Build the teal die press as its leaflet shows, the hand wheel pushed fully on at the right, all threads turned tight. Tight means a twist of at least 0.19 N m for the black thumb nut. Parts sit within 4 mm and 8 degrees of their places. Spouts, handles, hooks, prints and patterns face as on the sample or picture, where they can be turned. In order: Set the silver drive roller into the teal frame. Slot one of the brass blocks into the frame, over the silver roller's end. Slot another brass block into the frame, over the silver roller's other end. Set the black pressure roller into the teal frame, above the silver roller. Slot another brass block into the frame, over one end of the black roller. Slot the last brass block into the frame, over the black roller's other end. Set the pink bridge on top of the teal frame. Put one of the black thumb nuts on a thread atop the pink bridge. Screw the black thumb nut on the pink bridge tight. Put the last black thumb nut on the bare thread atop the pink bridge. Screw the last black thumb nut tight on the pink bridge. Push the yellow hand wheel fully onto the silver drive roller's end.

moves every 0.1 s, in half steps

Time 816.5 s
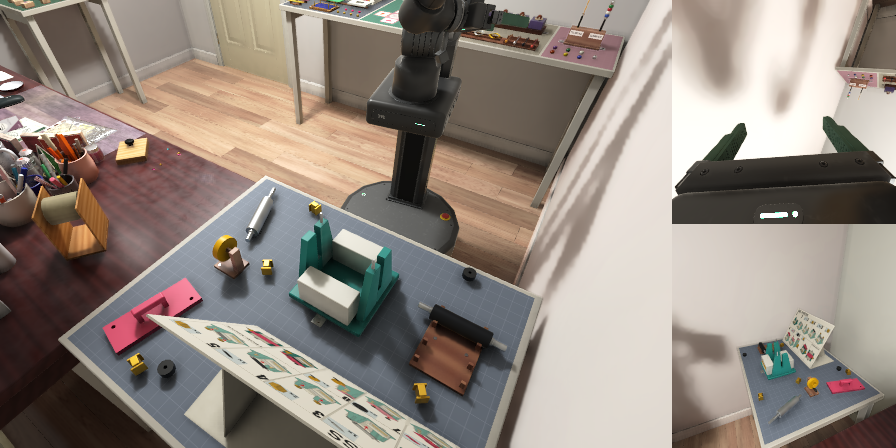C546 R603575486596520519475535590110e563491533

hold
B503501500
B511503500
B523507500
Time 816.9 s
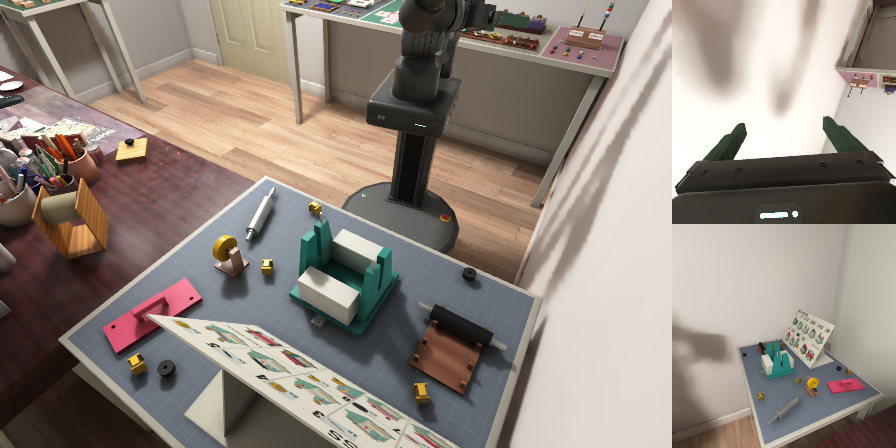C546 R603575484596520519475535590110e563491531

B534511500
B543513500
B550515500
B556517500
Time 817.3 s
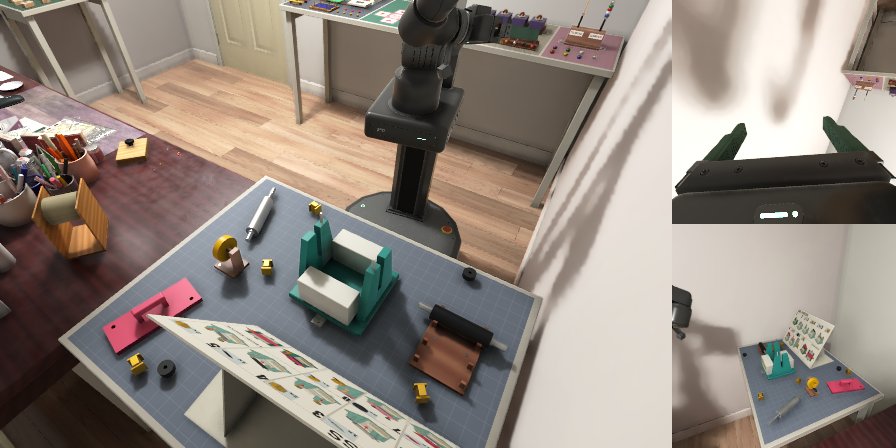C546 R600575463596520519475535590110e561491512

B560518500
B561519500
B560519500
B558518500
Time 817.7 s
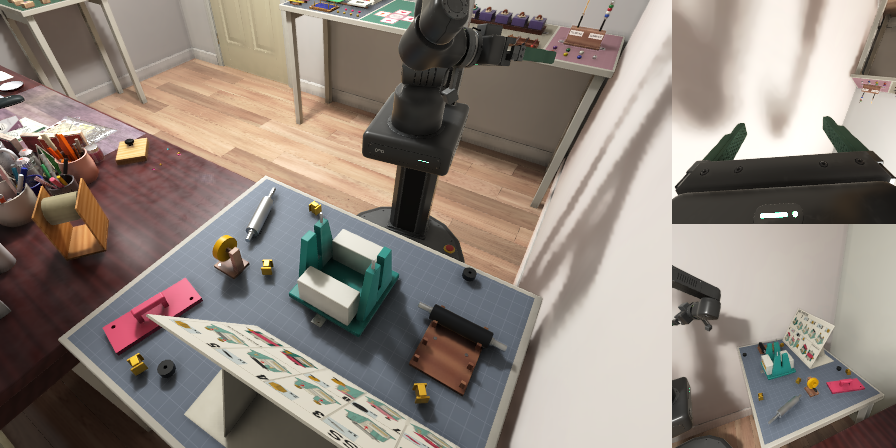C546 R597575437596520519475535590110e557491485

B553516500
B547514500
B538511500
B528509500
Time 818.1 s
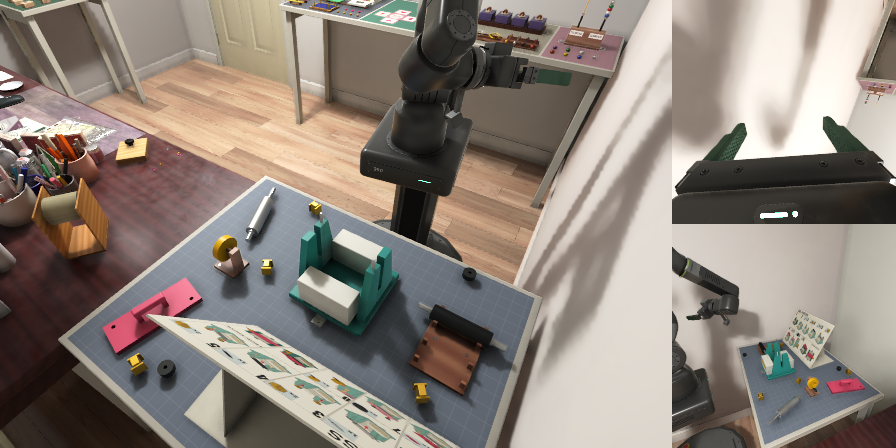C546 R594575415596520519475535590110e554491463

B518506500
hold
hold
hold
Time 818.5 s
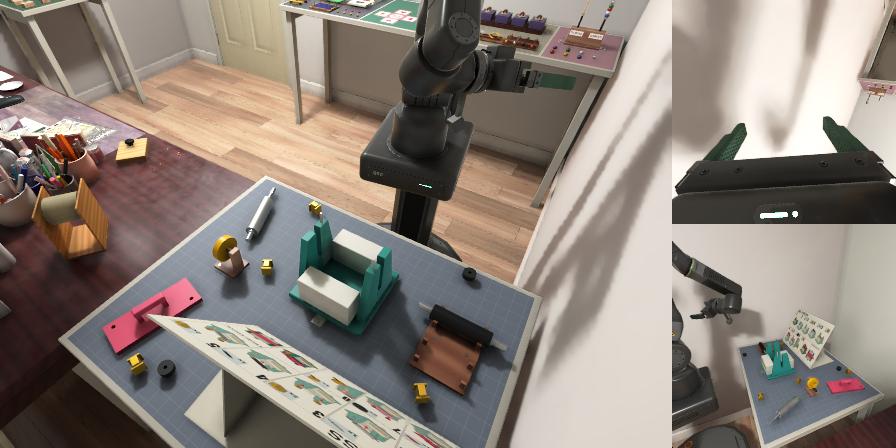C546 R594575411596520519475535590110e554491458

hold
hold
hold
hold
R486502503498498504460
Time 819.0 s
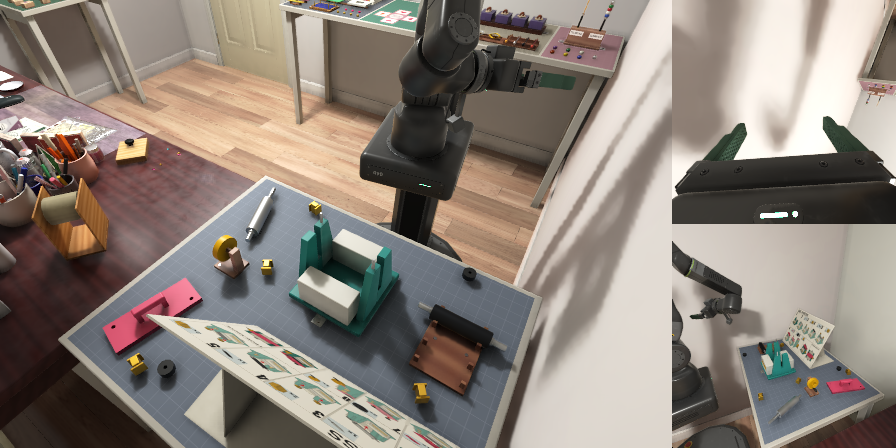C546 R594575411596520519475535590110e554491458

R470506504493498510460
R452508505487496515460
R435512506485492519460
R419514507482492523468
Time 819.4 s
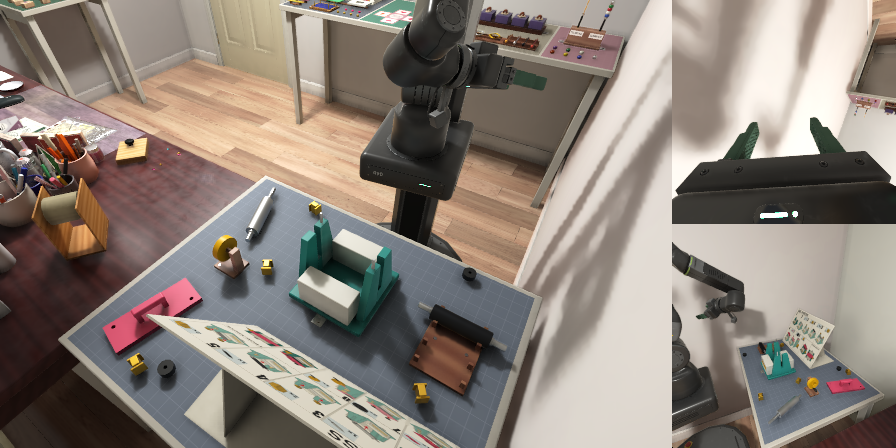C546 R583577412593531520468539586066e554491461

R409516508478492527500
R407516510478490529500
R405516508478488531500
R405518506478490531500
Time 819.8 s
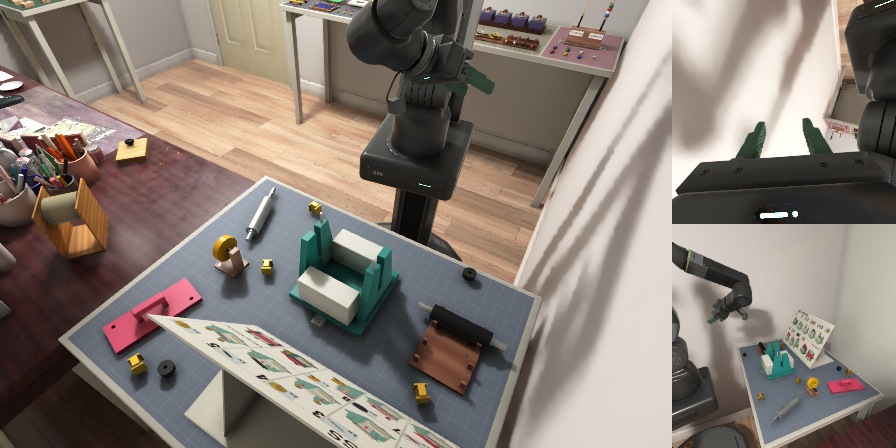C546 R566580413584550519456544578052e554490464

R405518506478490529500
R405516508478490529500
R403516506478490529500
R403514506478490529500
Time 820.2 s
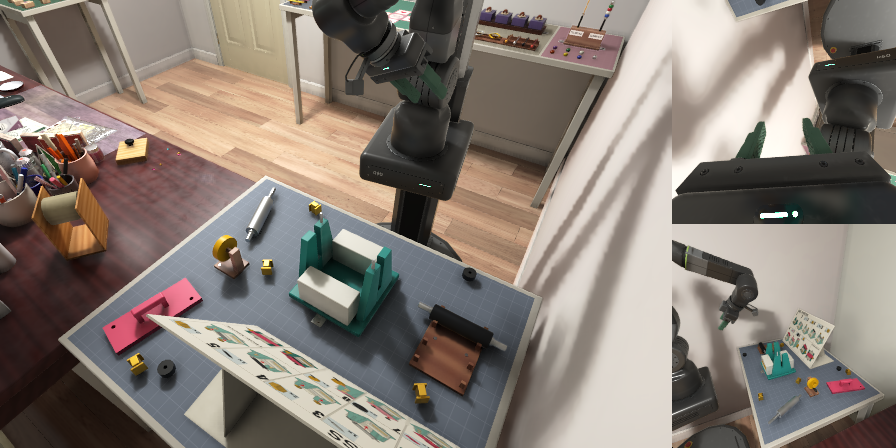C546 R542584415568572514439545565052e554490465

R403516506478490531500
R404514504478490531500
R404514504478490531500
R402514504478490529500
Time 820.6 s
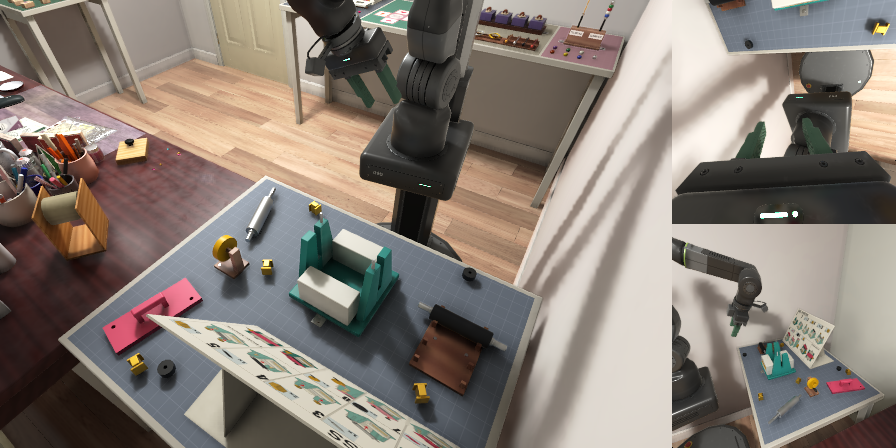C546 R521587416550586504426540553052e554490465

R402514504478490529500
R402514504478490531500
R404512502478490531500
R404510502478490531500
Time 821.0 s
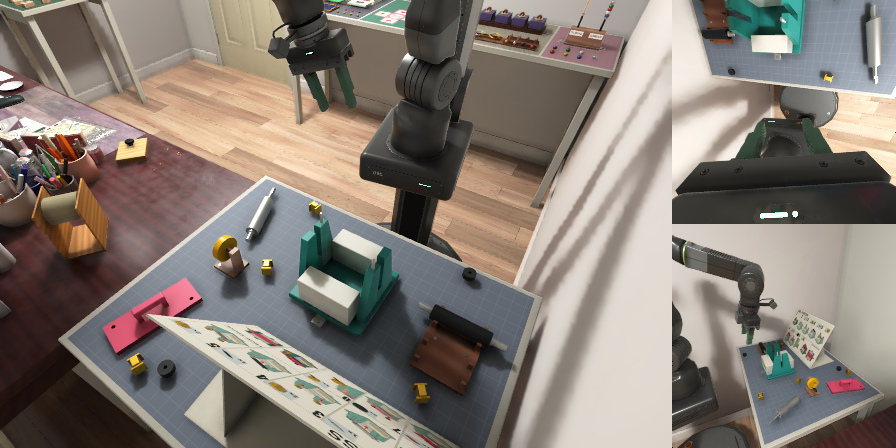C546 R499590417531595492415531541052e551491463

R402510502478492531500
R402510502478492529500
R404510502478490529500
R404508502478490531500
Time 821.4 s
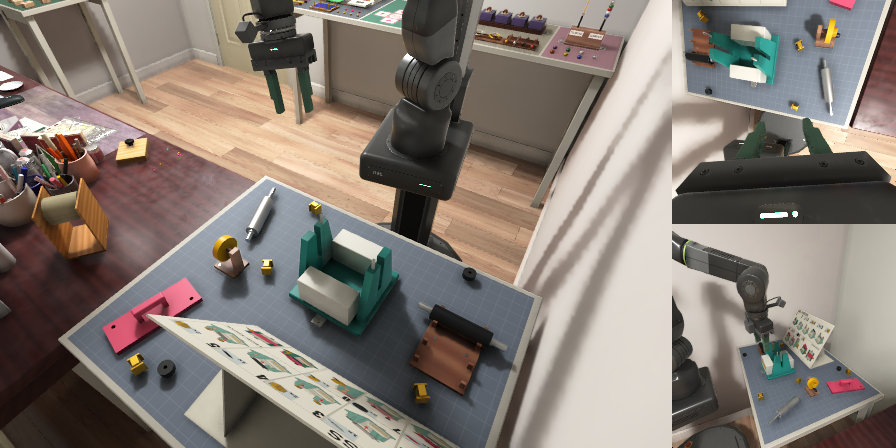C546 R477592417512597477407519531052e546491461

R406508502478492531500
R416506500480492527500
R428504501484494523500
R450504501489496517500
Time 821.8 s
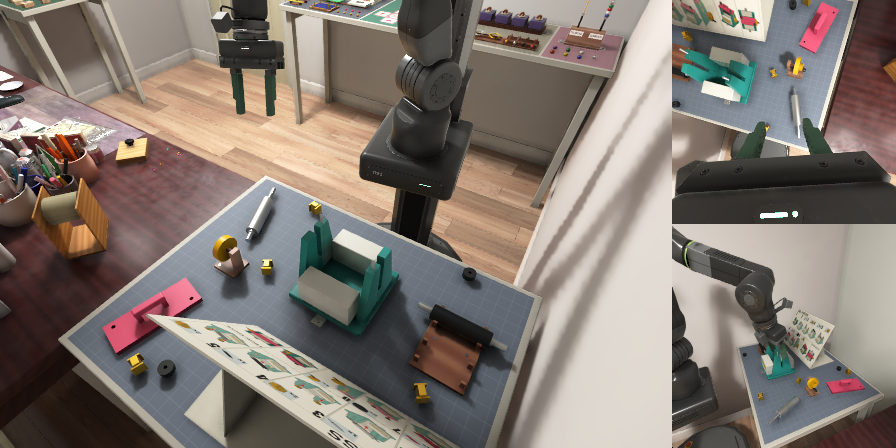C546 R459593418495593464403504524052e540492460

R470502500491496511500
R486500499
hold
R502500500
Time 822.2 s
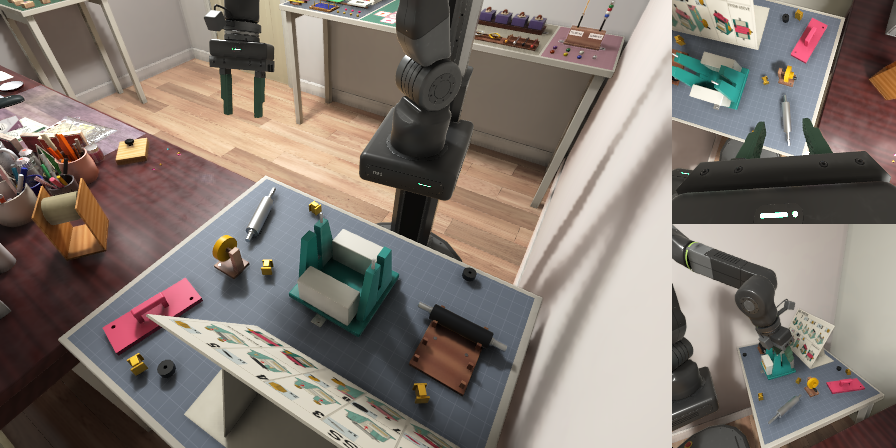C546 R454594418491591460402500522052e537492459

hold
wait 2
R504498498
hold
hold
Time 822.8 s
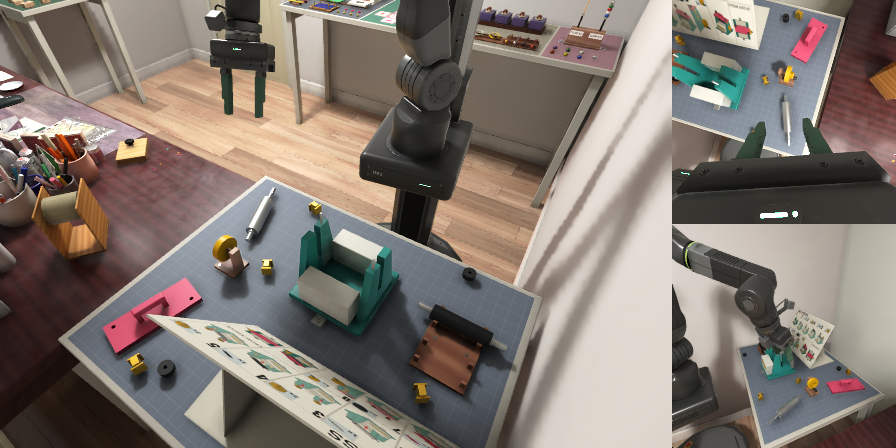C546 R455594417491591460402500522052e538492459

hold
R502502500
R502508500e500510500
R502518500e502520500
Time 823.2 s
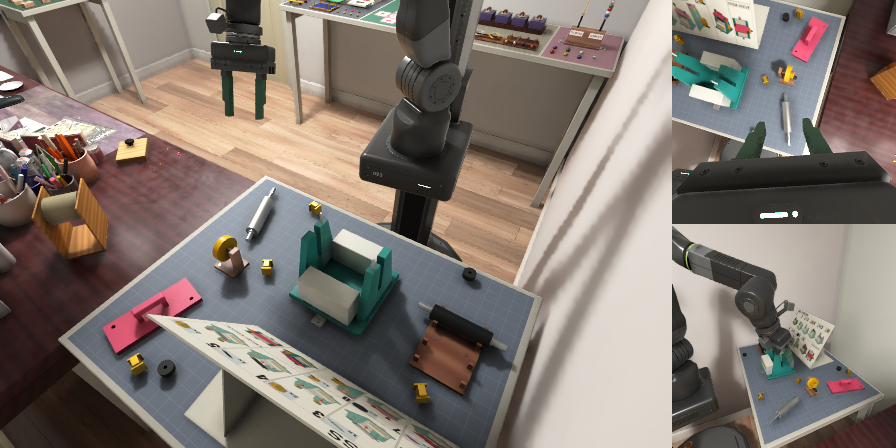C546 R455595417491591460402500522052e538493459

R502528500e502530500
R502536500e500538500
R502546500e498542500
R502550500e496542498
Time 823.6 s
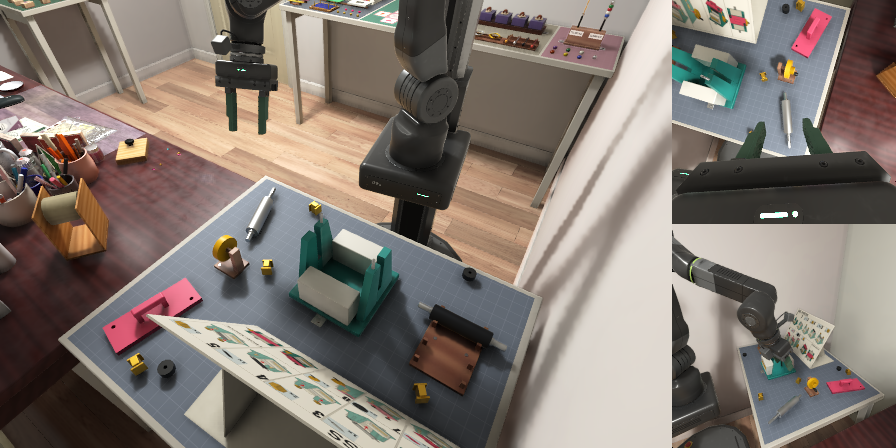C546 R455605418491591460402500522052e537501459

R502546500e496542498
R502540500e500540500
R502540500e500540500
R502536500e500540500
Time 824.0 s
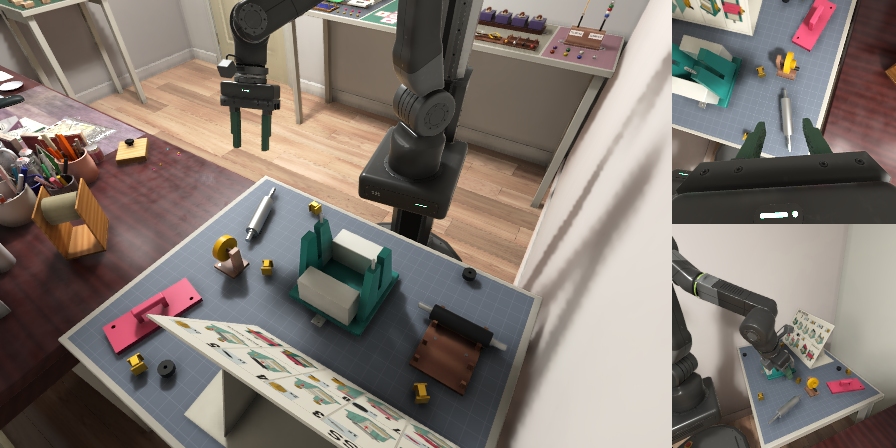C546 R455614418491591460402500522052e537510459

R500538500e500540500
R500536500e500540500
R502538498e500540500
R502538500e502540500
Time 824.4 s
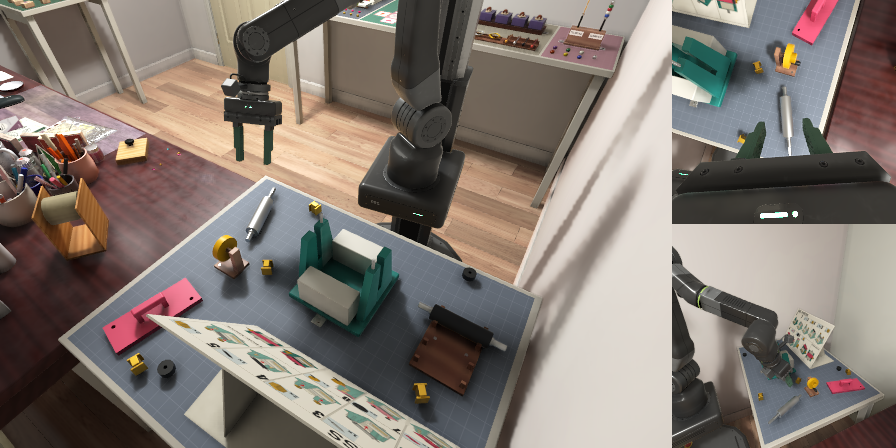C546 R455622417491591460402500522052e537519459

R502540500e500542500
R502540500e500542500
R502540500e500540500
R502540500e500540500
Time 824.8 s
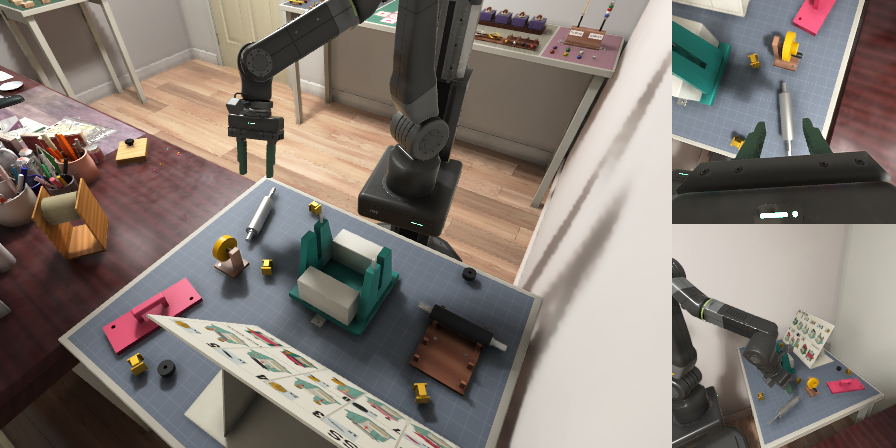C546 R455632418491591460402500522052e537528459

R502538500e500540500
R502538500e500540500
R500538500e500540500
R500538500e500540500
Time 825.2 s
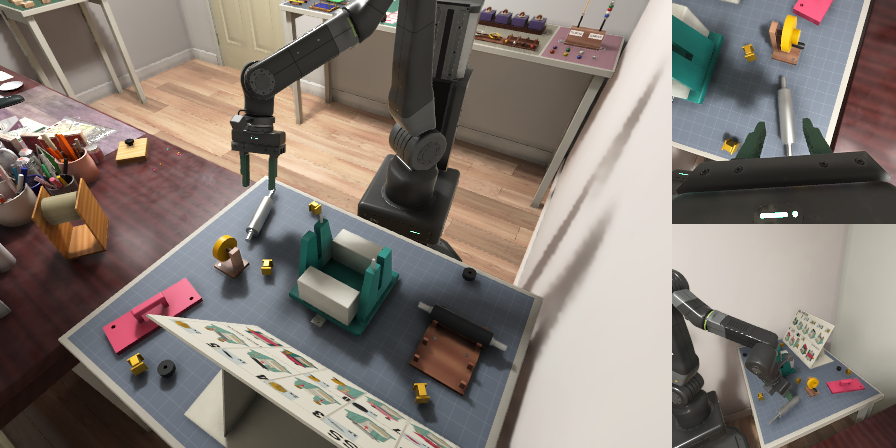C546 R455640418491591460402500522052e537537459

R502538500e500540500
R502536500e502540500
R502530500e506540502
R502520500e506532502
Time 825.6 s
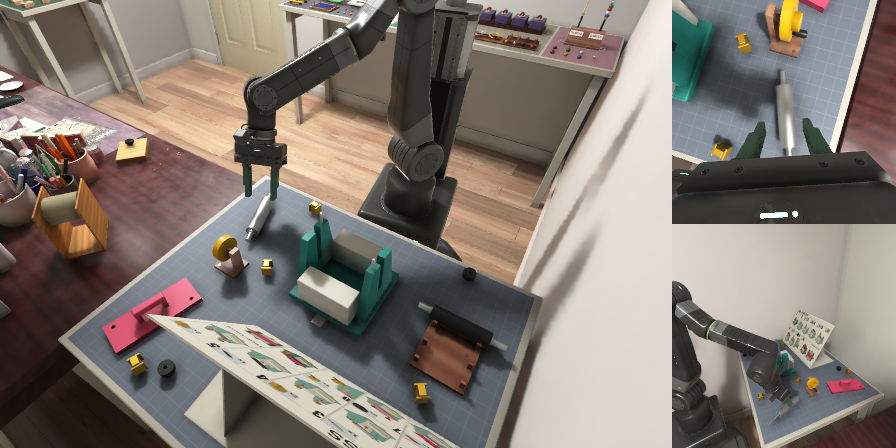C546 R455649418491591460402500522052e538546459

R502510500e502516500
hold
hold
R499514490500500500494
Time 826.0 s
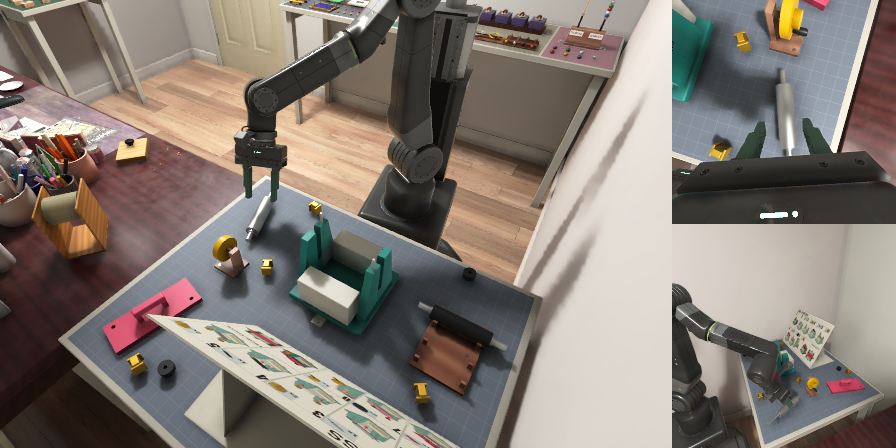C546 R455649417491591460402500522052e538548459

R493528482
R490542475
R490548473
R493542478
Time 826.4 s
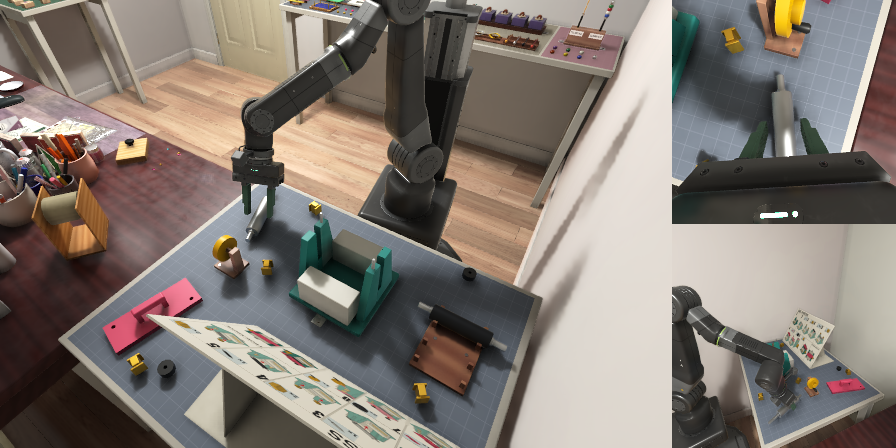C546 R452659412491591460402500522046e531549455

R499530486
R500514494
hold
R502498500
R502498500500500500460
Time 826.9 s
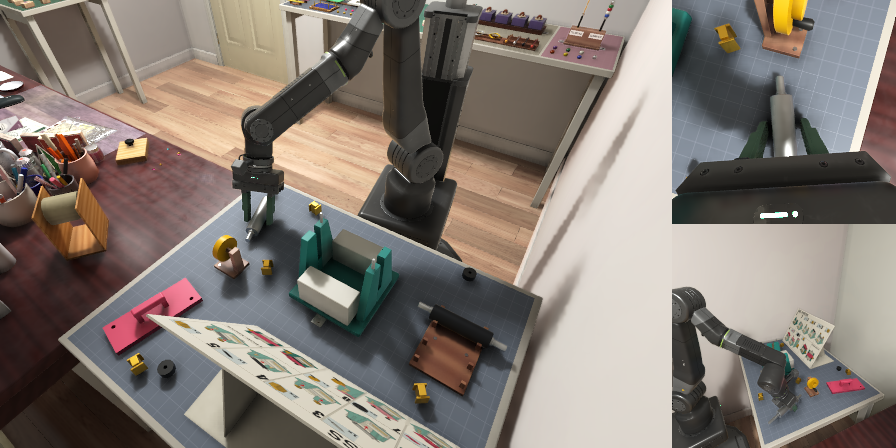C546 R452662411491591460402500522046e528550453

R502500500500500500460
R502500500500500500460
hold
hold
R502498500500500500469
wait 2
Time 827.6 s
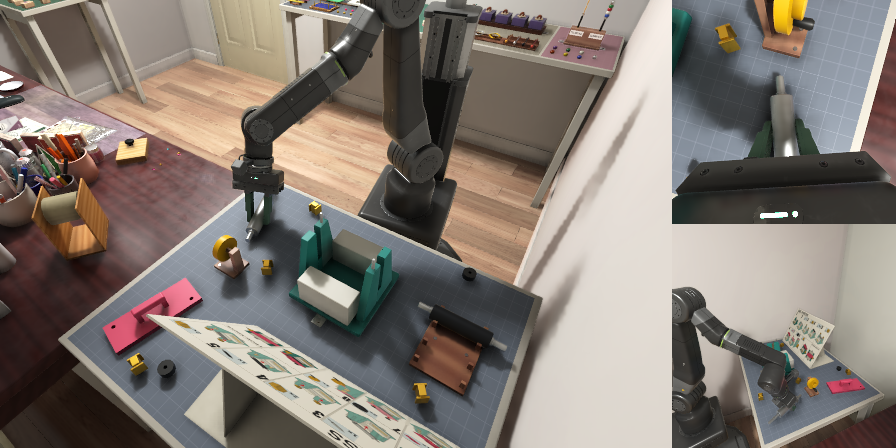C546 R452662411491591460402500522031e528550453

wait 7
R500498502
hold
hold
R502482500
R502466500500498502500
R504440498502492502500
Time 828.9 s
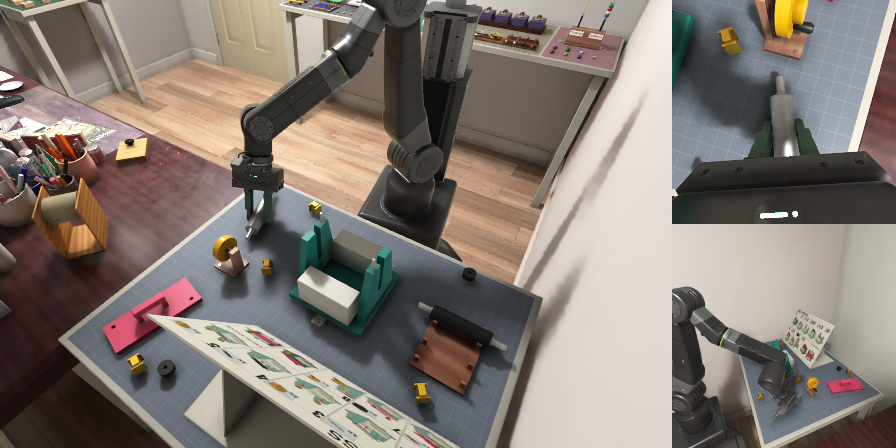C546 R452659410491591460402500521031e530550454

R510416497504488500500
R519402487504482500500
R528398478504478502500
R536404470504472502500
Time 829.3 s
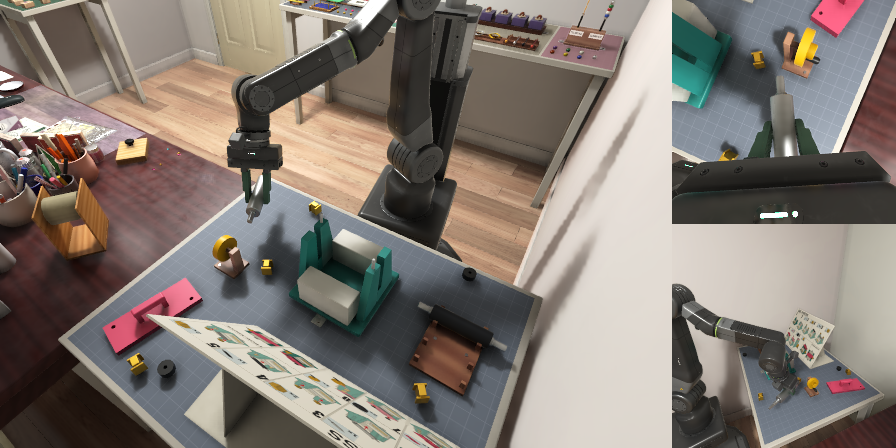C546 R456641408496593463400499509031e538548458

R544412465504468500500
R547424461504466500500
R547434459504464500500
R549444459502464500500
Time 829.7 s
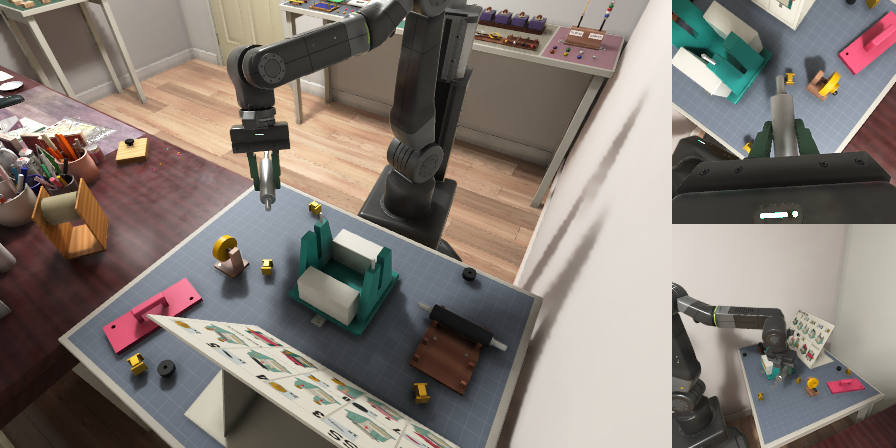C546 R465625399505594466401499483031e544547459

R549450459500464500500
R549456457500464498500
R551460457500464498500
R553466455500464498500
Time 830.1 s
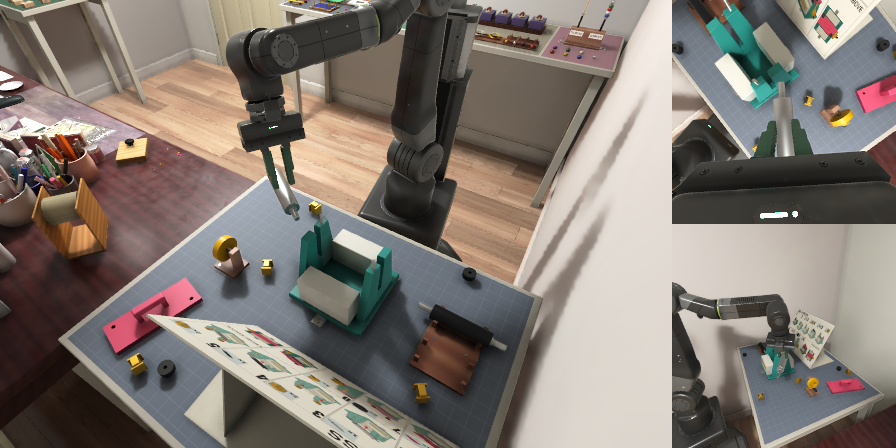C546 R476616390515594470410500457010e545547458

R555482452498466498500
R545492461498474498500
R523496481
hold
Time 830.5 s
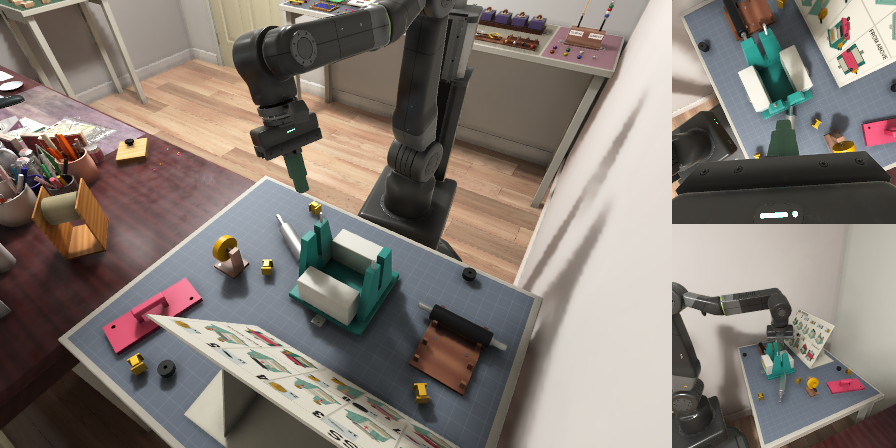C546 R484613382521594472419501441000e545547456

hold
R498496506
R493498512
R485524521498504500500
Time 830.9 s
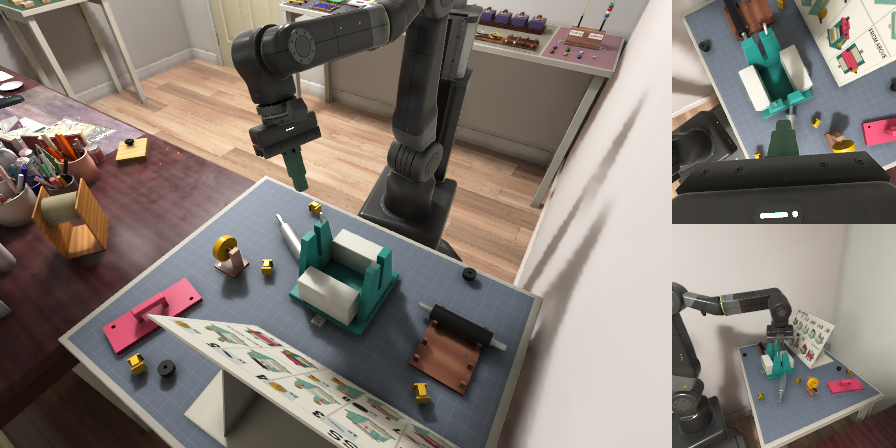C546 R484613383521594472419501441000e545547456

R480554527498506500540
R478576529496508498540
R476588528494512498540
R478592527494512498540
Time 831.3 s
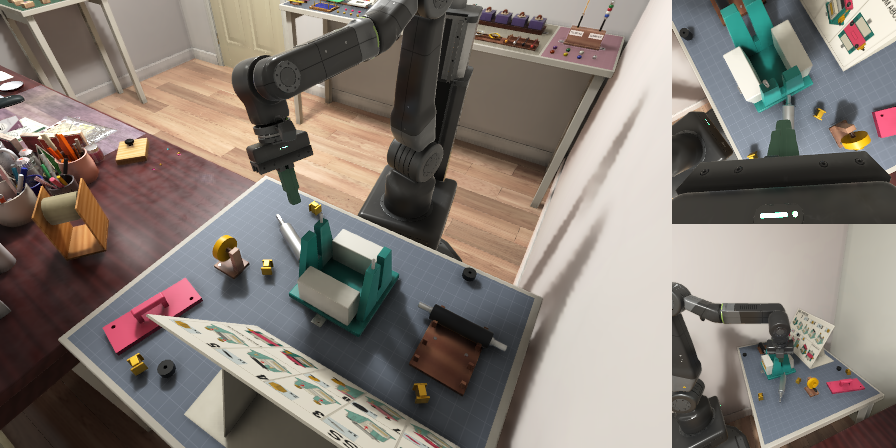C546 R479626388521593469416501446000e542547455

R482590523494510498540
R487582515496508498529
R491568509498506500500
R498548502498504500500
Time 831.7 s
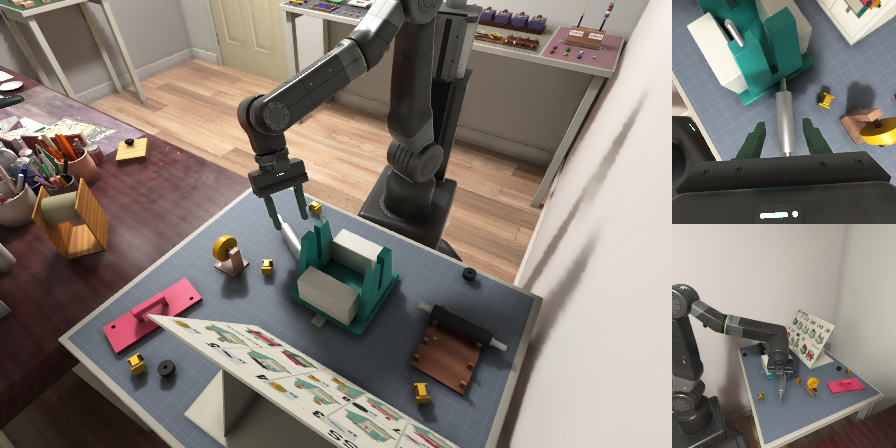C546 R475645393521591464412501452053e536549452

R502530498
R502514498
R502502498
hold
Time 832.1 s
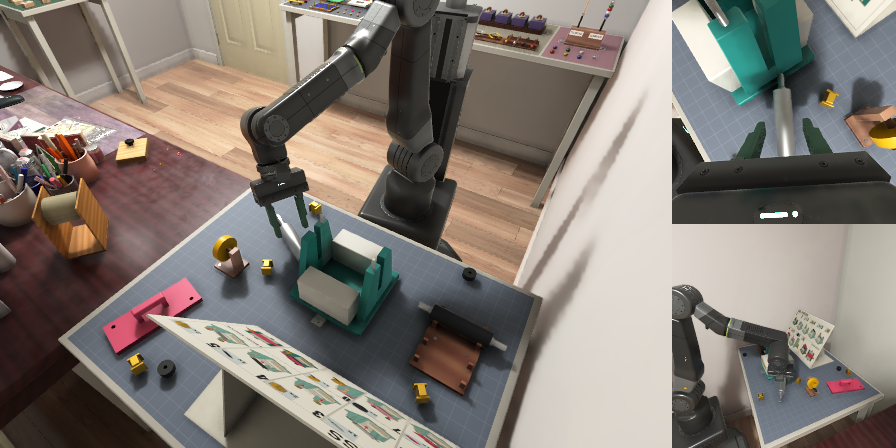C546 R475651392520591463412500453053e534549451

R502498500
R502500500500500500494
R504510496
R507522492
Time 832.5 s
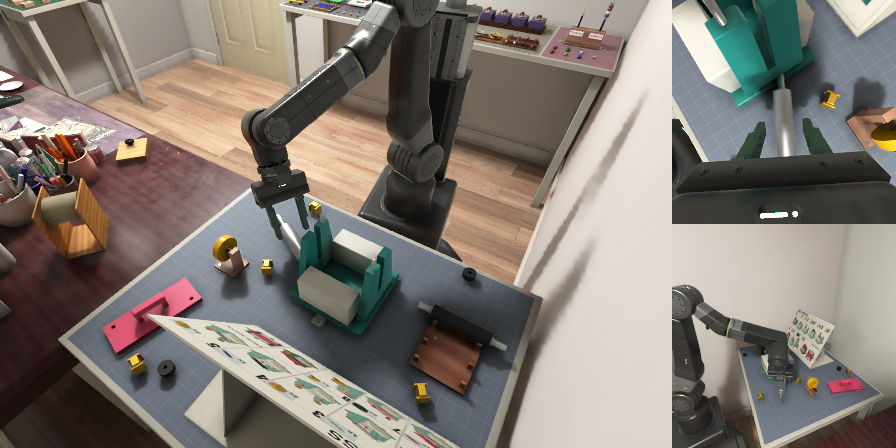C546 R476653392520591463412500453053e534549451

R509532487
R509536485
R509532487
R507522492
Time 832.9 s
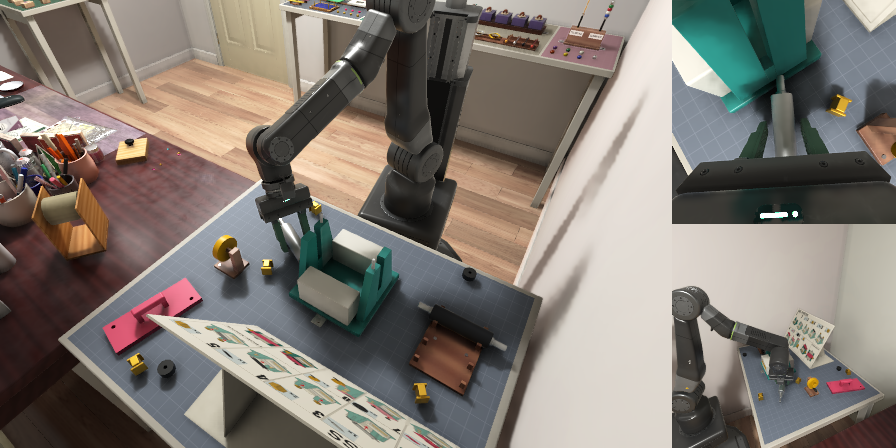C546 R477660388520591463412500453047e531551447

R504510496
hold
hold
R500498500500500502460
R500498500500500502460
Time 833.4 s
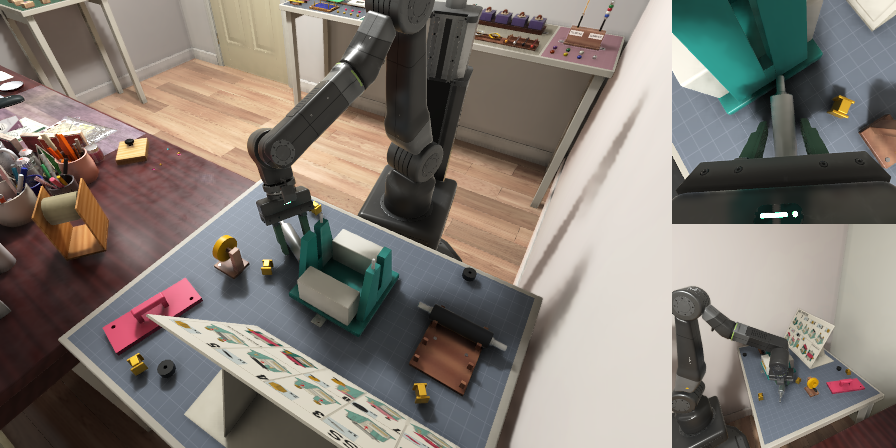C546 R478661388520591463412500453047e531551446

R502498502500500500460
hold
R502500500500500500469
hold
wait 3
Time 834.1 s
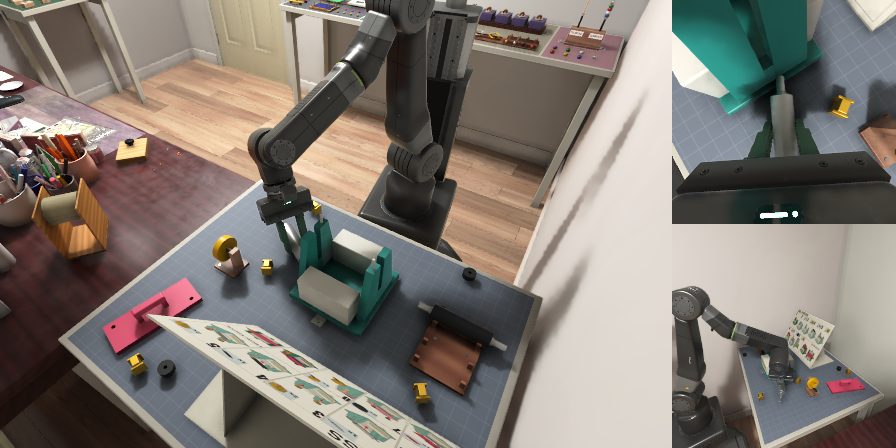C546 R478661388520591463412500453031e531551446

hold
R498488506
R493474510
R486448503
R482428497
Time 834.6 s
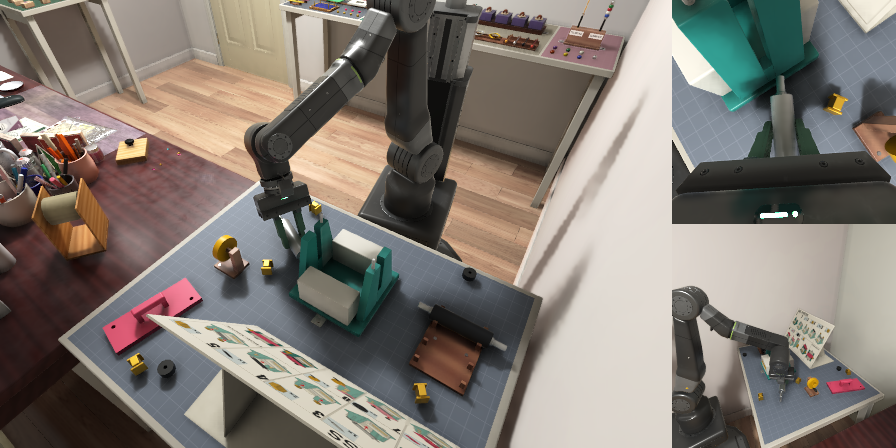C546 R476656389520591463412500453031e532550448

R478406493
R477396490
R477394488
R479398487
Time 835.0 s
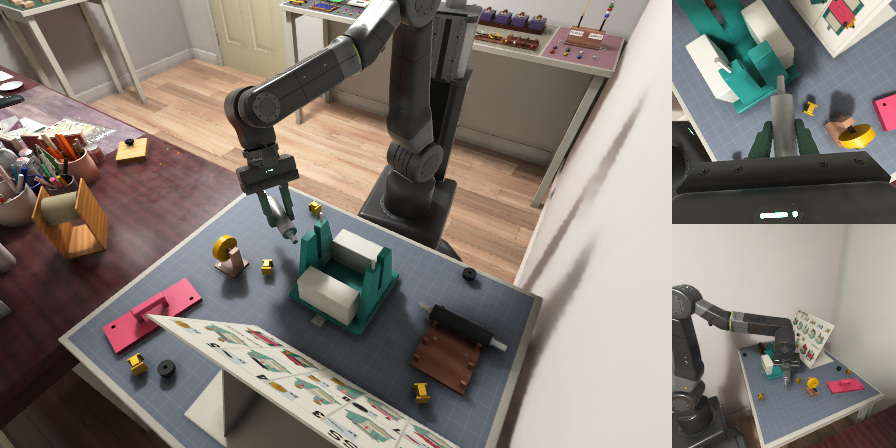C546 R471636387520591463412500453031e535549451

R483398485500496500500
R493400482500490502500
R520418471500484502500
R549442463502478502500
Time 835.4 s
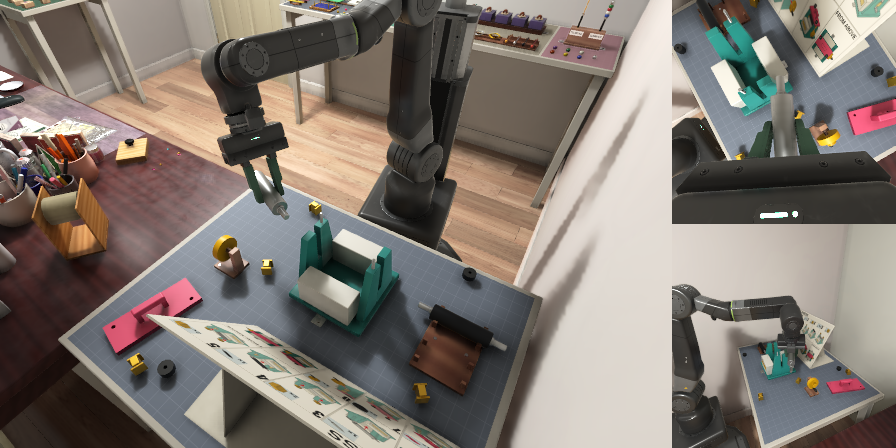C546 R469618383521591464414500448031e536549451

R573470457502472502500
R587490456500468500500
R591500456500468500500
R589504458500470500500
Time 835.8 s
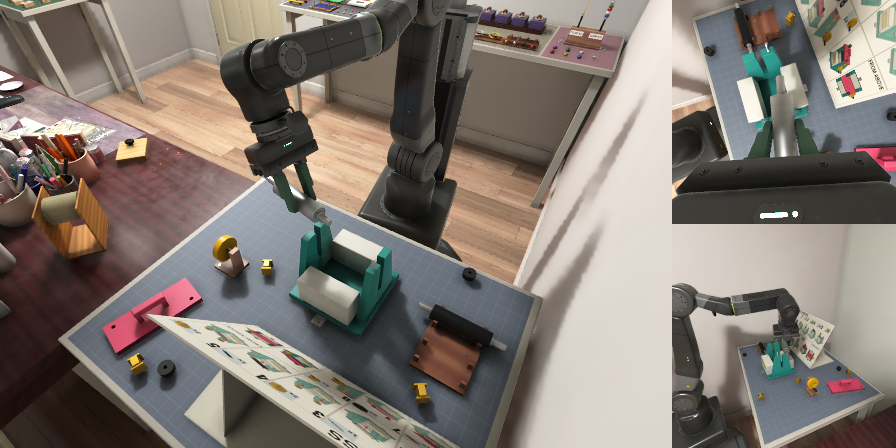C546 R485614373528592471428500431031e541548449

R589510458500474500500
R583520459498478500500
R562532470498484500500
R537540482500492498500
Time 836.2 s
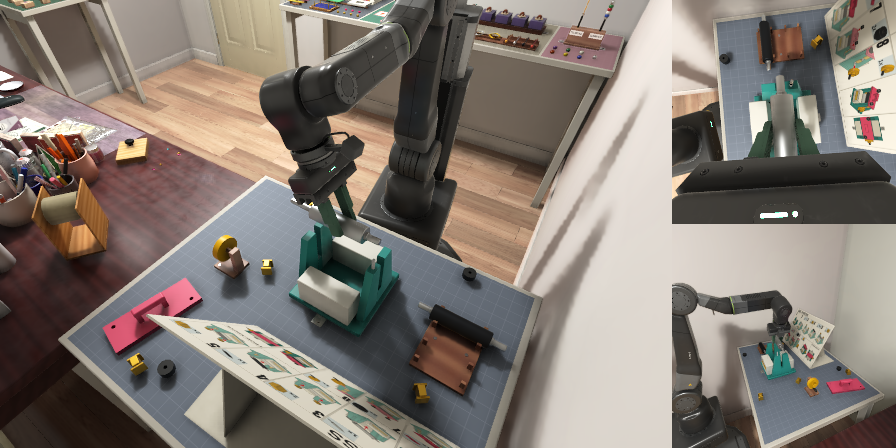C546 R505620363533592477443500418031e544548447

R516536493500496498500
R504524500
R500506504
hold
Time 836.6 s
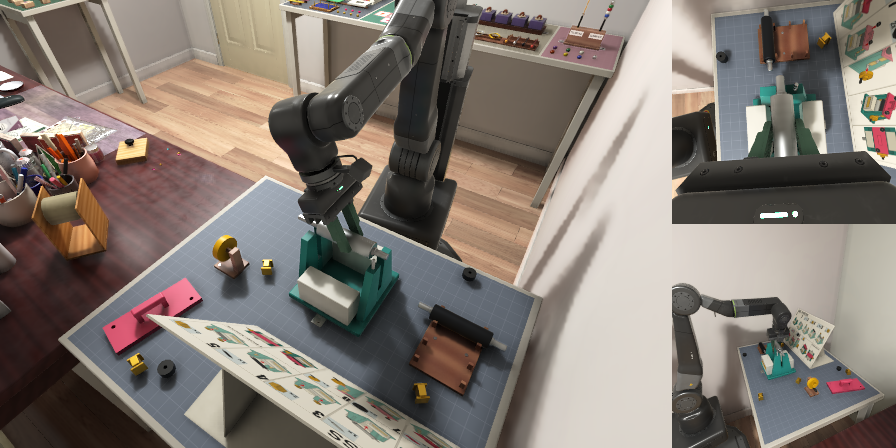C546 R507627361534591478445500417031e543549445

hold
R498494502
hold
R500504504500500502500
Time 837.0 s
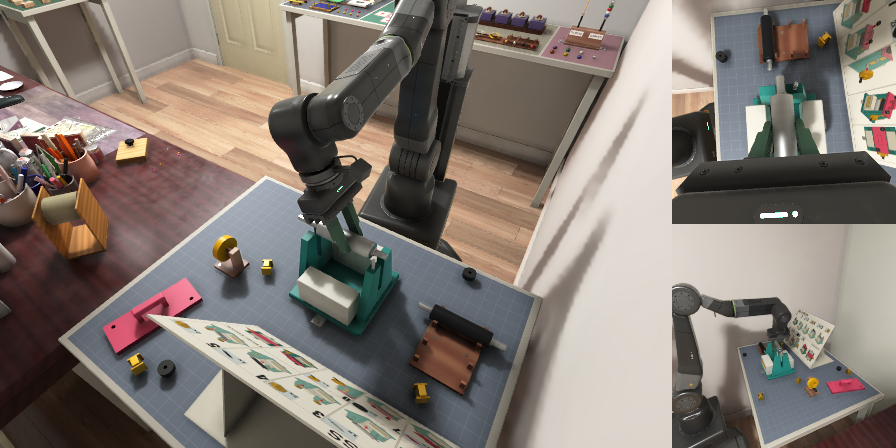C546 R507627361534591478444500417031e543549445

R500514504500500504500
R500518502
R500520502
R500528502
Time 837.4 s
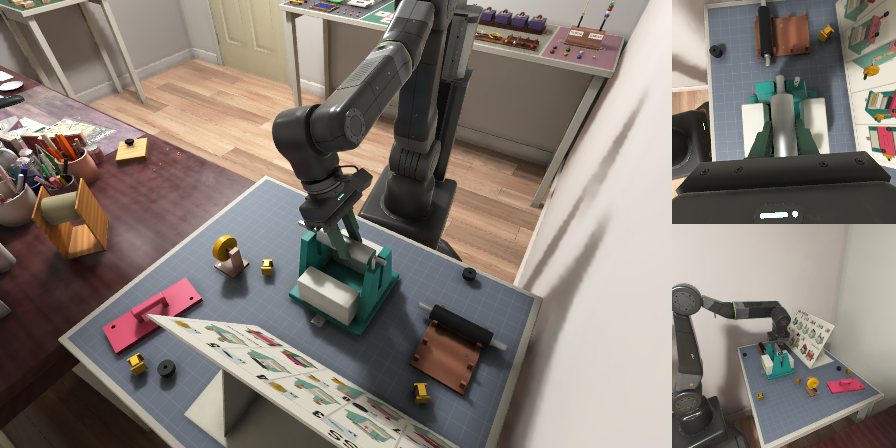C546 R507631362533592478444499417031e543549444

R500536502
R500542502
R500544504
R500542502
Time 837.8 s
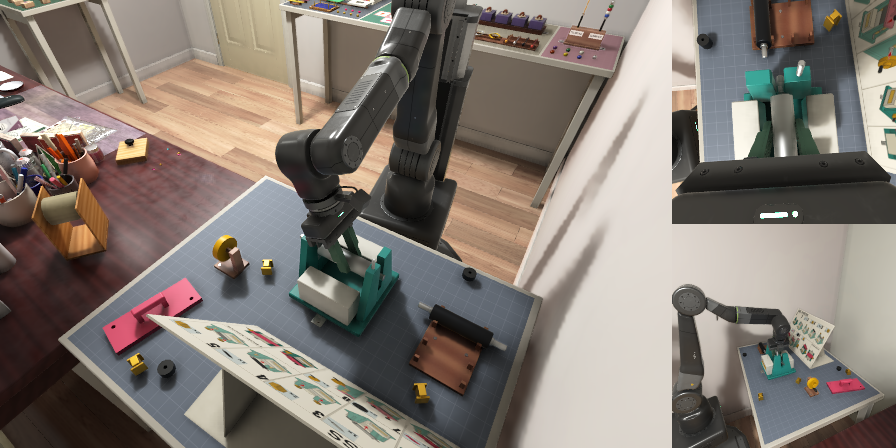C546 R507643362533592478445499417031e541550441

R500536502
R500522502
R500518502500500500511
hold
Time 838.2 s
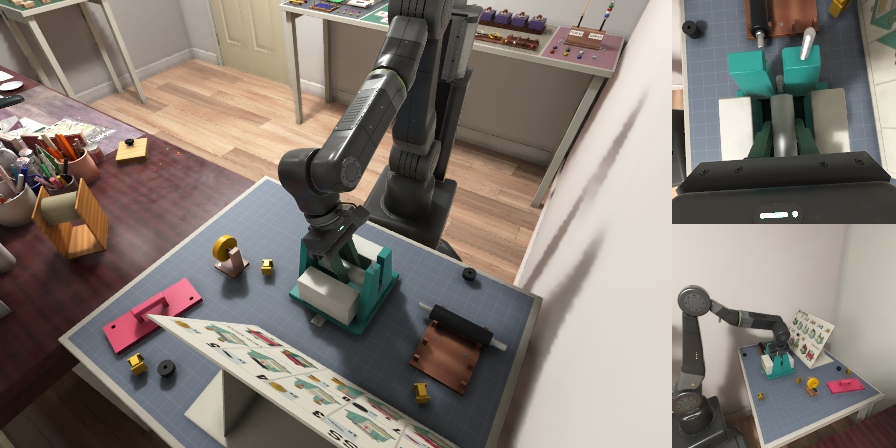C546 R507650361533592477444499417031e540551438

hold
hold
hold
hold
R502484502
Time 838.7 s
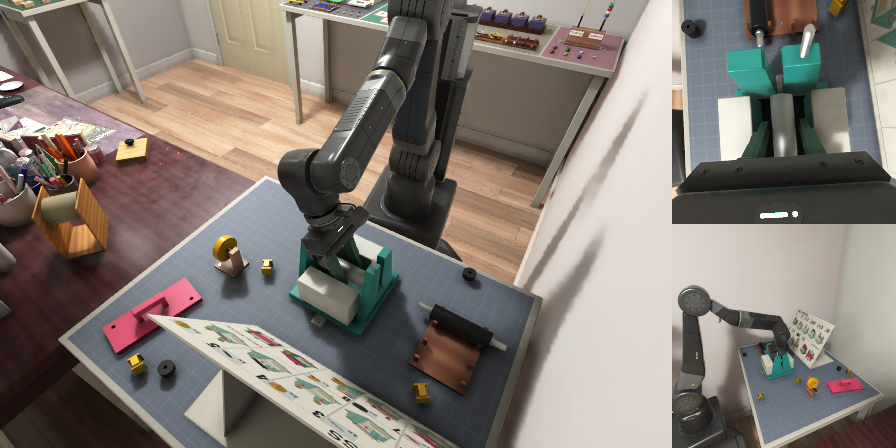C546 R507650362533592477444499417042e539551438

R502464502
R500440502
R500422502
R494408504502504502500
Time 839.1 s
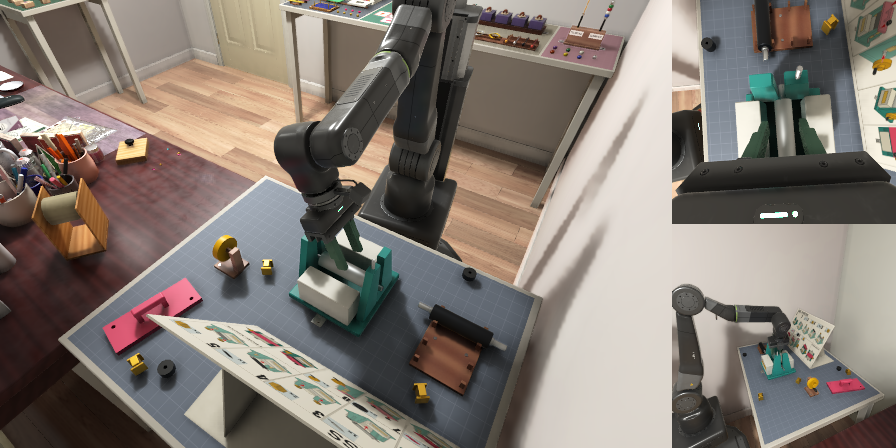C546 R506638362533592477444499417042e542550442

R485402511502508502500
R478404531502512502500
R470416552504516502503
R469436574504520502500
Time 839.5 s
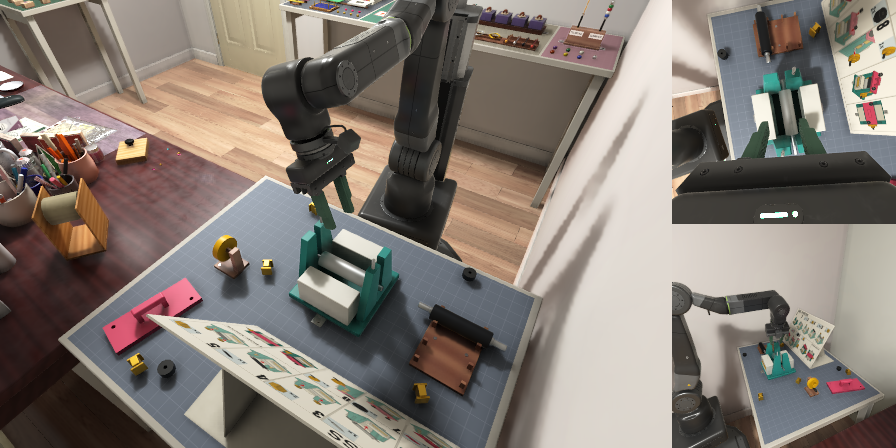C546 R501616370528593476435500424042e545548451

R470454588504526504500
R472470592506530504500
R474484590506534506500
R479494581504536506500
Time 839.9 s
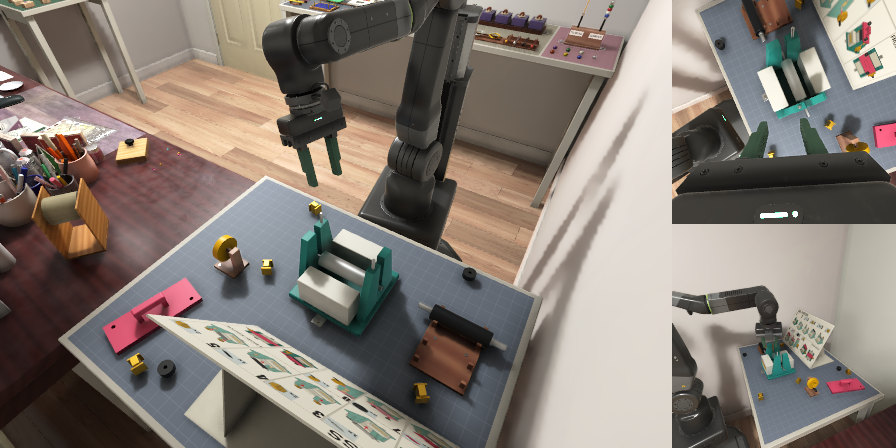C546 R495611388520595474421500439045e553546464

R481498569502536506500
R484504561502536504500
R484506555502536504500
R487510551500536504500
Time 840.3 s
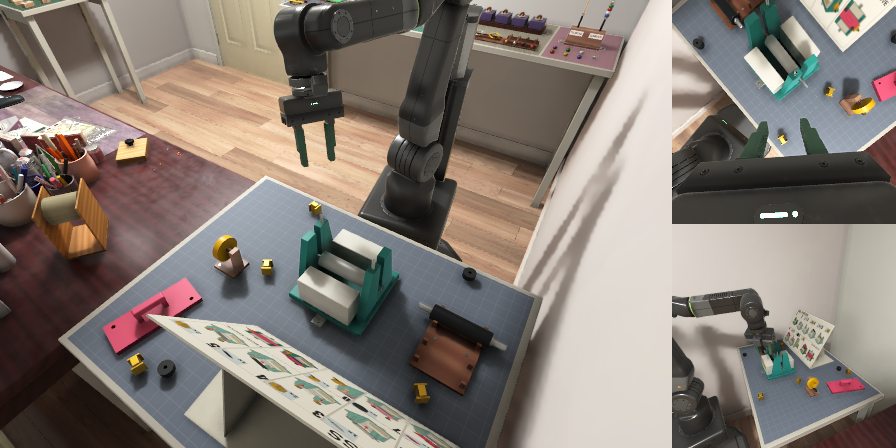C546 R491612403507595470406497466045e561546473

R489512547500536504500
R491516544498536504500
R491518540496538504500
R494522538496536504500
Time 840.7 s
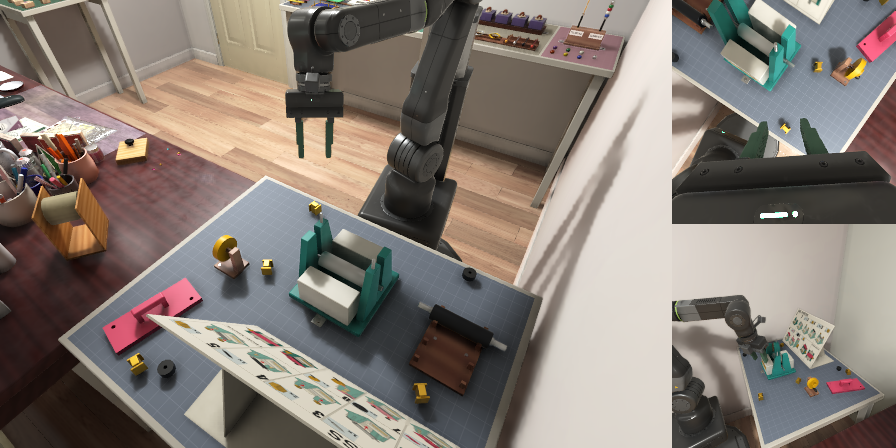C546 R489615413496594467400494494045e569547479

R494526536496536504500
R496530532494536504500
R498532528494536504500
R498536526492536503500
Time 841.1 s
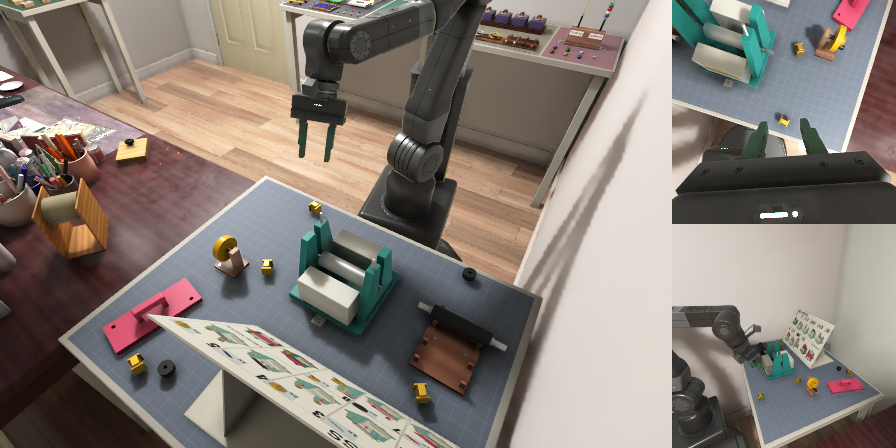C546 R488622420484592465403492522045e576549484

R499540522490534501500
R501544518490534501500
R503550516488536501500
R507556514488534501500
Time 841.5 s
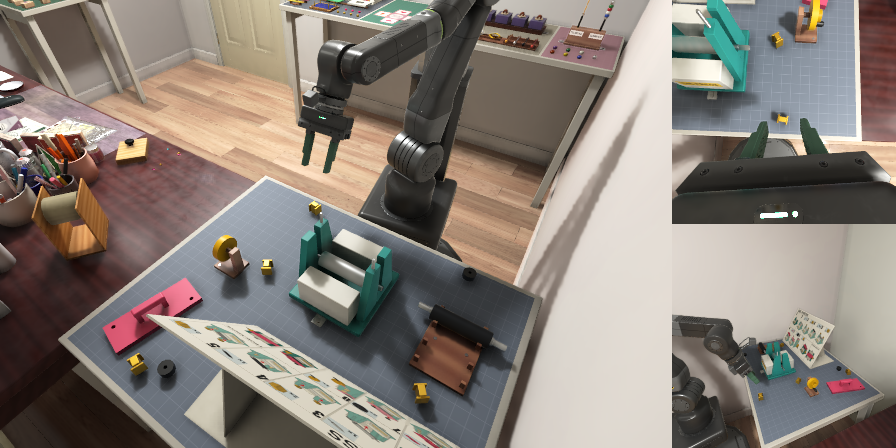C546 R488631424475589463411494545045e580551487

R507562511488532501500
R508564505488530501500
R510560501488524501500
R506548498492516501500
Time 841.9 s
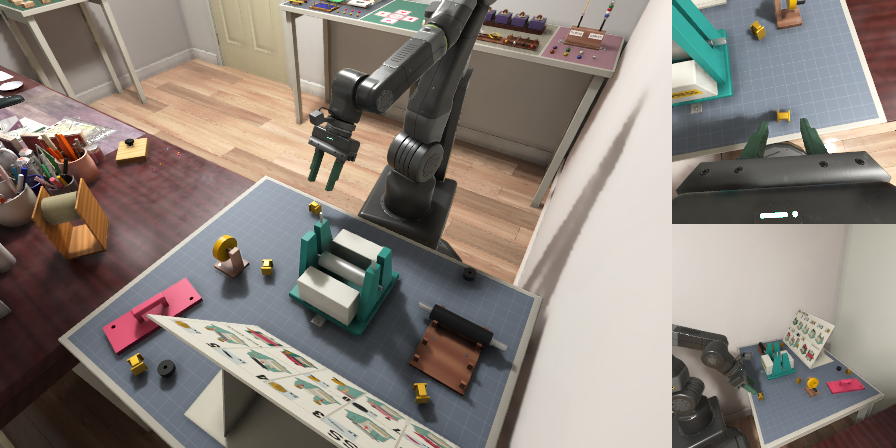C546 R490646425465585461424499565045e580551489

R502532498496510500500
R500516498498504500500
hold
hold
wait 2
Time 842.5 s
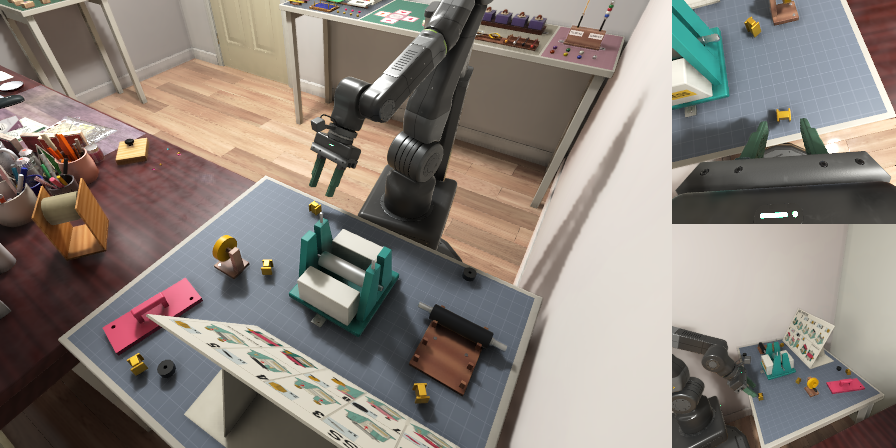C546 R490649425464585461426500567045e578550488

hold
R498502498
hold
hold
hold
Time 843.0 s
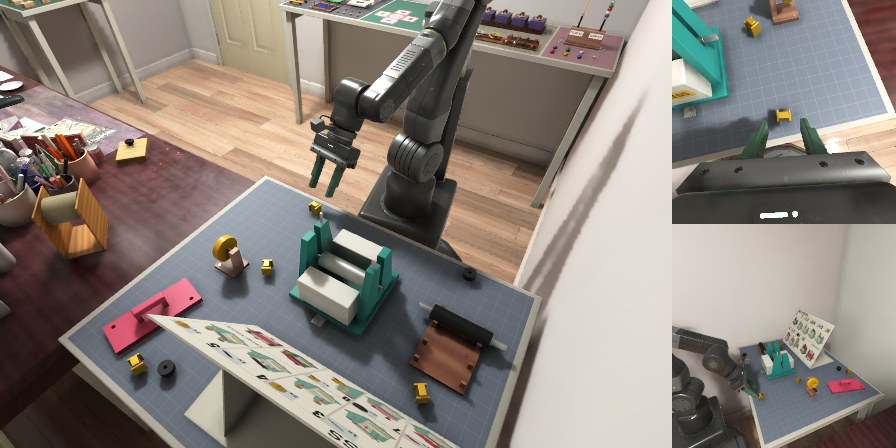C546 R490650425464585461426500567045e577550488

R496510494500500500493
R491522489
R487532485
R485536483
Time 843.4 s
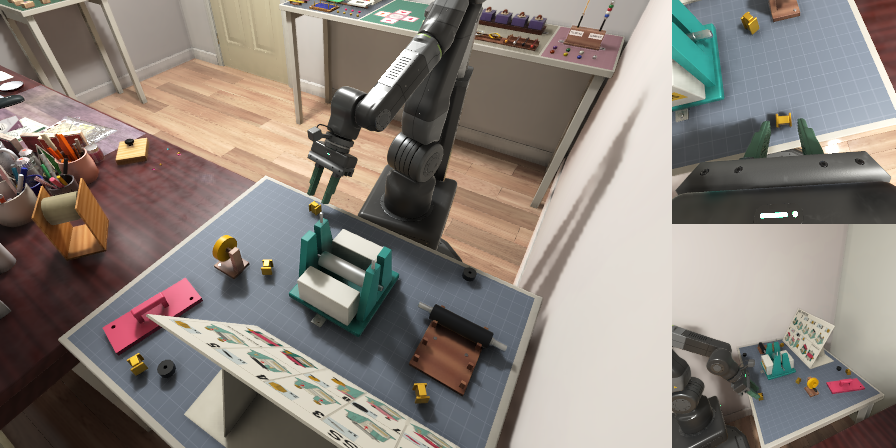C546 R488655422464585461426500567038e573548483

R487530485
R491522489
R494510494
R498502498
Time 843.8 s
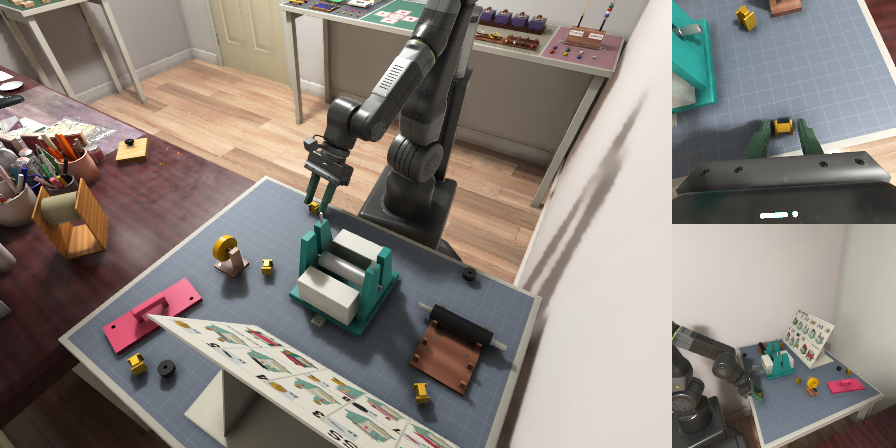C546 R486659420464585461426500567038e566547477

hold
R500500500500500500462
hold
hold
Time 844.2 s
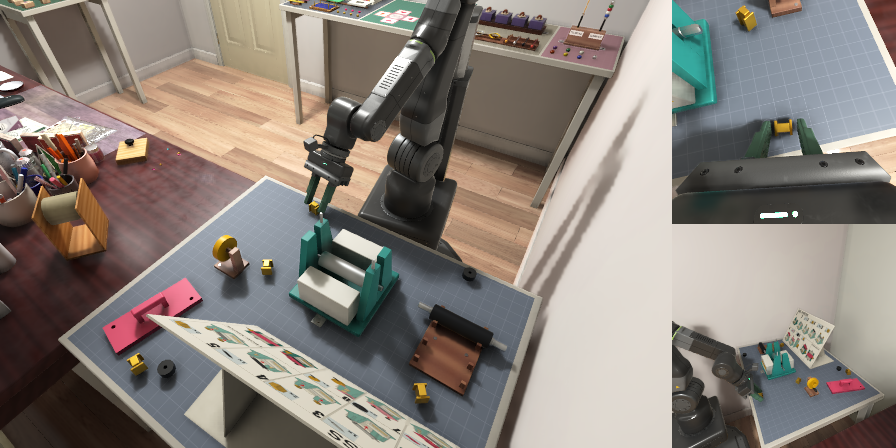C546 R486659420464585461426500567026e566547477

hold
hold
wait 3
R502486498
R502468496
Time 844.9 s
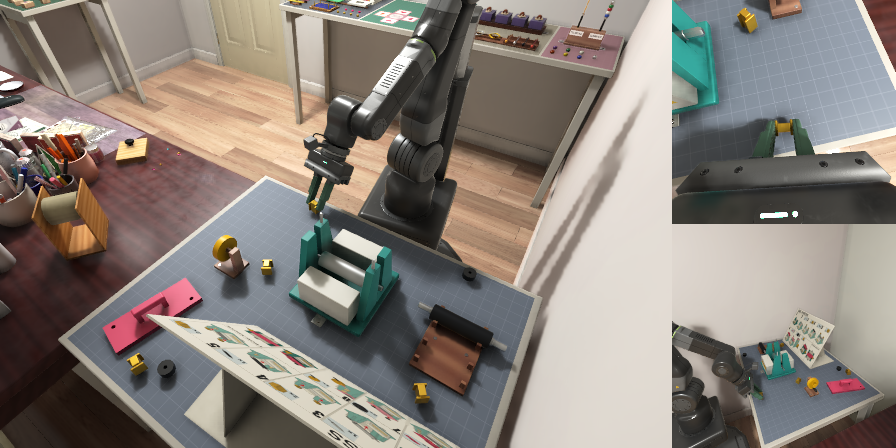C546 R486657420464585461426500567024e567547478

R501446488500498500500
R502432476
R503422460500496500500
R504418446500494500500
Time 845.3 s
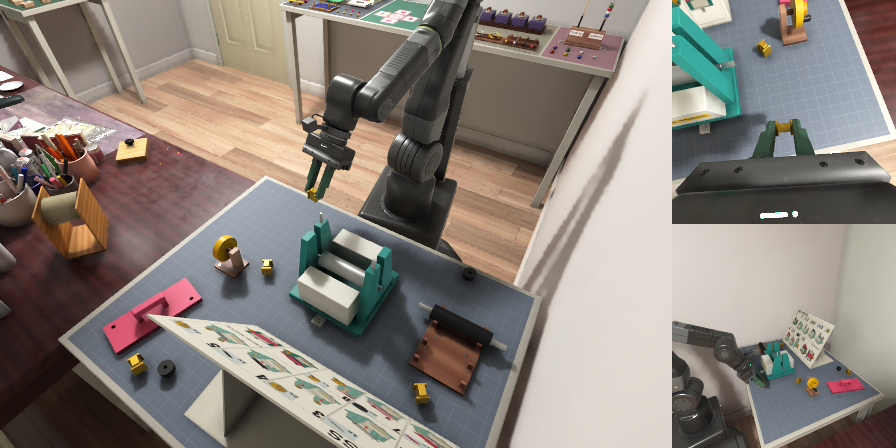C546 R486642414465585460425500566024e572549485

R504418438500494500500
R504420434498492500500
R505424428498492500500
R505430424500492500500
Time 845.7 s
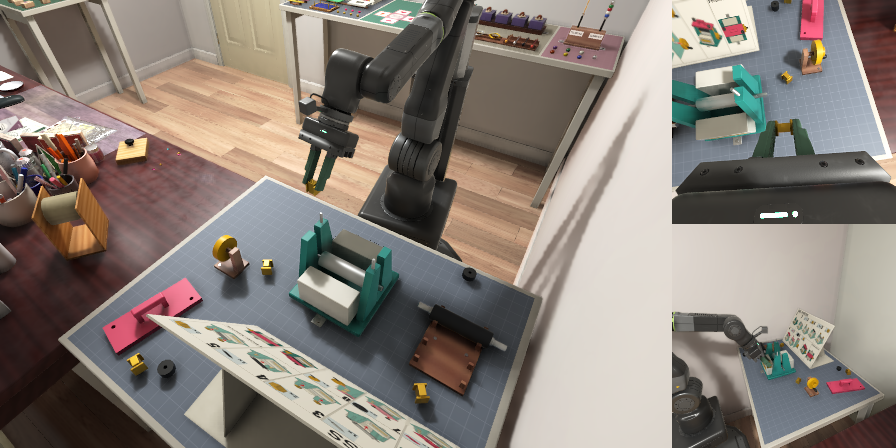C546 R487624399467585458421500562024e569548487

R503436420500492500500
R504442416498492500500
R504460410498494500500
R506482410498494500500
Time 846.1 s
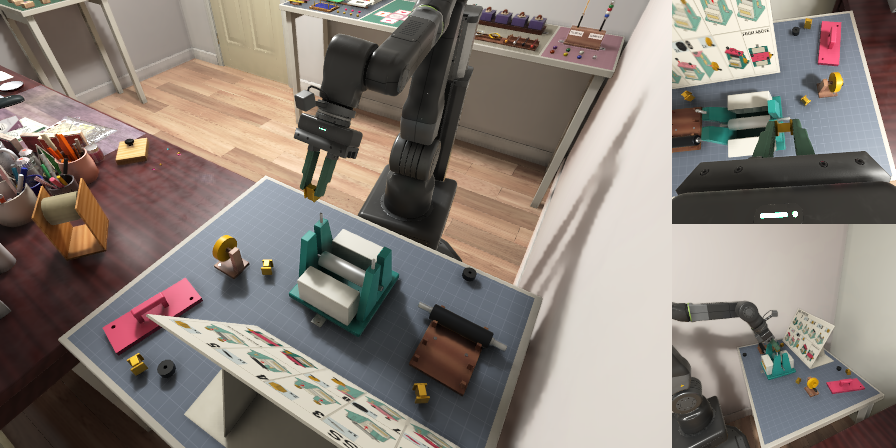C546 R488614380469585457418500557024e562547479

R504518434
R502546466
R501548490
R500532498500498500500
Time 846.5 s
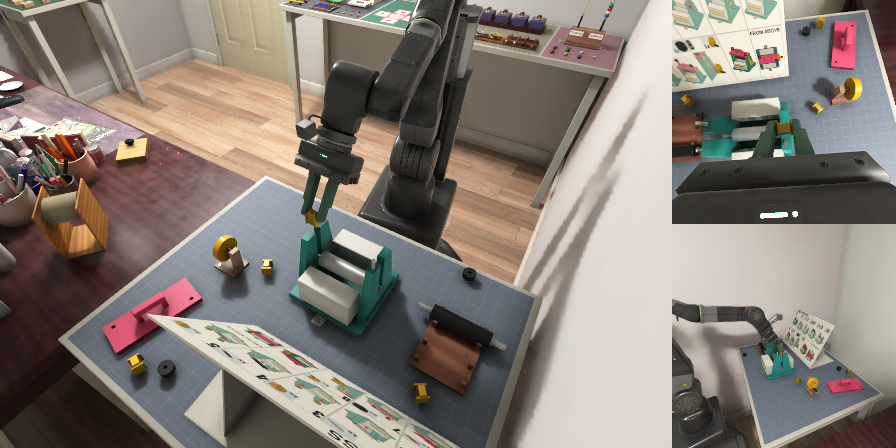C546 R489622372470585456417500556024e557546471

R500516502
hold
hold
R502498500
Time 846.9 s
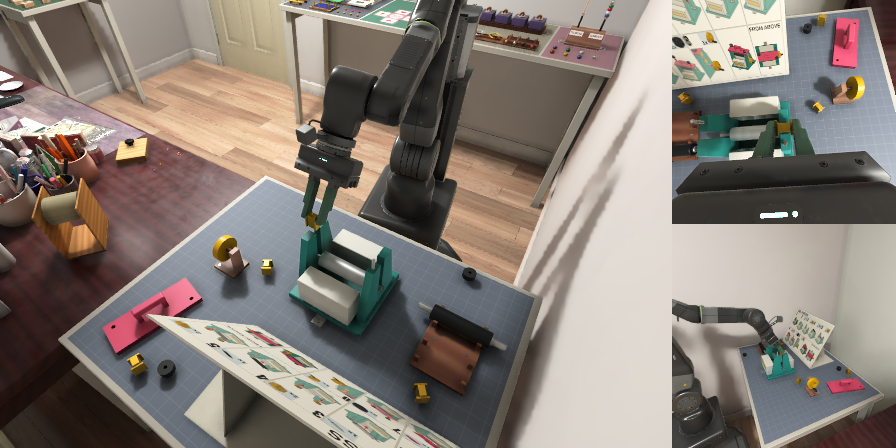C546 R489623373471585456417500556024e557546470

R502500500
R502508500500500502500
R500516500
R500518500
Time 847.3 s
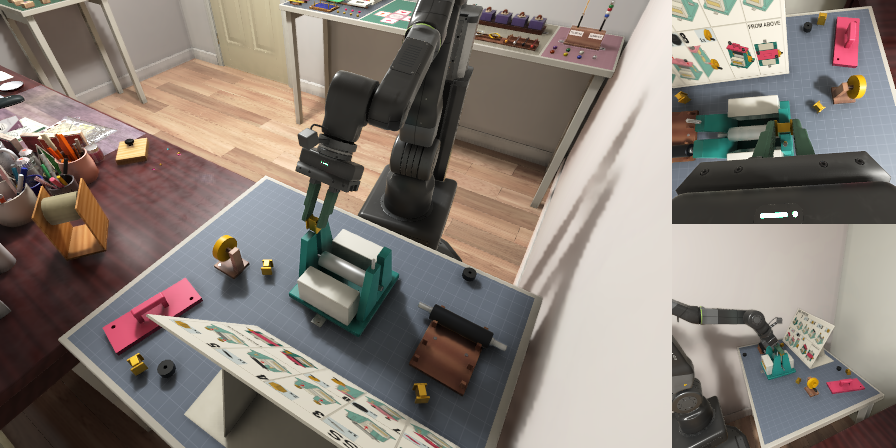C546 R489626373470585456417499556024e557546470

R500516502
hold
R500502500
hold
hold
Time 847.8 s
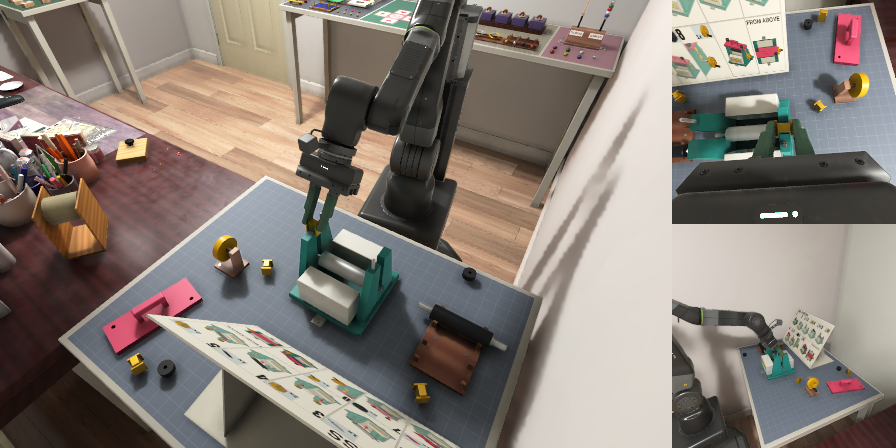C546 R489627373470585456417499556024e556546469

R502512500
R502528500
R500542500
R500550500
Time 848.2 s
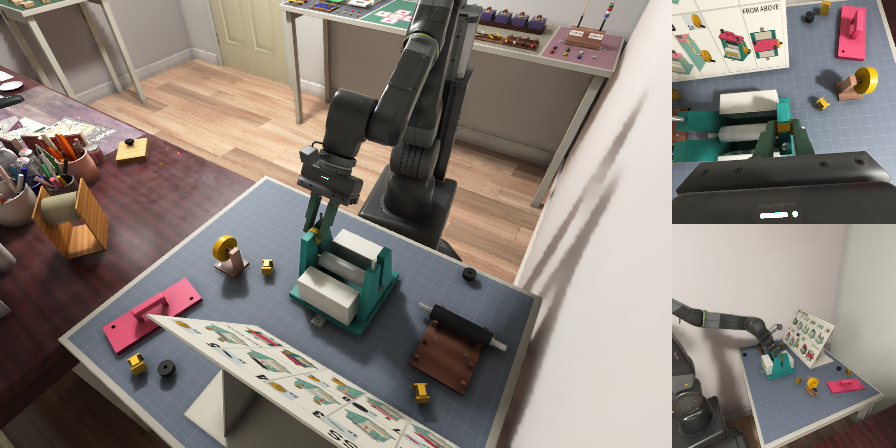C546 R489634373470585456417499556024e555546467

R500548500
R500538500
R500526500
R500516500500500500511
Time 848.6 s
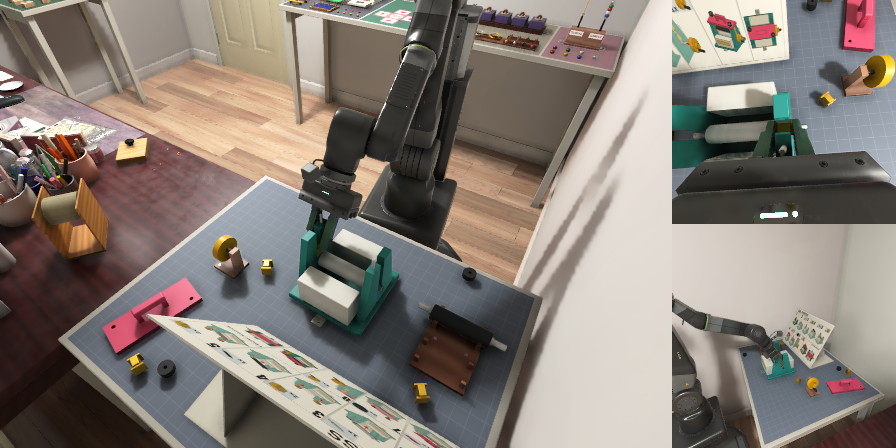C546 R489642373470584456417499556024e554546463

hold
hold
hold
hold
hold
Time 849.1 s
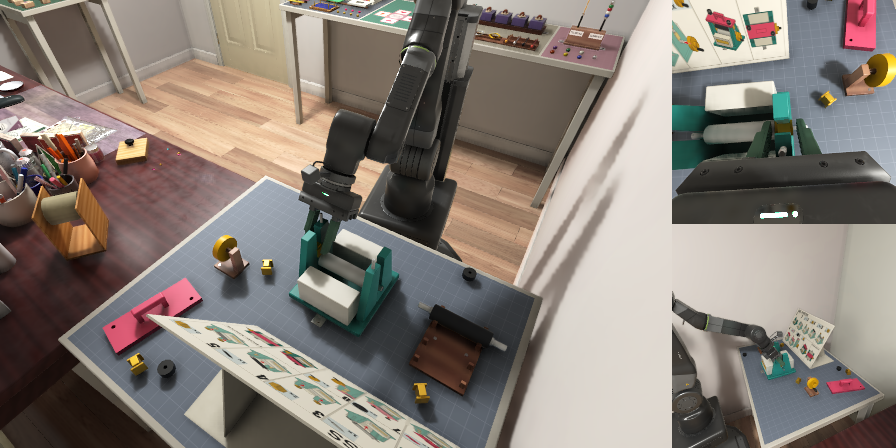C546 R489643373470585456417499556035e553546462

R500484502
R500464502
R500442500500502500500
R500424496500502498500
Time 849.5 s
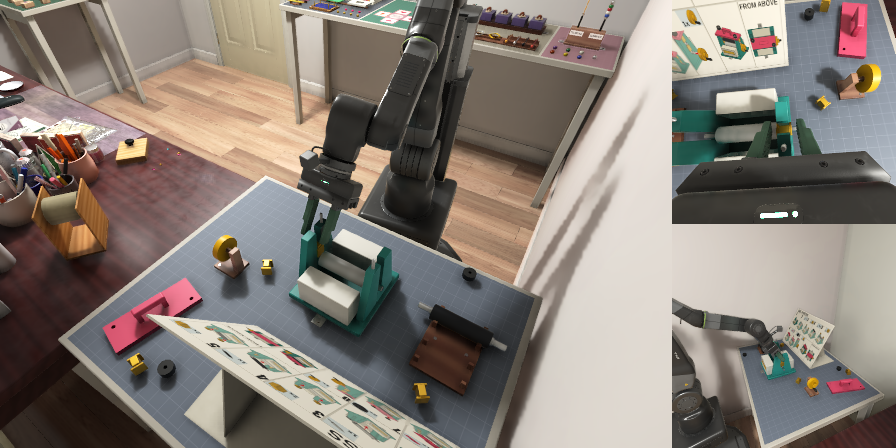C546 R489635373469584456417499556035e555546466

R501410482500506496500
R503408462503510492500
R514422441505514490500
R527438424505516488510
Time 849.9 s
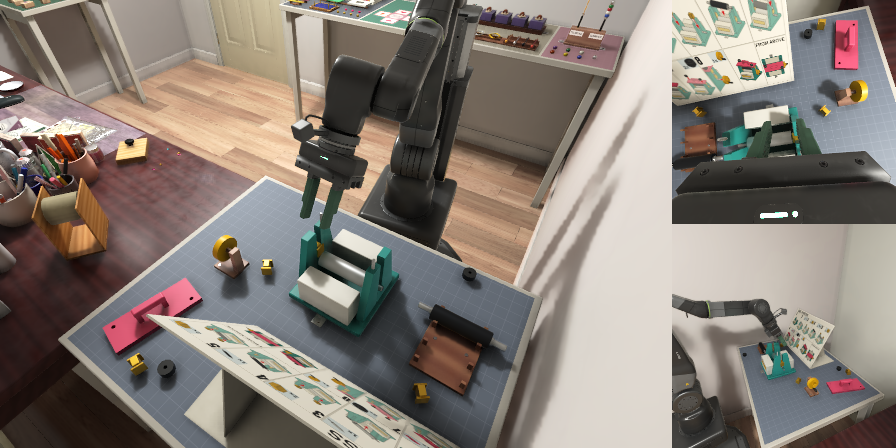C546 R491615363471587461423503563035e555546465

R538456412503518486500
R544472409505522484500
R548484409507526482500
R550490411507530482500
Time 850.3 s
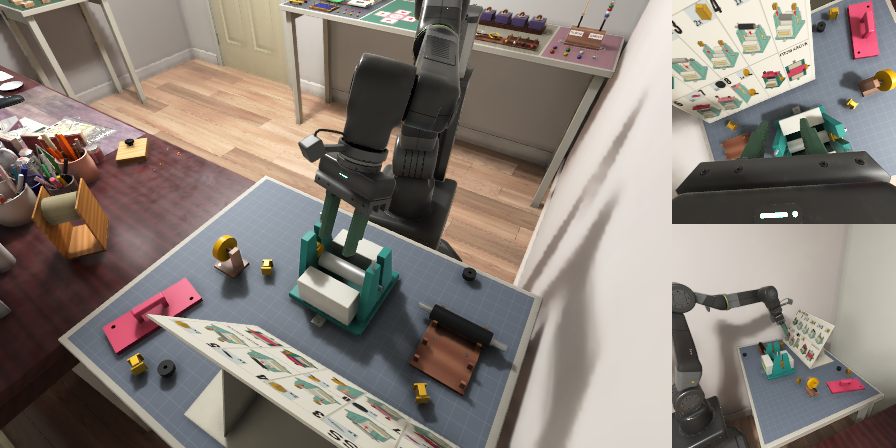C546 R499609345475592469434508575045e551548447

R550498415507532482500
R550504417507532484500
R551510419507530484500
R553518423509532485500
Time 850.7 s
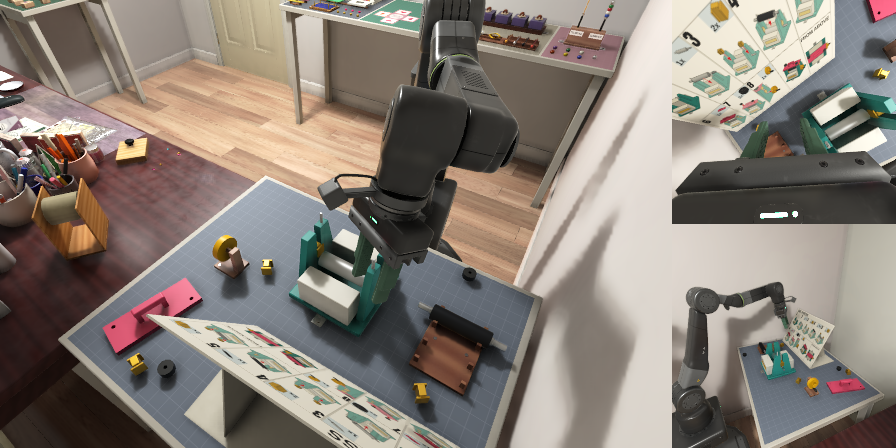C546 R512610324482596481458509590045e550554426

R555532427509532487500
R559548430509530487500
R558562442509528489500
R553576455509526493500
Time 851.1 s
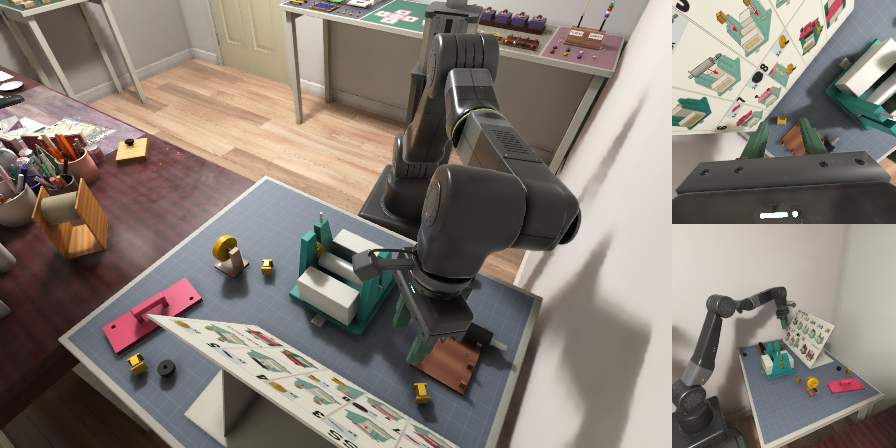C546 R523620310487599492479505598045e552565405

R546588473507522492500
R539592487504518494500
R530586500504514496500
R524574506504510496500
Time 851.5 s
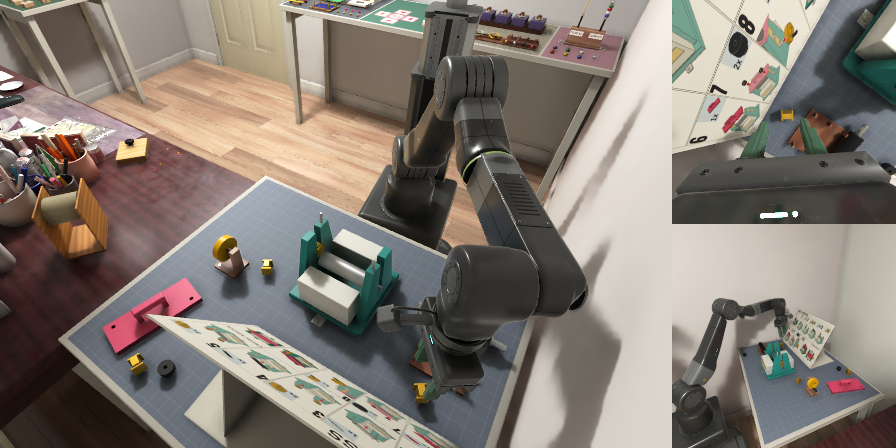C546 R533642306490599499494500600045e555571398

R514554507
R506534506500502498500
R502514504
R500502502
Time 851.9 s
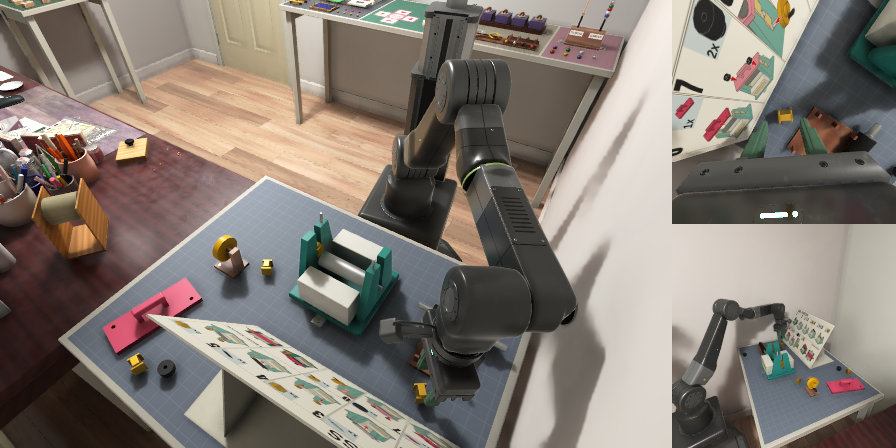C546 R534649307491600500496500600045e556572397

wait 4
R498496506
hold
hold
hold
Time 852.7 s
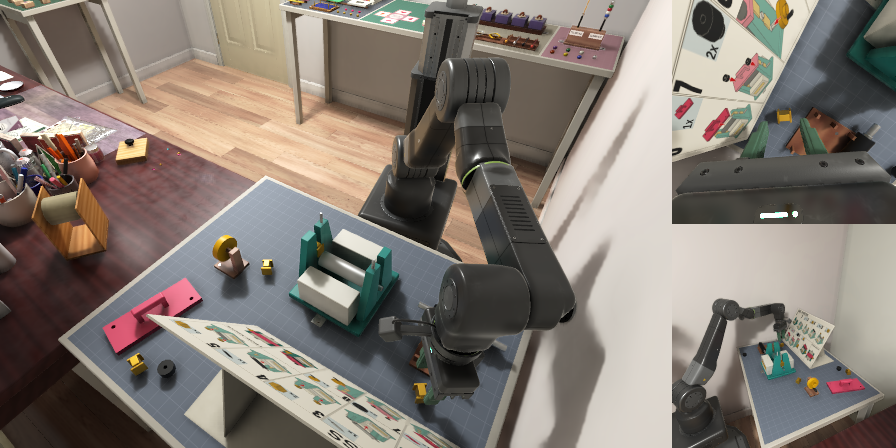C546 R534649307491600500496500600045e556572397

R500510502500502500494
R500524502
R498538502
R498542504
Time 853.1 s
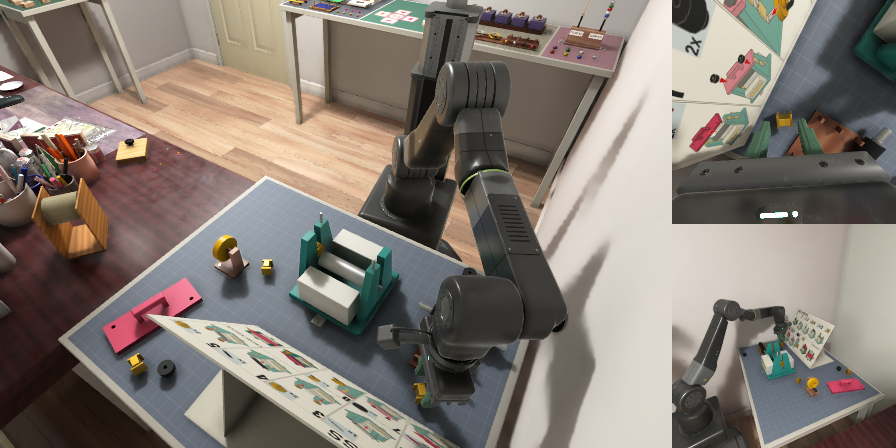C546 R534655307491600500497500600039e556573396

R498536504
R498522502
R498510502
R498502502
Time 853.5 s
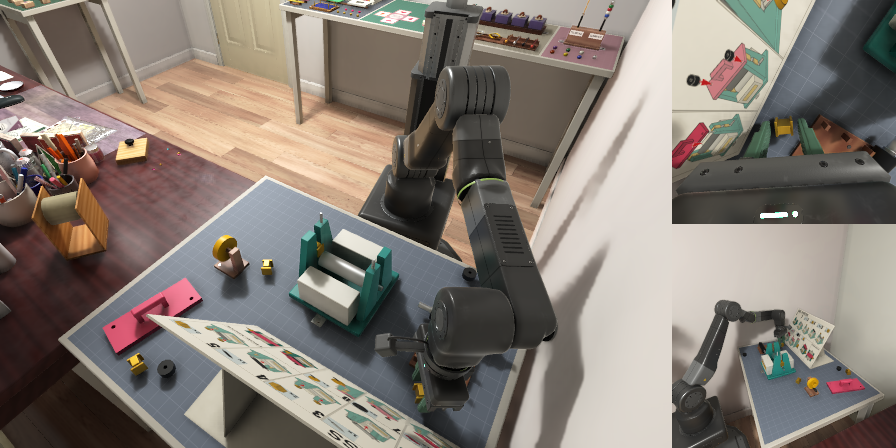C546 R534660308491600500497500600039e555574395

hold
R500498502500500500461
hold
hold
hold
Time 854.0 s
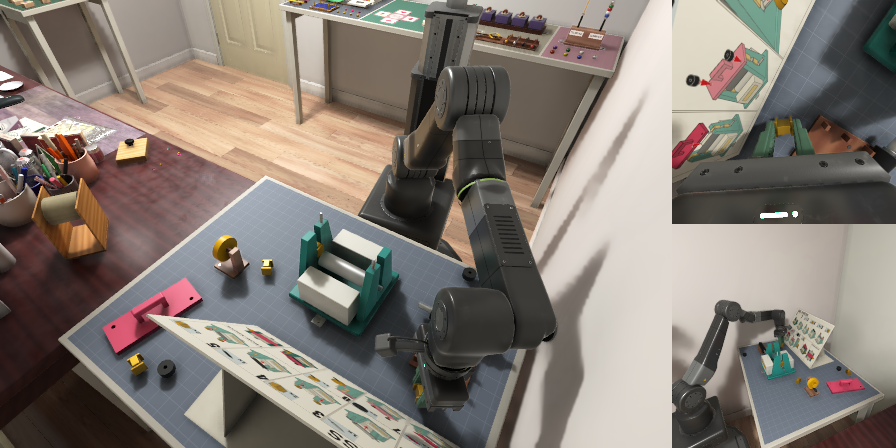C546 R534660308491600500497500600024e555574395

hold
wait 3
R498482502500498500500
R498464504500496500500
R497444512498490500500
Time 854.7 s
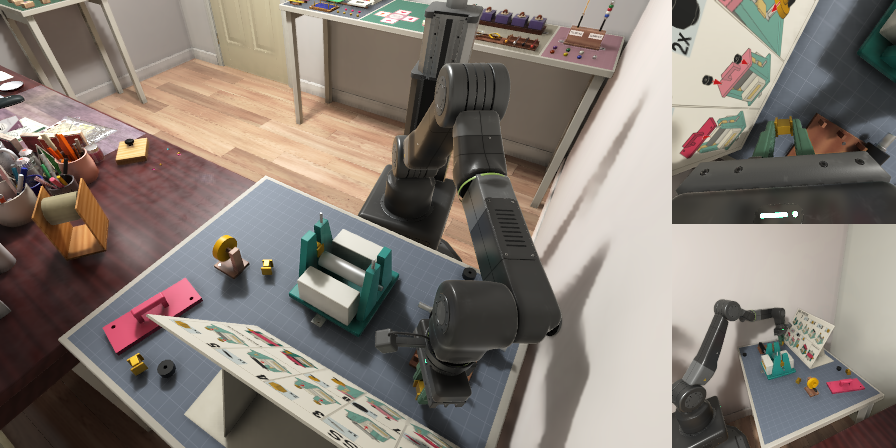C546 R534655308491600500494500600024e555573396

R495428522500484500500
R488416537500476498500
R485416547500470498500
R483426551500466500500
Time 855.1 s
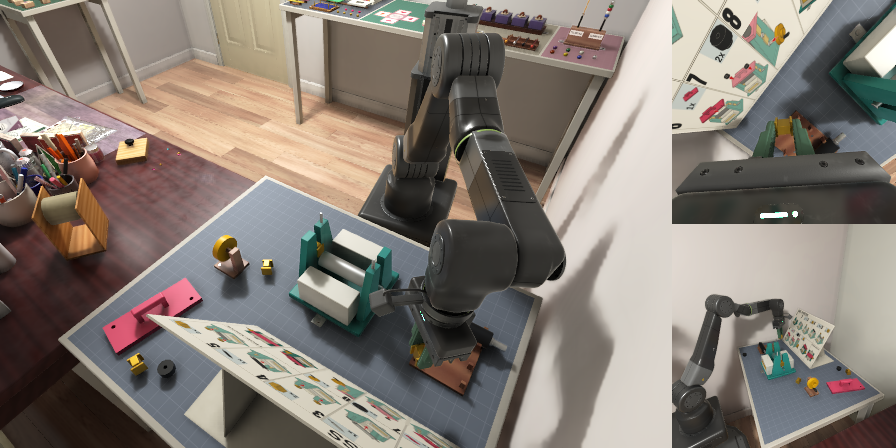C546 R531638316492600497475500597024e554565405

R485440549502464500500
R485448549500464500500
R483452549500464500500
R483454551500464500500
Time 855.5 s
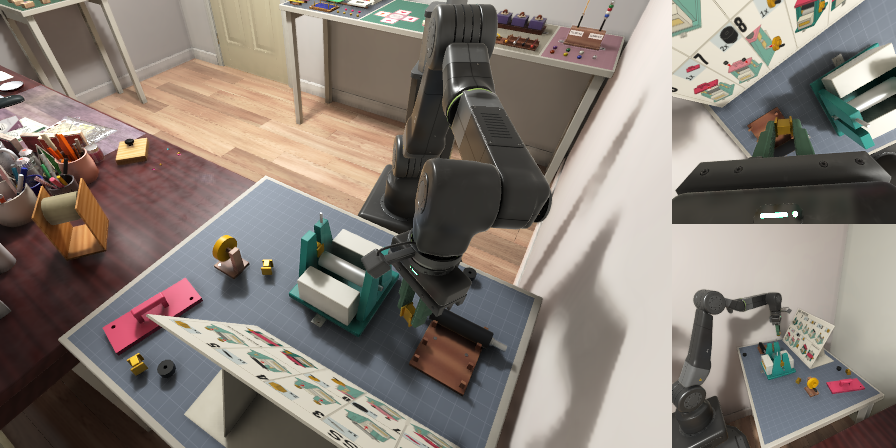C546 R527627327493600496449500586024e553558417

R484458553500464500500
R482458561500464500500
R477460569500464500500
R475466581500466502500
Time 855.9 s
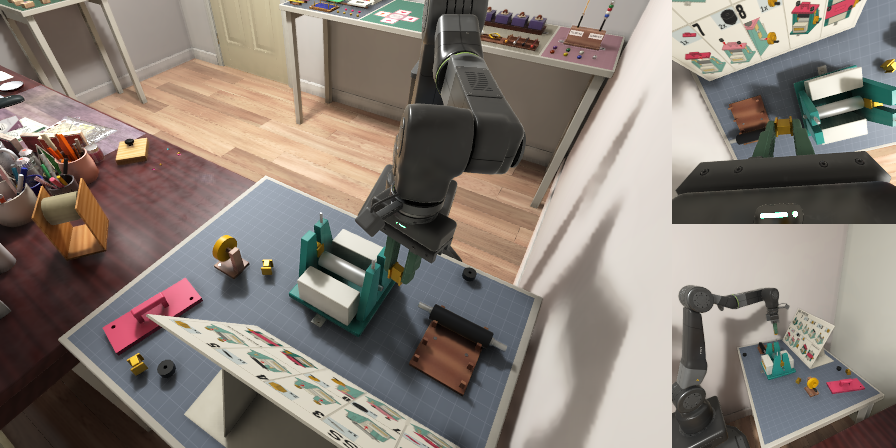C546 R523618340495600493427501568024e552552431

R472476586500470502500
R477504571500478500500
R483534547502486500500
R492540524502492502500
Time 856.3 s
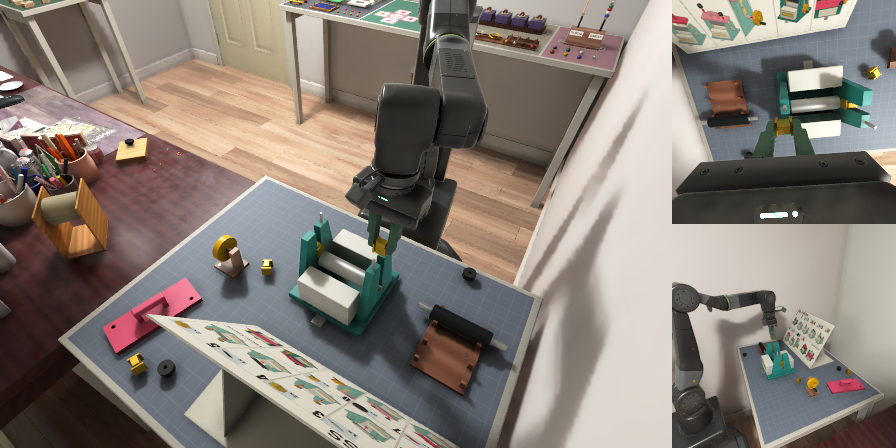C546 R519621354495600493418500557024e552549444

R497530508
R500516502
hold
hold
hold
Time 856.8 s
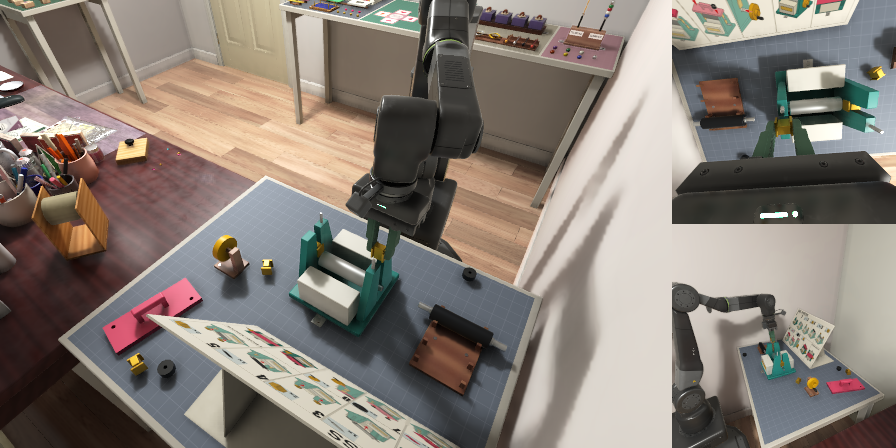C546 R518624354494600493417499556024e552549444

R502506500
R502516500
R500518502
R500514502
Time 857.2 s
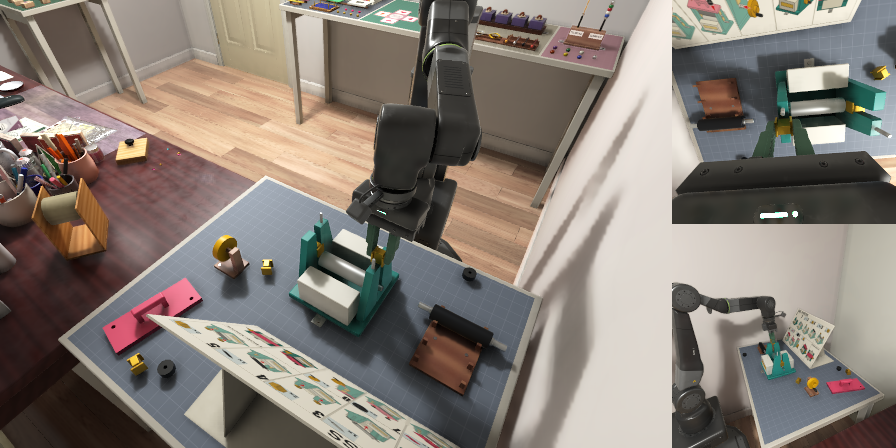C546 R519628354494600493417499556024e552549443

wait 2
R500498502
hold
R500500502
R500512502
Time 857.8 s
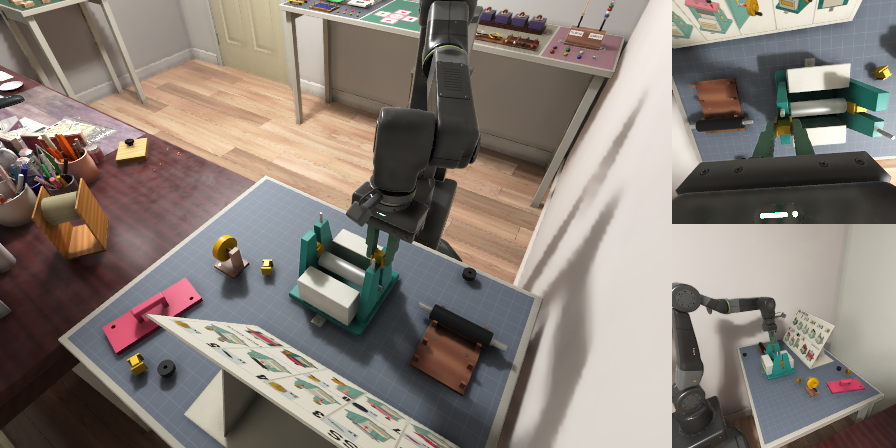C546 R519628354494600493417499556024e552549443

R500526502
R500542502
R502550502
R502546502
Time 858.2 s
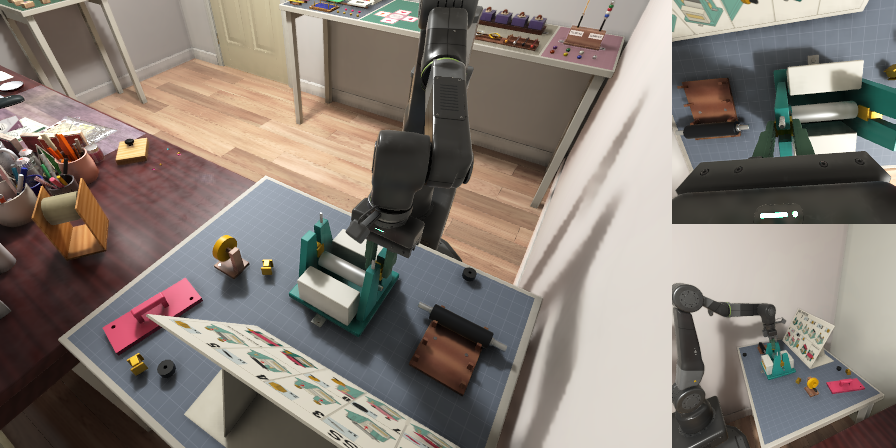C546 R519638354494600493417499556024e551549441

R500536502
R500526502
R500516502498500500511
hold
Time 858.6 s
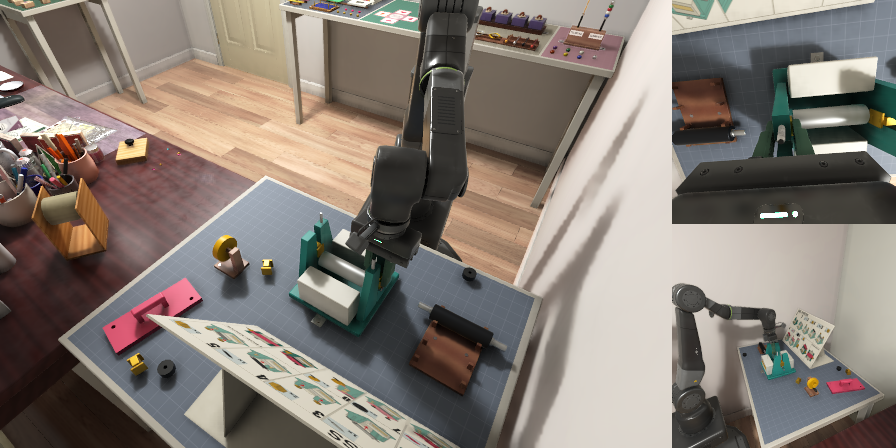C546 R519644354494600492417500556024e551550439

hold
hold
hold
hold
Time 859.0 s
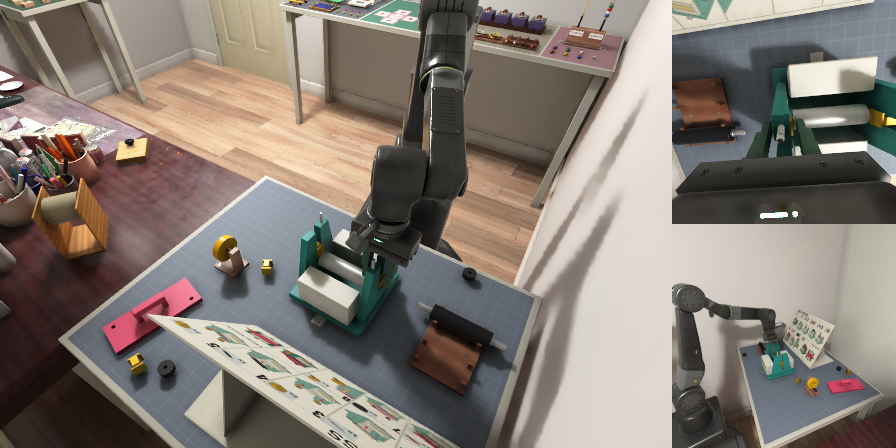C546 R519644354494600492417500556035e551550439

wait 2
R500484500
R500464500
R502442502
R502422502500500498500
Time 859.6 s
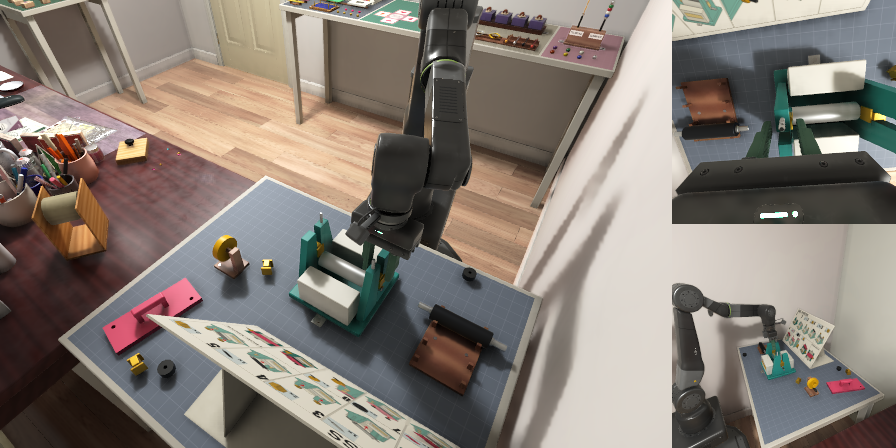C546 R519636354494600492417500556035e552549441

R506406500500508496500
R512402497498518494517
R535418488497526492500
R553446479497532490500
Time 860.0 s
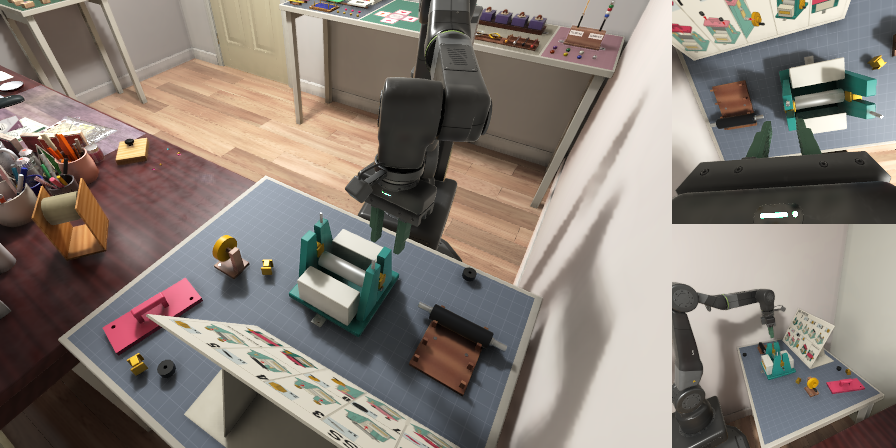C546 R522617352498600491425504566035e553548445

R558486476497534488500
R552518477497534486500
R543530483497534486500
R535530486497536486500
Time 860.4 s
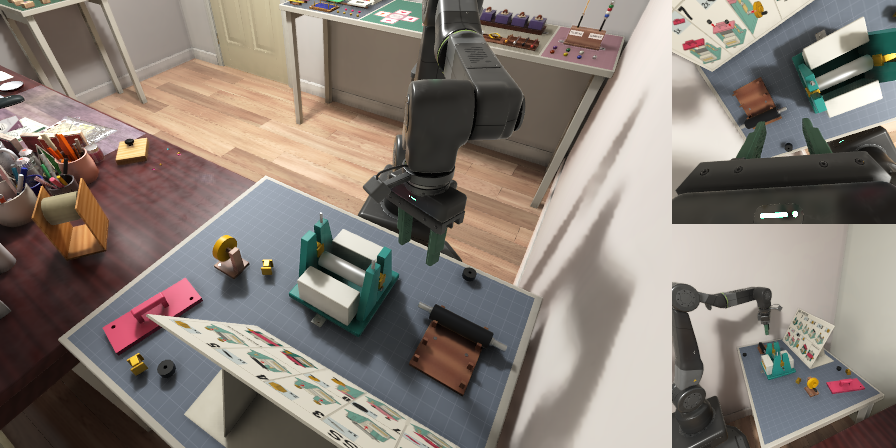C546 R534618347505599489445512583052e554549443

R529528490499536486500
R527528492499534486500
R525526492499534486500
R523524491499534486500
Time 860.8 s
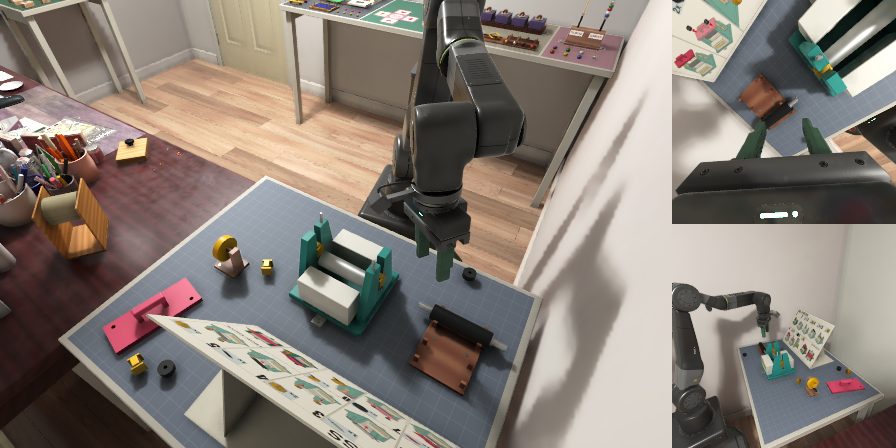C546 R540624345512598486471517594052e554549442

R521524491501532486500
R518524493503532486500
R518524493503534484500
R520524493501534484500
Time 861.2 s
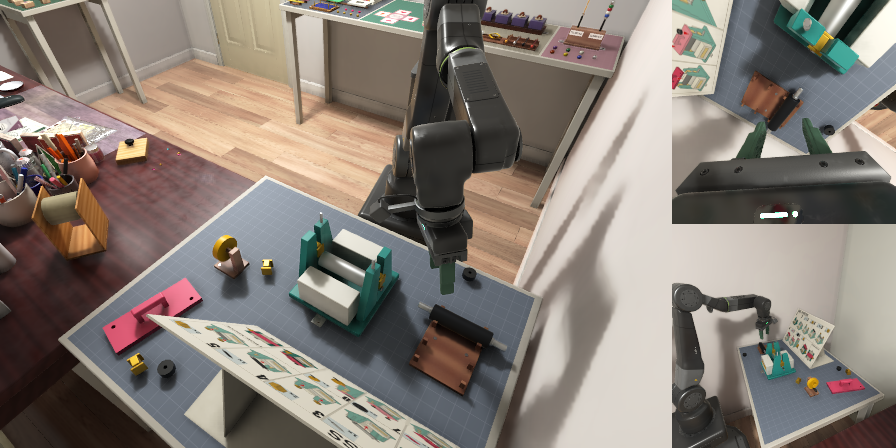C546 R544630343519597484498517599052e554549440

R520524493503534484500
R520526493503532484500
R518528493503532484500
R520528493505534484500
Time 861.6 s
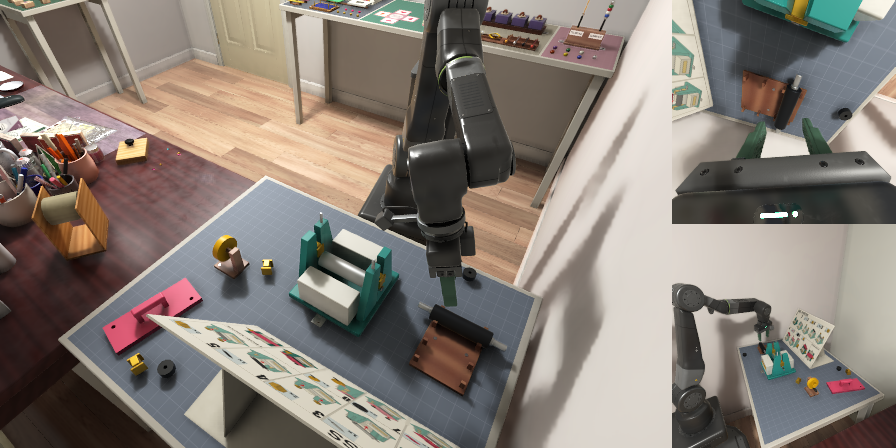C546 R548635341525595481522514597052e554550438

R523532491507532484500
R523536489507530484500
R523538491505528486500
R522538493505524488500
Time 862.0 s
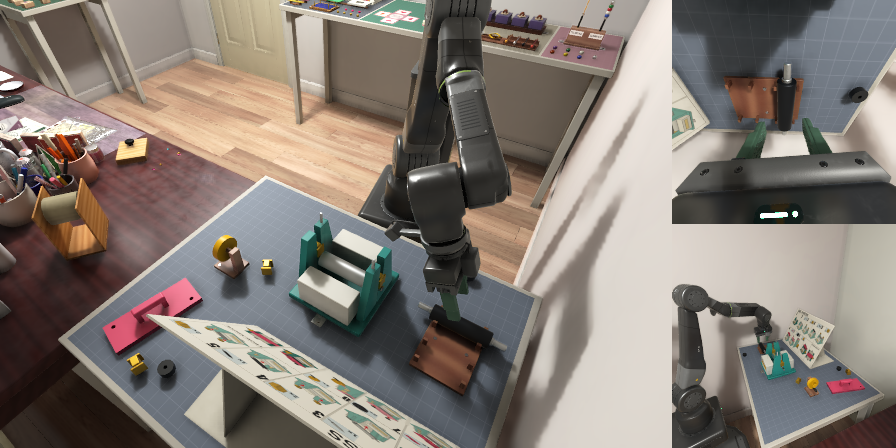C546 R554644339531592478548504587052e554551434

R516530493503516490500
R510520495502510494500
R504510498
hold
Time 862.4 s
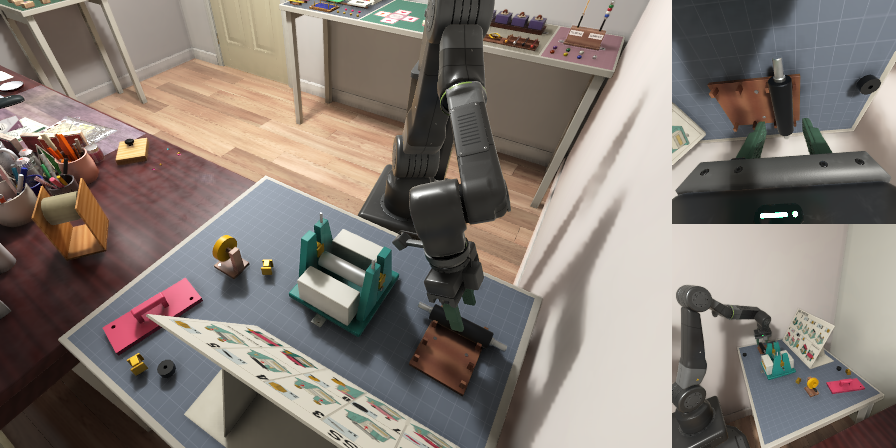C546 R557649337534591477556500583052e555552431

hold
hold
R502508500498500500494
R506522496
R513534493
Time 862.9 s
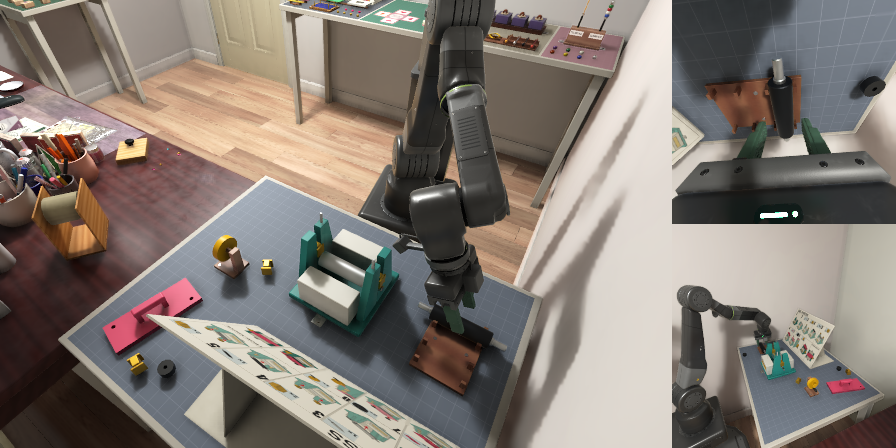C546 R557651337534591477556500583050e555553430

R514540493
R512534495
R508522497
R504510498
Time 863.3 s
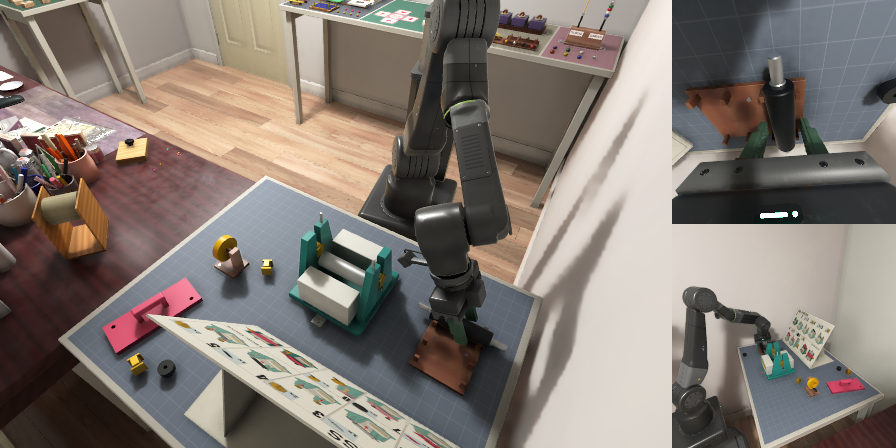C546 R560659335534591477556500583046e555554425

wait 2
R500498502500500500460
R500498502500500500460
R500498502500500500460
hold
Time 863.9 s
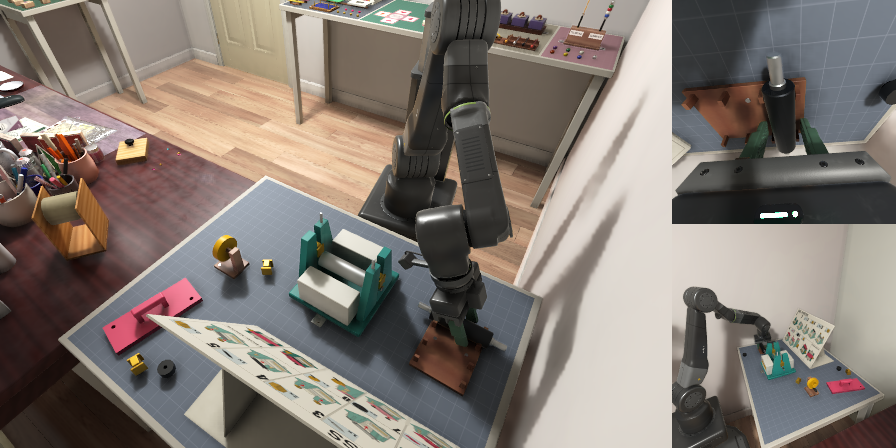C546 R560660335534591477556500583042e555555425

R500498502500500500460
hold
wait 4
R500484502
R498468502
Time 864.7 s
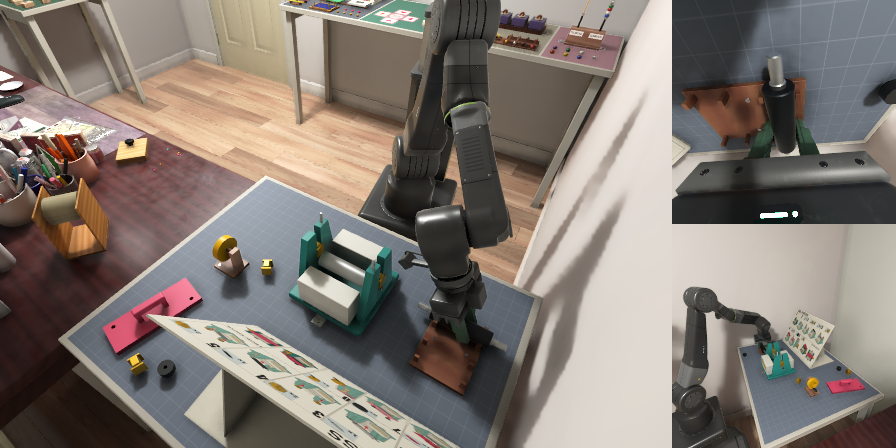C546 R560659335534591477556500583031e555554425

R498448502
R496430504
R489414507
R481404511
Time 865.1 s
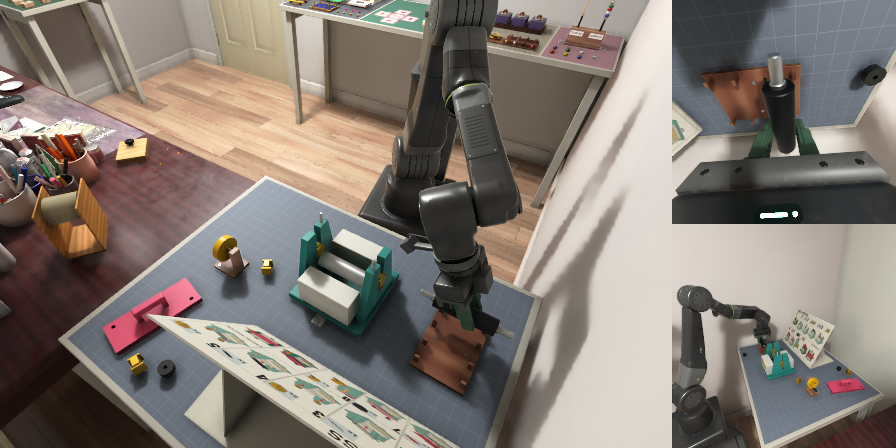C546 R559646335534591477556500583031e555552432

R473400516
R463400520
R450404527
R440412532
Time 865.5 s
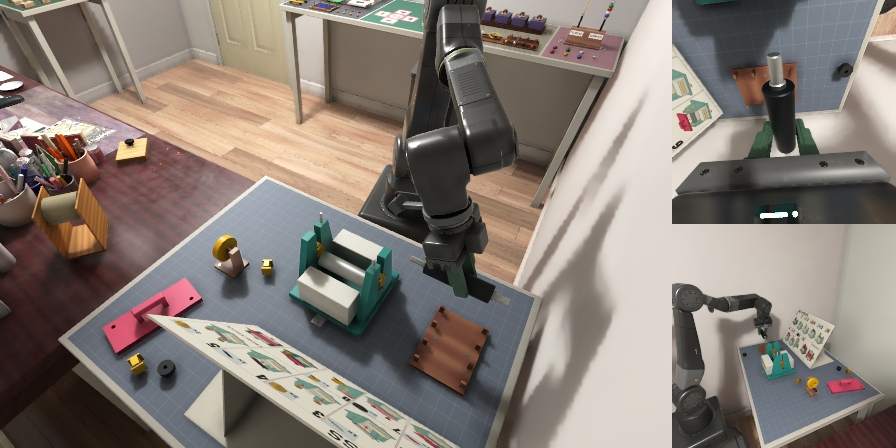C546 R551626339534591477556500583031e554549441

R429424537
R421434539
R415446542
R411460546
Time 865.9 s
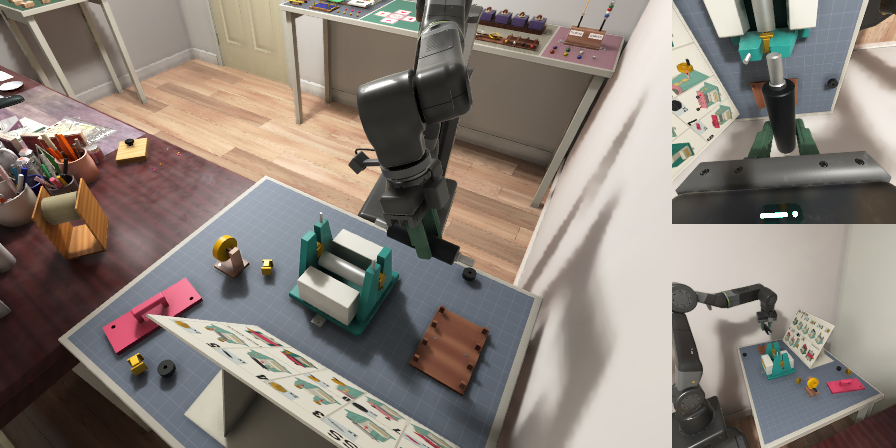C546 R535612347534591477556500583031e551548447

R409476548
R409492548
R413516546
R421538541
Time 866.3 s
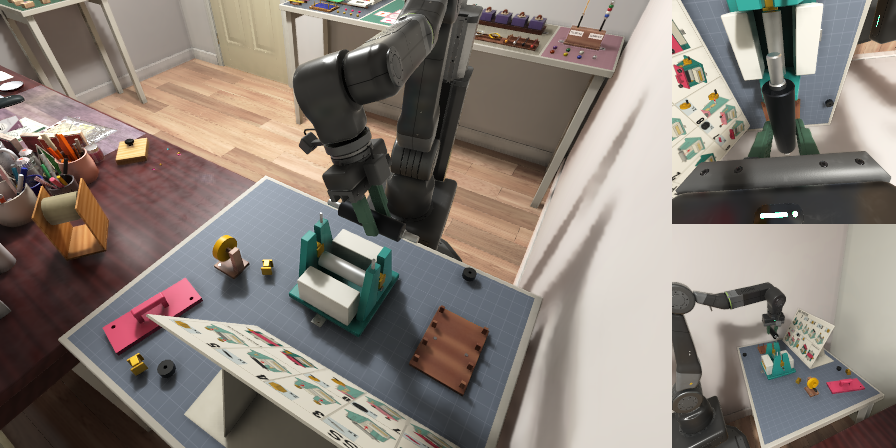C546 R515612357534591477556500583031e547548448

R446554528
R471560516
R489548507
R498530504
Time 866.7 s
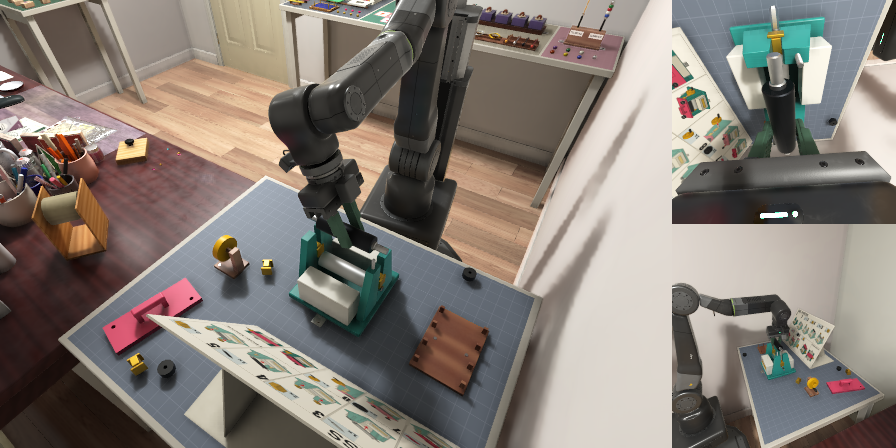C546 R507625361534591477556500583031e544549446

R500510504
hold
hold
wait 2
R502494502
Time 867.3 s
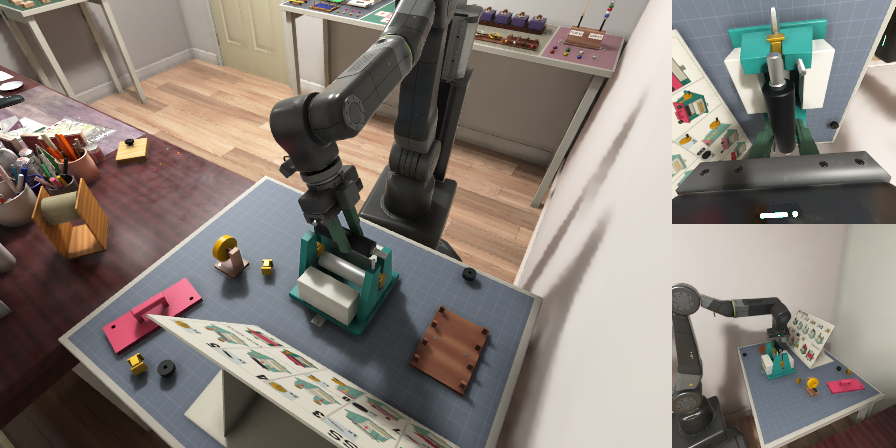C546 R507627361534591477556500583031e544549446

hold
R502494502
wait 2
R500502502
R500512502
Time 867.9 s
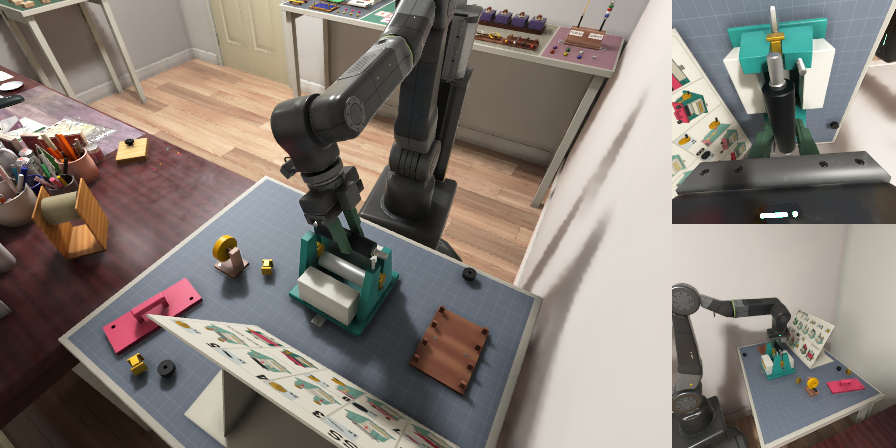C546 R507627361534591477556500583031e544549445

R500516504
R500516504
R500518502
R500522502
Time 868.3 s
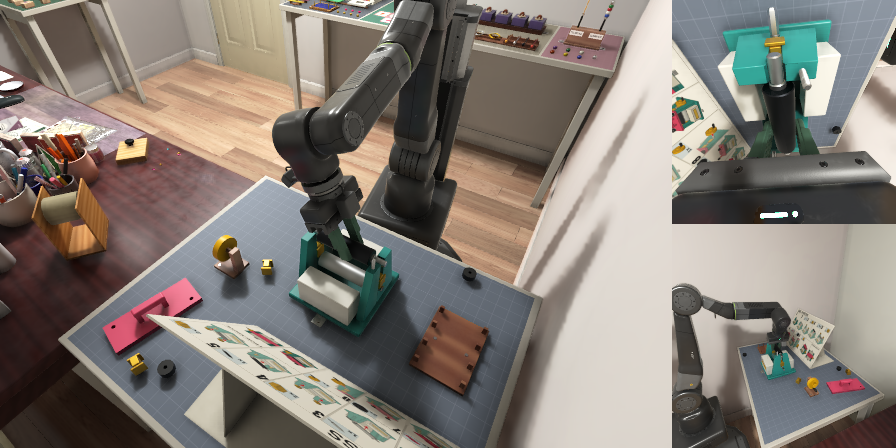C546 R507633361534591477556500583031e543549444

R500524502
R500522504
R500514504
R502512502500500500511
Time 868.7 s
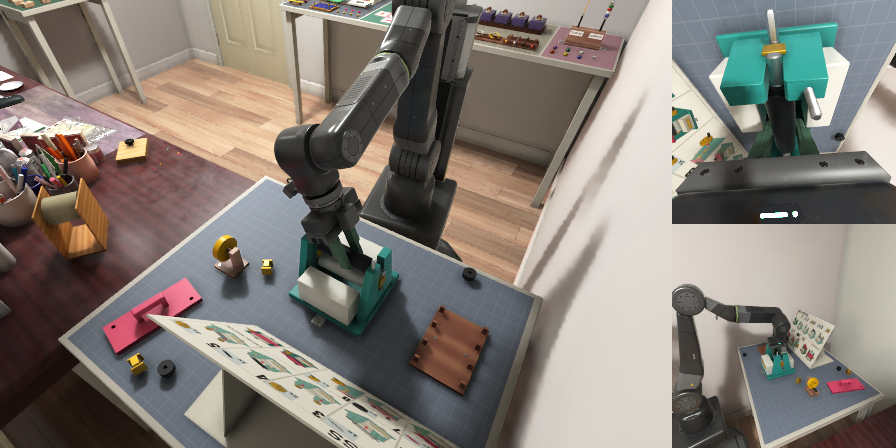C546 R507639361534591477556500583031e542550442

R502506500
hold
hold
hold
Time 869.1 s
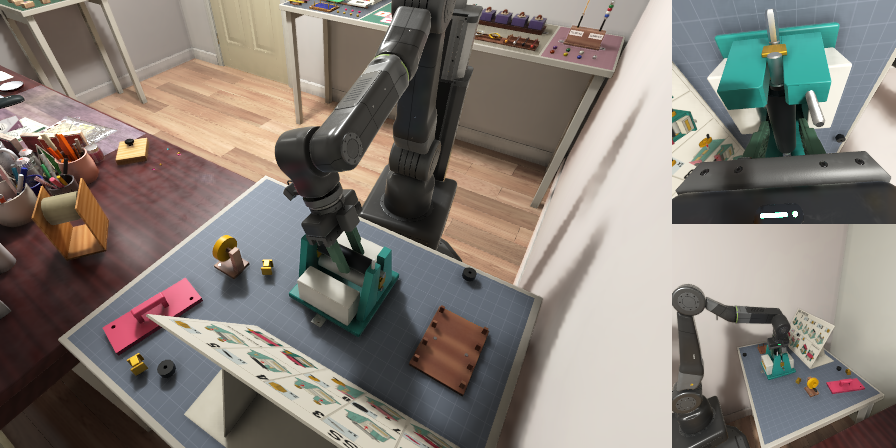C546 R507640361534591477556500583042e541550442

hold
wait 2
R500484502
R500468502
R500448502500498502500
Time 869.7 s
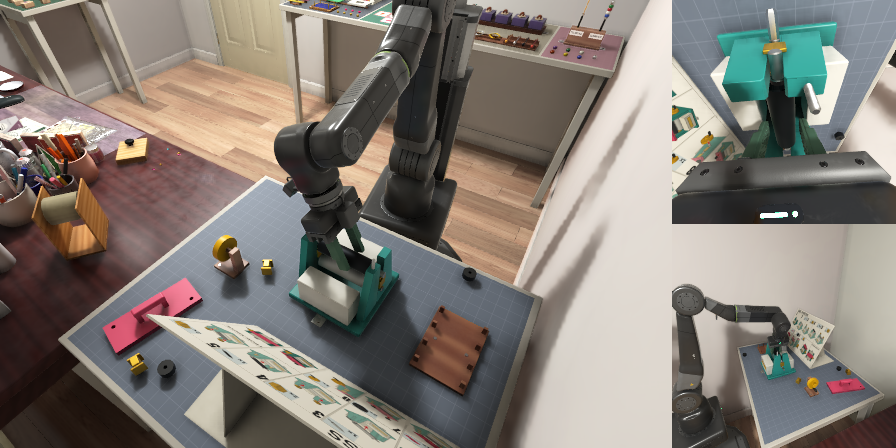C546 R507638361534591477556500583042e542550443

R496432504500496504500
R484418507500492506500
R467416512501488510503
R445430516503482514500
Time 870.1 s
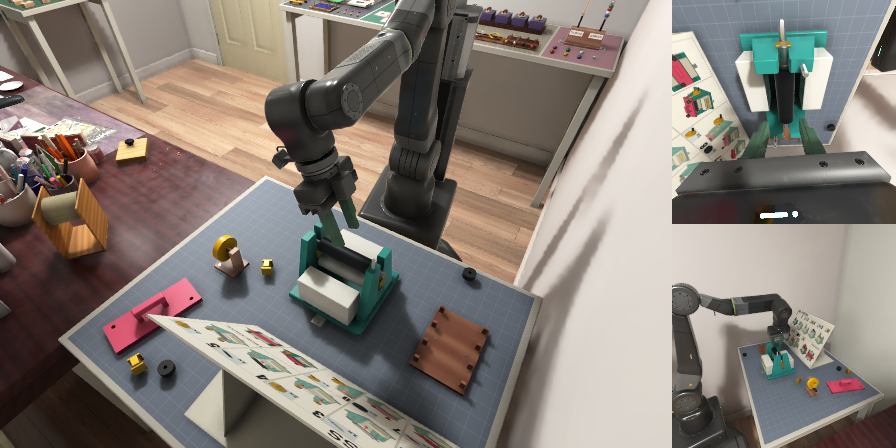C546 R504623362531592479552502585042e543549446

R424452521503478516500
R412482524503476518500
R412508526505474520500
R418528525507474522500
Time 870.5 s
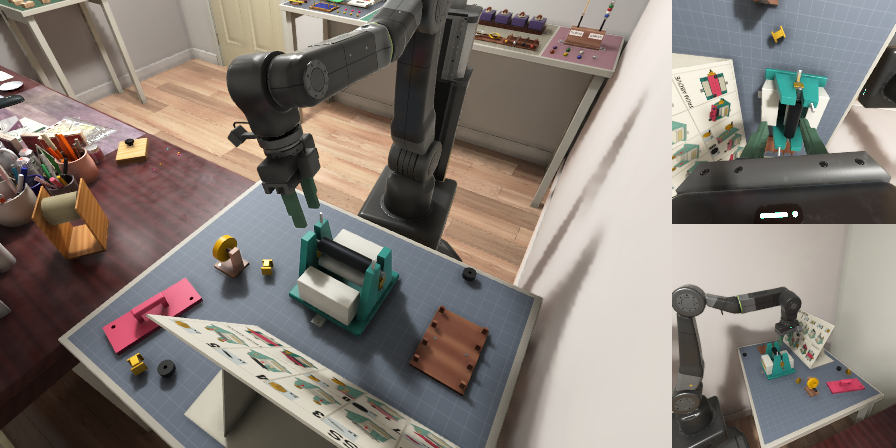C546 R485615368521597486534506594045e538550442

R424542523507474520500
R432558522507472518500
R437570520507474518500
R449580517507478516500
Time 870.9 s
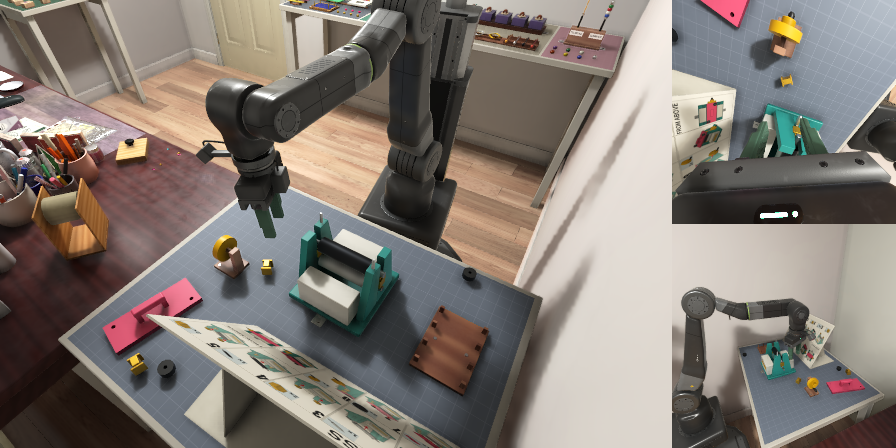C546 R469628372509599494513505599045e532553437

R459584513507482514500
R473578508505486510500
R488566505504490506500
R496546504502494504500
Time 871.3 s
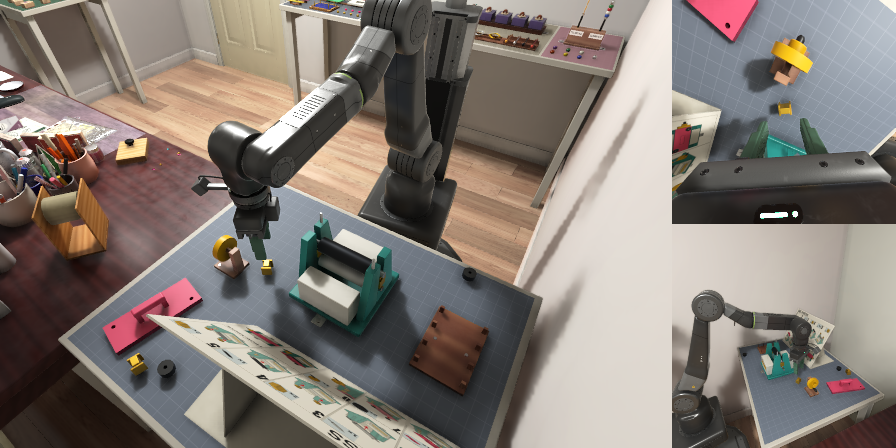C546 R463643374502600499502501600045e528556432

R500528502502498504500
R502514502
hold
hold
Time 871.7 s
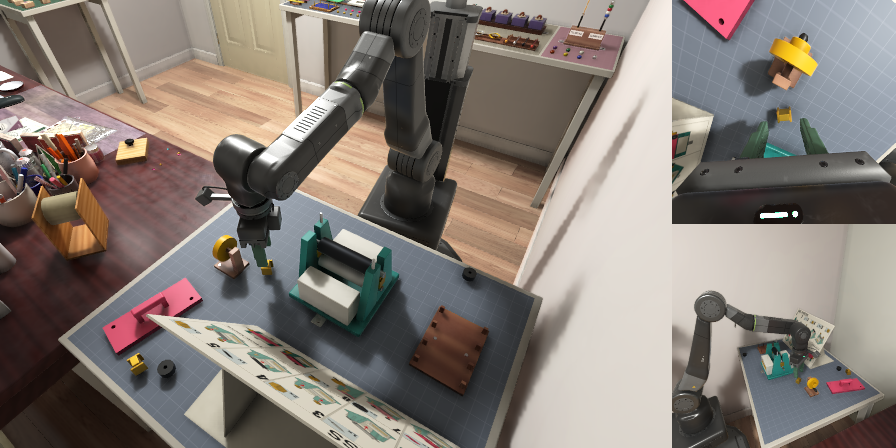C546 R462649374500600500501500600045e527556431

hold
R502510502500500500493
R502522502
R500536502
R500542500
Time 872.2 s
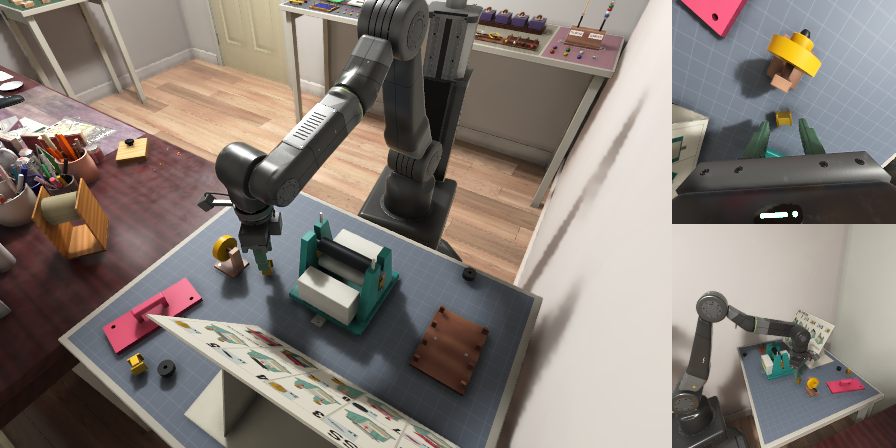C546 R462654374500600500501500600038e526557429

R502536500
R502524502
R502510502
hold
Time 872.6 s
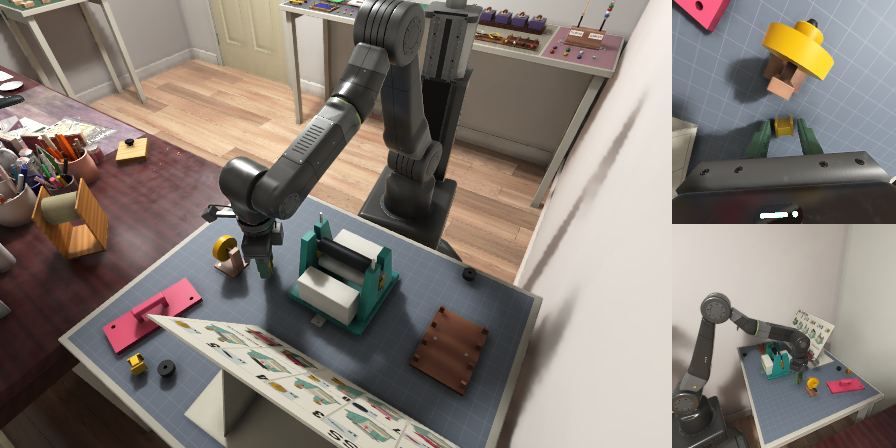C546 R462660374500600500501500600038e525558428

hold
R502498500500498500462
hold
hold
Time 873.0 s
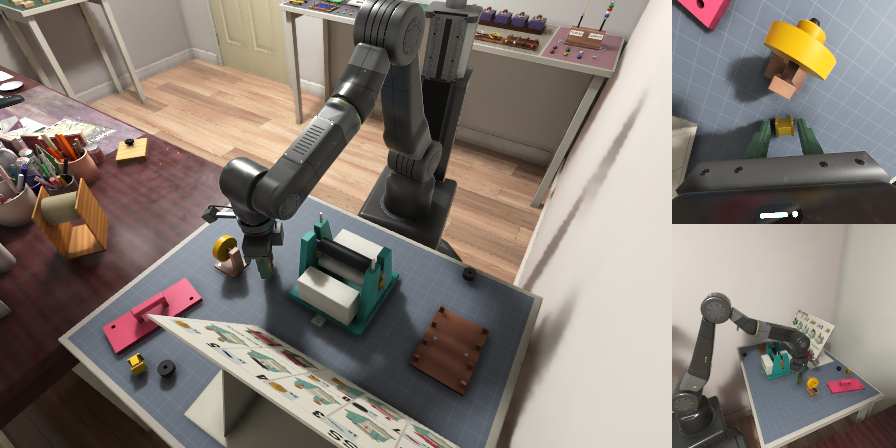C546 R462660374500600500500500600030e525558427

hold
hold
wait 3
R500482500
R498464496500498500500
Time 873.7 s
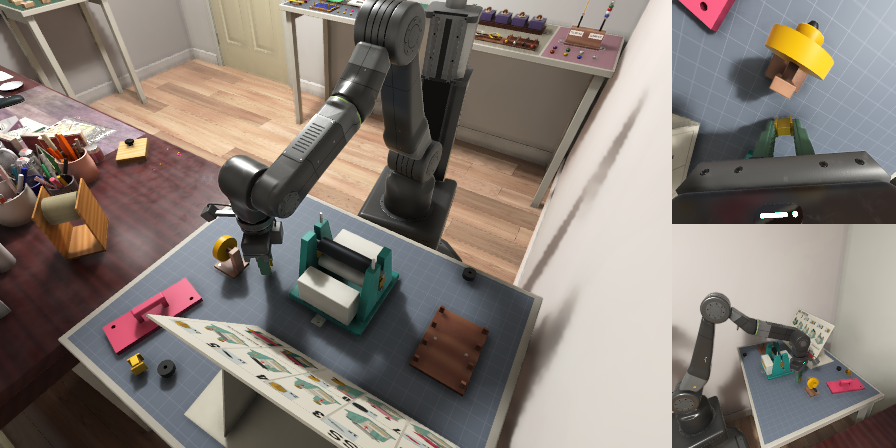C546 R462658374500600500500500600024e525558428

R497440488498492500500
R499422480500488500500
R502406474500482500500
R508398468500476500500
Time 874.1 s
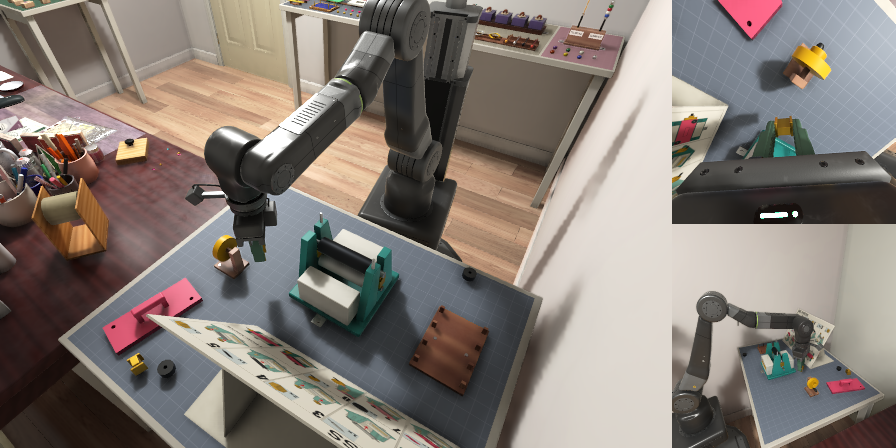C546 R462640369500600500488500599024e527557429

R516396467500472500500
R526400468500468500500
R538412470500464500500
R552424473500462500500
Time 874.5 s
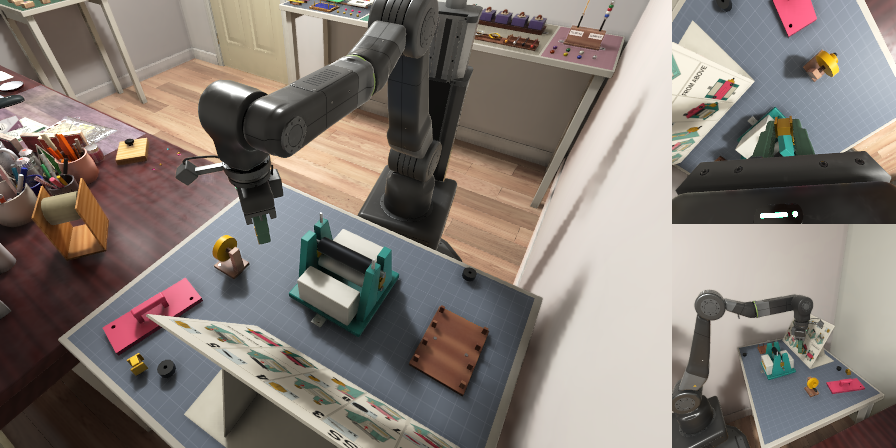C546 R467621362500600500467500594024e531556429

R564440478500462500500
R573454481498462500500
R585470486498462500500
R595484488500464500500
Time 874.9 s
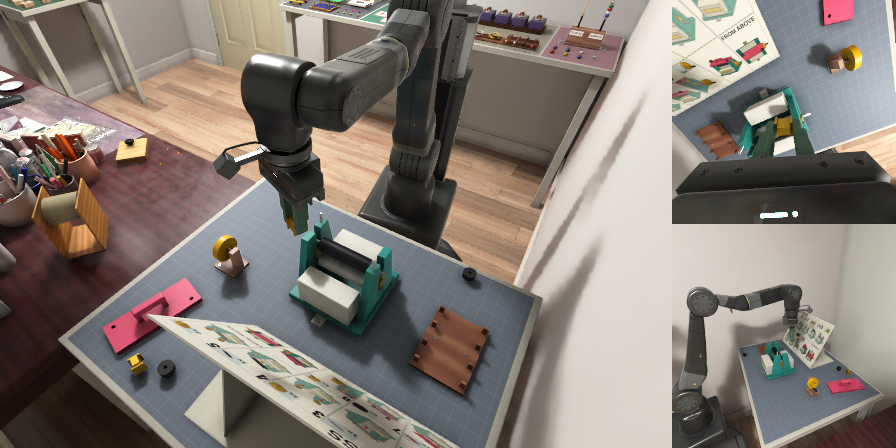C546 R483611358500600499441500580024e538553433

R603494489500466500500
R607504489500468498500
R607514491500472498500
R601524493500476500500
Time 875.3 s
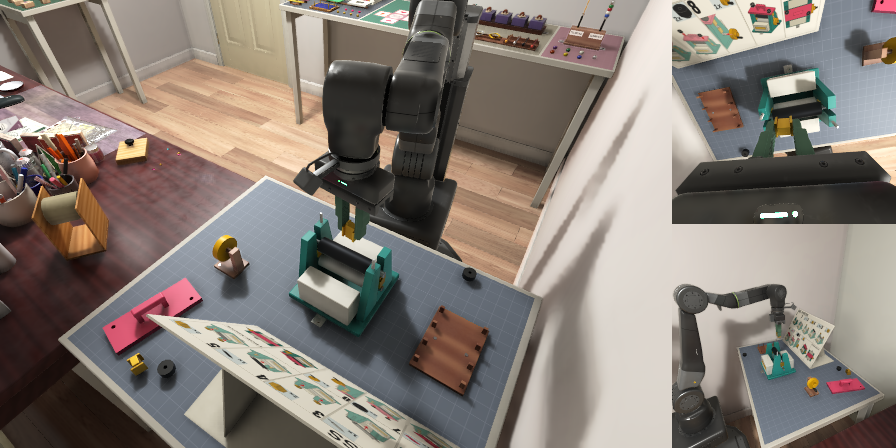C546 R509613355500600500421500562024e547550438

R578538495500482500500
R552550497500488498500
R526546500
R508532501
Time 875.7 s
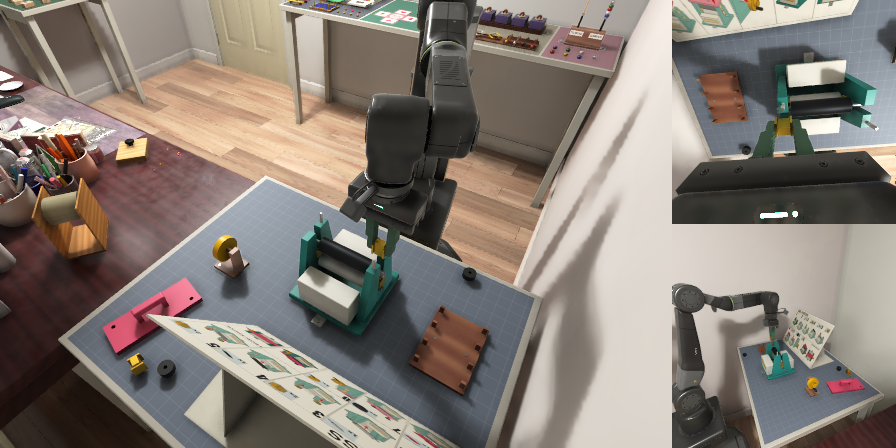C546 R519622354500600500417500556024e551550440

R500516502
hold
R500498502
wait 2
R500502502
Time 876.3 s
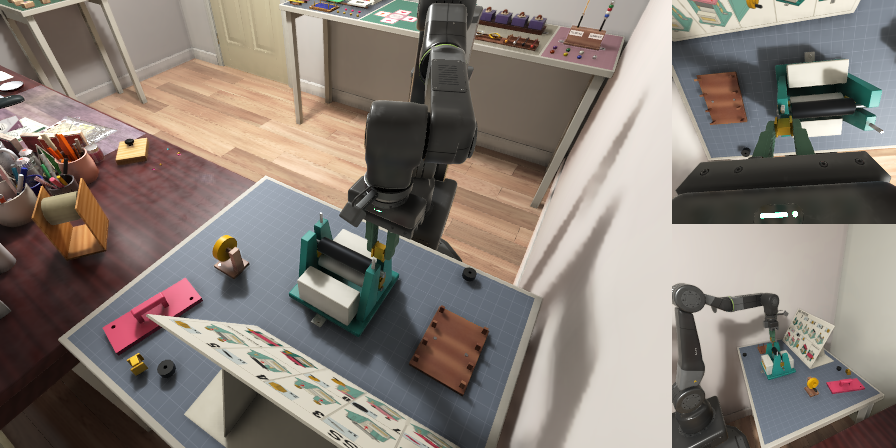C546 R519624354500600500417500556024e551550439

R500508502498500502500
R500510500
R500508500
R500510502
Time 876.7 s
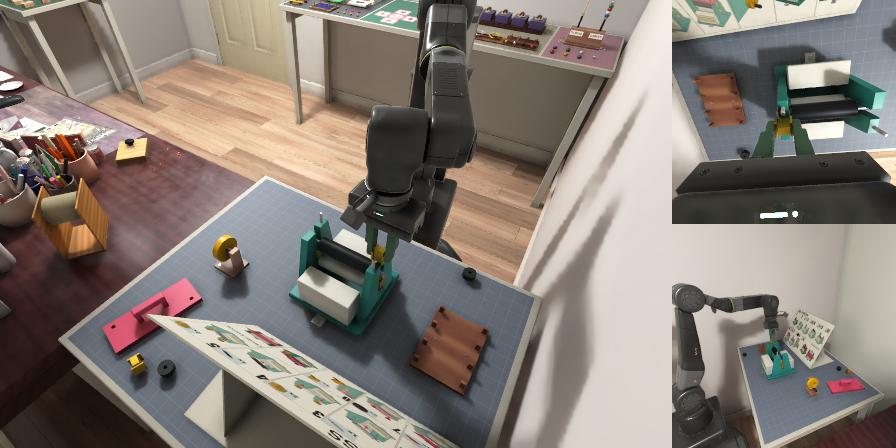C546 R519626354500600499417500556024e551550439

R500510502
R500510502
R500510502
R500510502
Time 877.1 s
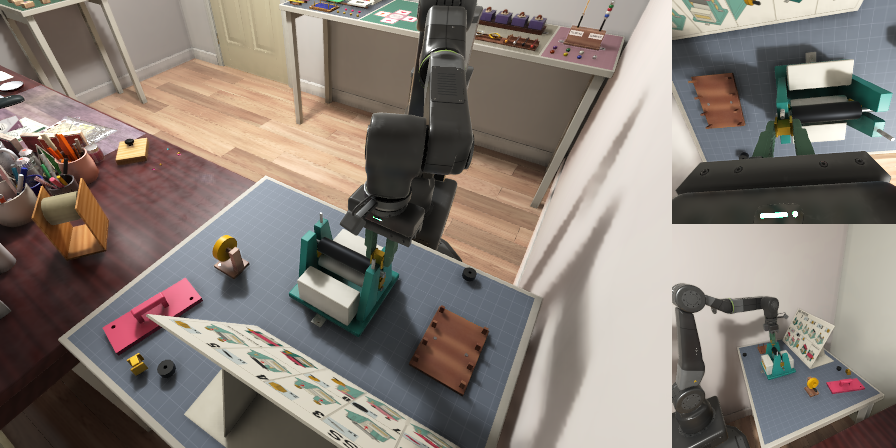C546 R518629354500600499417500556024e551550439

R500508502
R500508502
R502510502
R502510500
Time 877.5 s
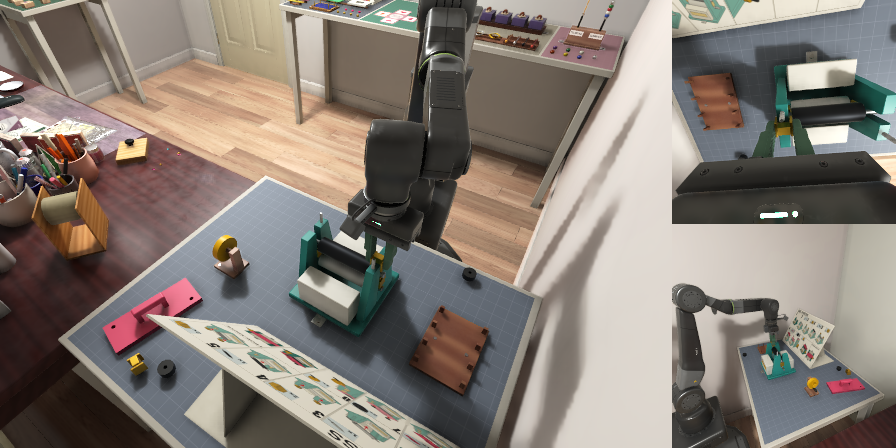C546 R519631354500600499417500556024e550550439

R500510500
R500508502500500500511
R500504502
hold
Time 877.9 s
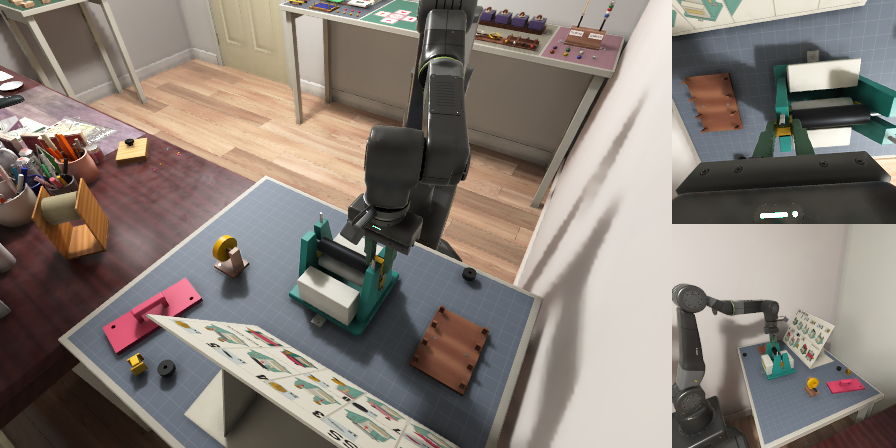C546 R519633354500600499417500556024e550550438

hold
hold
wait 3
R500484502
R500464502500500502500
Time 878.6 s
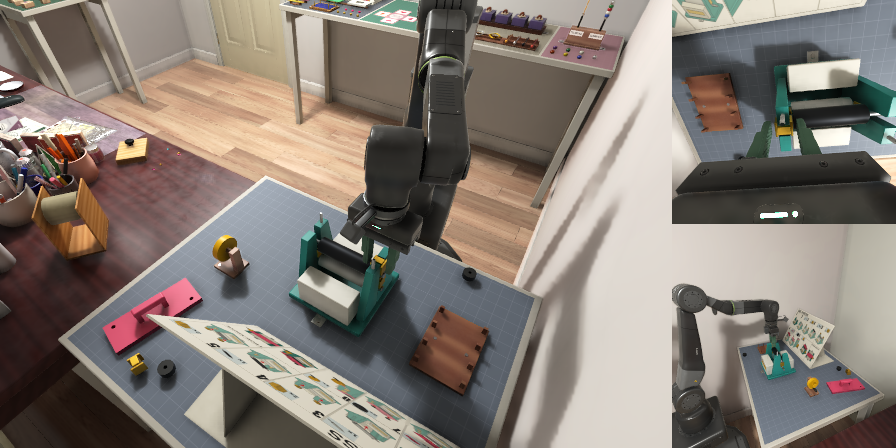C546 R518632354500600499417500556035e550550438

R500442502
R496422502498500502500
R488406499498502502500
R480400497498502504500
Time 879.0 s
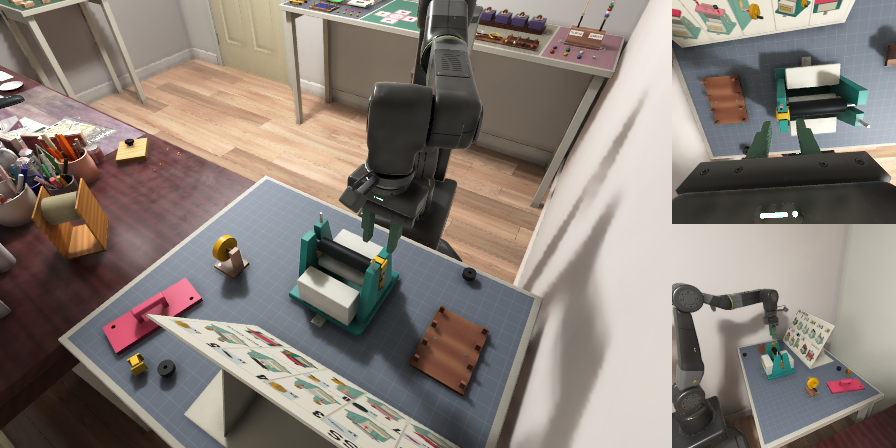C546 R518619354498600498417499556035e551549441

R462406492498502504500
R443418488496504504510
R419448483496504506500
R401476477495504508500
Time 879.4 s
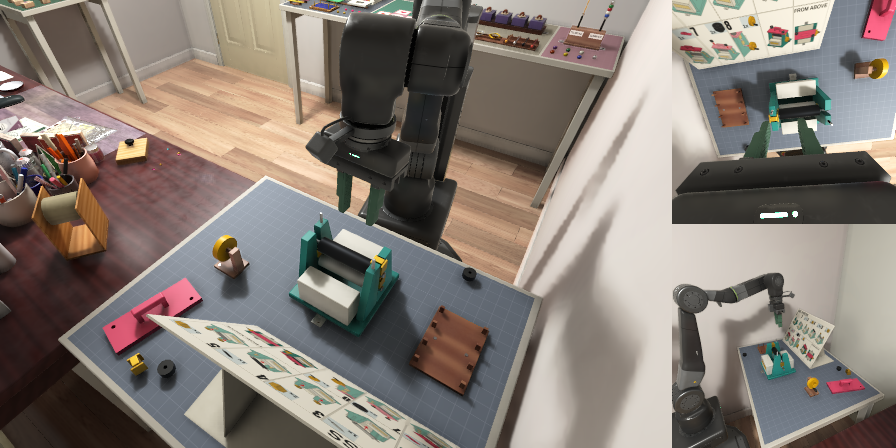C546 R508599351495600495419499558039e547551436

R393496475493504508500
R393504475491504507500
R393510475491506509500
R393512475491508513500
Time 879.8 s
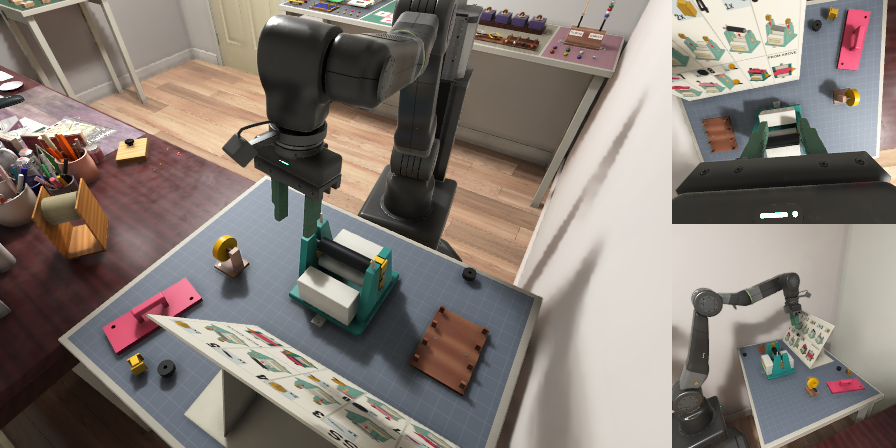C546 R481599345489599490421497561045e538555427

R395516475489508513500
R396520473487508515500
R398526473485508515500
R400532473483510517500
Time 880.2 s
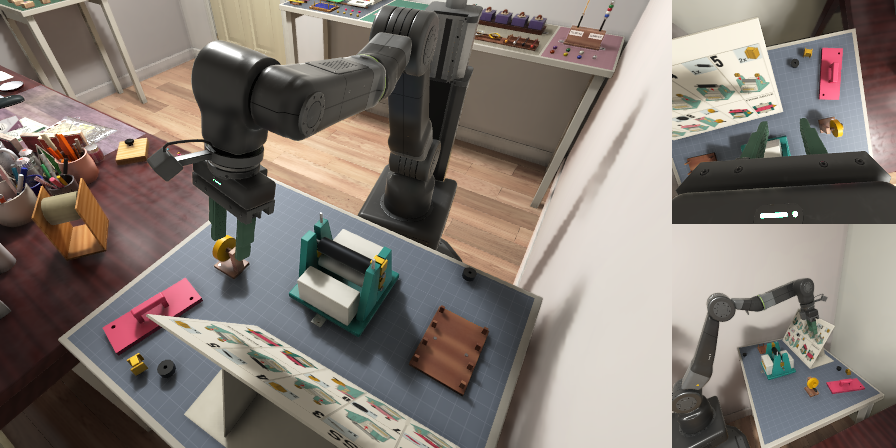C546 R458604339478596483425495566045e529561420

R402538473481510519500
R406544474481510517500
R412554474481510517500
R418564474481510517500
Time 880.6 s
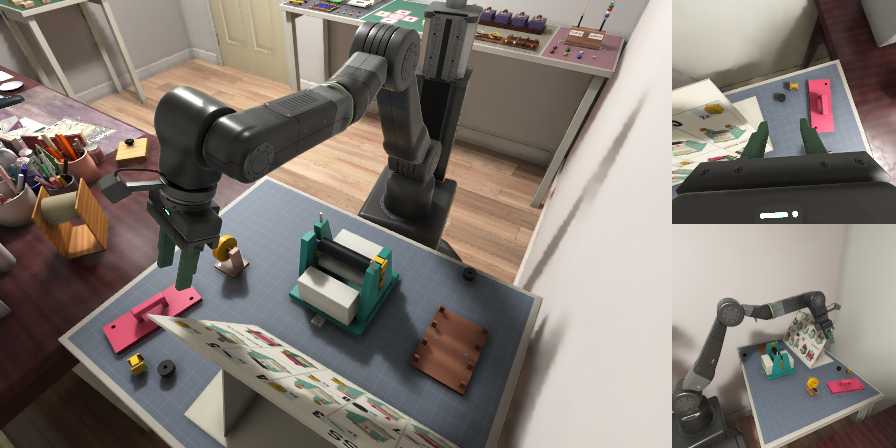C546 R437614333465589472432496573045e521566416

R429572477483508515500
R437580480483508513500
R449588481483506513500
R459592483487506511500
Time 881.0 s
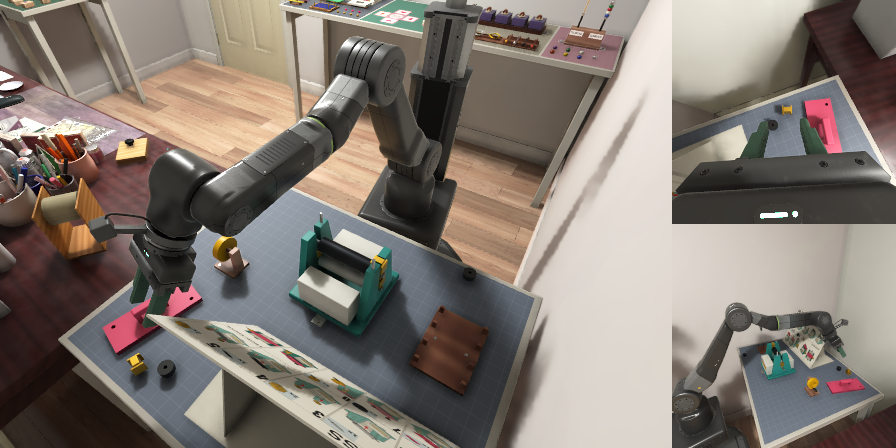C546 R422632328454581464436498577045e515571412

R473586488489504507500
R485574491492504505500
R492552495494502504500
R496532496498500504500
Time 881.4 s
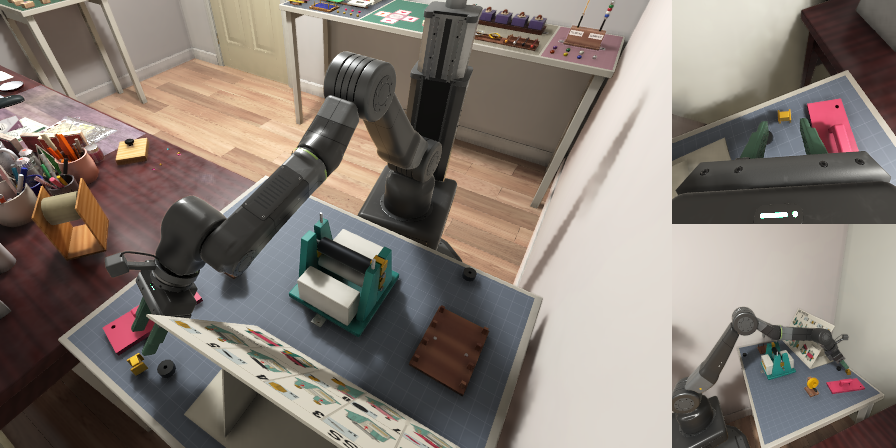C546 R417648325450577461438500579045e511575408

R500514498
hold
R502496500498500500500
hold
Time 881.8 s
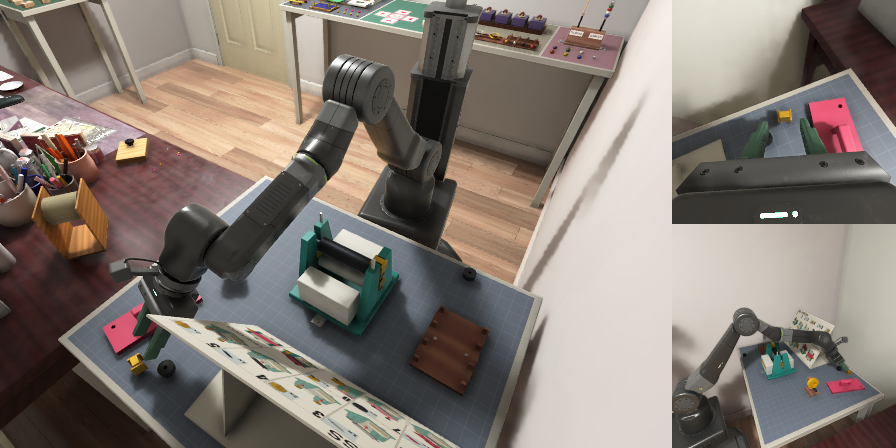C546 R417650325449576460438500579045e511576408

hold
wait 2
R496508498500500500494
R488518493
R481530487
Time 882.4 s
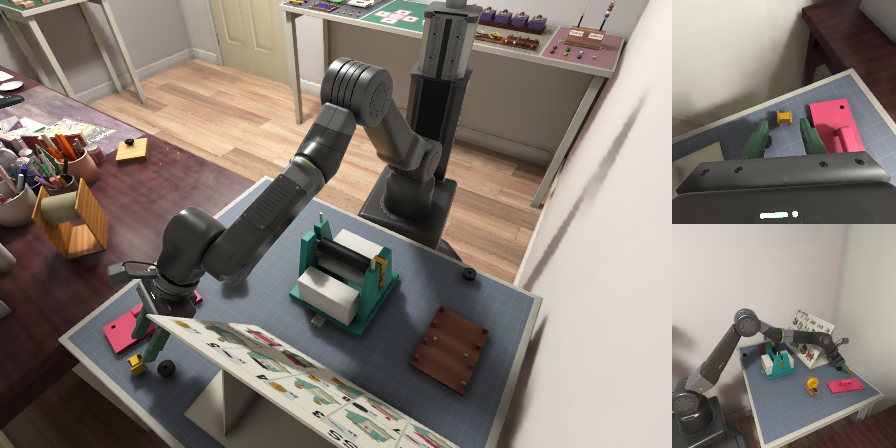C546 R415652324449576460438500579045e509578406

R479532485
R483526487
R489518491
hold
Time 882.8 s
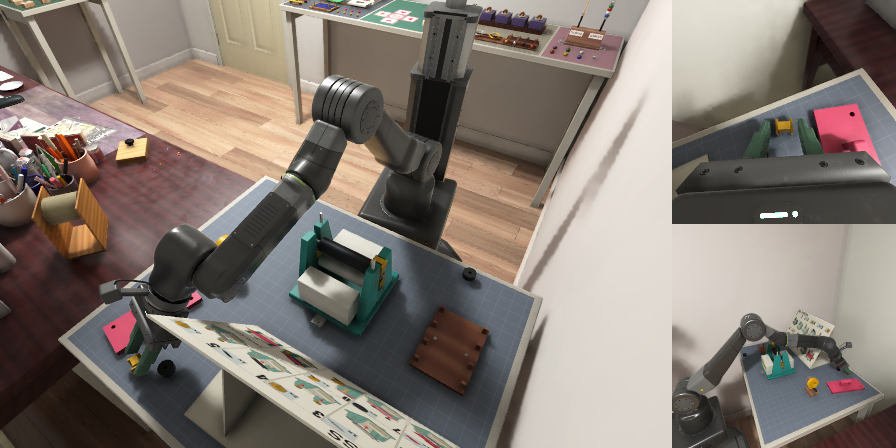C546 R411658321450577460438500579039e506583403

R500500500
R502496502500500500461
hold
hold
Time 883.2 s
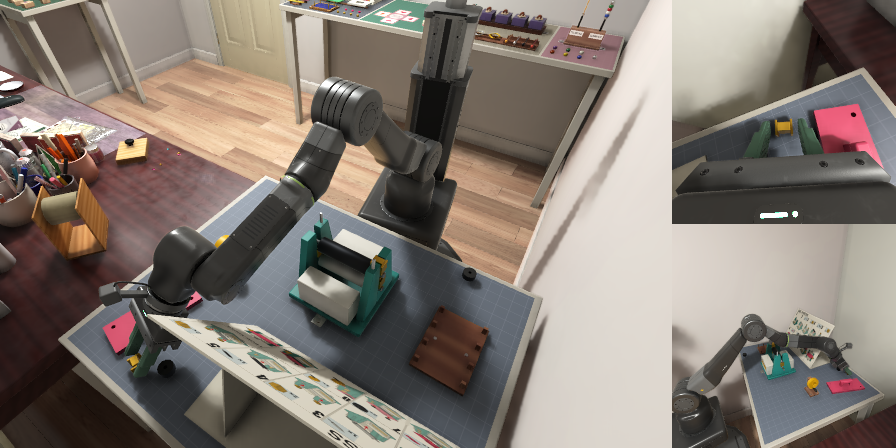C546 R411659321450577460438500579039e505583403

R502498500
hold
hold
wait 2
R502484502
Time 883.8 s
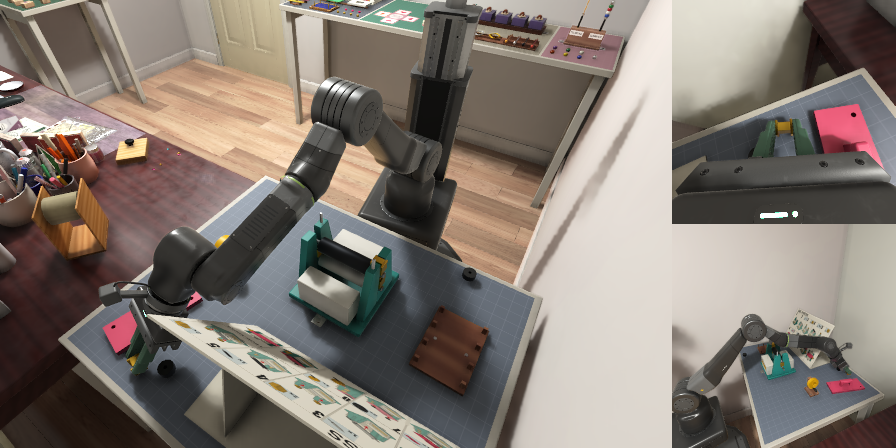C546 R411659321450577460438500579024e505584402

R504466502
R515446509500498500500
R529436520502496500500
R546430531500496500500
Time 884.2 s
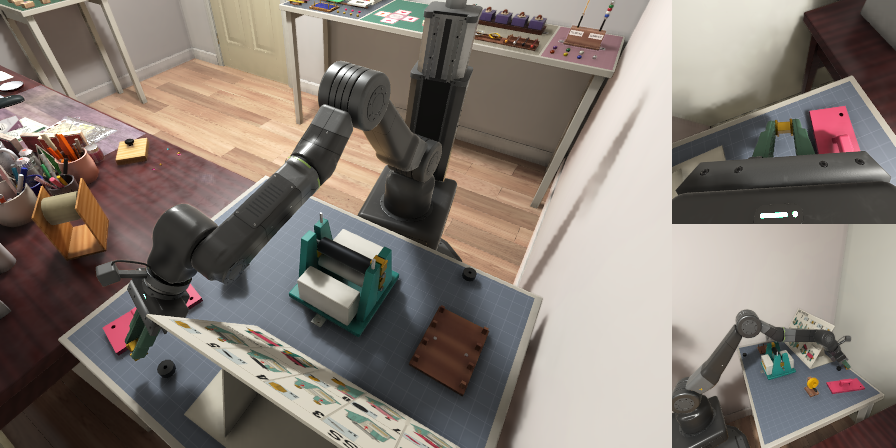C546 R415647324450577460437500578024e509578406

R561432540500494500500
R571438545500492500500
R573446549502492500500
R577452551502490500500
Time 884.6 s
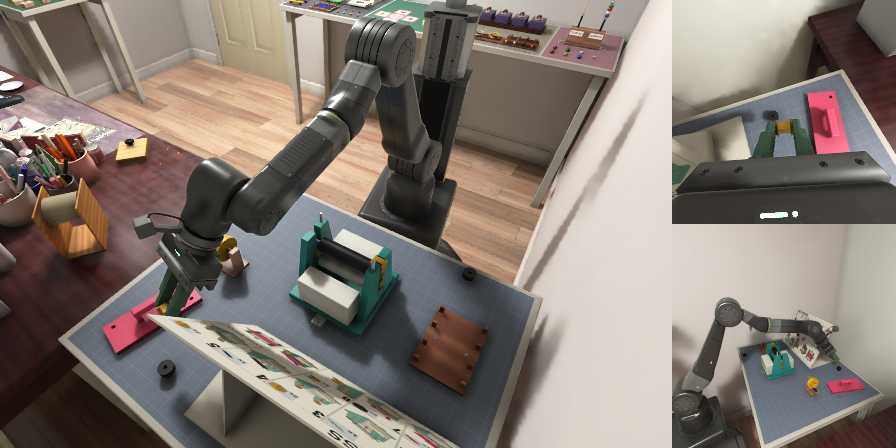C546 R428635332452577457433500574024e520564419

R579454551500490498500
R581458551500488498500
R581462553500488500500
R581464553500488500500
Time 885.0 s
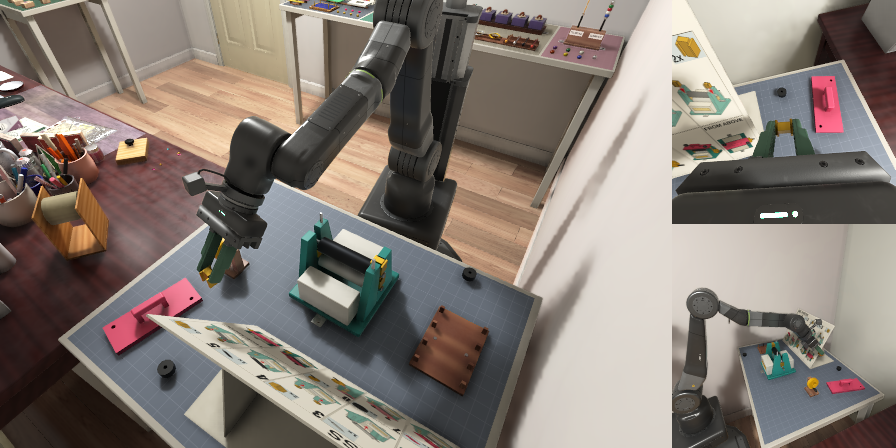C546 R448625345457577453426500568024e533554434

R583468554500488498500
R585470556500488500500
R585472556500488500500
R585476556500490500500
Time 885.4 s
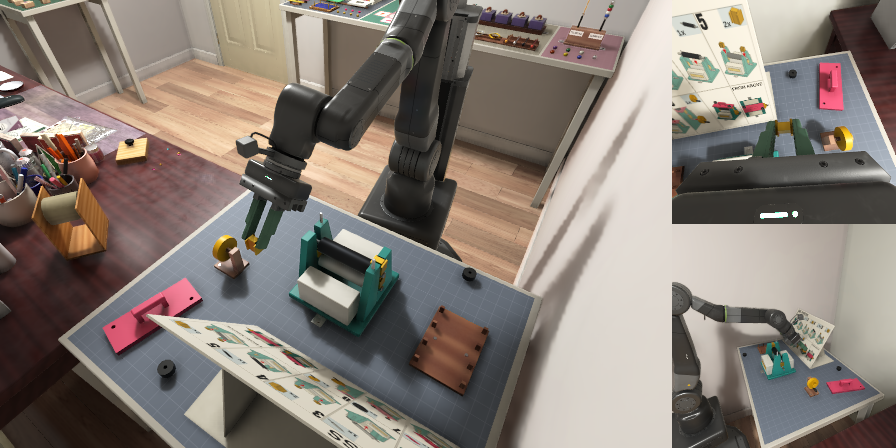C546 R466619357461577449420500561024e546547451

R583480556500492500500
R582484558500494500500
R581490555500494498500
R569506545500494500500
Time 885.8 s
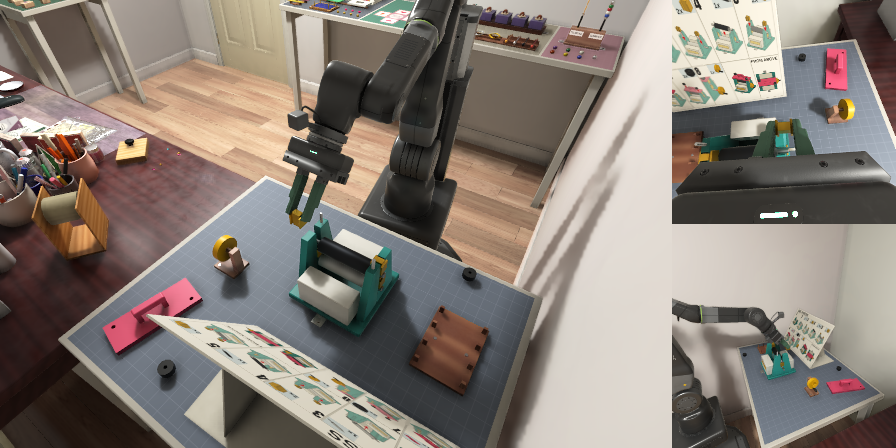C546 R482617368463576447418500557024e557546470

R550520533
R527526518
R508526505
R500516500
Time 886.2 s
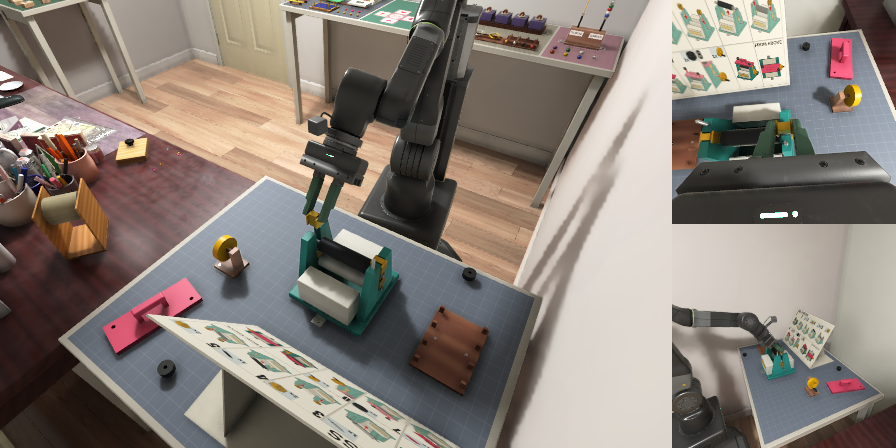C546 R489622373464576447417500556024e559546476

hold
R500498500
hold
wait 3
R498500498
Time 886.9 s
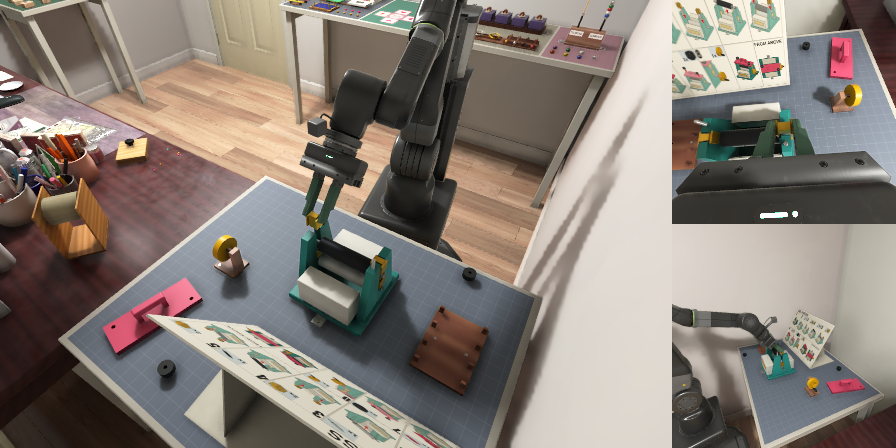C546 R489622373464576447417500556024e559546476

hold
hold
hold
R502502500
R502506500
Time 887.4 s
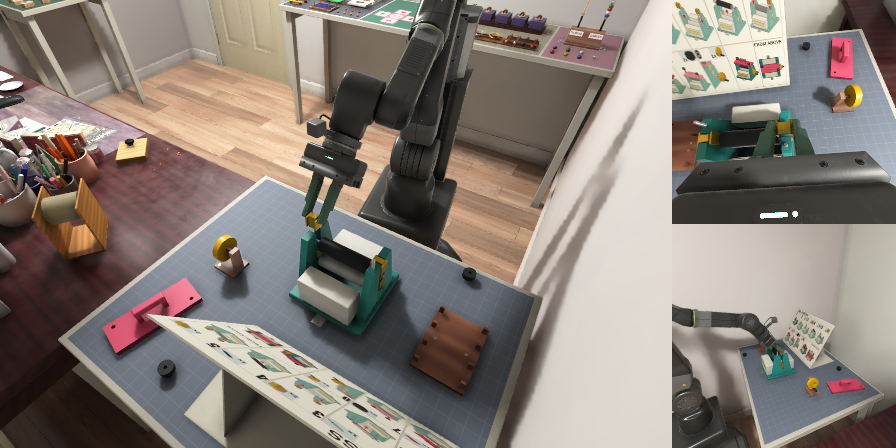C546 R489623372464576447417500556024e559546475

R500510502
R500510502
R502510502
R502510500
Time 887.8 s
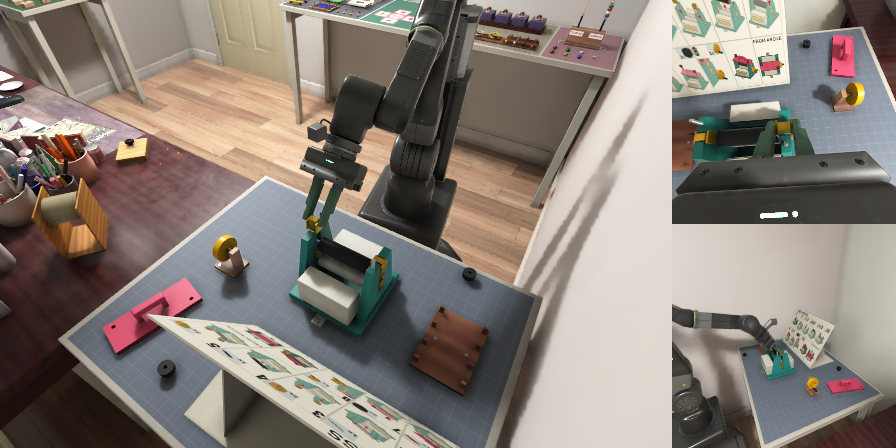C546 R489625373464576447417500556024e559546474

R500510500
R500512500
R500512500
R500510500
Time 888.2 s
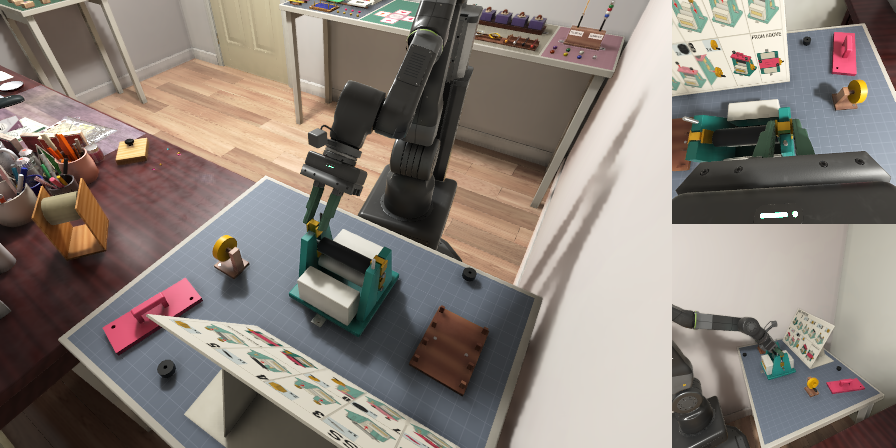C546 R489628373464576447417500556024e558546473

R500510500
R500510500
R500510500
R500510500
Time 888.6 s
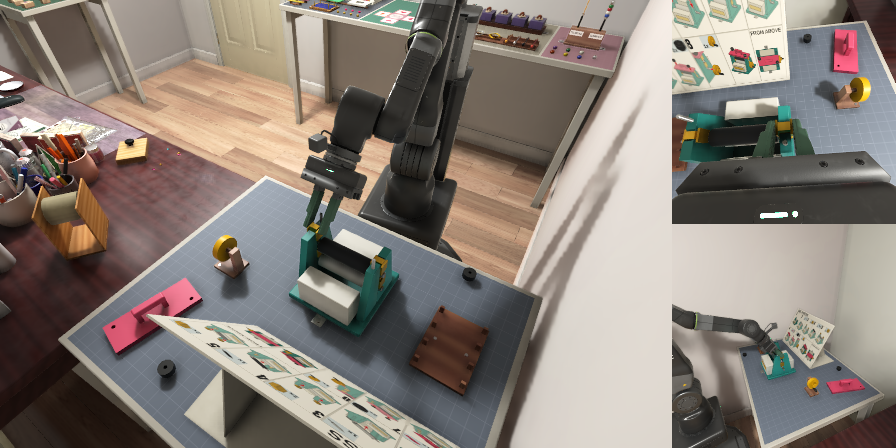C546 R489630373464576447417500556024e558546472

R500510500
R500508500500500500511
hold
hold
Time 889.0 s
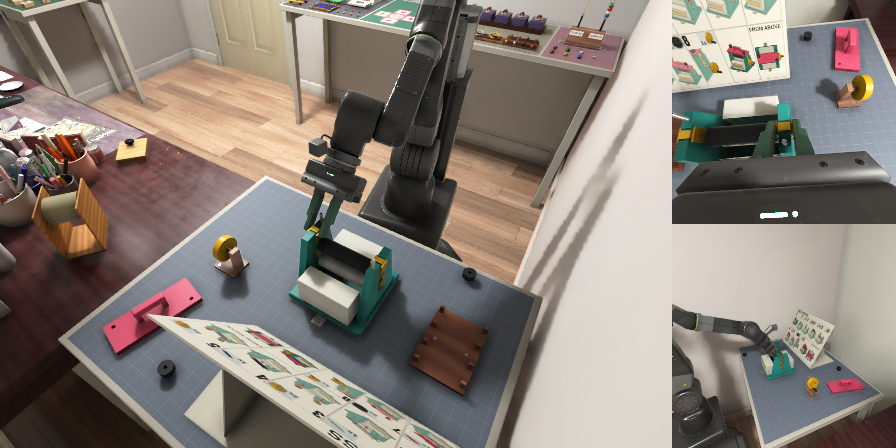C546 R489632373464576447417500556024e557546471

hold
hold
hold
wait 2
R500486500
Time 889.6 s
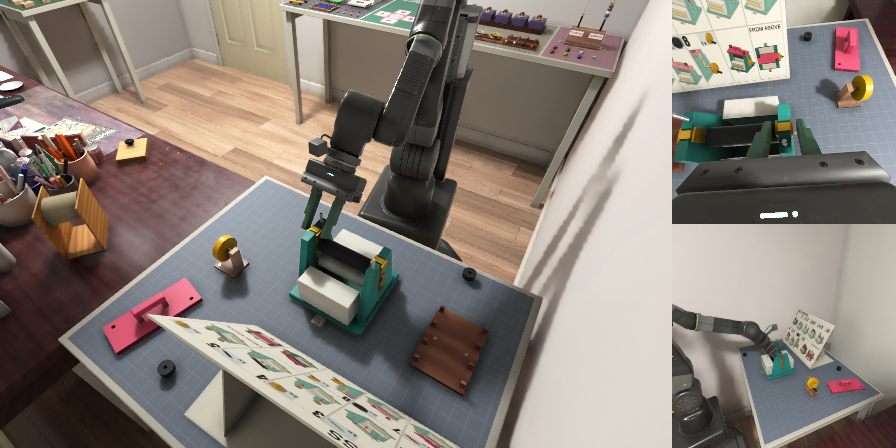C546 R489632373464576446417500556035e557546471

R498468500502500498500
R492446499
R482430497502502498500
R461426489502504498500
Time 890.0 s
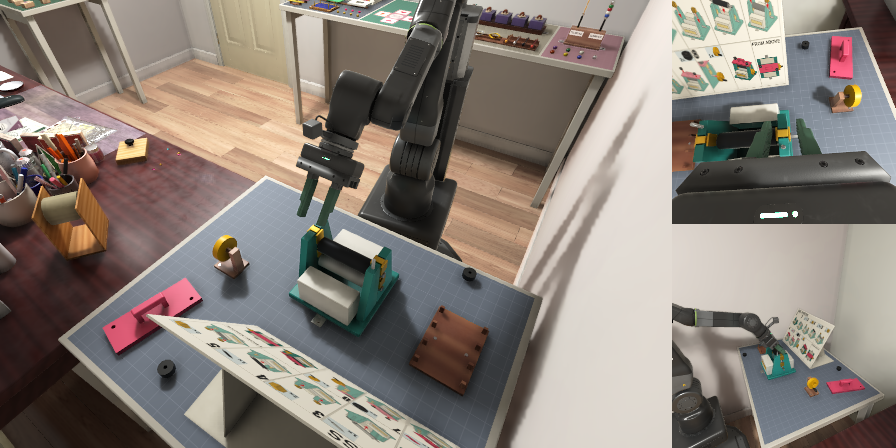C546 R488623372464577447417500556035e559546474

R435436482504506496504
R415462476504506496500
R404490474504506494500
R402510473506508494500
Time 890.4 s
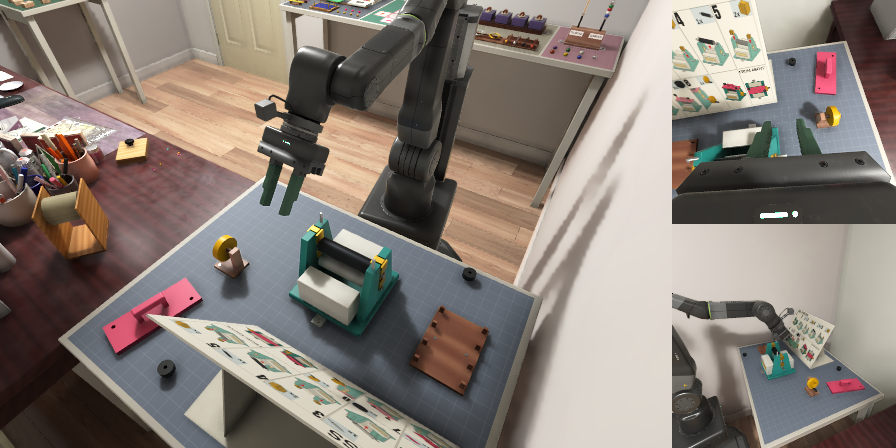C546 R470612367465580452420501560039e552546462

R404524474508510495500
R406534474506510494500
R407540476506510494500
R411544478506510496500
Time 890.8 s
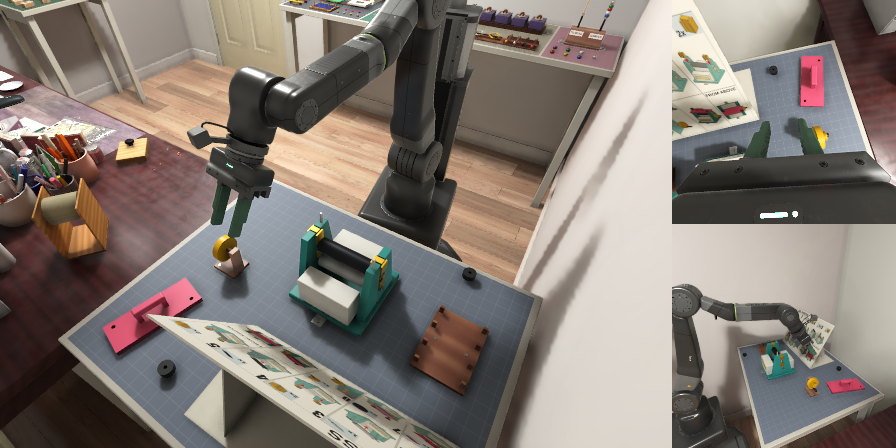C546 R448619362466585459425502566039e537550444

R413548476506510496500
R415552476506510496500
R417556476506508496500
R419558477504508498500
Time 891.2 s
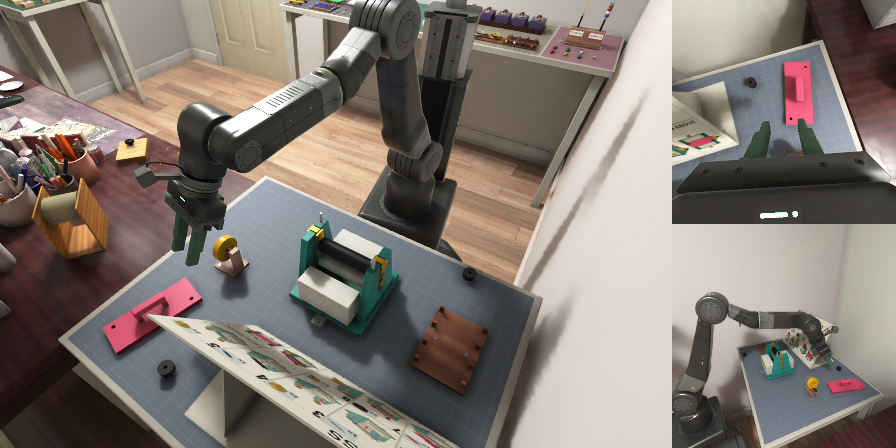C546 R429631356467588466429501571039e521559430

R423558477502506498500
R435554480502504498500
R451548483502502500500
R469536488
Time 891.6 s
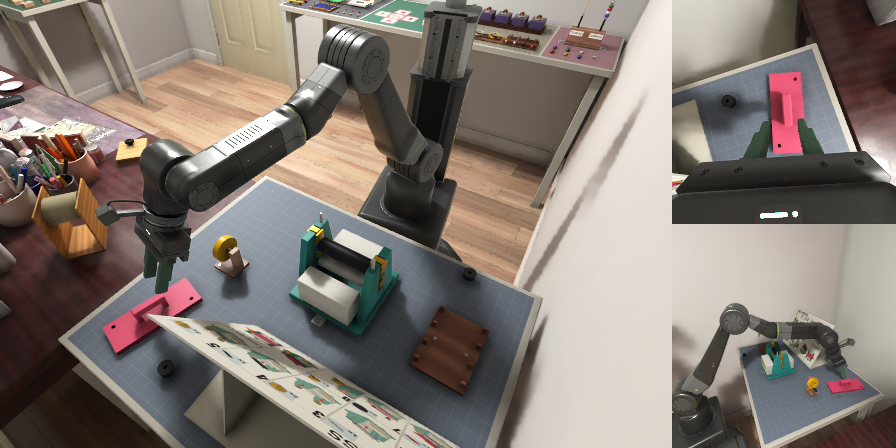C546 R415642352467589469432501573039e508569420

R482522493500502500500
R494510496
hold
R504498500500500502500
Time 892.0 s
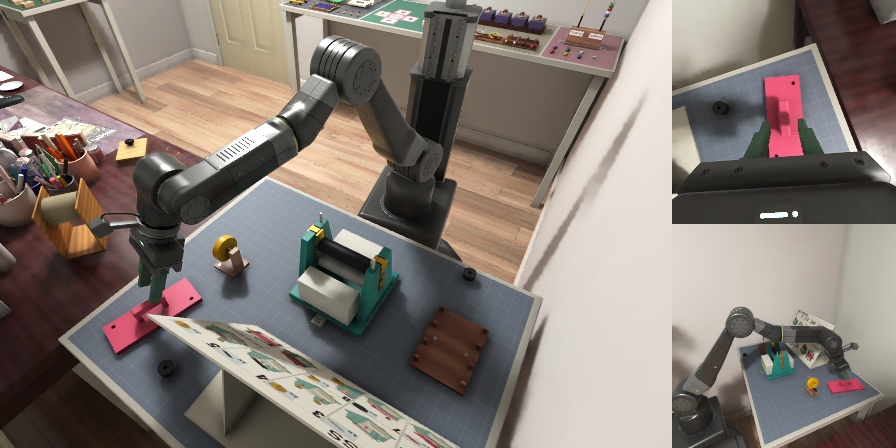C546 R411647350467589469432500574039e505572418

hold
hold
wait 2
R502496502
R504496502
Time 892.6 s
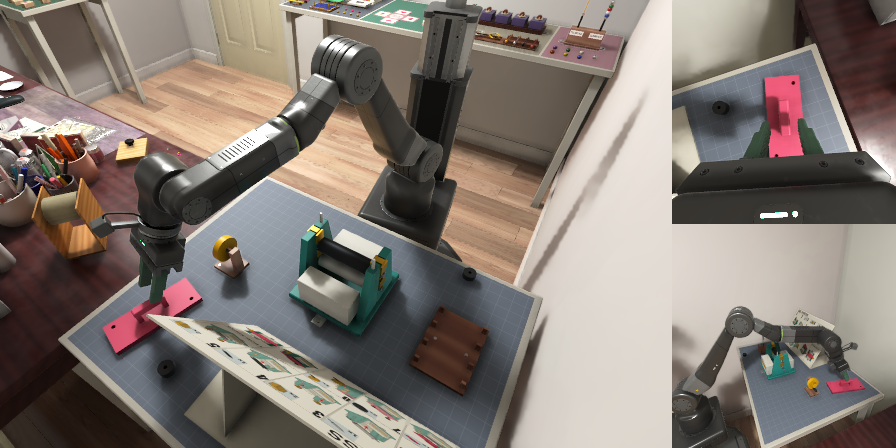C546 R412647350467589469432500574039e506572418

R504496502
hold
hold
R498508498500500500494
R492520493
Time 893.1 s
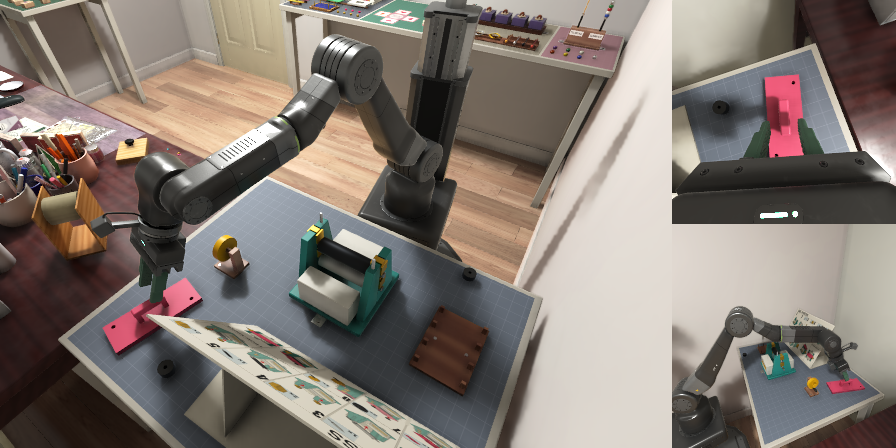C546 R412648350467589469432500574039e505572418

R489534489
R487538487
R489532489
R492522493
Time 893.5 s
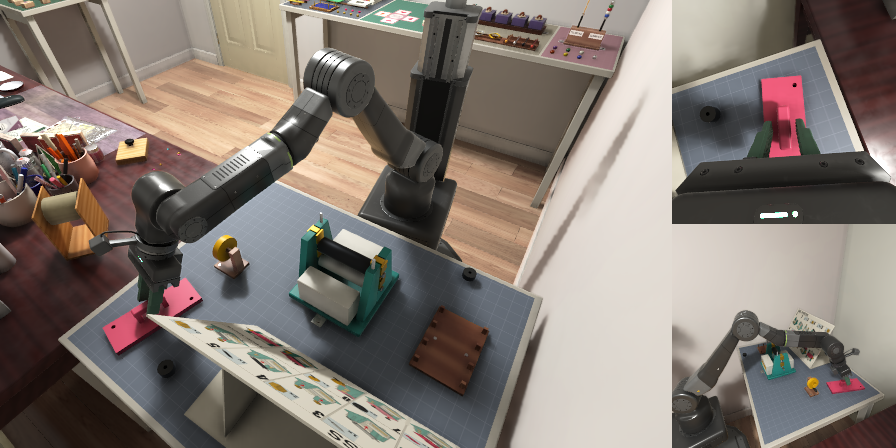C546 R408656347467589470432500574033e502576415

R498508498
hold
hold
R502498500500500500467
hold
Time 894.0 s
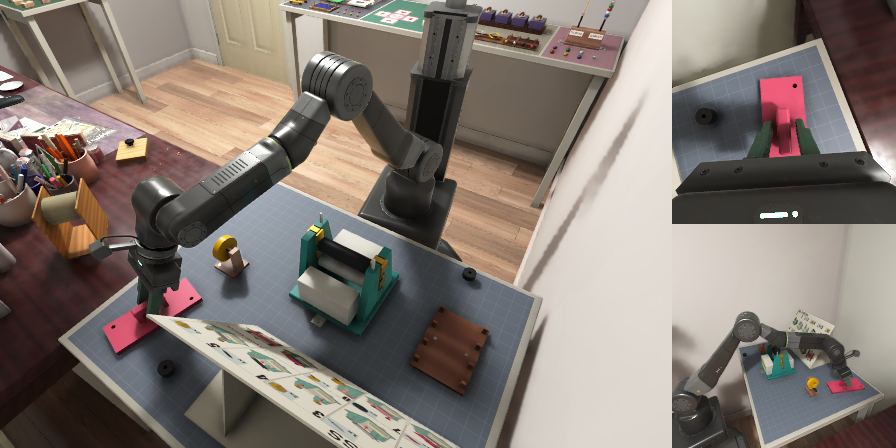C546 R408657347467589469432500574033e501577414

hold
hold
hold
hold
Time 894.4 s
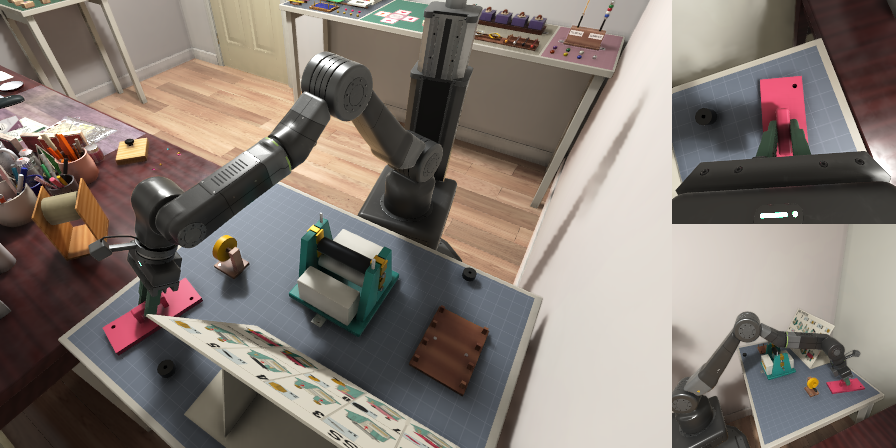C546 R408657347467589470432500574017e501577414

hold
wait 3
R504482502500502500500
R508462503500504500500
R522442503500508498500
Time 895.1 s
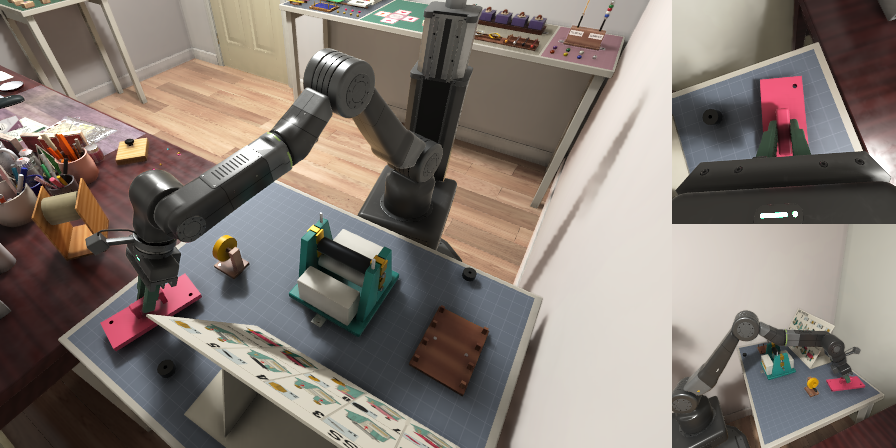C546 R409652347467589470434500575017e502576415

R538430506500514496500
R557422512502520496500
R575426515502524494500
R585432516502530494500
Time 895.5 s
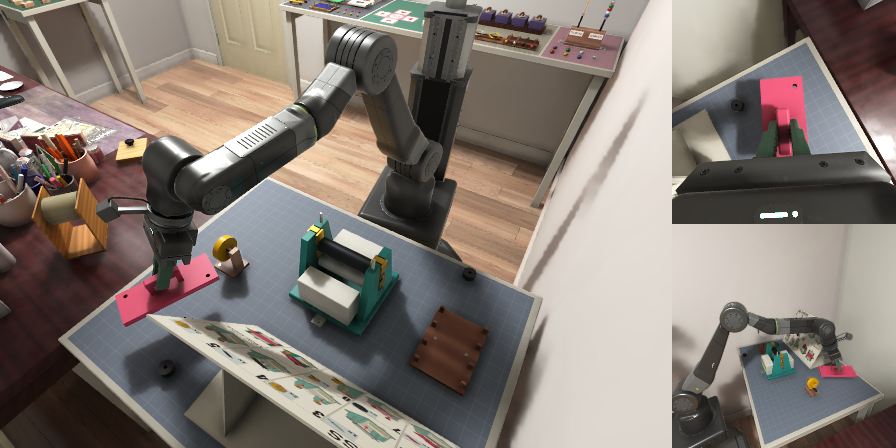C546 R422636349466591477447502585017e512568419

R585440516502534494500
R583448516502536494500
R577456515504536494500
R573462515504536496500
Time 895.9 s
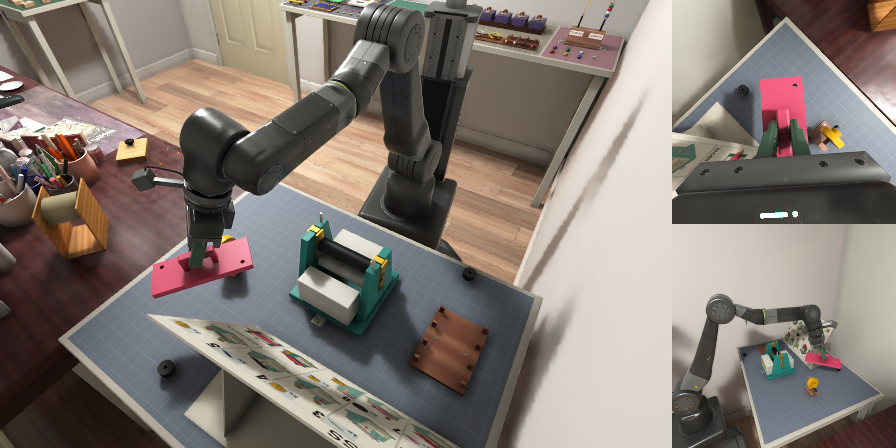C546 R440625353464593489473501596017e524560424

R569466515502538496500
R569468517502538498500
R569470515502536500500
R569470515502536500500
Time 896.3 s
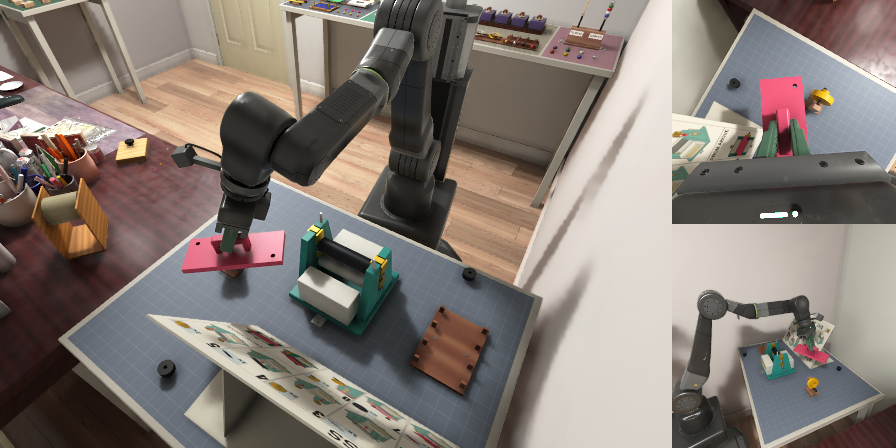C546 R455619356463593501501500600017e533556427

R571472515502538500500
R575472515502538502500
R581472517502538504500
R591474520502536506500
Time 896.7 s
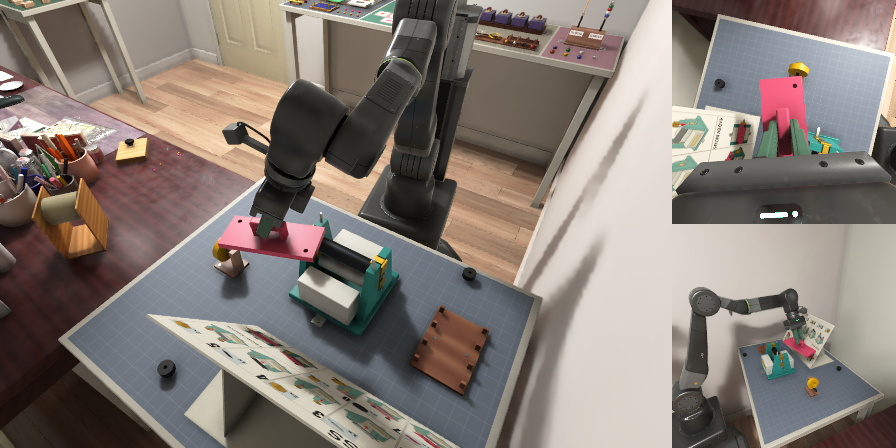C546 R470613359463592511526499596017e540554430

R599474519504534506500
R605478519502532504500
R603486519502528504500
R591502518502520504500
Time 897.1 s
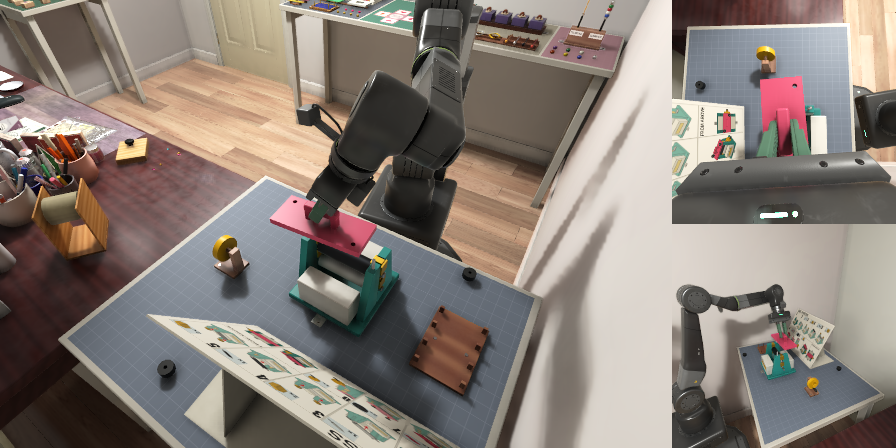C546 R495609363462590522550499586017e548551435

R573518515500514504500
R544526509500510502500
R518526503500506500500
R504518502
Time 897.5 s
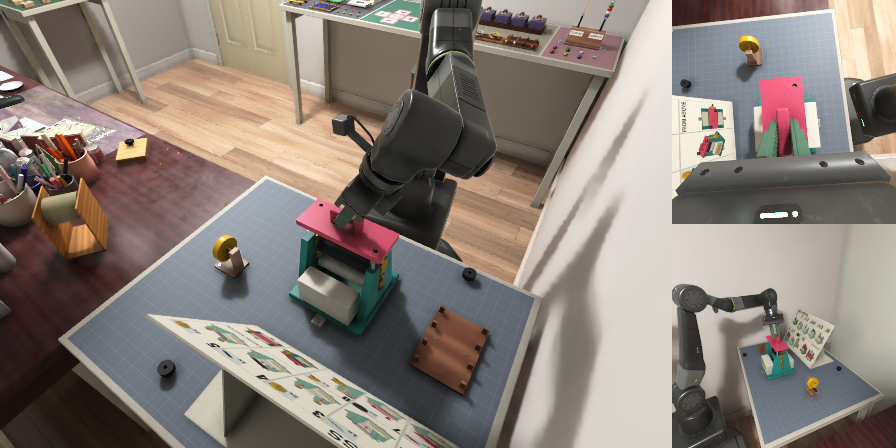C546 R503614364463589525556500583017e552550437

hold
R500498502
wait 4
R498500502
hold
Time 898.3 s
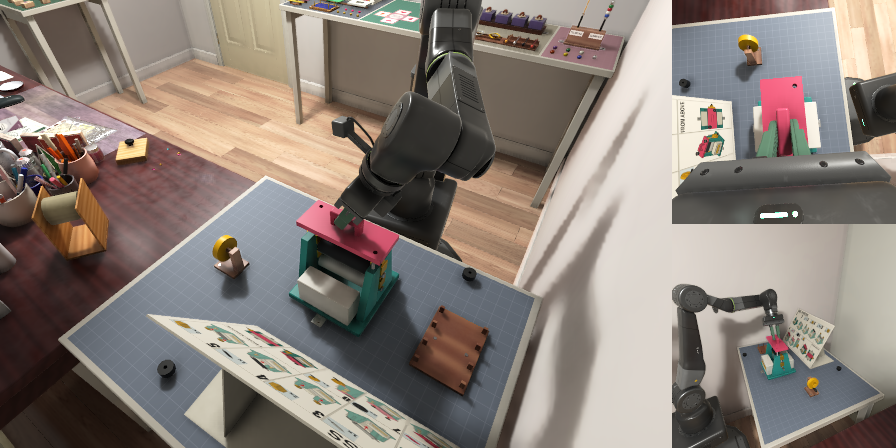C546 R503615364463589525556500583017e551550437

hold
hold
R502500502
R500506502
R500510504
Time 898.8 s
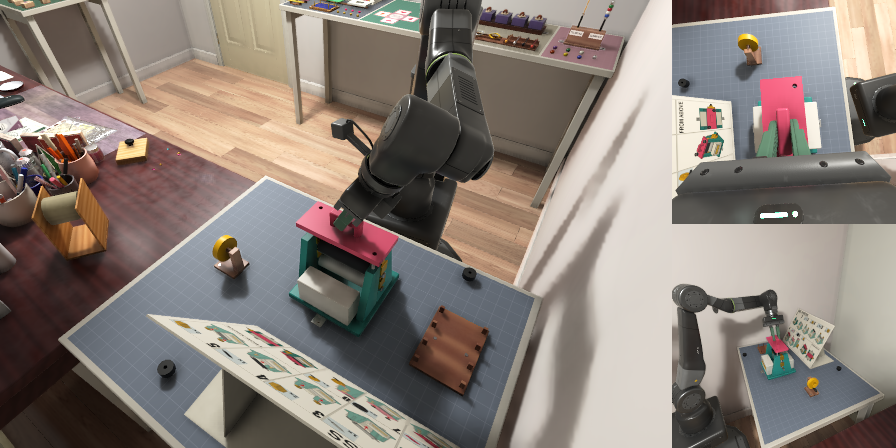C546 R503616364463589525556500583017e551550437

R500510504
R500508502
R500508502
R500510502
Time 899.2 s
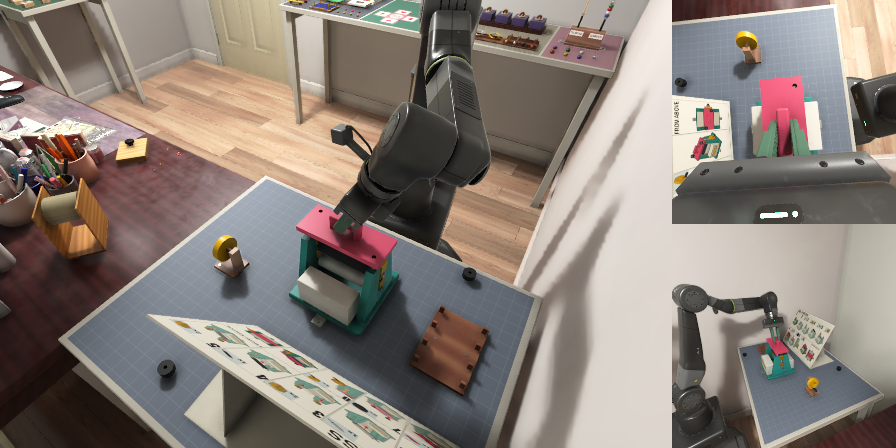C546 R502618365463589525556500583017e551550436

R500510502
R500510502
R502510502
R502510502
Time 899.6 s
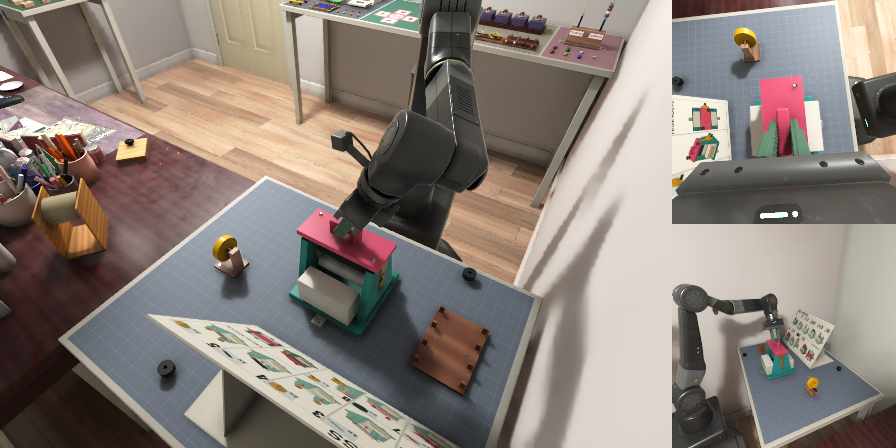C546 R502621365463589525556500583017e551551436

R500510502
R500508502500500500517
R500504502
hold
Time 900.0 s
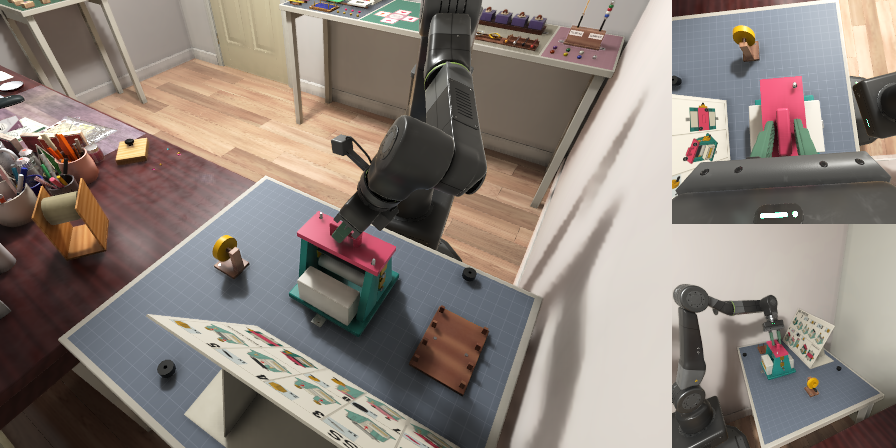C546 R502623365463589525556500583034e551551436

hold
hold
hold
R500484500
R502466500500498498500
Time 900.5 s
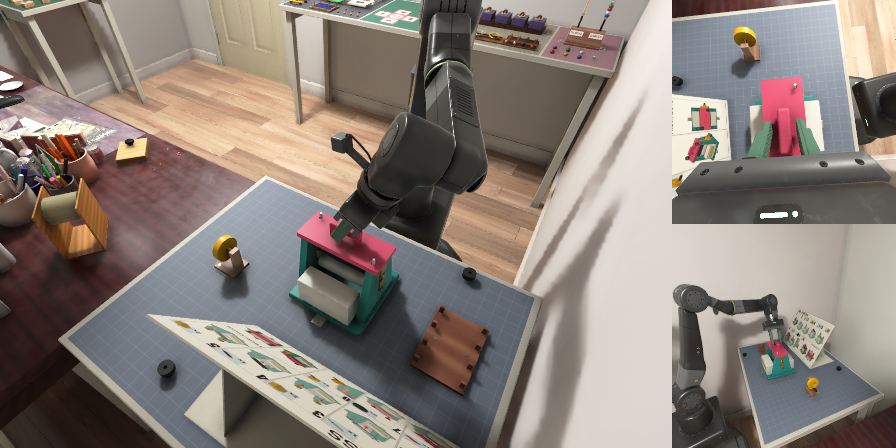C546 R502621365463589525556500583034e551551436

R504444502500494496500
R508424503503488492500
R522412503503484490500
R538410505503480488514
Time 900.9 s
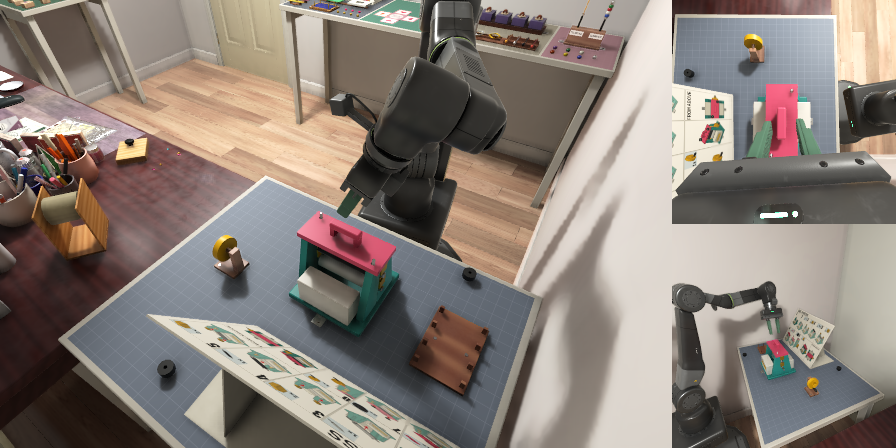C546 R505606365466591523549496587034e552550439

R560428506503474486500
R580456507503470484500
R586490508503470482500
R582516507503470482500
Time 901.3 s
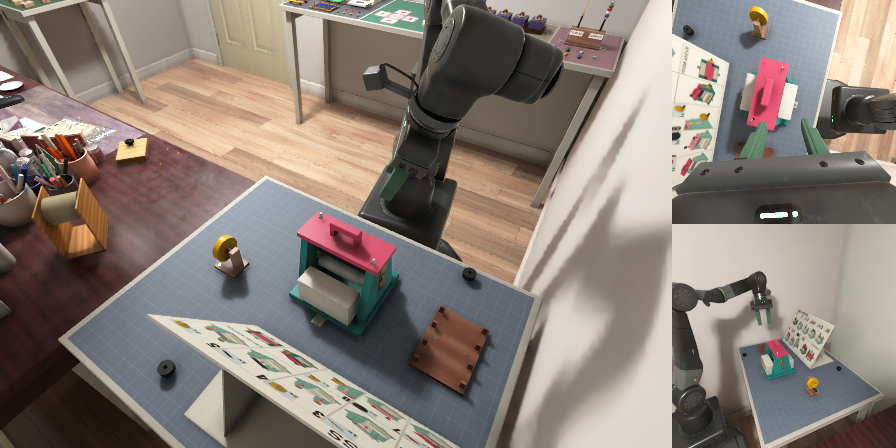C546 R523597366473595518525489596048e555548445

R574534507503468482500
R568540504501468482500
R562542504499468484500
R558544504499466484500
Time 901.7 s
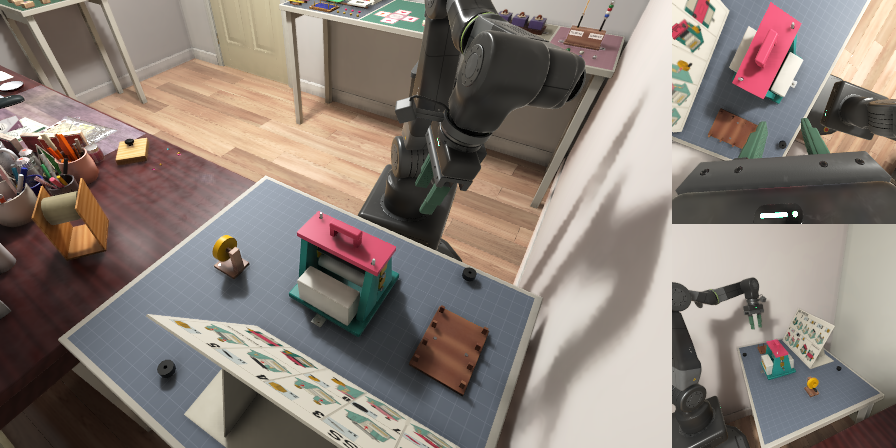C546 R538606367481597513498487599048e557547450

R556548506497466484500
R556552504497468486500
R558556504497468486500
R558560504497466486500
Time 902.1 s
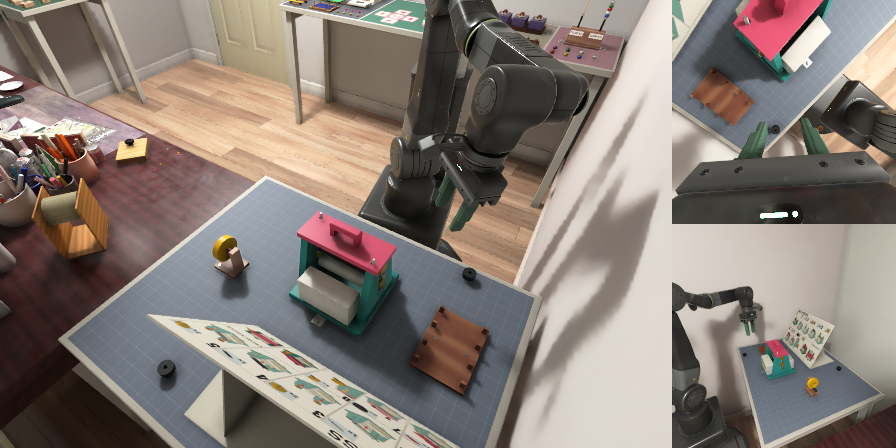C546 R551618367489599507472490595048e558547454

R558568506497466486500
R562578504495468488500
R560584504495472490500
R556586506497476490500
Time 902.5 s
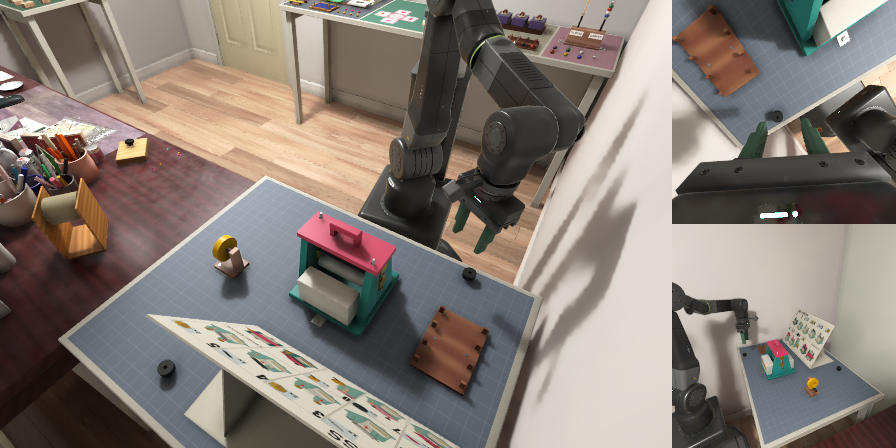C546 R564636368496600502450496586048e559547454

R544578505497482492500
R532568502496486494500
R516550501496490496500
R506534502
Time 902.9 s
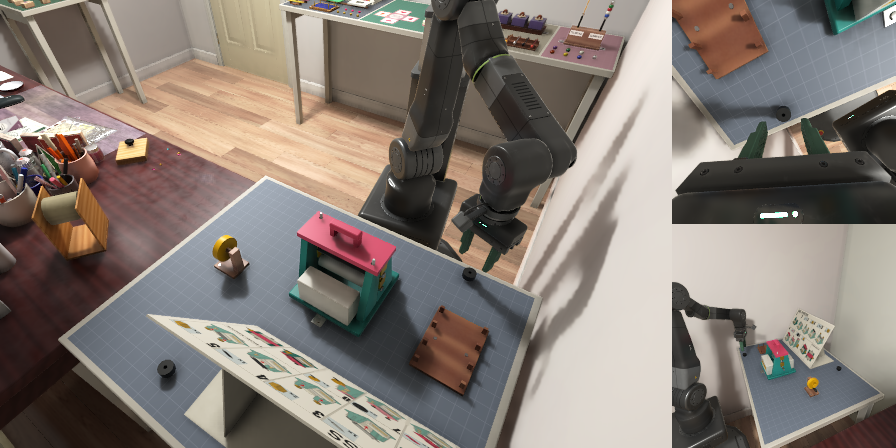C546 R570649369500600500442499581048e561547450

R502514502
R500504500
hold
hold
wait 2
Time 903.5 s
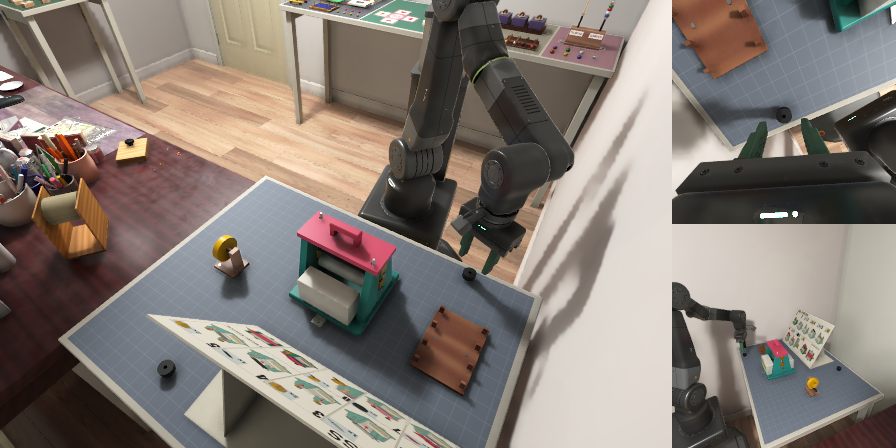C546 R570651369500600500442500581048e561548449

R498510502500500500493
R498524502
R500538502
R500544500
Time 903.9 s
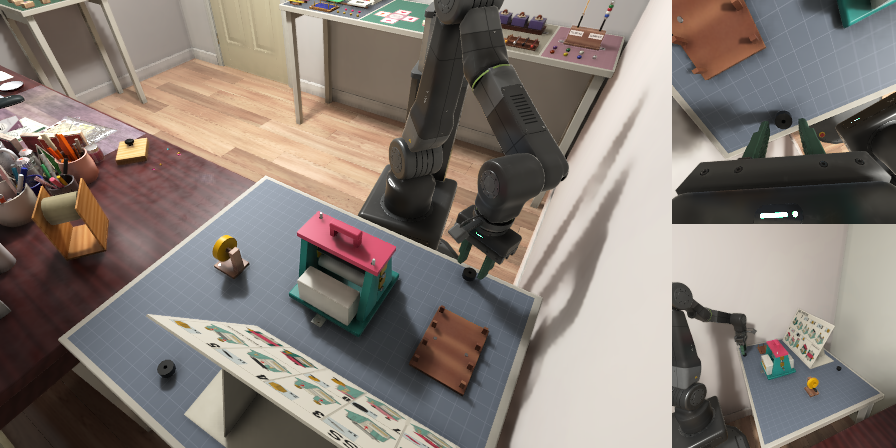C546 R570657369500600500442500581041e562548447

R498536500
R498524502
R500512502
hold
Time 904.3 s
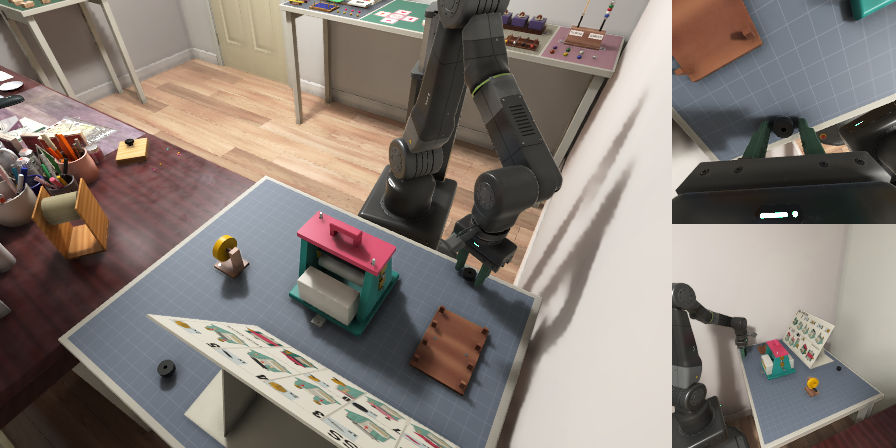C546 R570662369500600500442500581041e563549443

hold
R498498502500498500460
hold
hold
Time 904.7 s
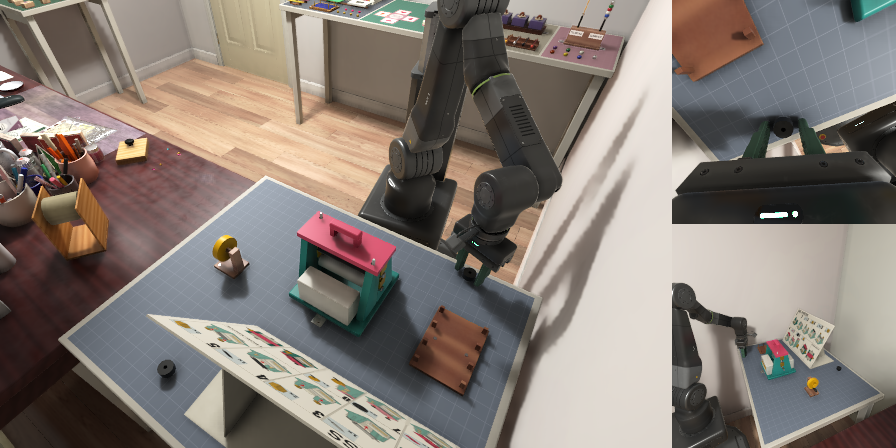C546 R570662369500600500441500581040e563549443

R500500500
hold
hold
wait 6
R498486500
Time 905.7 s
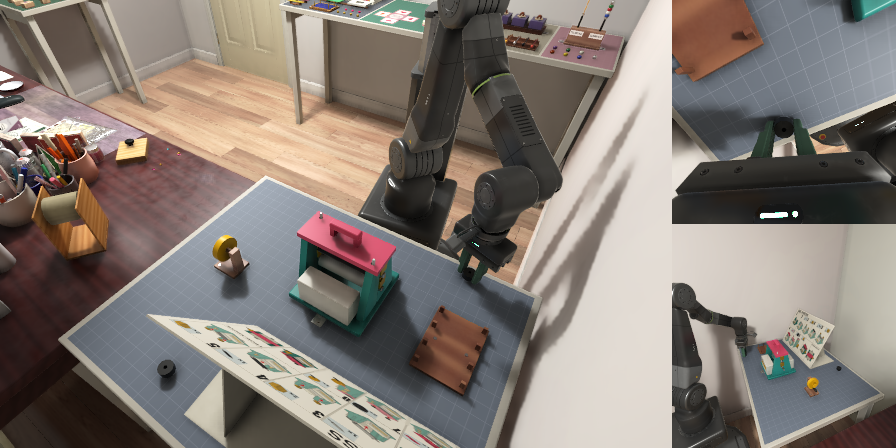C546 R570661369500600500441500581026e563549443

R498468500500496500500
R492446499500486500500
R486432497500478500500
R476426492500470500500
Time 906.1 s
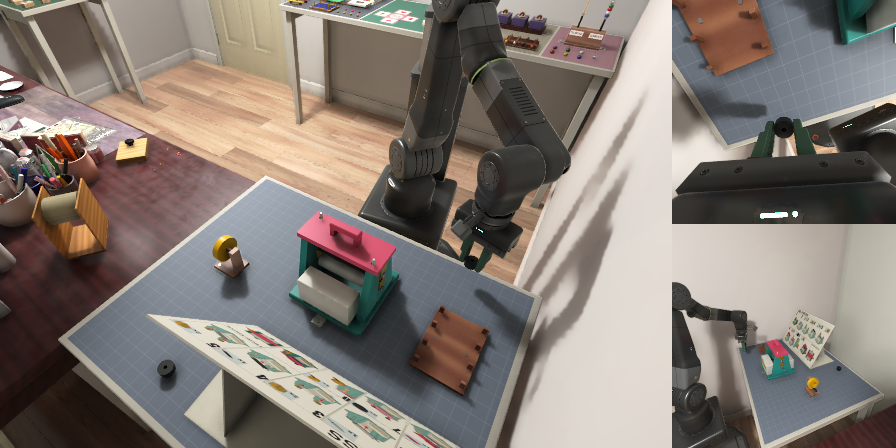C546 R568651368500600500433500575026e561548449

R469428490500466500500
R467440490500466500500
R467450490500464500500
R467458488500464500500
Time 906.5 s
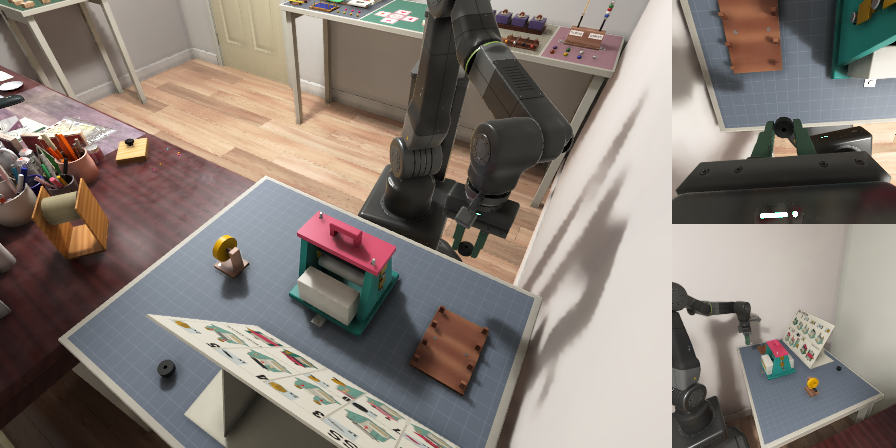C546 R560636365500600500414500551026e559547452

R467464490500464500500
R467468490500464500500
R467470490500466500500
R467474490500466502500
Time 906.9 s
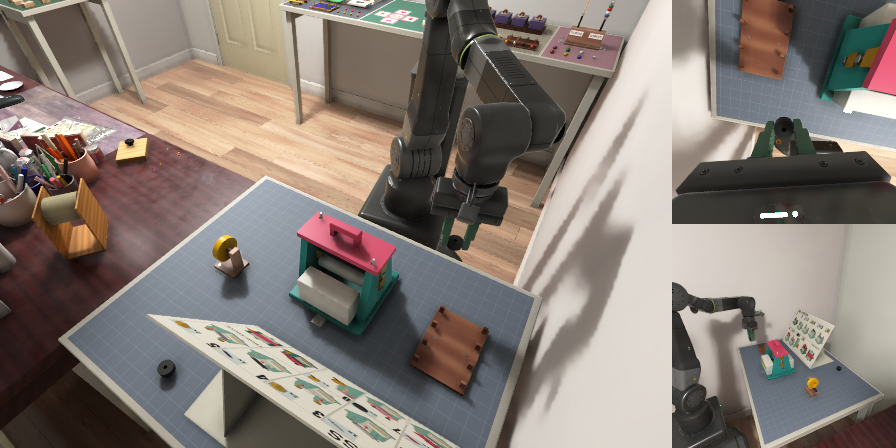C546 R554630363501600500404501530026e558547452

R467476490500464502500
R467476490500464500500
R467476490500464500500
R465478488500464500500
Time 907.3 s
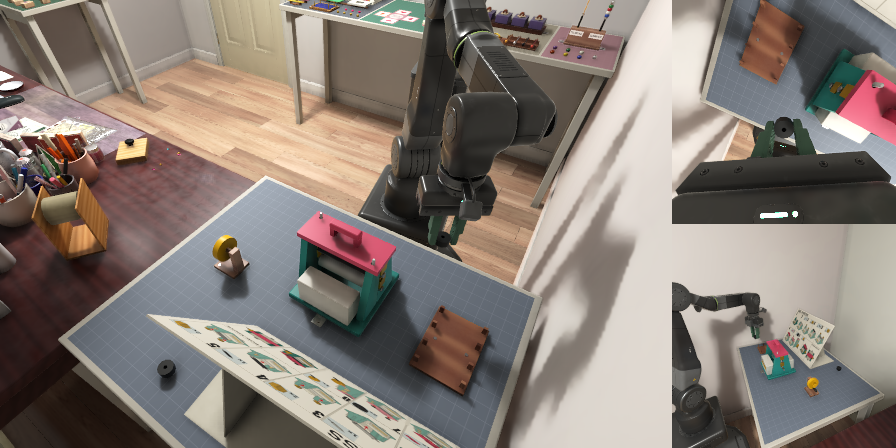C546 R546624360500600500400500499026e557547450

R463478488500464500500
R461480487500464500500
R457480487500466502500
R453480485500466502500
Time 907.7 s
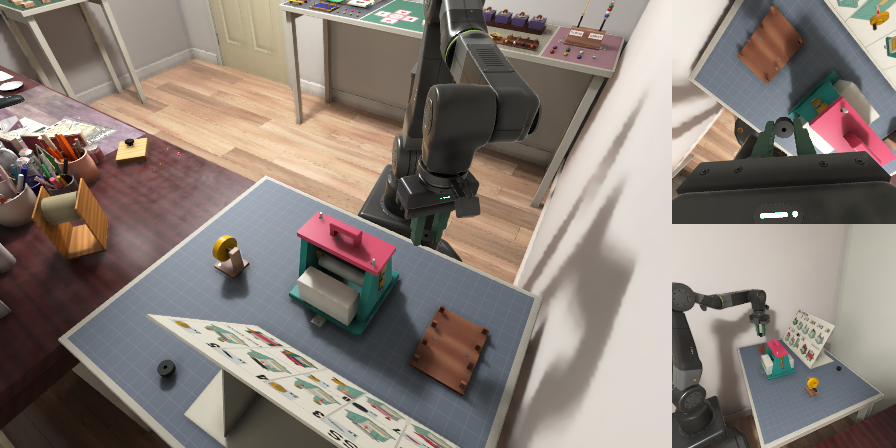C546 R537620357500600500404500472026e555548447

R447480482500464500500
R437480480500464500500
R431484477500466500500
R431494477500470500500
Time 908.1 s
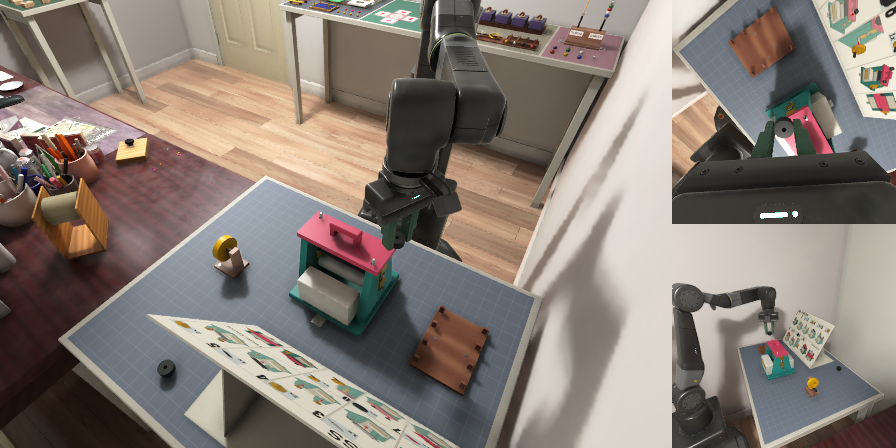C546 R523616352501600501415501447026e552549440

R437504480500476500500
R459514487498484502500
R482520495498492502500
R496514502
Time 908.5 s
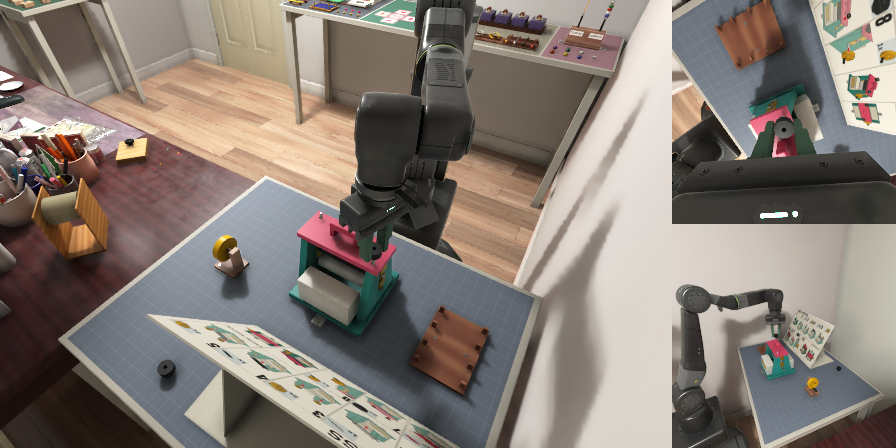C546 R515619349500600500421500439026e549551435

hold
R502498502
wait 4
R502498502
hold
hold
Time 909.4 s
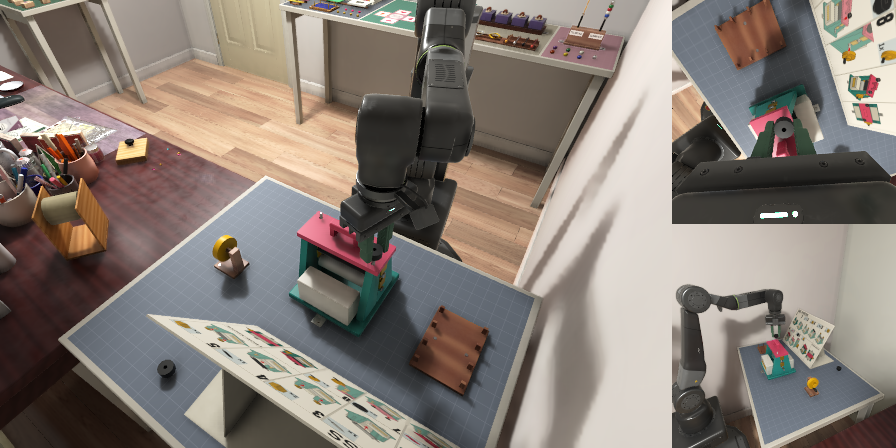C546 R515620349500600500421500439026e549551435

hold
R500508502
R502518502
R502522502
R500518502
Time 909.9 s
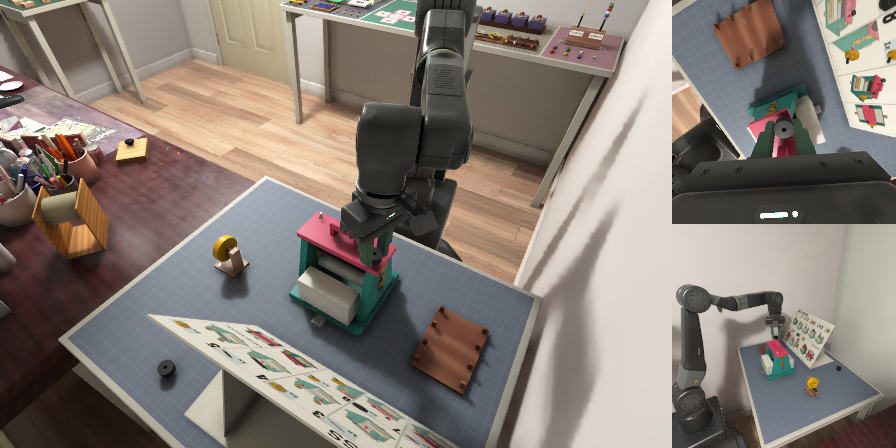C546 R515623349500600500421500439026e549551434

hold
R500502502
hold
hold
R500502502500546500500
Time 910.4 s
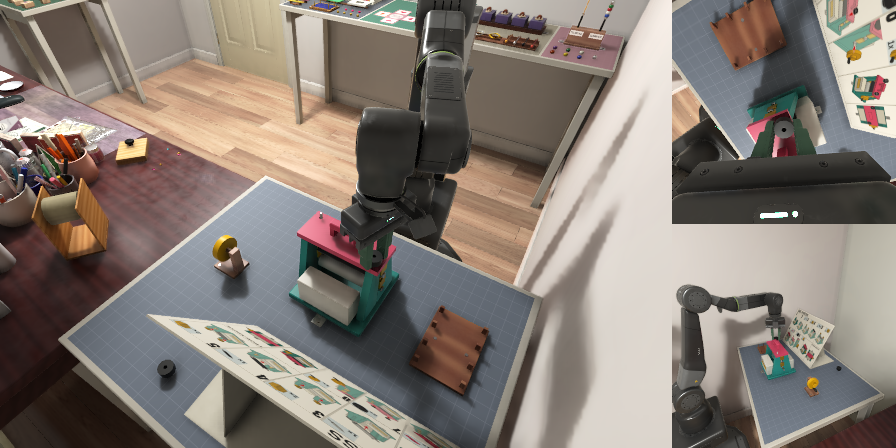C546 R515624349500600500418500443026e549551434

R500502502500592500500
R500502502500608500500
R500502502500610500500
R500502502500610500500
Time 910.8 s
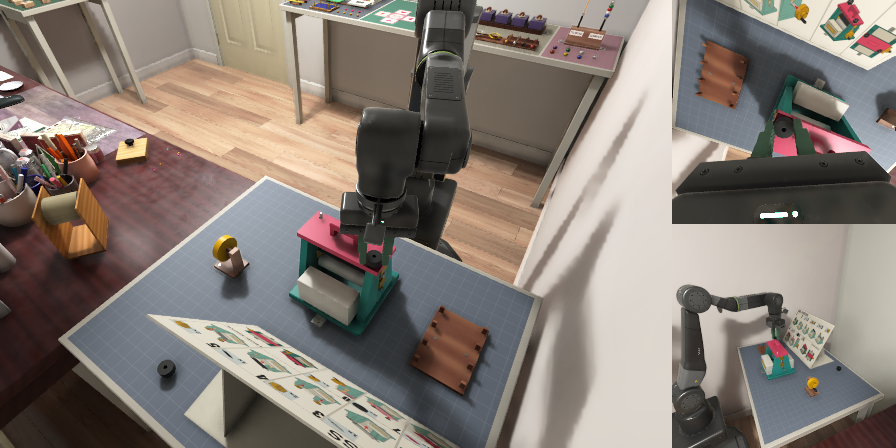C546 R515624349500600500400500510026e549551434

R500502502500610500500
R500502502500612500500
R500502502500612500500
R500500502500610500500
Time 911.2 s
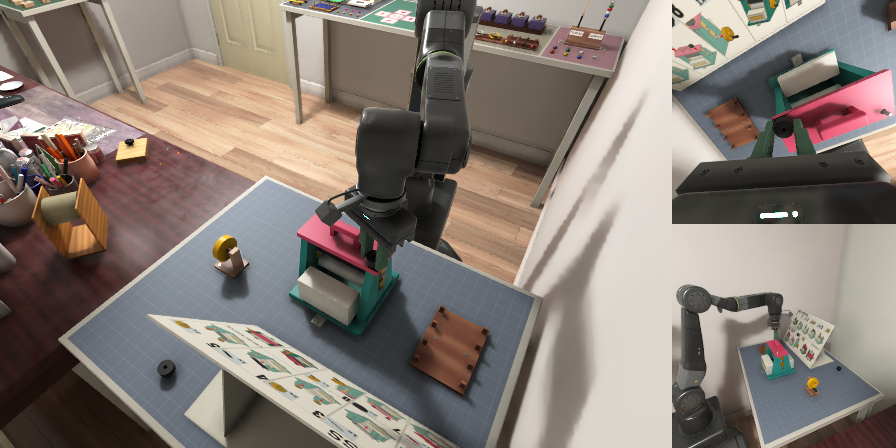C546 R515624349500600500449500586026e549551434

R500500502500610500500
R500500502500610500500
R500500502500610500500
R500500502500610500500
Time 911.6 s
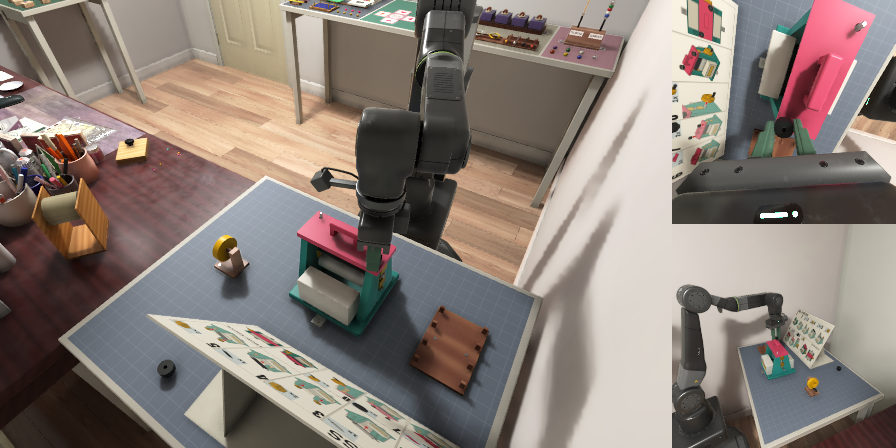C546 R515624349500600500530500595026e549551434

R500500502500608500500
R500500502500608500500
R500500502500610500500
R500500502500610500500
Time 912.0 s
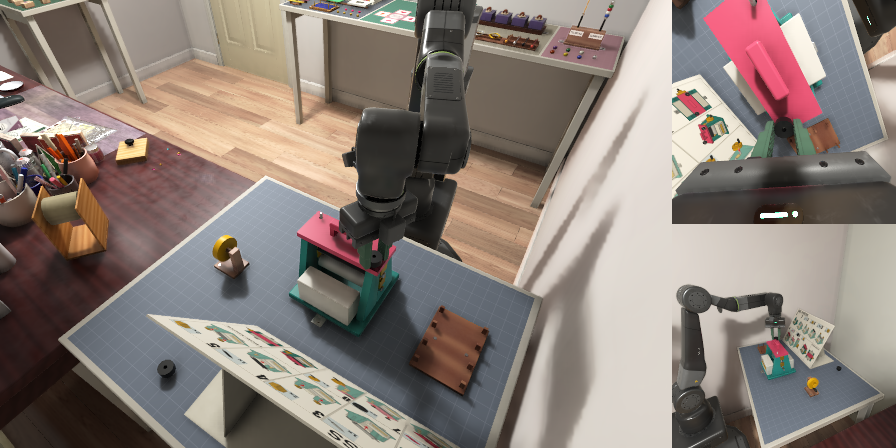C546 R515624349500600500591500542026e549551434

R500500502500602500500
R500500502500562500500
R500500502500522500500
hold
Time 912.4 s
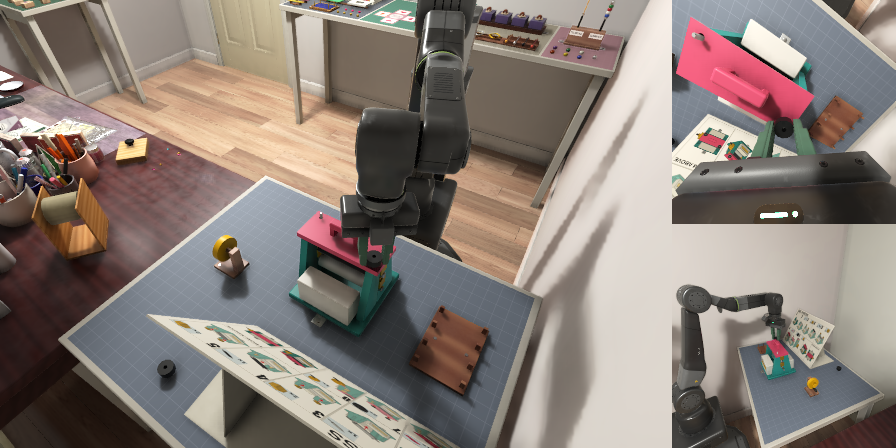C546 R515624349500600500600500504026e549551434

hold
R500500502500500500511
hold
hold
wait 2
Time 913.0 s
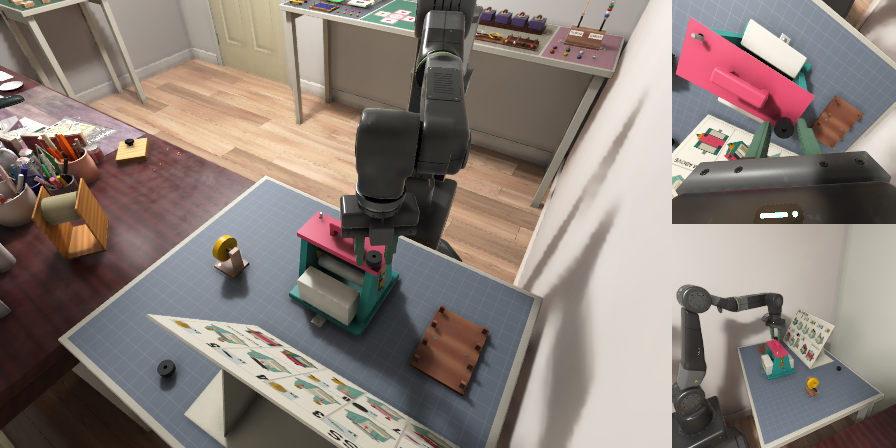C546 R515624349500600500600500504037e549551434

hold
R500498502500492500500
R500498502500454500500
R500498502500416500500
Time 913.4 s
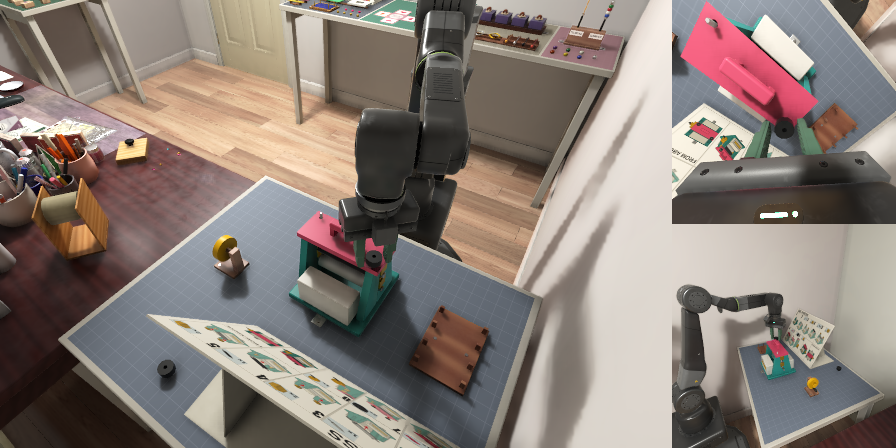C546 R515624349500600500596500528037e549551434

R502500502500398500500
R502500502500394500500
R500498502500394500500
R500498502500396500500
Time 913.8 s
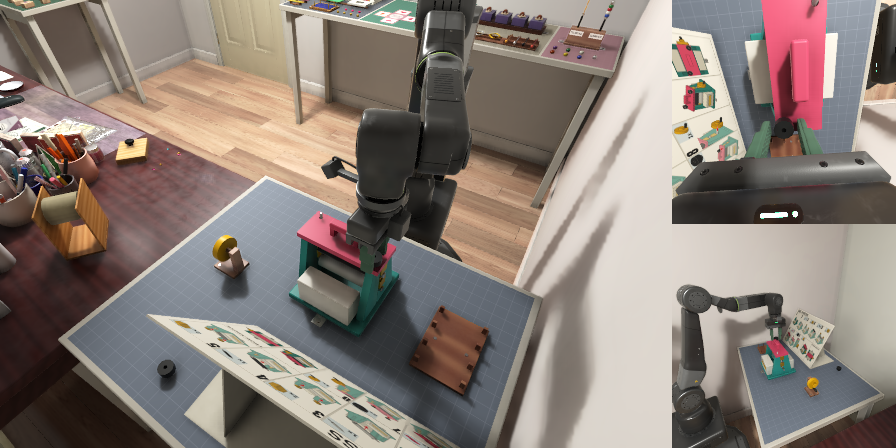C546 R515624349500600500555500583037e549551434

R500498502500396500500
R500498502500394500500
R500498502500394498500
R500500502500394498500
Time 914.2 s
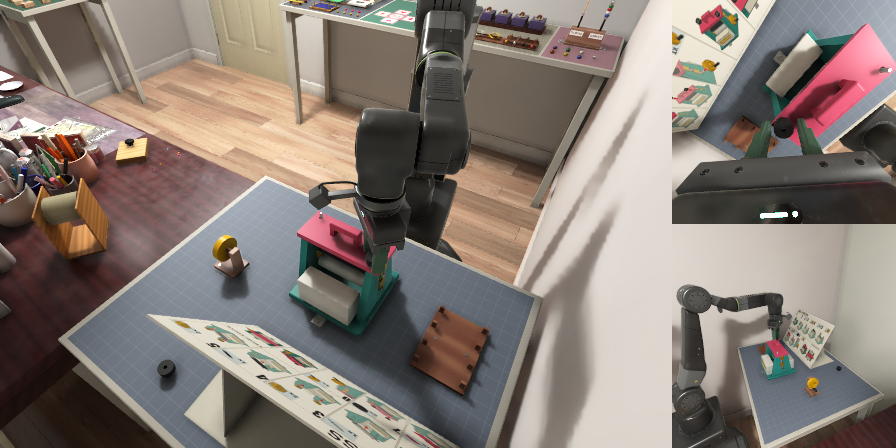C546 R515624349500600500468500595037e549551434

R500500502500394500500
R502498502500396500500
R502498502500396500500
R500500502498394500500
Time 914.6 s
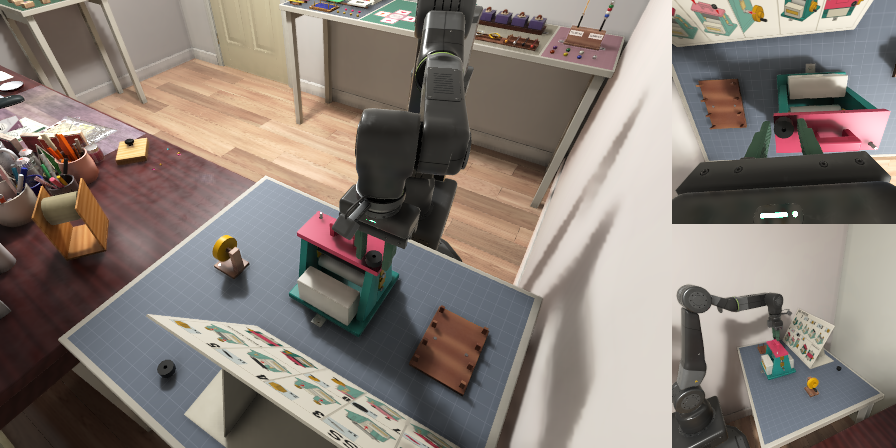C546 R515624349500600500410500543037e549551434

R500498502498394500500
R500498502500394500500
R500500500500394500500
R500500500500396500500
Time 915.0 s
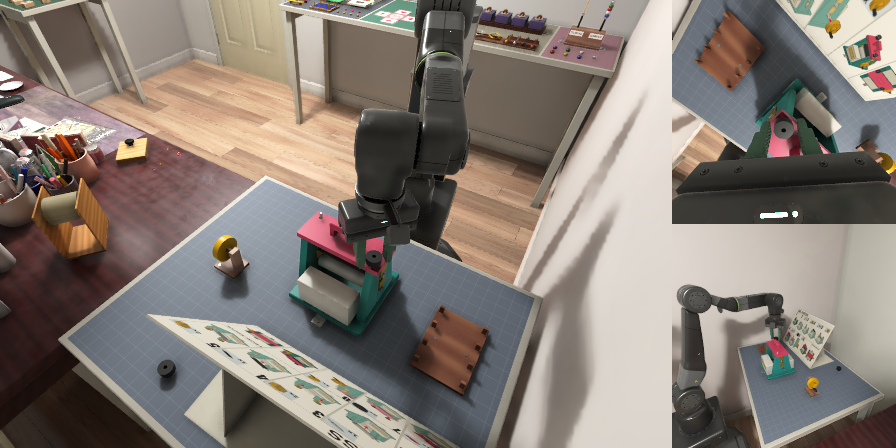C546 R515624349500600500407500465037e549551434

R500498502500396500500
R502498502500394500500
R502498502500394500500
R500498502500396500500
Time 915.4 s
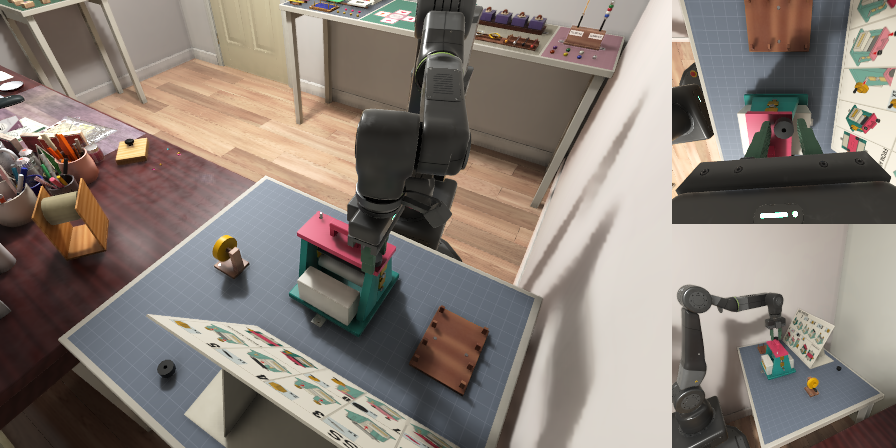C546 R515624349500600501461501408037e549551434

R500498502498396500500
R500498502498394500500
R500498502500394500500
R500500502500402500500
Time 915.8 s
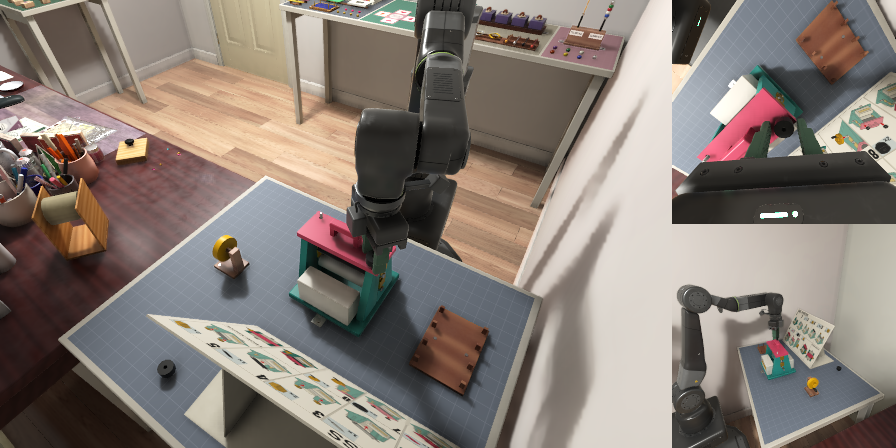C546 R515624349500600501538500408037e549551434

R500500502500440500500
R500498502500480500500
hold
R502498502498500500463
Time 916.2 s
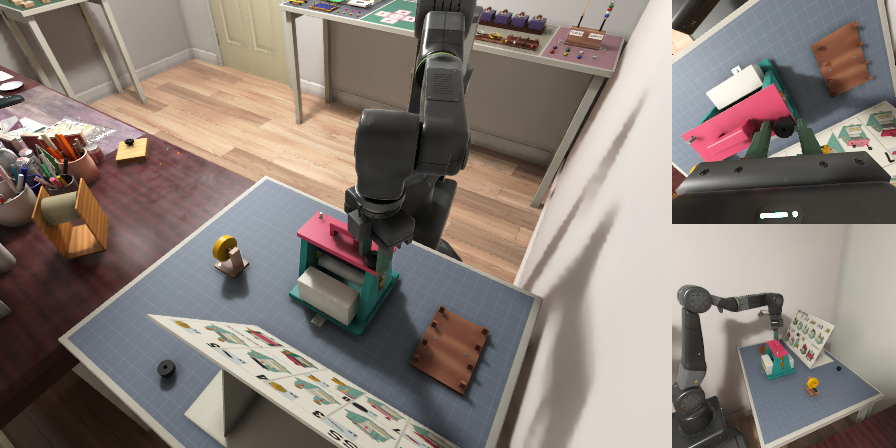C546 R515624349500600501554500416037e549551434

hold
hold
R500500502
R500500502500508500500
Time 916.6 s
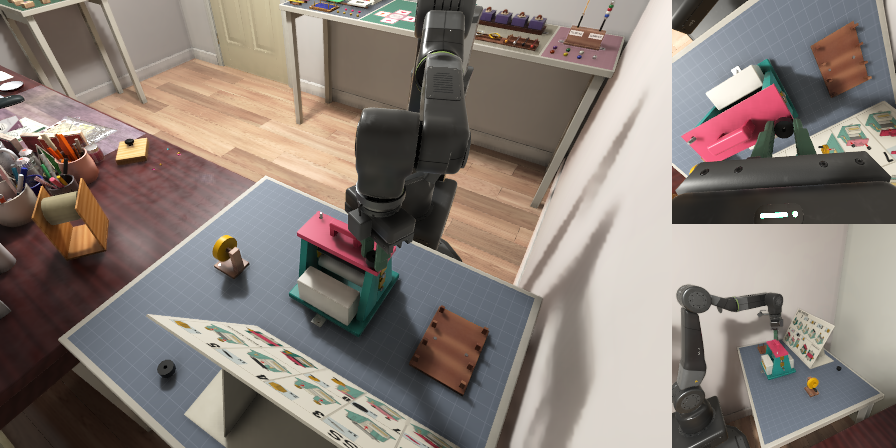C546 R515624349500600500553500416026e549551434

R500500502500544500500
R500500502500584500500
R500500502500602500500
R500500502500606500500
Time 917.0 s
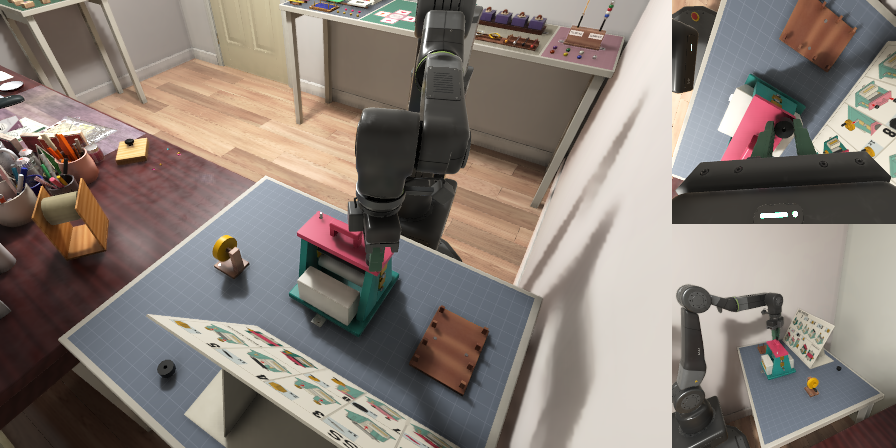C546 R515624349500600500494500400026e549551434

R500500502500606500500
R500500502502604500500
R500500502502604500500
R500500502500606500500
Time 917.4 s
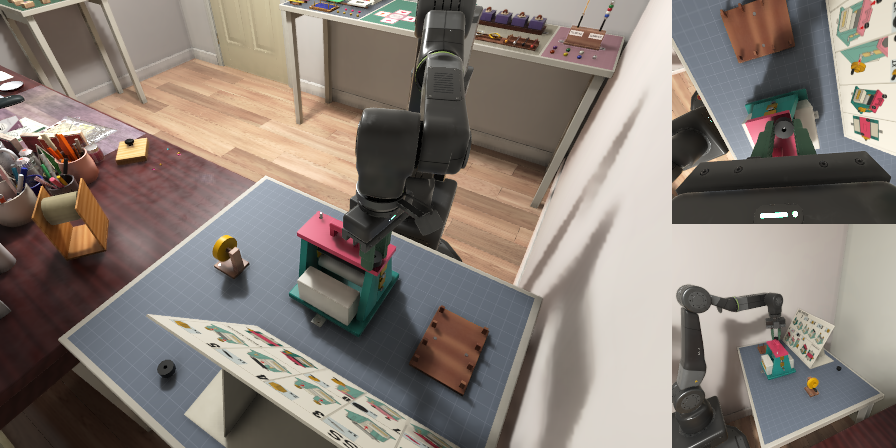C546 R515624349500600500431500428026e549551434

R500500502500606500500
R500500502500606500500
R500500502500606500500
R500500502500606500500
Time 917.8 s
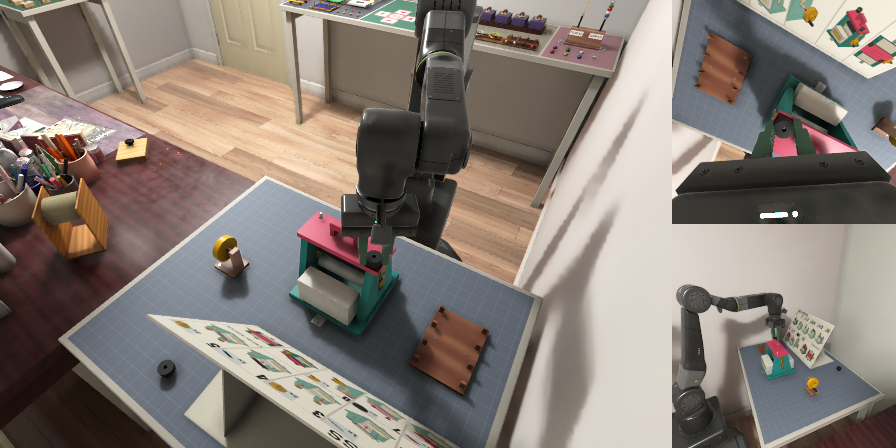C546 R515624349500600500401500511026e549551434

R500500502500606500500
R500500502500604500500
R500498502500604500500
R500498502500606500500
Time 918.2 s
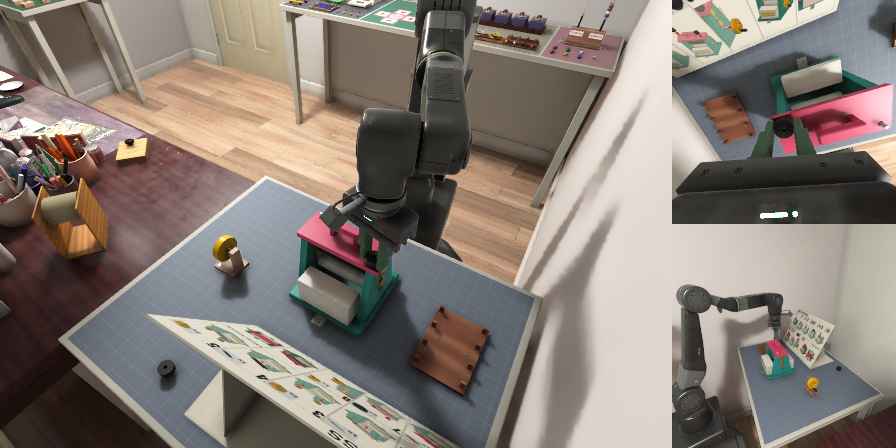C546 R515624349500600500438500579026e549551434

R500498502500606500500
R500498502500606500500
R500498502500606500500
R500498502500606500500
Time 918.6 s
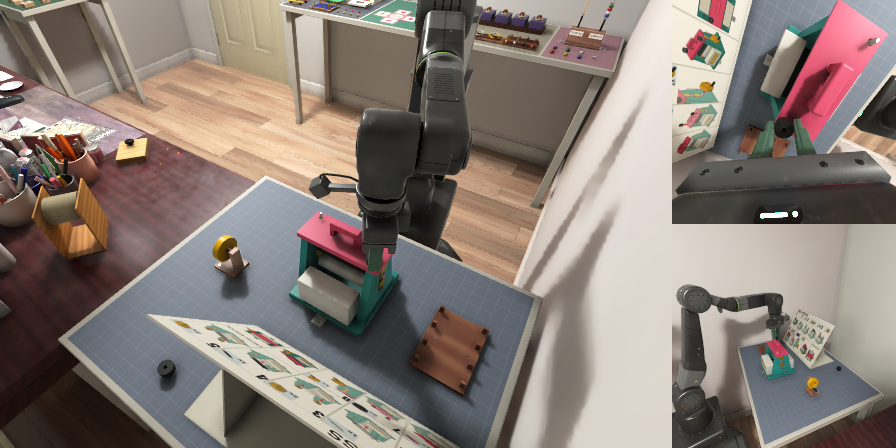C546 R515624349500600500515500599026e549551434

R500498502500606500500
R500498502500604500500
R500498502500604500500
R500498502500606500500
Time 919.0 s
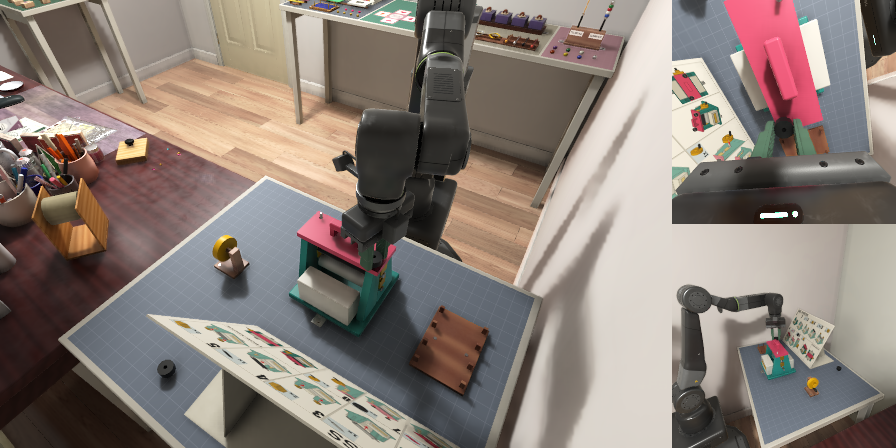C546 R515624349500600500581500558026e549551434

R500498502500606500500
R500498502500598500500
R500498502500560500500
R500498502500522500500
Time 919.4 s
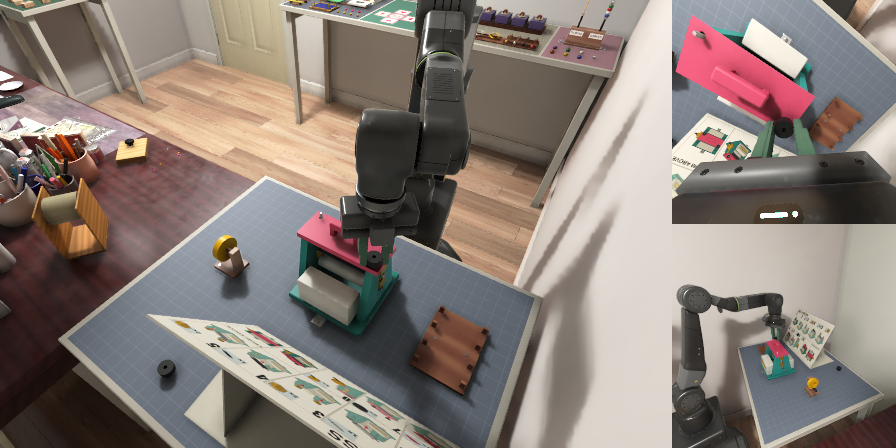C546 R515624349500600500600500505026e549551434

hold
hold
R500498502500498500511
hold
hold
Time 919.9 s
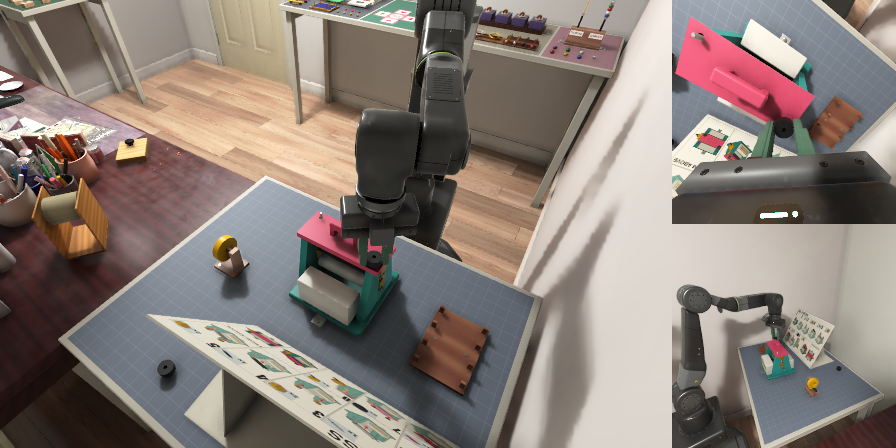C546 R515624349500600500600500505026e549551434

hold
hold
hold
R500500502500494500500
R500498502500456500500
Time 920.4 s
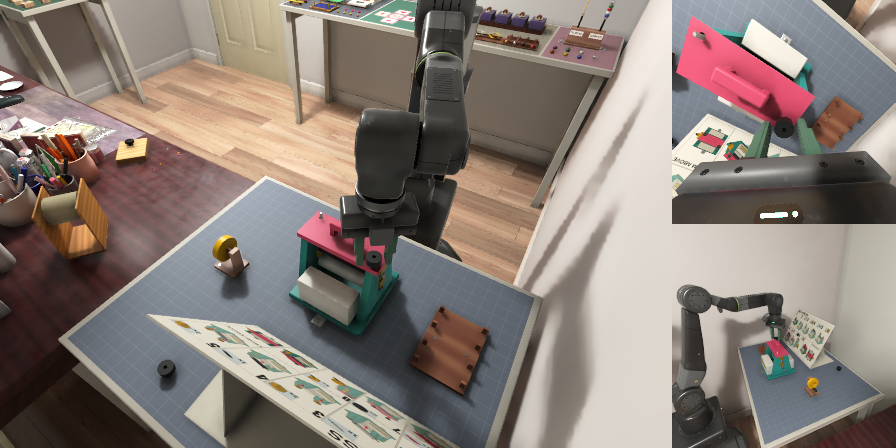C546 R515624349500600500600500507037e549551434

R500498502500416500500
R502498502500398500500
R502500502500394500500
R500500502498394500500
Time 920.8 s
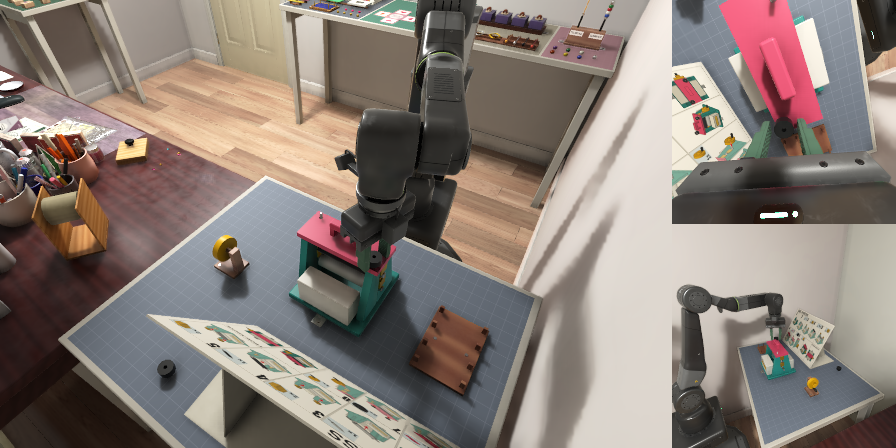C546 R515624349500600501578500563037e549551434

R500498502498396500500
R500498502500396500500
R500498502500394500500
R500500502500394500500
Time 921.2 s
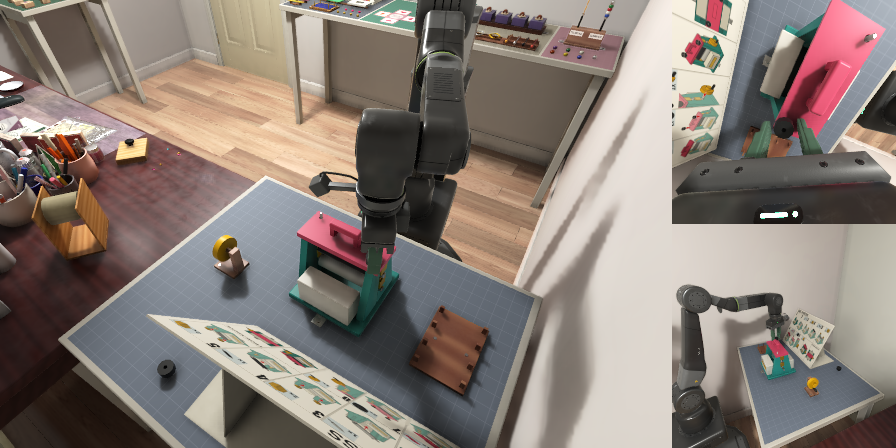C546 R515624349500600500498500600037e549551434

R500498502500394500500
R502498500500394500500
R502498502500396500500
R500500502500396500500
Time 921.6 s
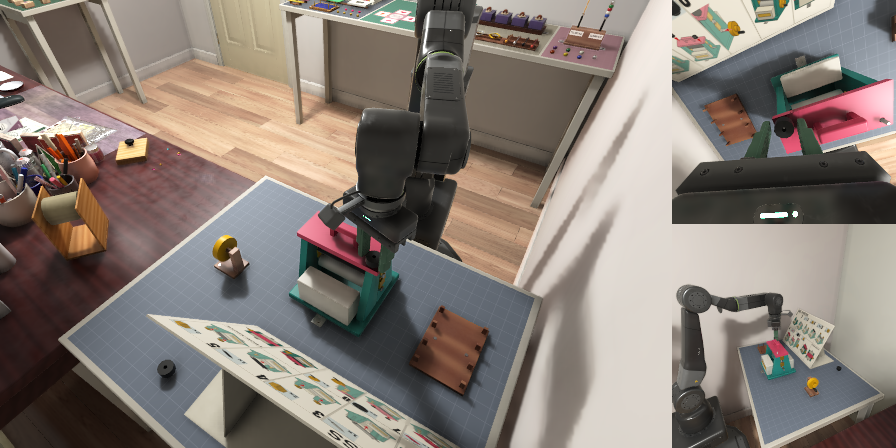C546 R515624349500600500434500575037e549551434

R500500502500394500500
R500498502500394500500
R500498502500394500500
R500498502500394500500
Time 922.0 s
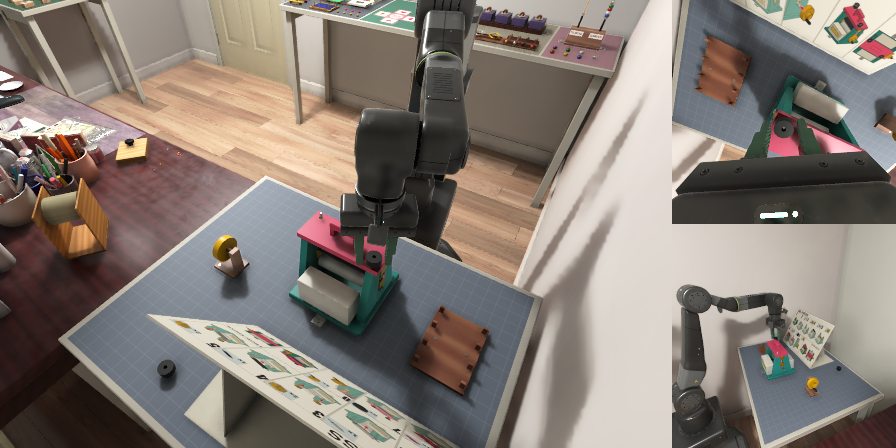C546 R515624349500600500400500504037e549551434

R500498502500396500500
R502498502500396500500
R502500502500394500500
R500500502500394500500
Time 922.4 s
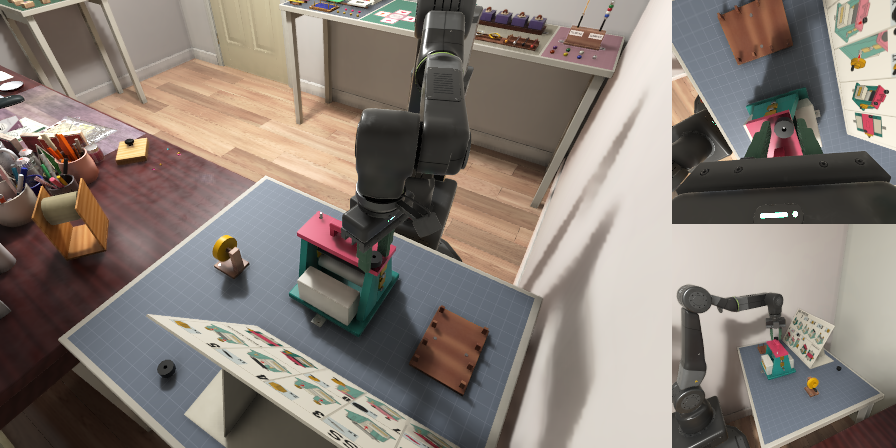C546 R515624349500600501435501424037e549551434

R500498502498394500500
R500498502498394500500
R500498502500396500500
R500500502500396500500
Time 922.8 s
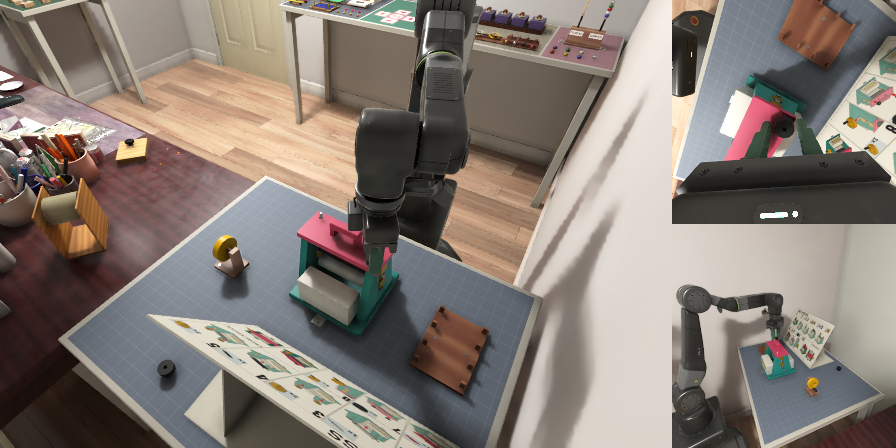C546 R515624349500600500500500400037e549551434

R500498502500402500500
R500498502500440500500
R502498500500478500500
hold
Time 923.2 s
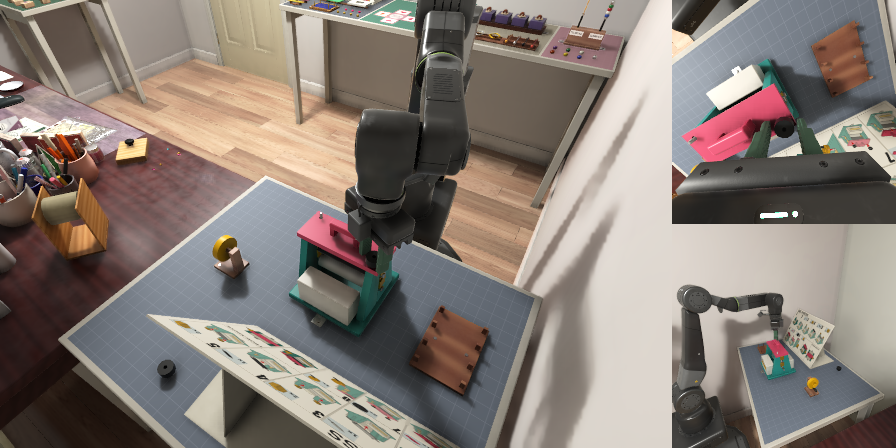C546 R515624349500600501554500416037e549551434

R500498502498500500463
hold
R500500502500502500500
hold
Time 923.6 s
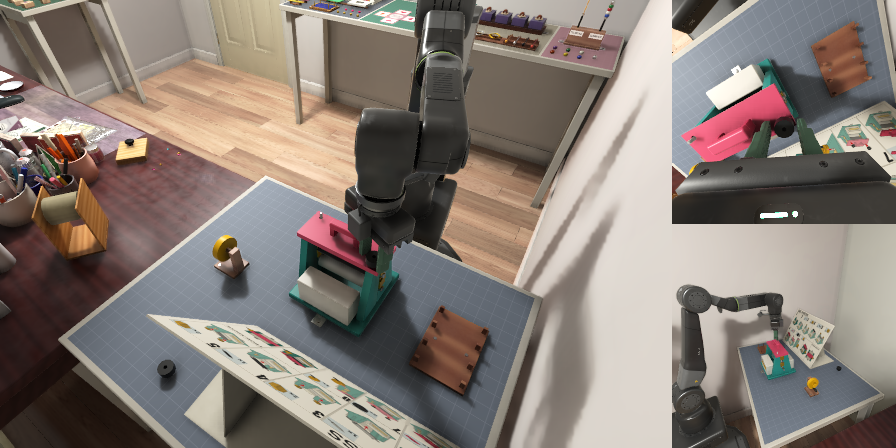C546 R515624349500600500554500416037e549551434

hold
R500498502
R500498502500508500500
R500498502500544500500
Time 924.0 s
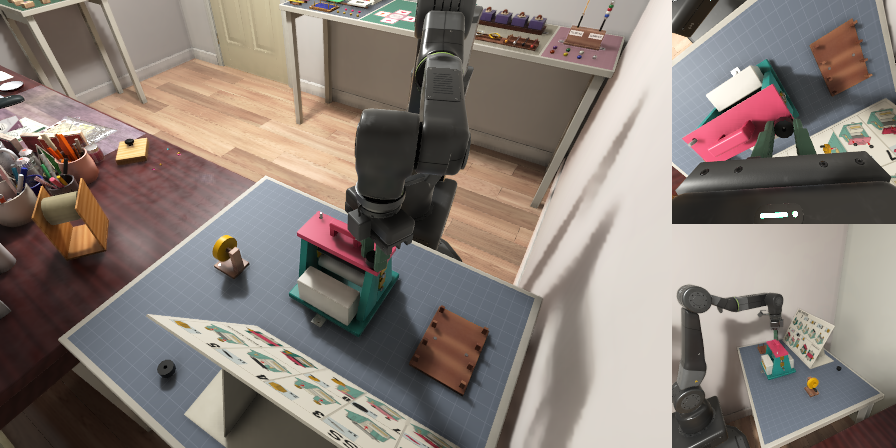C546 R515624349500600500548500412026e549551434

R500498502500584500500
R500498502500602500500
R500498502500604500500
R500498502500606500500
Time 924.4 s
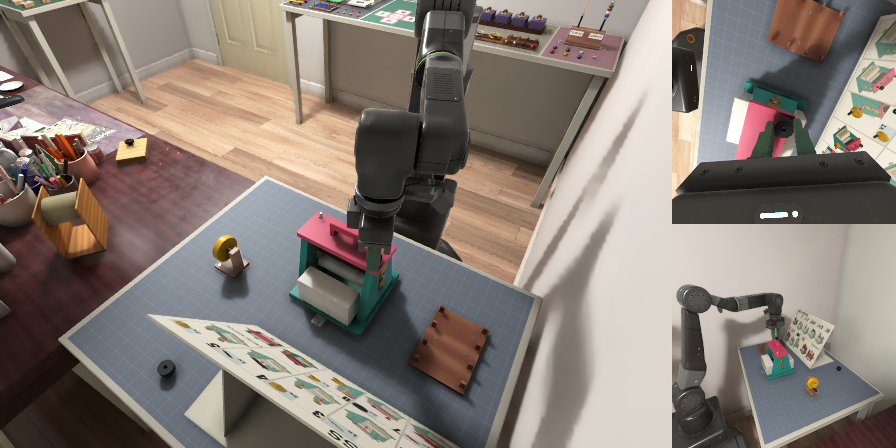C546 R515624349500600500474500403026e549551434

R500498502500606500500
R500498502500606500500
R500498502500606500500
R500498502500604500500
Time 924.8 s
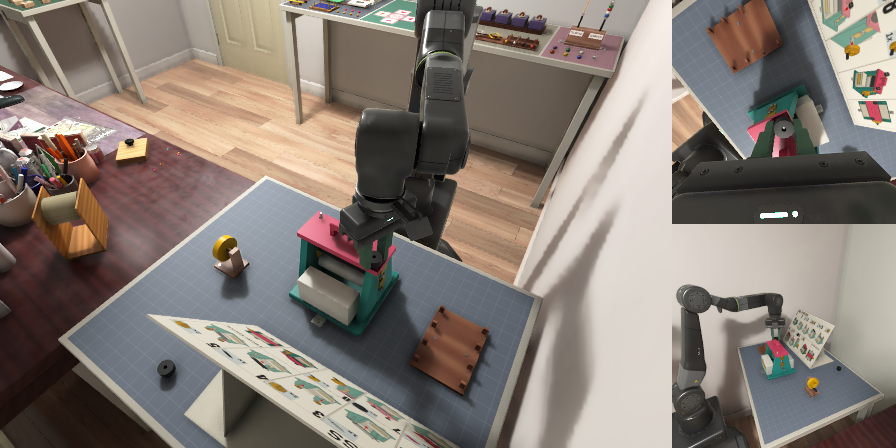C546 R515624349500600500412500452026e549551434

R500498502500604500500
R500498502500606500500
R500498502500606500500
R500498502500606500500
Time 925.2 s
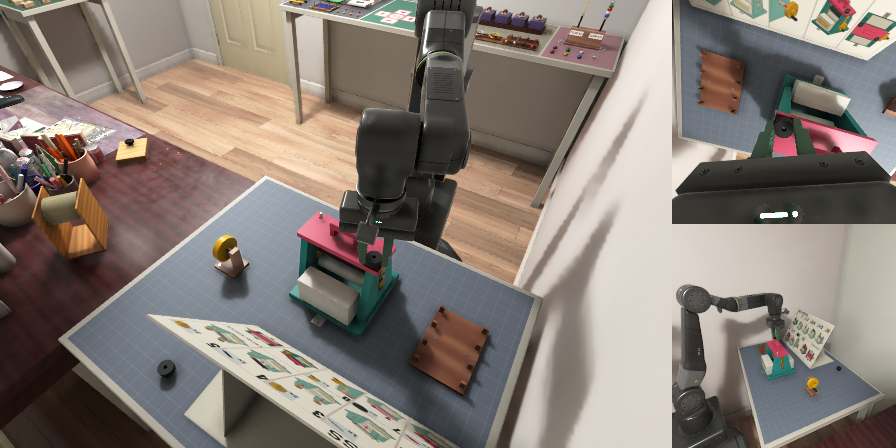C546 R515624349500600500405500530026e549551435

R500498502500606500500
R500498502500604500500
R500498502500604500500
R500498502500606500500
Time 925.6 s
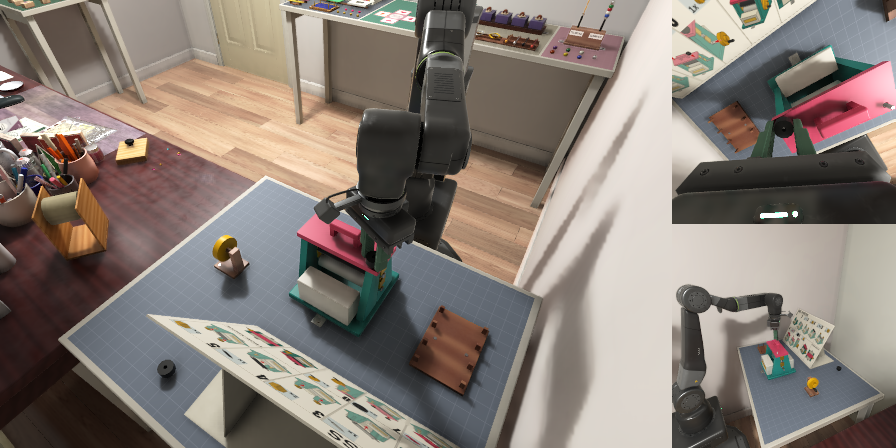C546 R515624349500600500455500589026e549551435

R500498502500606500500
R500498502500606500500
R500498502500606500500
R500498502500606500500
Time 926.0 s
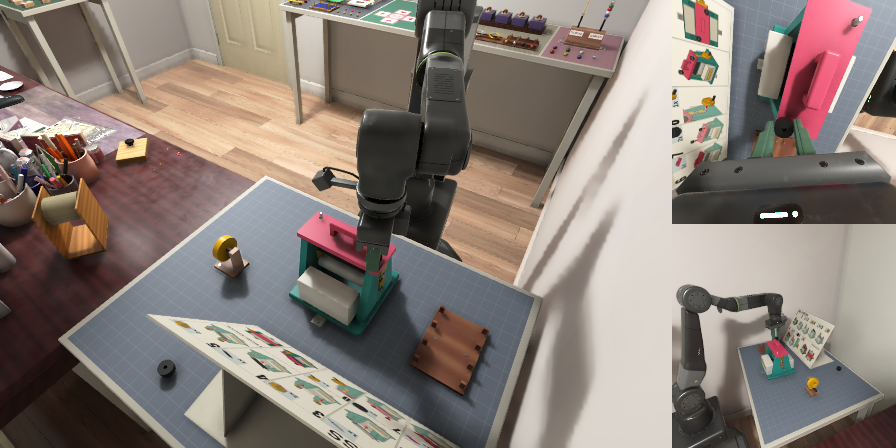C546 R515624349500600500534500594026e549551434

R500498502500606500500
R500496502500604500500
R500496502500604500500
R500496502500606500500
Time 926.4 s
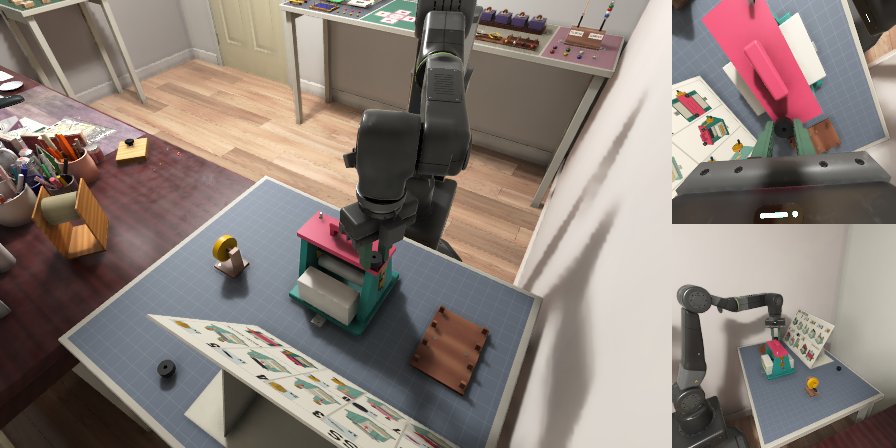C546 R515625349500600500591500541026e549551434

R500496502500598500500
R500496502500560500500
R500496502500522500500
hold
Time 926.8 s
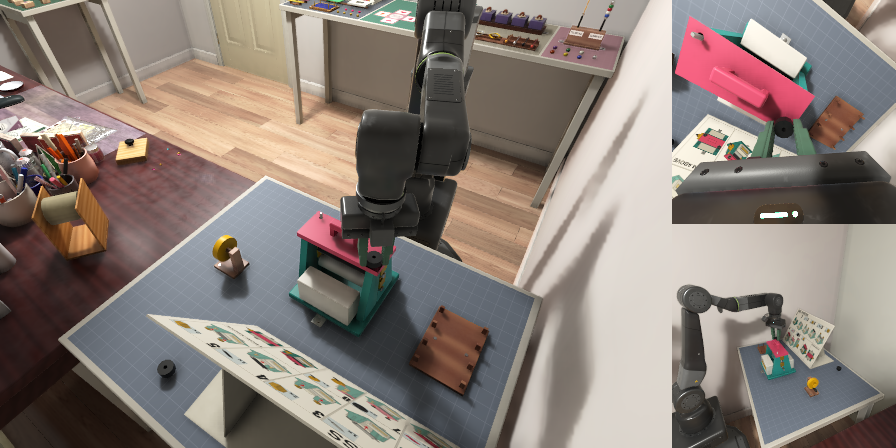C546 R515625349500600500600500505026e549551434

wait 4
R500494504
hold
hold
R500494504500500500511
hold
hold
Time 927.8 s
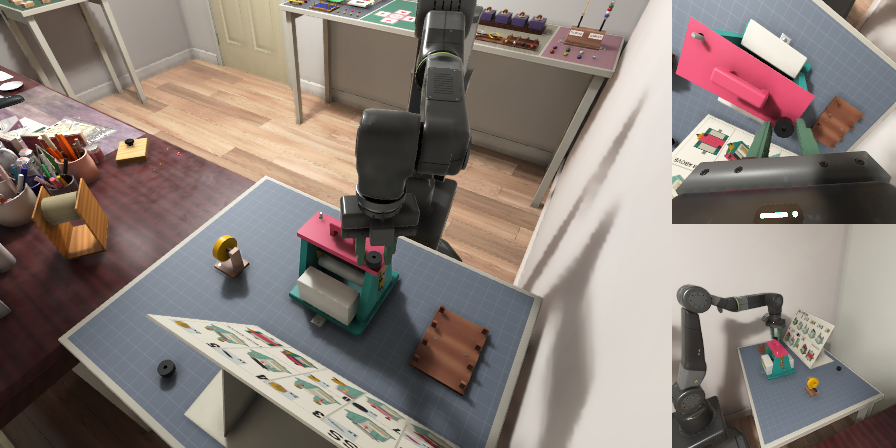C546 R515624349500600500600500504037e549551434

hold
R500500500500476500500
R500500500500432500500
R500500502500404500500
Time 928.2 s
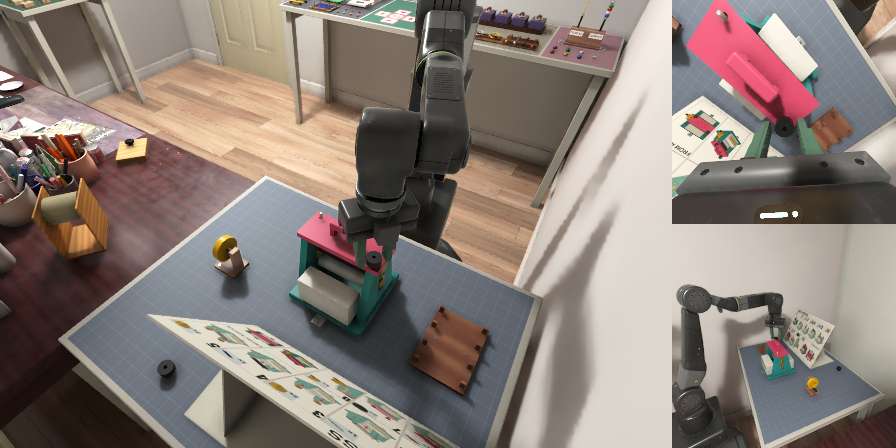C546 R515624349500600500596500528037e549551434

R500500502500396500500
R500498502500394500500
R502498502500394500500
R502498502500396498500
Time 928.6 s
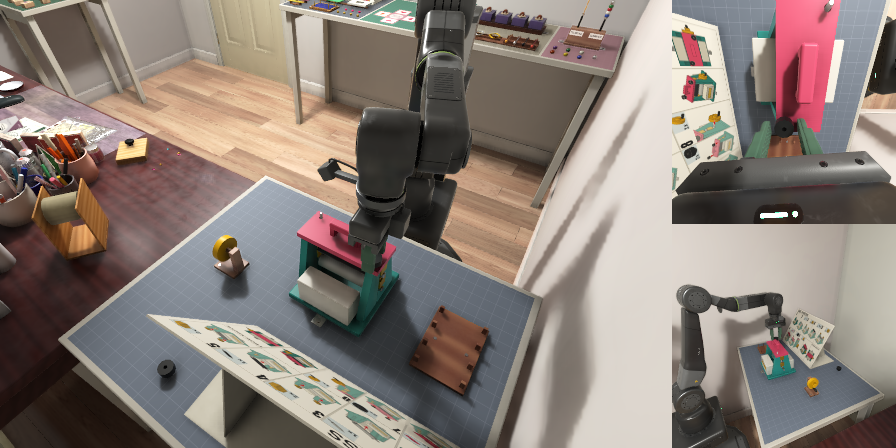C546 R515624349500600500537500593037e549551434

R500498502500396498500
R500498502500394500500
R500498502500394500500
R500500502500394500500
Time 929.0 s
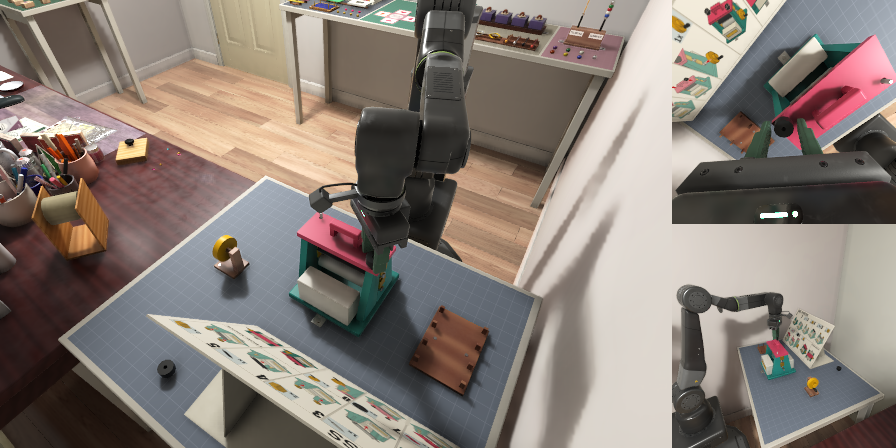C546 R515624349500600500468500595037e549551434

R500500502500396500500
R502498502500396500500
R502498502500394500500
R500498502500394500500
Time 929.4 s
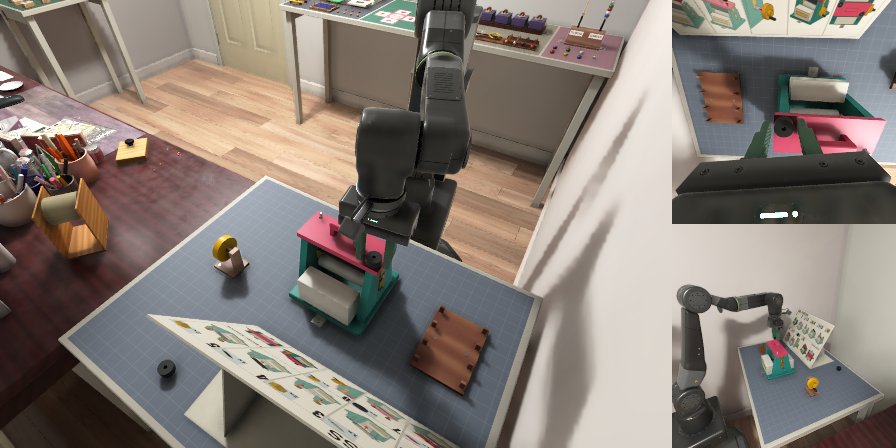C546 R515624349500600500406500534037e549551434

R500498502500394500500
R500498502500394500500
R500500502500396500500
R500500502500396500500
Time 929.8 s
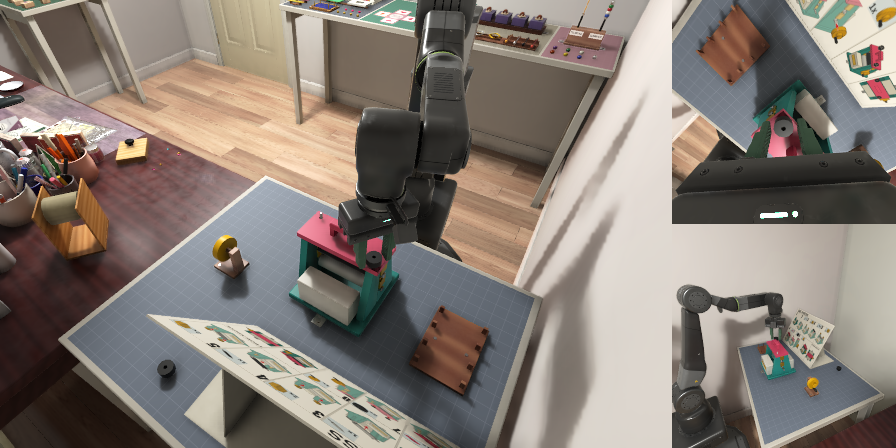C546 R515624349500600500410500456037e549551434

R500498502500394500500
R500498502500394500500
R502498502500394500500
R502498502500396498500
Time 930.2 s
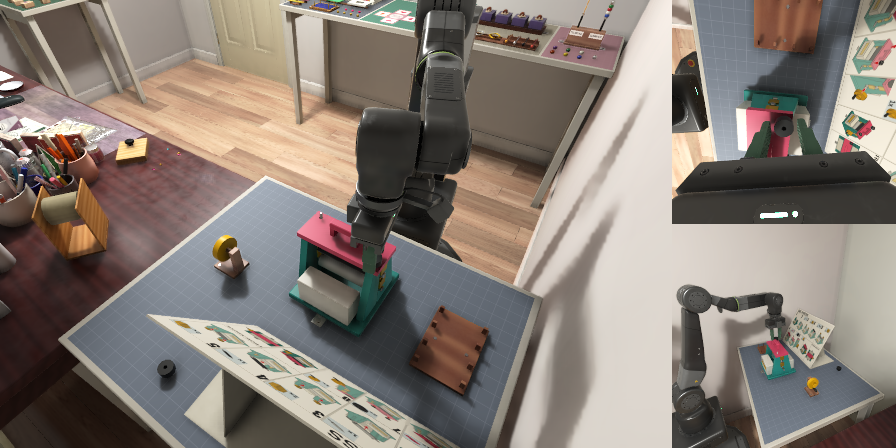C546 R515624349500600501470500405037e549551434

R500498502500396498500
R500500502498394500500
R500500502498394500500
R500498502500418500500
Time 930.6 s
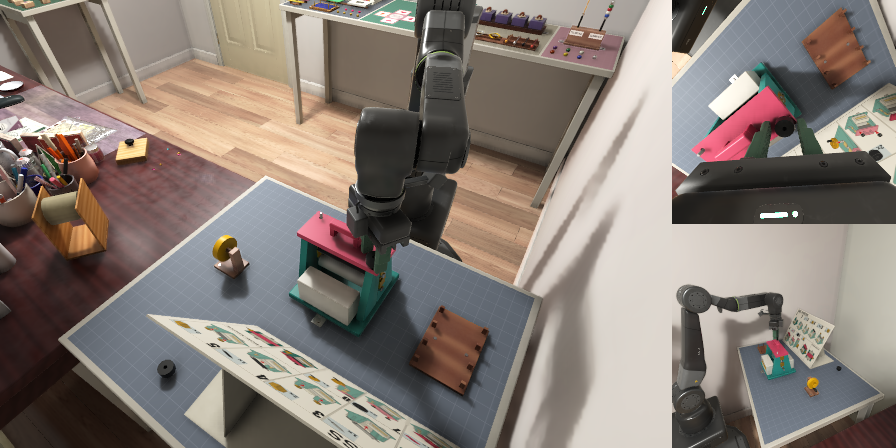C546 R515624349500600500546500411037e549551434

R500498502500462500500
hold
hold
R500500502500500500463
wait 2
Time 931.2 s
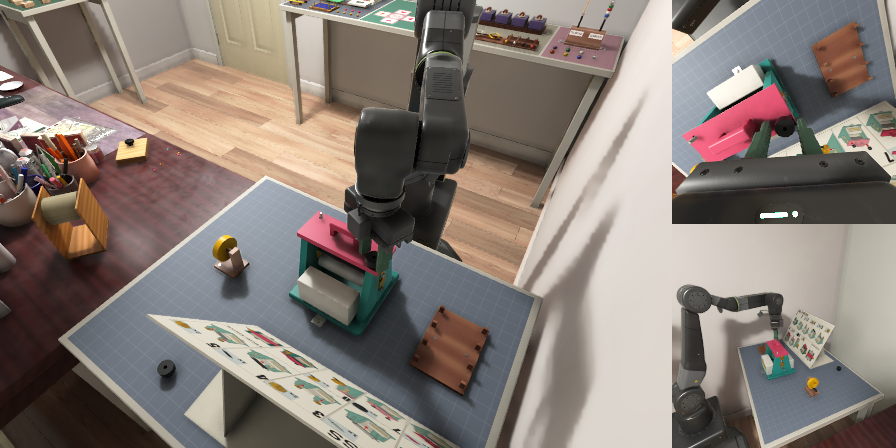C546 R515624349500600500554500416037e549551434

hold
hold
hold
R500498502500524500500
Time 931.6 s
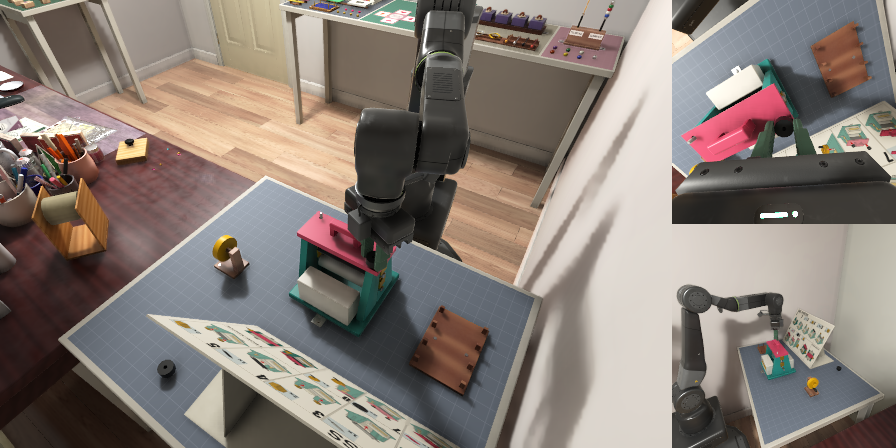C546 R515624349500600500554500416026e549551434

R500498502500564500500
R500498502500592500500
R500498502500600500500
R500498502500600500500
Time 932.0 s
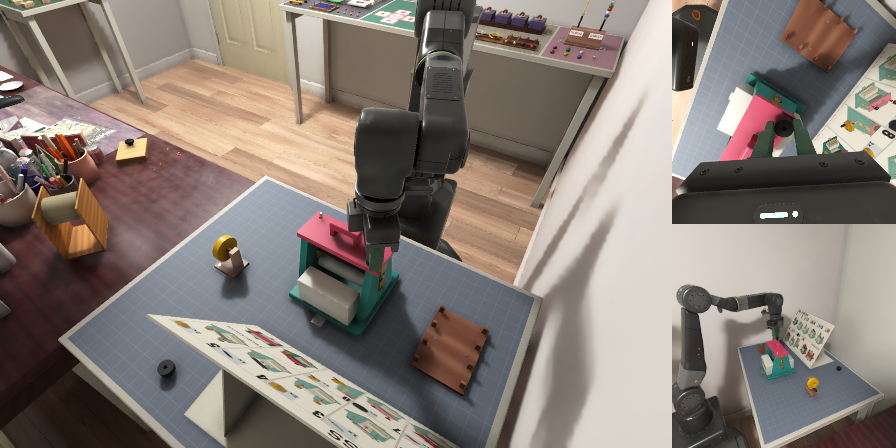C546 R515624349500600500496500400026e549551434

R500498502500600500500
R500498502502600500500
R500498502502602500500
R500498502502602500500
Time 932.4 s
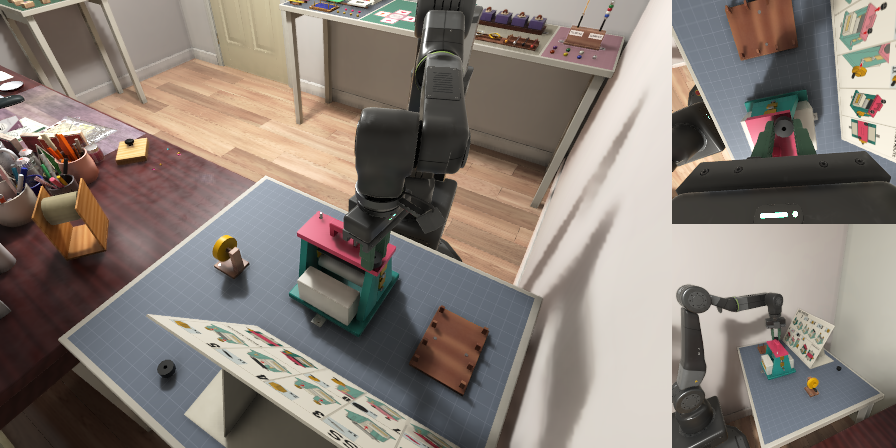C546 R515624349500600500428500431026e549551435

R500498502502600500500
R500496502500600500500
R500496502500600500500
R500496502500602500500
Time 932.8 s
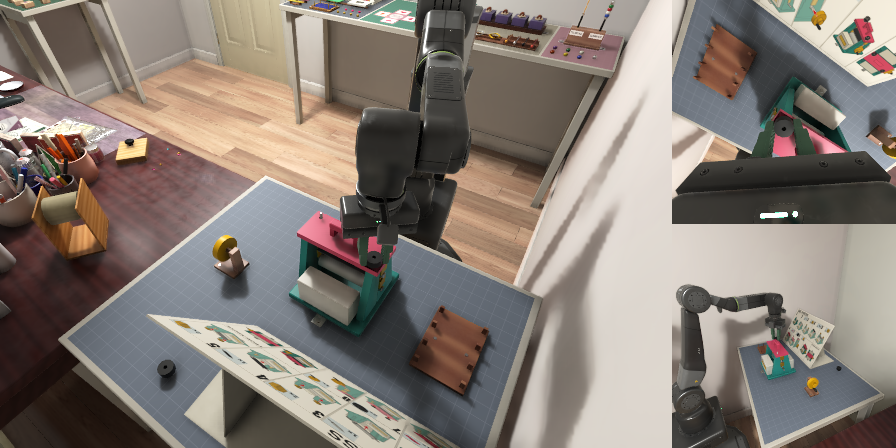C546 R515624349500600500400500500026e549551435

R500496502500602500500
R500496502500600500500
R498496502500600500500
R498496502500602500500
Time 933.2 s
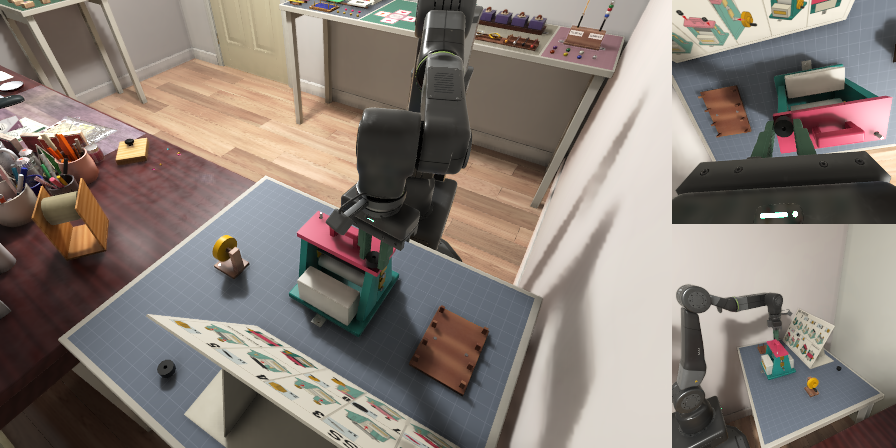C546 R515624349500600500422500563026e549551435

R498496502500602500500
R498496502500600500500
R498496502500600500500
R498496502500602500500
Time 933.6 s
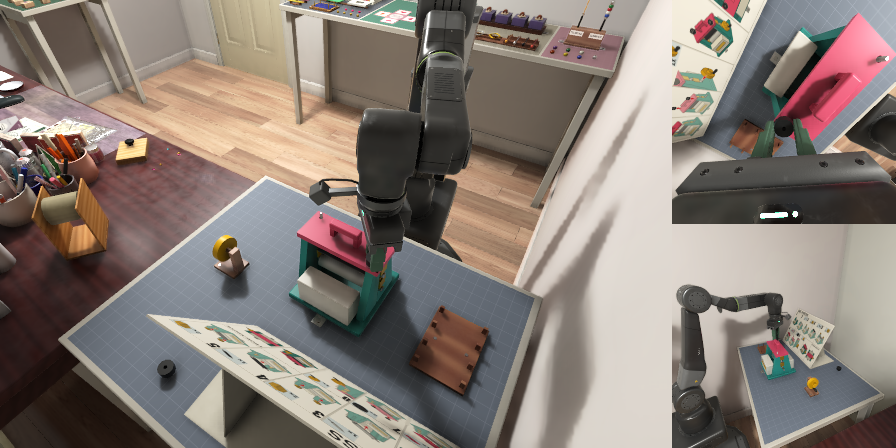C546 R515624349500600500488500599026e549551434

R498496502500602500500
R498496502500578500500
R498496502500536500500
R498496502500510500500
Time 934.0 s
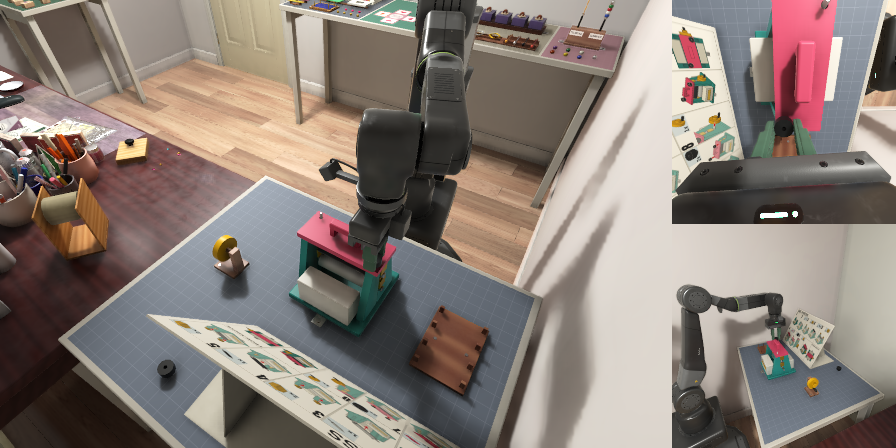C546 R515624349500600500550500587026e549551434

hold
hold
R498496504500518500500
R498496504500534500500
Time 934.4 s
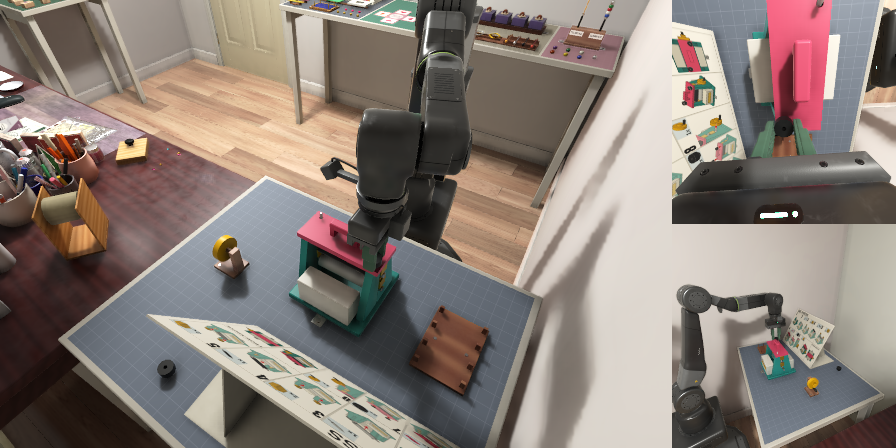C546 R515624349500600500555500583026e549551434

R498496504500540500500
R498496504500542500500
R498496504500544500500
R498496504500542500500
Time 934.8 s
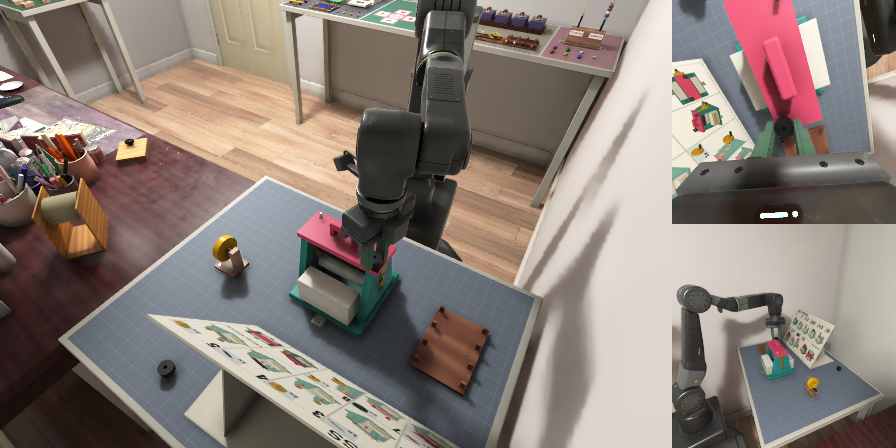C546 R515624349500600500578500562026e549551434

R498496504500542500500
R498496504500544500500
R498496504500544500500
R498496504500540500500
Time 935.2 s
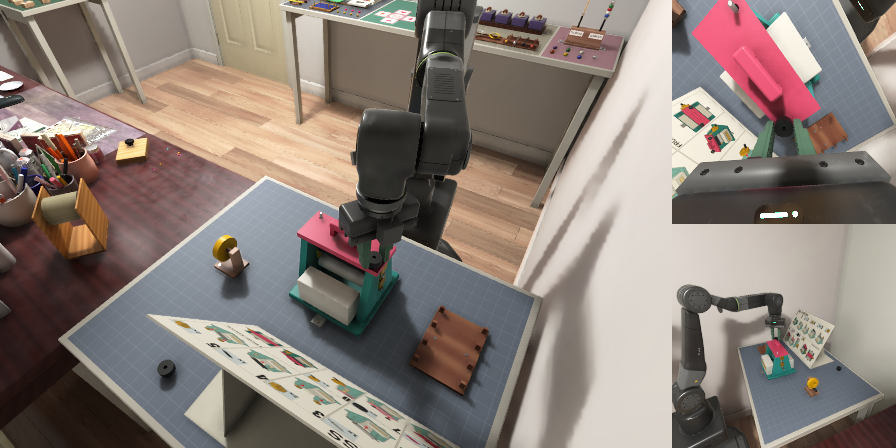C546 R515624349500600500594500535026e549551434

R500496504500526500500
hold
hold
R498496504500502500513
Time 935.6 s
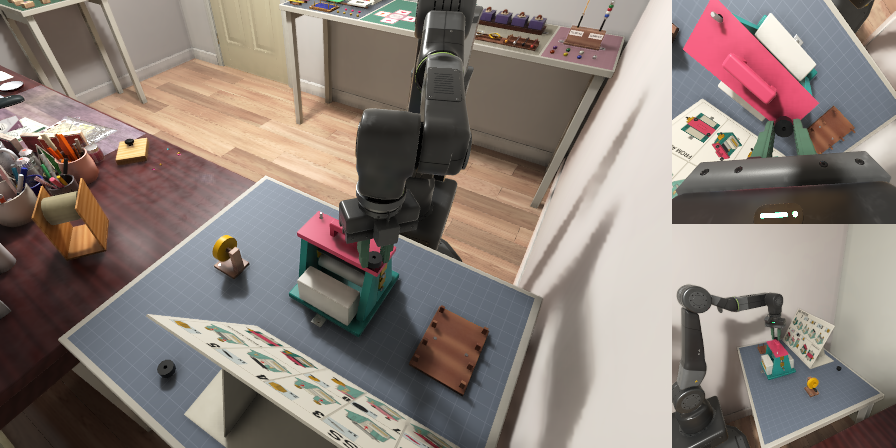C546 R515624349500600500597500525026e549551434

hold
hold
hold
hold
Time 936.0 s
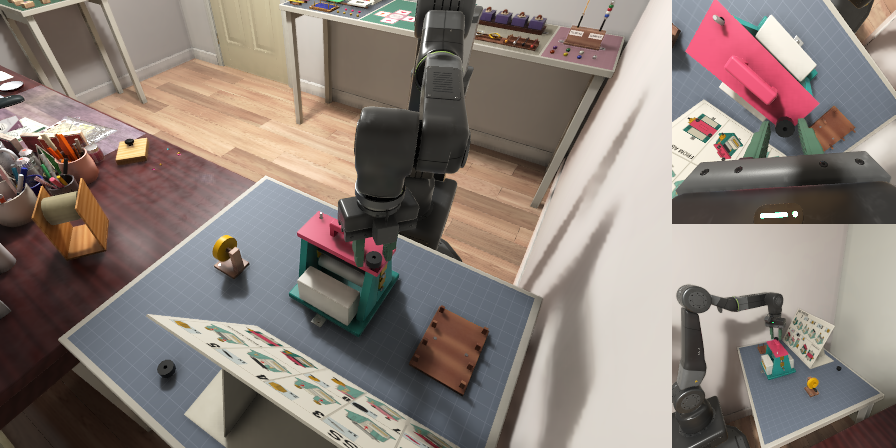C546 R515624349500600500597500524039e549551434

hold
hold
R502500502
hold
R502500502
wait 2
R500484500
R498466502498498500500
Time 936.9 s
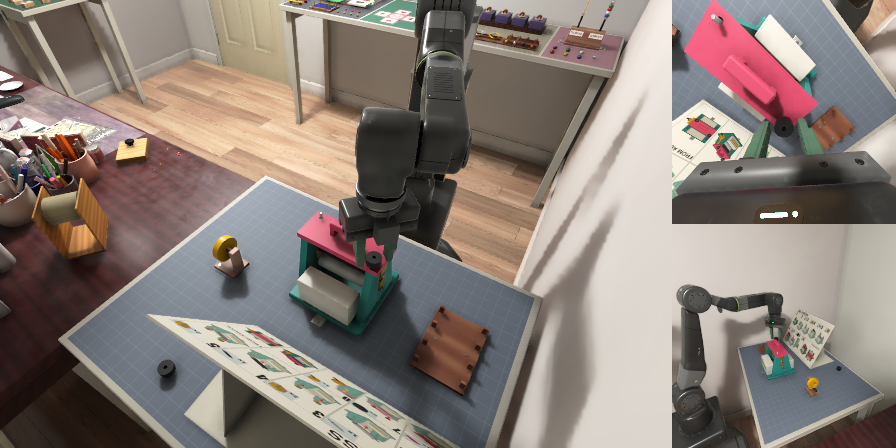C546 R515623349500600500597500524039e549551434

R486446503498492500500
R466438502496484500500
R434456498496478500500
R410480496494472502508
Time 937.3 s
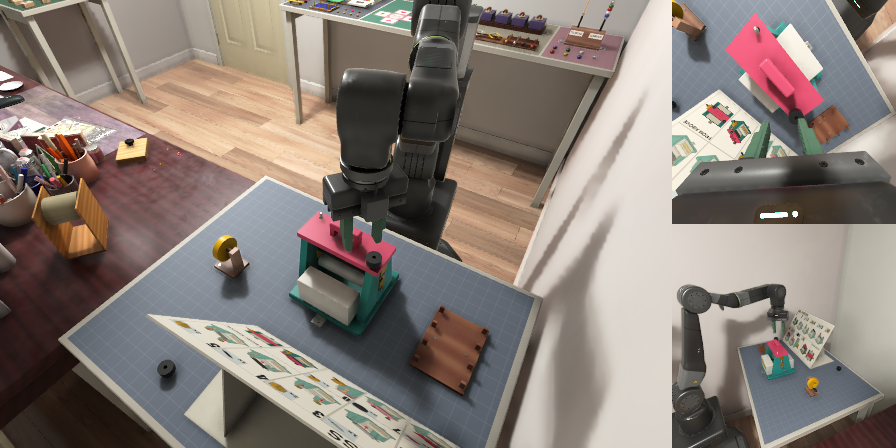C546 R510613349500600498595501533039e547552434

R404504496494468504500
R410518496494466504500
R424526495492464503500
R436526494492464503500
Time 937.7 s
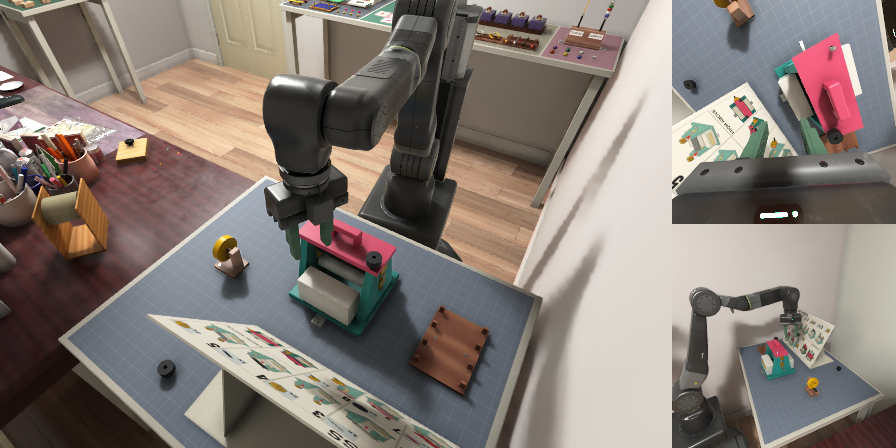C546 R489614348500600493584504555045e539554429

R446522496492464505500
R452522495492464505500
R458520495492464505500
R460520495494466506500
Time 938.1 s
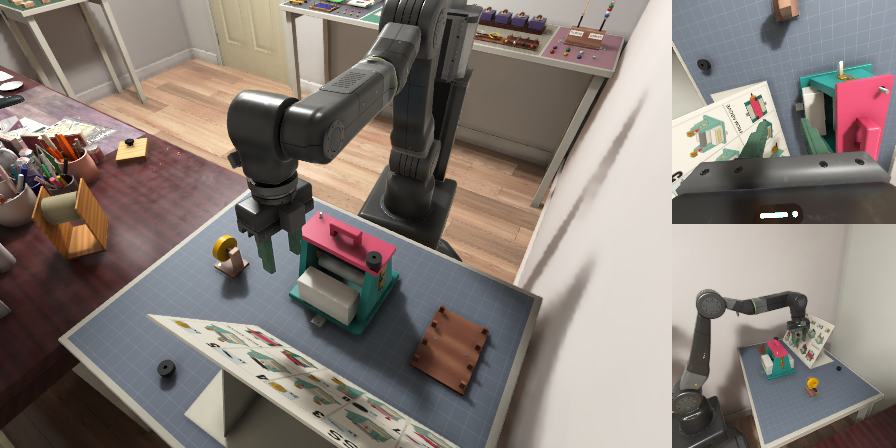C546 R476620346499599486562511577047e534556427

R464518496493466508500
R466516494491464507500
R470516496491464507500
R470516496493466508500
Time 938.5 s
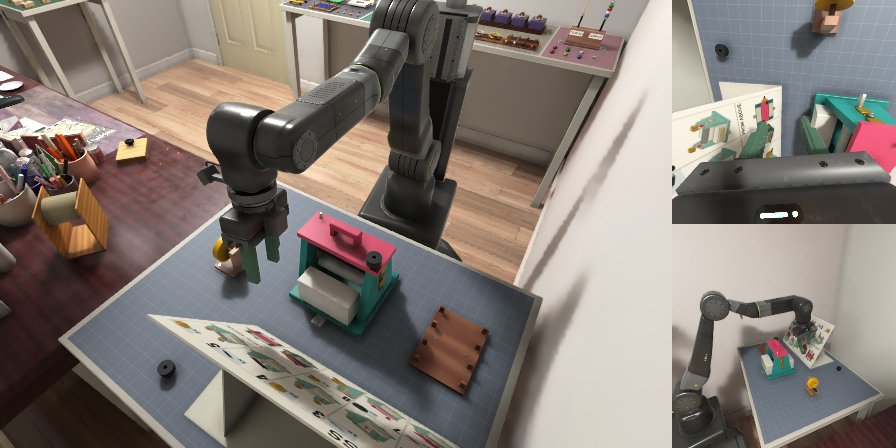C546 R469625345499598481539518590047e530558426

R472516494493466510500
R472514494493464510500
R474512496493464510500
R474514494491466509500
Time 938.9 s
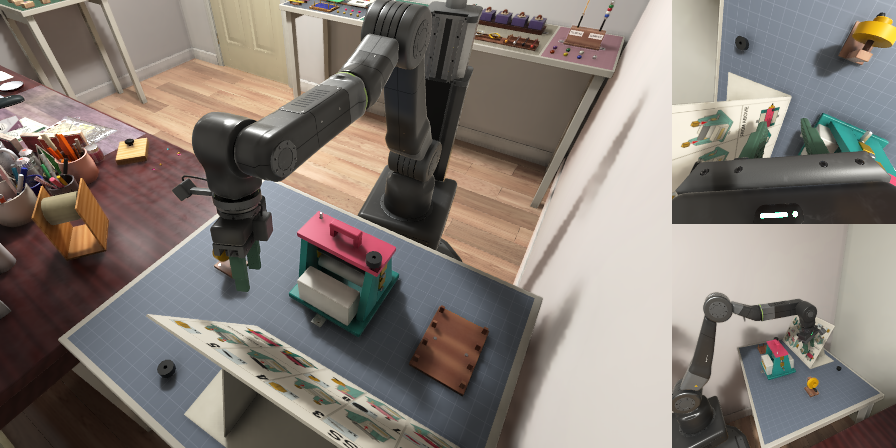C546 R463628344498597476515524596047e527559424

R476514494491466509500
R476514494493466512500
R476512494493466512500
R476512494493466512500
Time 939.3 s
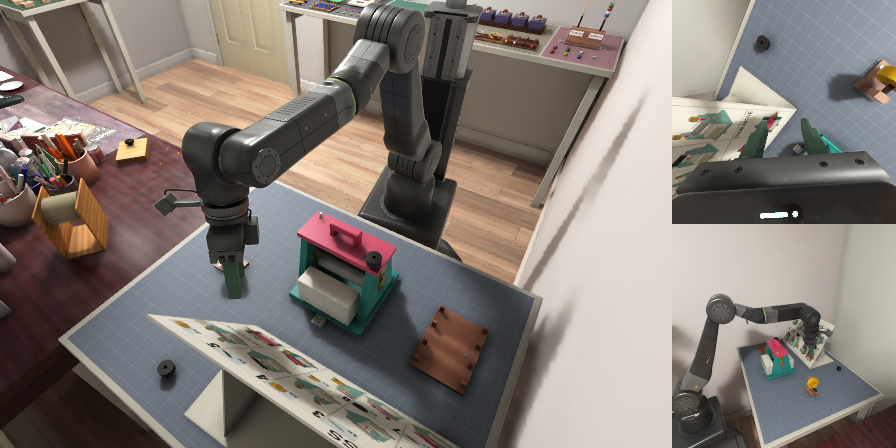C546 R457632342498595469484530594047e524560423

R476512494493466514500
R478514495493466514500
R478514495493466514500
R476512494493466514500
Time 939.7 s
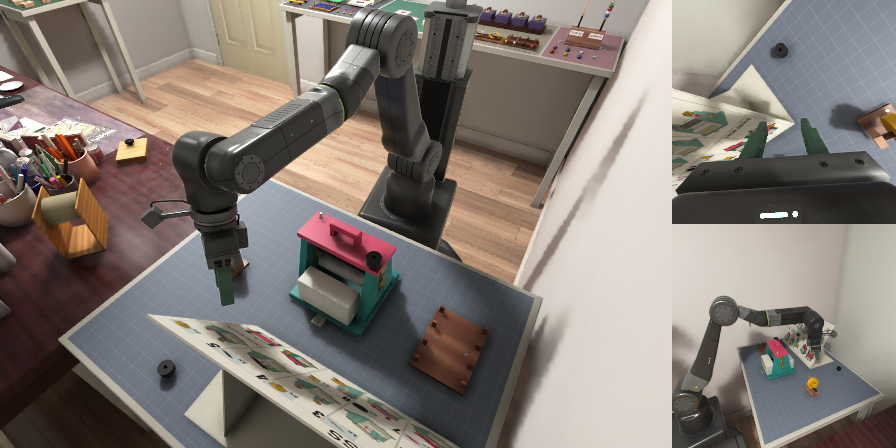C546 R452635340498593465460532586047e521562423

R478512493493468514500
R478514493493468516500
R476514492493468516500
R474514492493468516500
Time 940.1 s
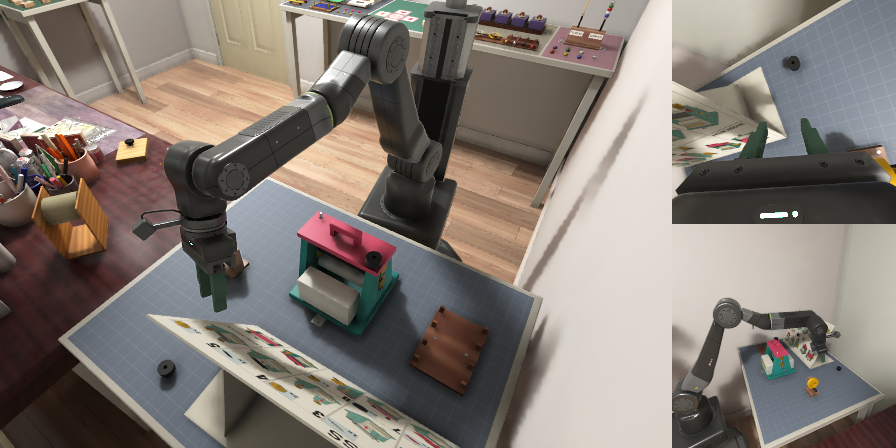C546 R446638338497591458434530569047e517564421

R474516492493468516500
R475514490493468518500
R475514488495468518500
R473518488495468518500
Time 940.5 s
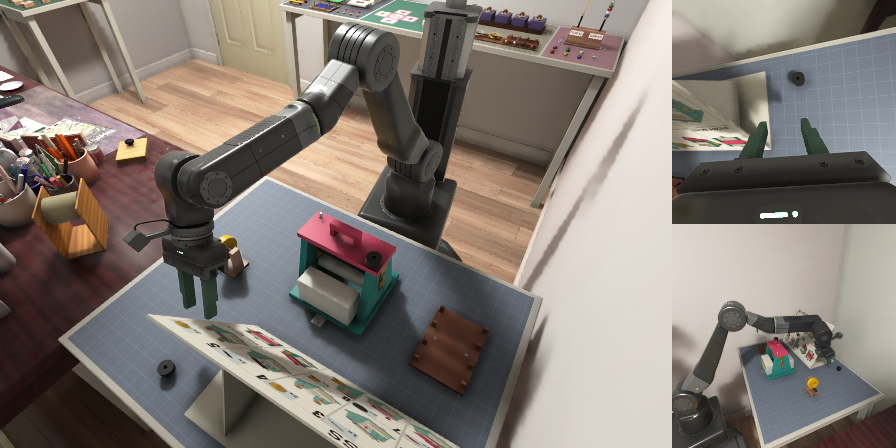C546 R440642336497588453416523549047e513567419

R469518486493468520500
R469520484493470520500
R467522480493470520500
R464522476493470520500
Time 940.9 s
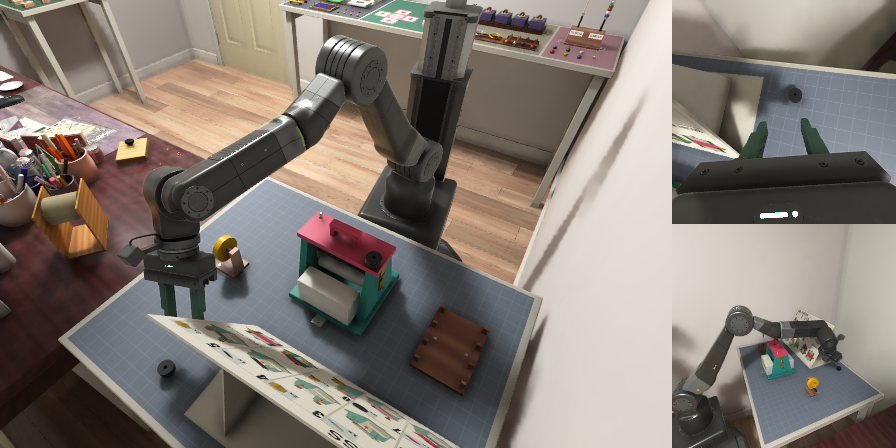C546 R433646332496586449405513529047e507572416

R466520474495474518500
R472518474495478514500
R481512479497484510500
R491508485498492506500
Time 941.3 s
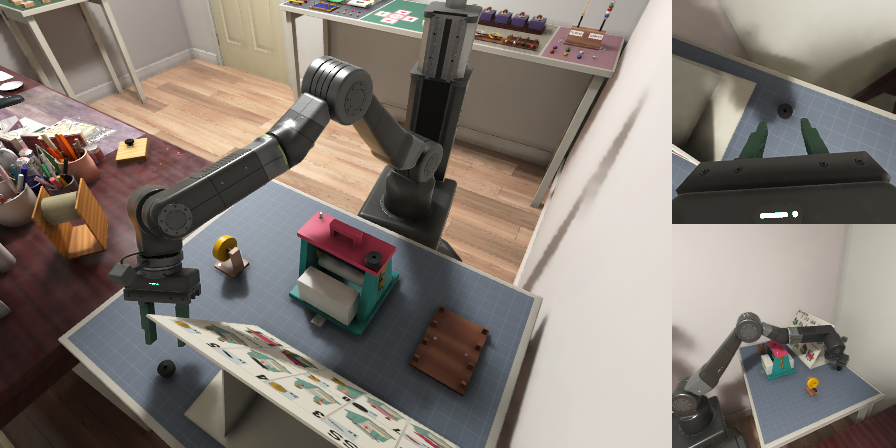C546 R425652326497583445400502509047e501579412

R499502492
R500500498500500502500
hold
hold
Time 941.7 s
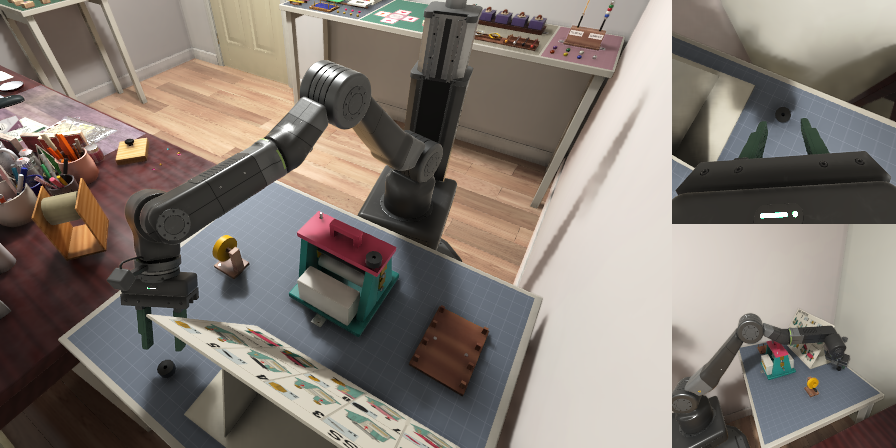C546 R425652325496583444400500508047e500580411

hold
hold
hold
R504496500
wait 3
R500508494500498500494
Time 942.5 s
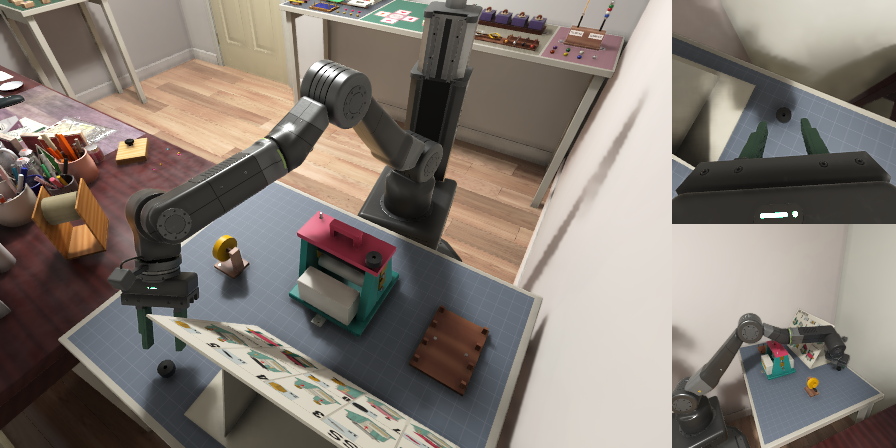C546 R425652325496583444400500508047e501580411

R501520486
R501532478
R502534476
R501530480
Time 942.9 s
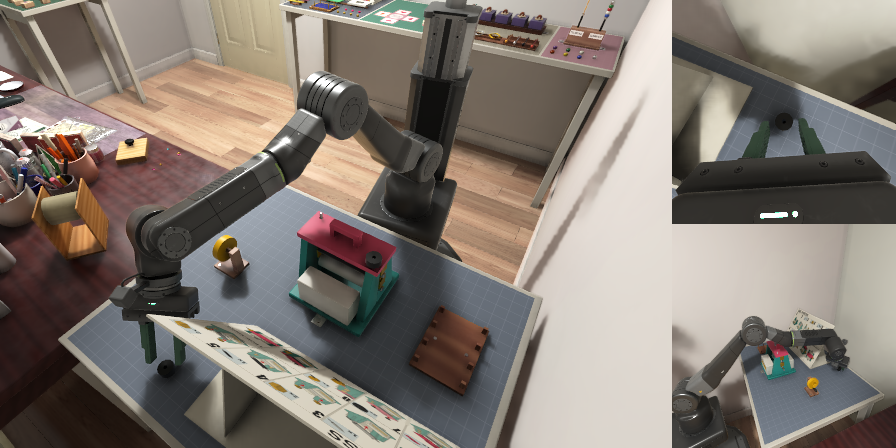C546 R425658320497583444400500507041e499584408

R501518486
R500508494
hold
hold
R502498502500500500460
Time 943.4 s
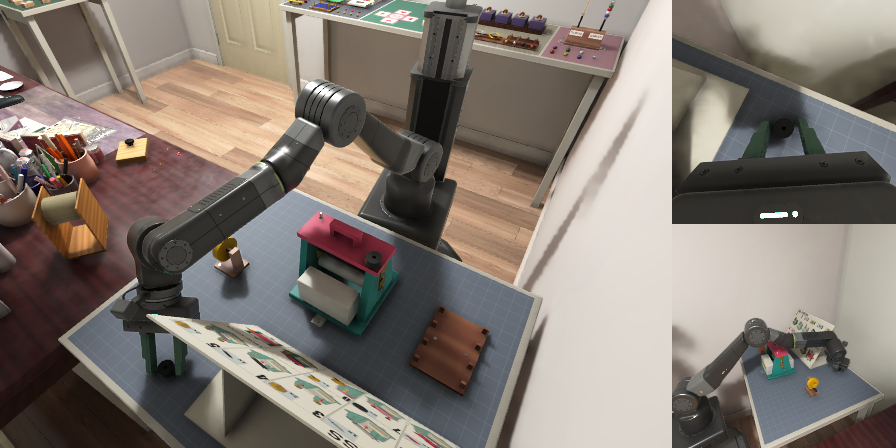C546 R425661318496583444400500507041e498586406

hold
hold
hold
hold
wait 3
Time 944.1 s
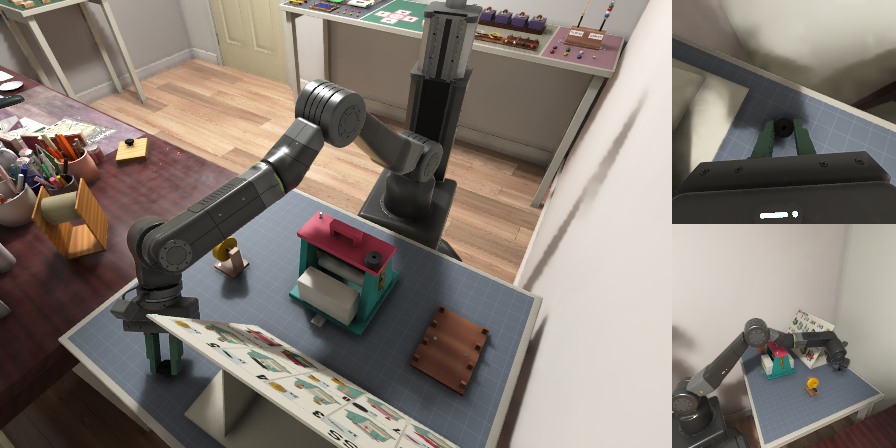C546 R424661319497583444400500507026e498586406

R502480502
R506462504
R515444513
R529432522
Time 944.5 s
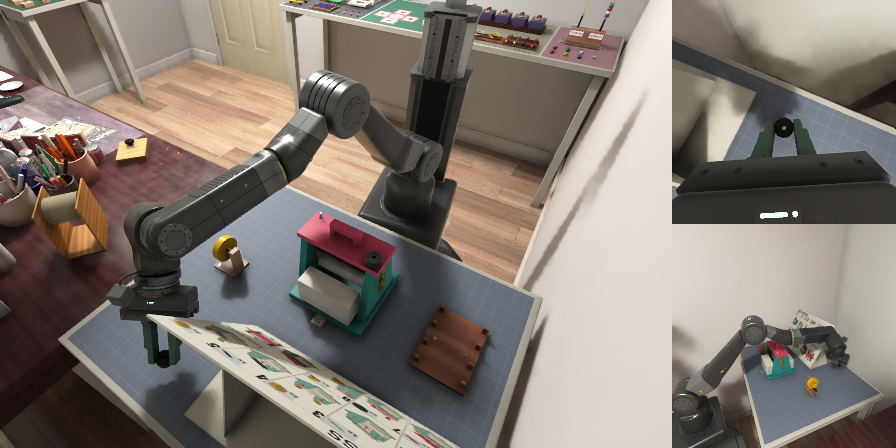C546 R426653320496583444400500507026e500583408

R546426537
R559428550
R566434557
R570440559
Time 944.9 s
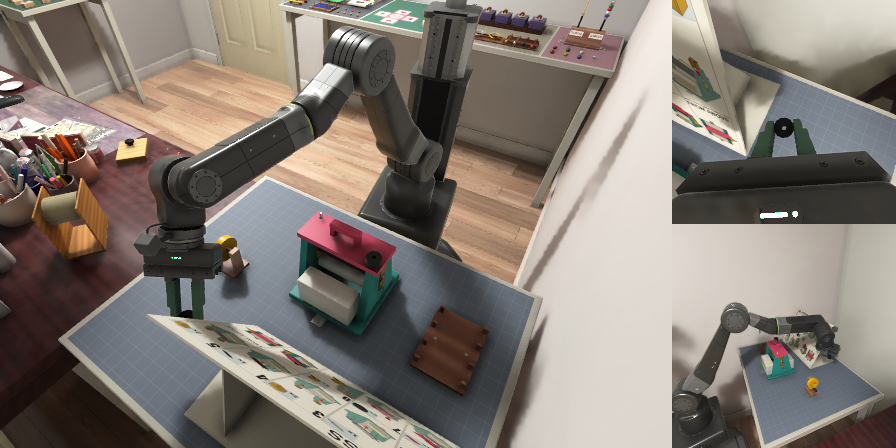C546 R437639330496583444400500507026e511568419

R574446561
R574450563
R576454565
R576458567
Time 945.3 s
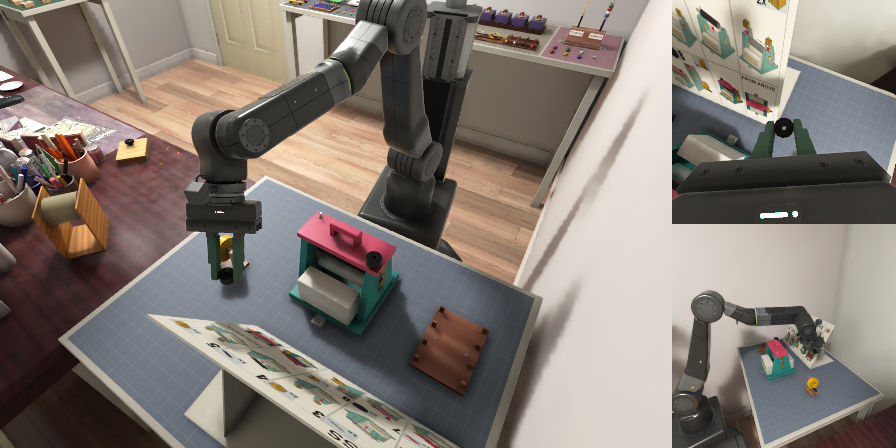C546 R453628344496583444400500507026e526556434

R578460567
R578464567
R578468567
R580470567
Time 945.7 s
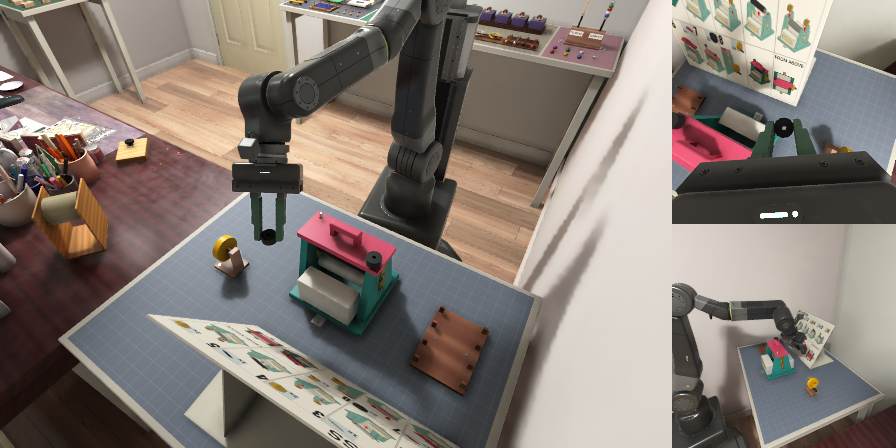C546 R473620360496583444400500507026e541548450

R580474569
R578480567
R570488561
R559498550
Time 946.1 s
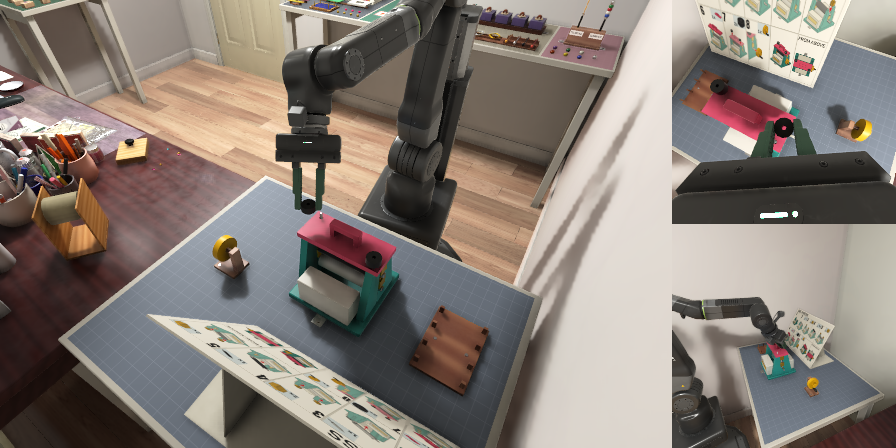C546 R489616374496583444400500507026e556546467

R538512533
R517520515
R506516504
hold
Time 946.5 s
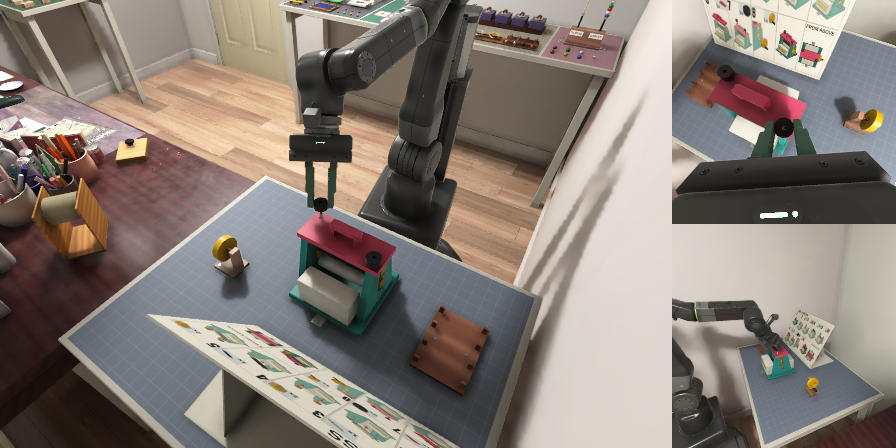C546 R492619377496583444400500507026e559546472

hold
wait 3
R498500498
hold
hold
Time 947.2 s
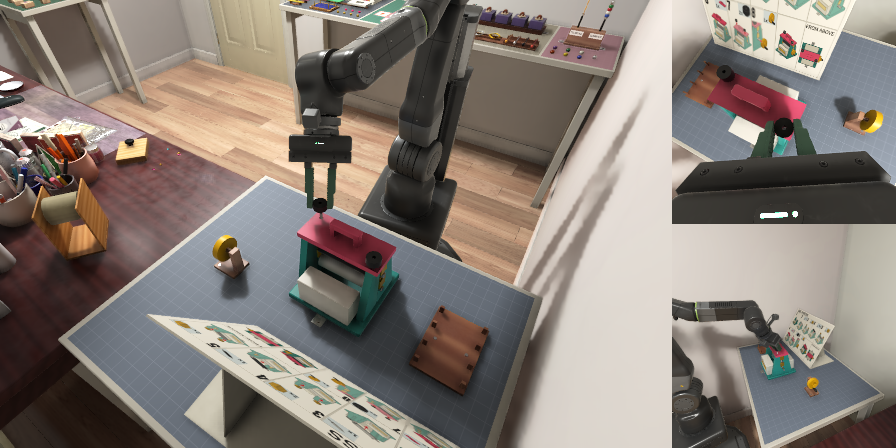C546 R492619377496583444400500507026e559546472

hold
R500510500
R502520500
R502522500
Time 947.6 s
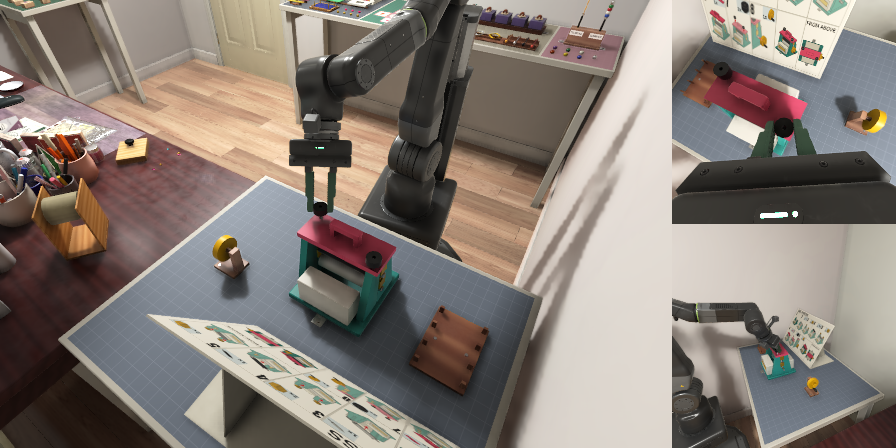C546 R492622377497583444400500507026e559546472

R500518500
hold
hold
R500502500500500500511
hold
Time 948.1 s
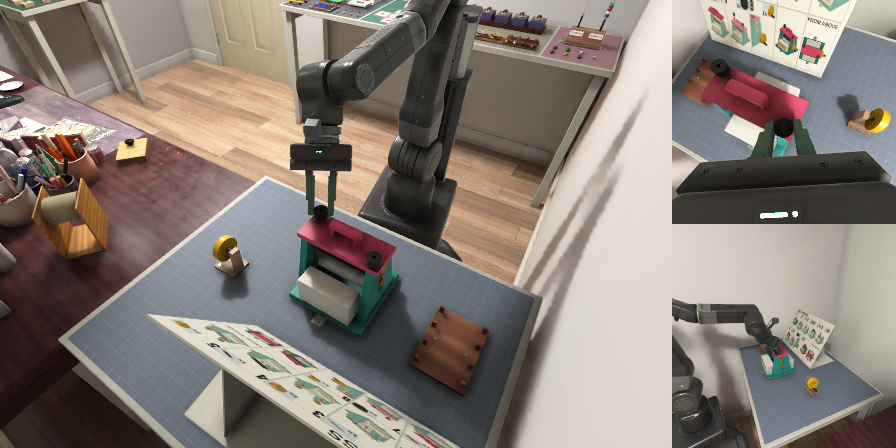C546 R492624377497583444400500507026e558546471

hold
hold
hold
R500500500506500500500
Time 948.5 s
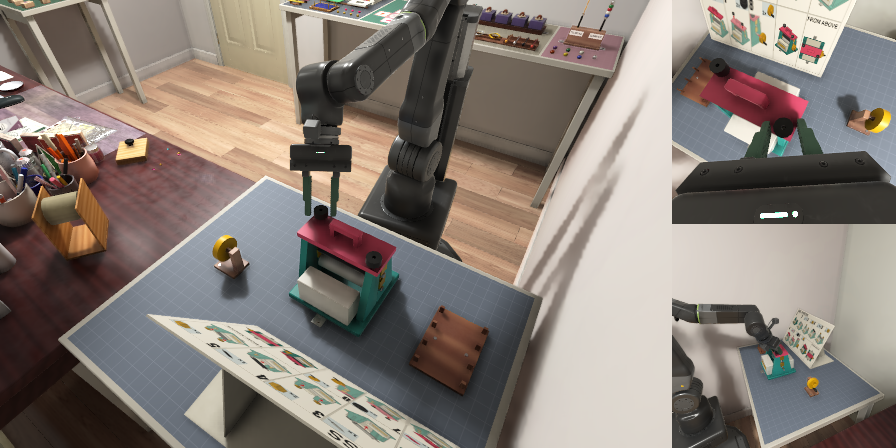C546 R492624377497583445400500507037e558546471

R500500502512500501500
R500500500520500499500
R500502500526500498500
R500502500532500498500
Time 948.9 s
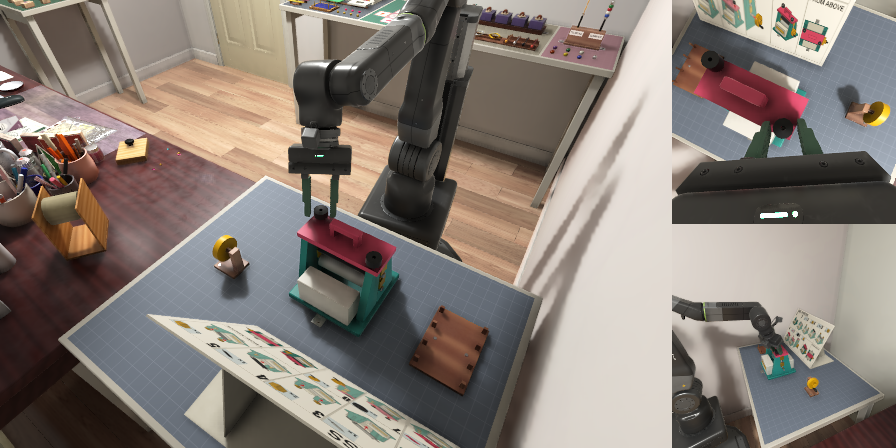C546 R492624377497590457400500507037e556546467

R502500502536500498500
R502500502536500498500
R500500502536500496500
R500500502532500498500
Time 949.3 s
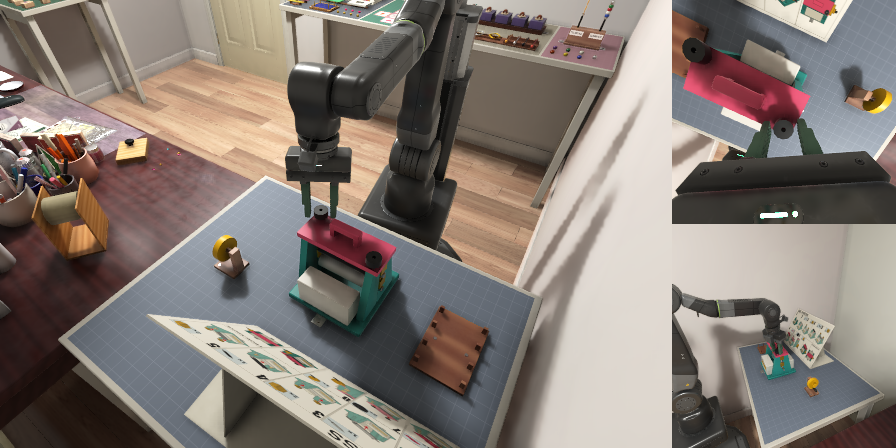C546 R492624378499599483400500507037e550546457

R500498502526500498500
R502498502520500499500
R502500502514500499500
hold
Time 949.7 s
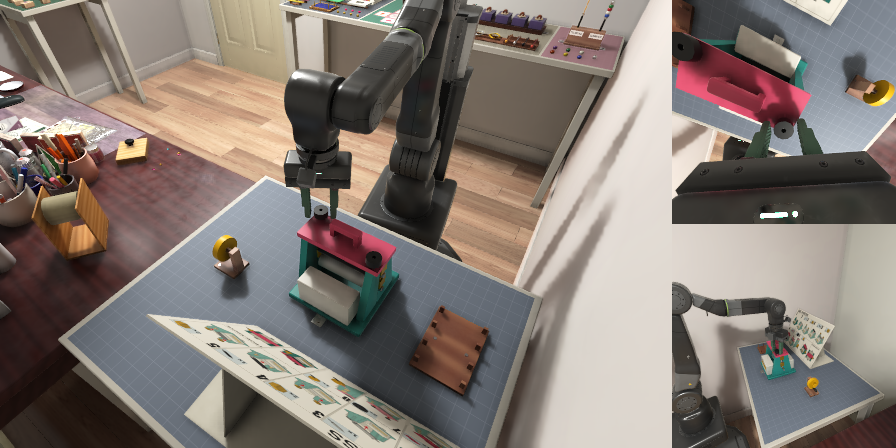C546 R492624378500600500400500507037e547548451

hold
hold
R500498500500500500463
hold
hold
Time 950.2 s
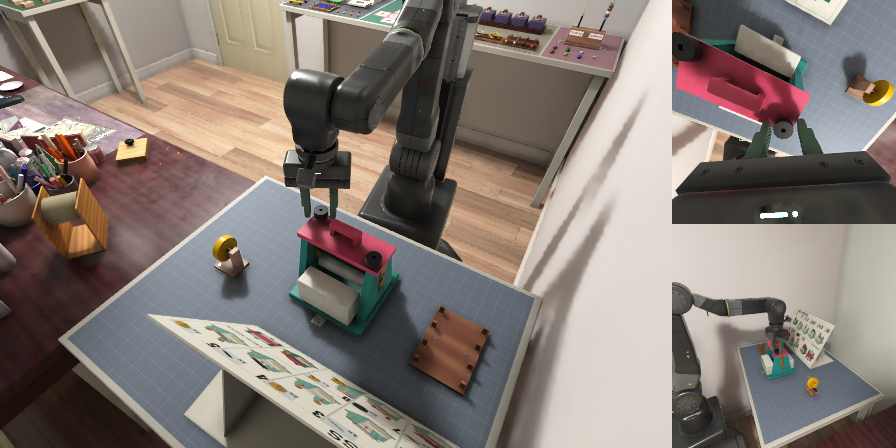C546 R492624378500600500400500507029e547548450

hold
hold
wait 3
R500500502500546500500
R500500502500592500500
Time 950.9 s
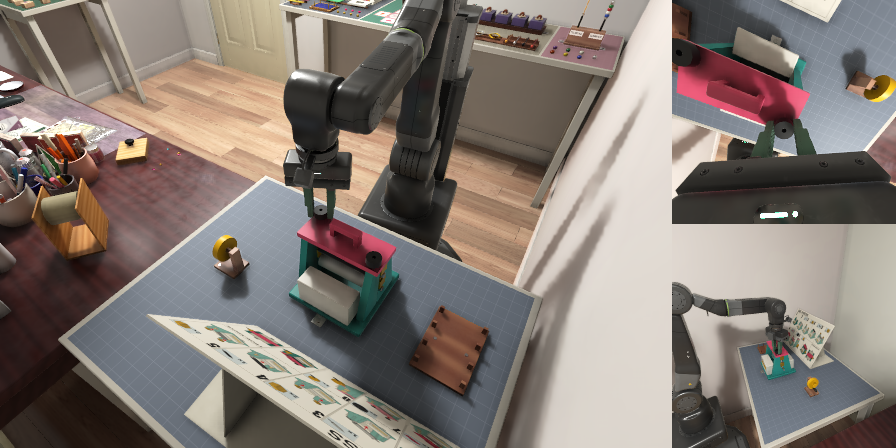C546 R492624378500600500402500521026e547548450

R500500502500606500500
R500500502500608500500
R500500502500608500500
R500500502500608500500
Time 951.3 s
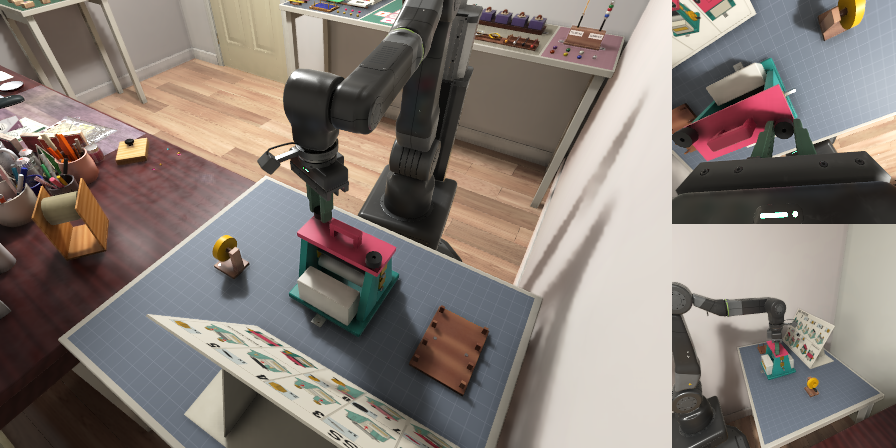C546 R492624378500600500440500580026e547548450

R500500502500608500500
R500500500500608500500
R500500500500608500500
R500500500500608500500
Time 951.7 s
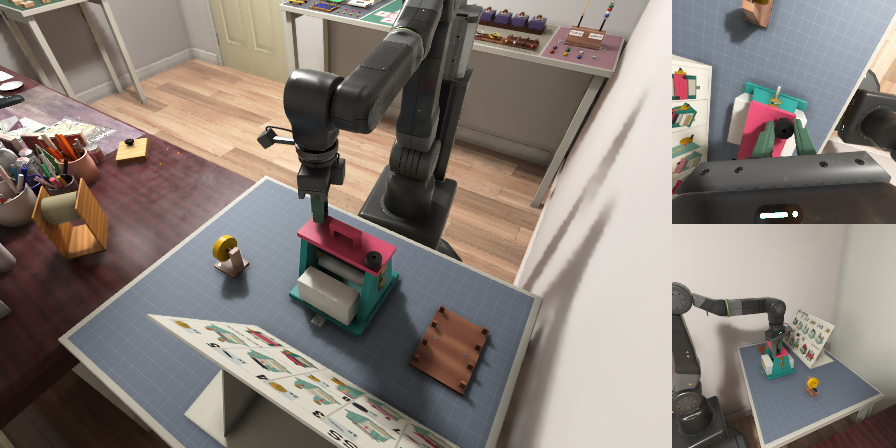C546 R492624378500600500528500596026e547548450

R500500500500608500500
R500500500500608500500
R500500500500608500500
R500498500500608500500
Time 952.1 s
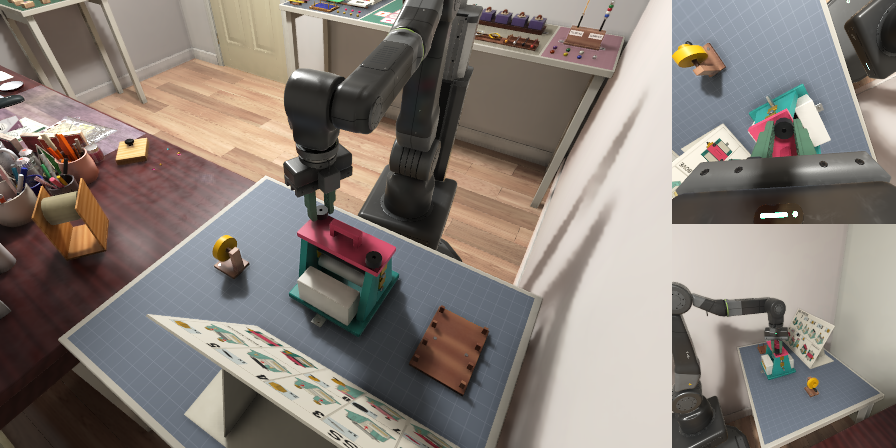C546 R492624378500600500589500545026e547548450

R500498500500608500500
R500498500500600500500
R500498498500562500500
hold
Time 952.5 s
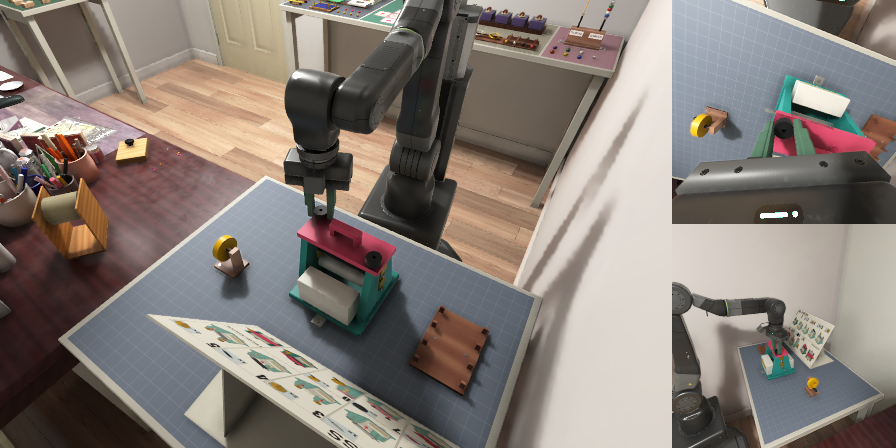C546 R492624378500600500598500479026e547548450

hold
hold
R500500500500500500500
hold
hold
hold
R500500500500500500500
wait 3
R500500500500500500511
hold
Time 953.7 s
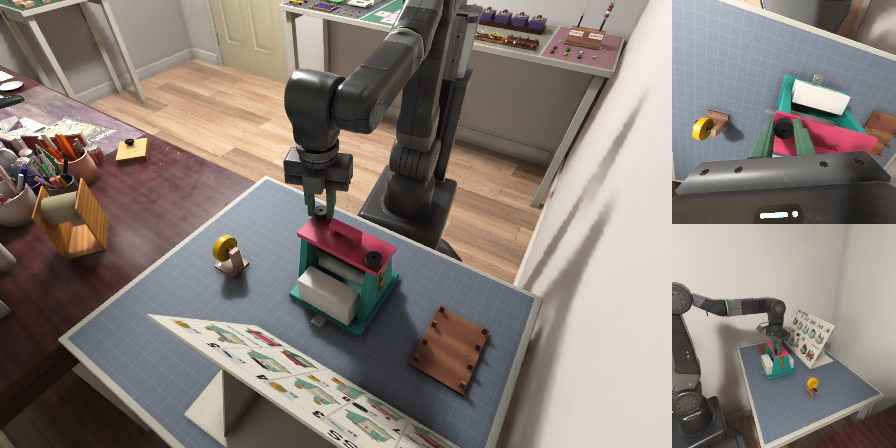C546 R492624378500600500597500477026e547548450

hold
hold
R502498502500490500500
R500498502500450500500
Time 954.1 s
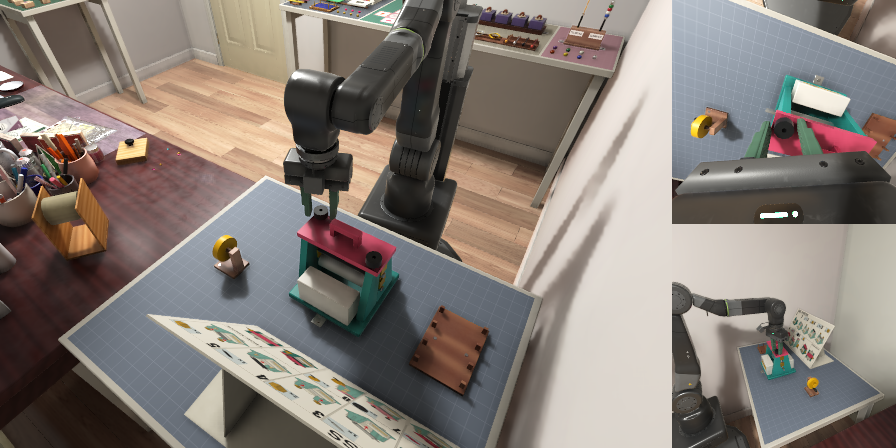C546 R492624378500600500598500480037e547548450

R500498500500412500500
R500498500500396500500
R500500500500394500500
R500500500500396500500
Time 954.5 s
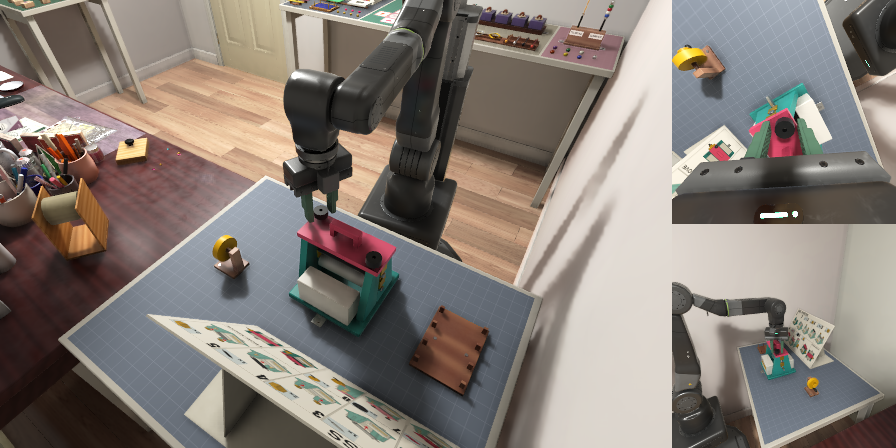C546 R492624378500600500581500559037e547548450

R502500500500396500500
R502498502500394500500
R500498502500394500500
R500500502500394500500
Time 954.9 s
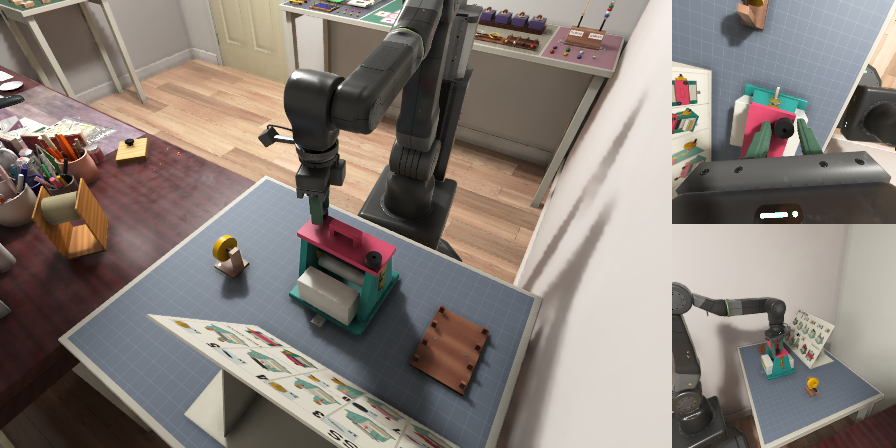C546 R492624378500600500513500599037e547548450

R502500500500394500500
R502498500500396500500
R500498502500396500500
R500500502500394500500
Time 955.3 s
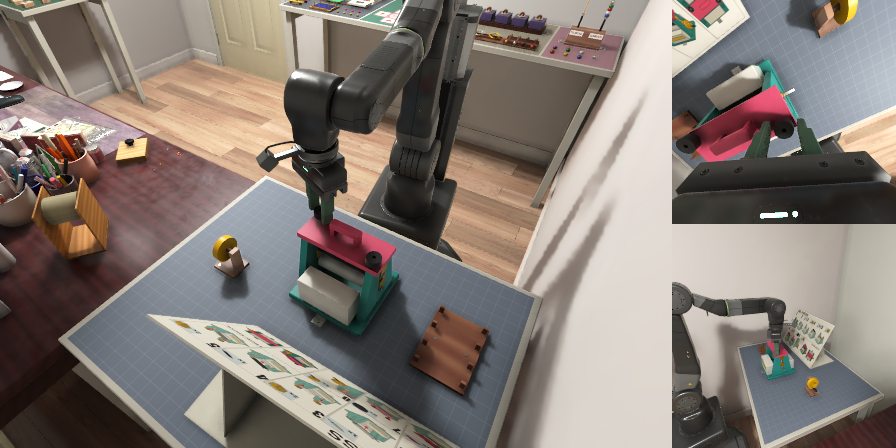C546 R492624378500600500446500584037e547548450

R502500500500394500500
R502498500500394500500
R500498502500394500500
R500500502500396500500
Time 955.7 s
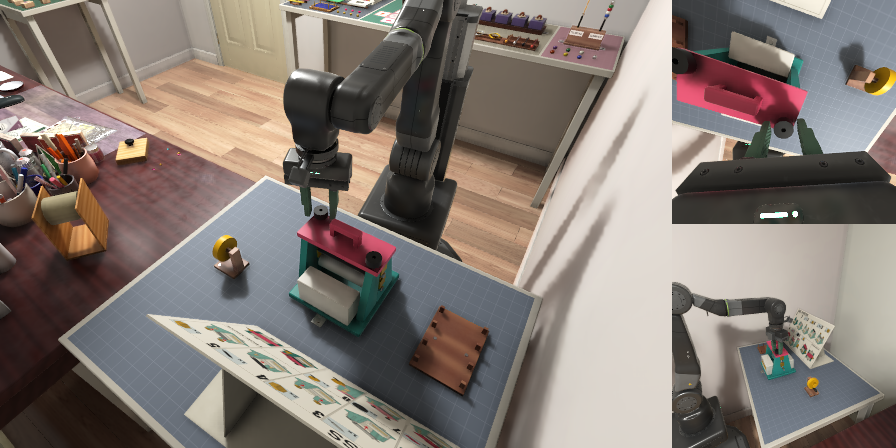C546 R492624378500600500400500509037e547548450

R500500502500396500500
R500500500500394500500
R502498500500394500500
R502498500500394502500
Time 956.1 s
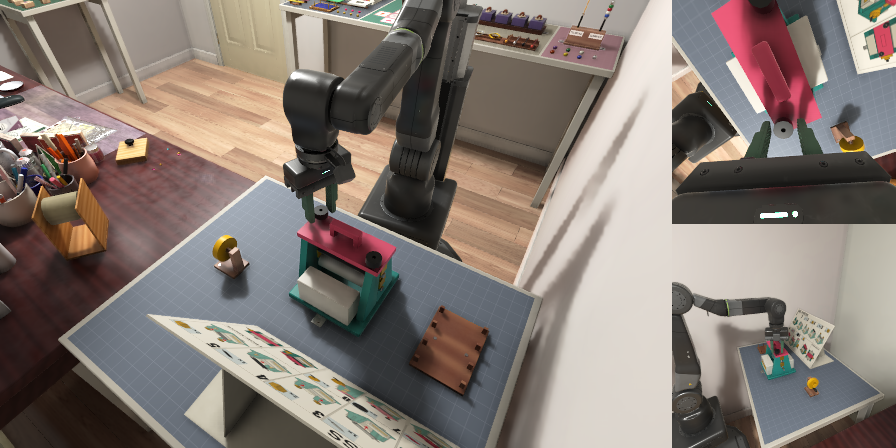C546 R492624378500600500418501442037e547548450

R500500502498396502500
R500500502500396500500
R502498502500394500500
R502498500500394500500
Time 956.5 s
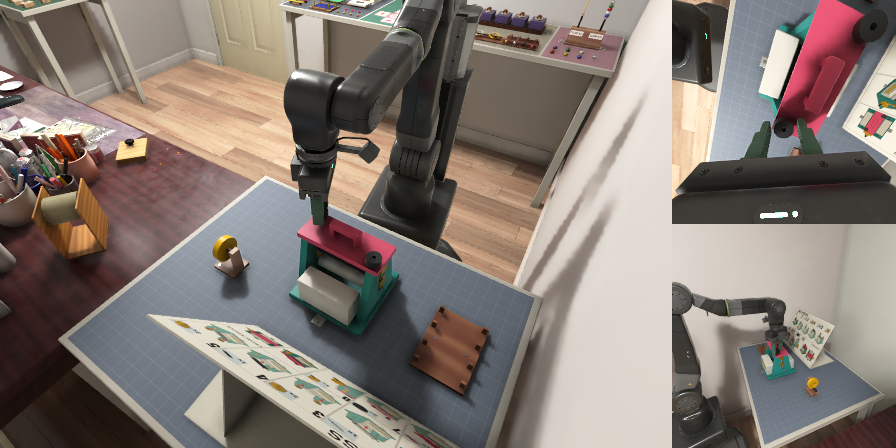C546 R492624378500600500485500401037e547548450

R500500502500404500500
R500500500500444500500
R500498500500482500500
hold
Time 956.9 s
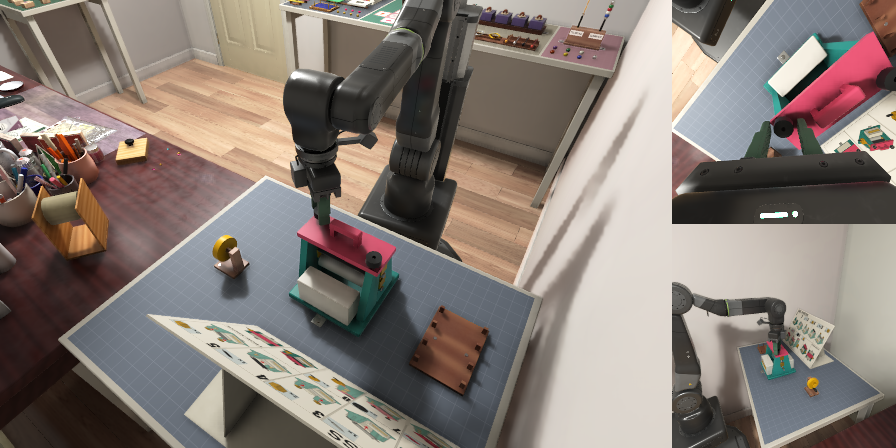C546 R492624378500600500530500405037e547548450

R502500502500502500463
hold
hold
hold
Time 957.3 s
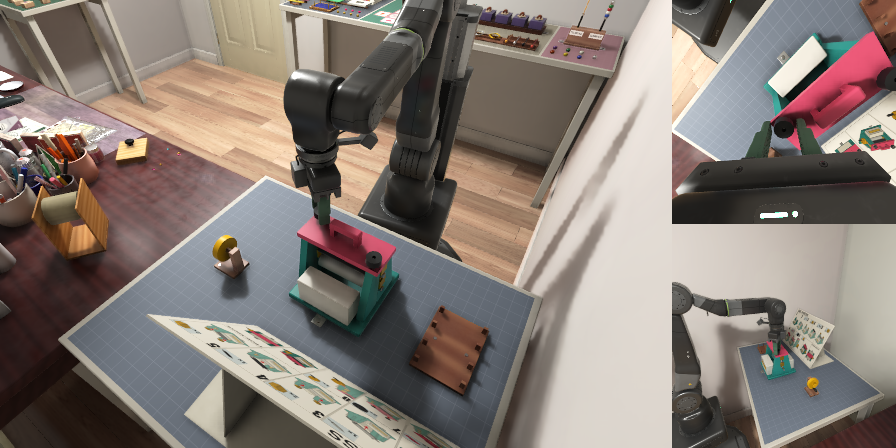C546 R492624378500600500529500404027e547548450

hold
hold
R500498500500510500500
R500498500500548500500
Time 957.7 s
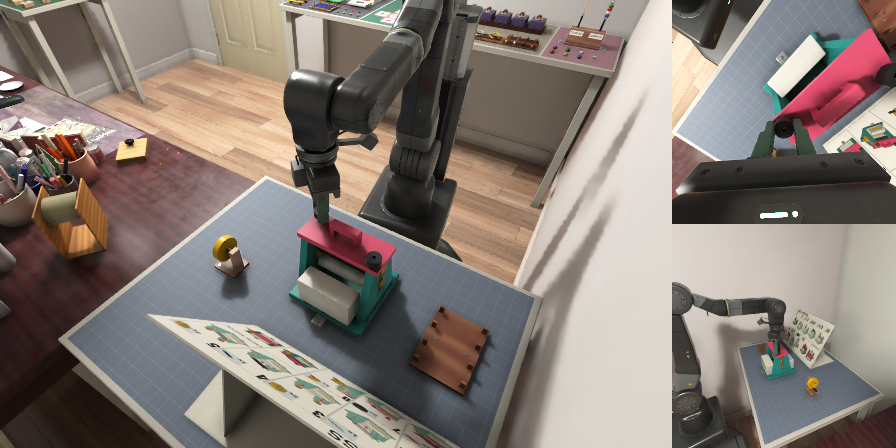C546 R492624378500600500522500402026e547548450

R500498500500586500500
R500498500500602500500
R500498500500606500500
R500498500500606500500
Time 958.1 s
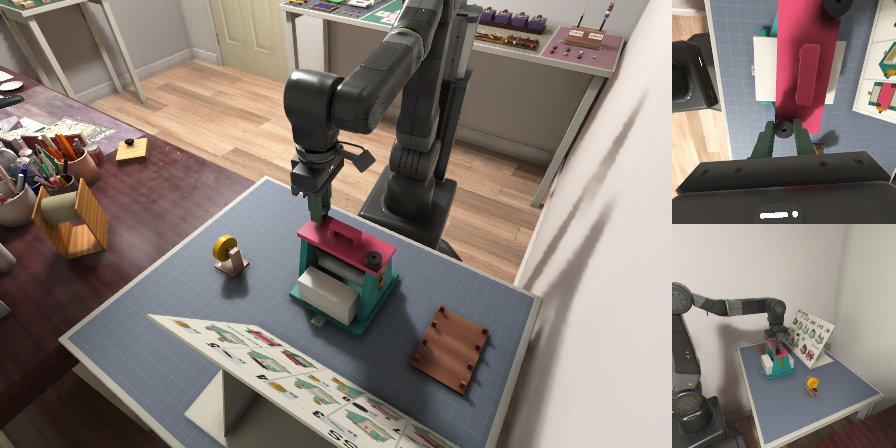C546 R492624378500600500456500410026e547548450

R500498500500606500500
R500498500500606500500
R500498500500606500500
R500498500500606500500
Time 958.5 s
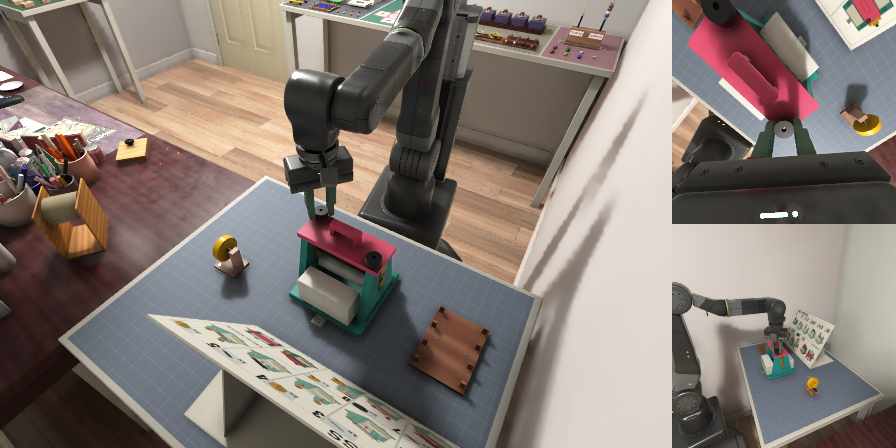C546 R492624378500600500405500469026e547548450

R500498500500606500500
R500498500500606500500
R500498500500604500500
R500498500500604500500
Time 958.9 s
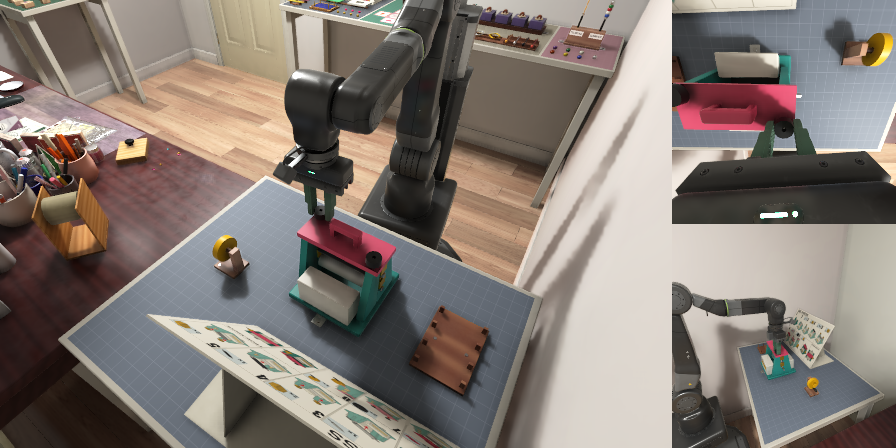C546 R492624378500600500417500556026e547548450

R500498500500606500500
R500498500500606500500
R500498500500606500500
R500498500500606500500
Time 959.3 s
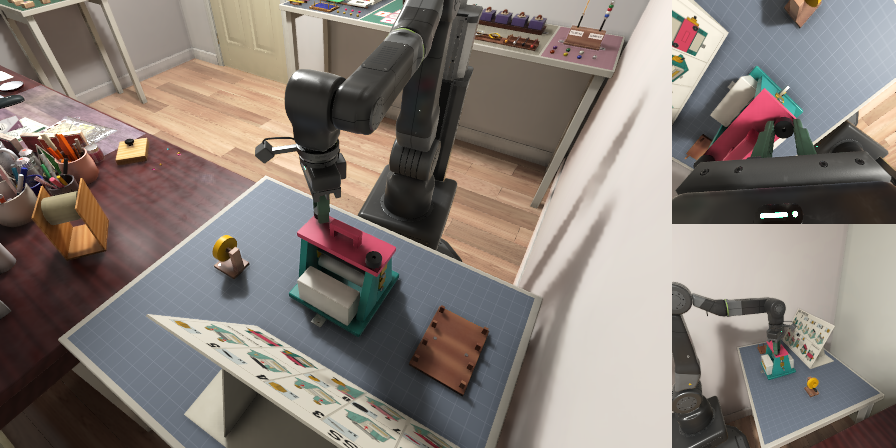C546 R493624378500600500483500599026e547548450

R500498500500606500500
R500498500500606500500
R500498500500606500500
R500498500500604500500
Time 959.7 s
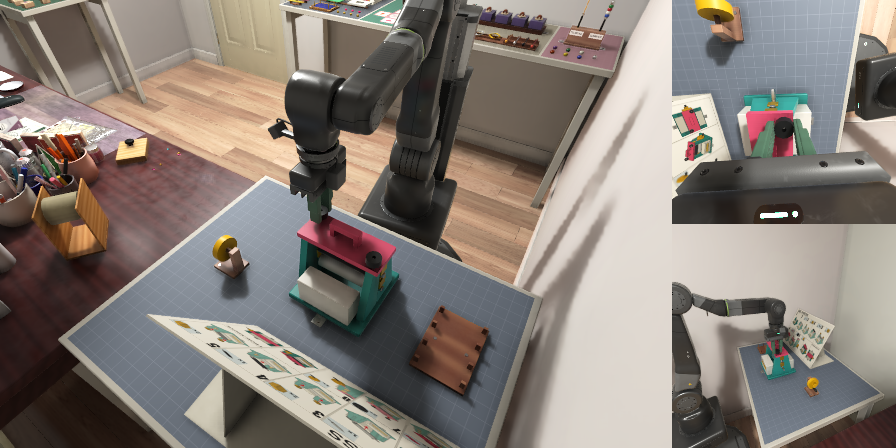C546 R492624378500600500559500580026e547548450

R500498500500604500500
R500498500498606500500
R500498500498606500500
R500498500500606500500
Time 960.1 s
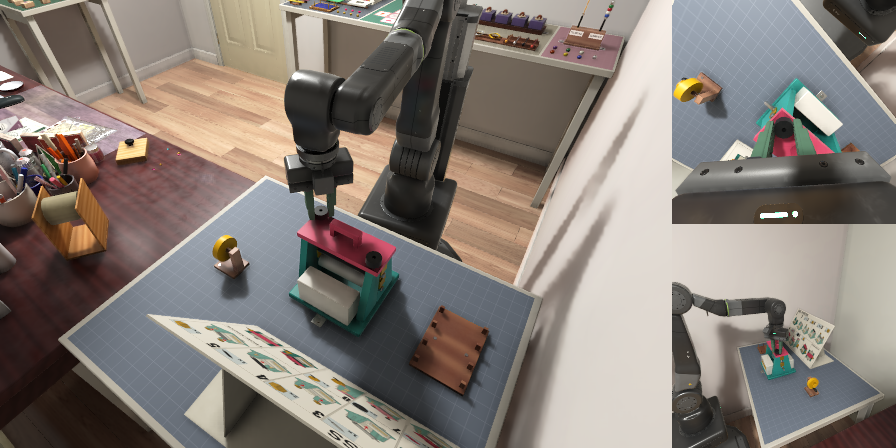C546 R492624378500600500599500513026e547548450

R500498500500596500500
R500498500498556500500
R500498500498518500500
hold
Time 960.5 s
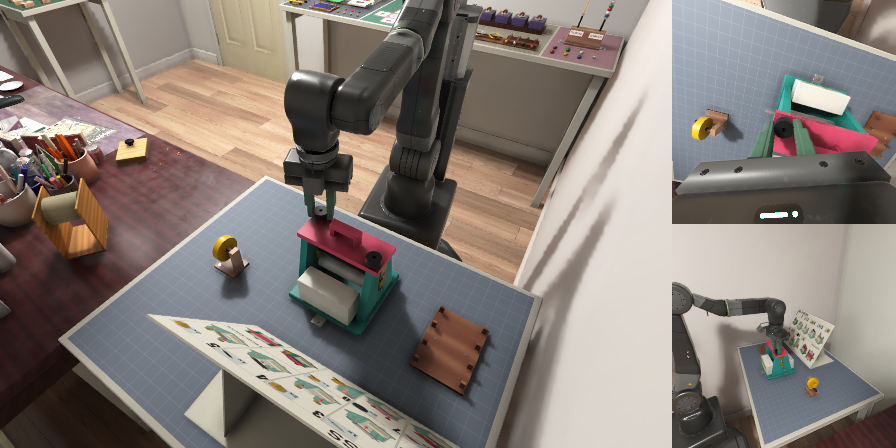C546 R492624378500600500598500478026e547548450

hold
R500498500500500500511
hold
hold
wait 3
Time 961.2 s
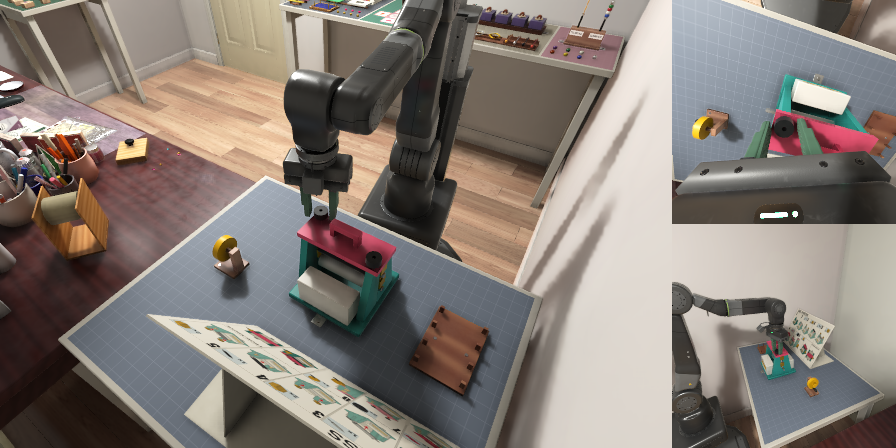C546 R492624378500600500597500478037e547548450

R500498502500490500500
R500498502500450500500
R502500502498412500500
R502500502498398500500
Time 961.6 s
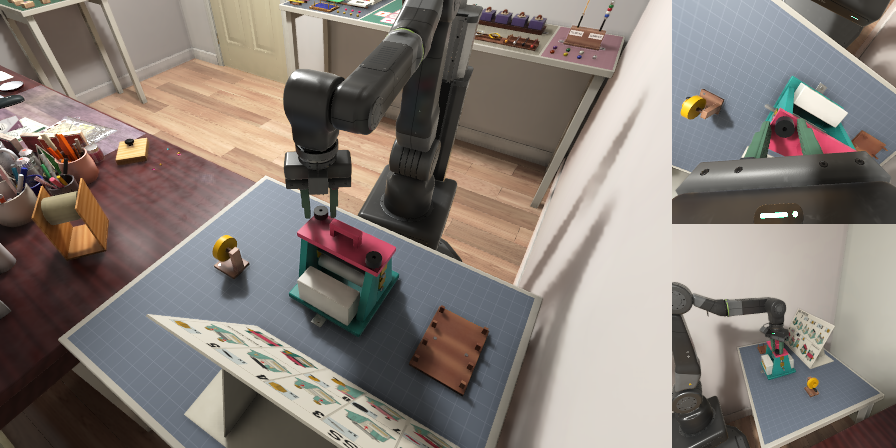C546 R492624378500600500600500504037e547548450

R500498502500396500500
R500498500500394500500
R502500500500394500500
R502500502500394500500
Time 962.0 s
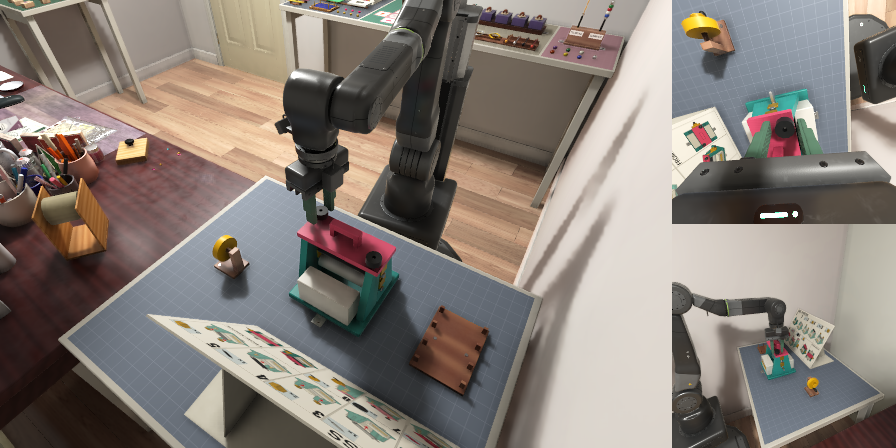C546 R492624378500600500559500581037e547548450

R500500502500394500500
R500498502500396500500
R500498500500396502500
R502498500500394502500
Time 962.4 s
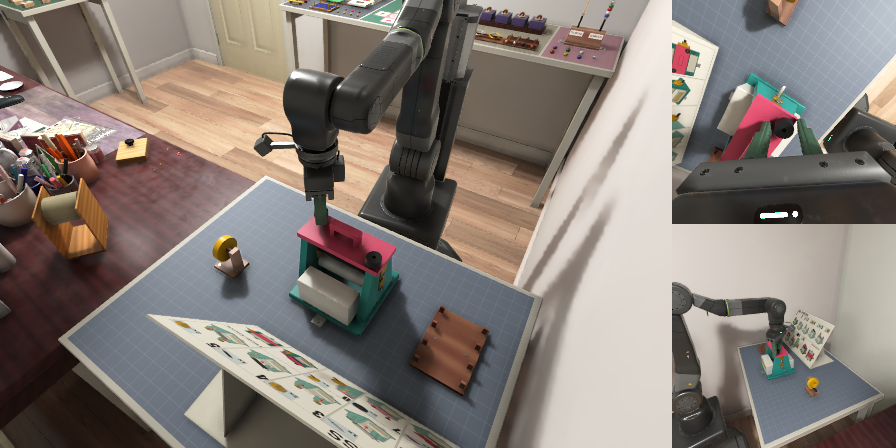C546 R492624378500600500483500599037e547548450

R502500502500394500500
R500500502500394500500
R500500500500394500500
R502498500500396500500
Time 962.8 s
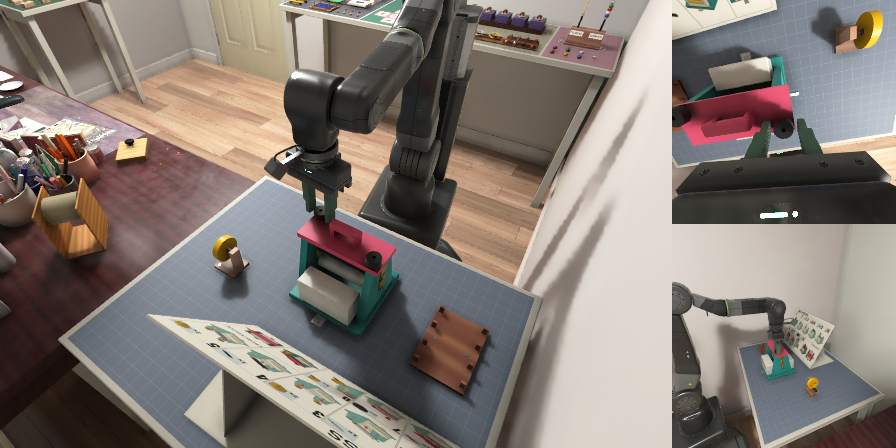C546 R492624378500600500417500556037e547548450

R502498502500396500500
R500498502500394500500
R500500500500394500500
R500500500500396502500
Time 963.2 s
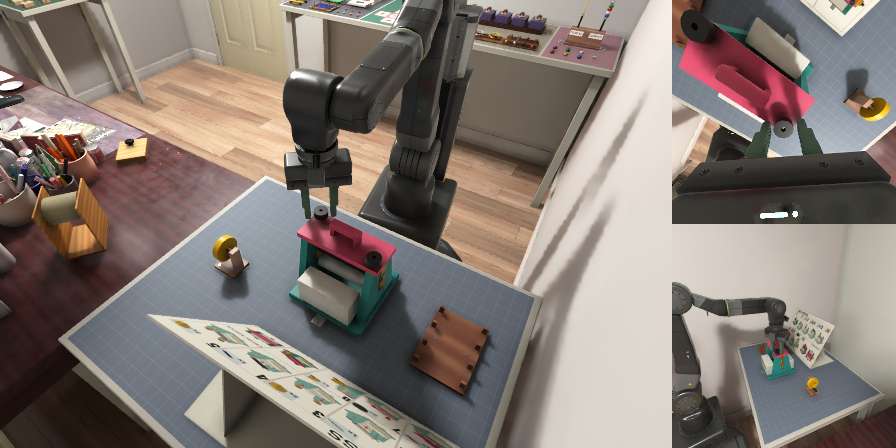C546 R492624378500600500402500479037e547548450

R502500502500396502500
R502498502500394500500
R500498500500394500500
R500500500500394500500
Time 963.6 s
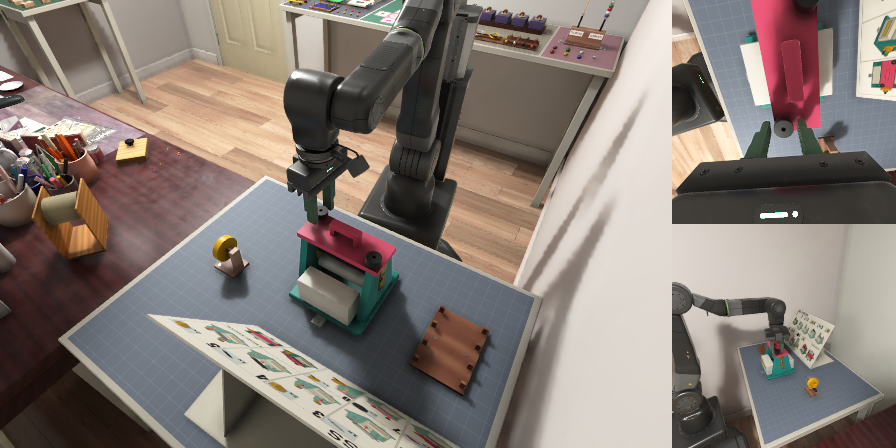C546 R492624378500600500439500421037e547548450

R502500502500394500500
R502498502500396500500
R500498500500406500500
R500500500500444500500
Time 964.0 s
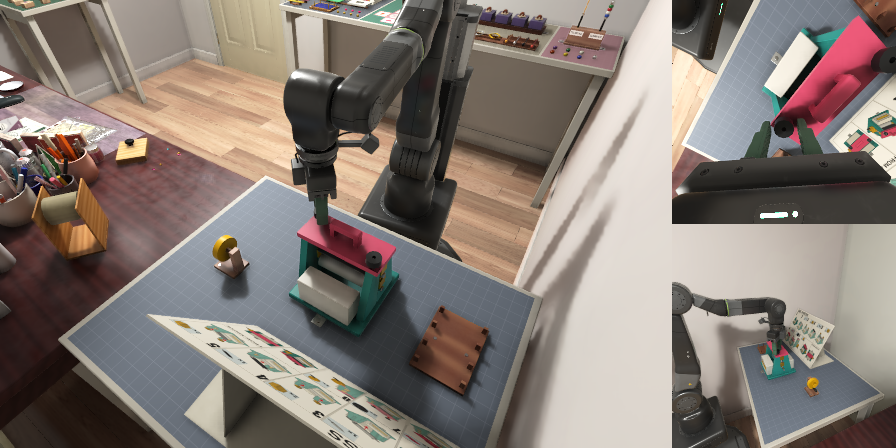C546 R492624378500600500522500402037e547548450

R500500502500482500500
hold
R502498500498500500463
hold
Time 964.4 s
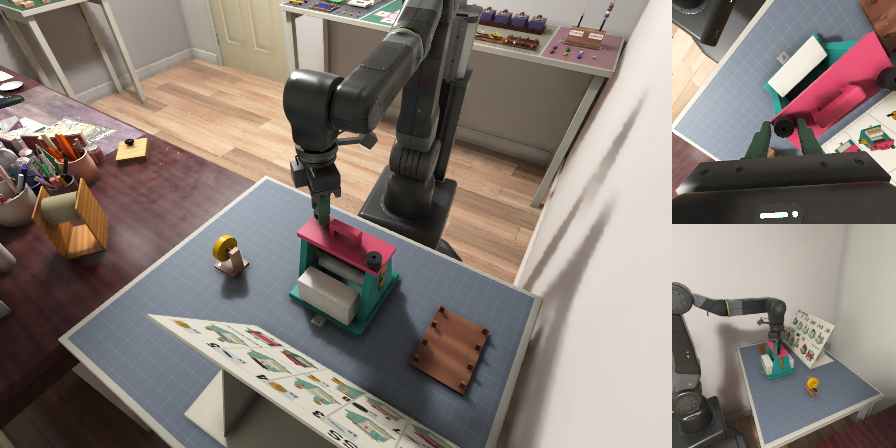C546 R492624378500600500530500405037e547548450

R500500502
R500500502
hold
hold
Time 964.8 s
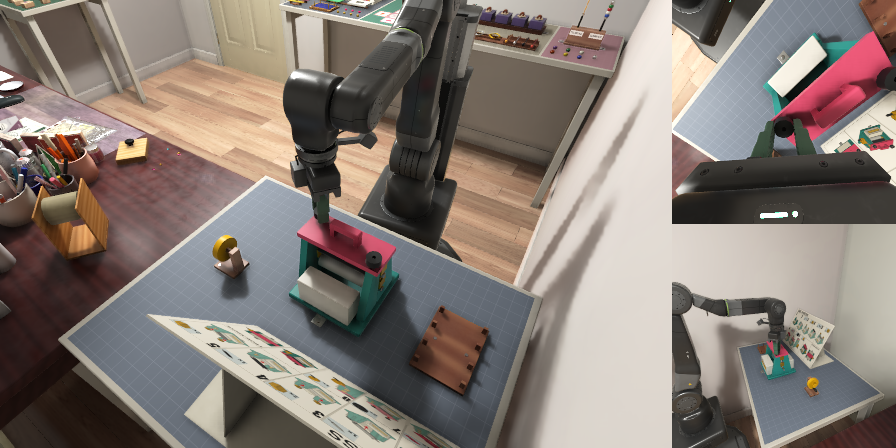C546 R492624378500600500530499405026e547548450

R502498500500510500500
R502498500500550500500
R502498500500588500500
R502498500500602500500
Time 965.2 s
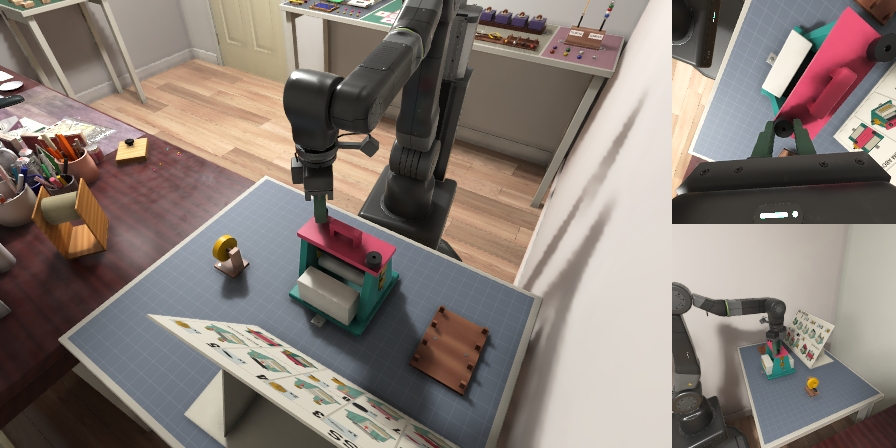C546 R492624378500600499495499400026e547548450

R502498500500604500500
R500498500500606500500
R500498500500606500500
R500498500500606500500
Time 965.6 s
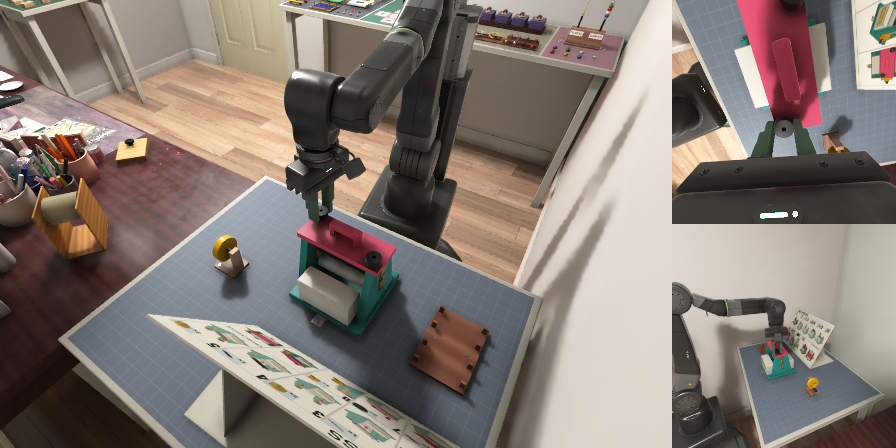C546 R492624378500600500425499434026e547548451

R500498500500606498500
R500498498500606498500
R500498498500606498500
R500498498500606498500
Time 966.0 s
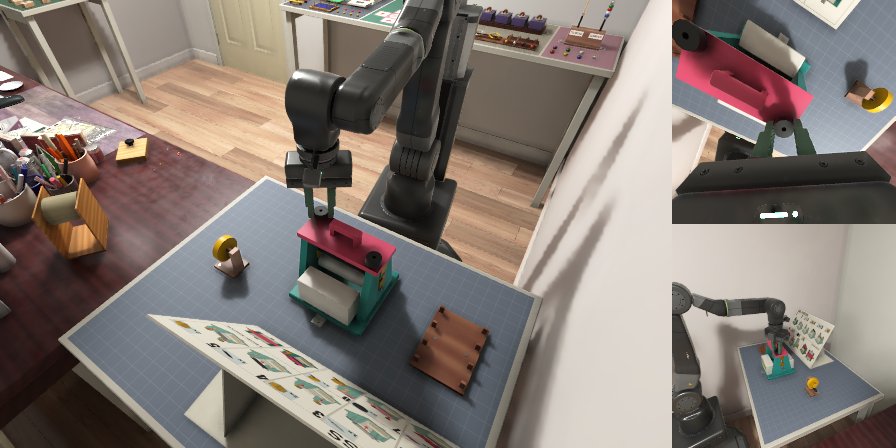C546 R492624378500600500400500508026e547548451

R500498498500606498500
R500498498500606500500
R498498498498606500500
R498498500498606500500
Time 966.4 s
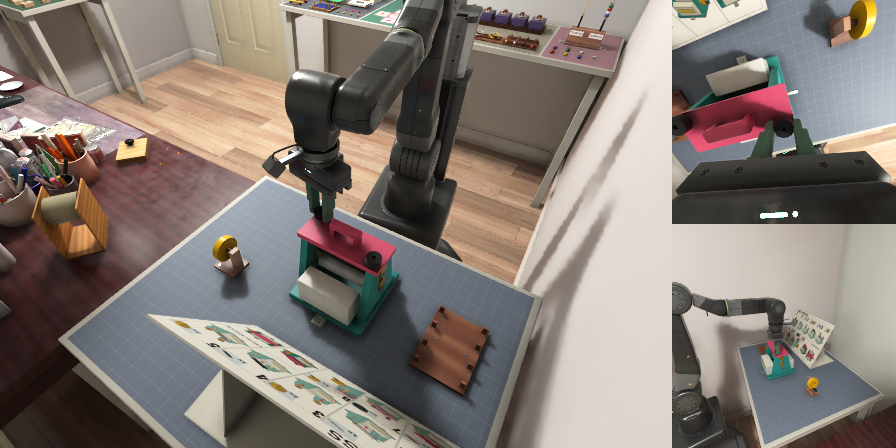C546 R493624378500600500437500578026e547548450

R498498500498606500500
R498498500498608500500
R498498500498608500500
R498498500498606500500
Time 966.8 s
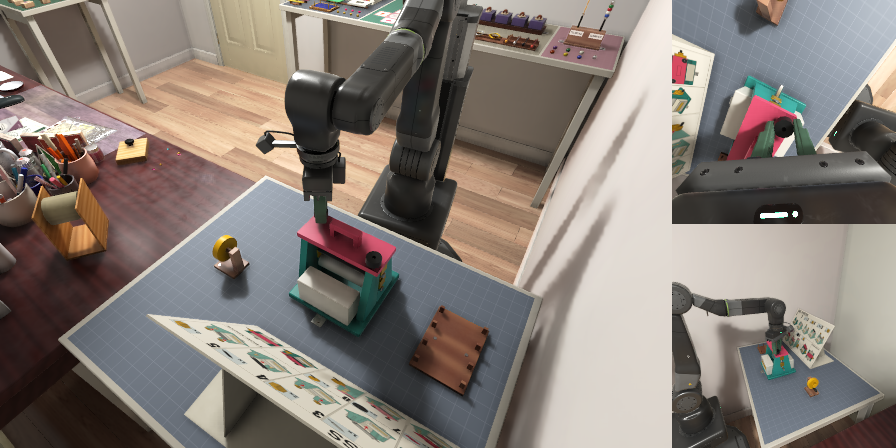C546 R493624378500600500513500599026e547548450

R498498500498606500500
R498498500498606500500
R498498502498606500500
R498498502500606500500
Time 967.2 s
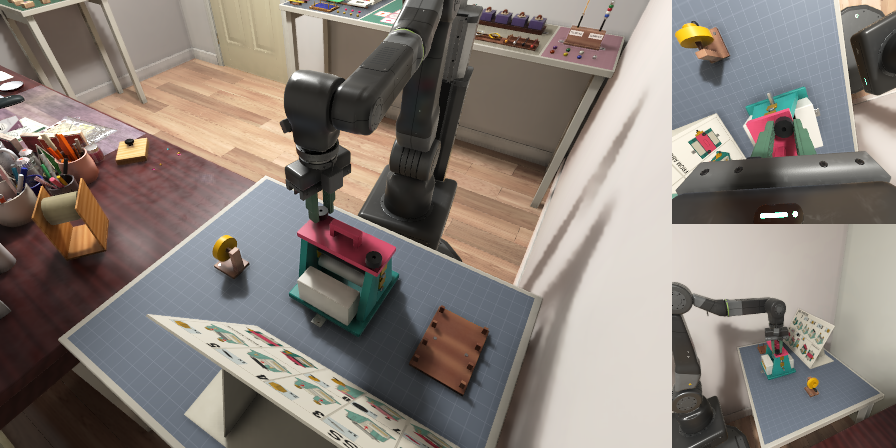C546 R493624378500600500580500560026e547548450

R498498502500606500500
R498498502500606500500
R500496502500596500500
R500496502500558500500
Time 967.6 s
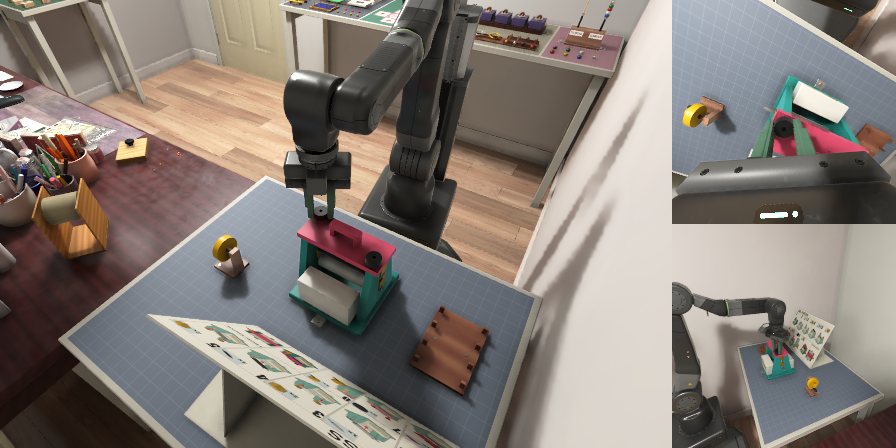C546 R492625378500600500600500494026e547548450

hold
hold
R500496502500500500511
hold
hold
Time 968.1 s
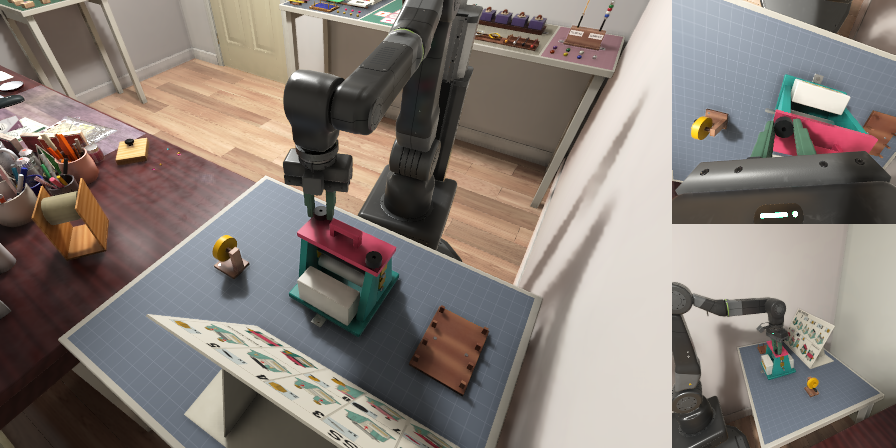C546 R492625378500600500598500478026e547548450

hold
hold
hold
hold
R502500502500472500500
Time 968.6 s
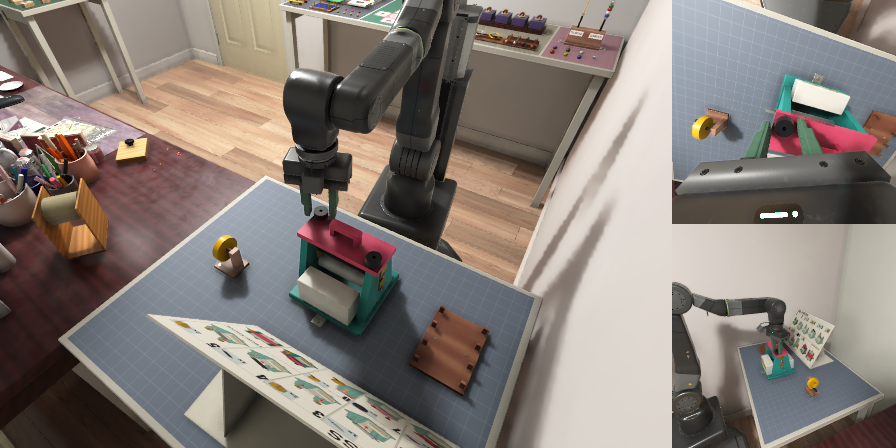C546 R492624378500600500598500478037e547548450

R500500502500428500500
R500500500500400502500
R500500500500394502500
R502500502500392500500
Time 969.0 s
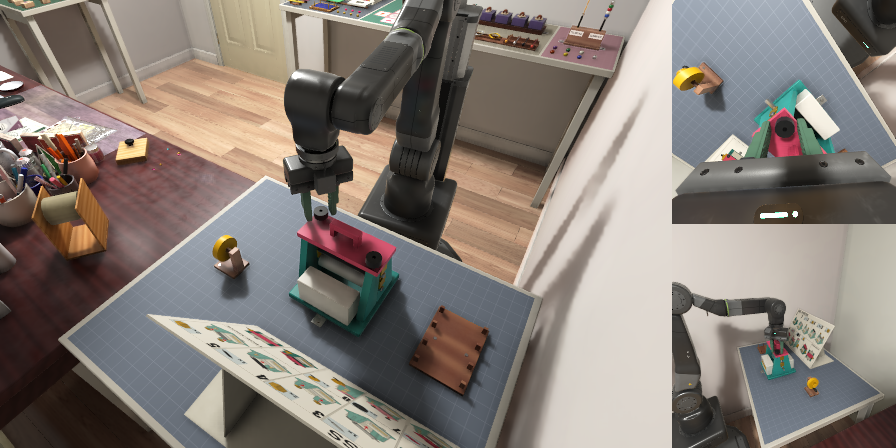C546 R492624378500600500590500543037e547548450

R502498502500392500500
R502498500500392500500
R500498500500392500500
R500500500500392500500
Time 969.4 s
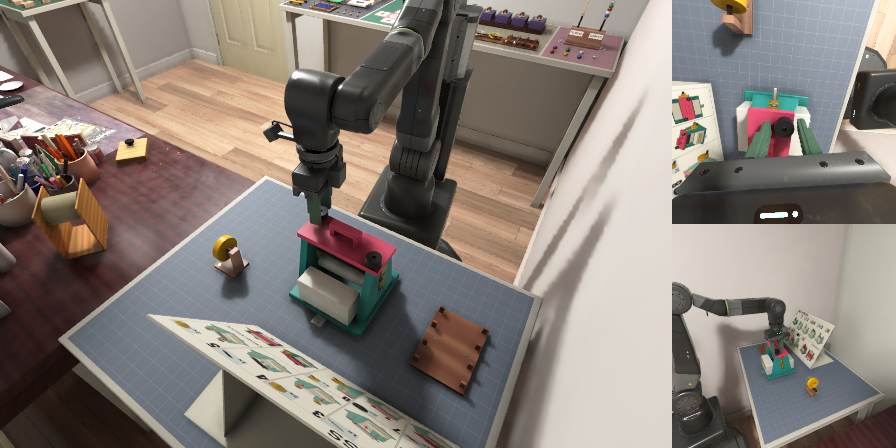C546 R492624378500600500530500596037e547548450

R502500502500392500500
R502500502500394500500
R500498502500394500500
R500498500500392500500
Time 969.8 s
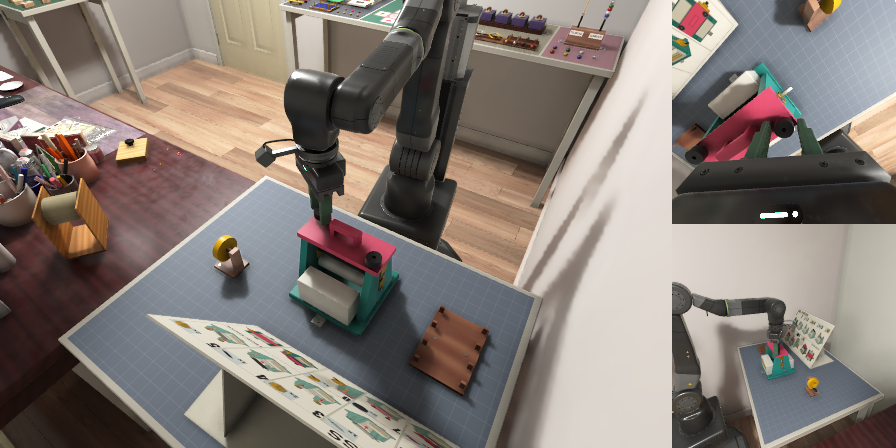C546 R492624378500600500460500592037e547548450

R500500500500392500500
R500500502500392500500
R502498502500392502500
R502498500500392502500
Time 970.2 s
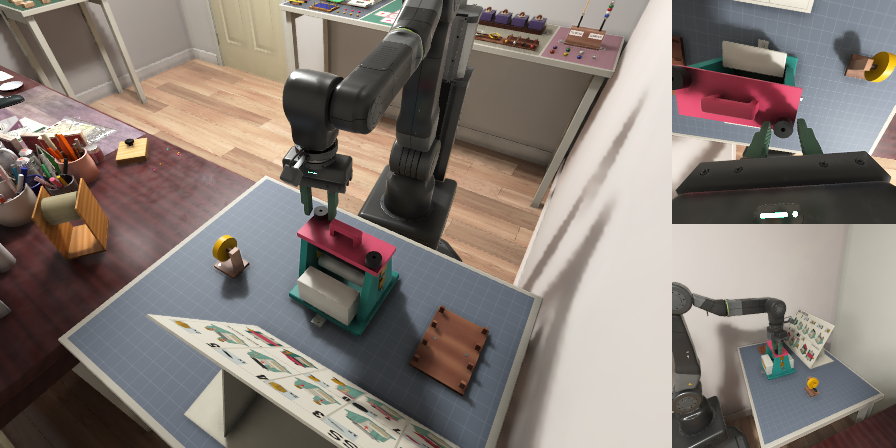C546 R492624378500600500403500522037e547548450

R502500500500392500500
R500500502500392500500
R500498502500394500500
R500498500500394500500
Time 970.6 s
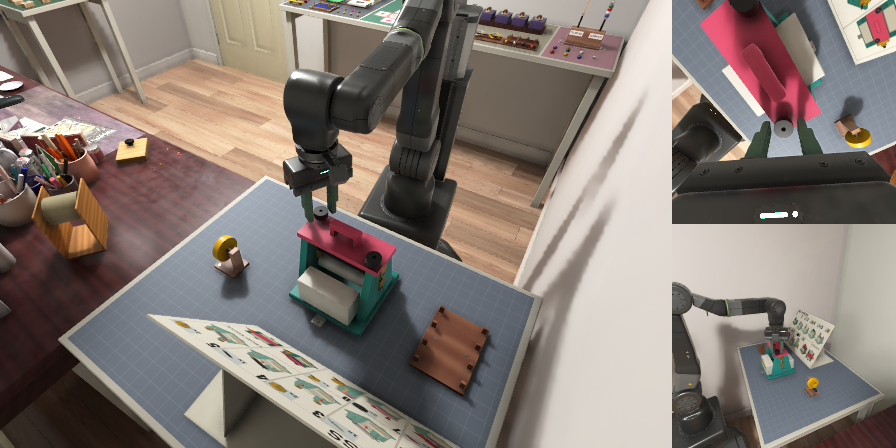C546 R492624378500600500417500444037e547548450

R500500500500392500500
R502500502500392502500
R502500502500392502500
R500498500500392500500
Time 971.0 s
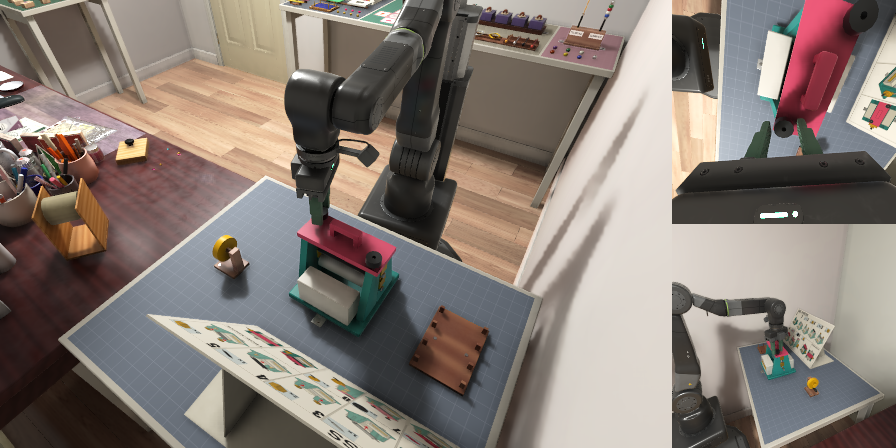C546 R492624378500600500485500401037e547548450

R500498500500392500500
R500500502500392500500
R502500502500394500500
R502498500500422500500
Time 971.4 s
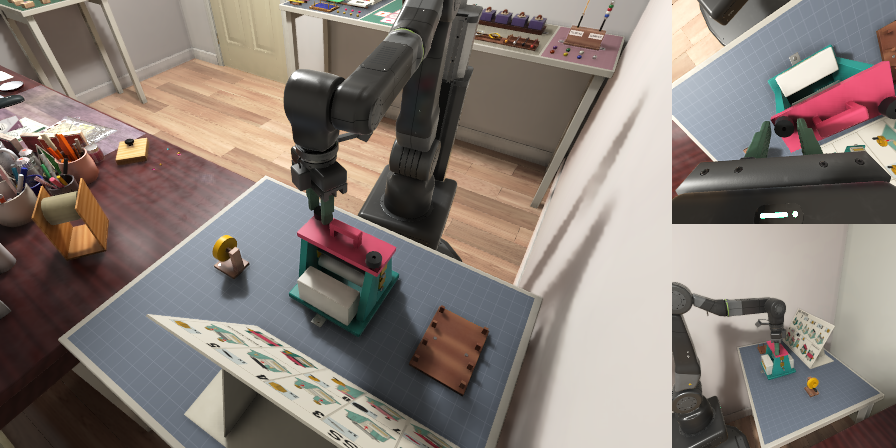C546 R492624378500600500562500422037e547548450

R502498500500464500500
hold
R500500502498500500463
hold
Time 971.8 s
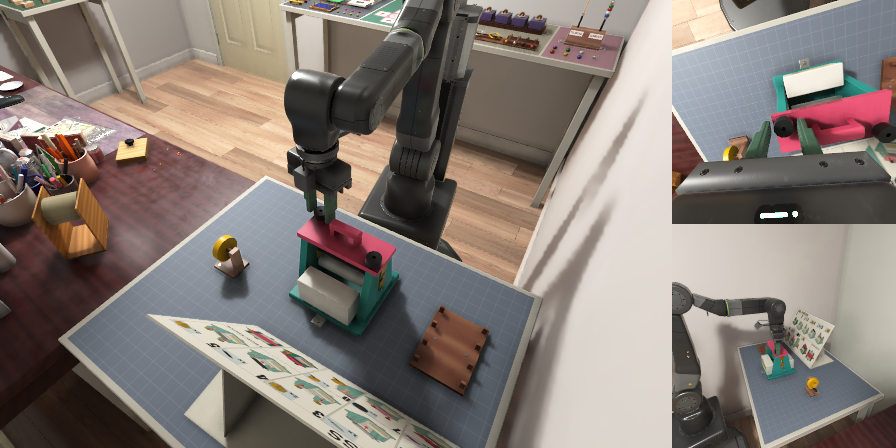C546 R492624378500600500574500433037e547548450

hold
hold
hold
hold
hold
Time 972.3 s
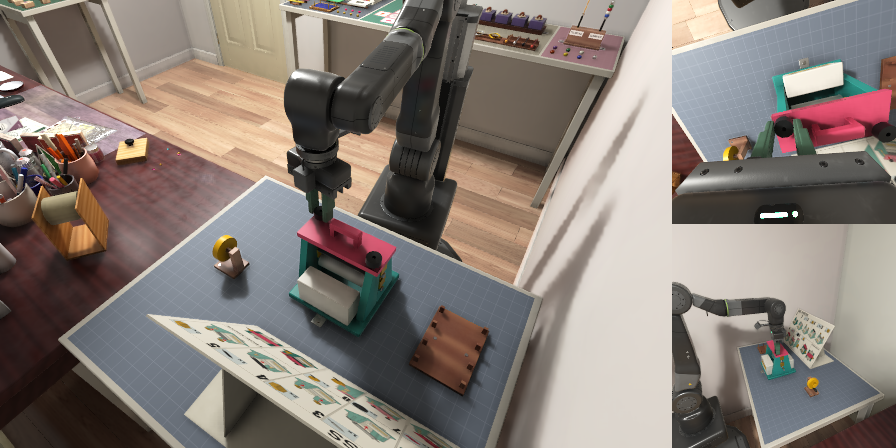C546 R492624378500600499574500432026e547548451

R500498502502528500500
R500498502502570500500
R500498502500594500500
R500498500500602500500
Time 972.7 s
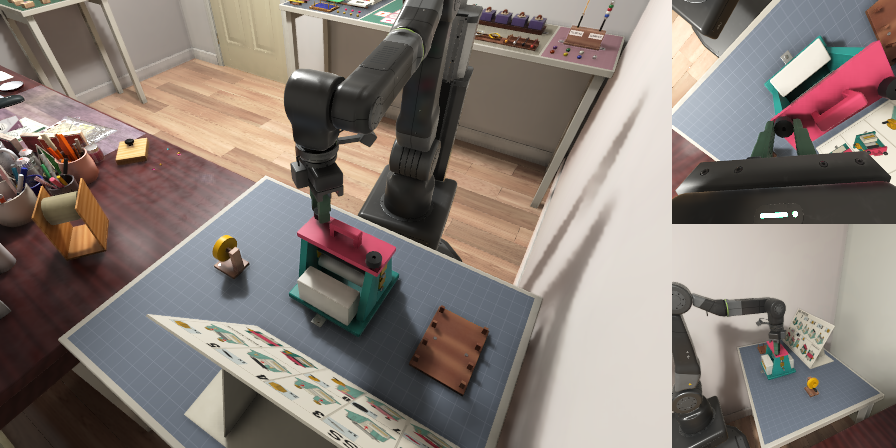C546 R492624378500600499538500407026e547548451

R500498500500602500500
R500498500500602500500
R500498500500602498500
R500498500500602498500
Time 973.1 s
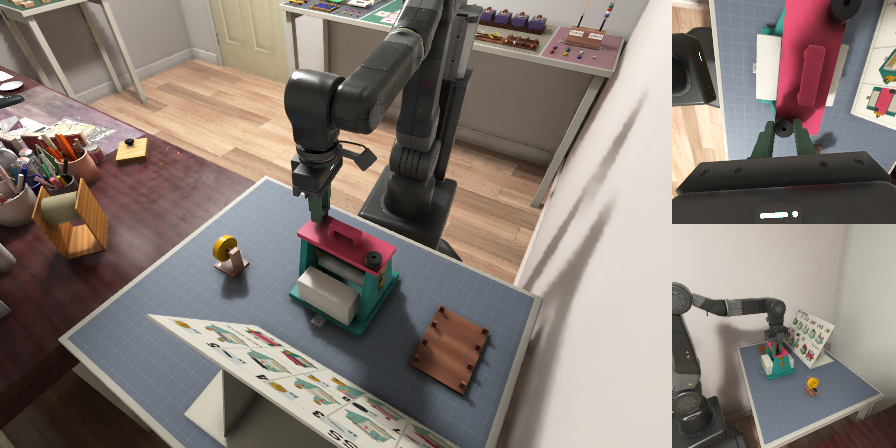C546 R492624378500600500453500412026e547548450

R500498500500602500500
R500498500500604500500
R500498500500604500500
R500498500500602500500
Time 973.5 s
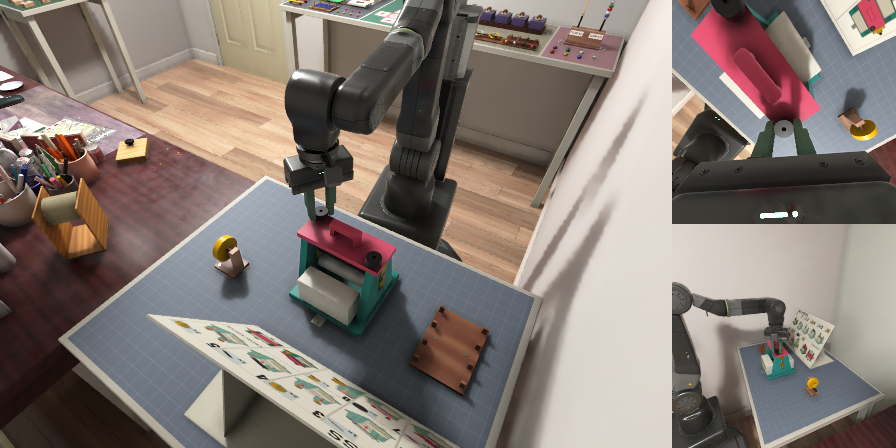C546 R492624378500600500404500471026e547548450

R500498500500602500500
R500498500500602500500
R500498500500602500500
R500498500498602500500
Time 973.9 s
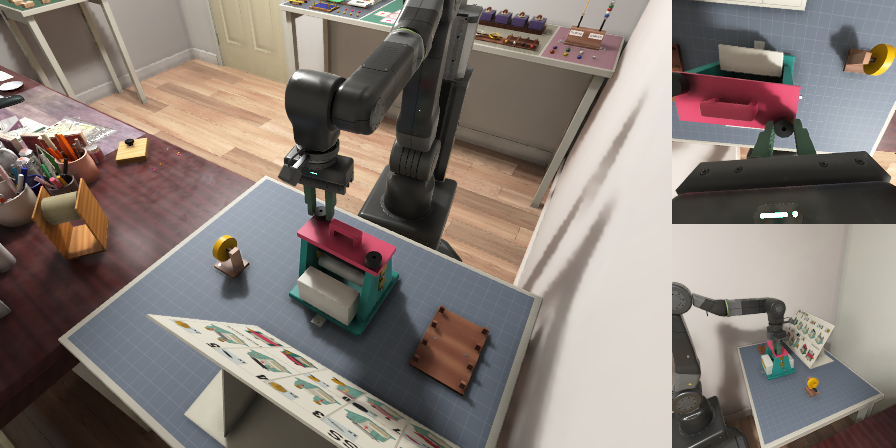C546 R493624378500600500412500547026e547548450

R500498500498602500500
R498498500498602500500
R498498500498604500500
R498498500498604500500
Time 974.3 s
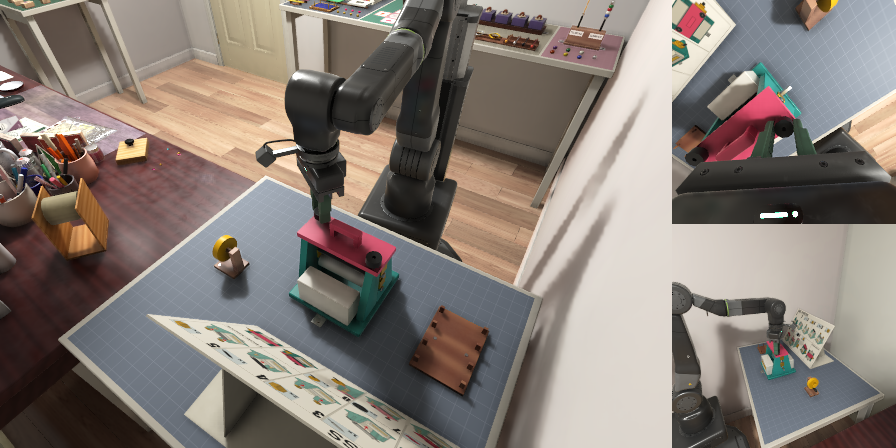C546 R493624378500600500471500596026e547548450

R498498500498602500500
R498498500498602500500
R498498500498602500500
R498498500498602500500
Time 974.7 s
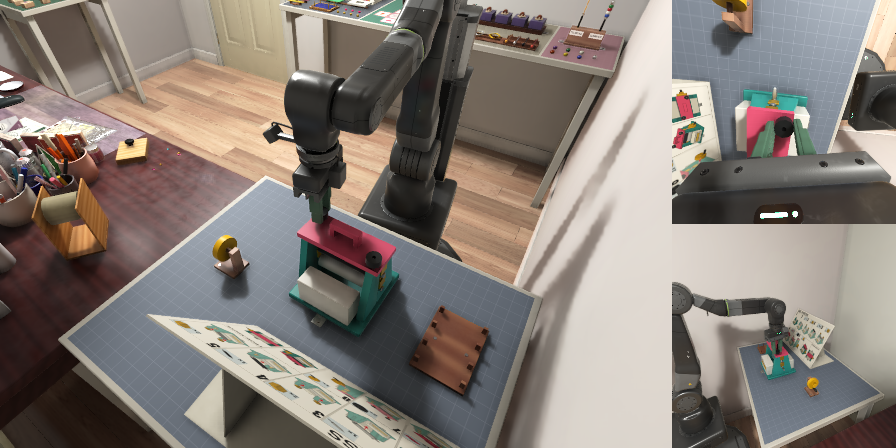C546 R493624378500600500546500589026e547548450

R498498500498576500500
R498498500498534500500
hold
hold
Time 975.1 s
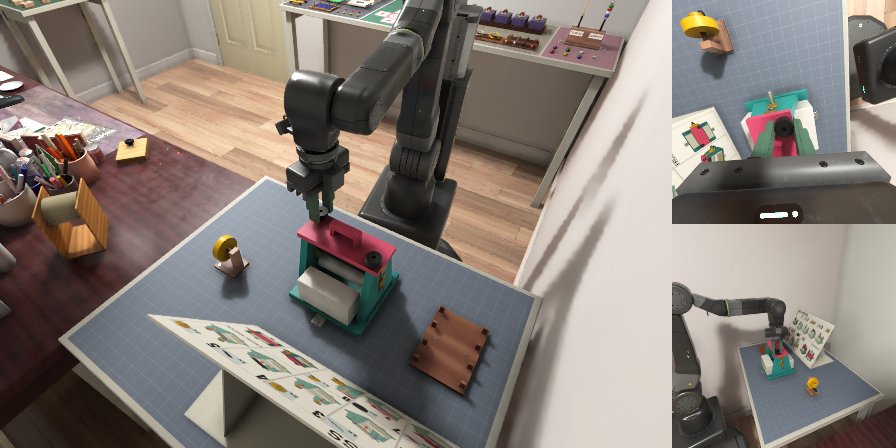C546 R493624378500600500567500574026e547548450

R498498502500518500500
R498498502500536500500
R498498502500542500500
R498496502500542500500
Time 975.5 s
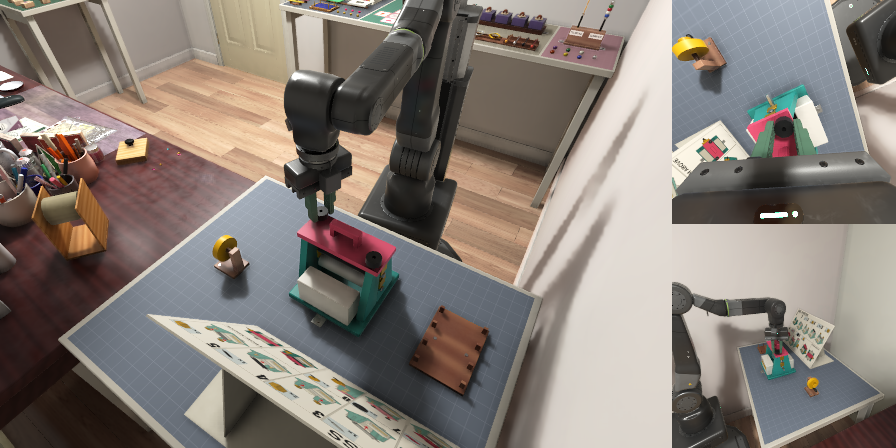C546 R493624378500600500584500555026e547548450

R500496502500542500500
R500496502500542500500
R500496502500542500500
R500496502500542500500
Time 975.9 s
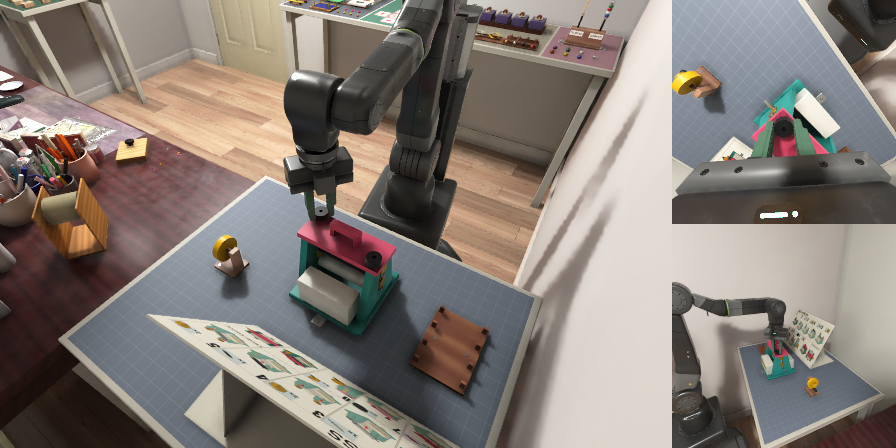C546 R492624378500600500595500530026e547548450

R500496502500542500500
R500496502500540500500
R500496502500526500500
hold
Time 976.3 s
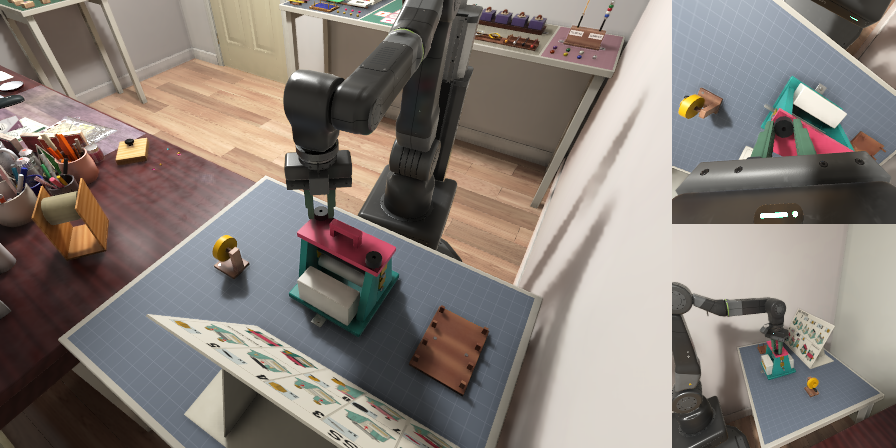C546 R492624378500600500600500505026e547548450

hold
R500496502500502502513
hold
hold
hold
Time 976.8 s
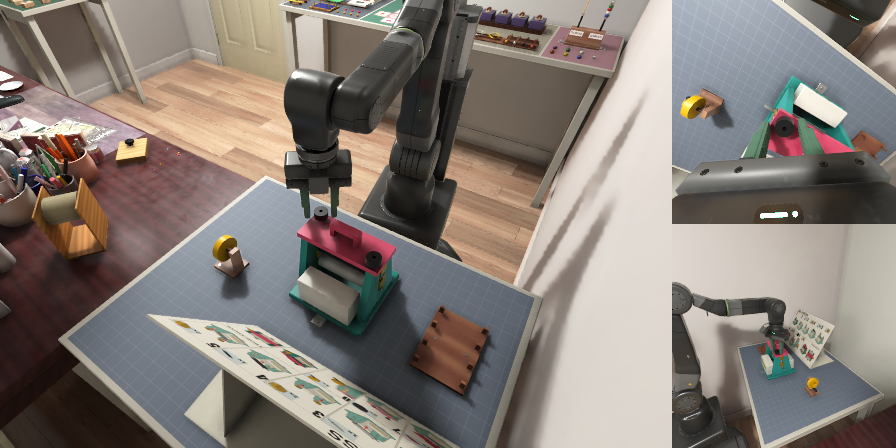C546 R492624378500600500600500504039e547548450

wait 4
R502500502
hold
hold
hold
R500482500
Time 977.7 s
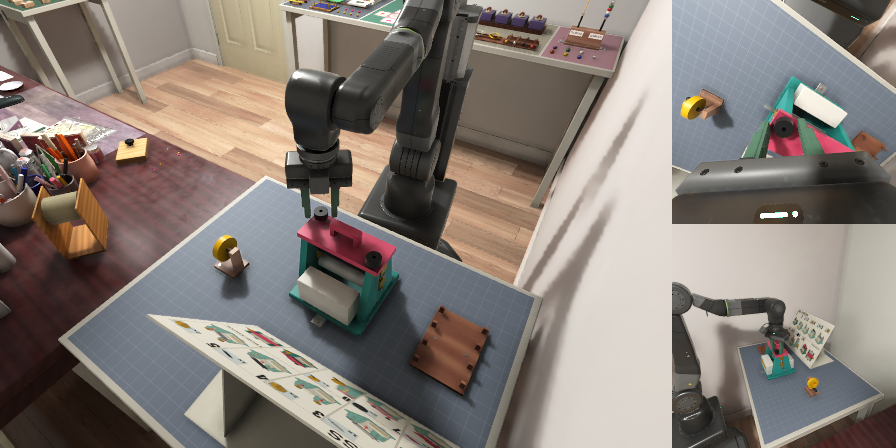C546 R492624378500600500600500504039e547548451

R498462502498496498500
R490442503494490498500
R476428506490484497500
R451434513486478497500
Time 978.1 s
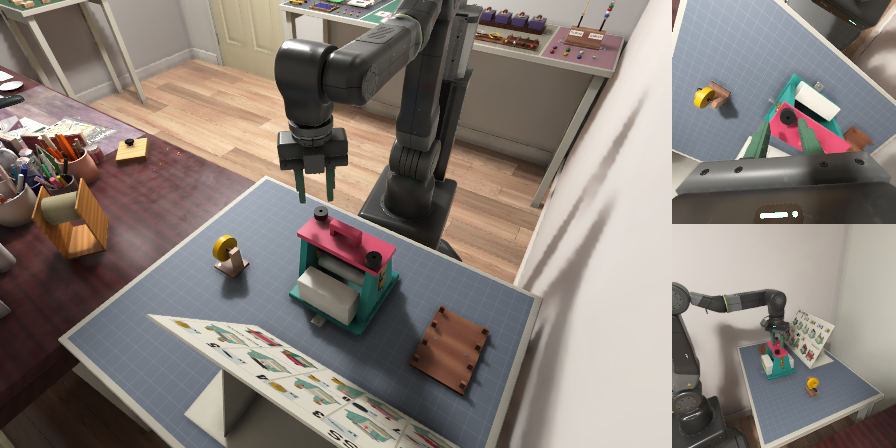C546 R491615378501600497600499509039e547547452

R429452517484472497537
R423476519482468497500
R427496517480468499500
R433510514480468501500
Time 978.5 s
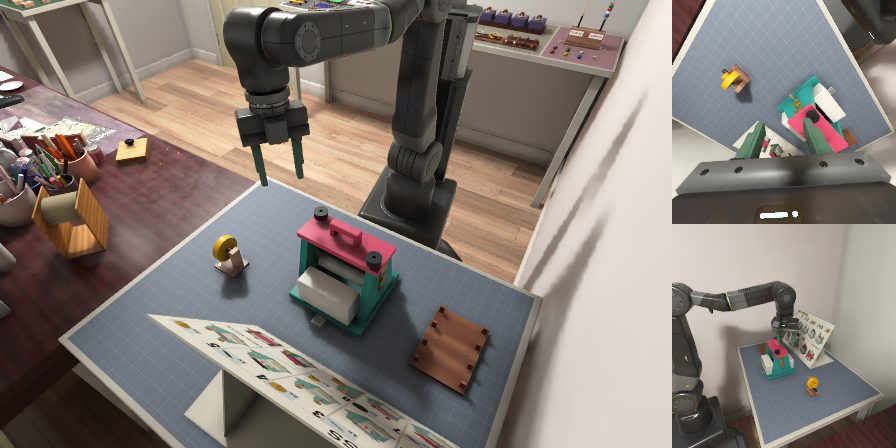C546 R474606382506598483594500533065e542548451

R441516512480468501500
R445520510480468503500
R447524511478468505500
R449528509478470505500
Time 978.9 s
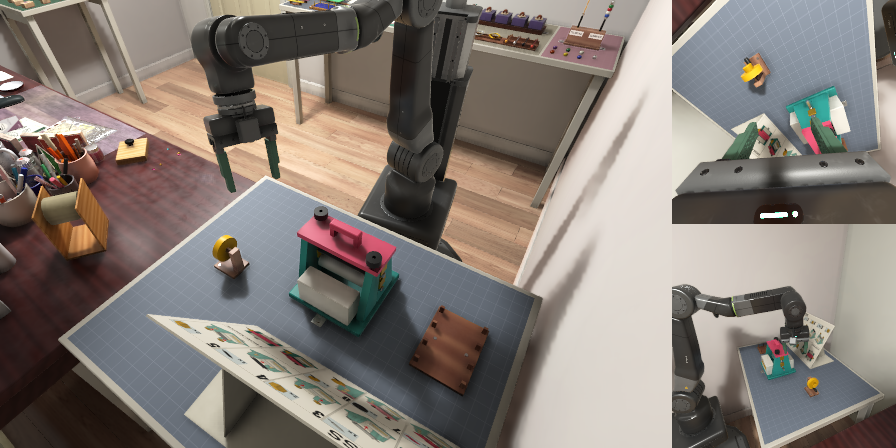C546 R461611384511595469583508555076e535549450

R449532509480470505500
R449538509480470507500
R447544507477470509500
R445556506477472509500
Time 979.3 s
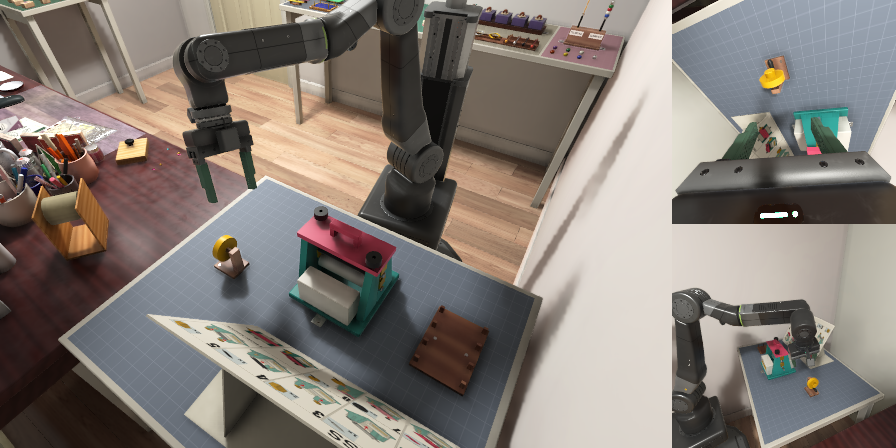C546 R450618386515590459570520568076e525552448

R444568504477474509500
R456574501482478507500
R472570496486484507500
R488554493492490505500
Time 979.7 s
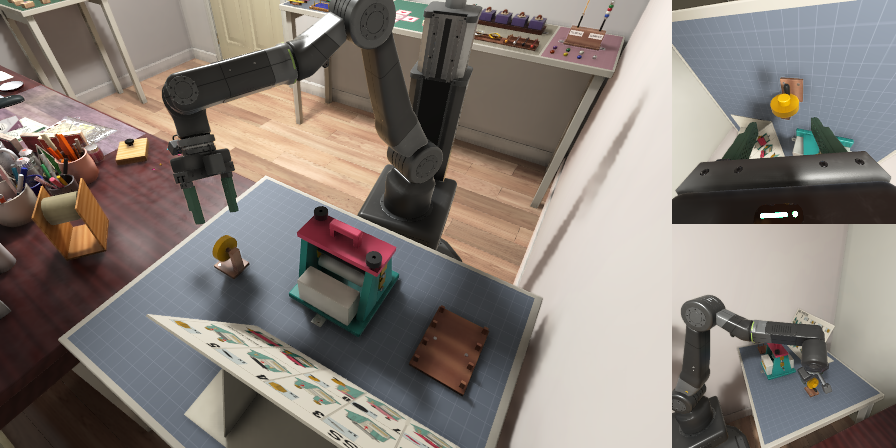C546 R439634386519584448555535576076e513557445

R498534494496494504500
R502514496
hold
hold
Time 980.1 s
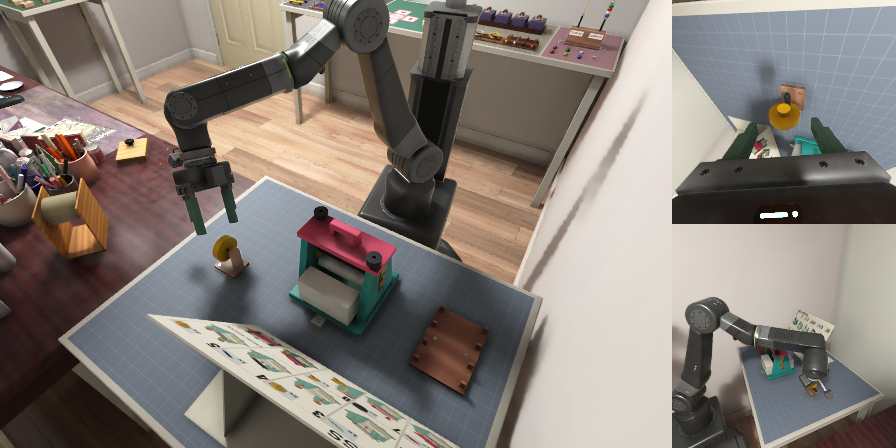C546 R438640385519582446551538577076e510559444

hold
hold
R504498500
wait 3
R507510492500500500494
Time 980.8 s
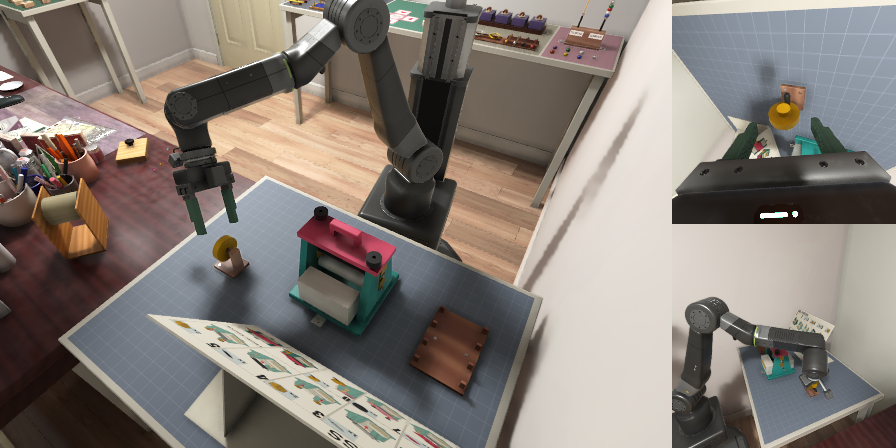C546 R438640385519582446551538577076e511558444

R509524485
R512536475502500498500
R512542471
R510538477
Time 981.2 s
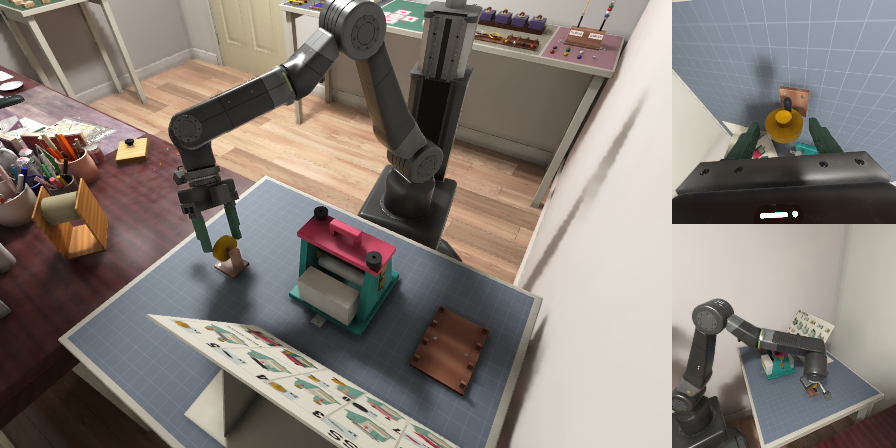C546 R440649379520583447552537577070e509560441

R509526485
R507512492
hold
hold
R502496500500500500460
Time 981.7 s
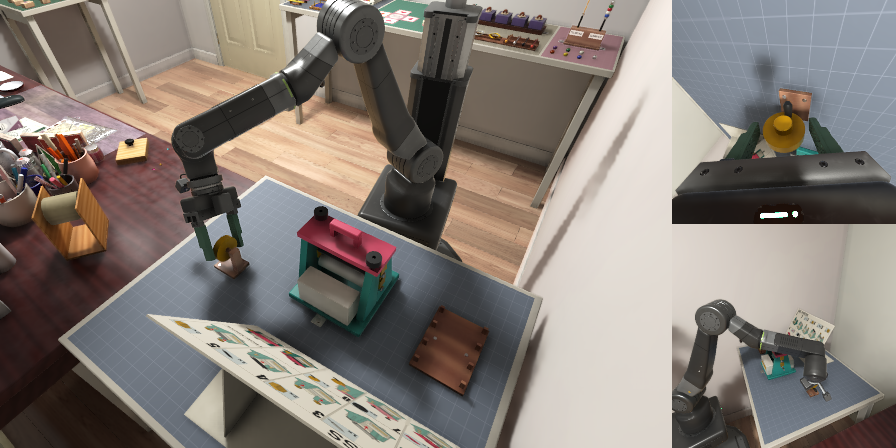C546 R441652378520583447552537577070e508561439

R502498500500500500460
R502498500500500500460
hold
R504498502
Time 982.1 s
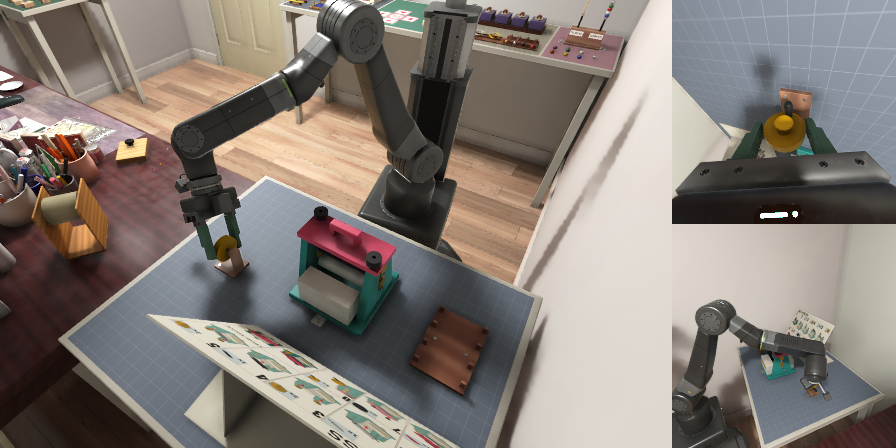C546 R441652378520583447552537577055e508561439

R502498502500500502460
R502498500500500502490
R502496500500500500490
R502496502500500500490
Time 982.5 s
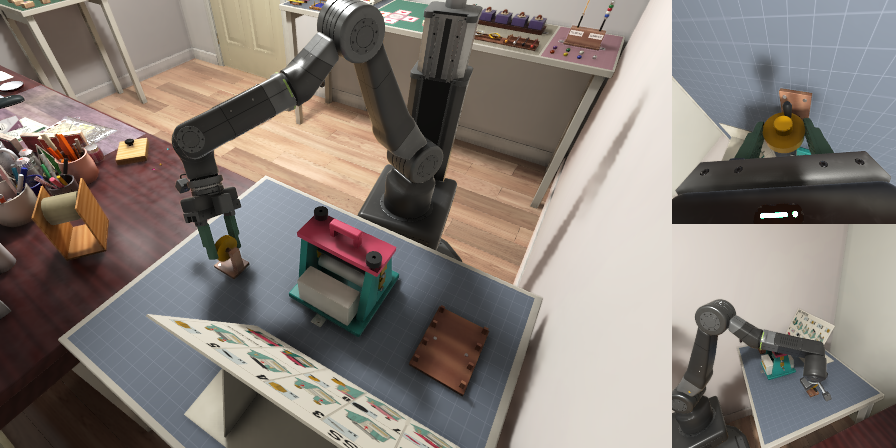C546 R441652377519583447552537577054e508561439

R502498502
hold
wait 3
R491498509
R479496517
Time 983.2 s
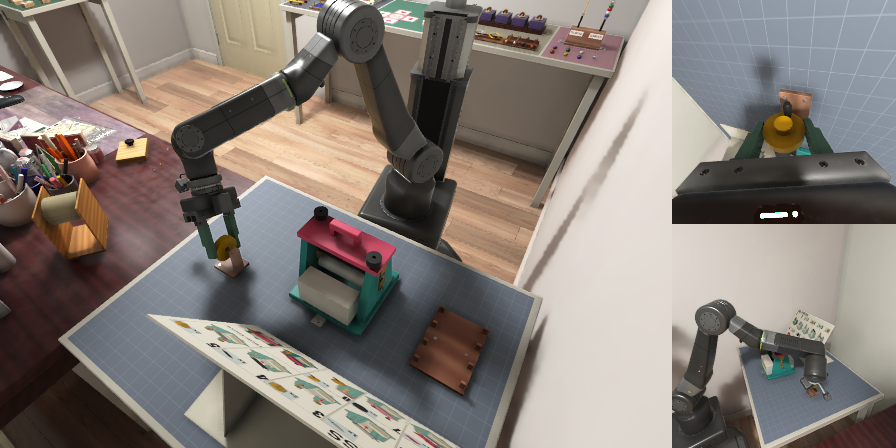C546 R440652378519583447552537577054e507561439

R475486520
R481472521
R507446520
R535434518
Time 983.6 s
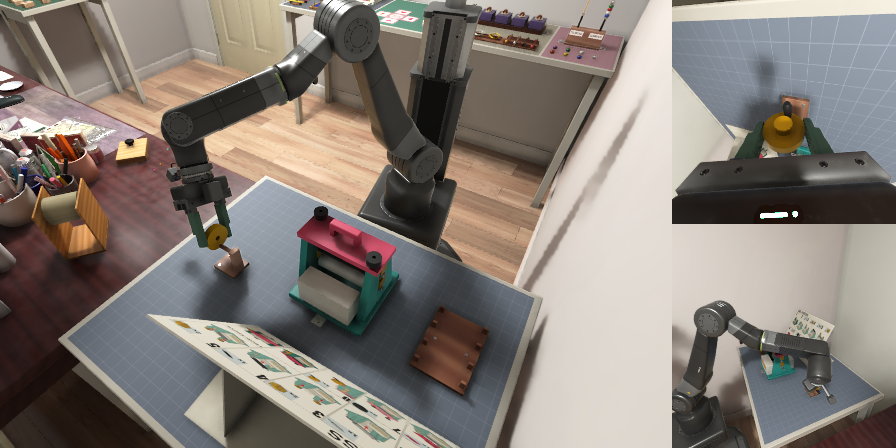C546 R436646383519583447552537577054e507561442

R567440512
R592456508
R604478501498500500500
R606498497
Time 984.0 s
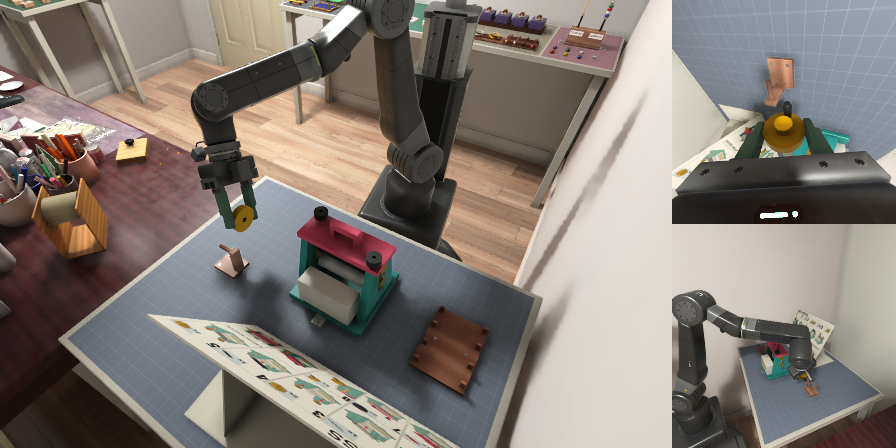C546 R452636384519583447552538577054e524552448

R601524493
R589544490
R567558488
R545558487
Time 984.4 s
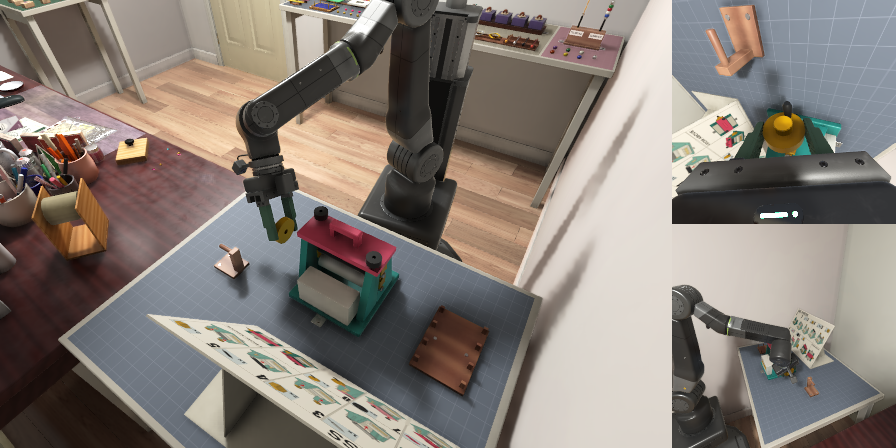C546 R473645382519582446552538577054e534549451

R531538486
R525514488
R516500493
hold
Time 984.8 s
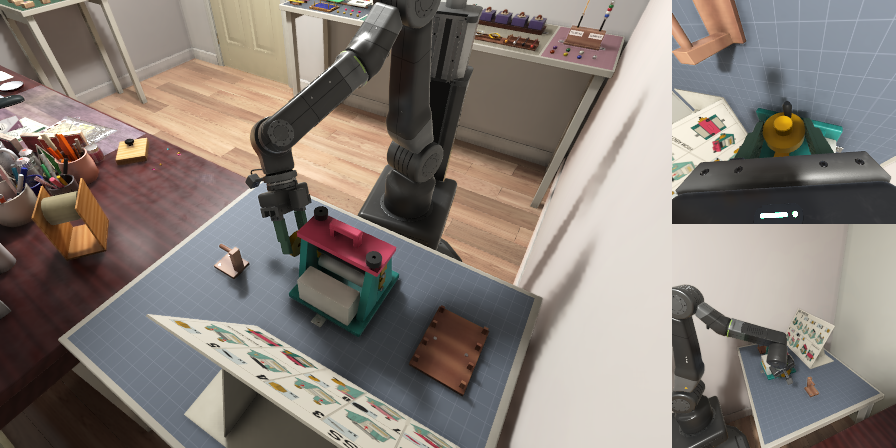C546 R479651379519582446552538577054e535549450

hold
hold
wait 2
R500500500
hold
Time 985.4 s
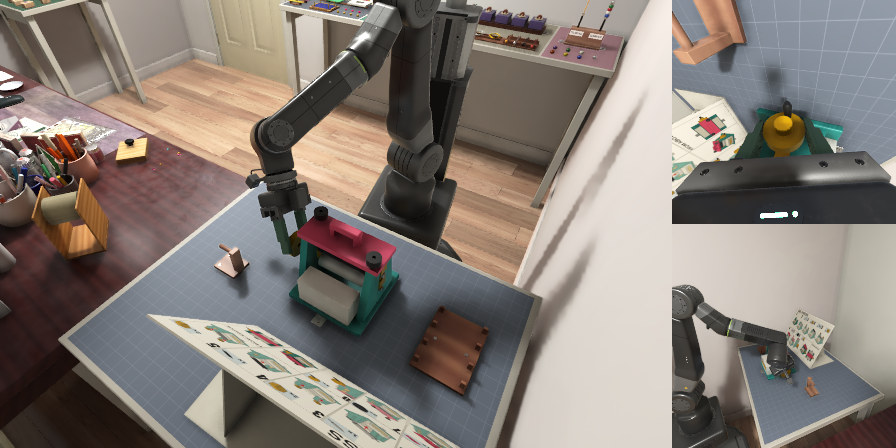C546 R479651379519582446552538577054e535549450

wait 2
R502498500
R506500498504500496500
R510500497
R510500495504500496500
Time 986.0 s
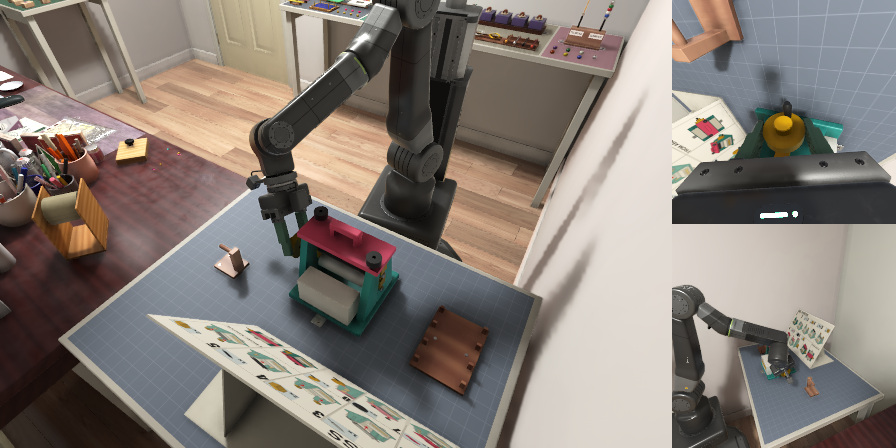C546 R480651379521583448552535578054e534550449

R510498495
R510500495
R512500495
R512498495
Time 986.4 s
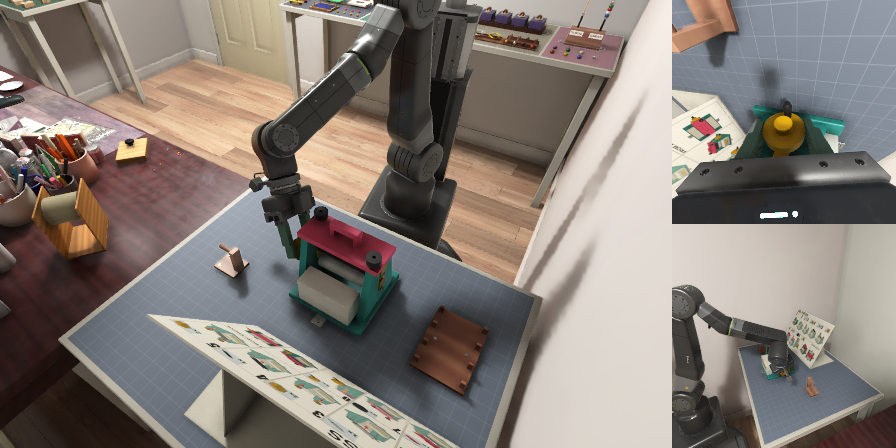C546 R481651377521584449553534578054e535550449

R512496495
R514496493
R517498491
R519498489
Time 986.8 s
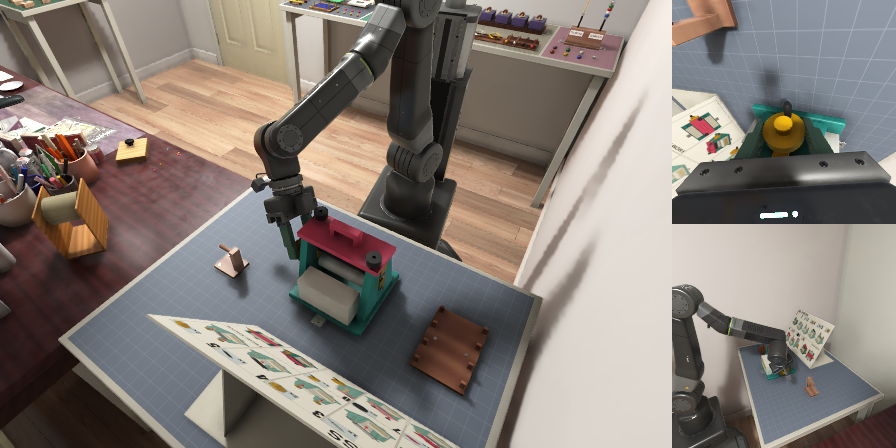C546 R482651377520584449553534578054e536549449

R519498489
R519498491
R519498491
R517498491
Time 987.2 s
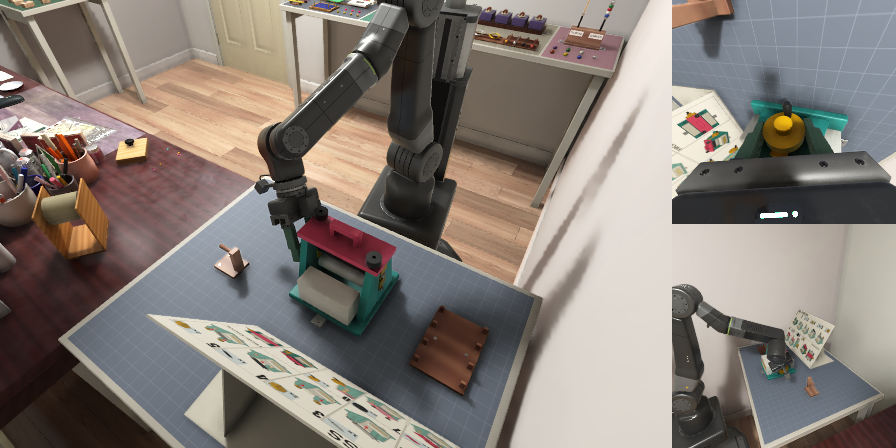C546 R485651375520584449553534578054e537549449

hold
hold
R512496495
R514496493
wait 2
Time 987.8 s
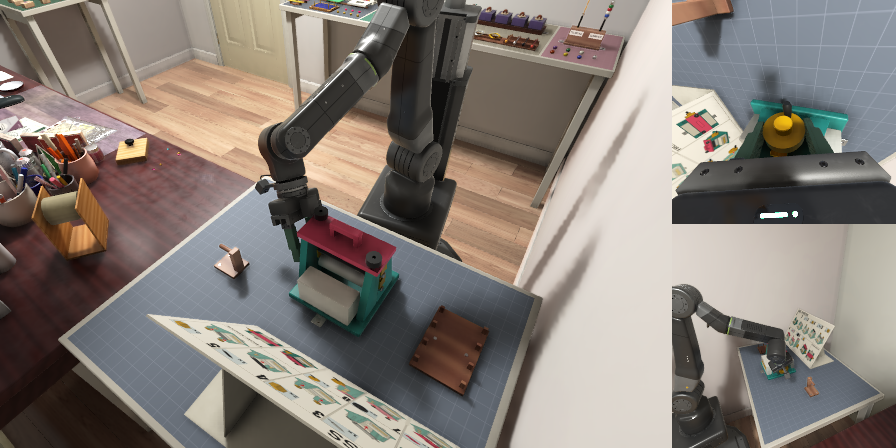C546 R485651375520584450553534578054e537549449

R508496497
R502498500498498498516
R502498502
hold
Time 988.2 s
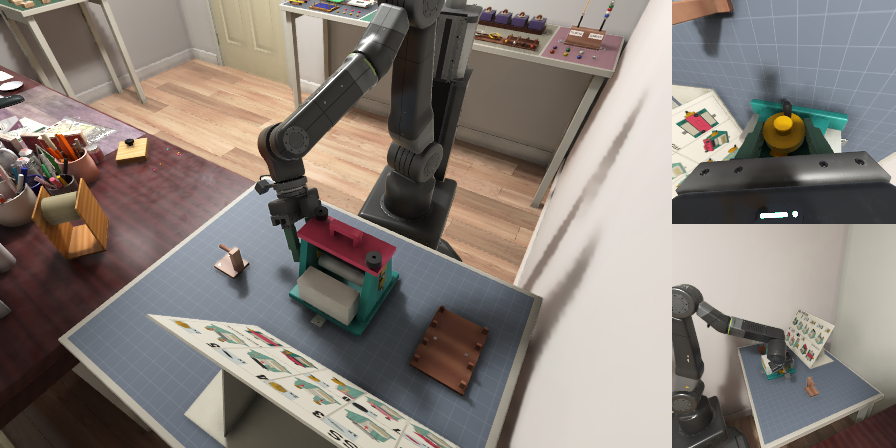C546 R485651375521584449553534578054e537549449

hold
hold
hold
R500496502
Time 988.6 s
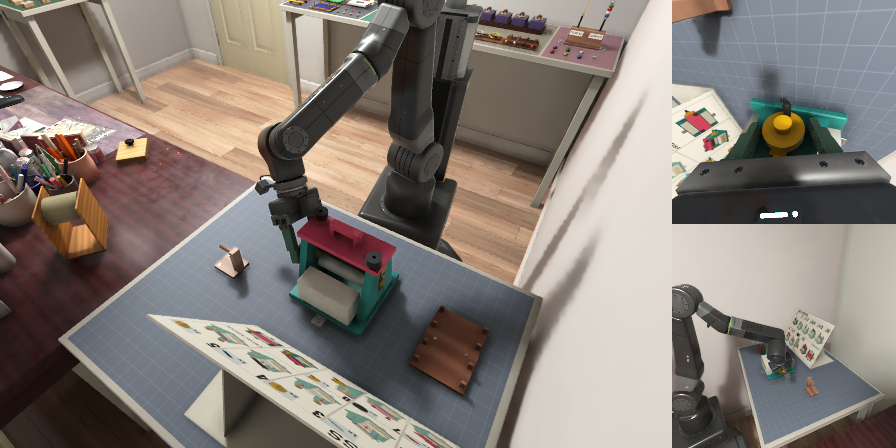C546 R485651375521583449552534578070e537549449

R498488506
R495476514
R492460526
R488446537
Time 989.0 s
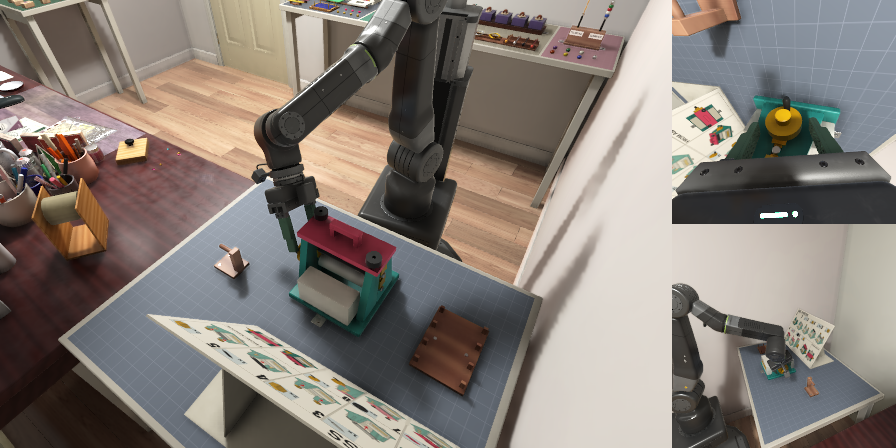C546 R483644379521583449553534578070e539548452

R481440551
R478438563
R475444573
R475456577
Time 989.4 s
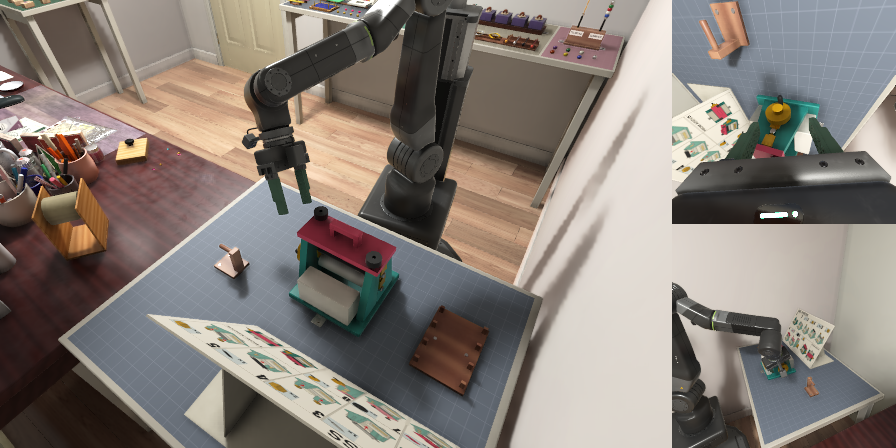C546 R478632394521583449553534578070e544547459

R477466569
R482472557
R487480539
R492486526
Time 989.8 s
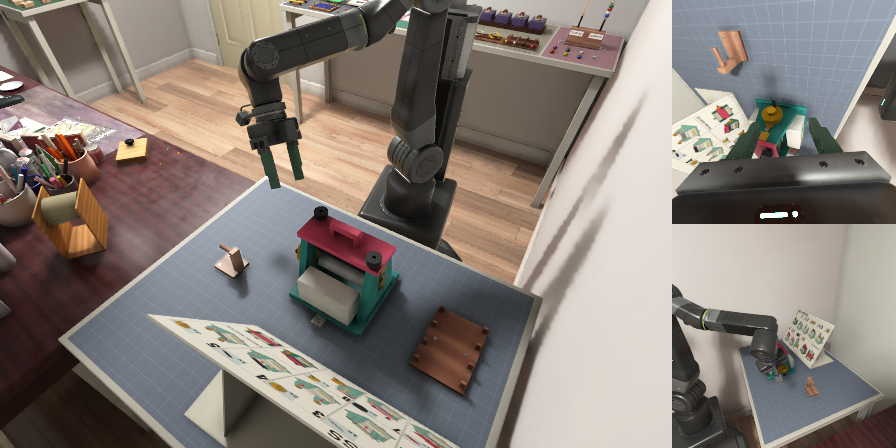C546 R474627404521583449553534578070e546546462

R497494512
hold
hold
hold
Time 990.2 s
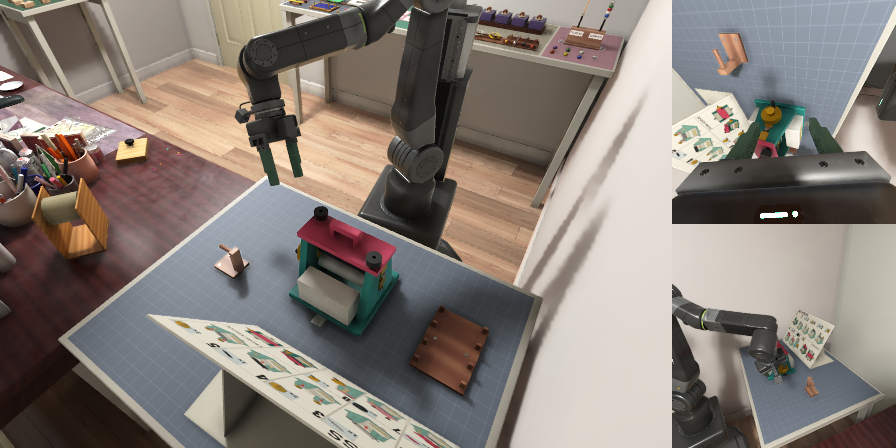C546 R474626406521583449553534578070e546546463

hold
hold
hold
hold
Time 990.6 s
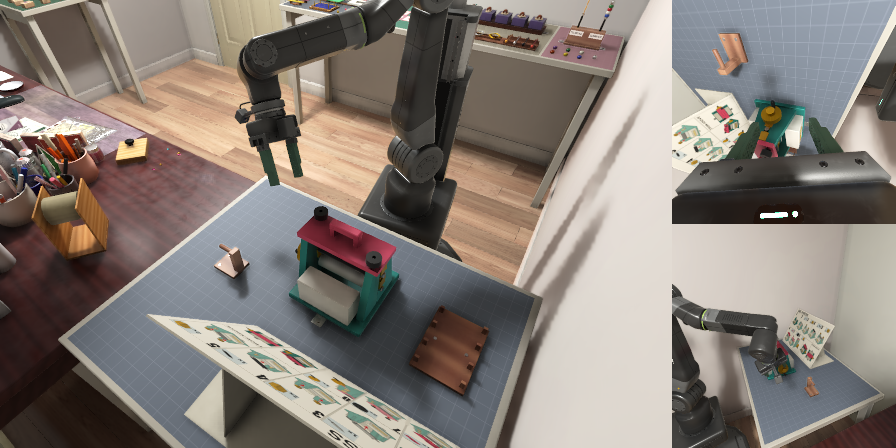C546 R474626406521583449553534578070e546546462

done
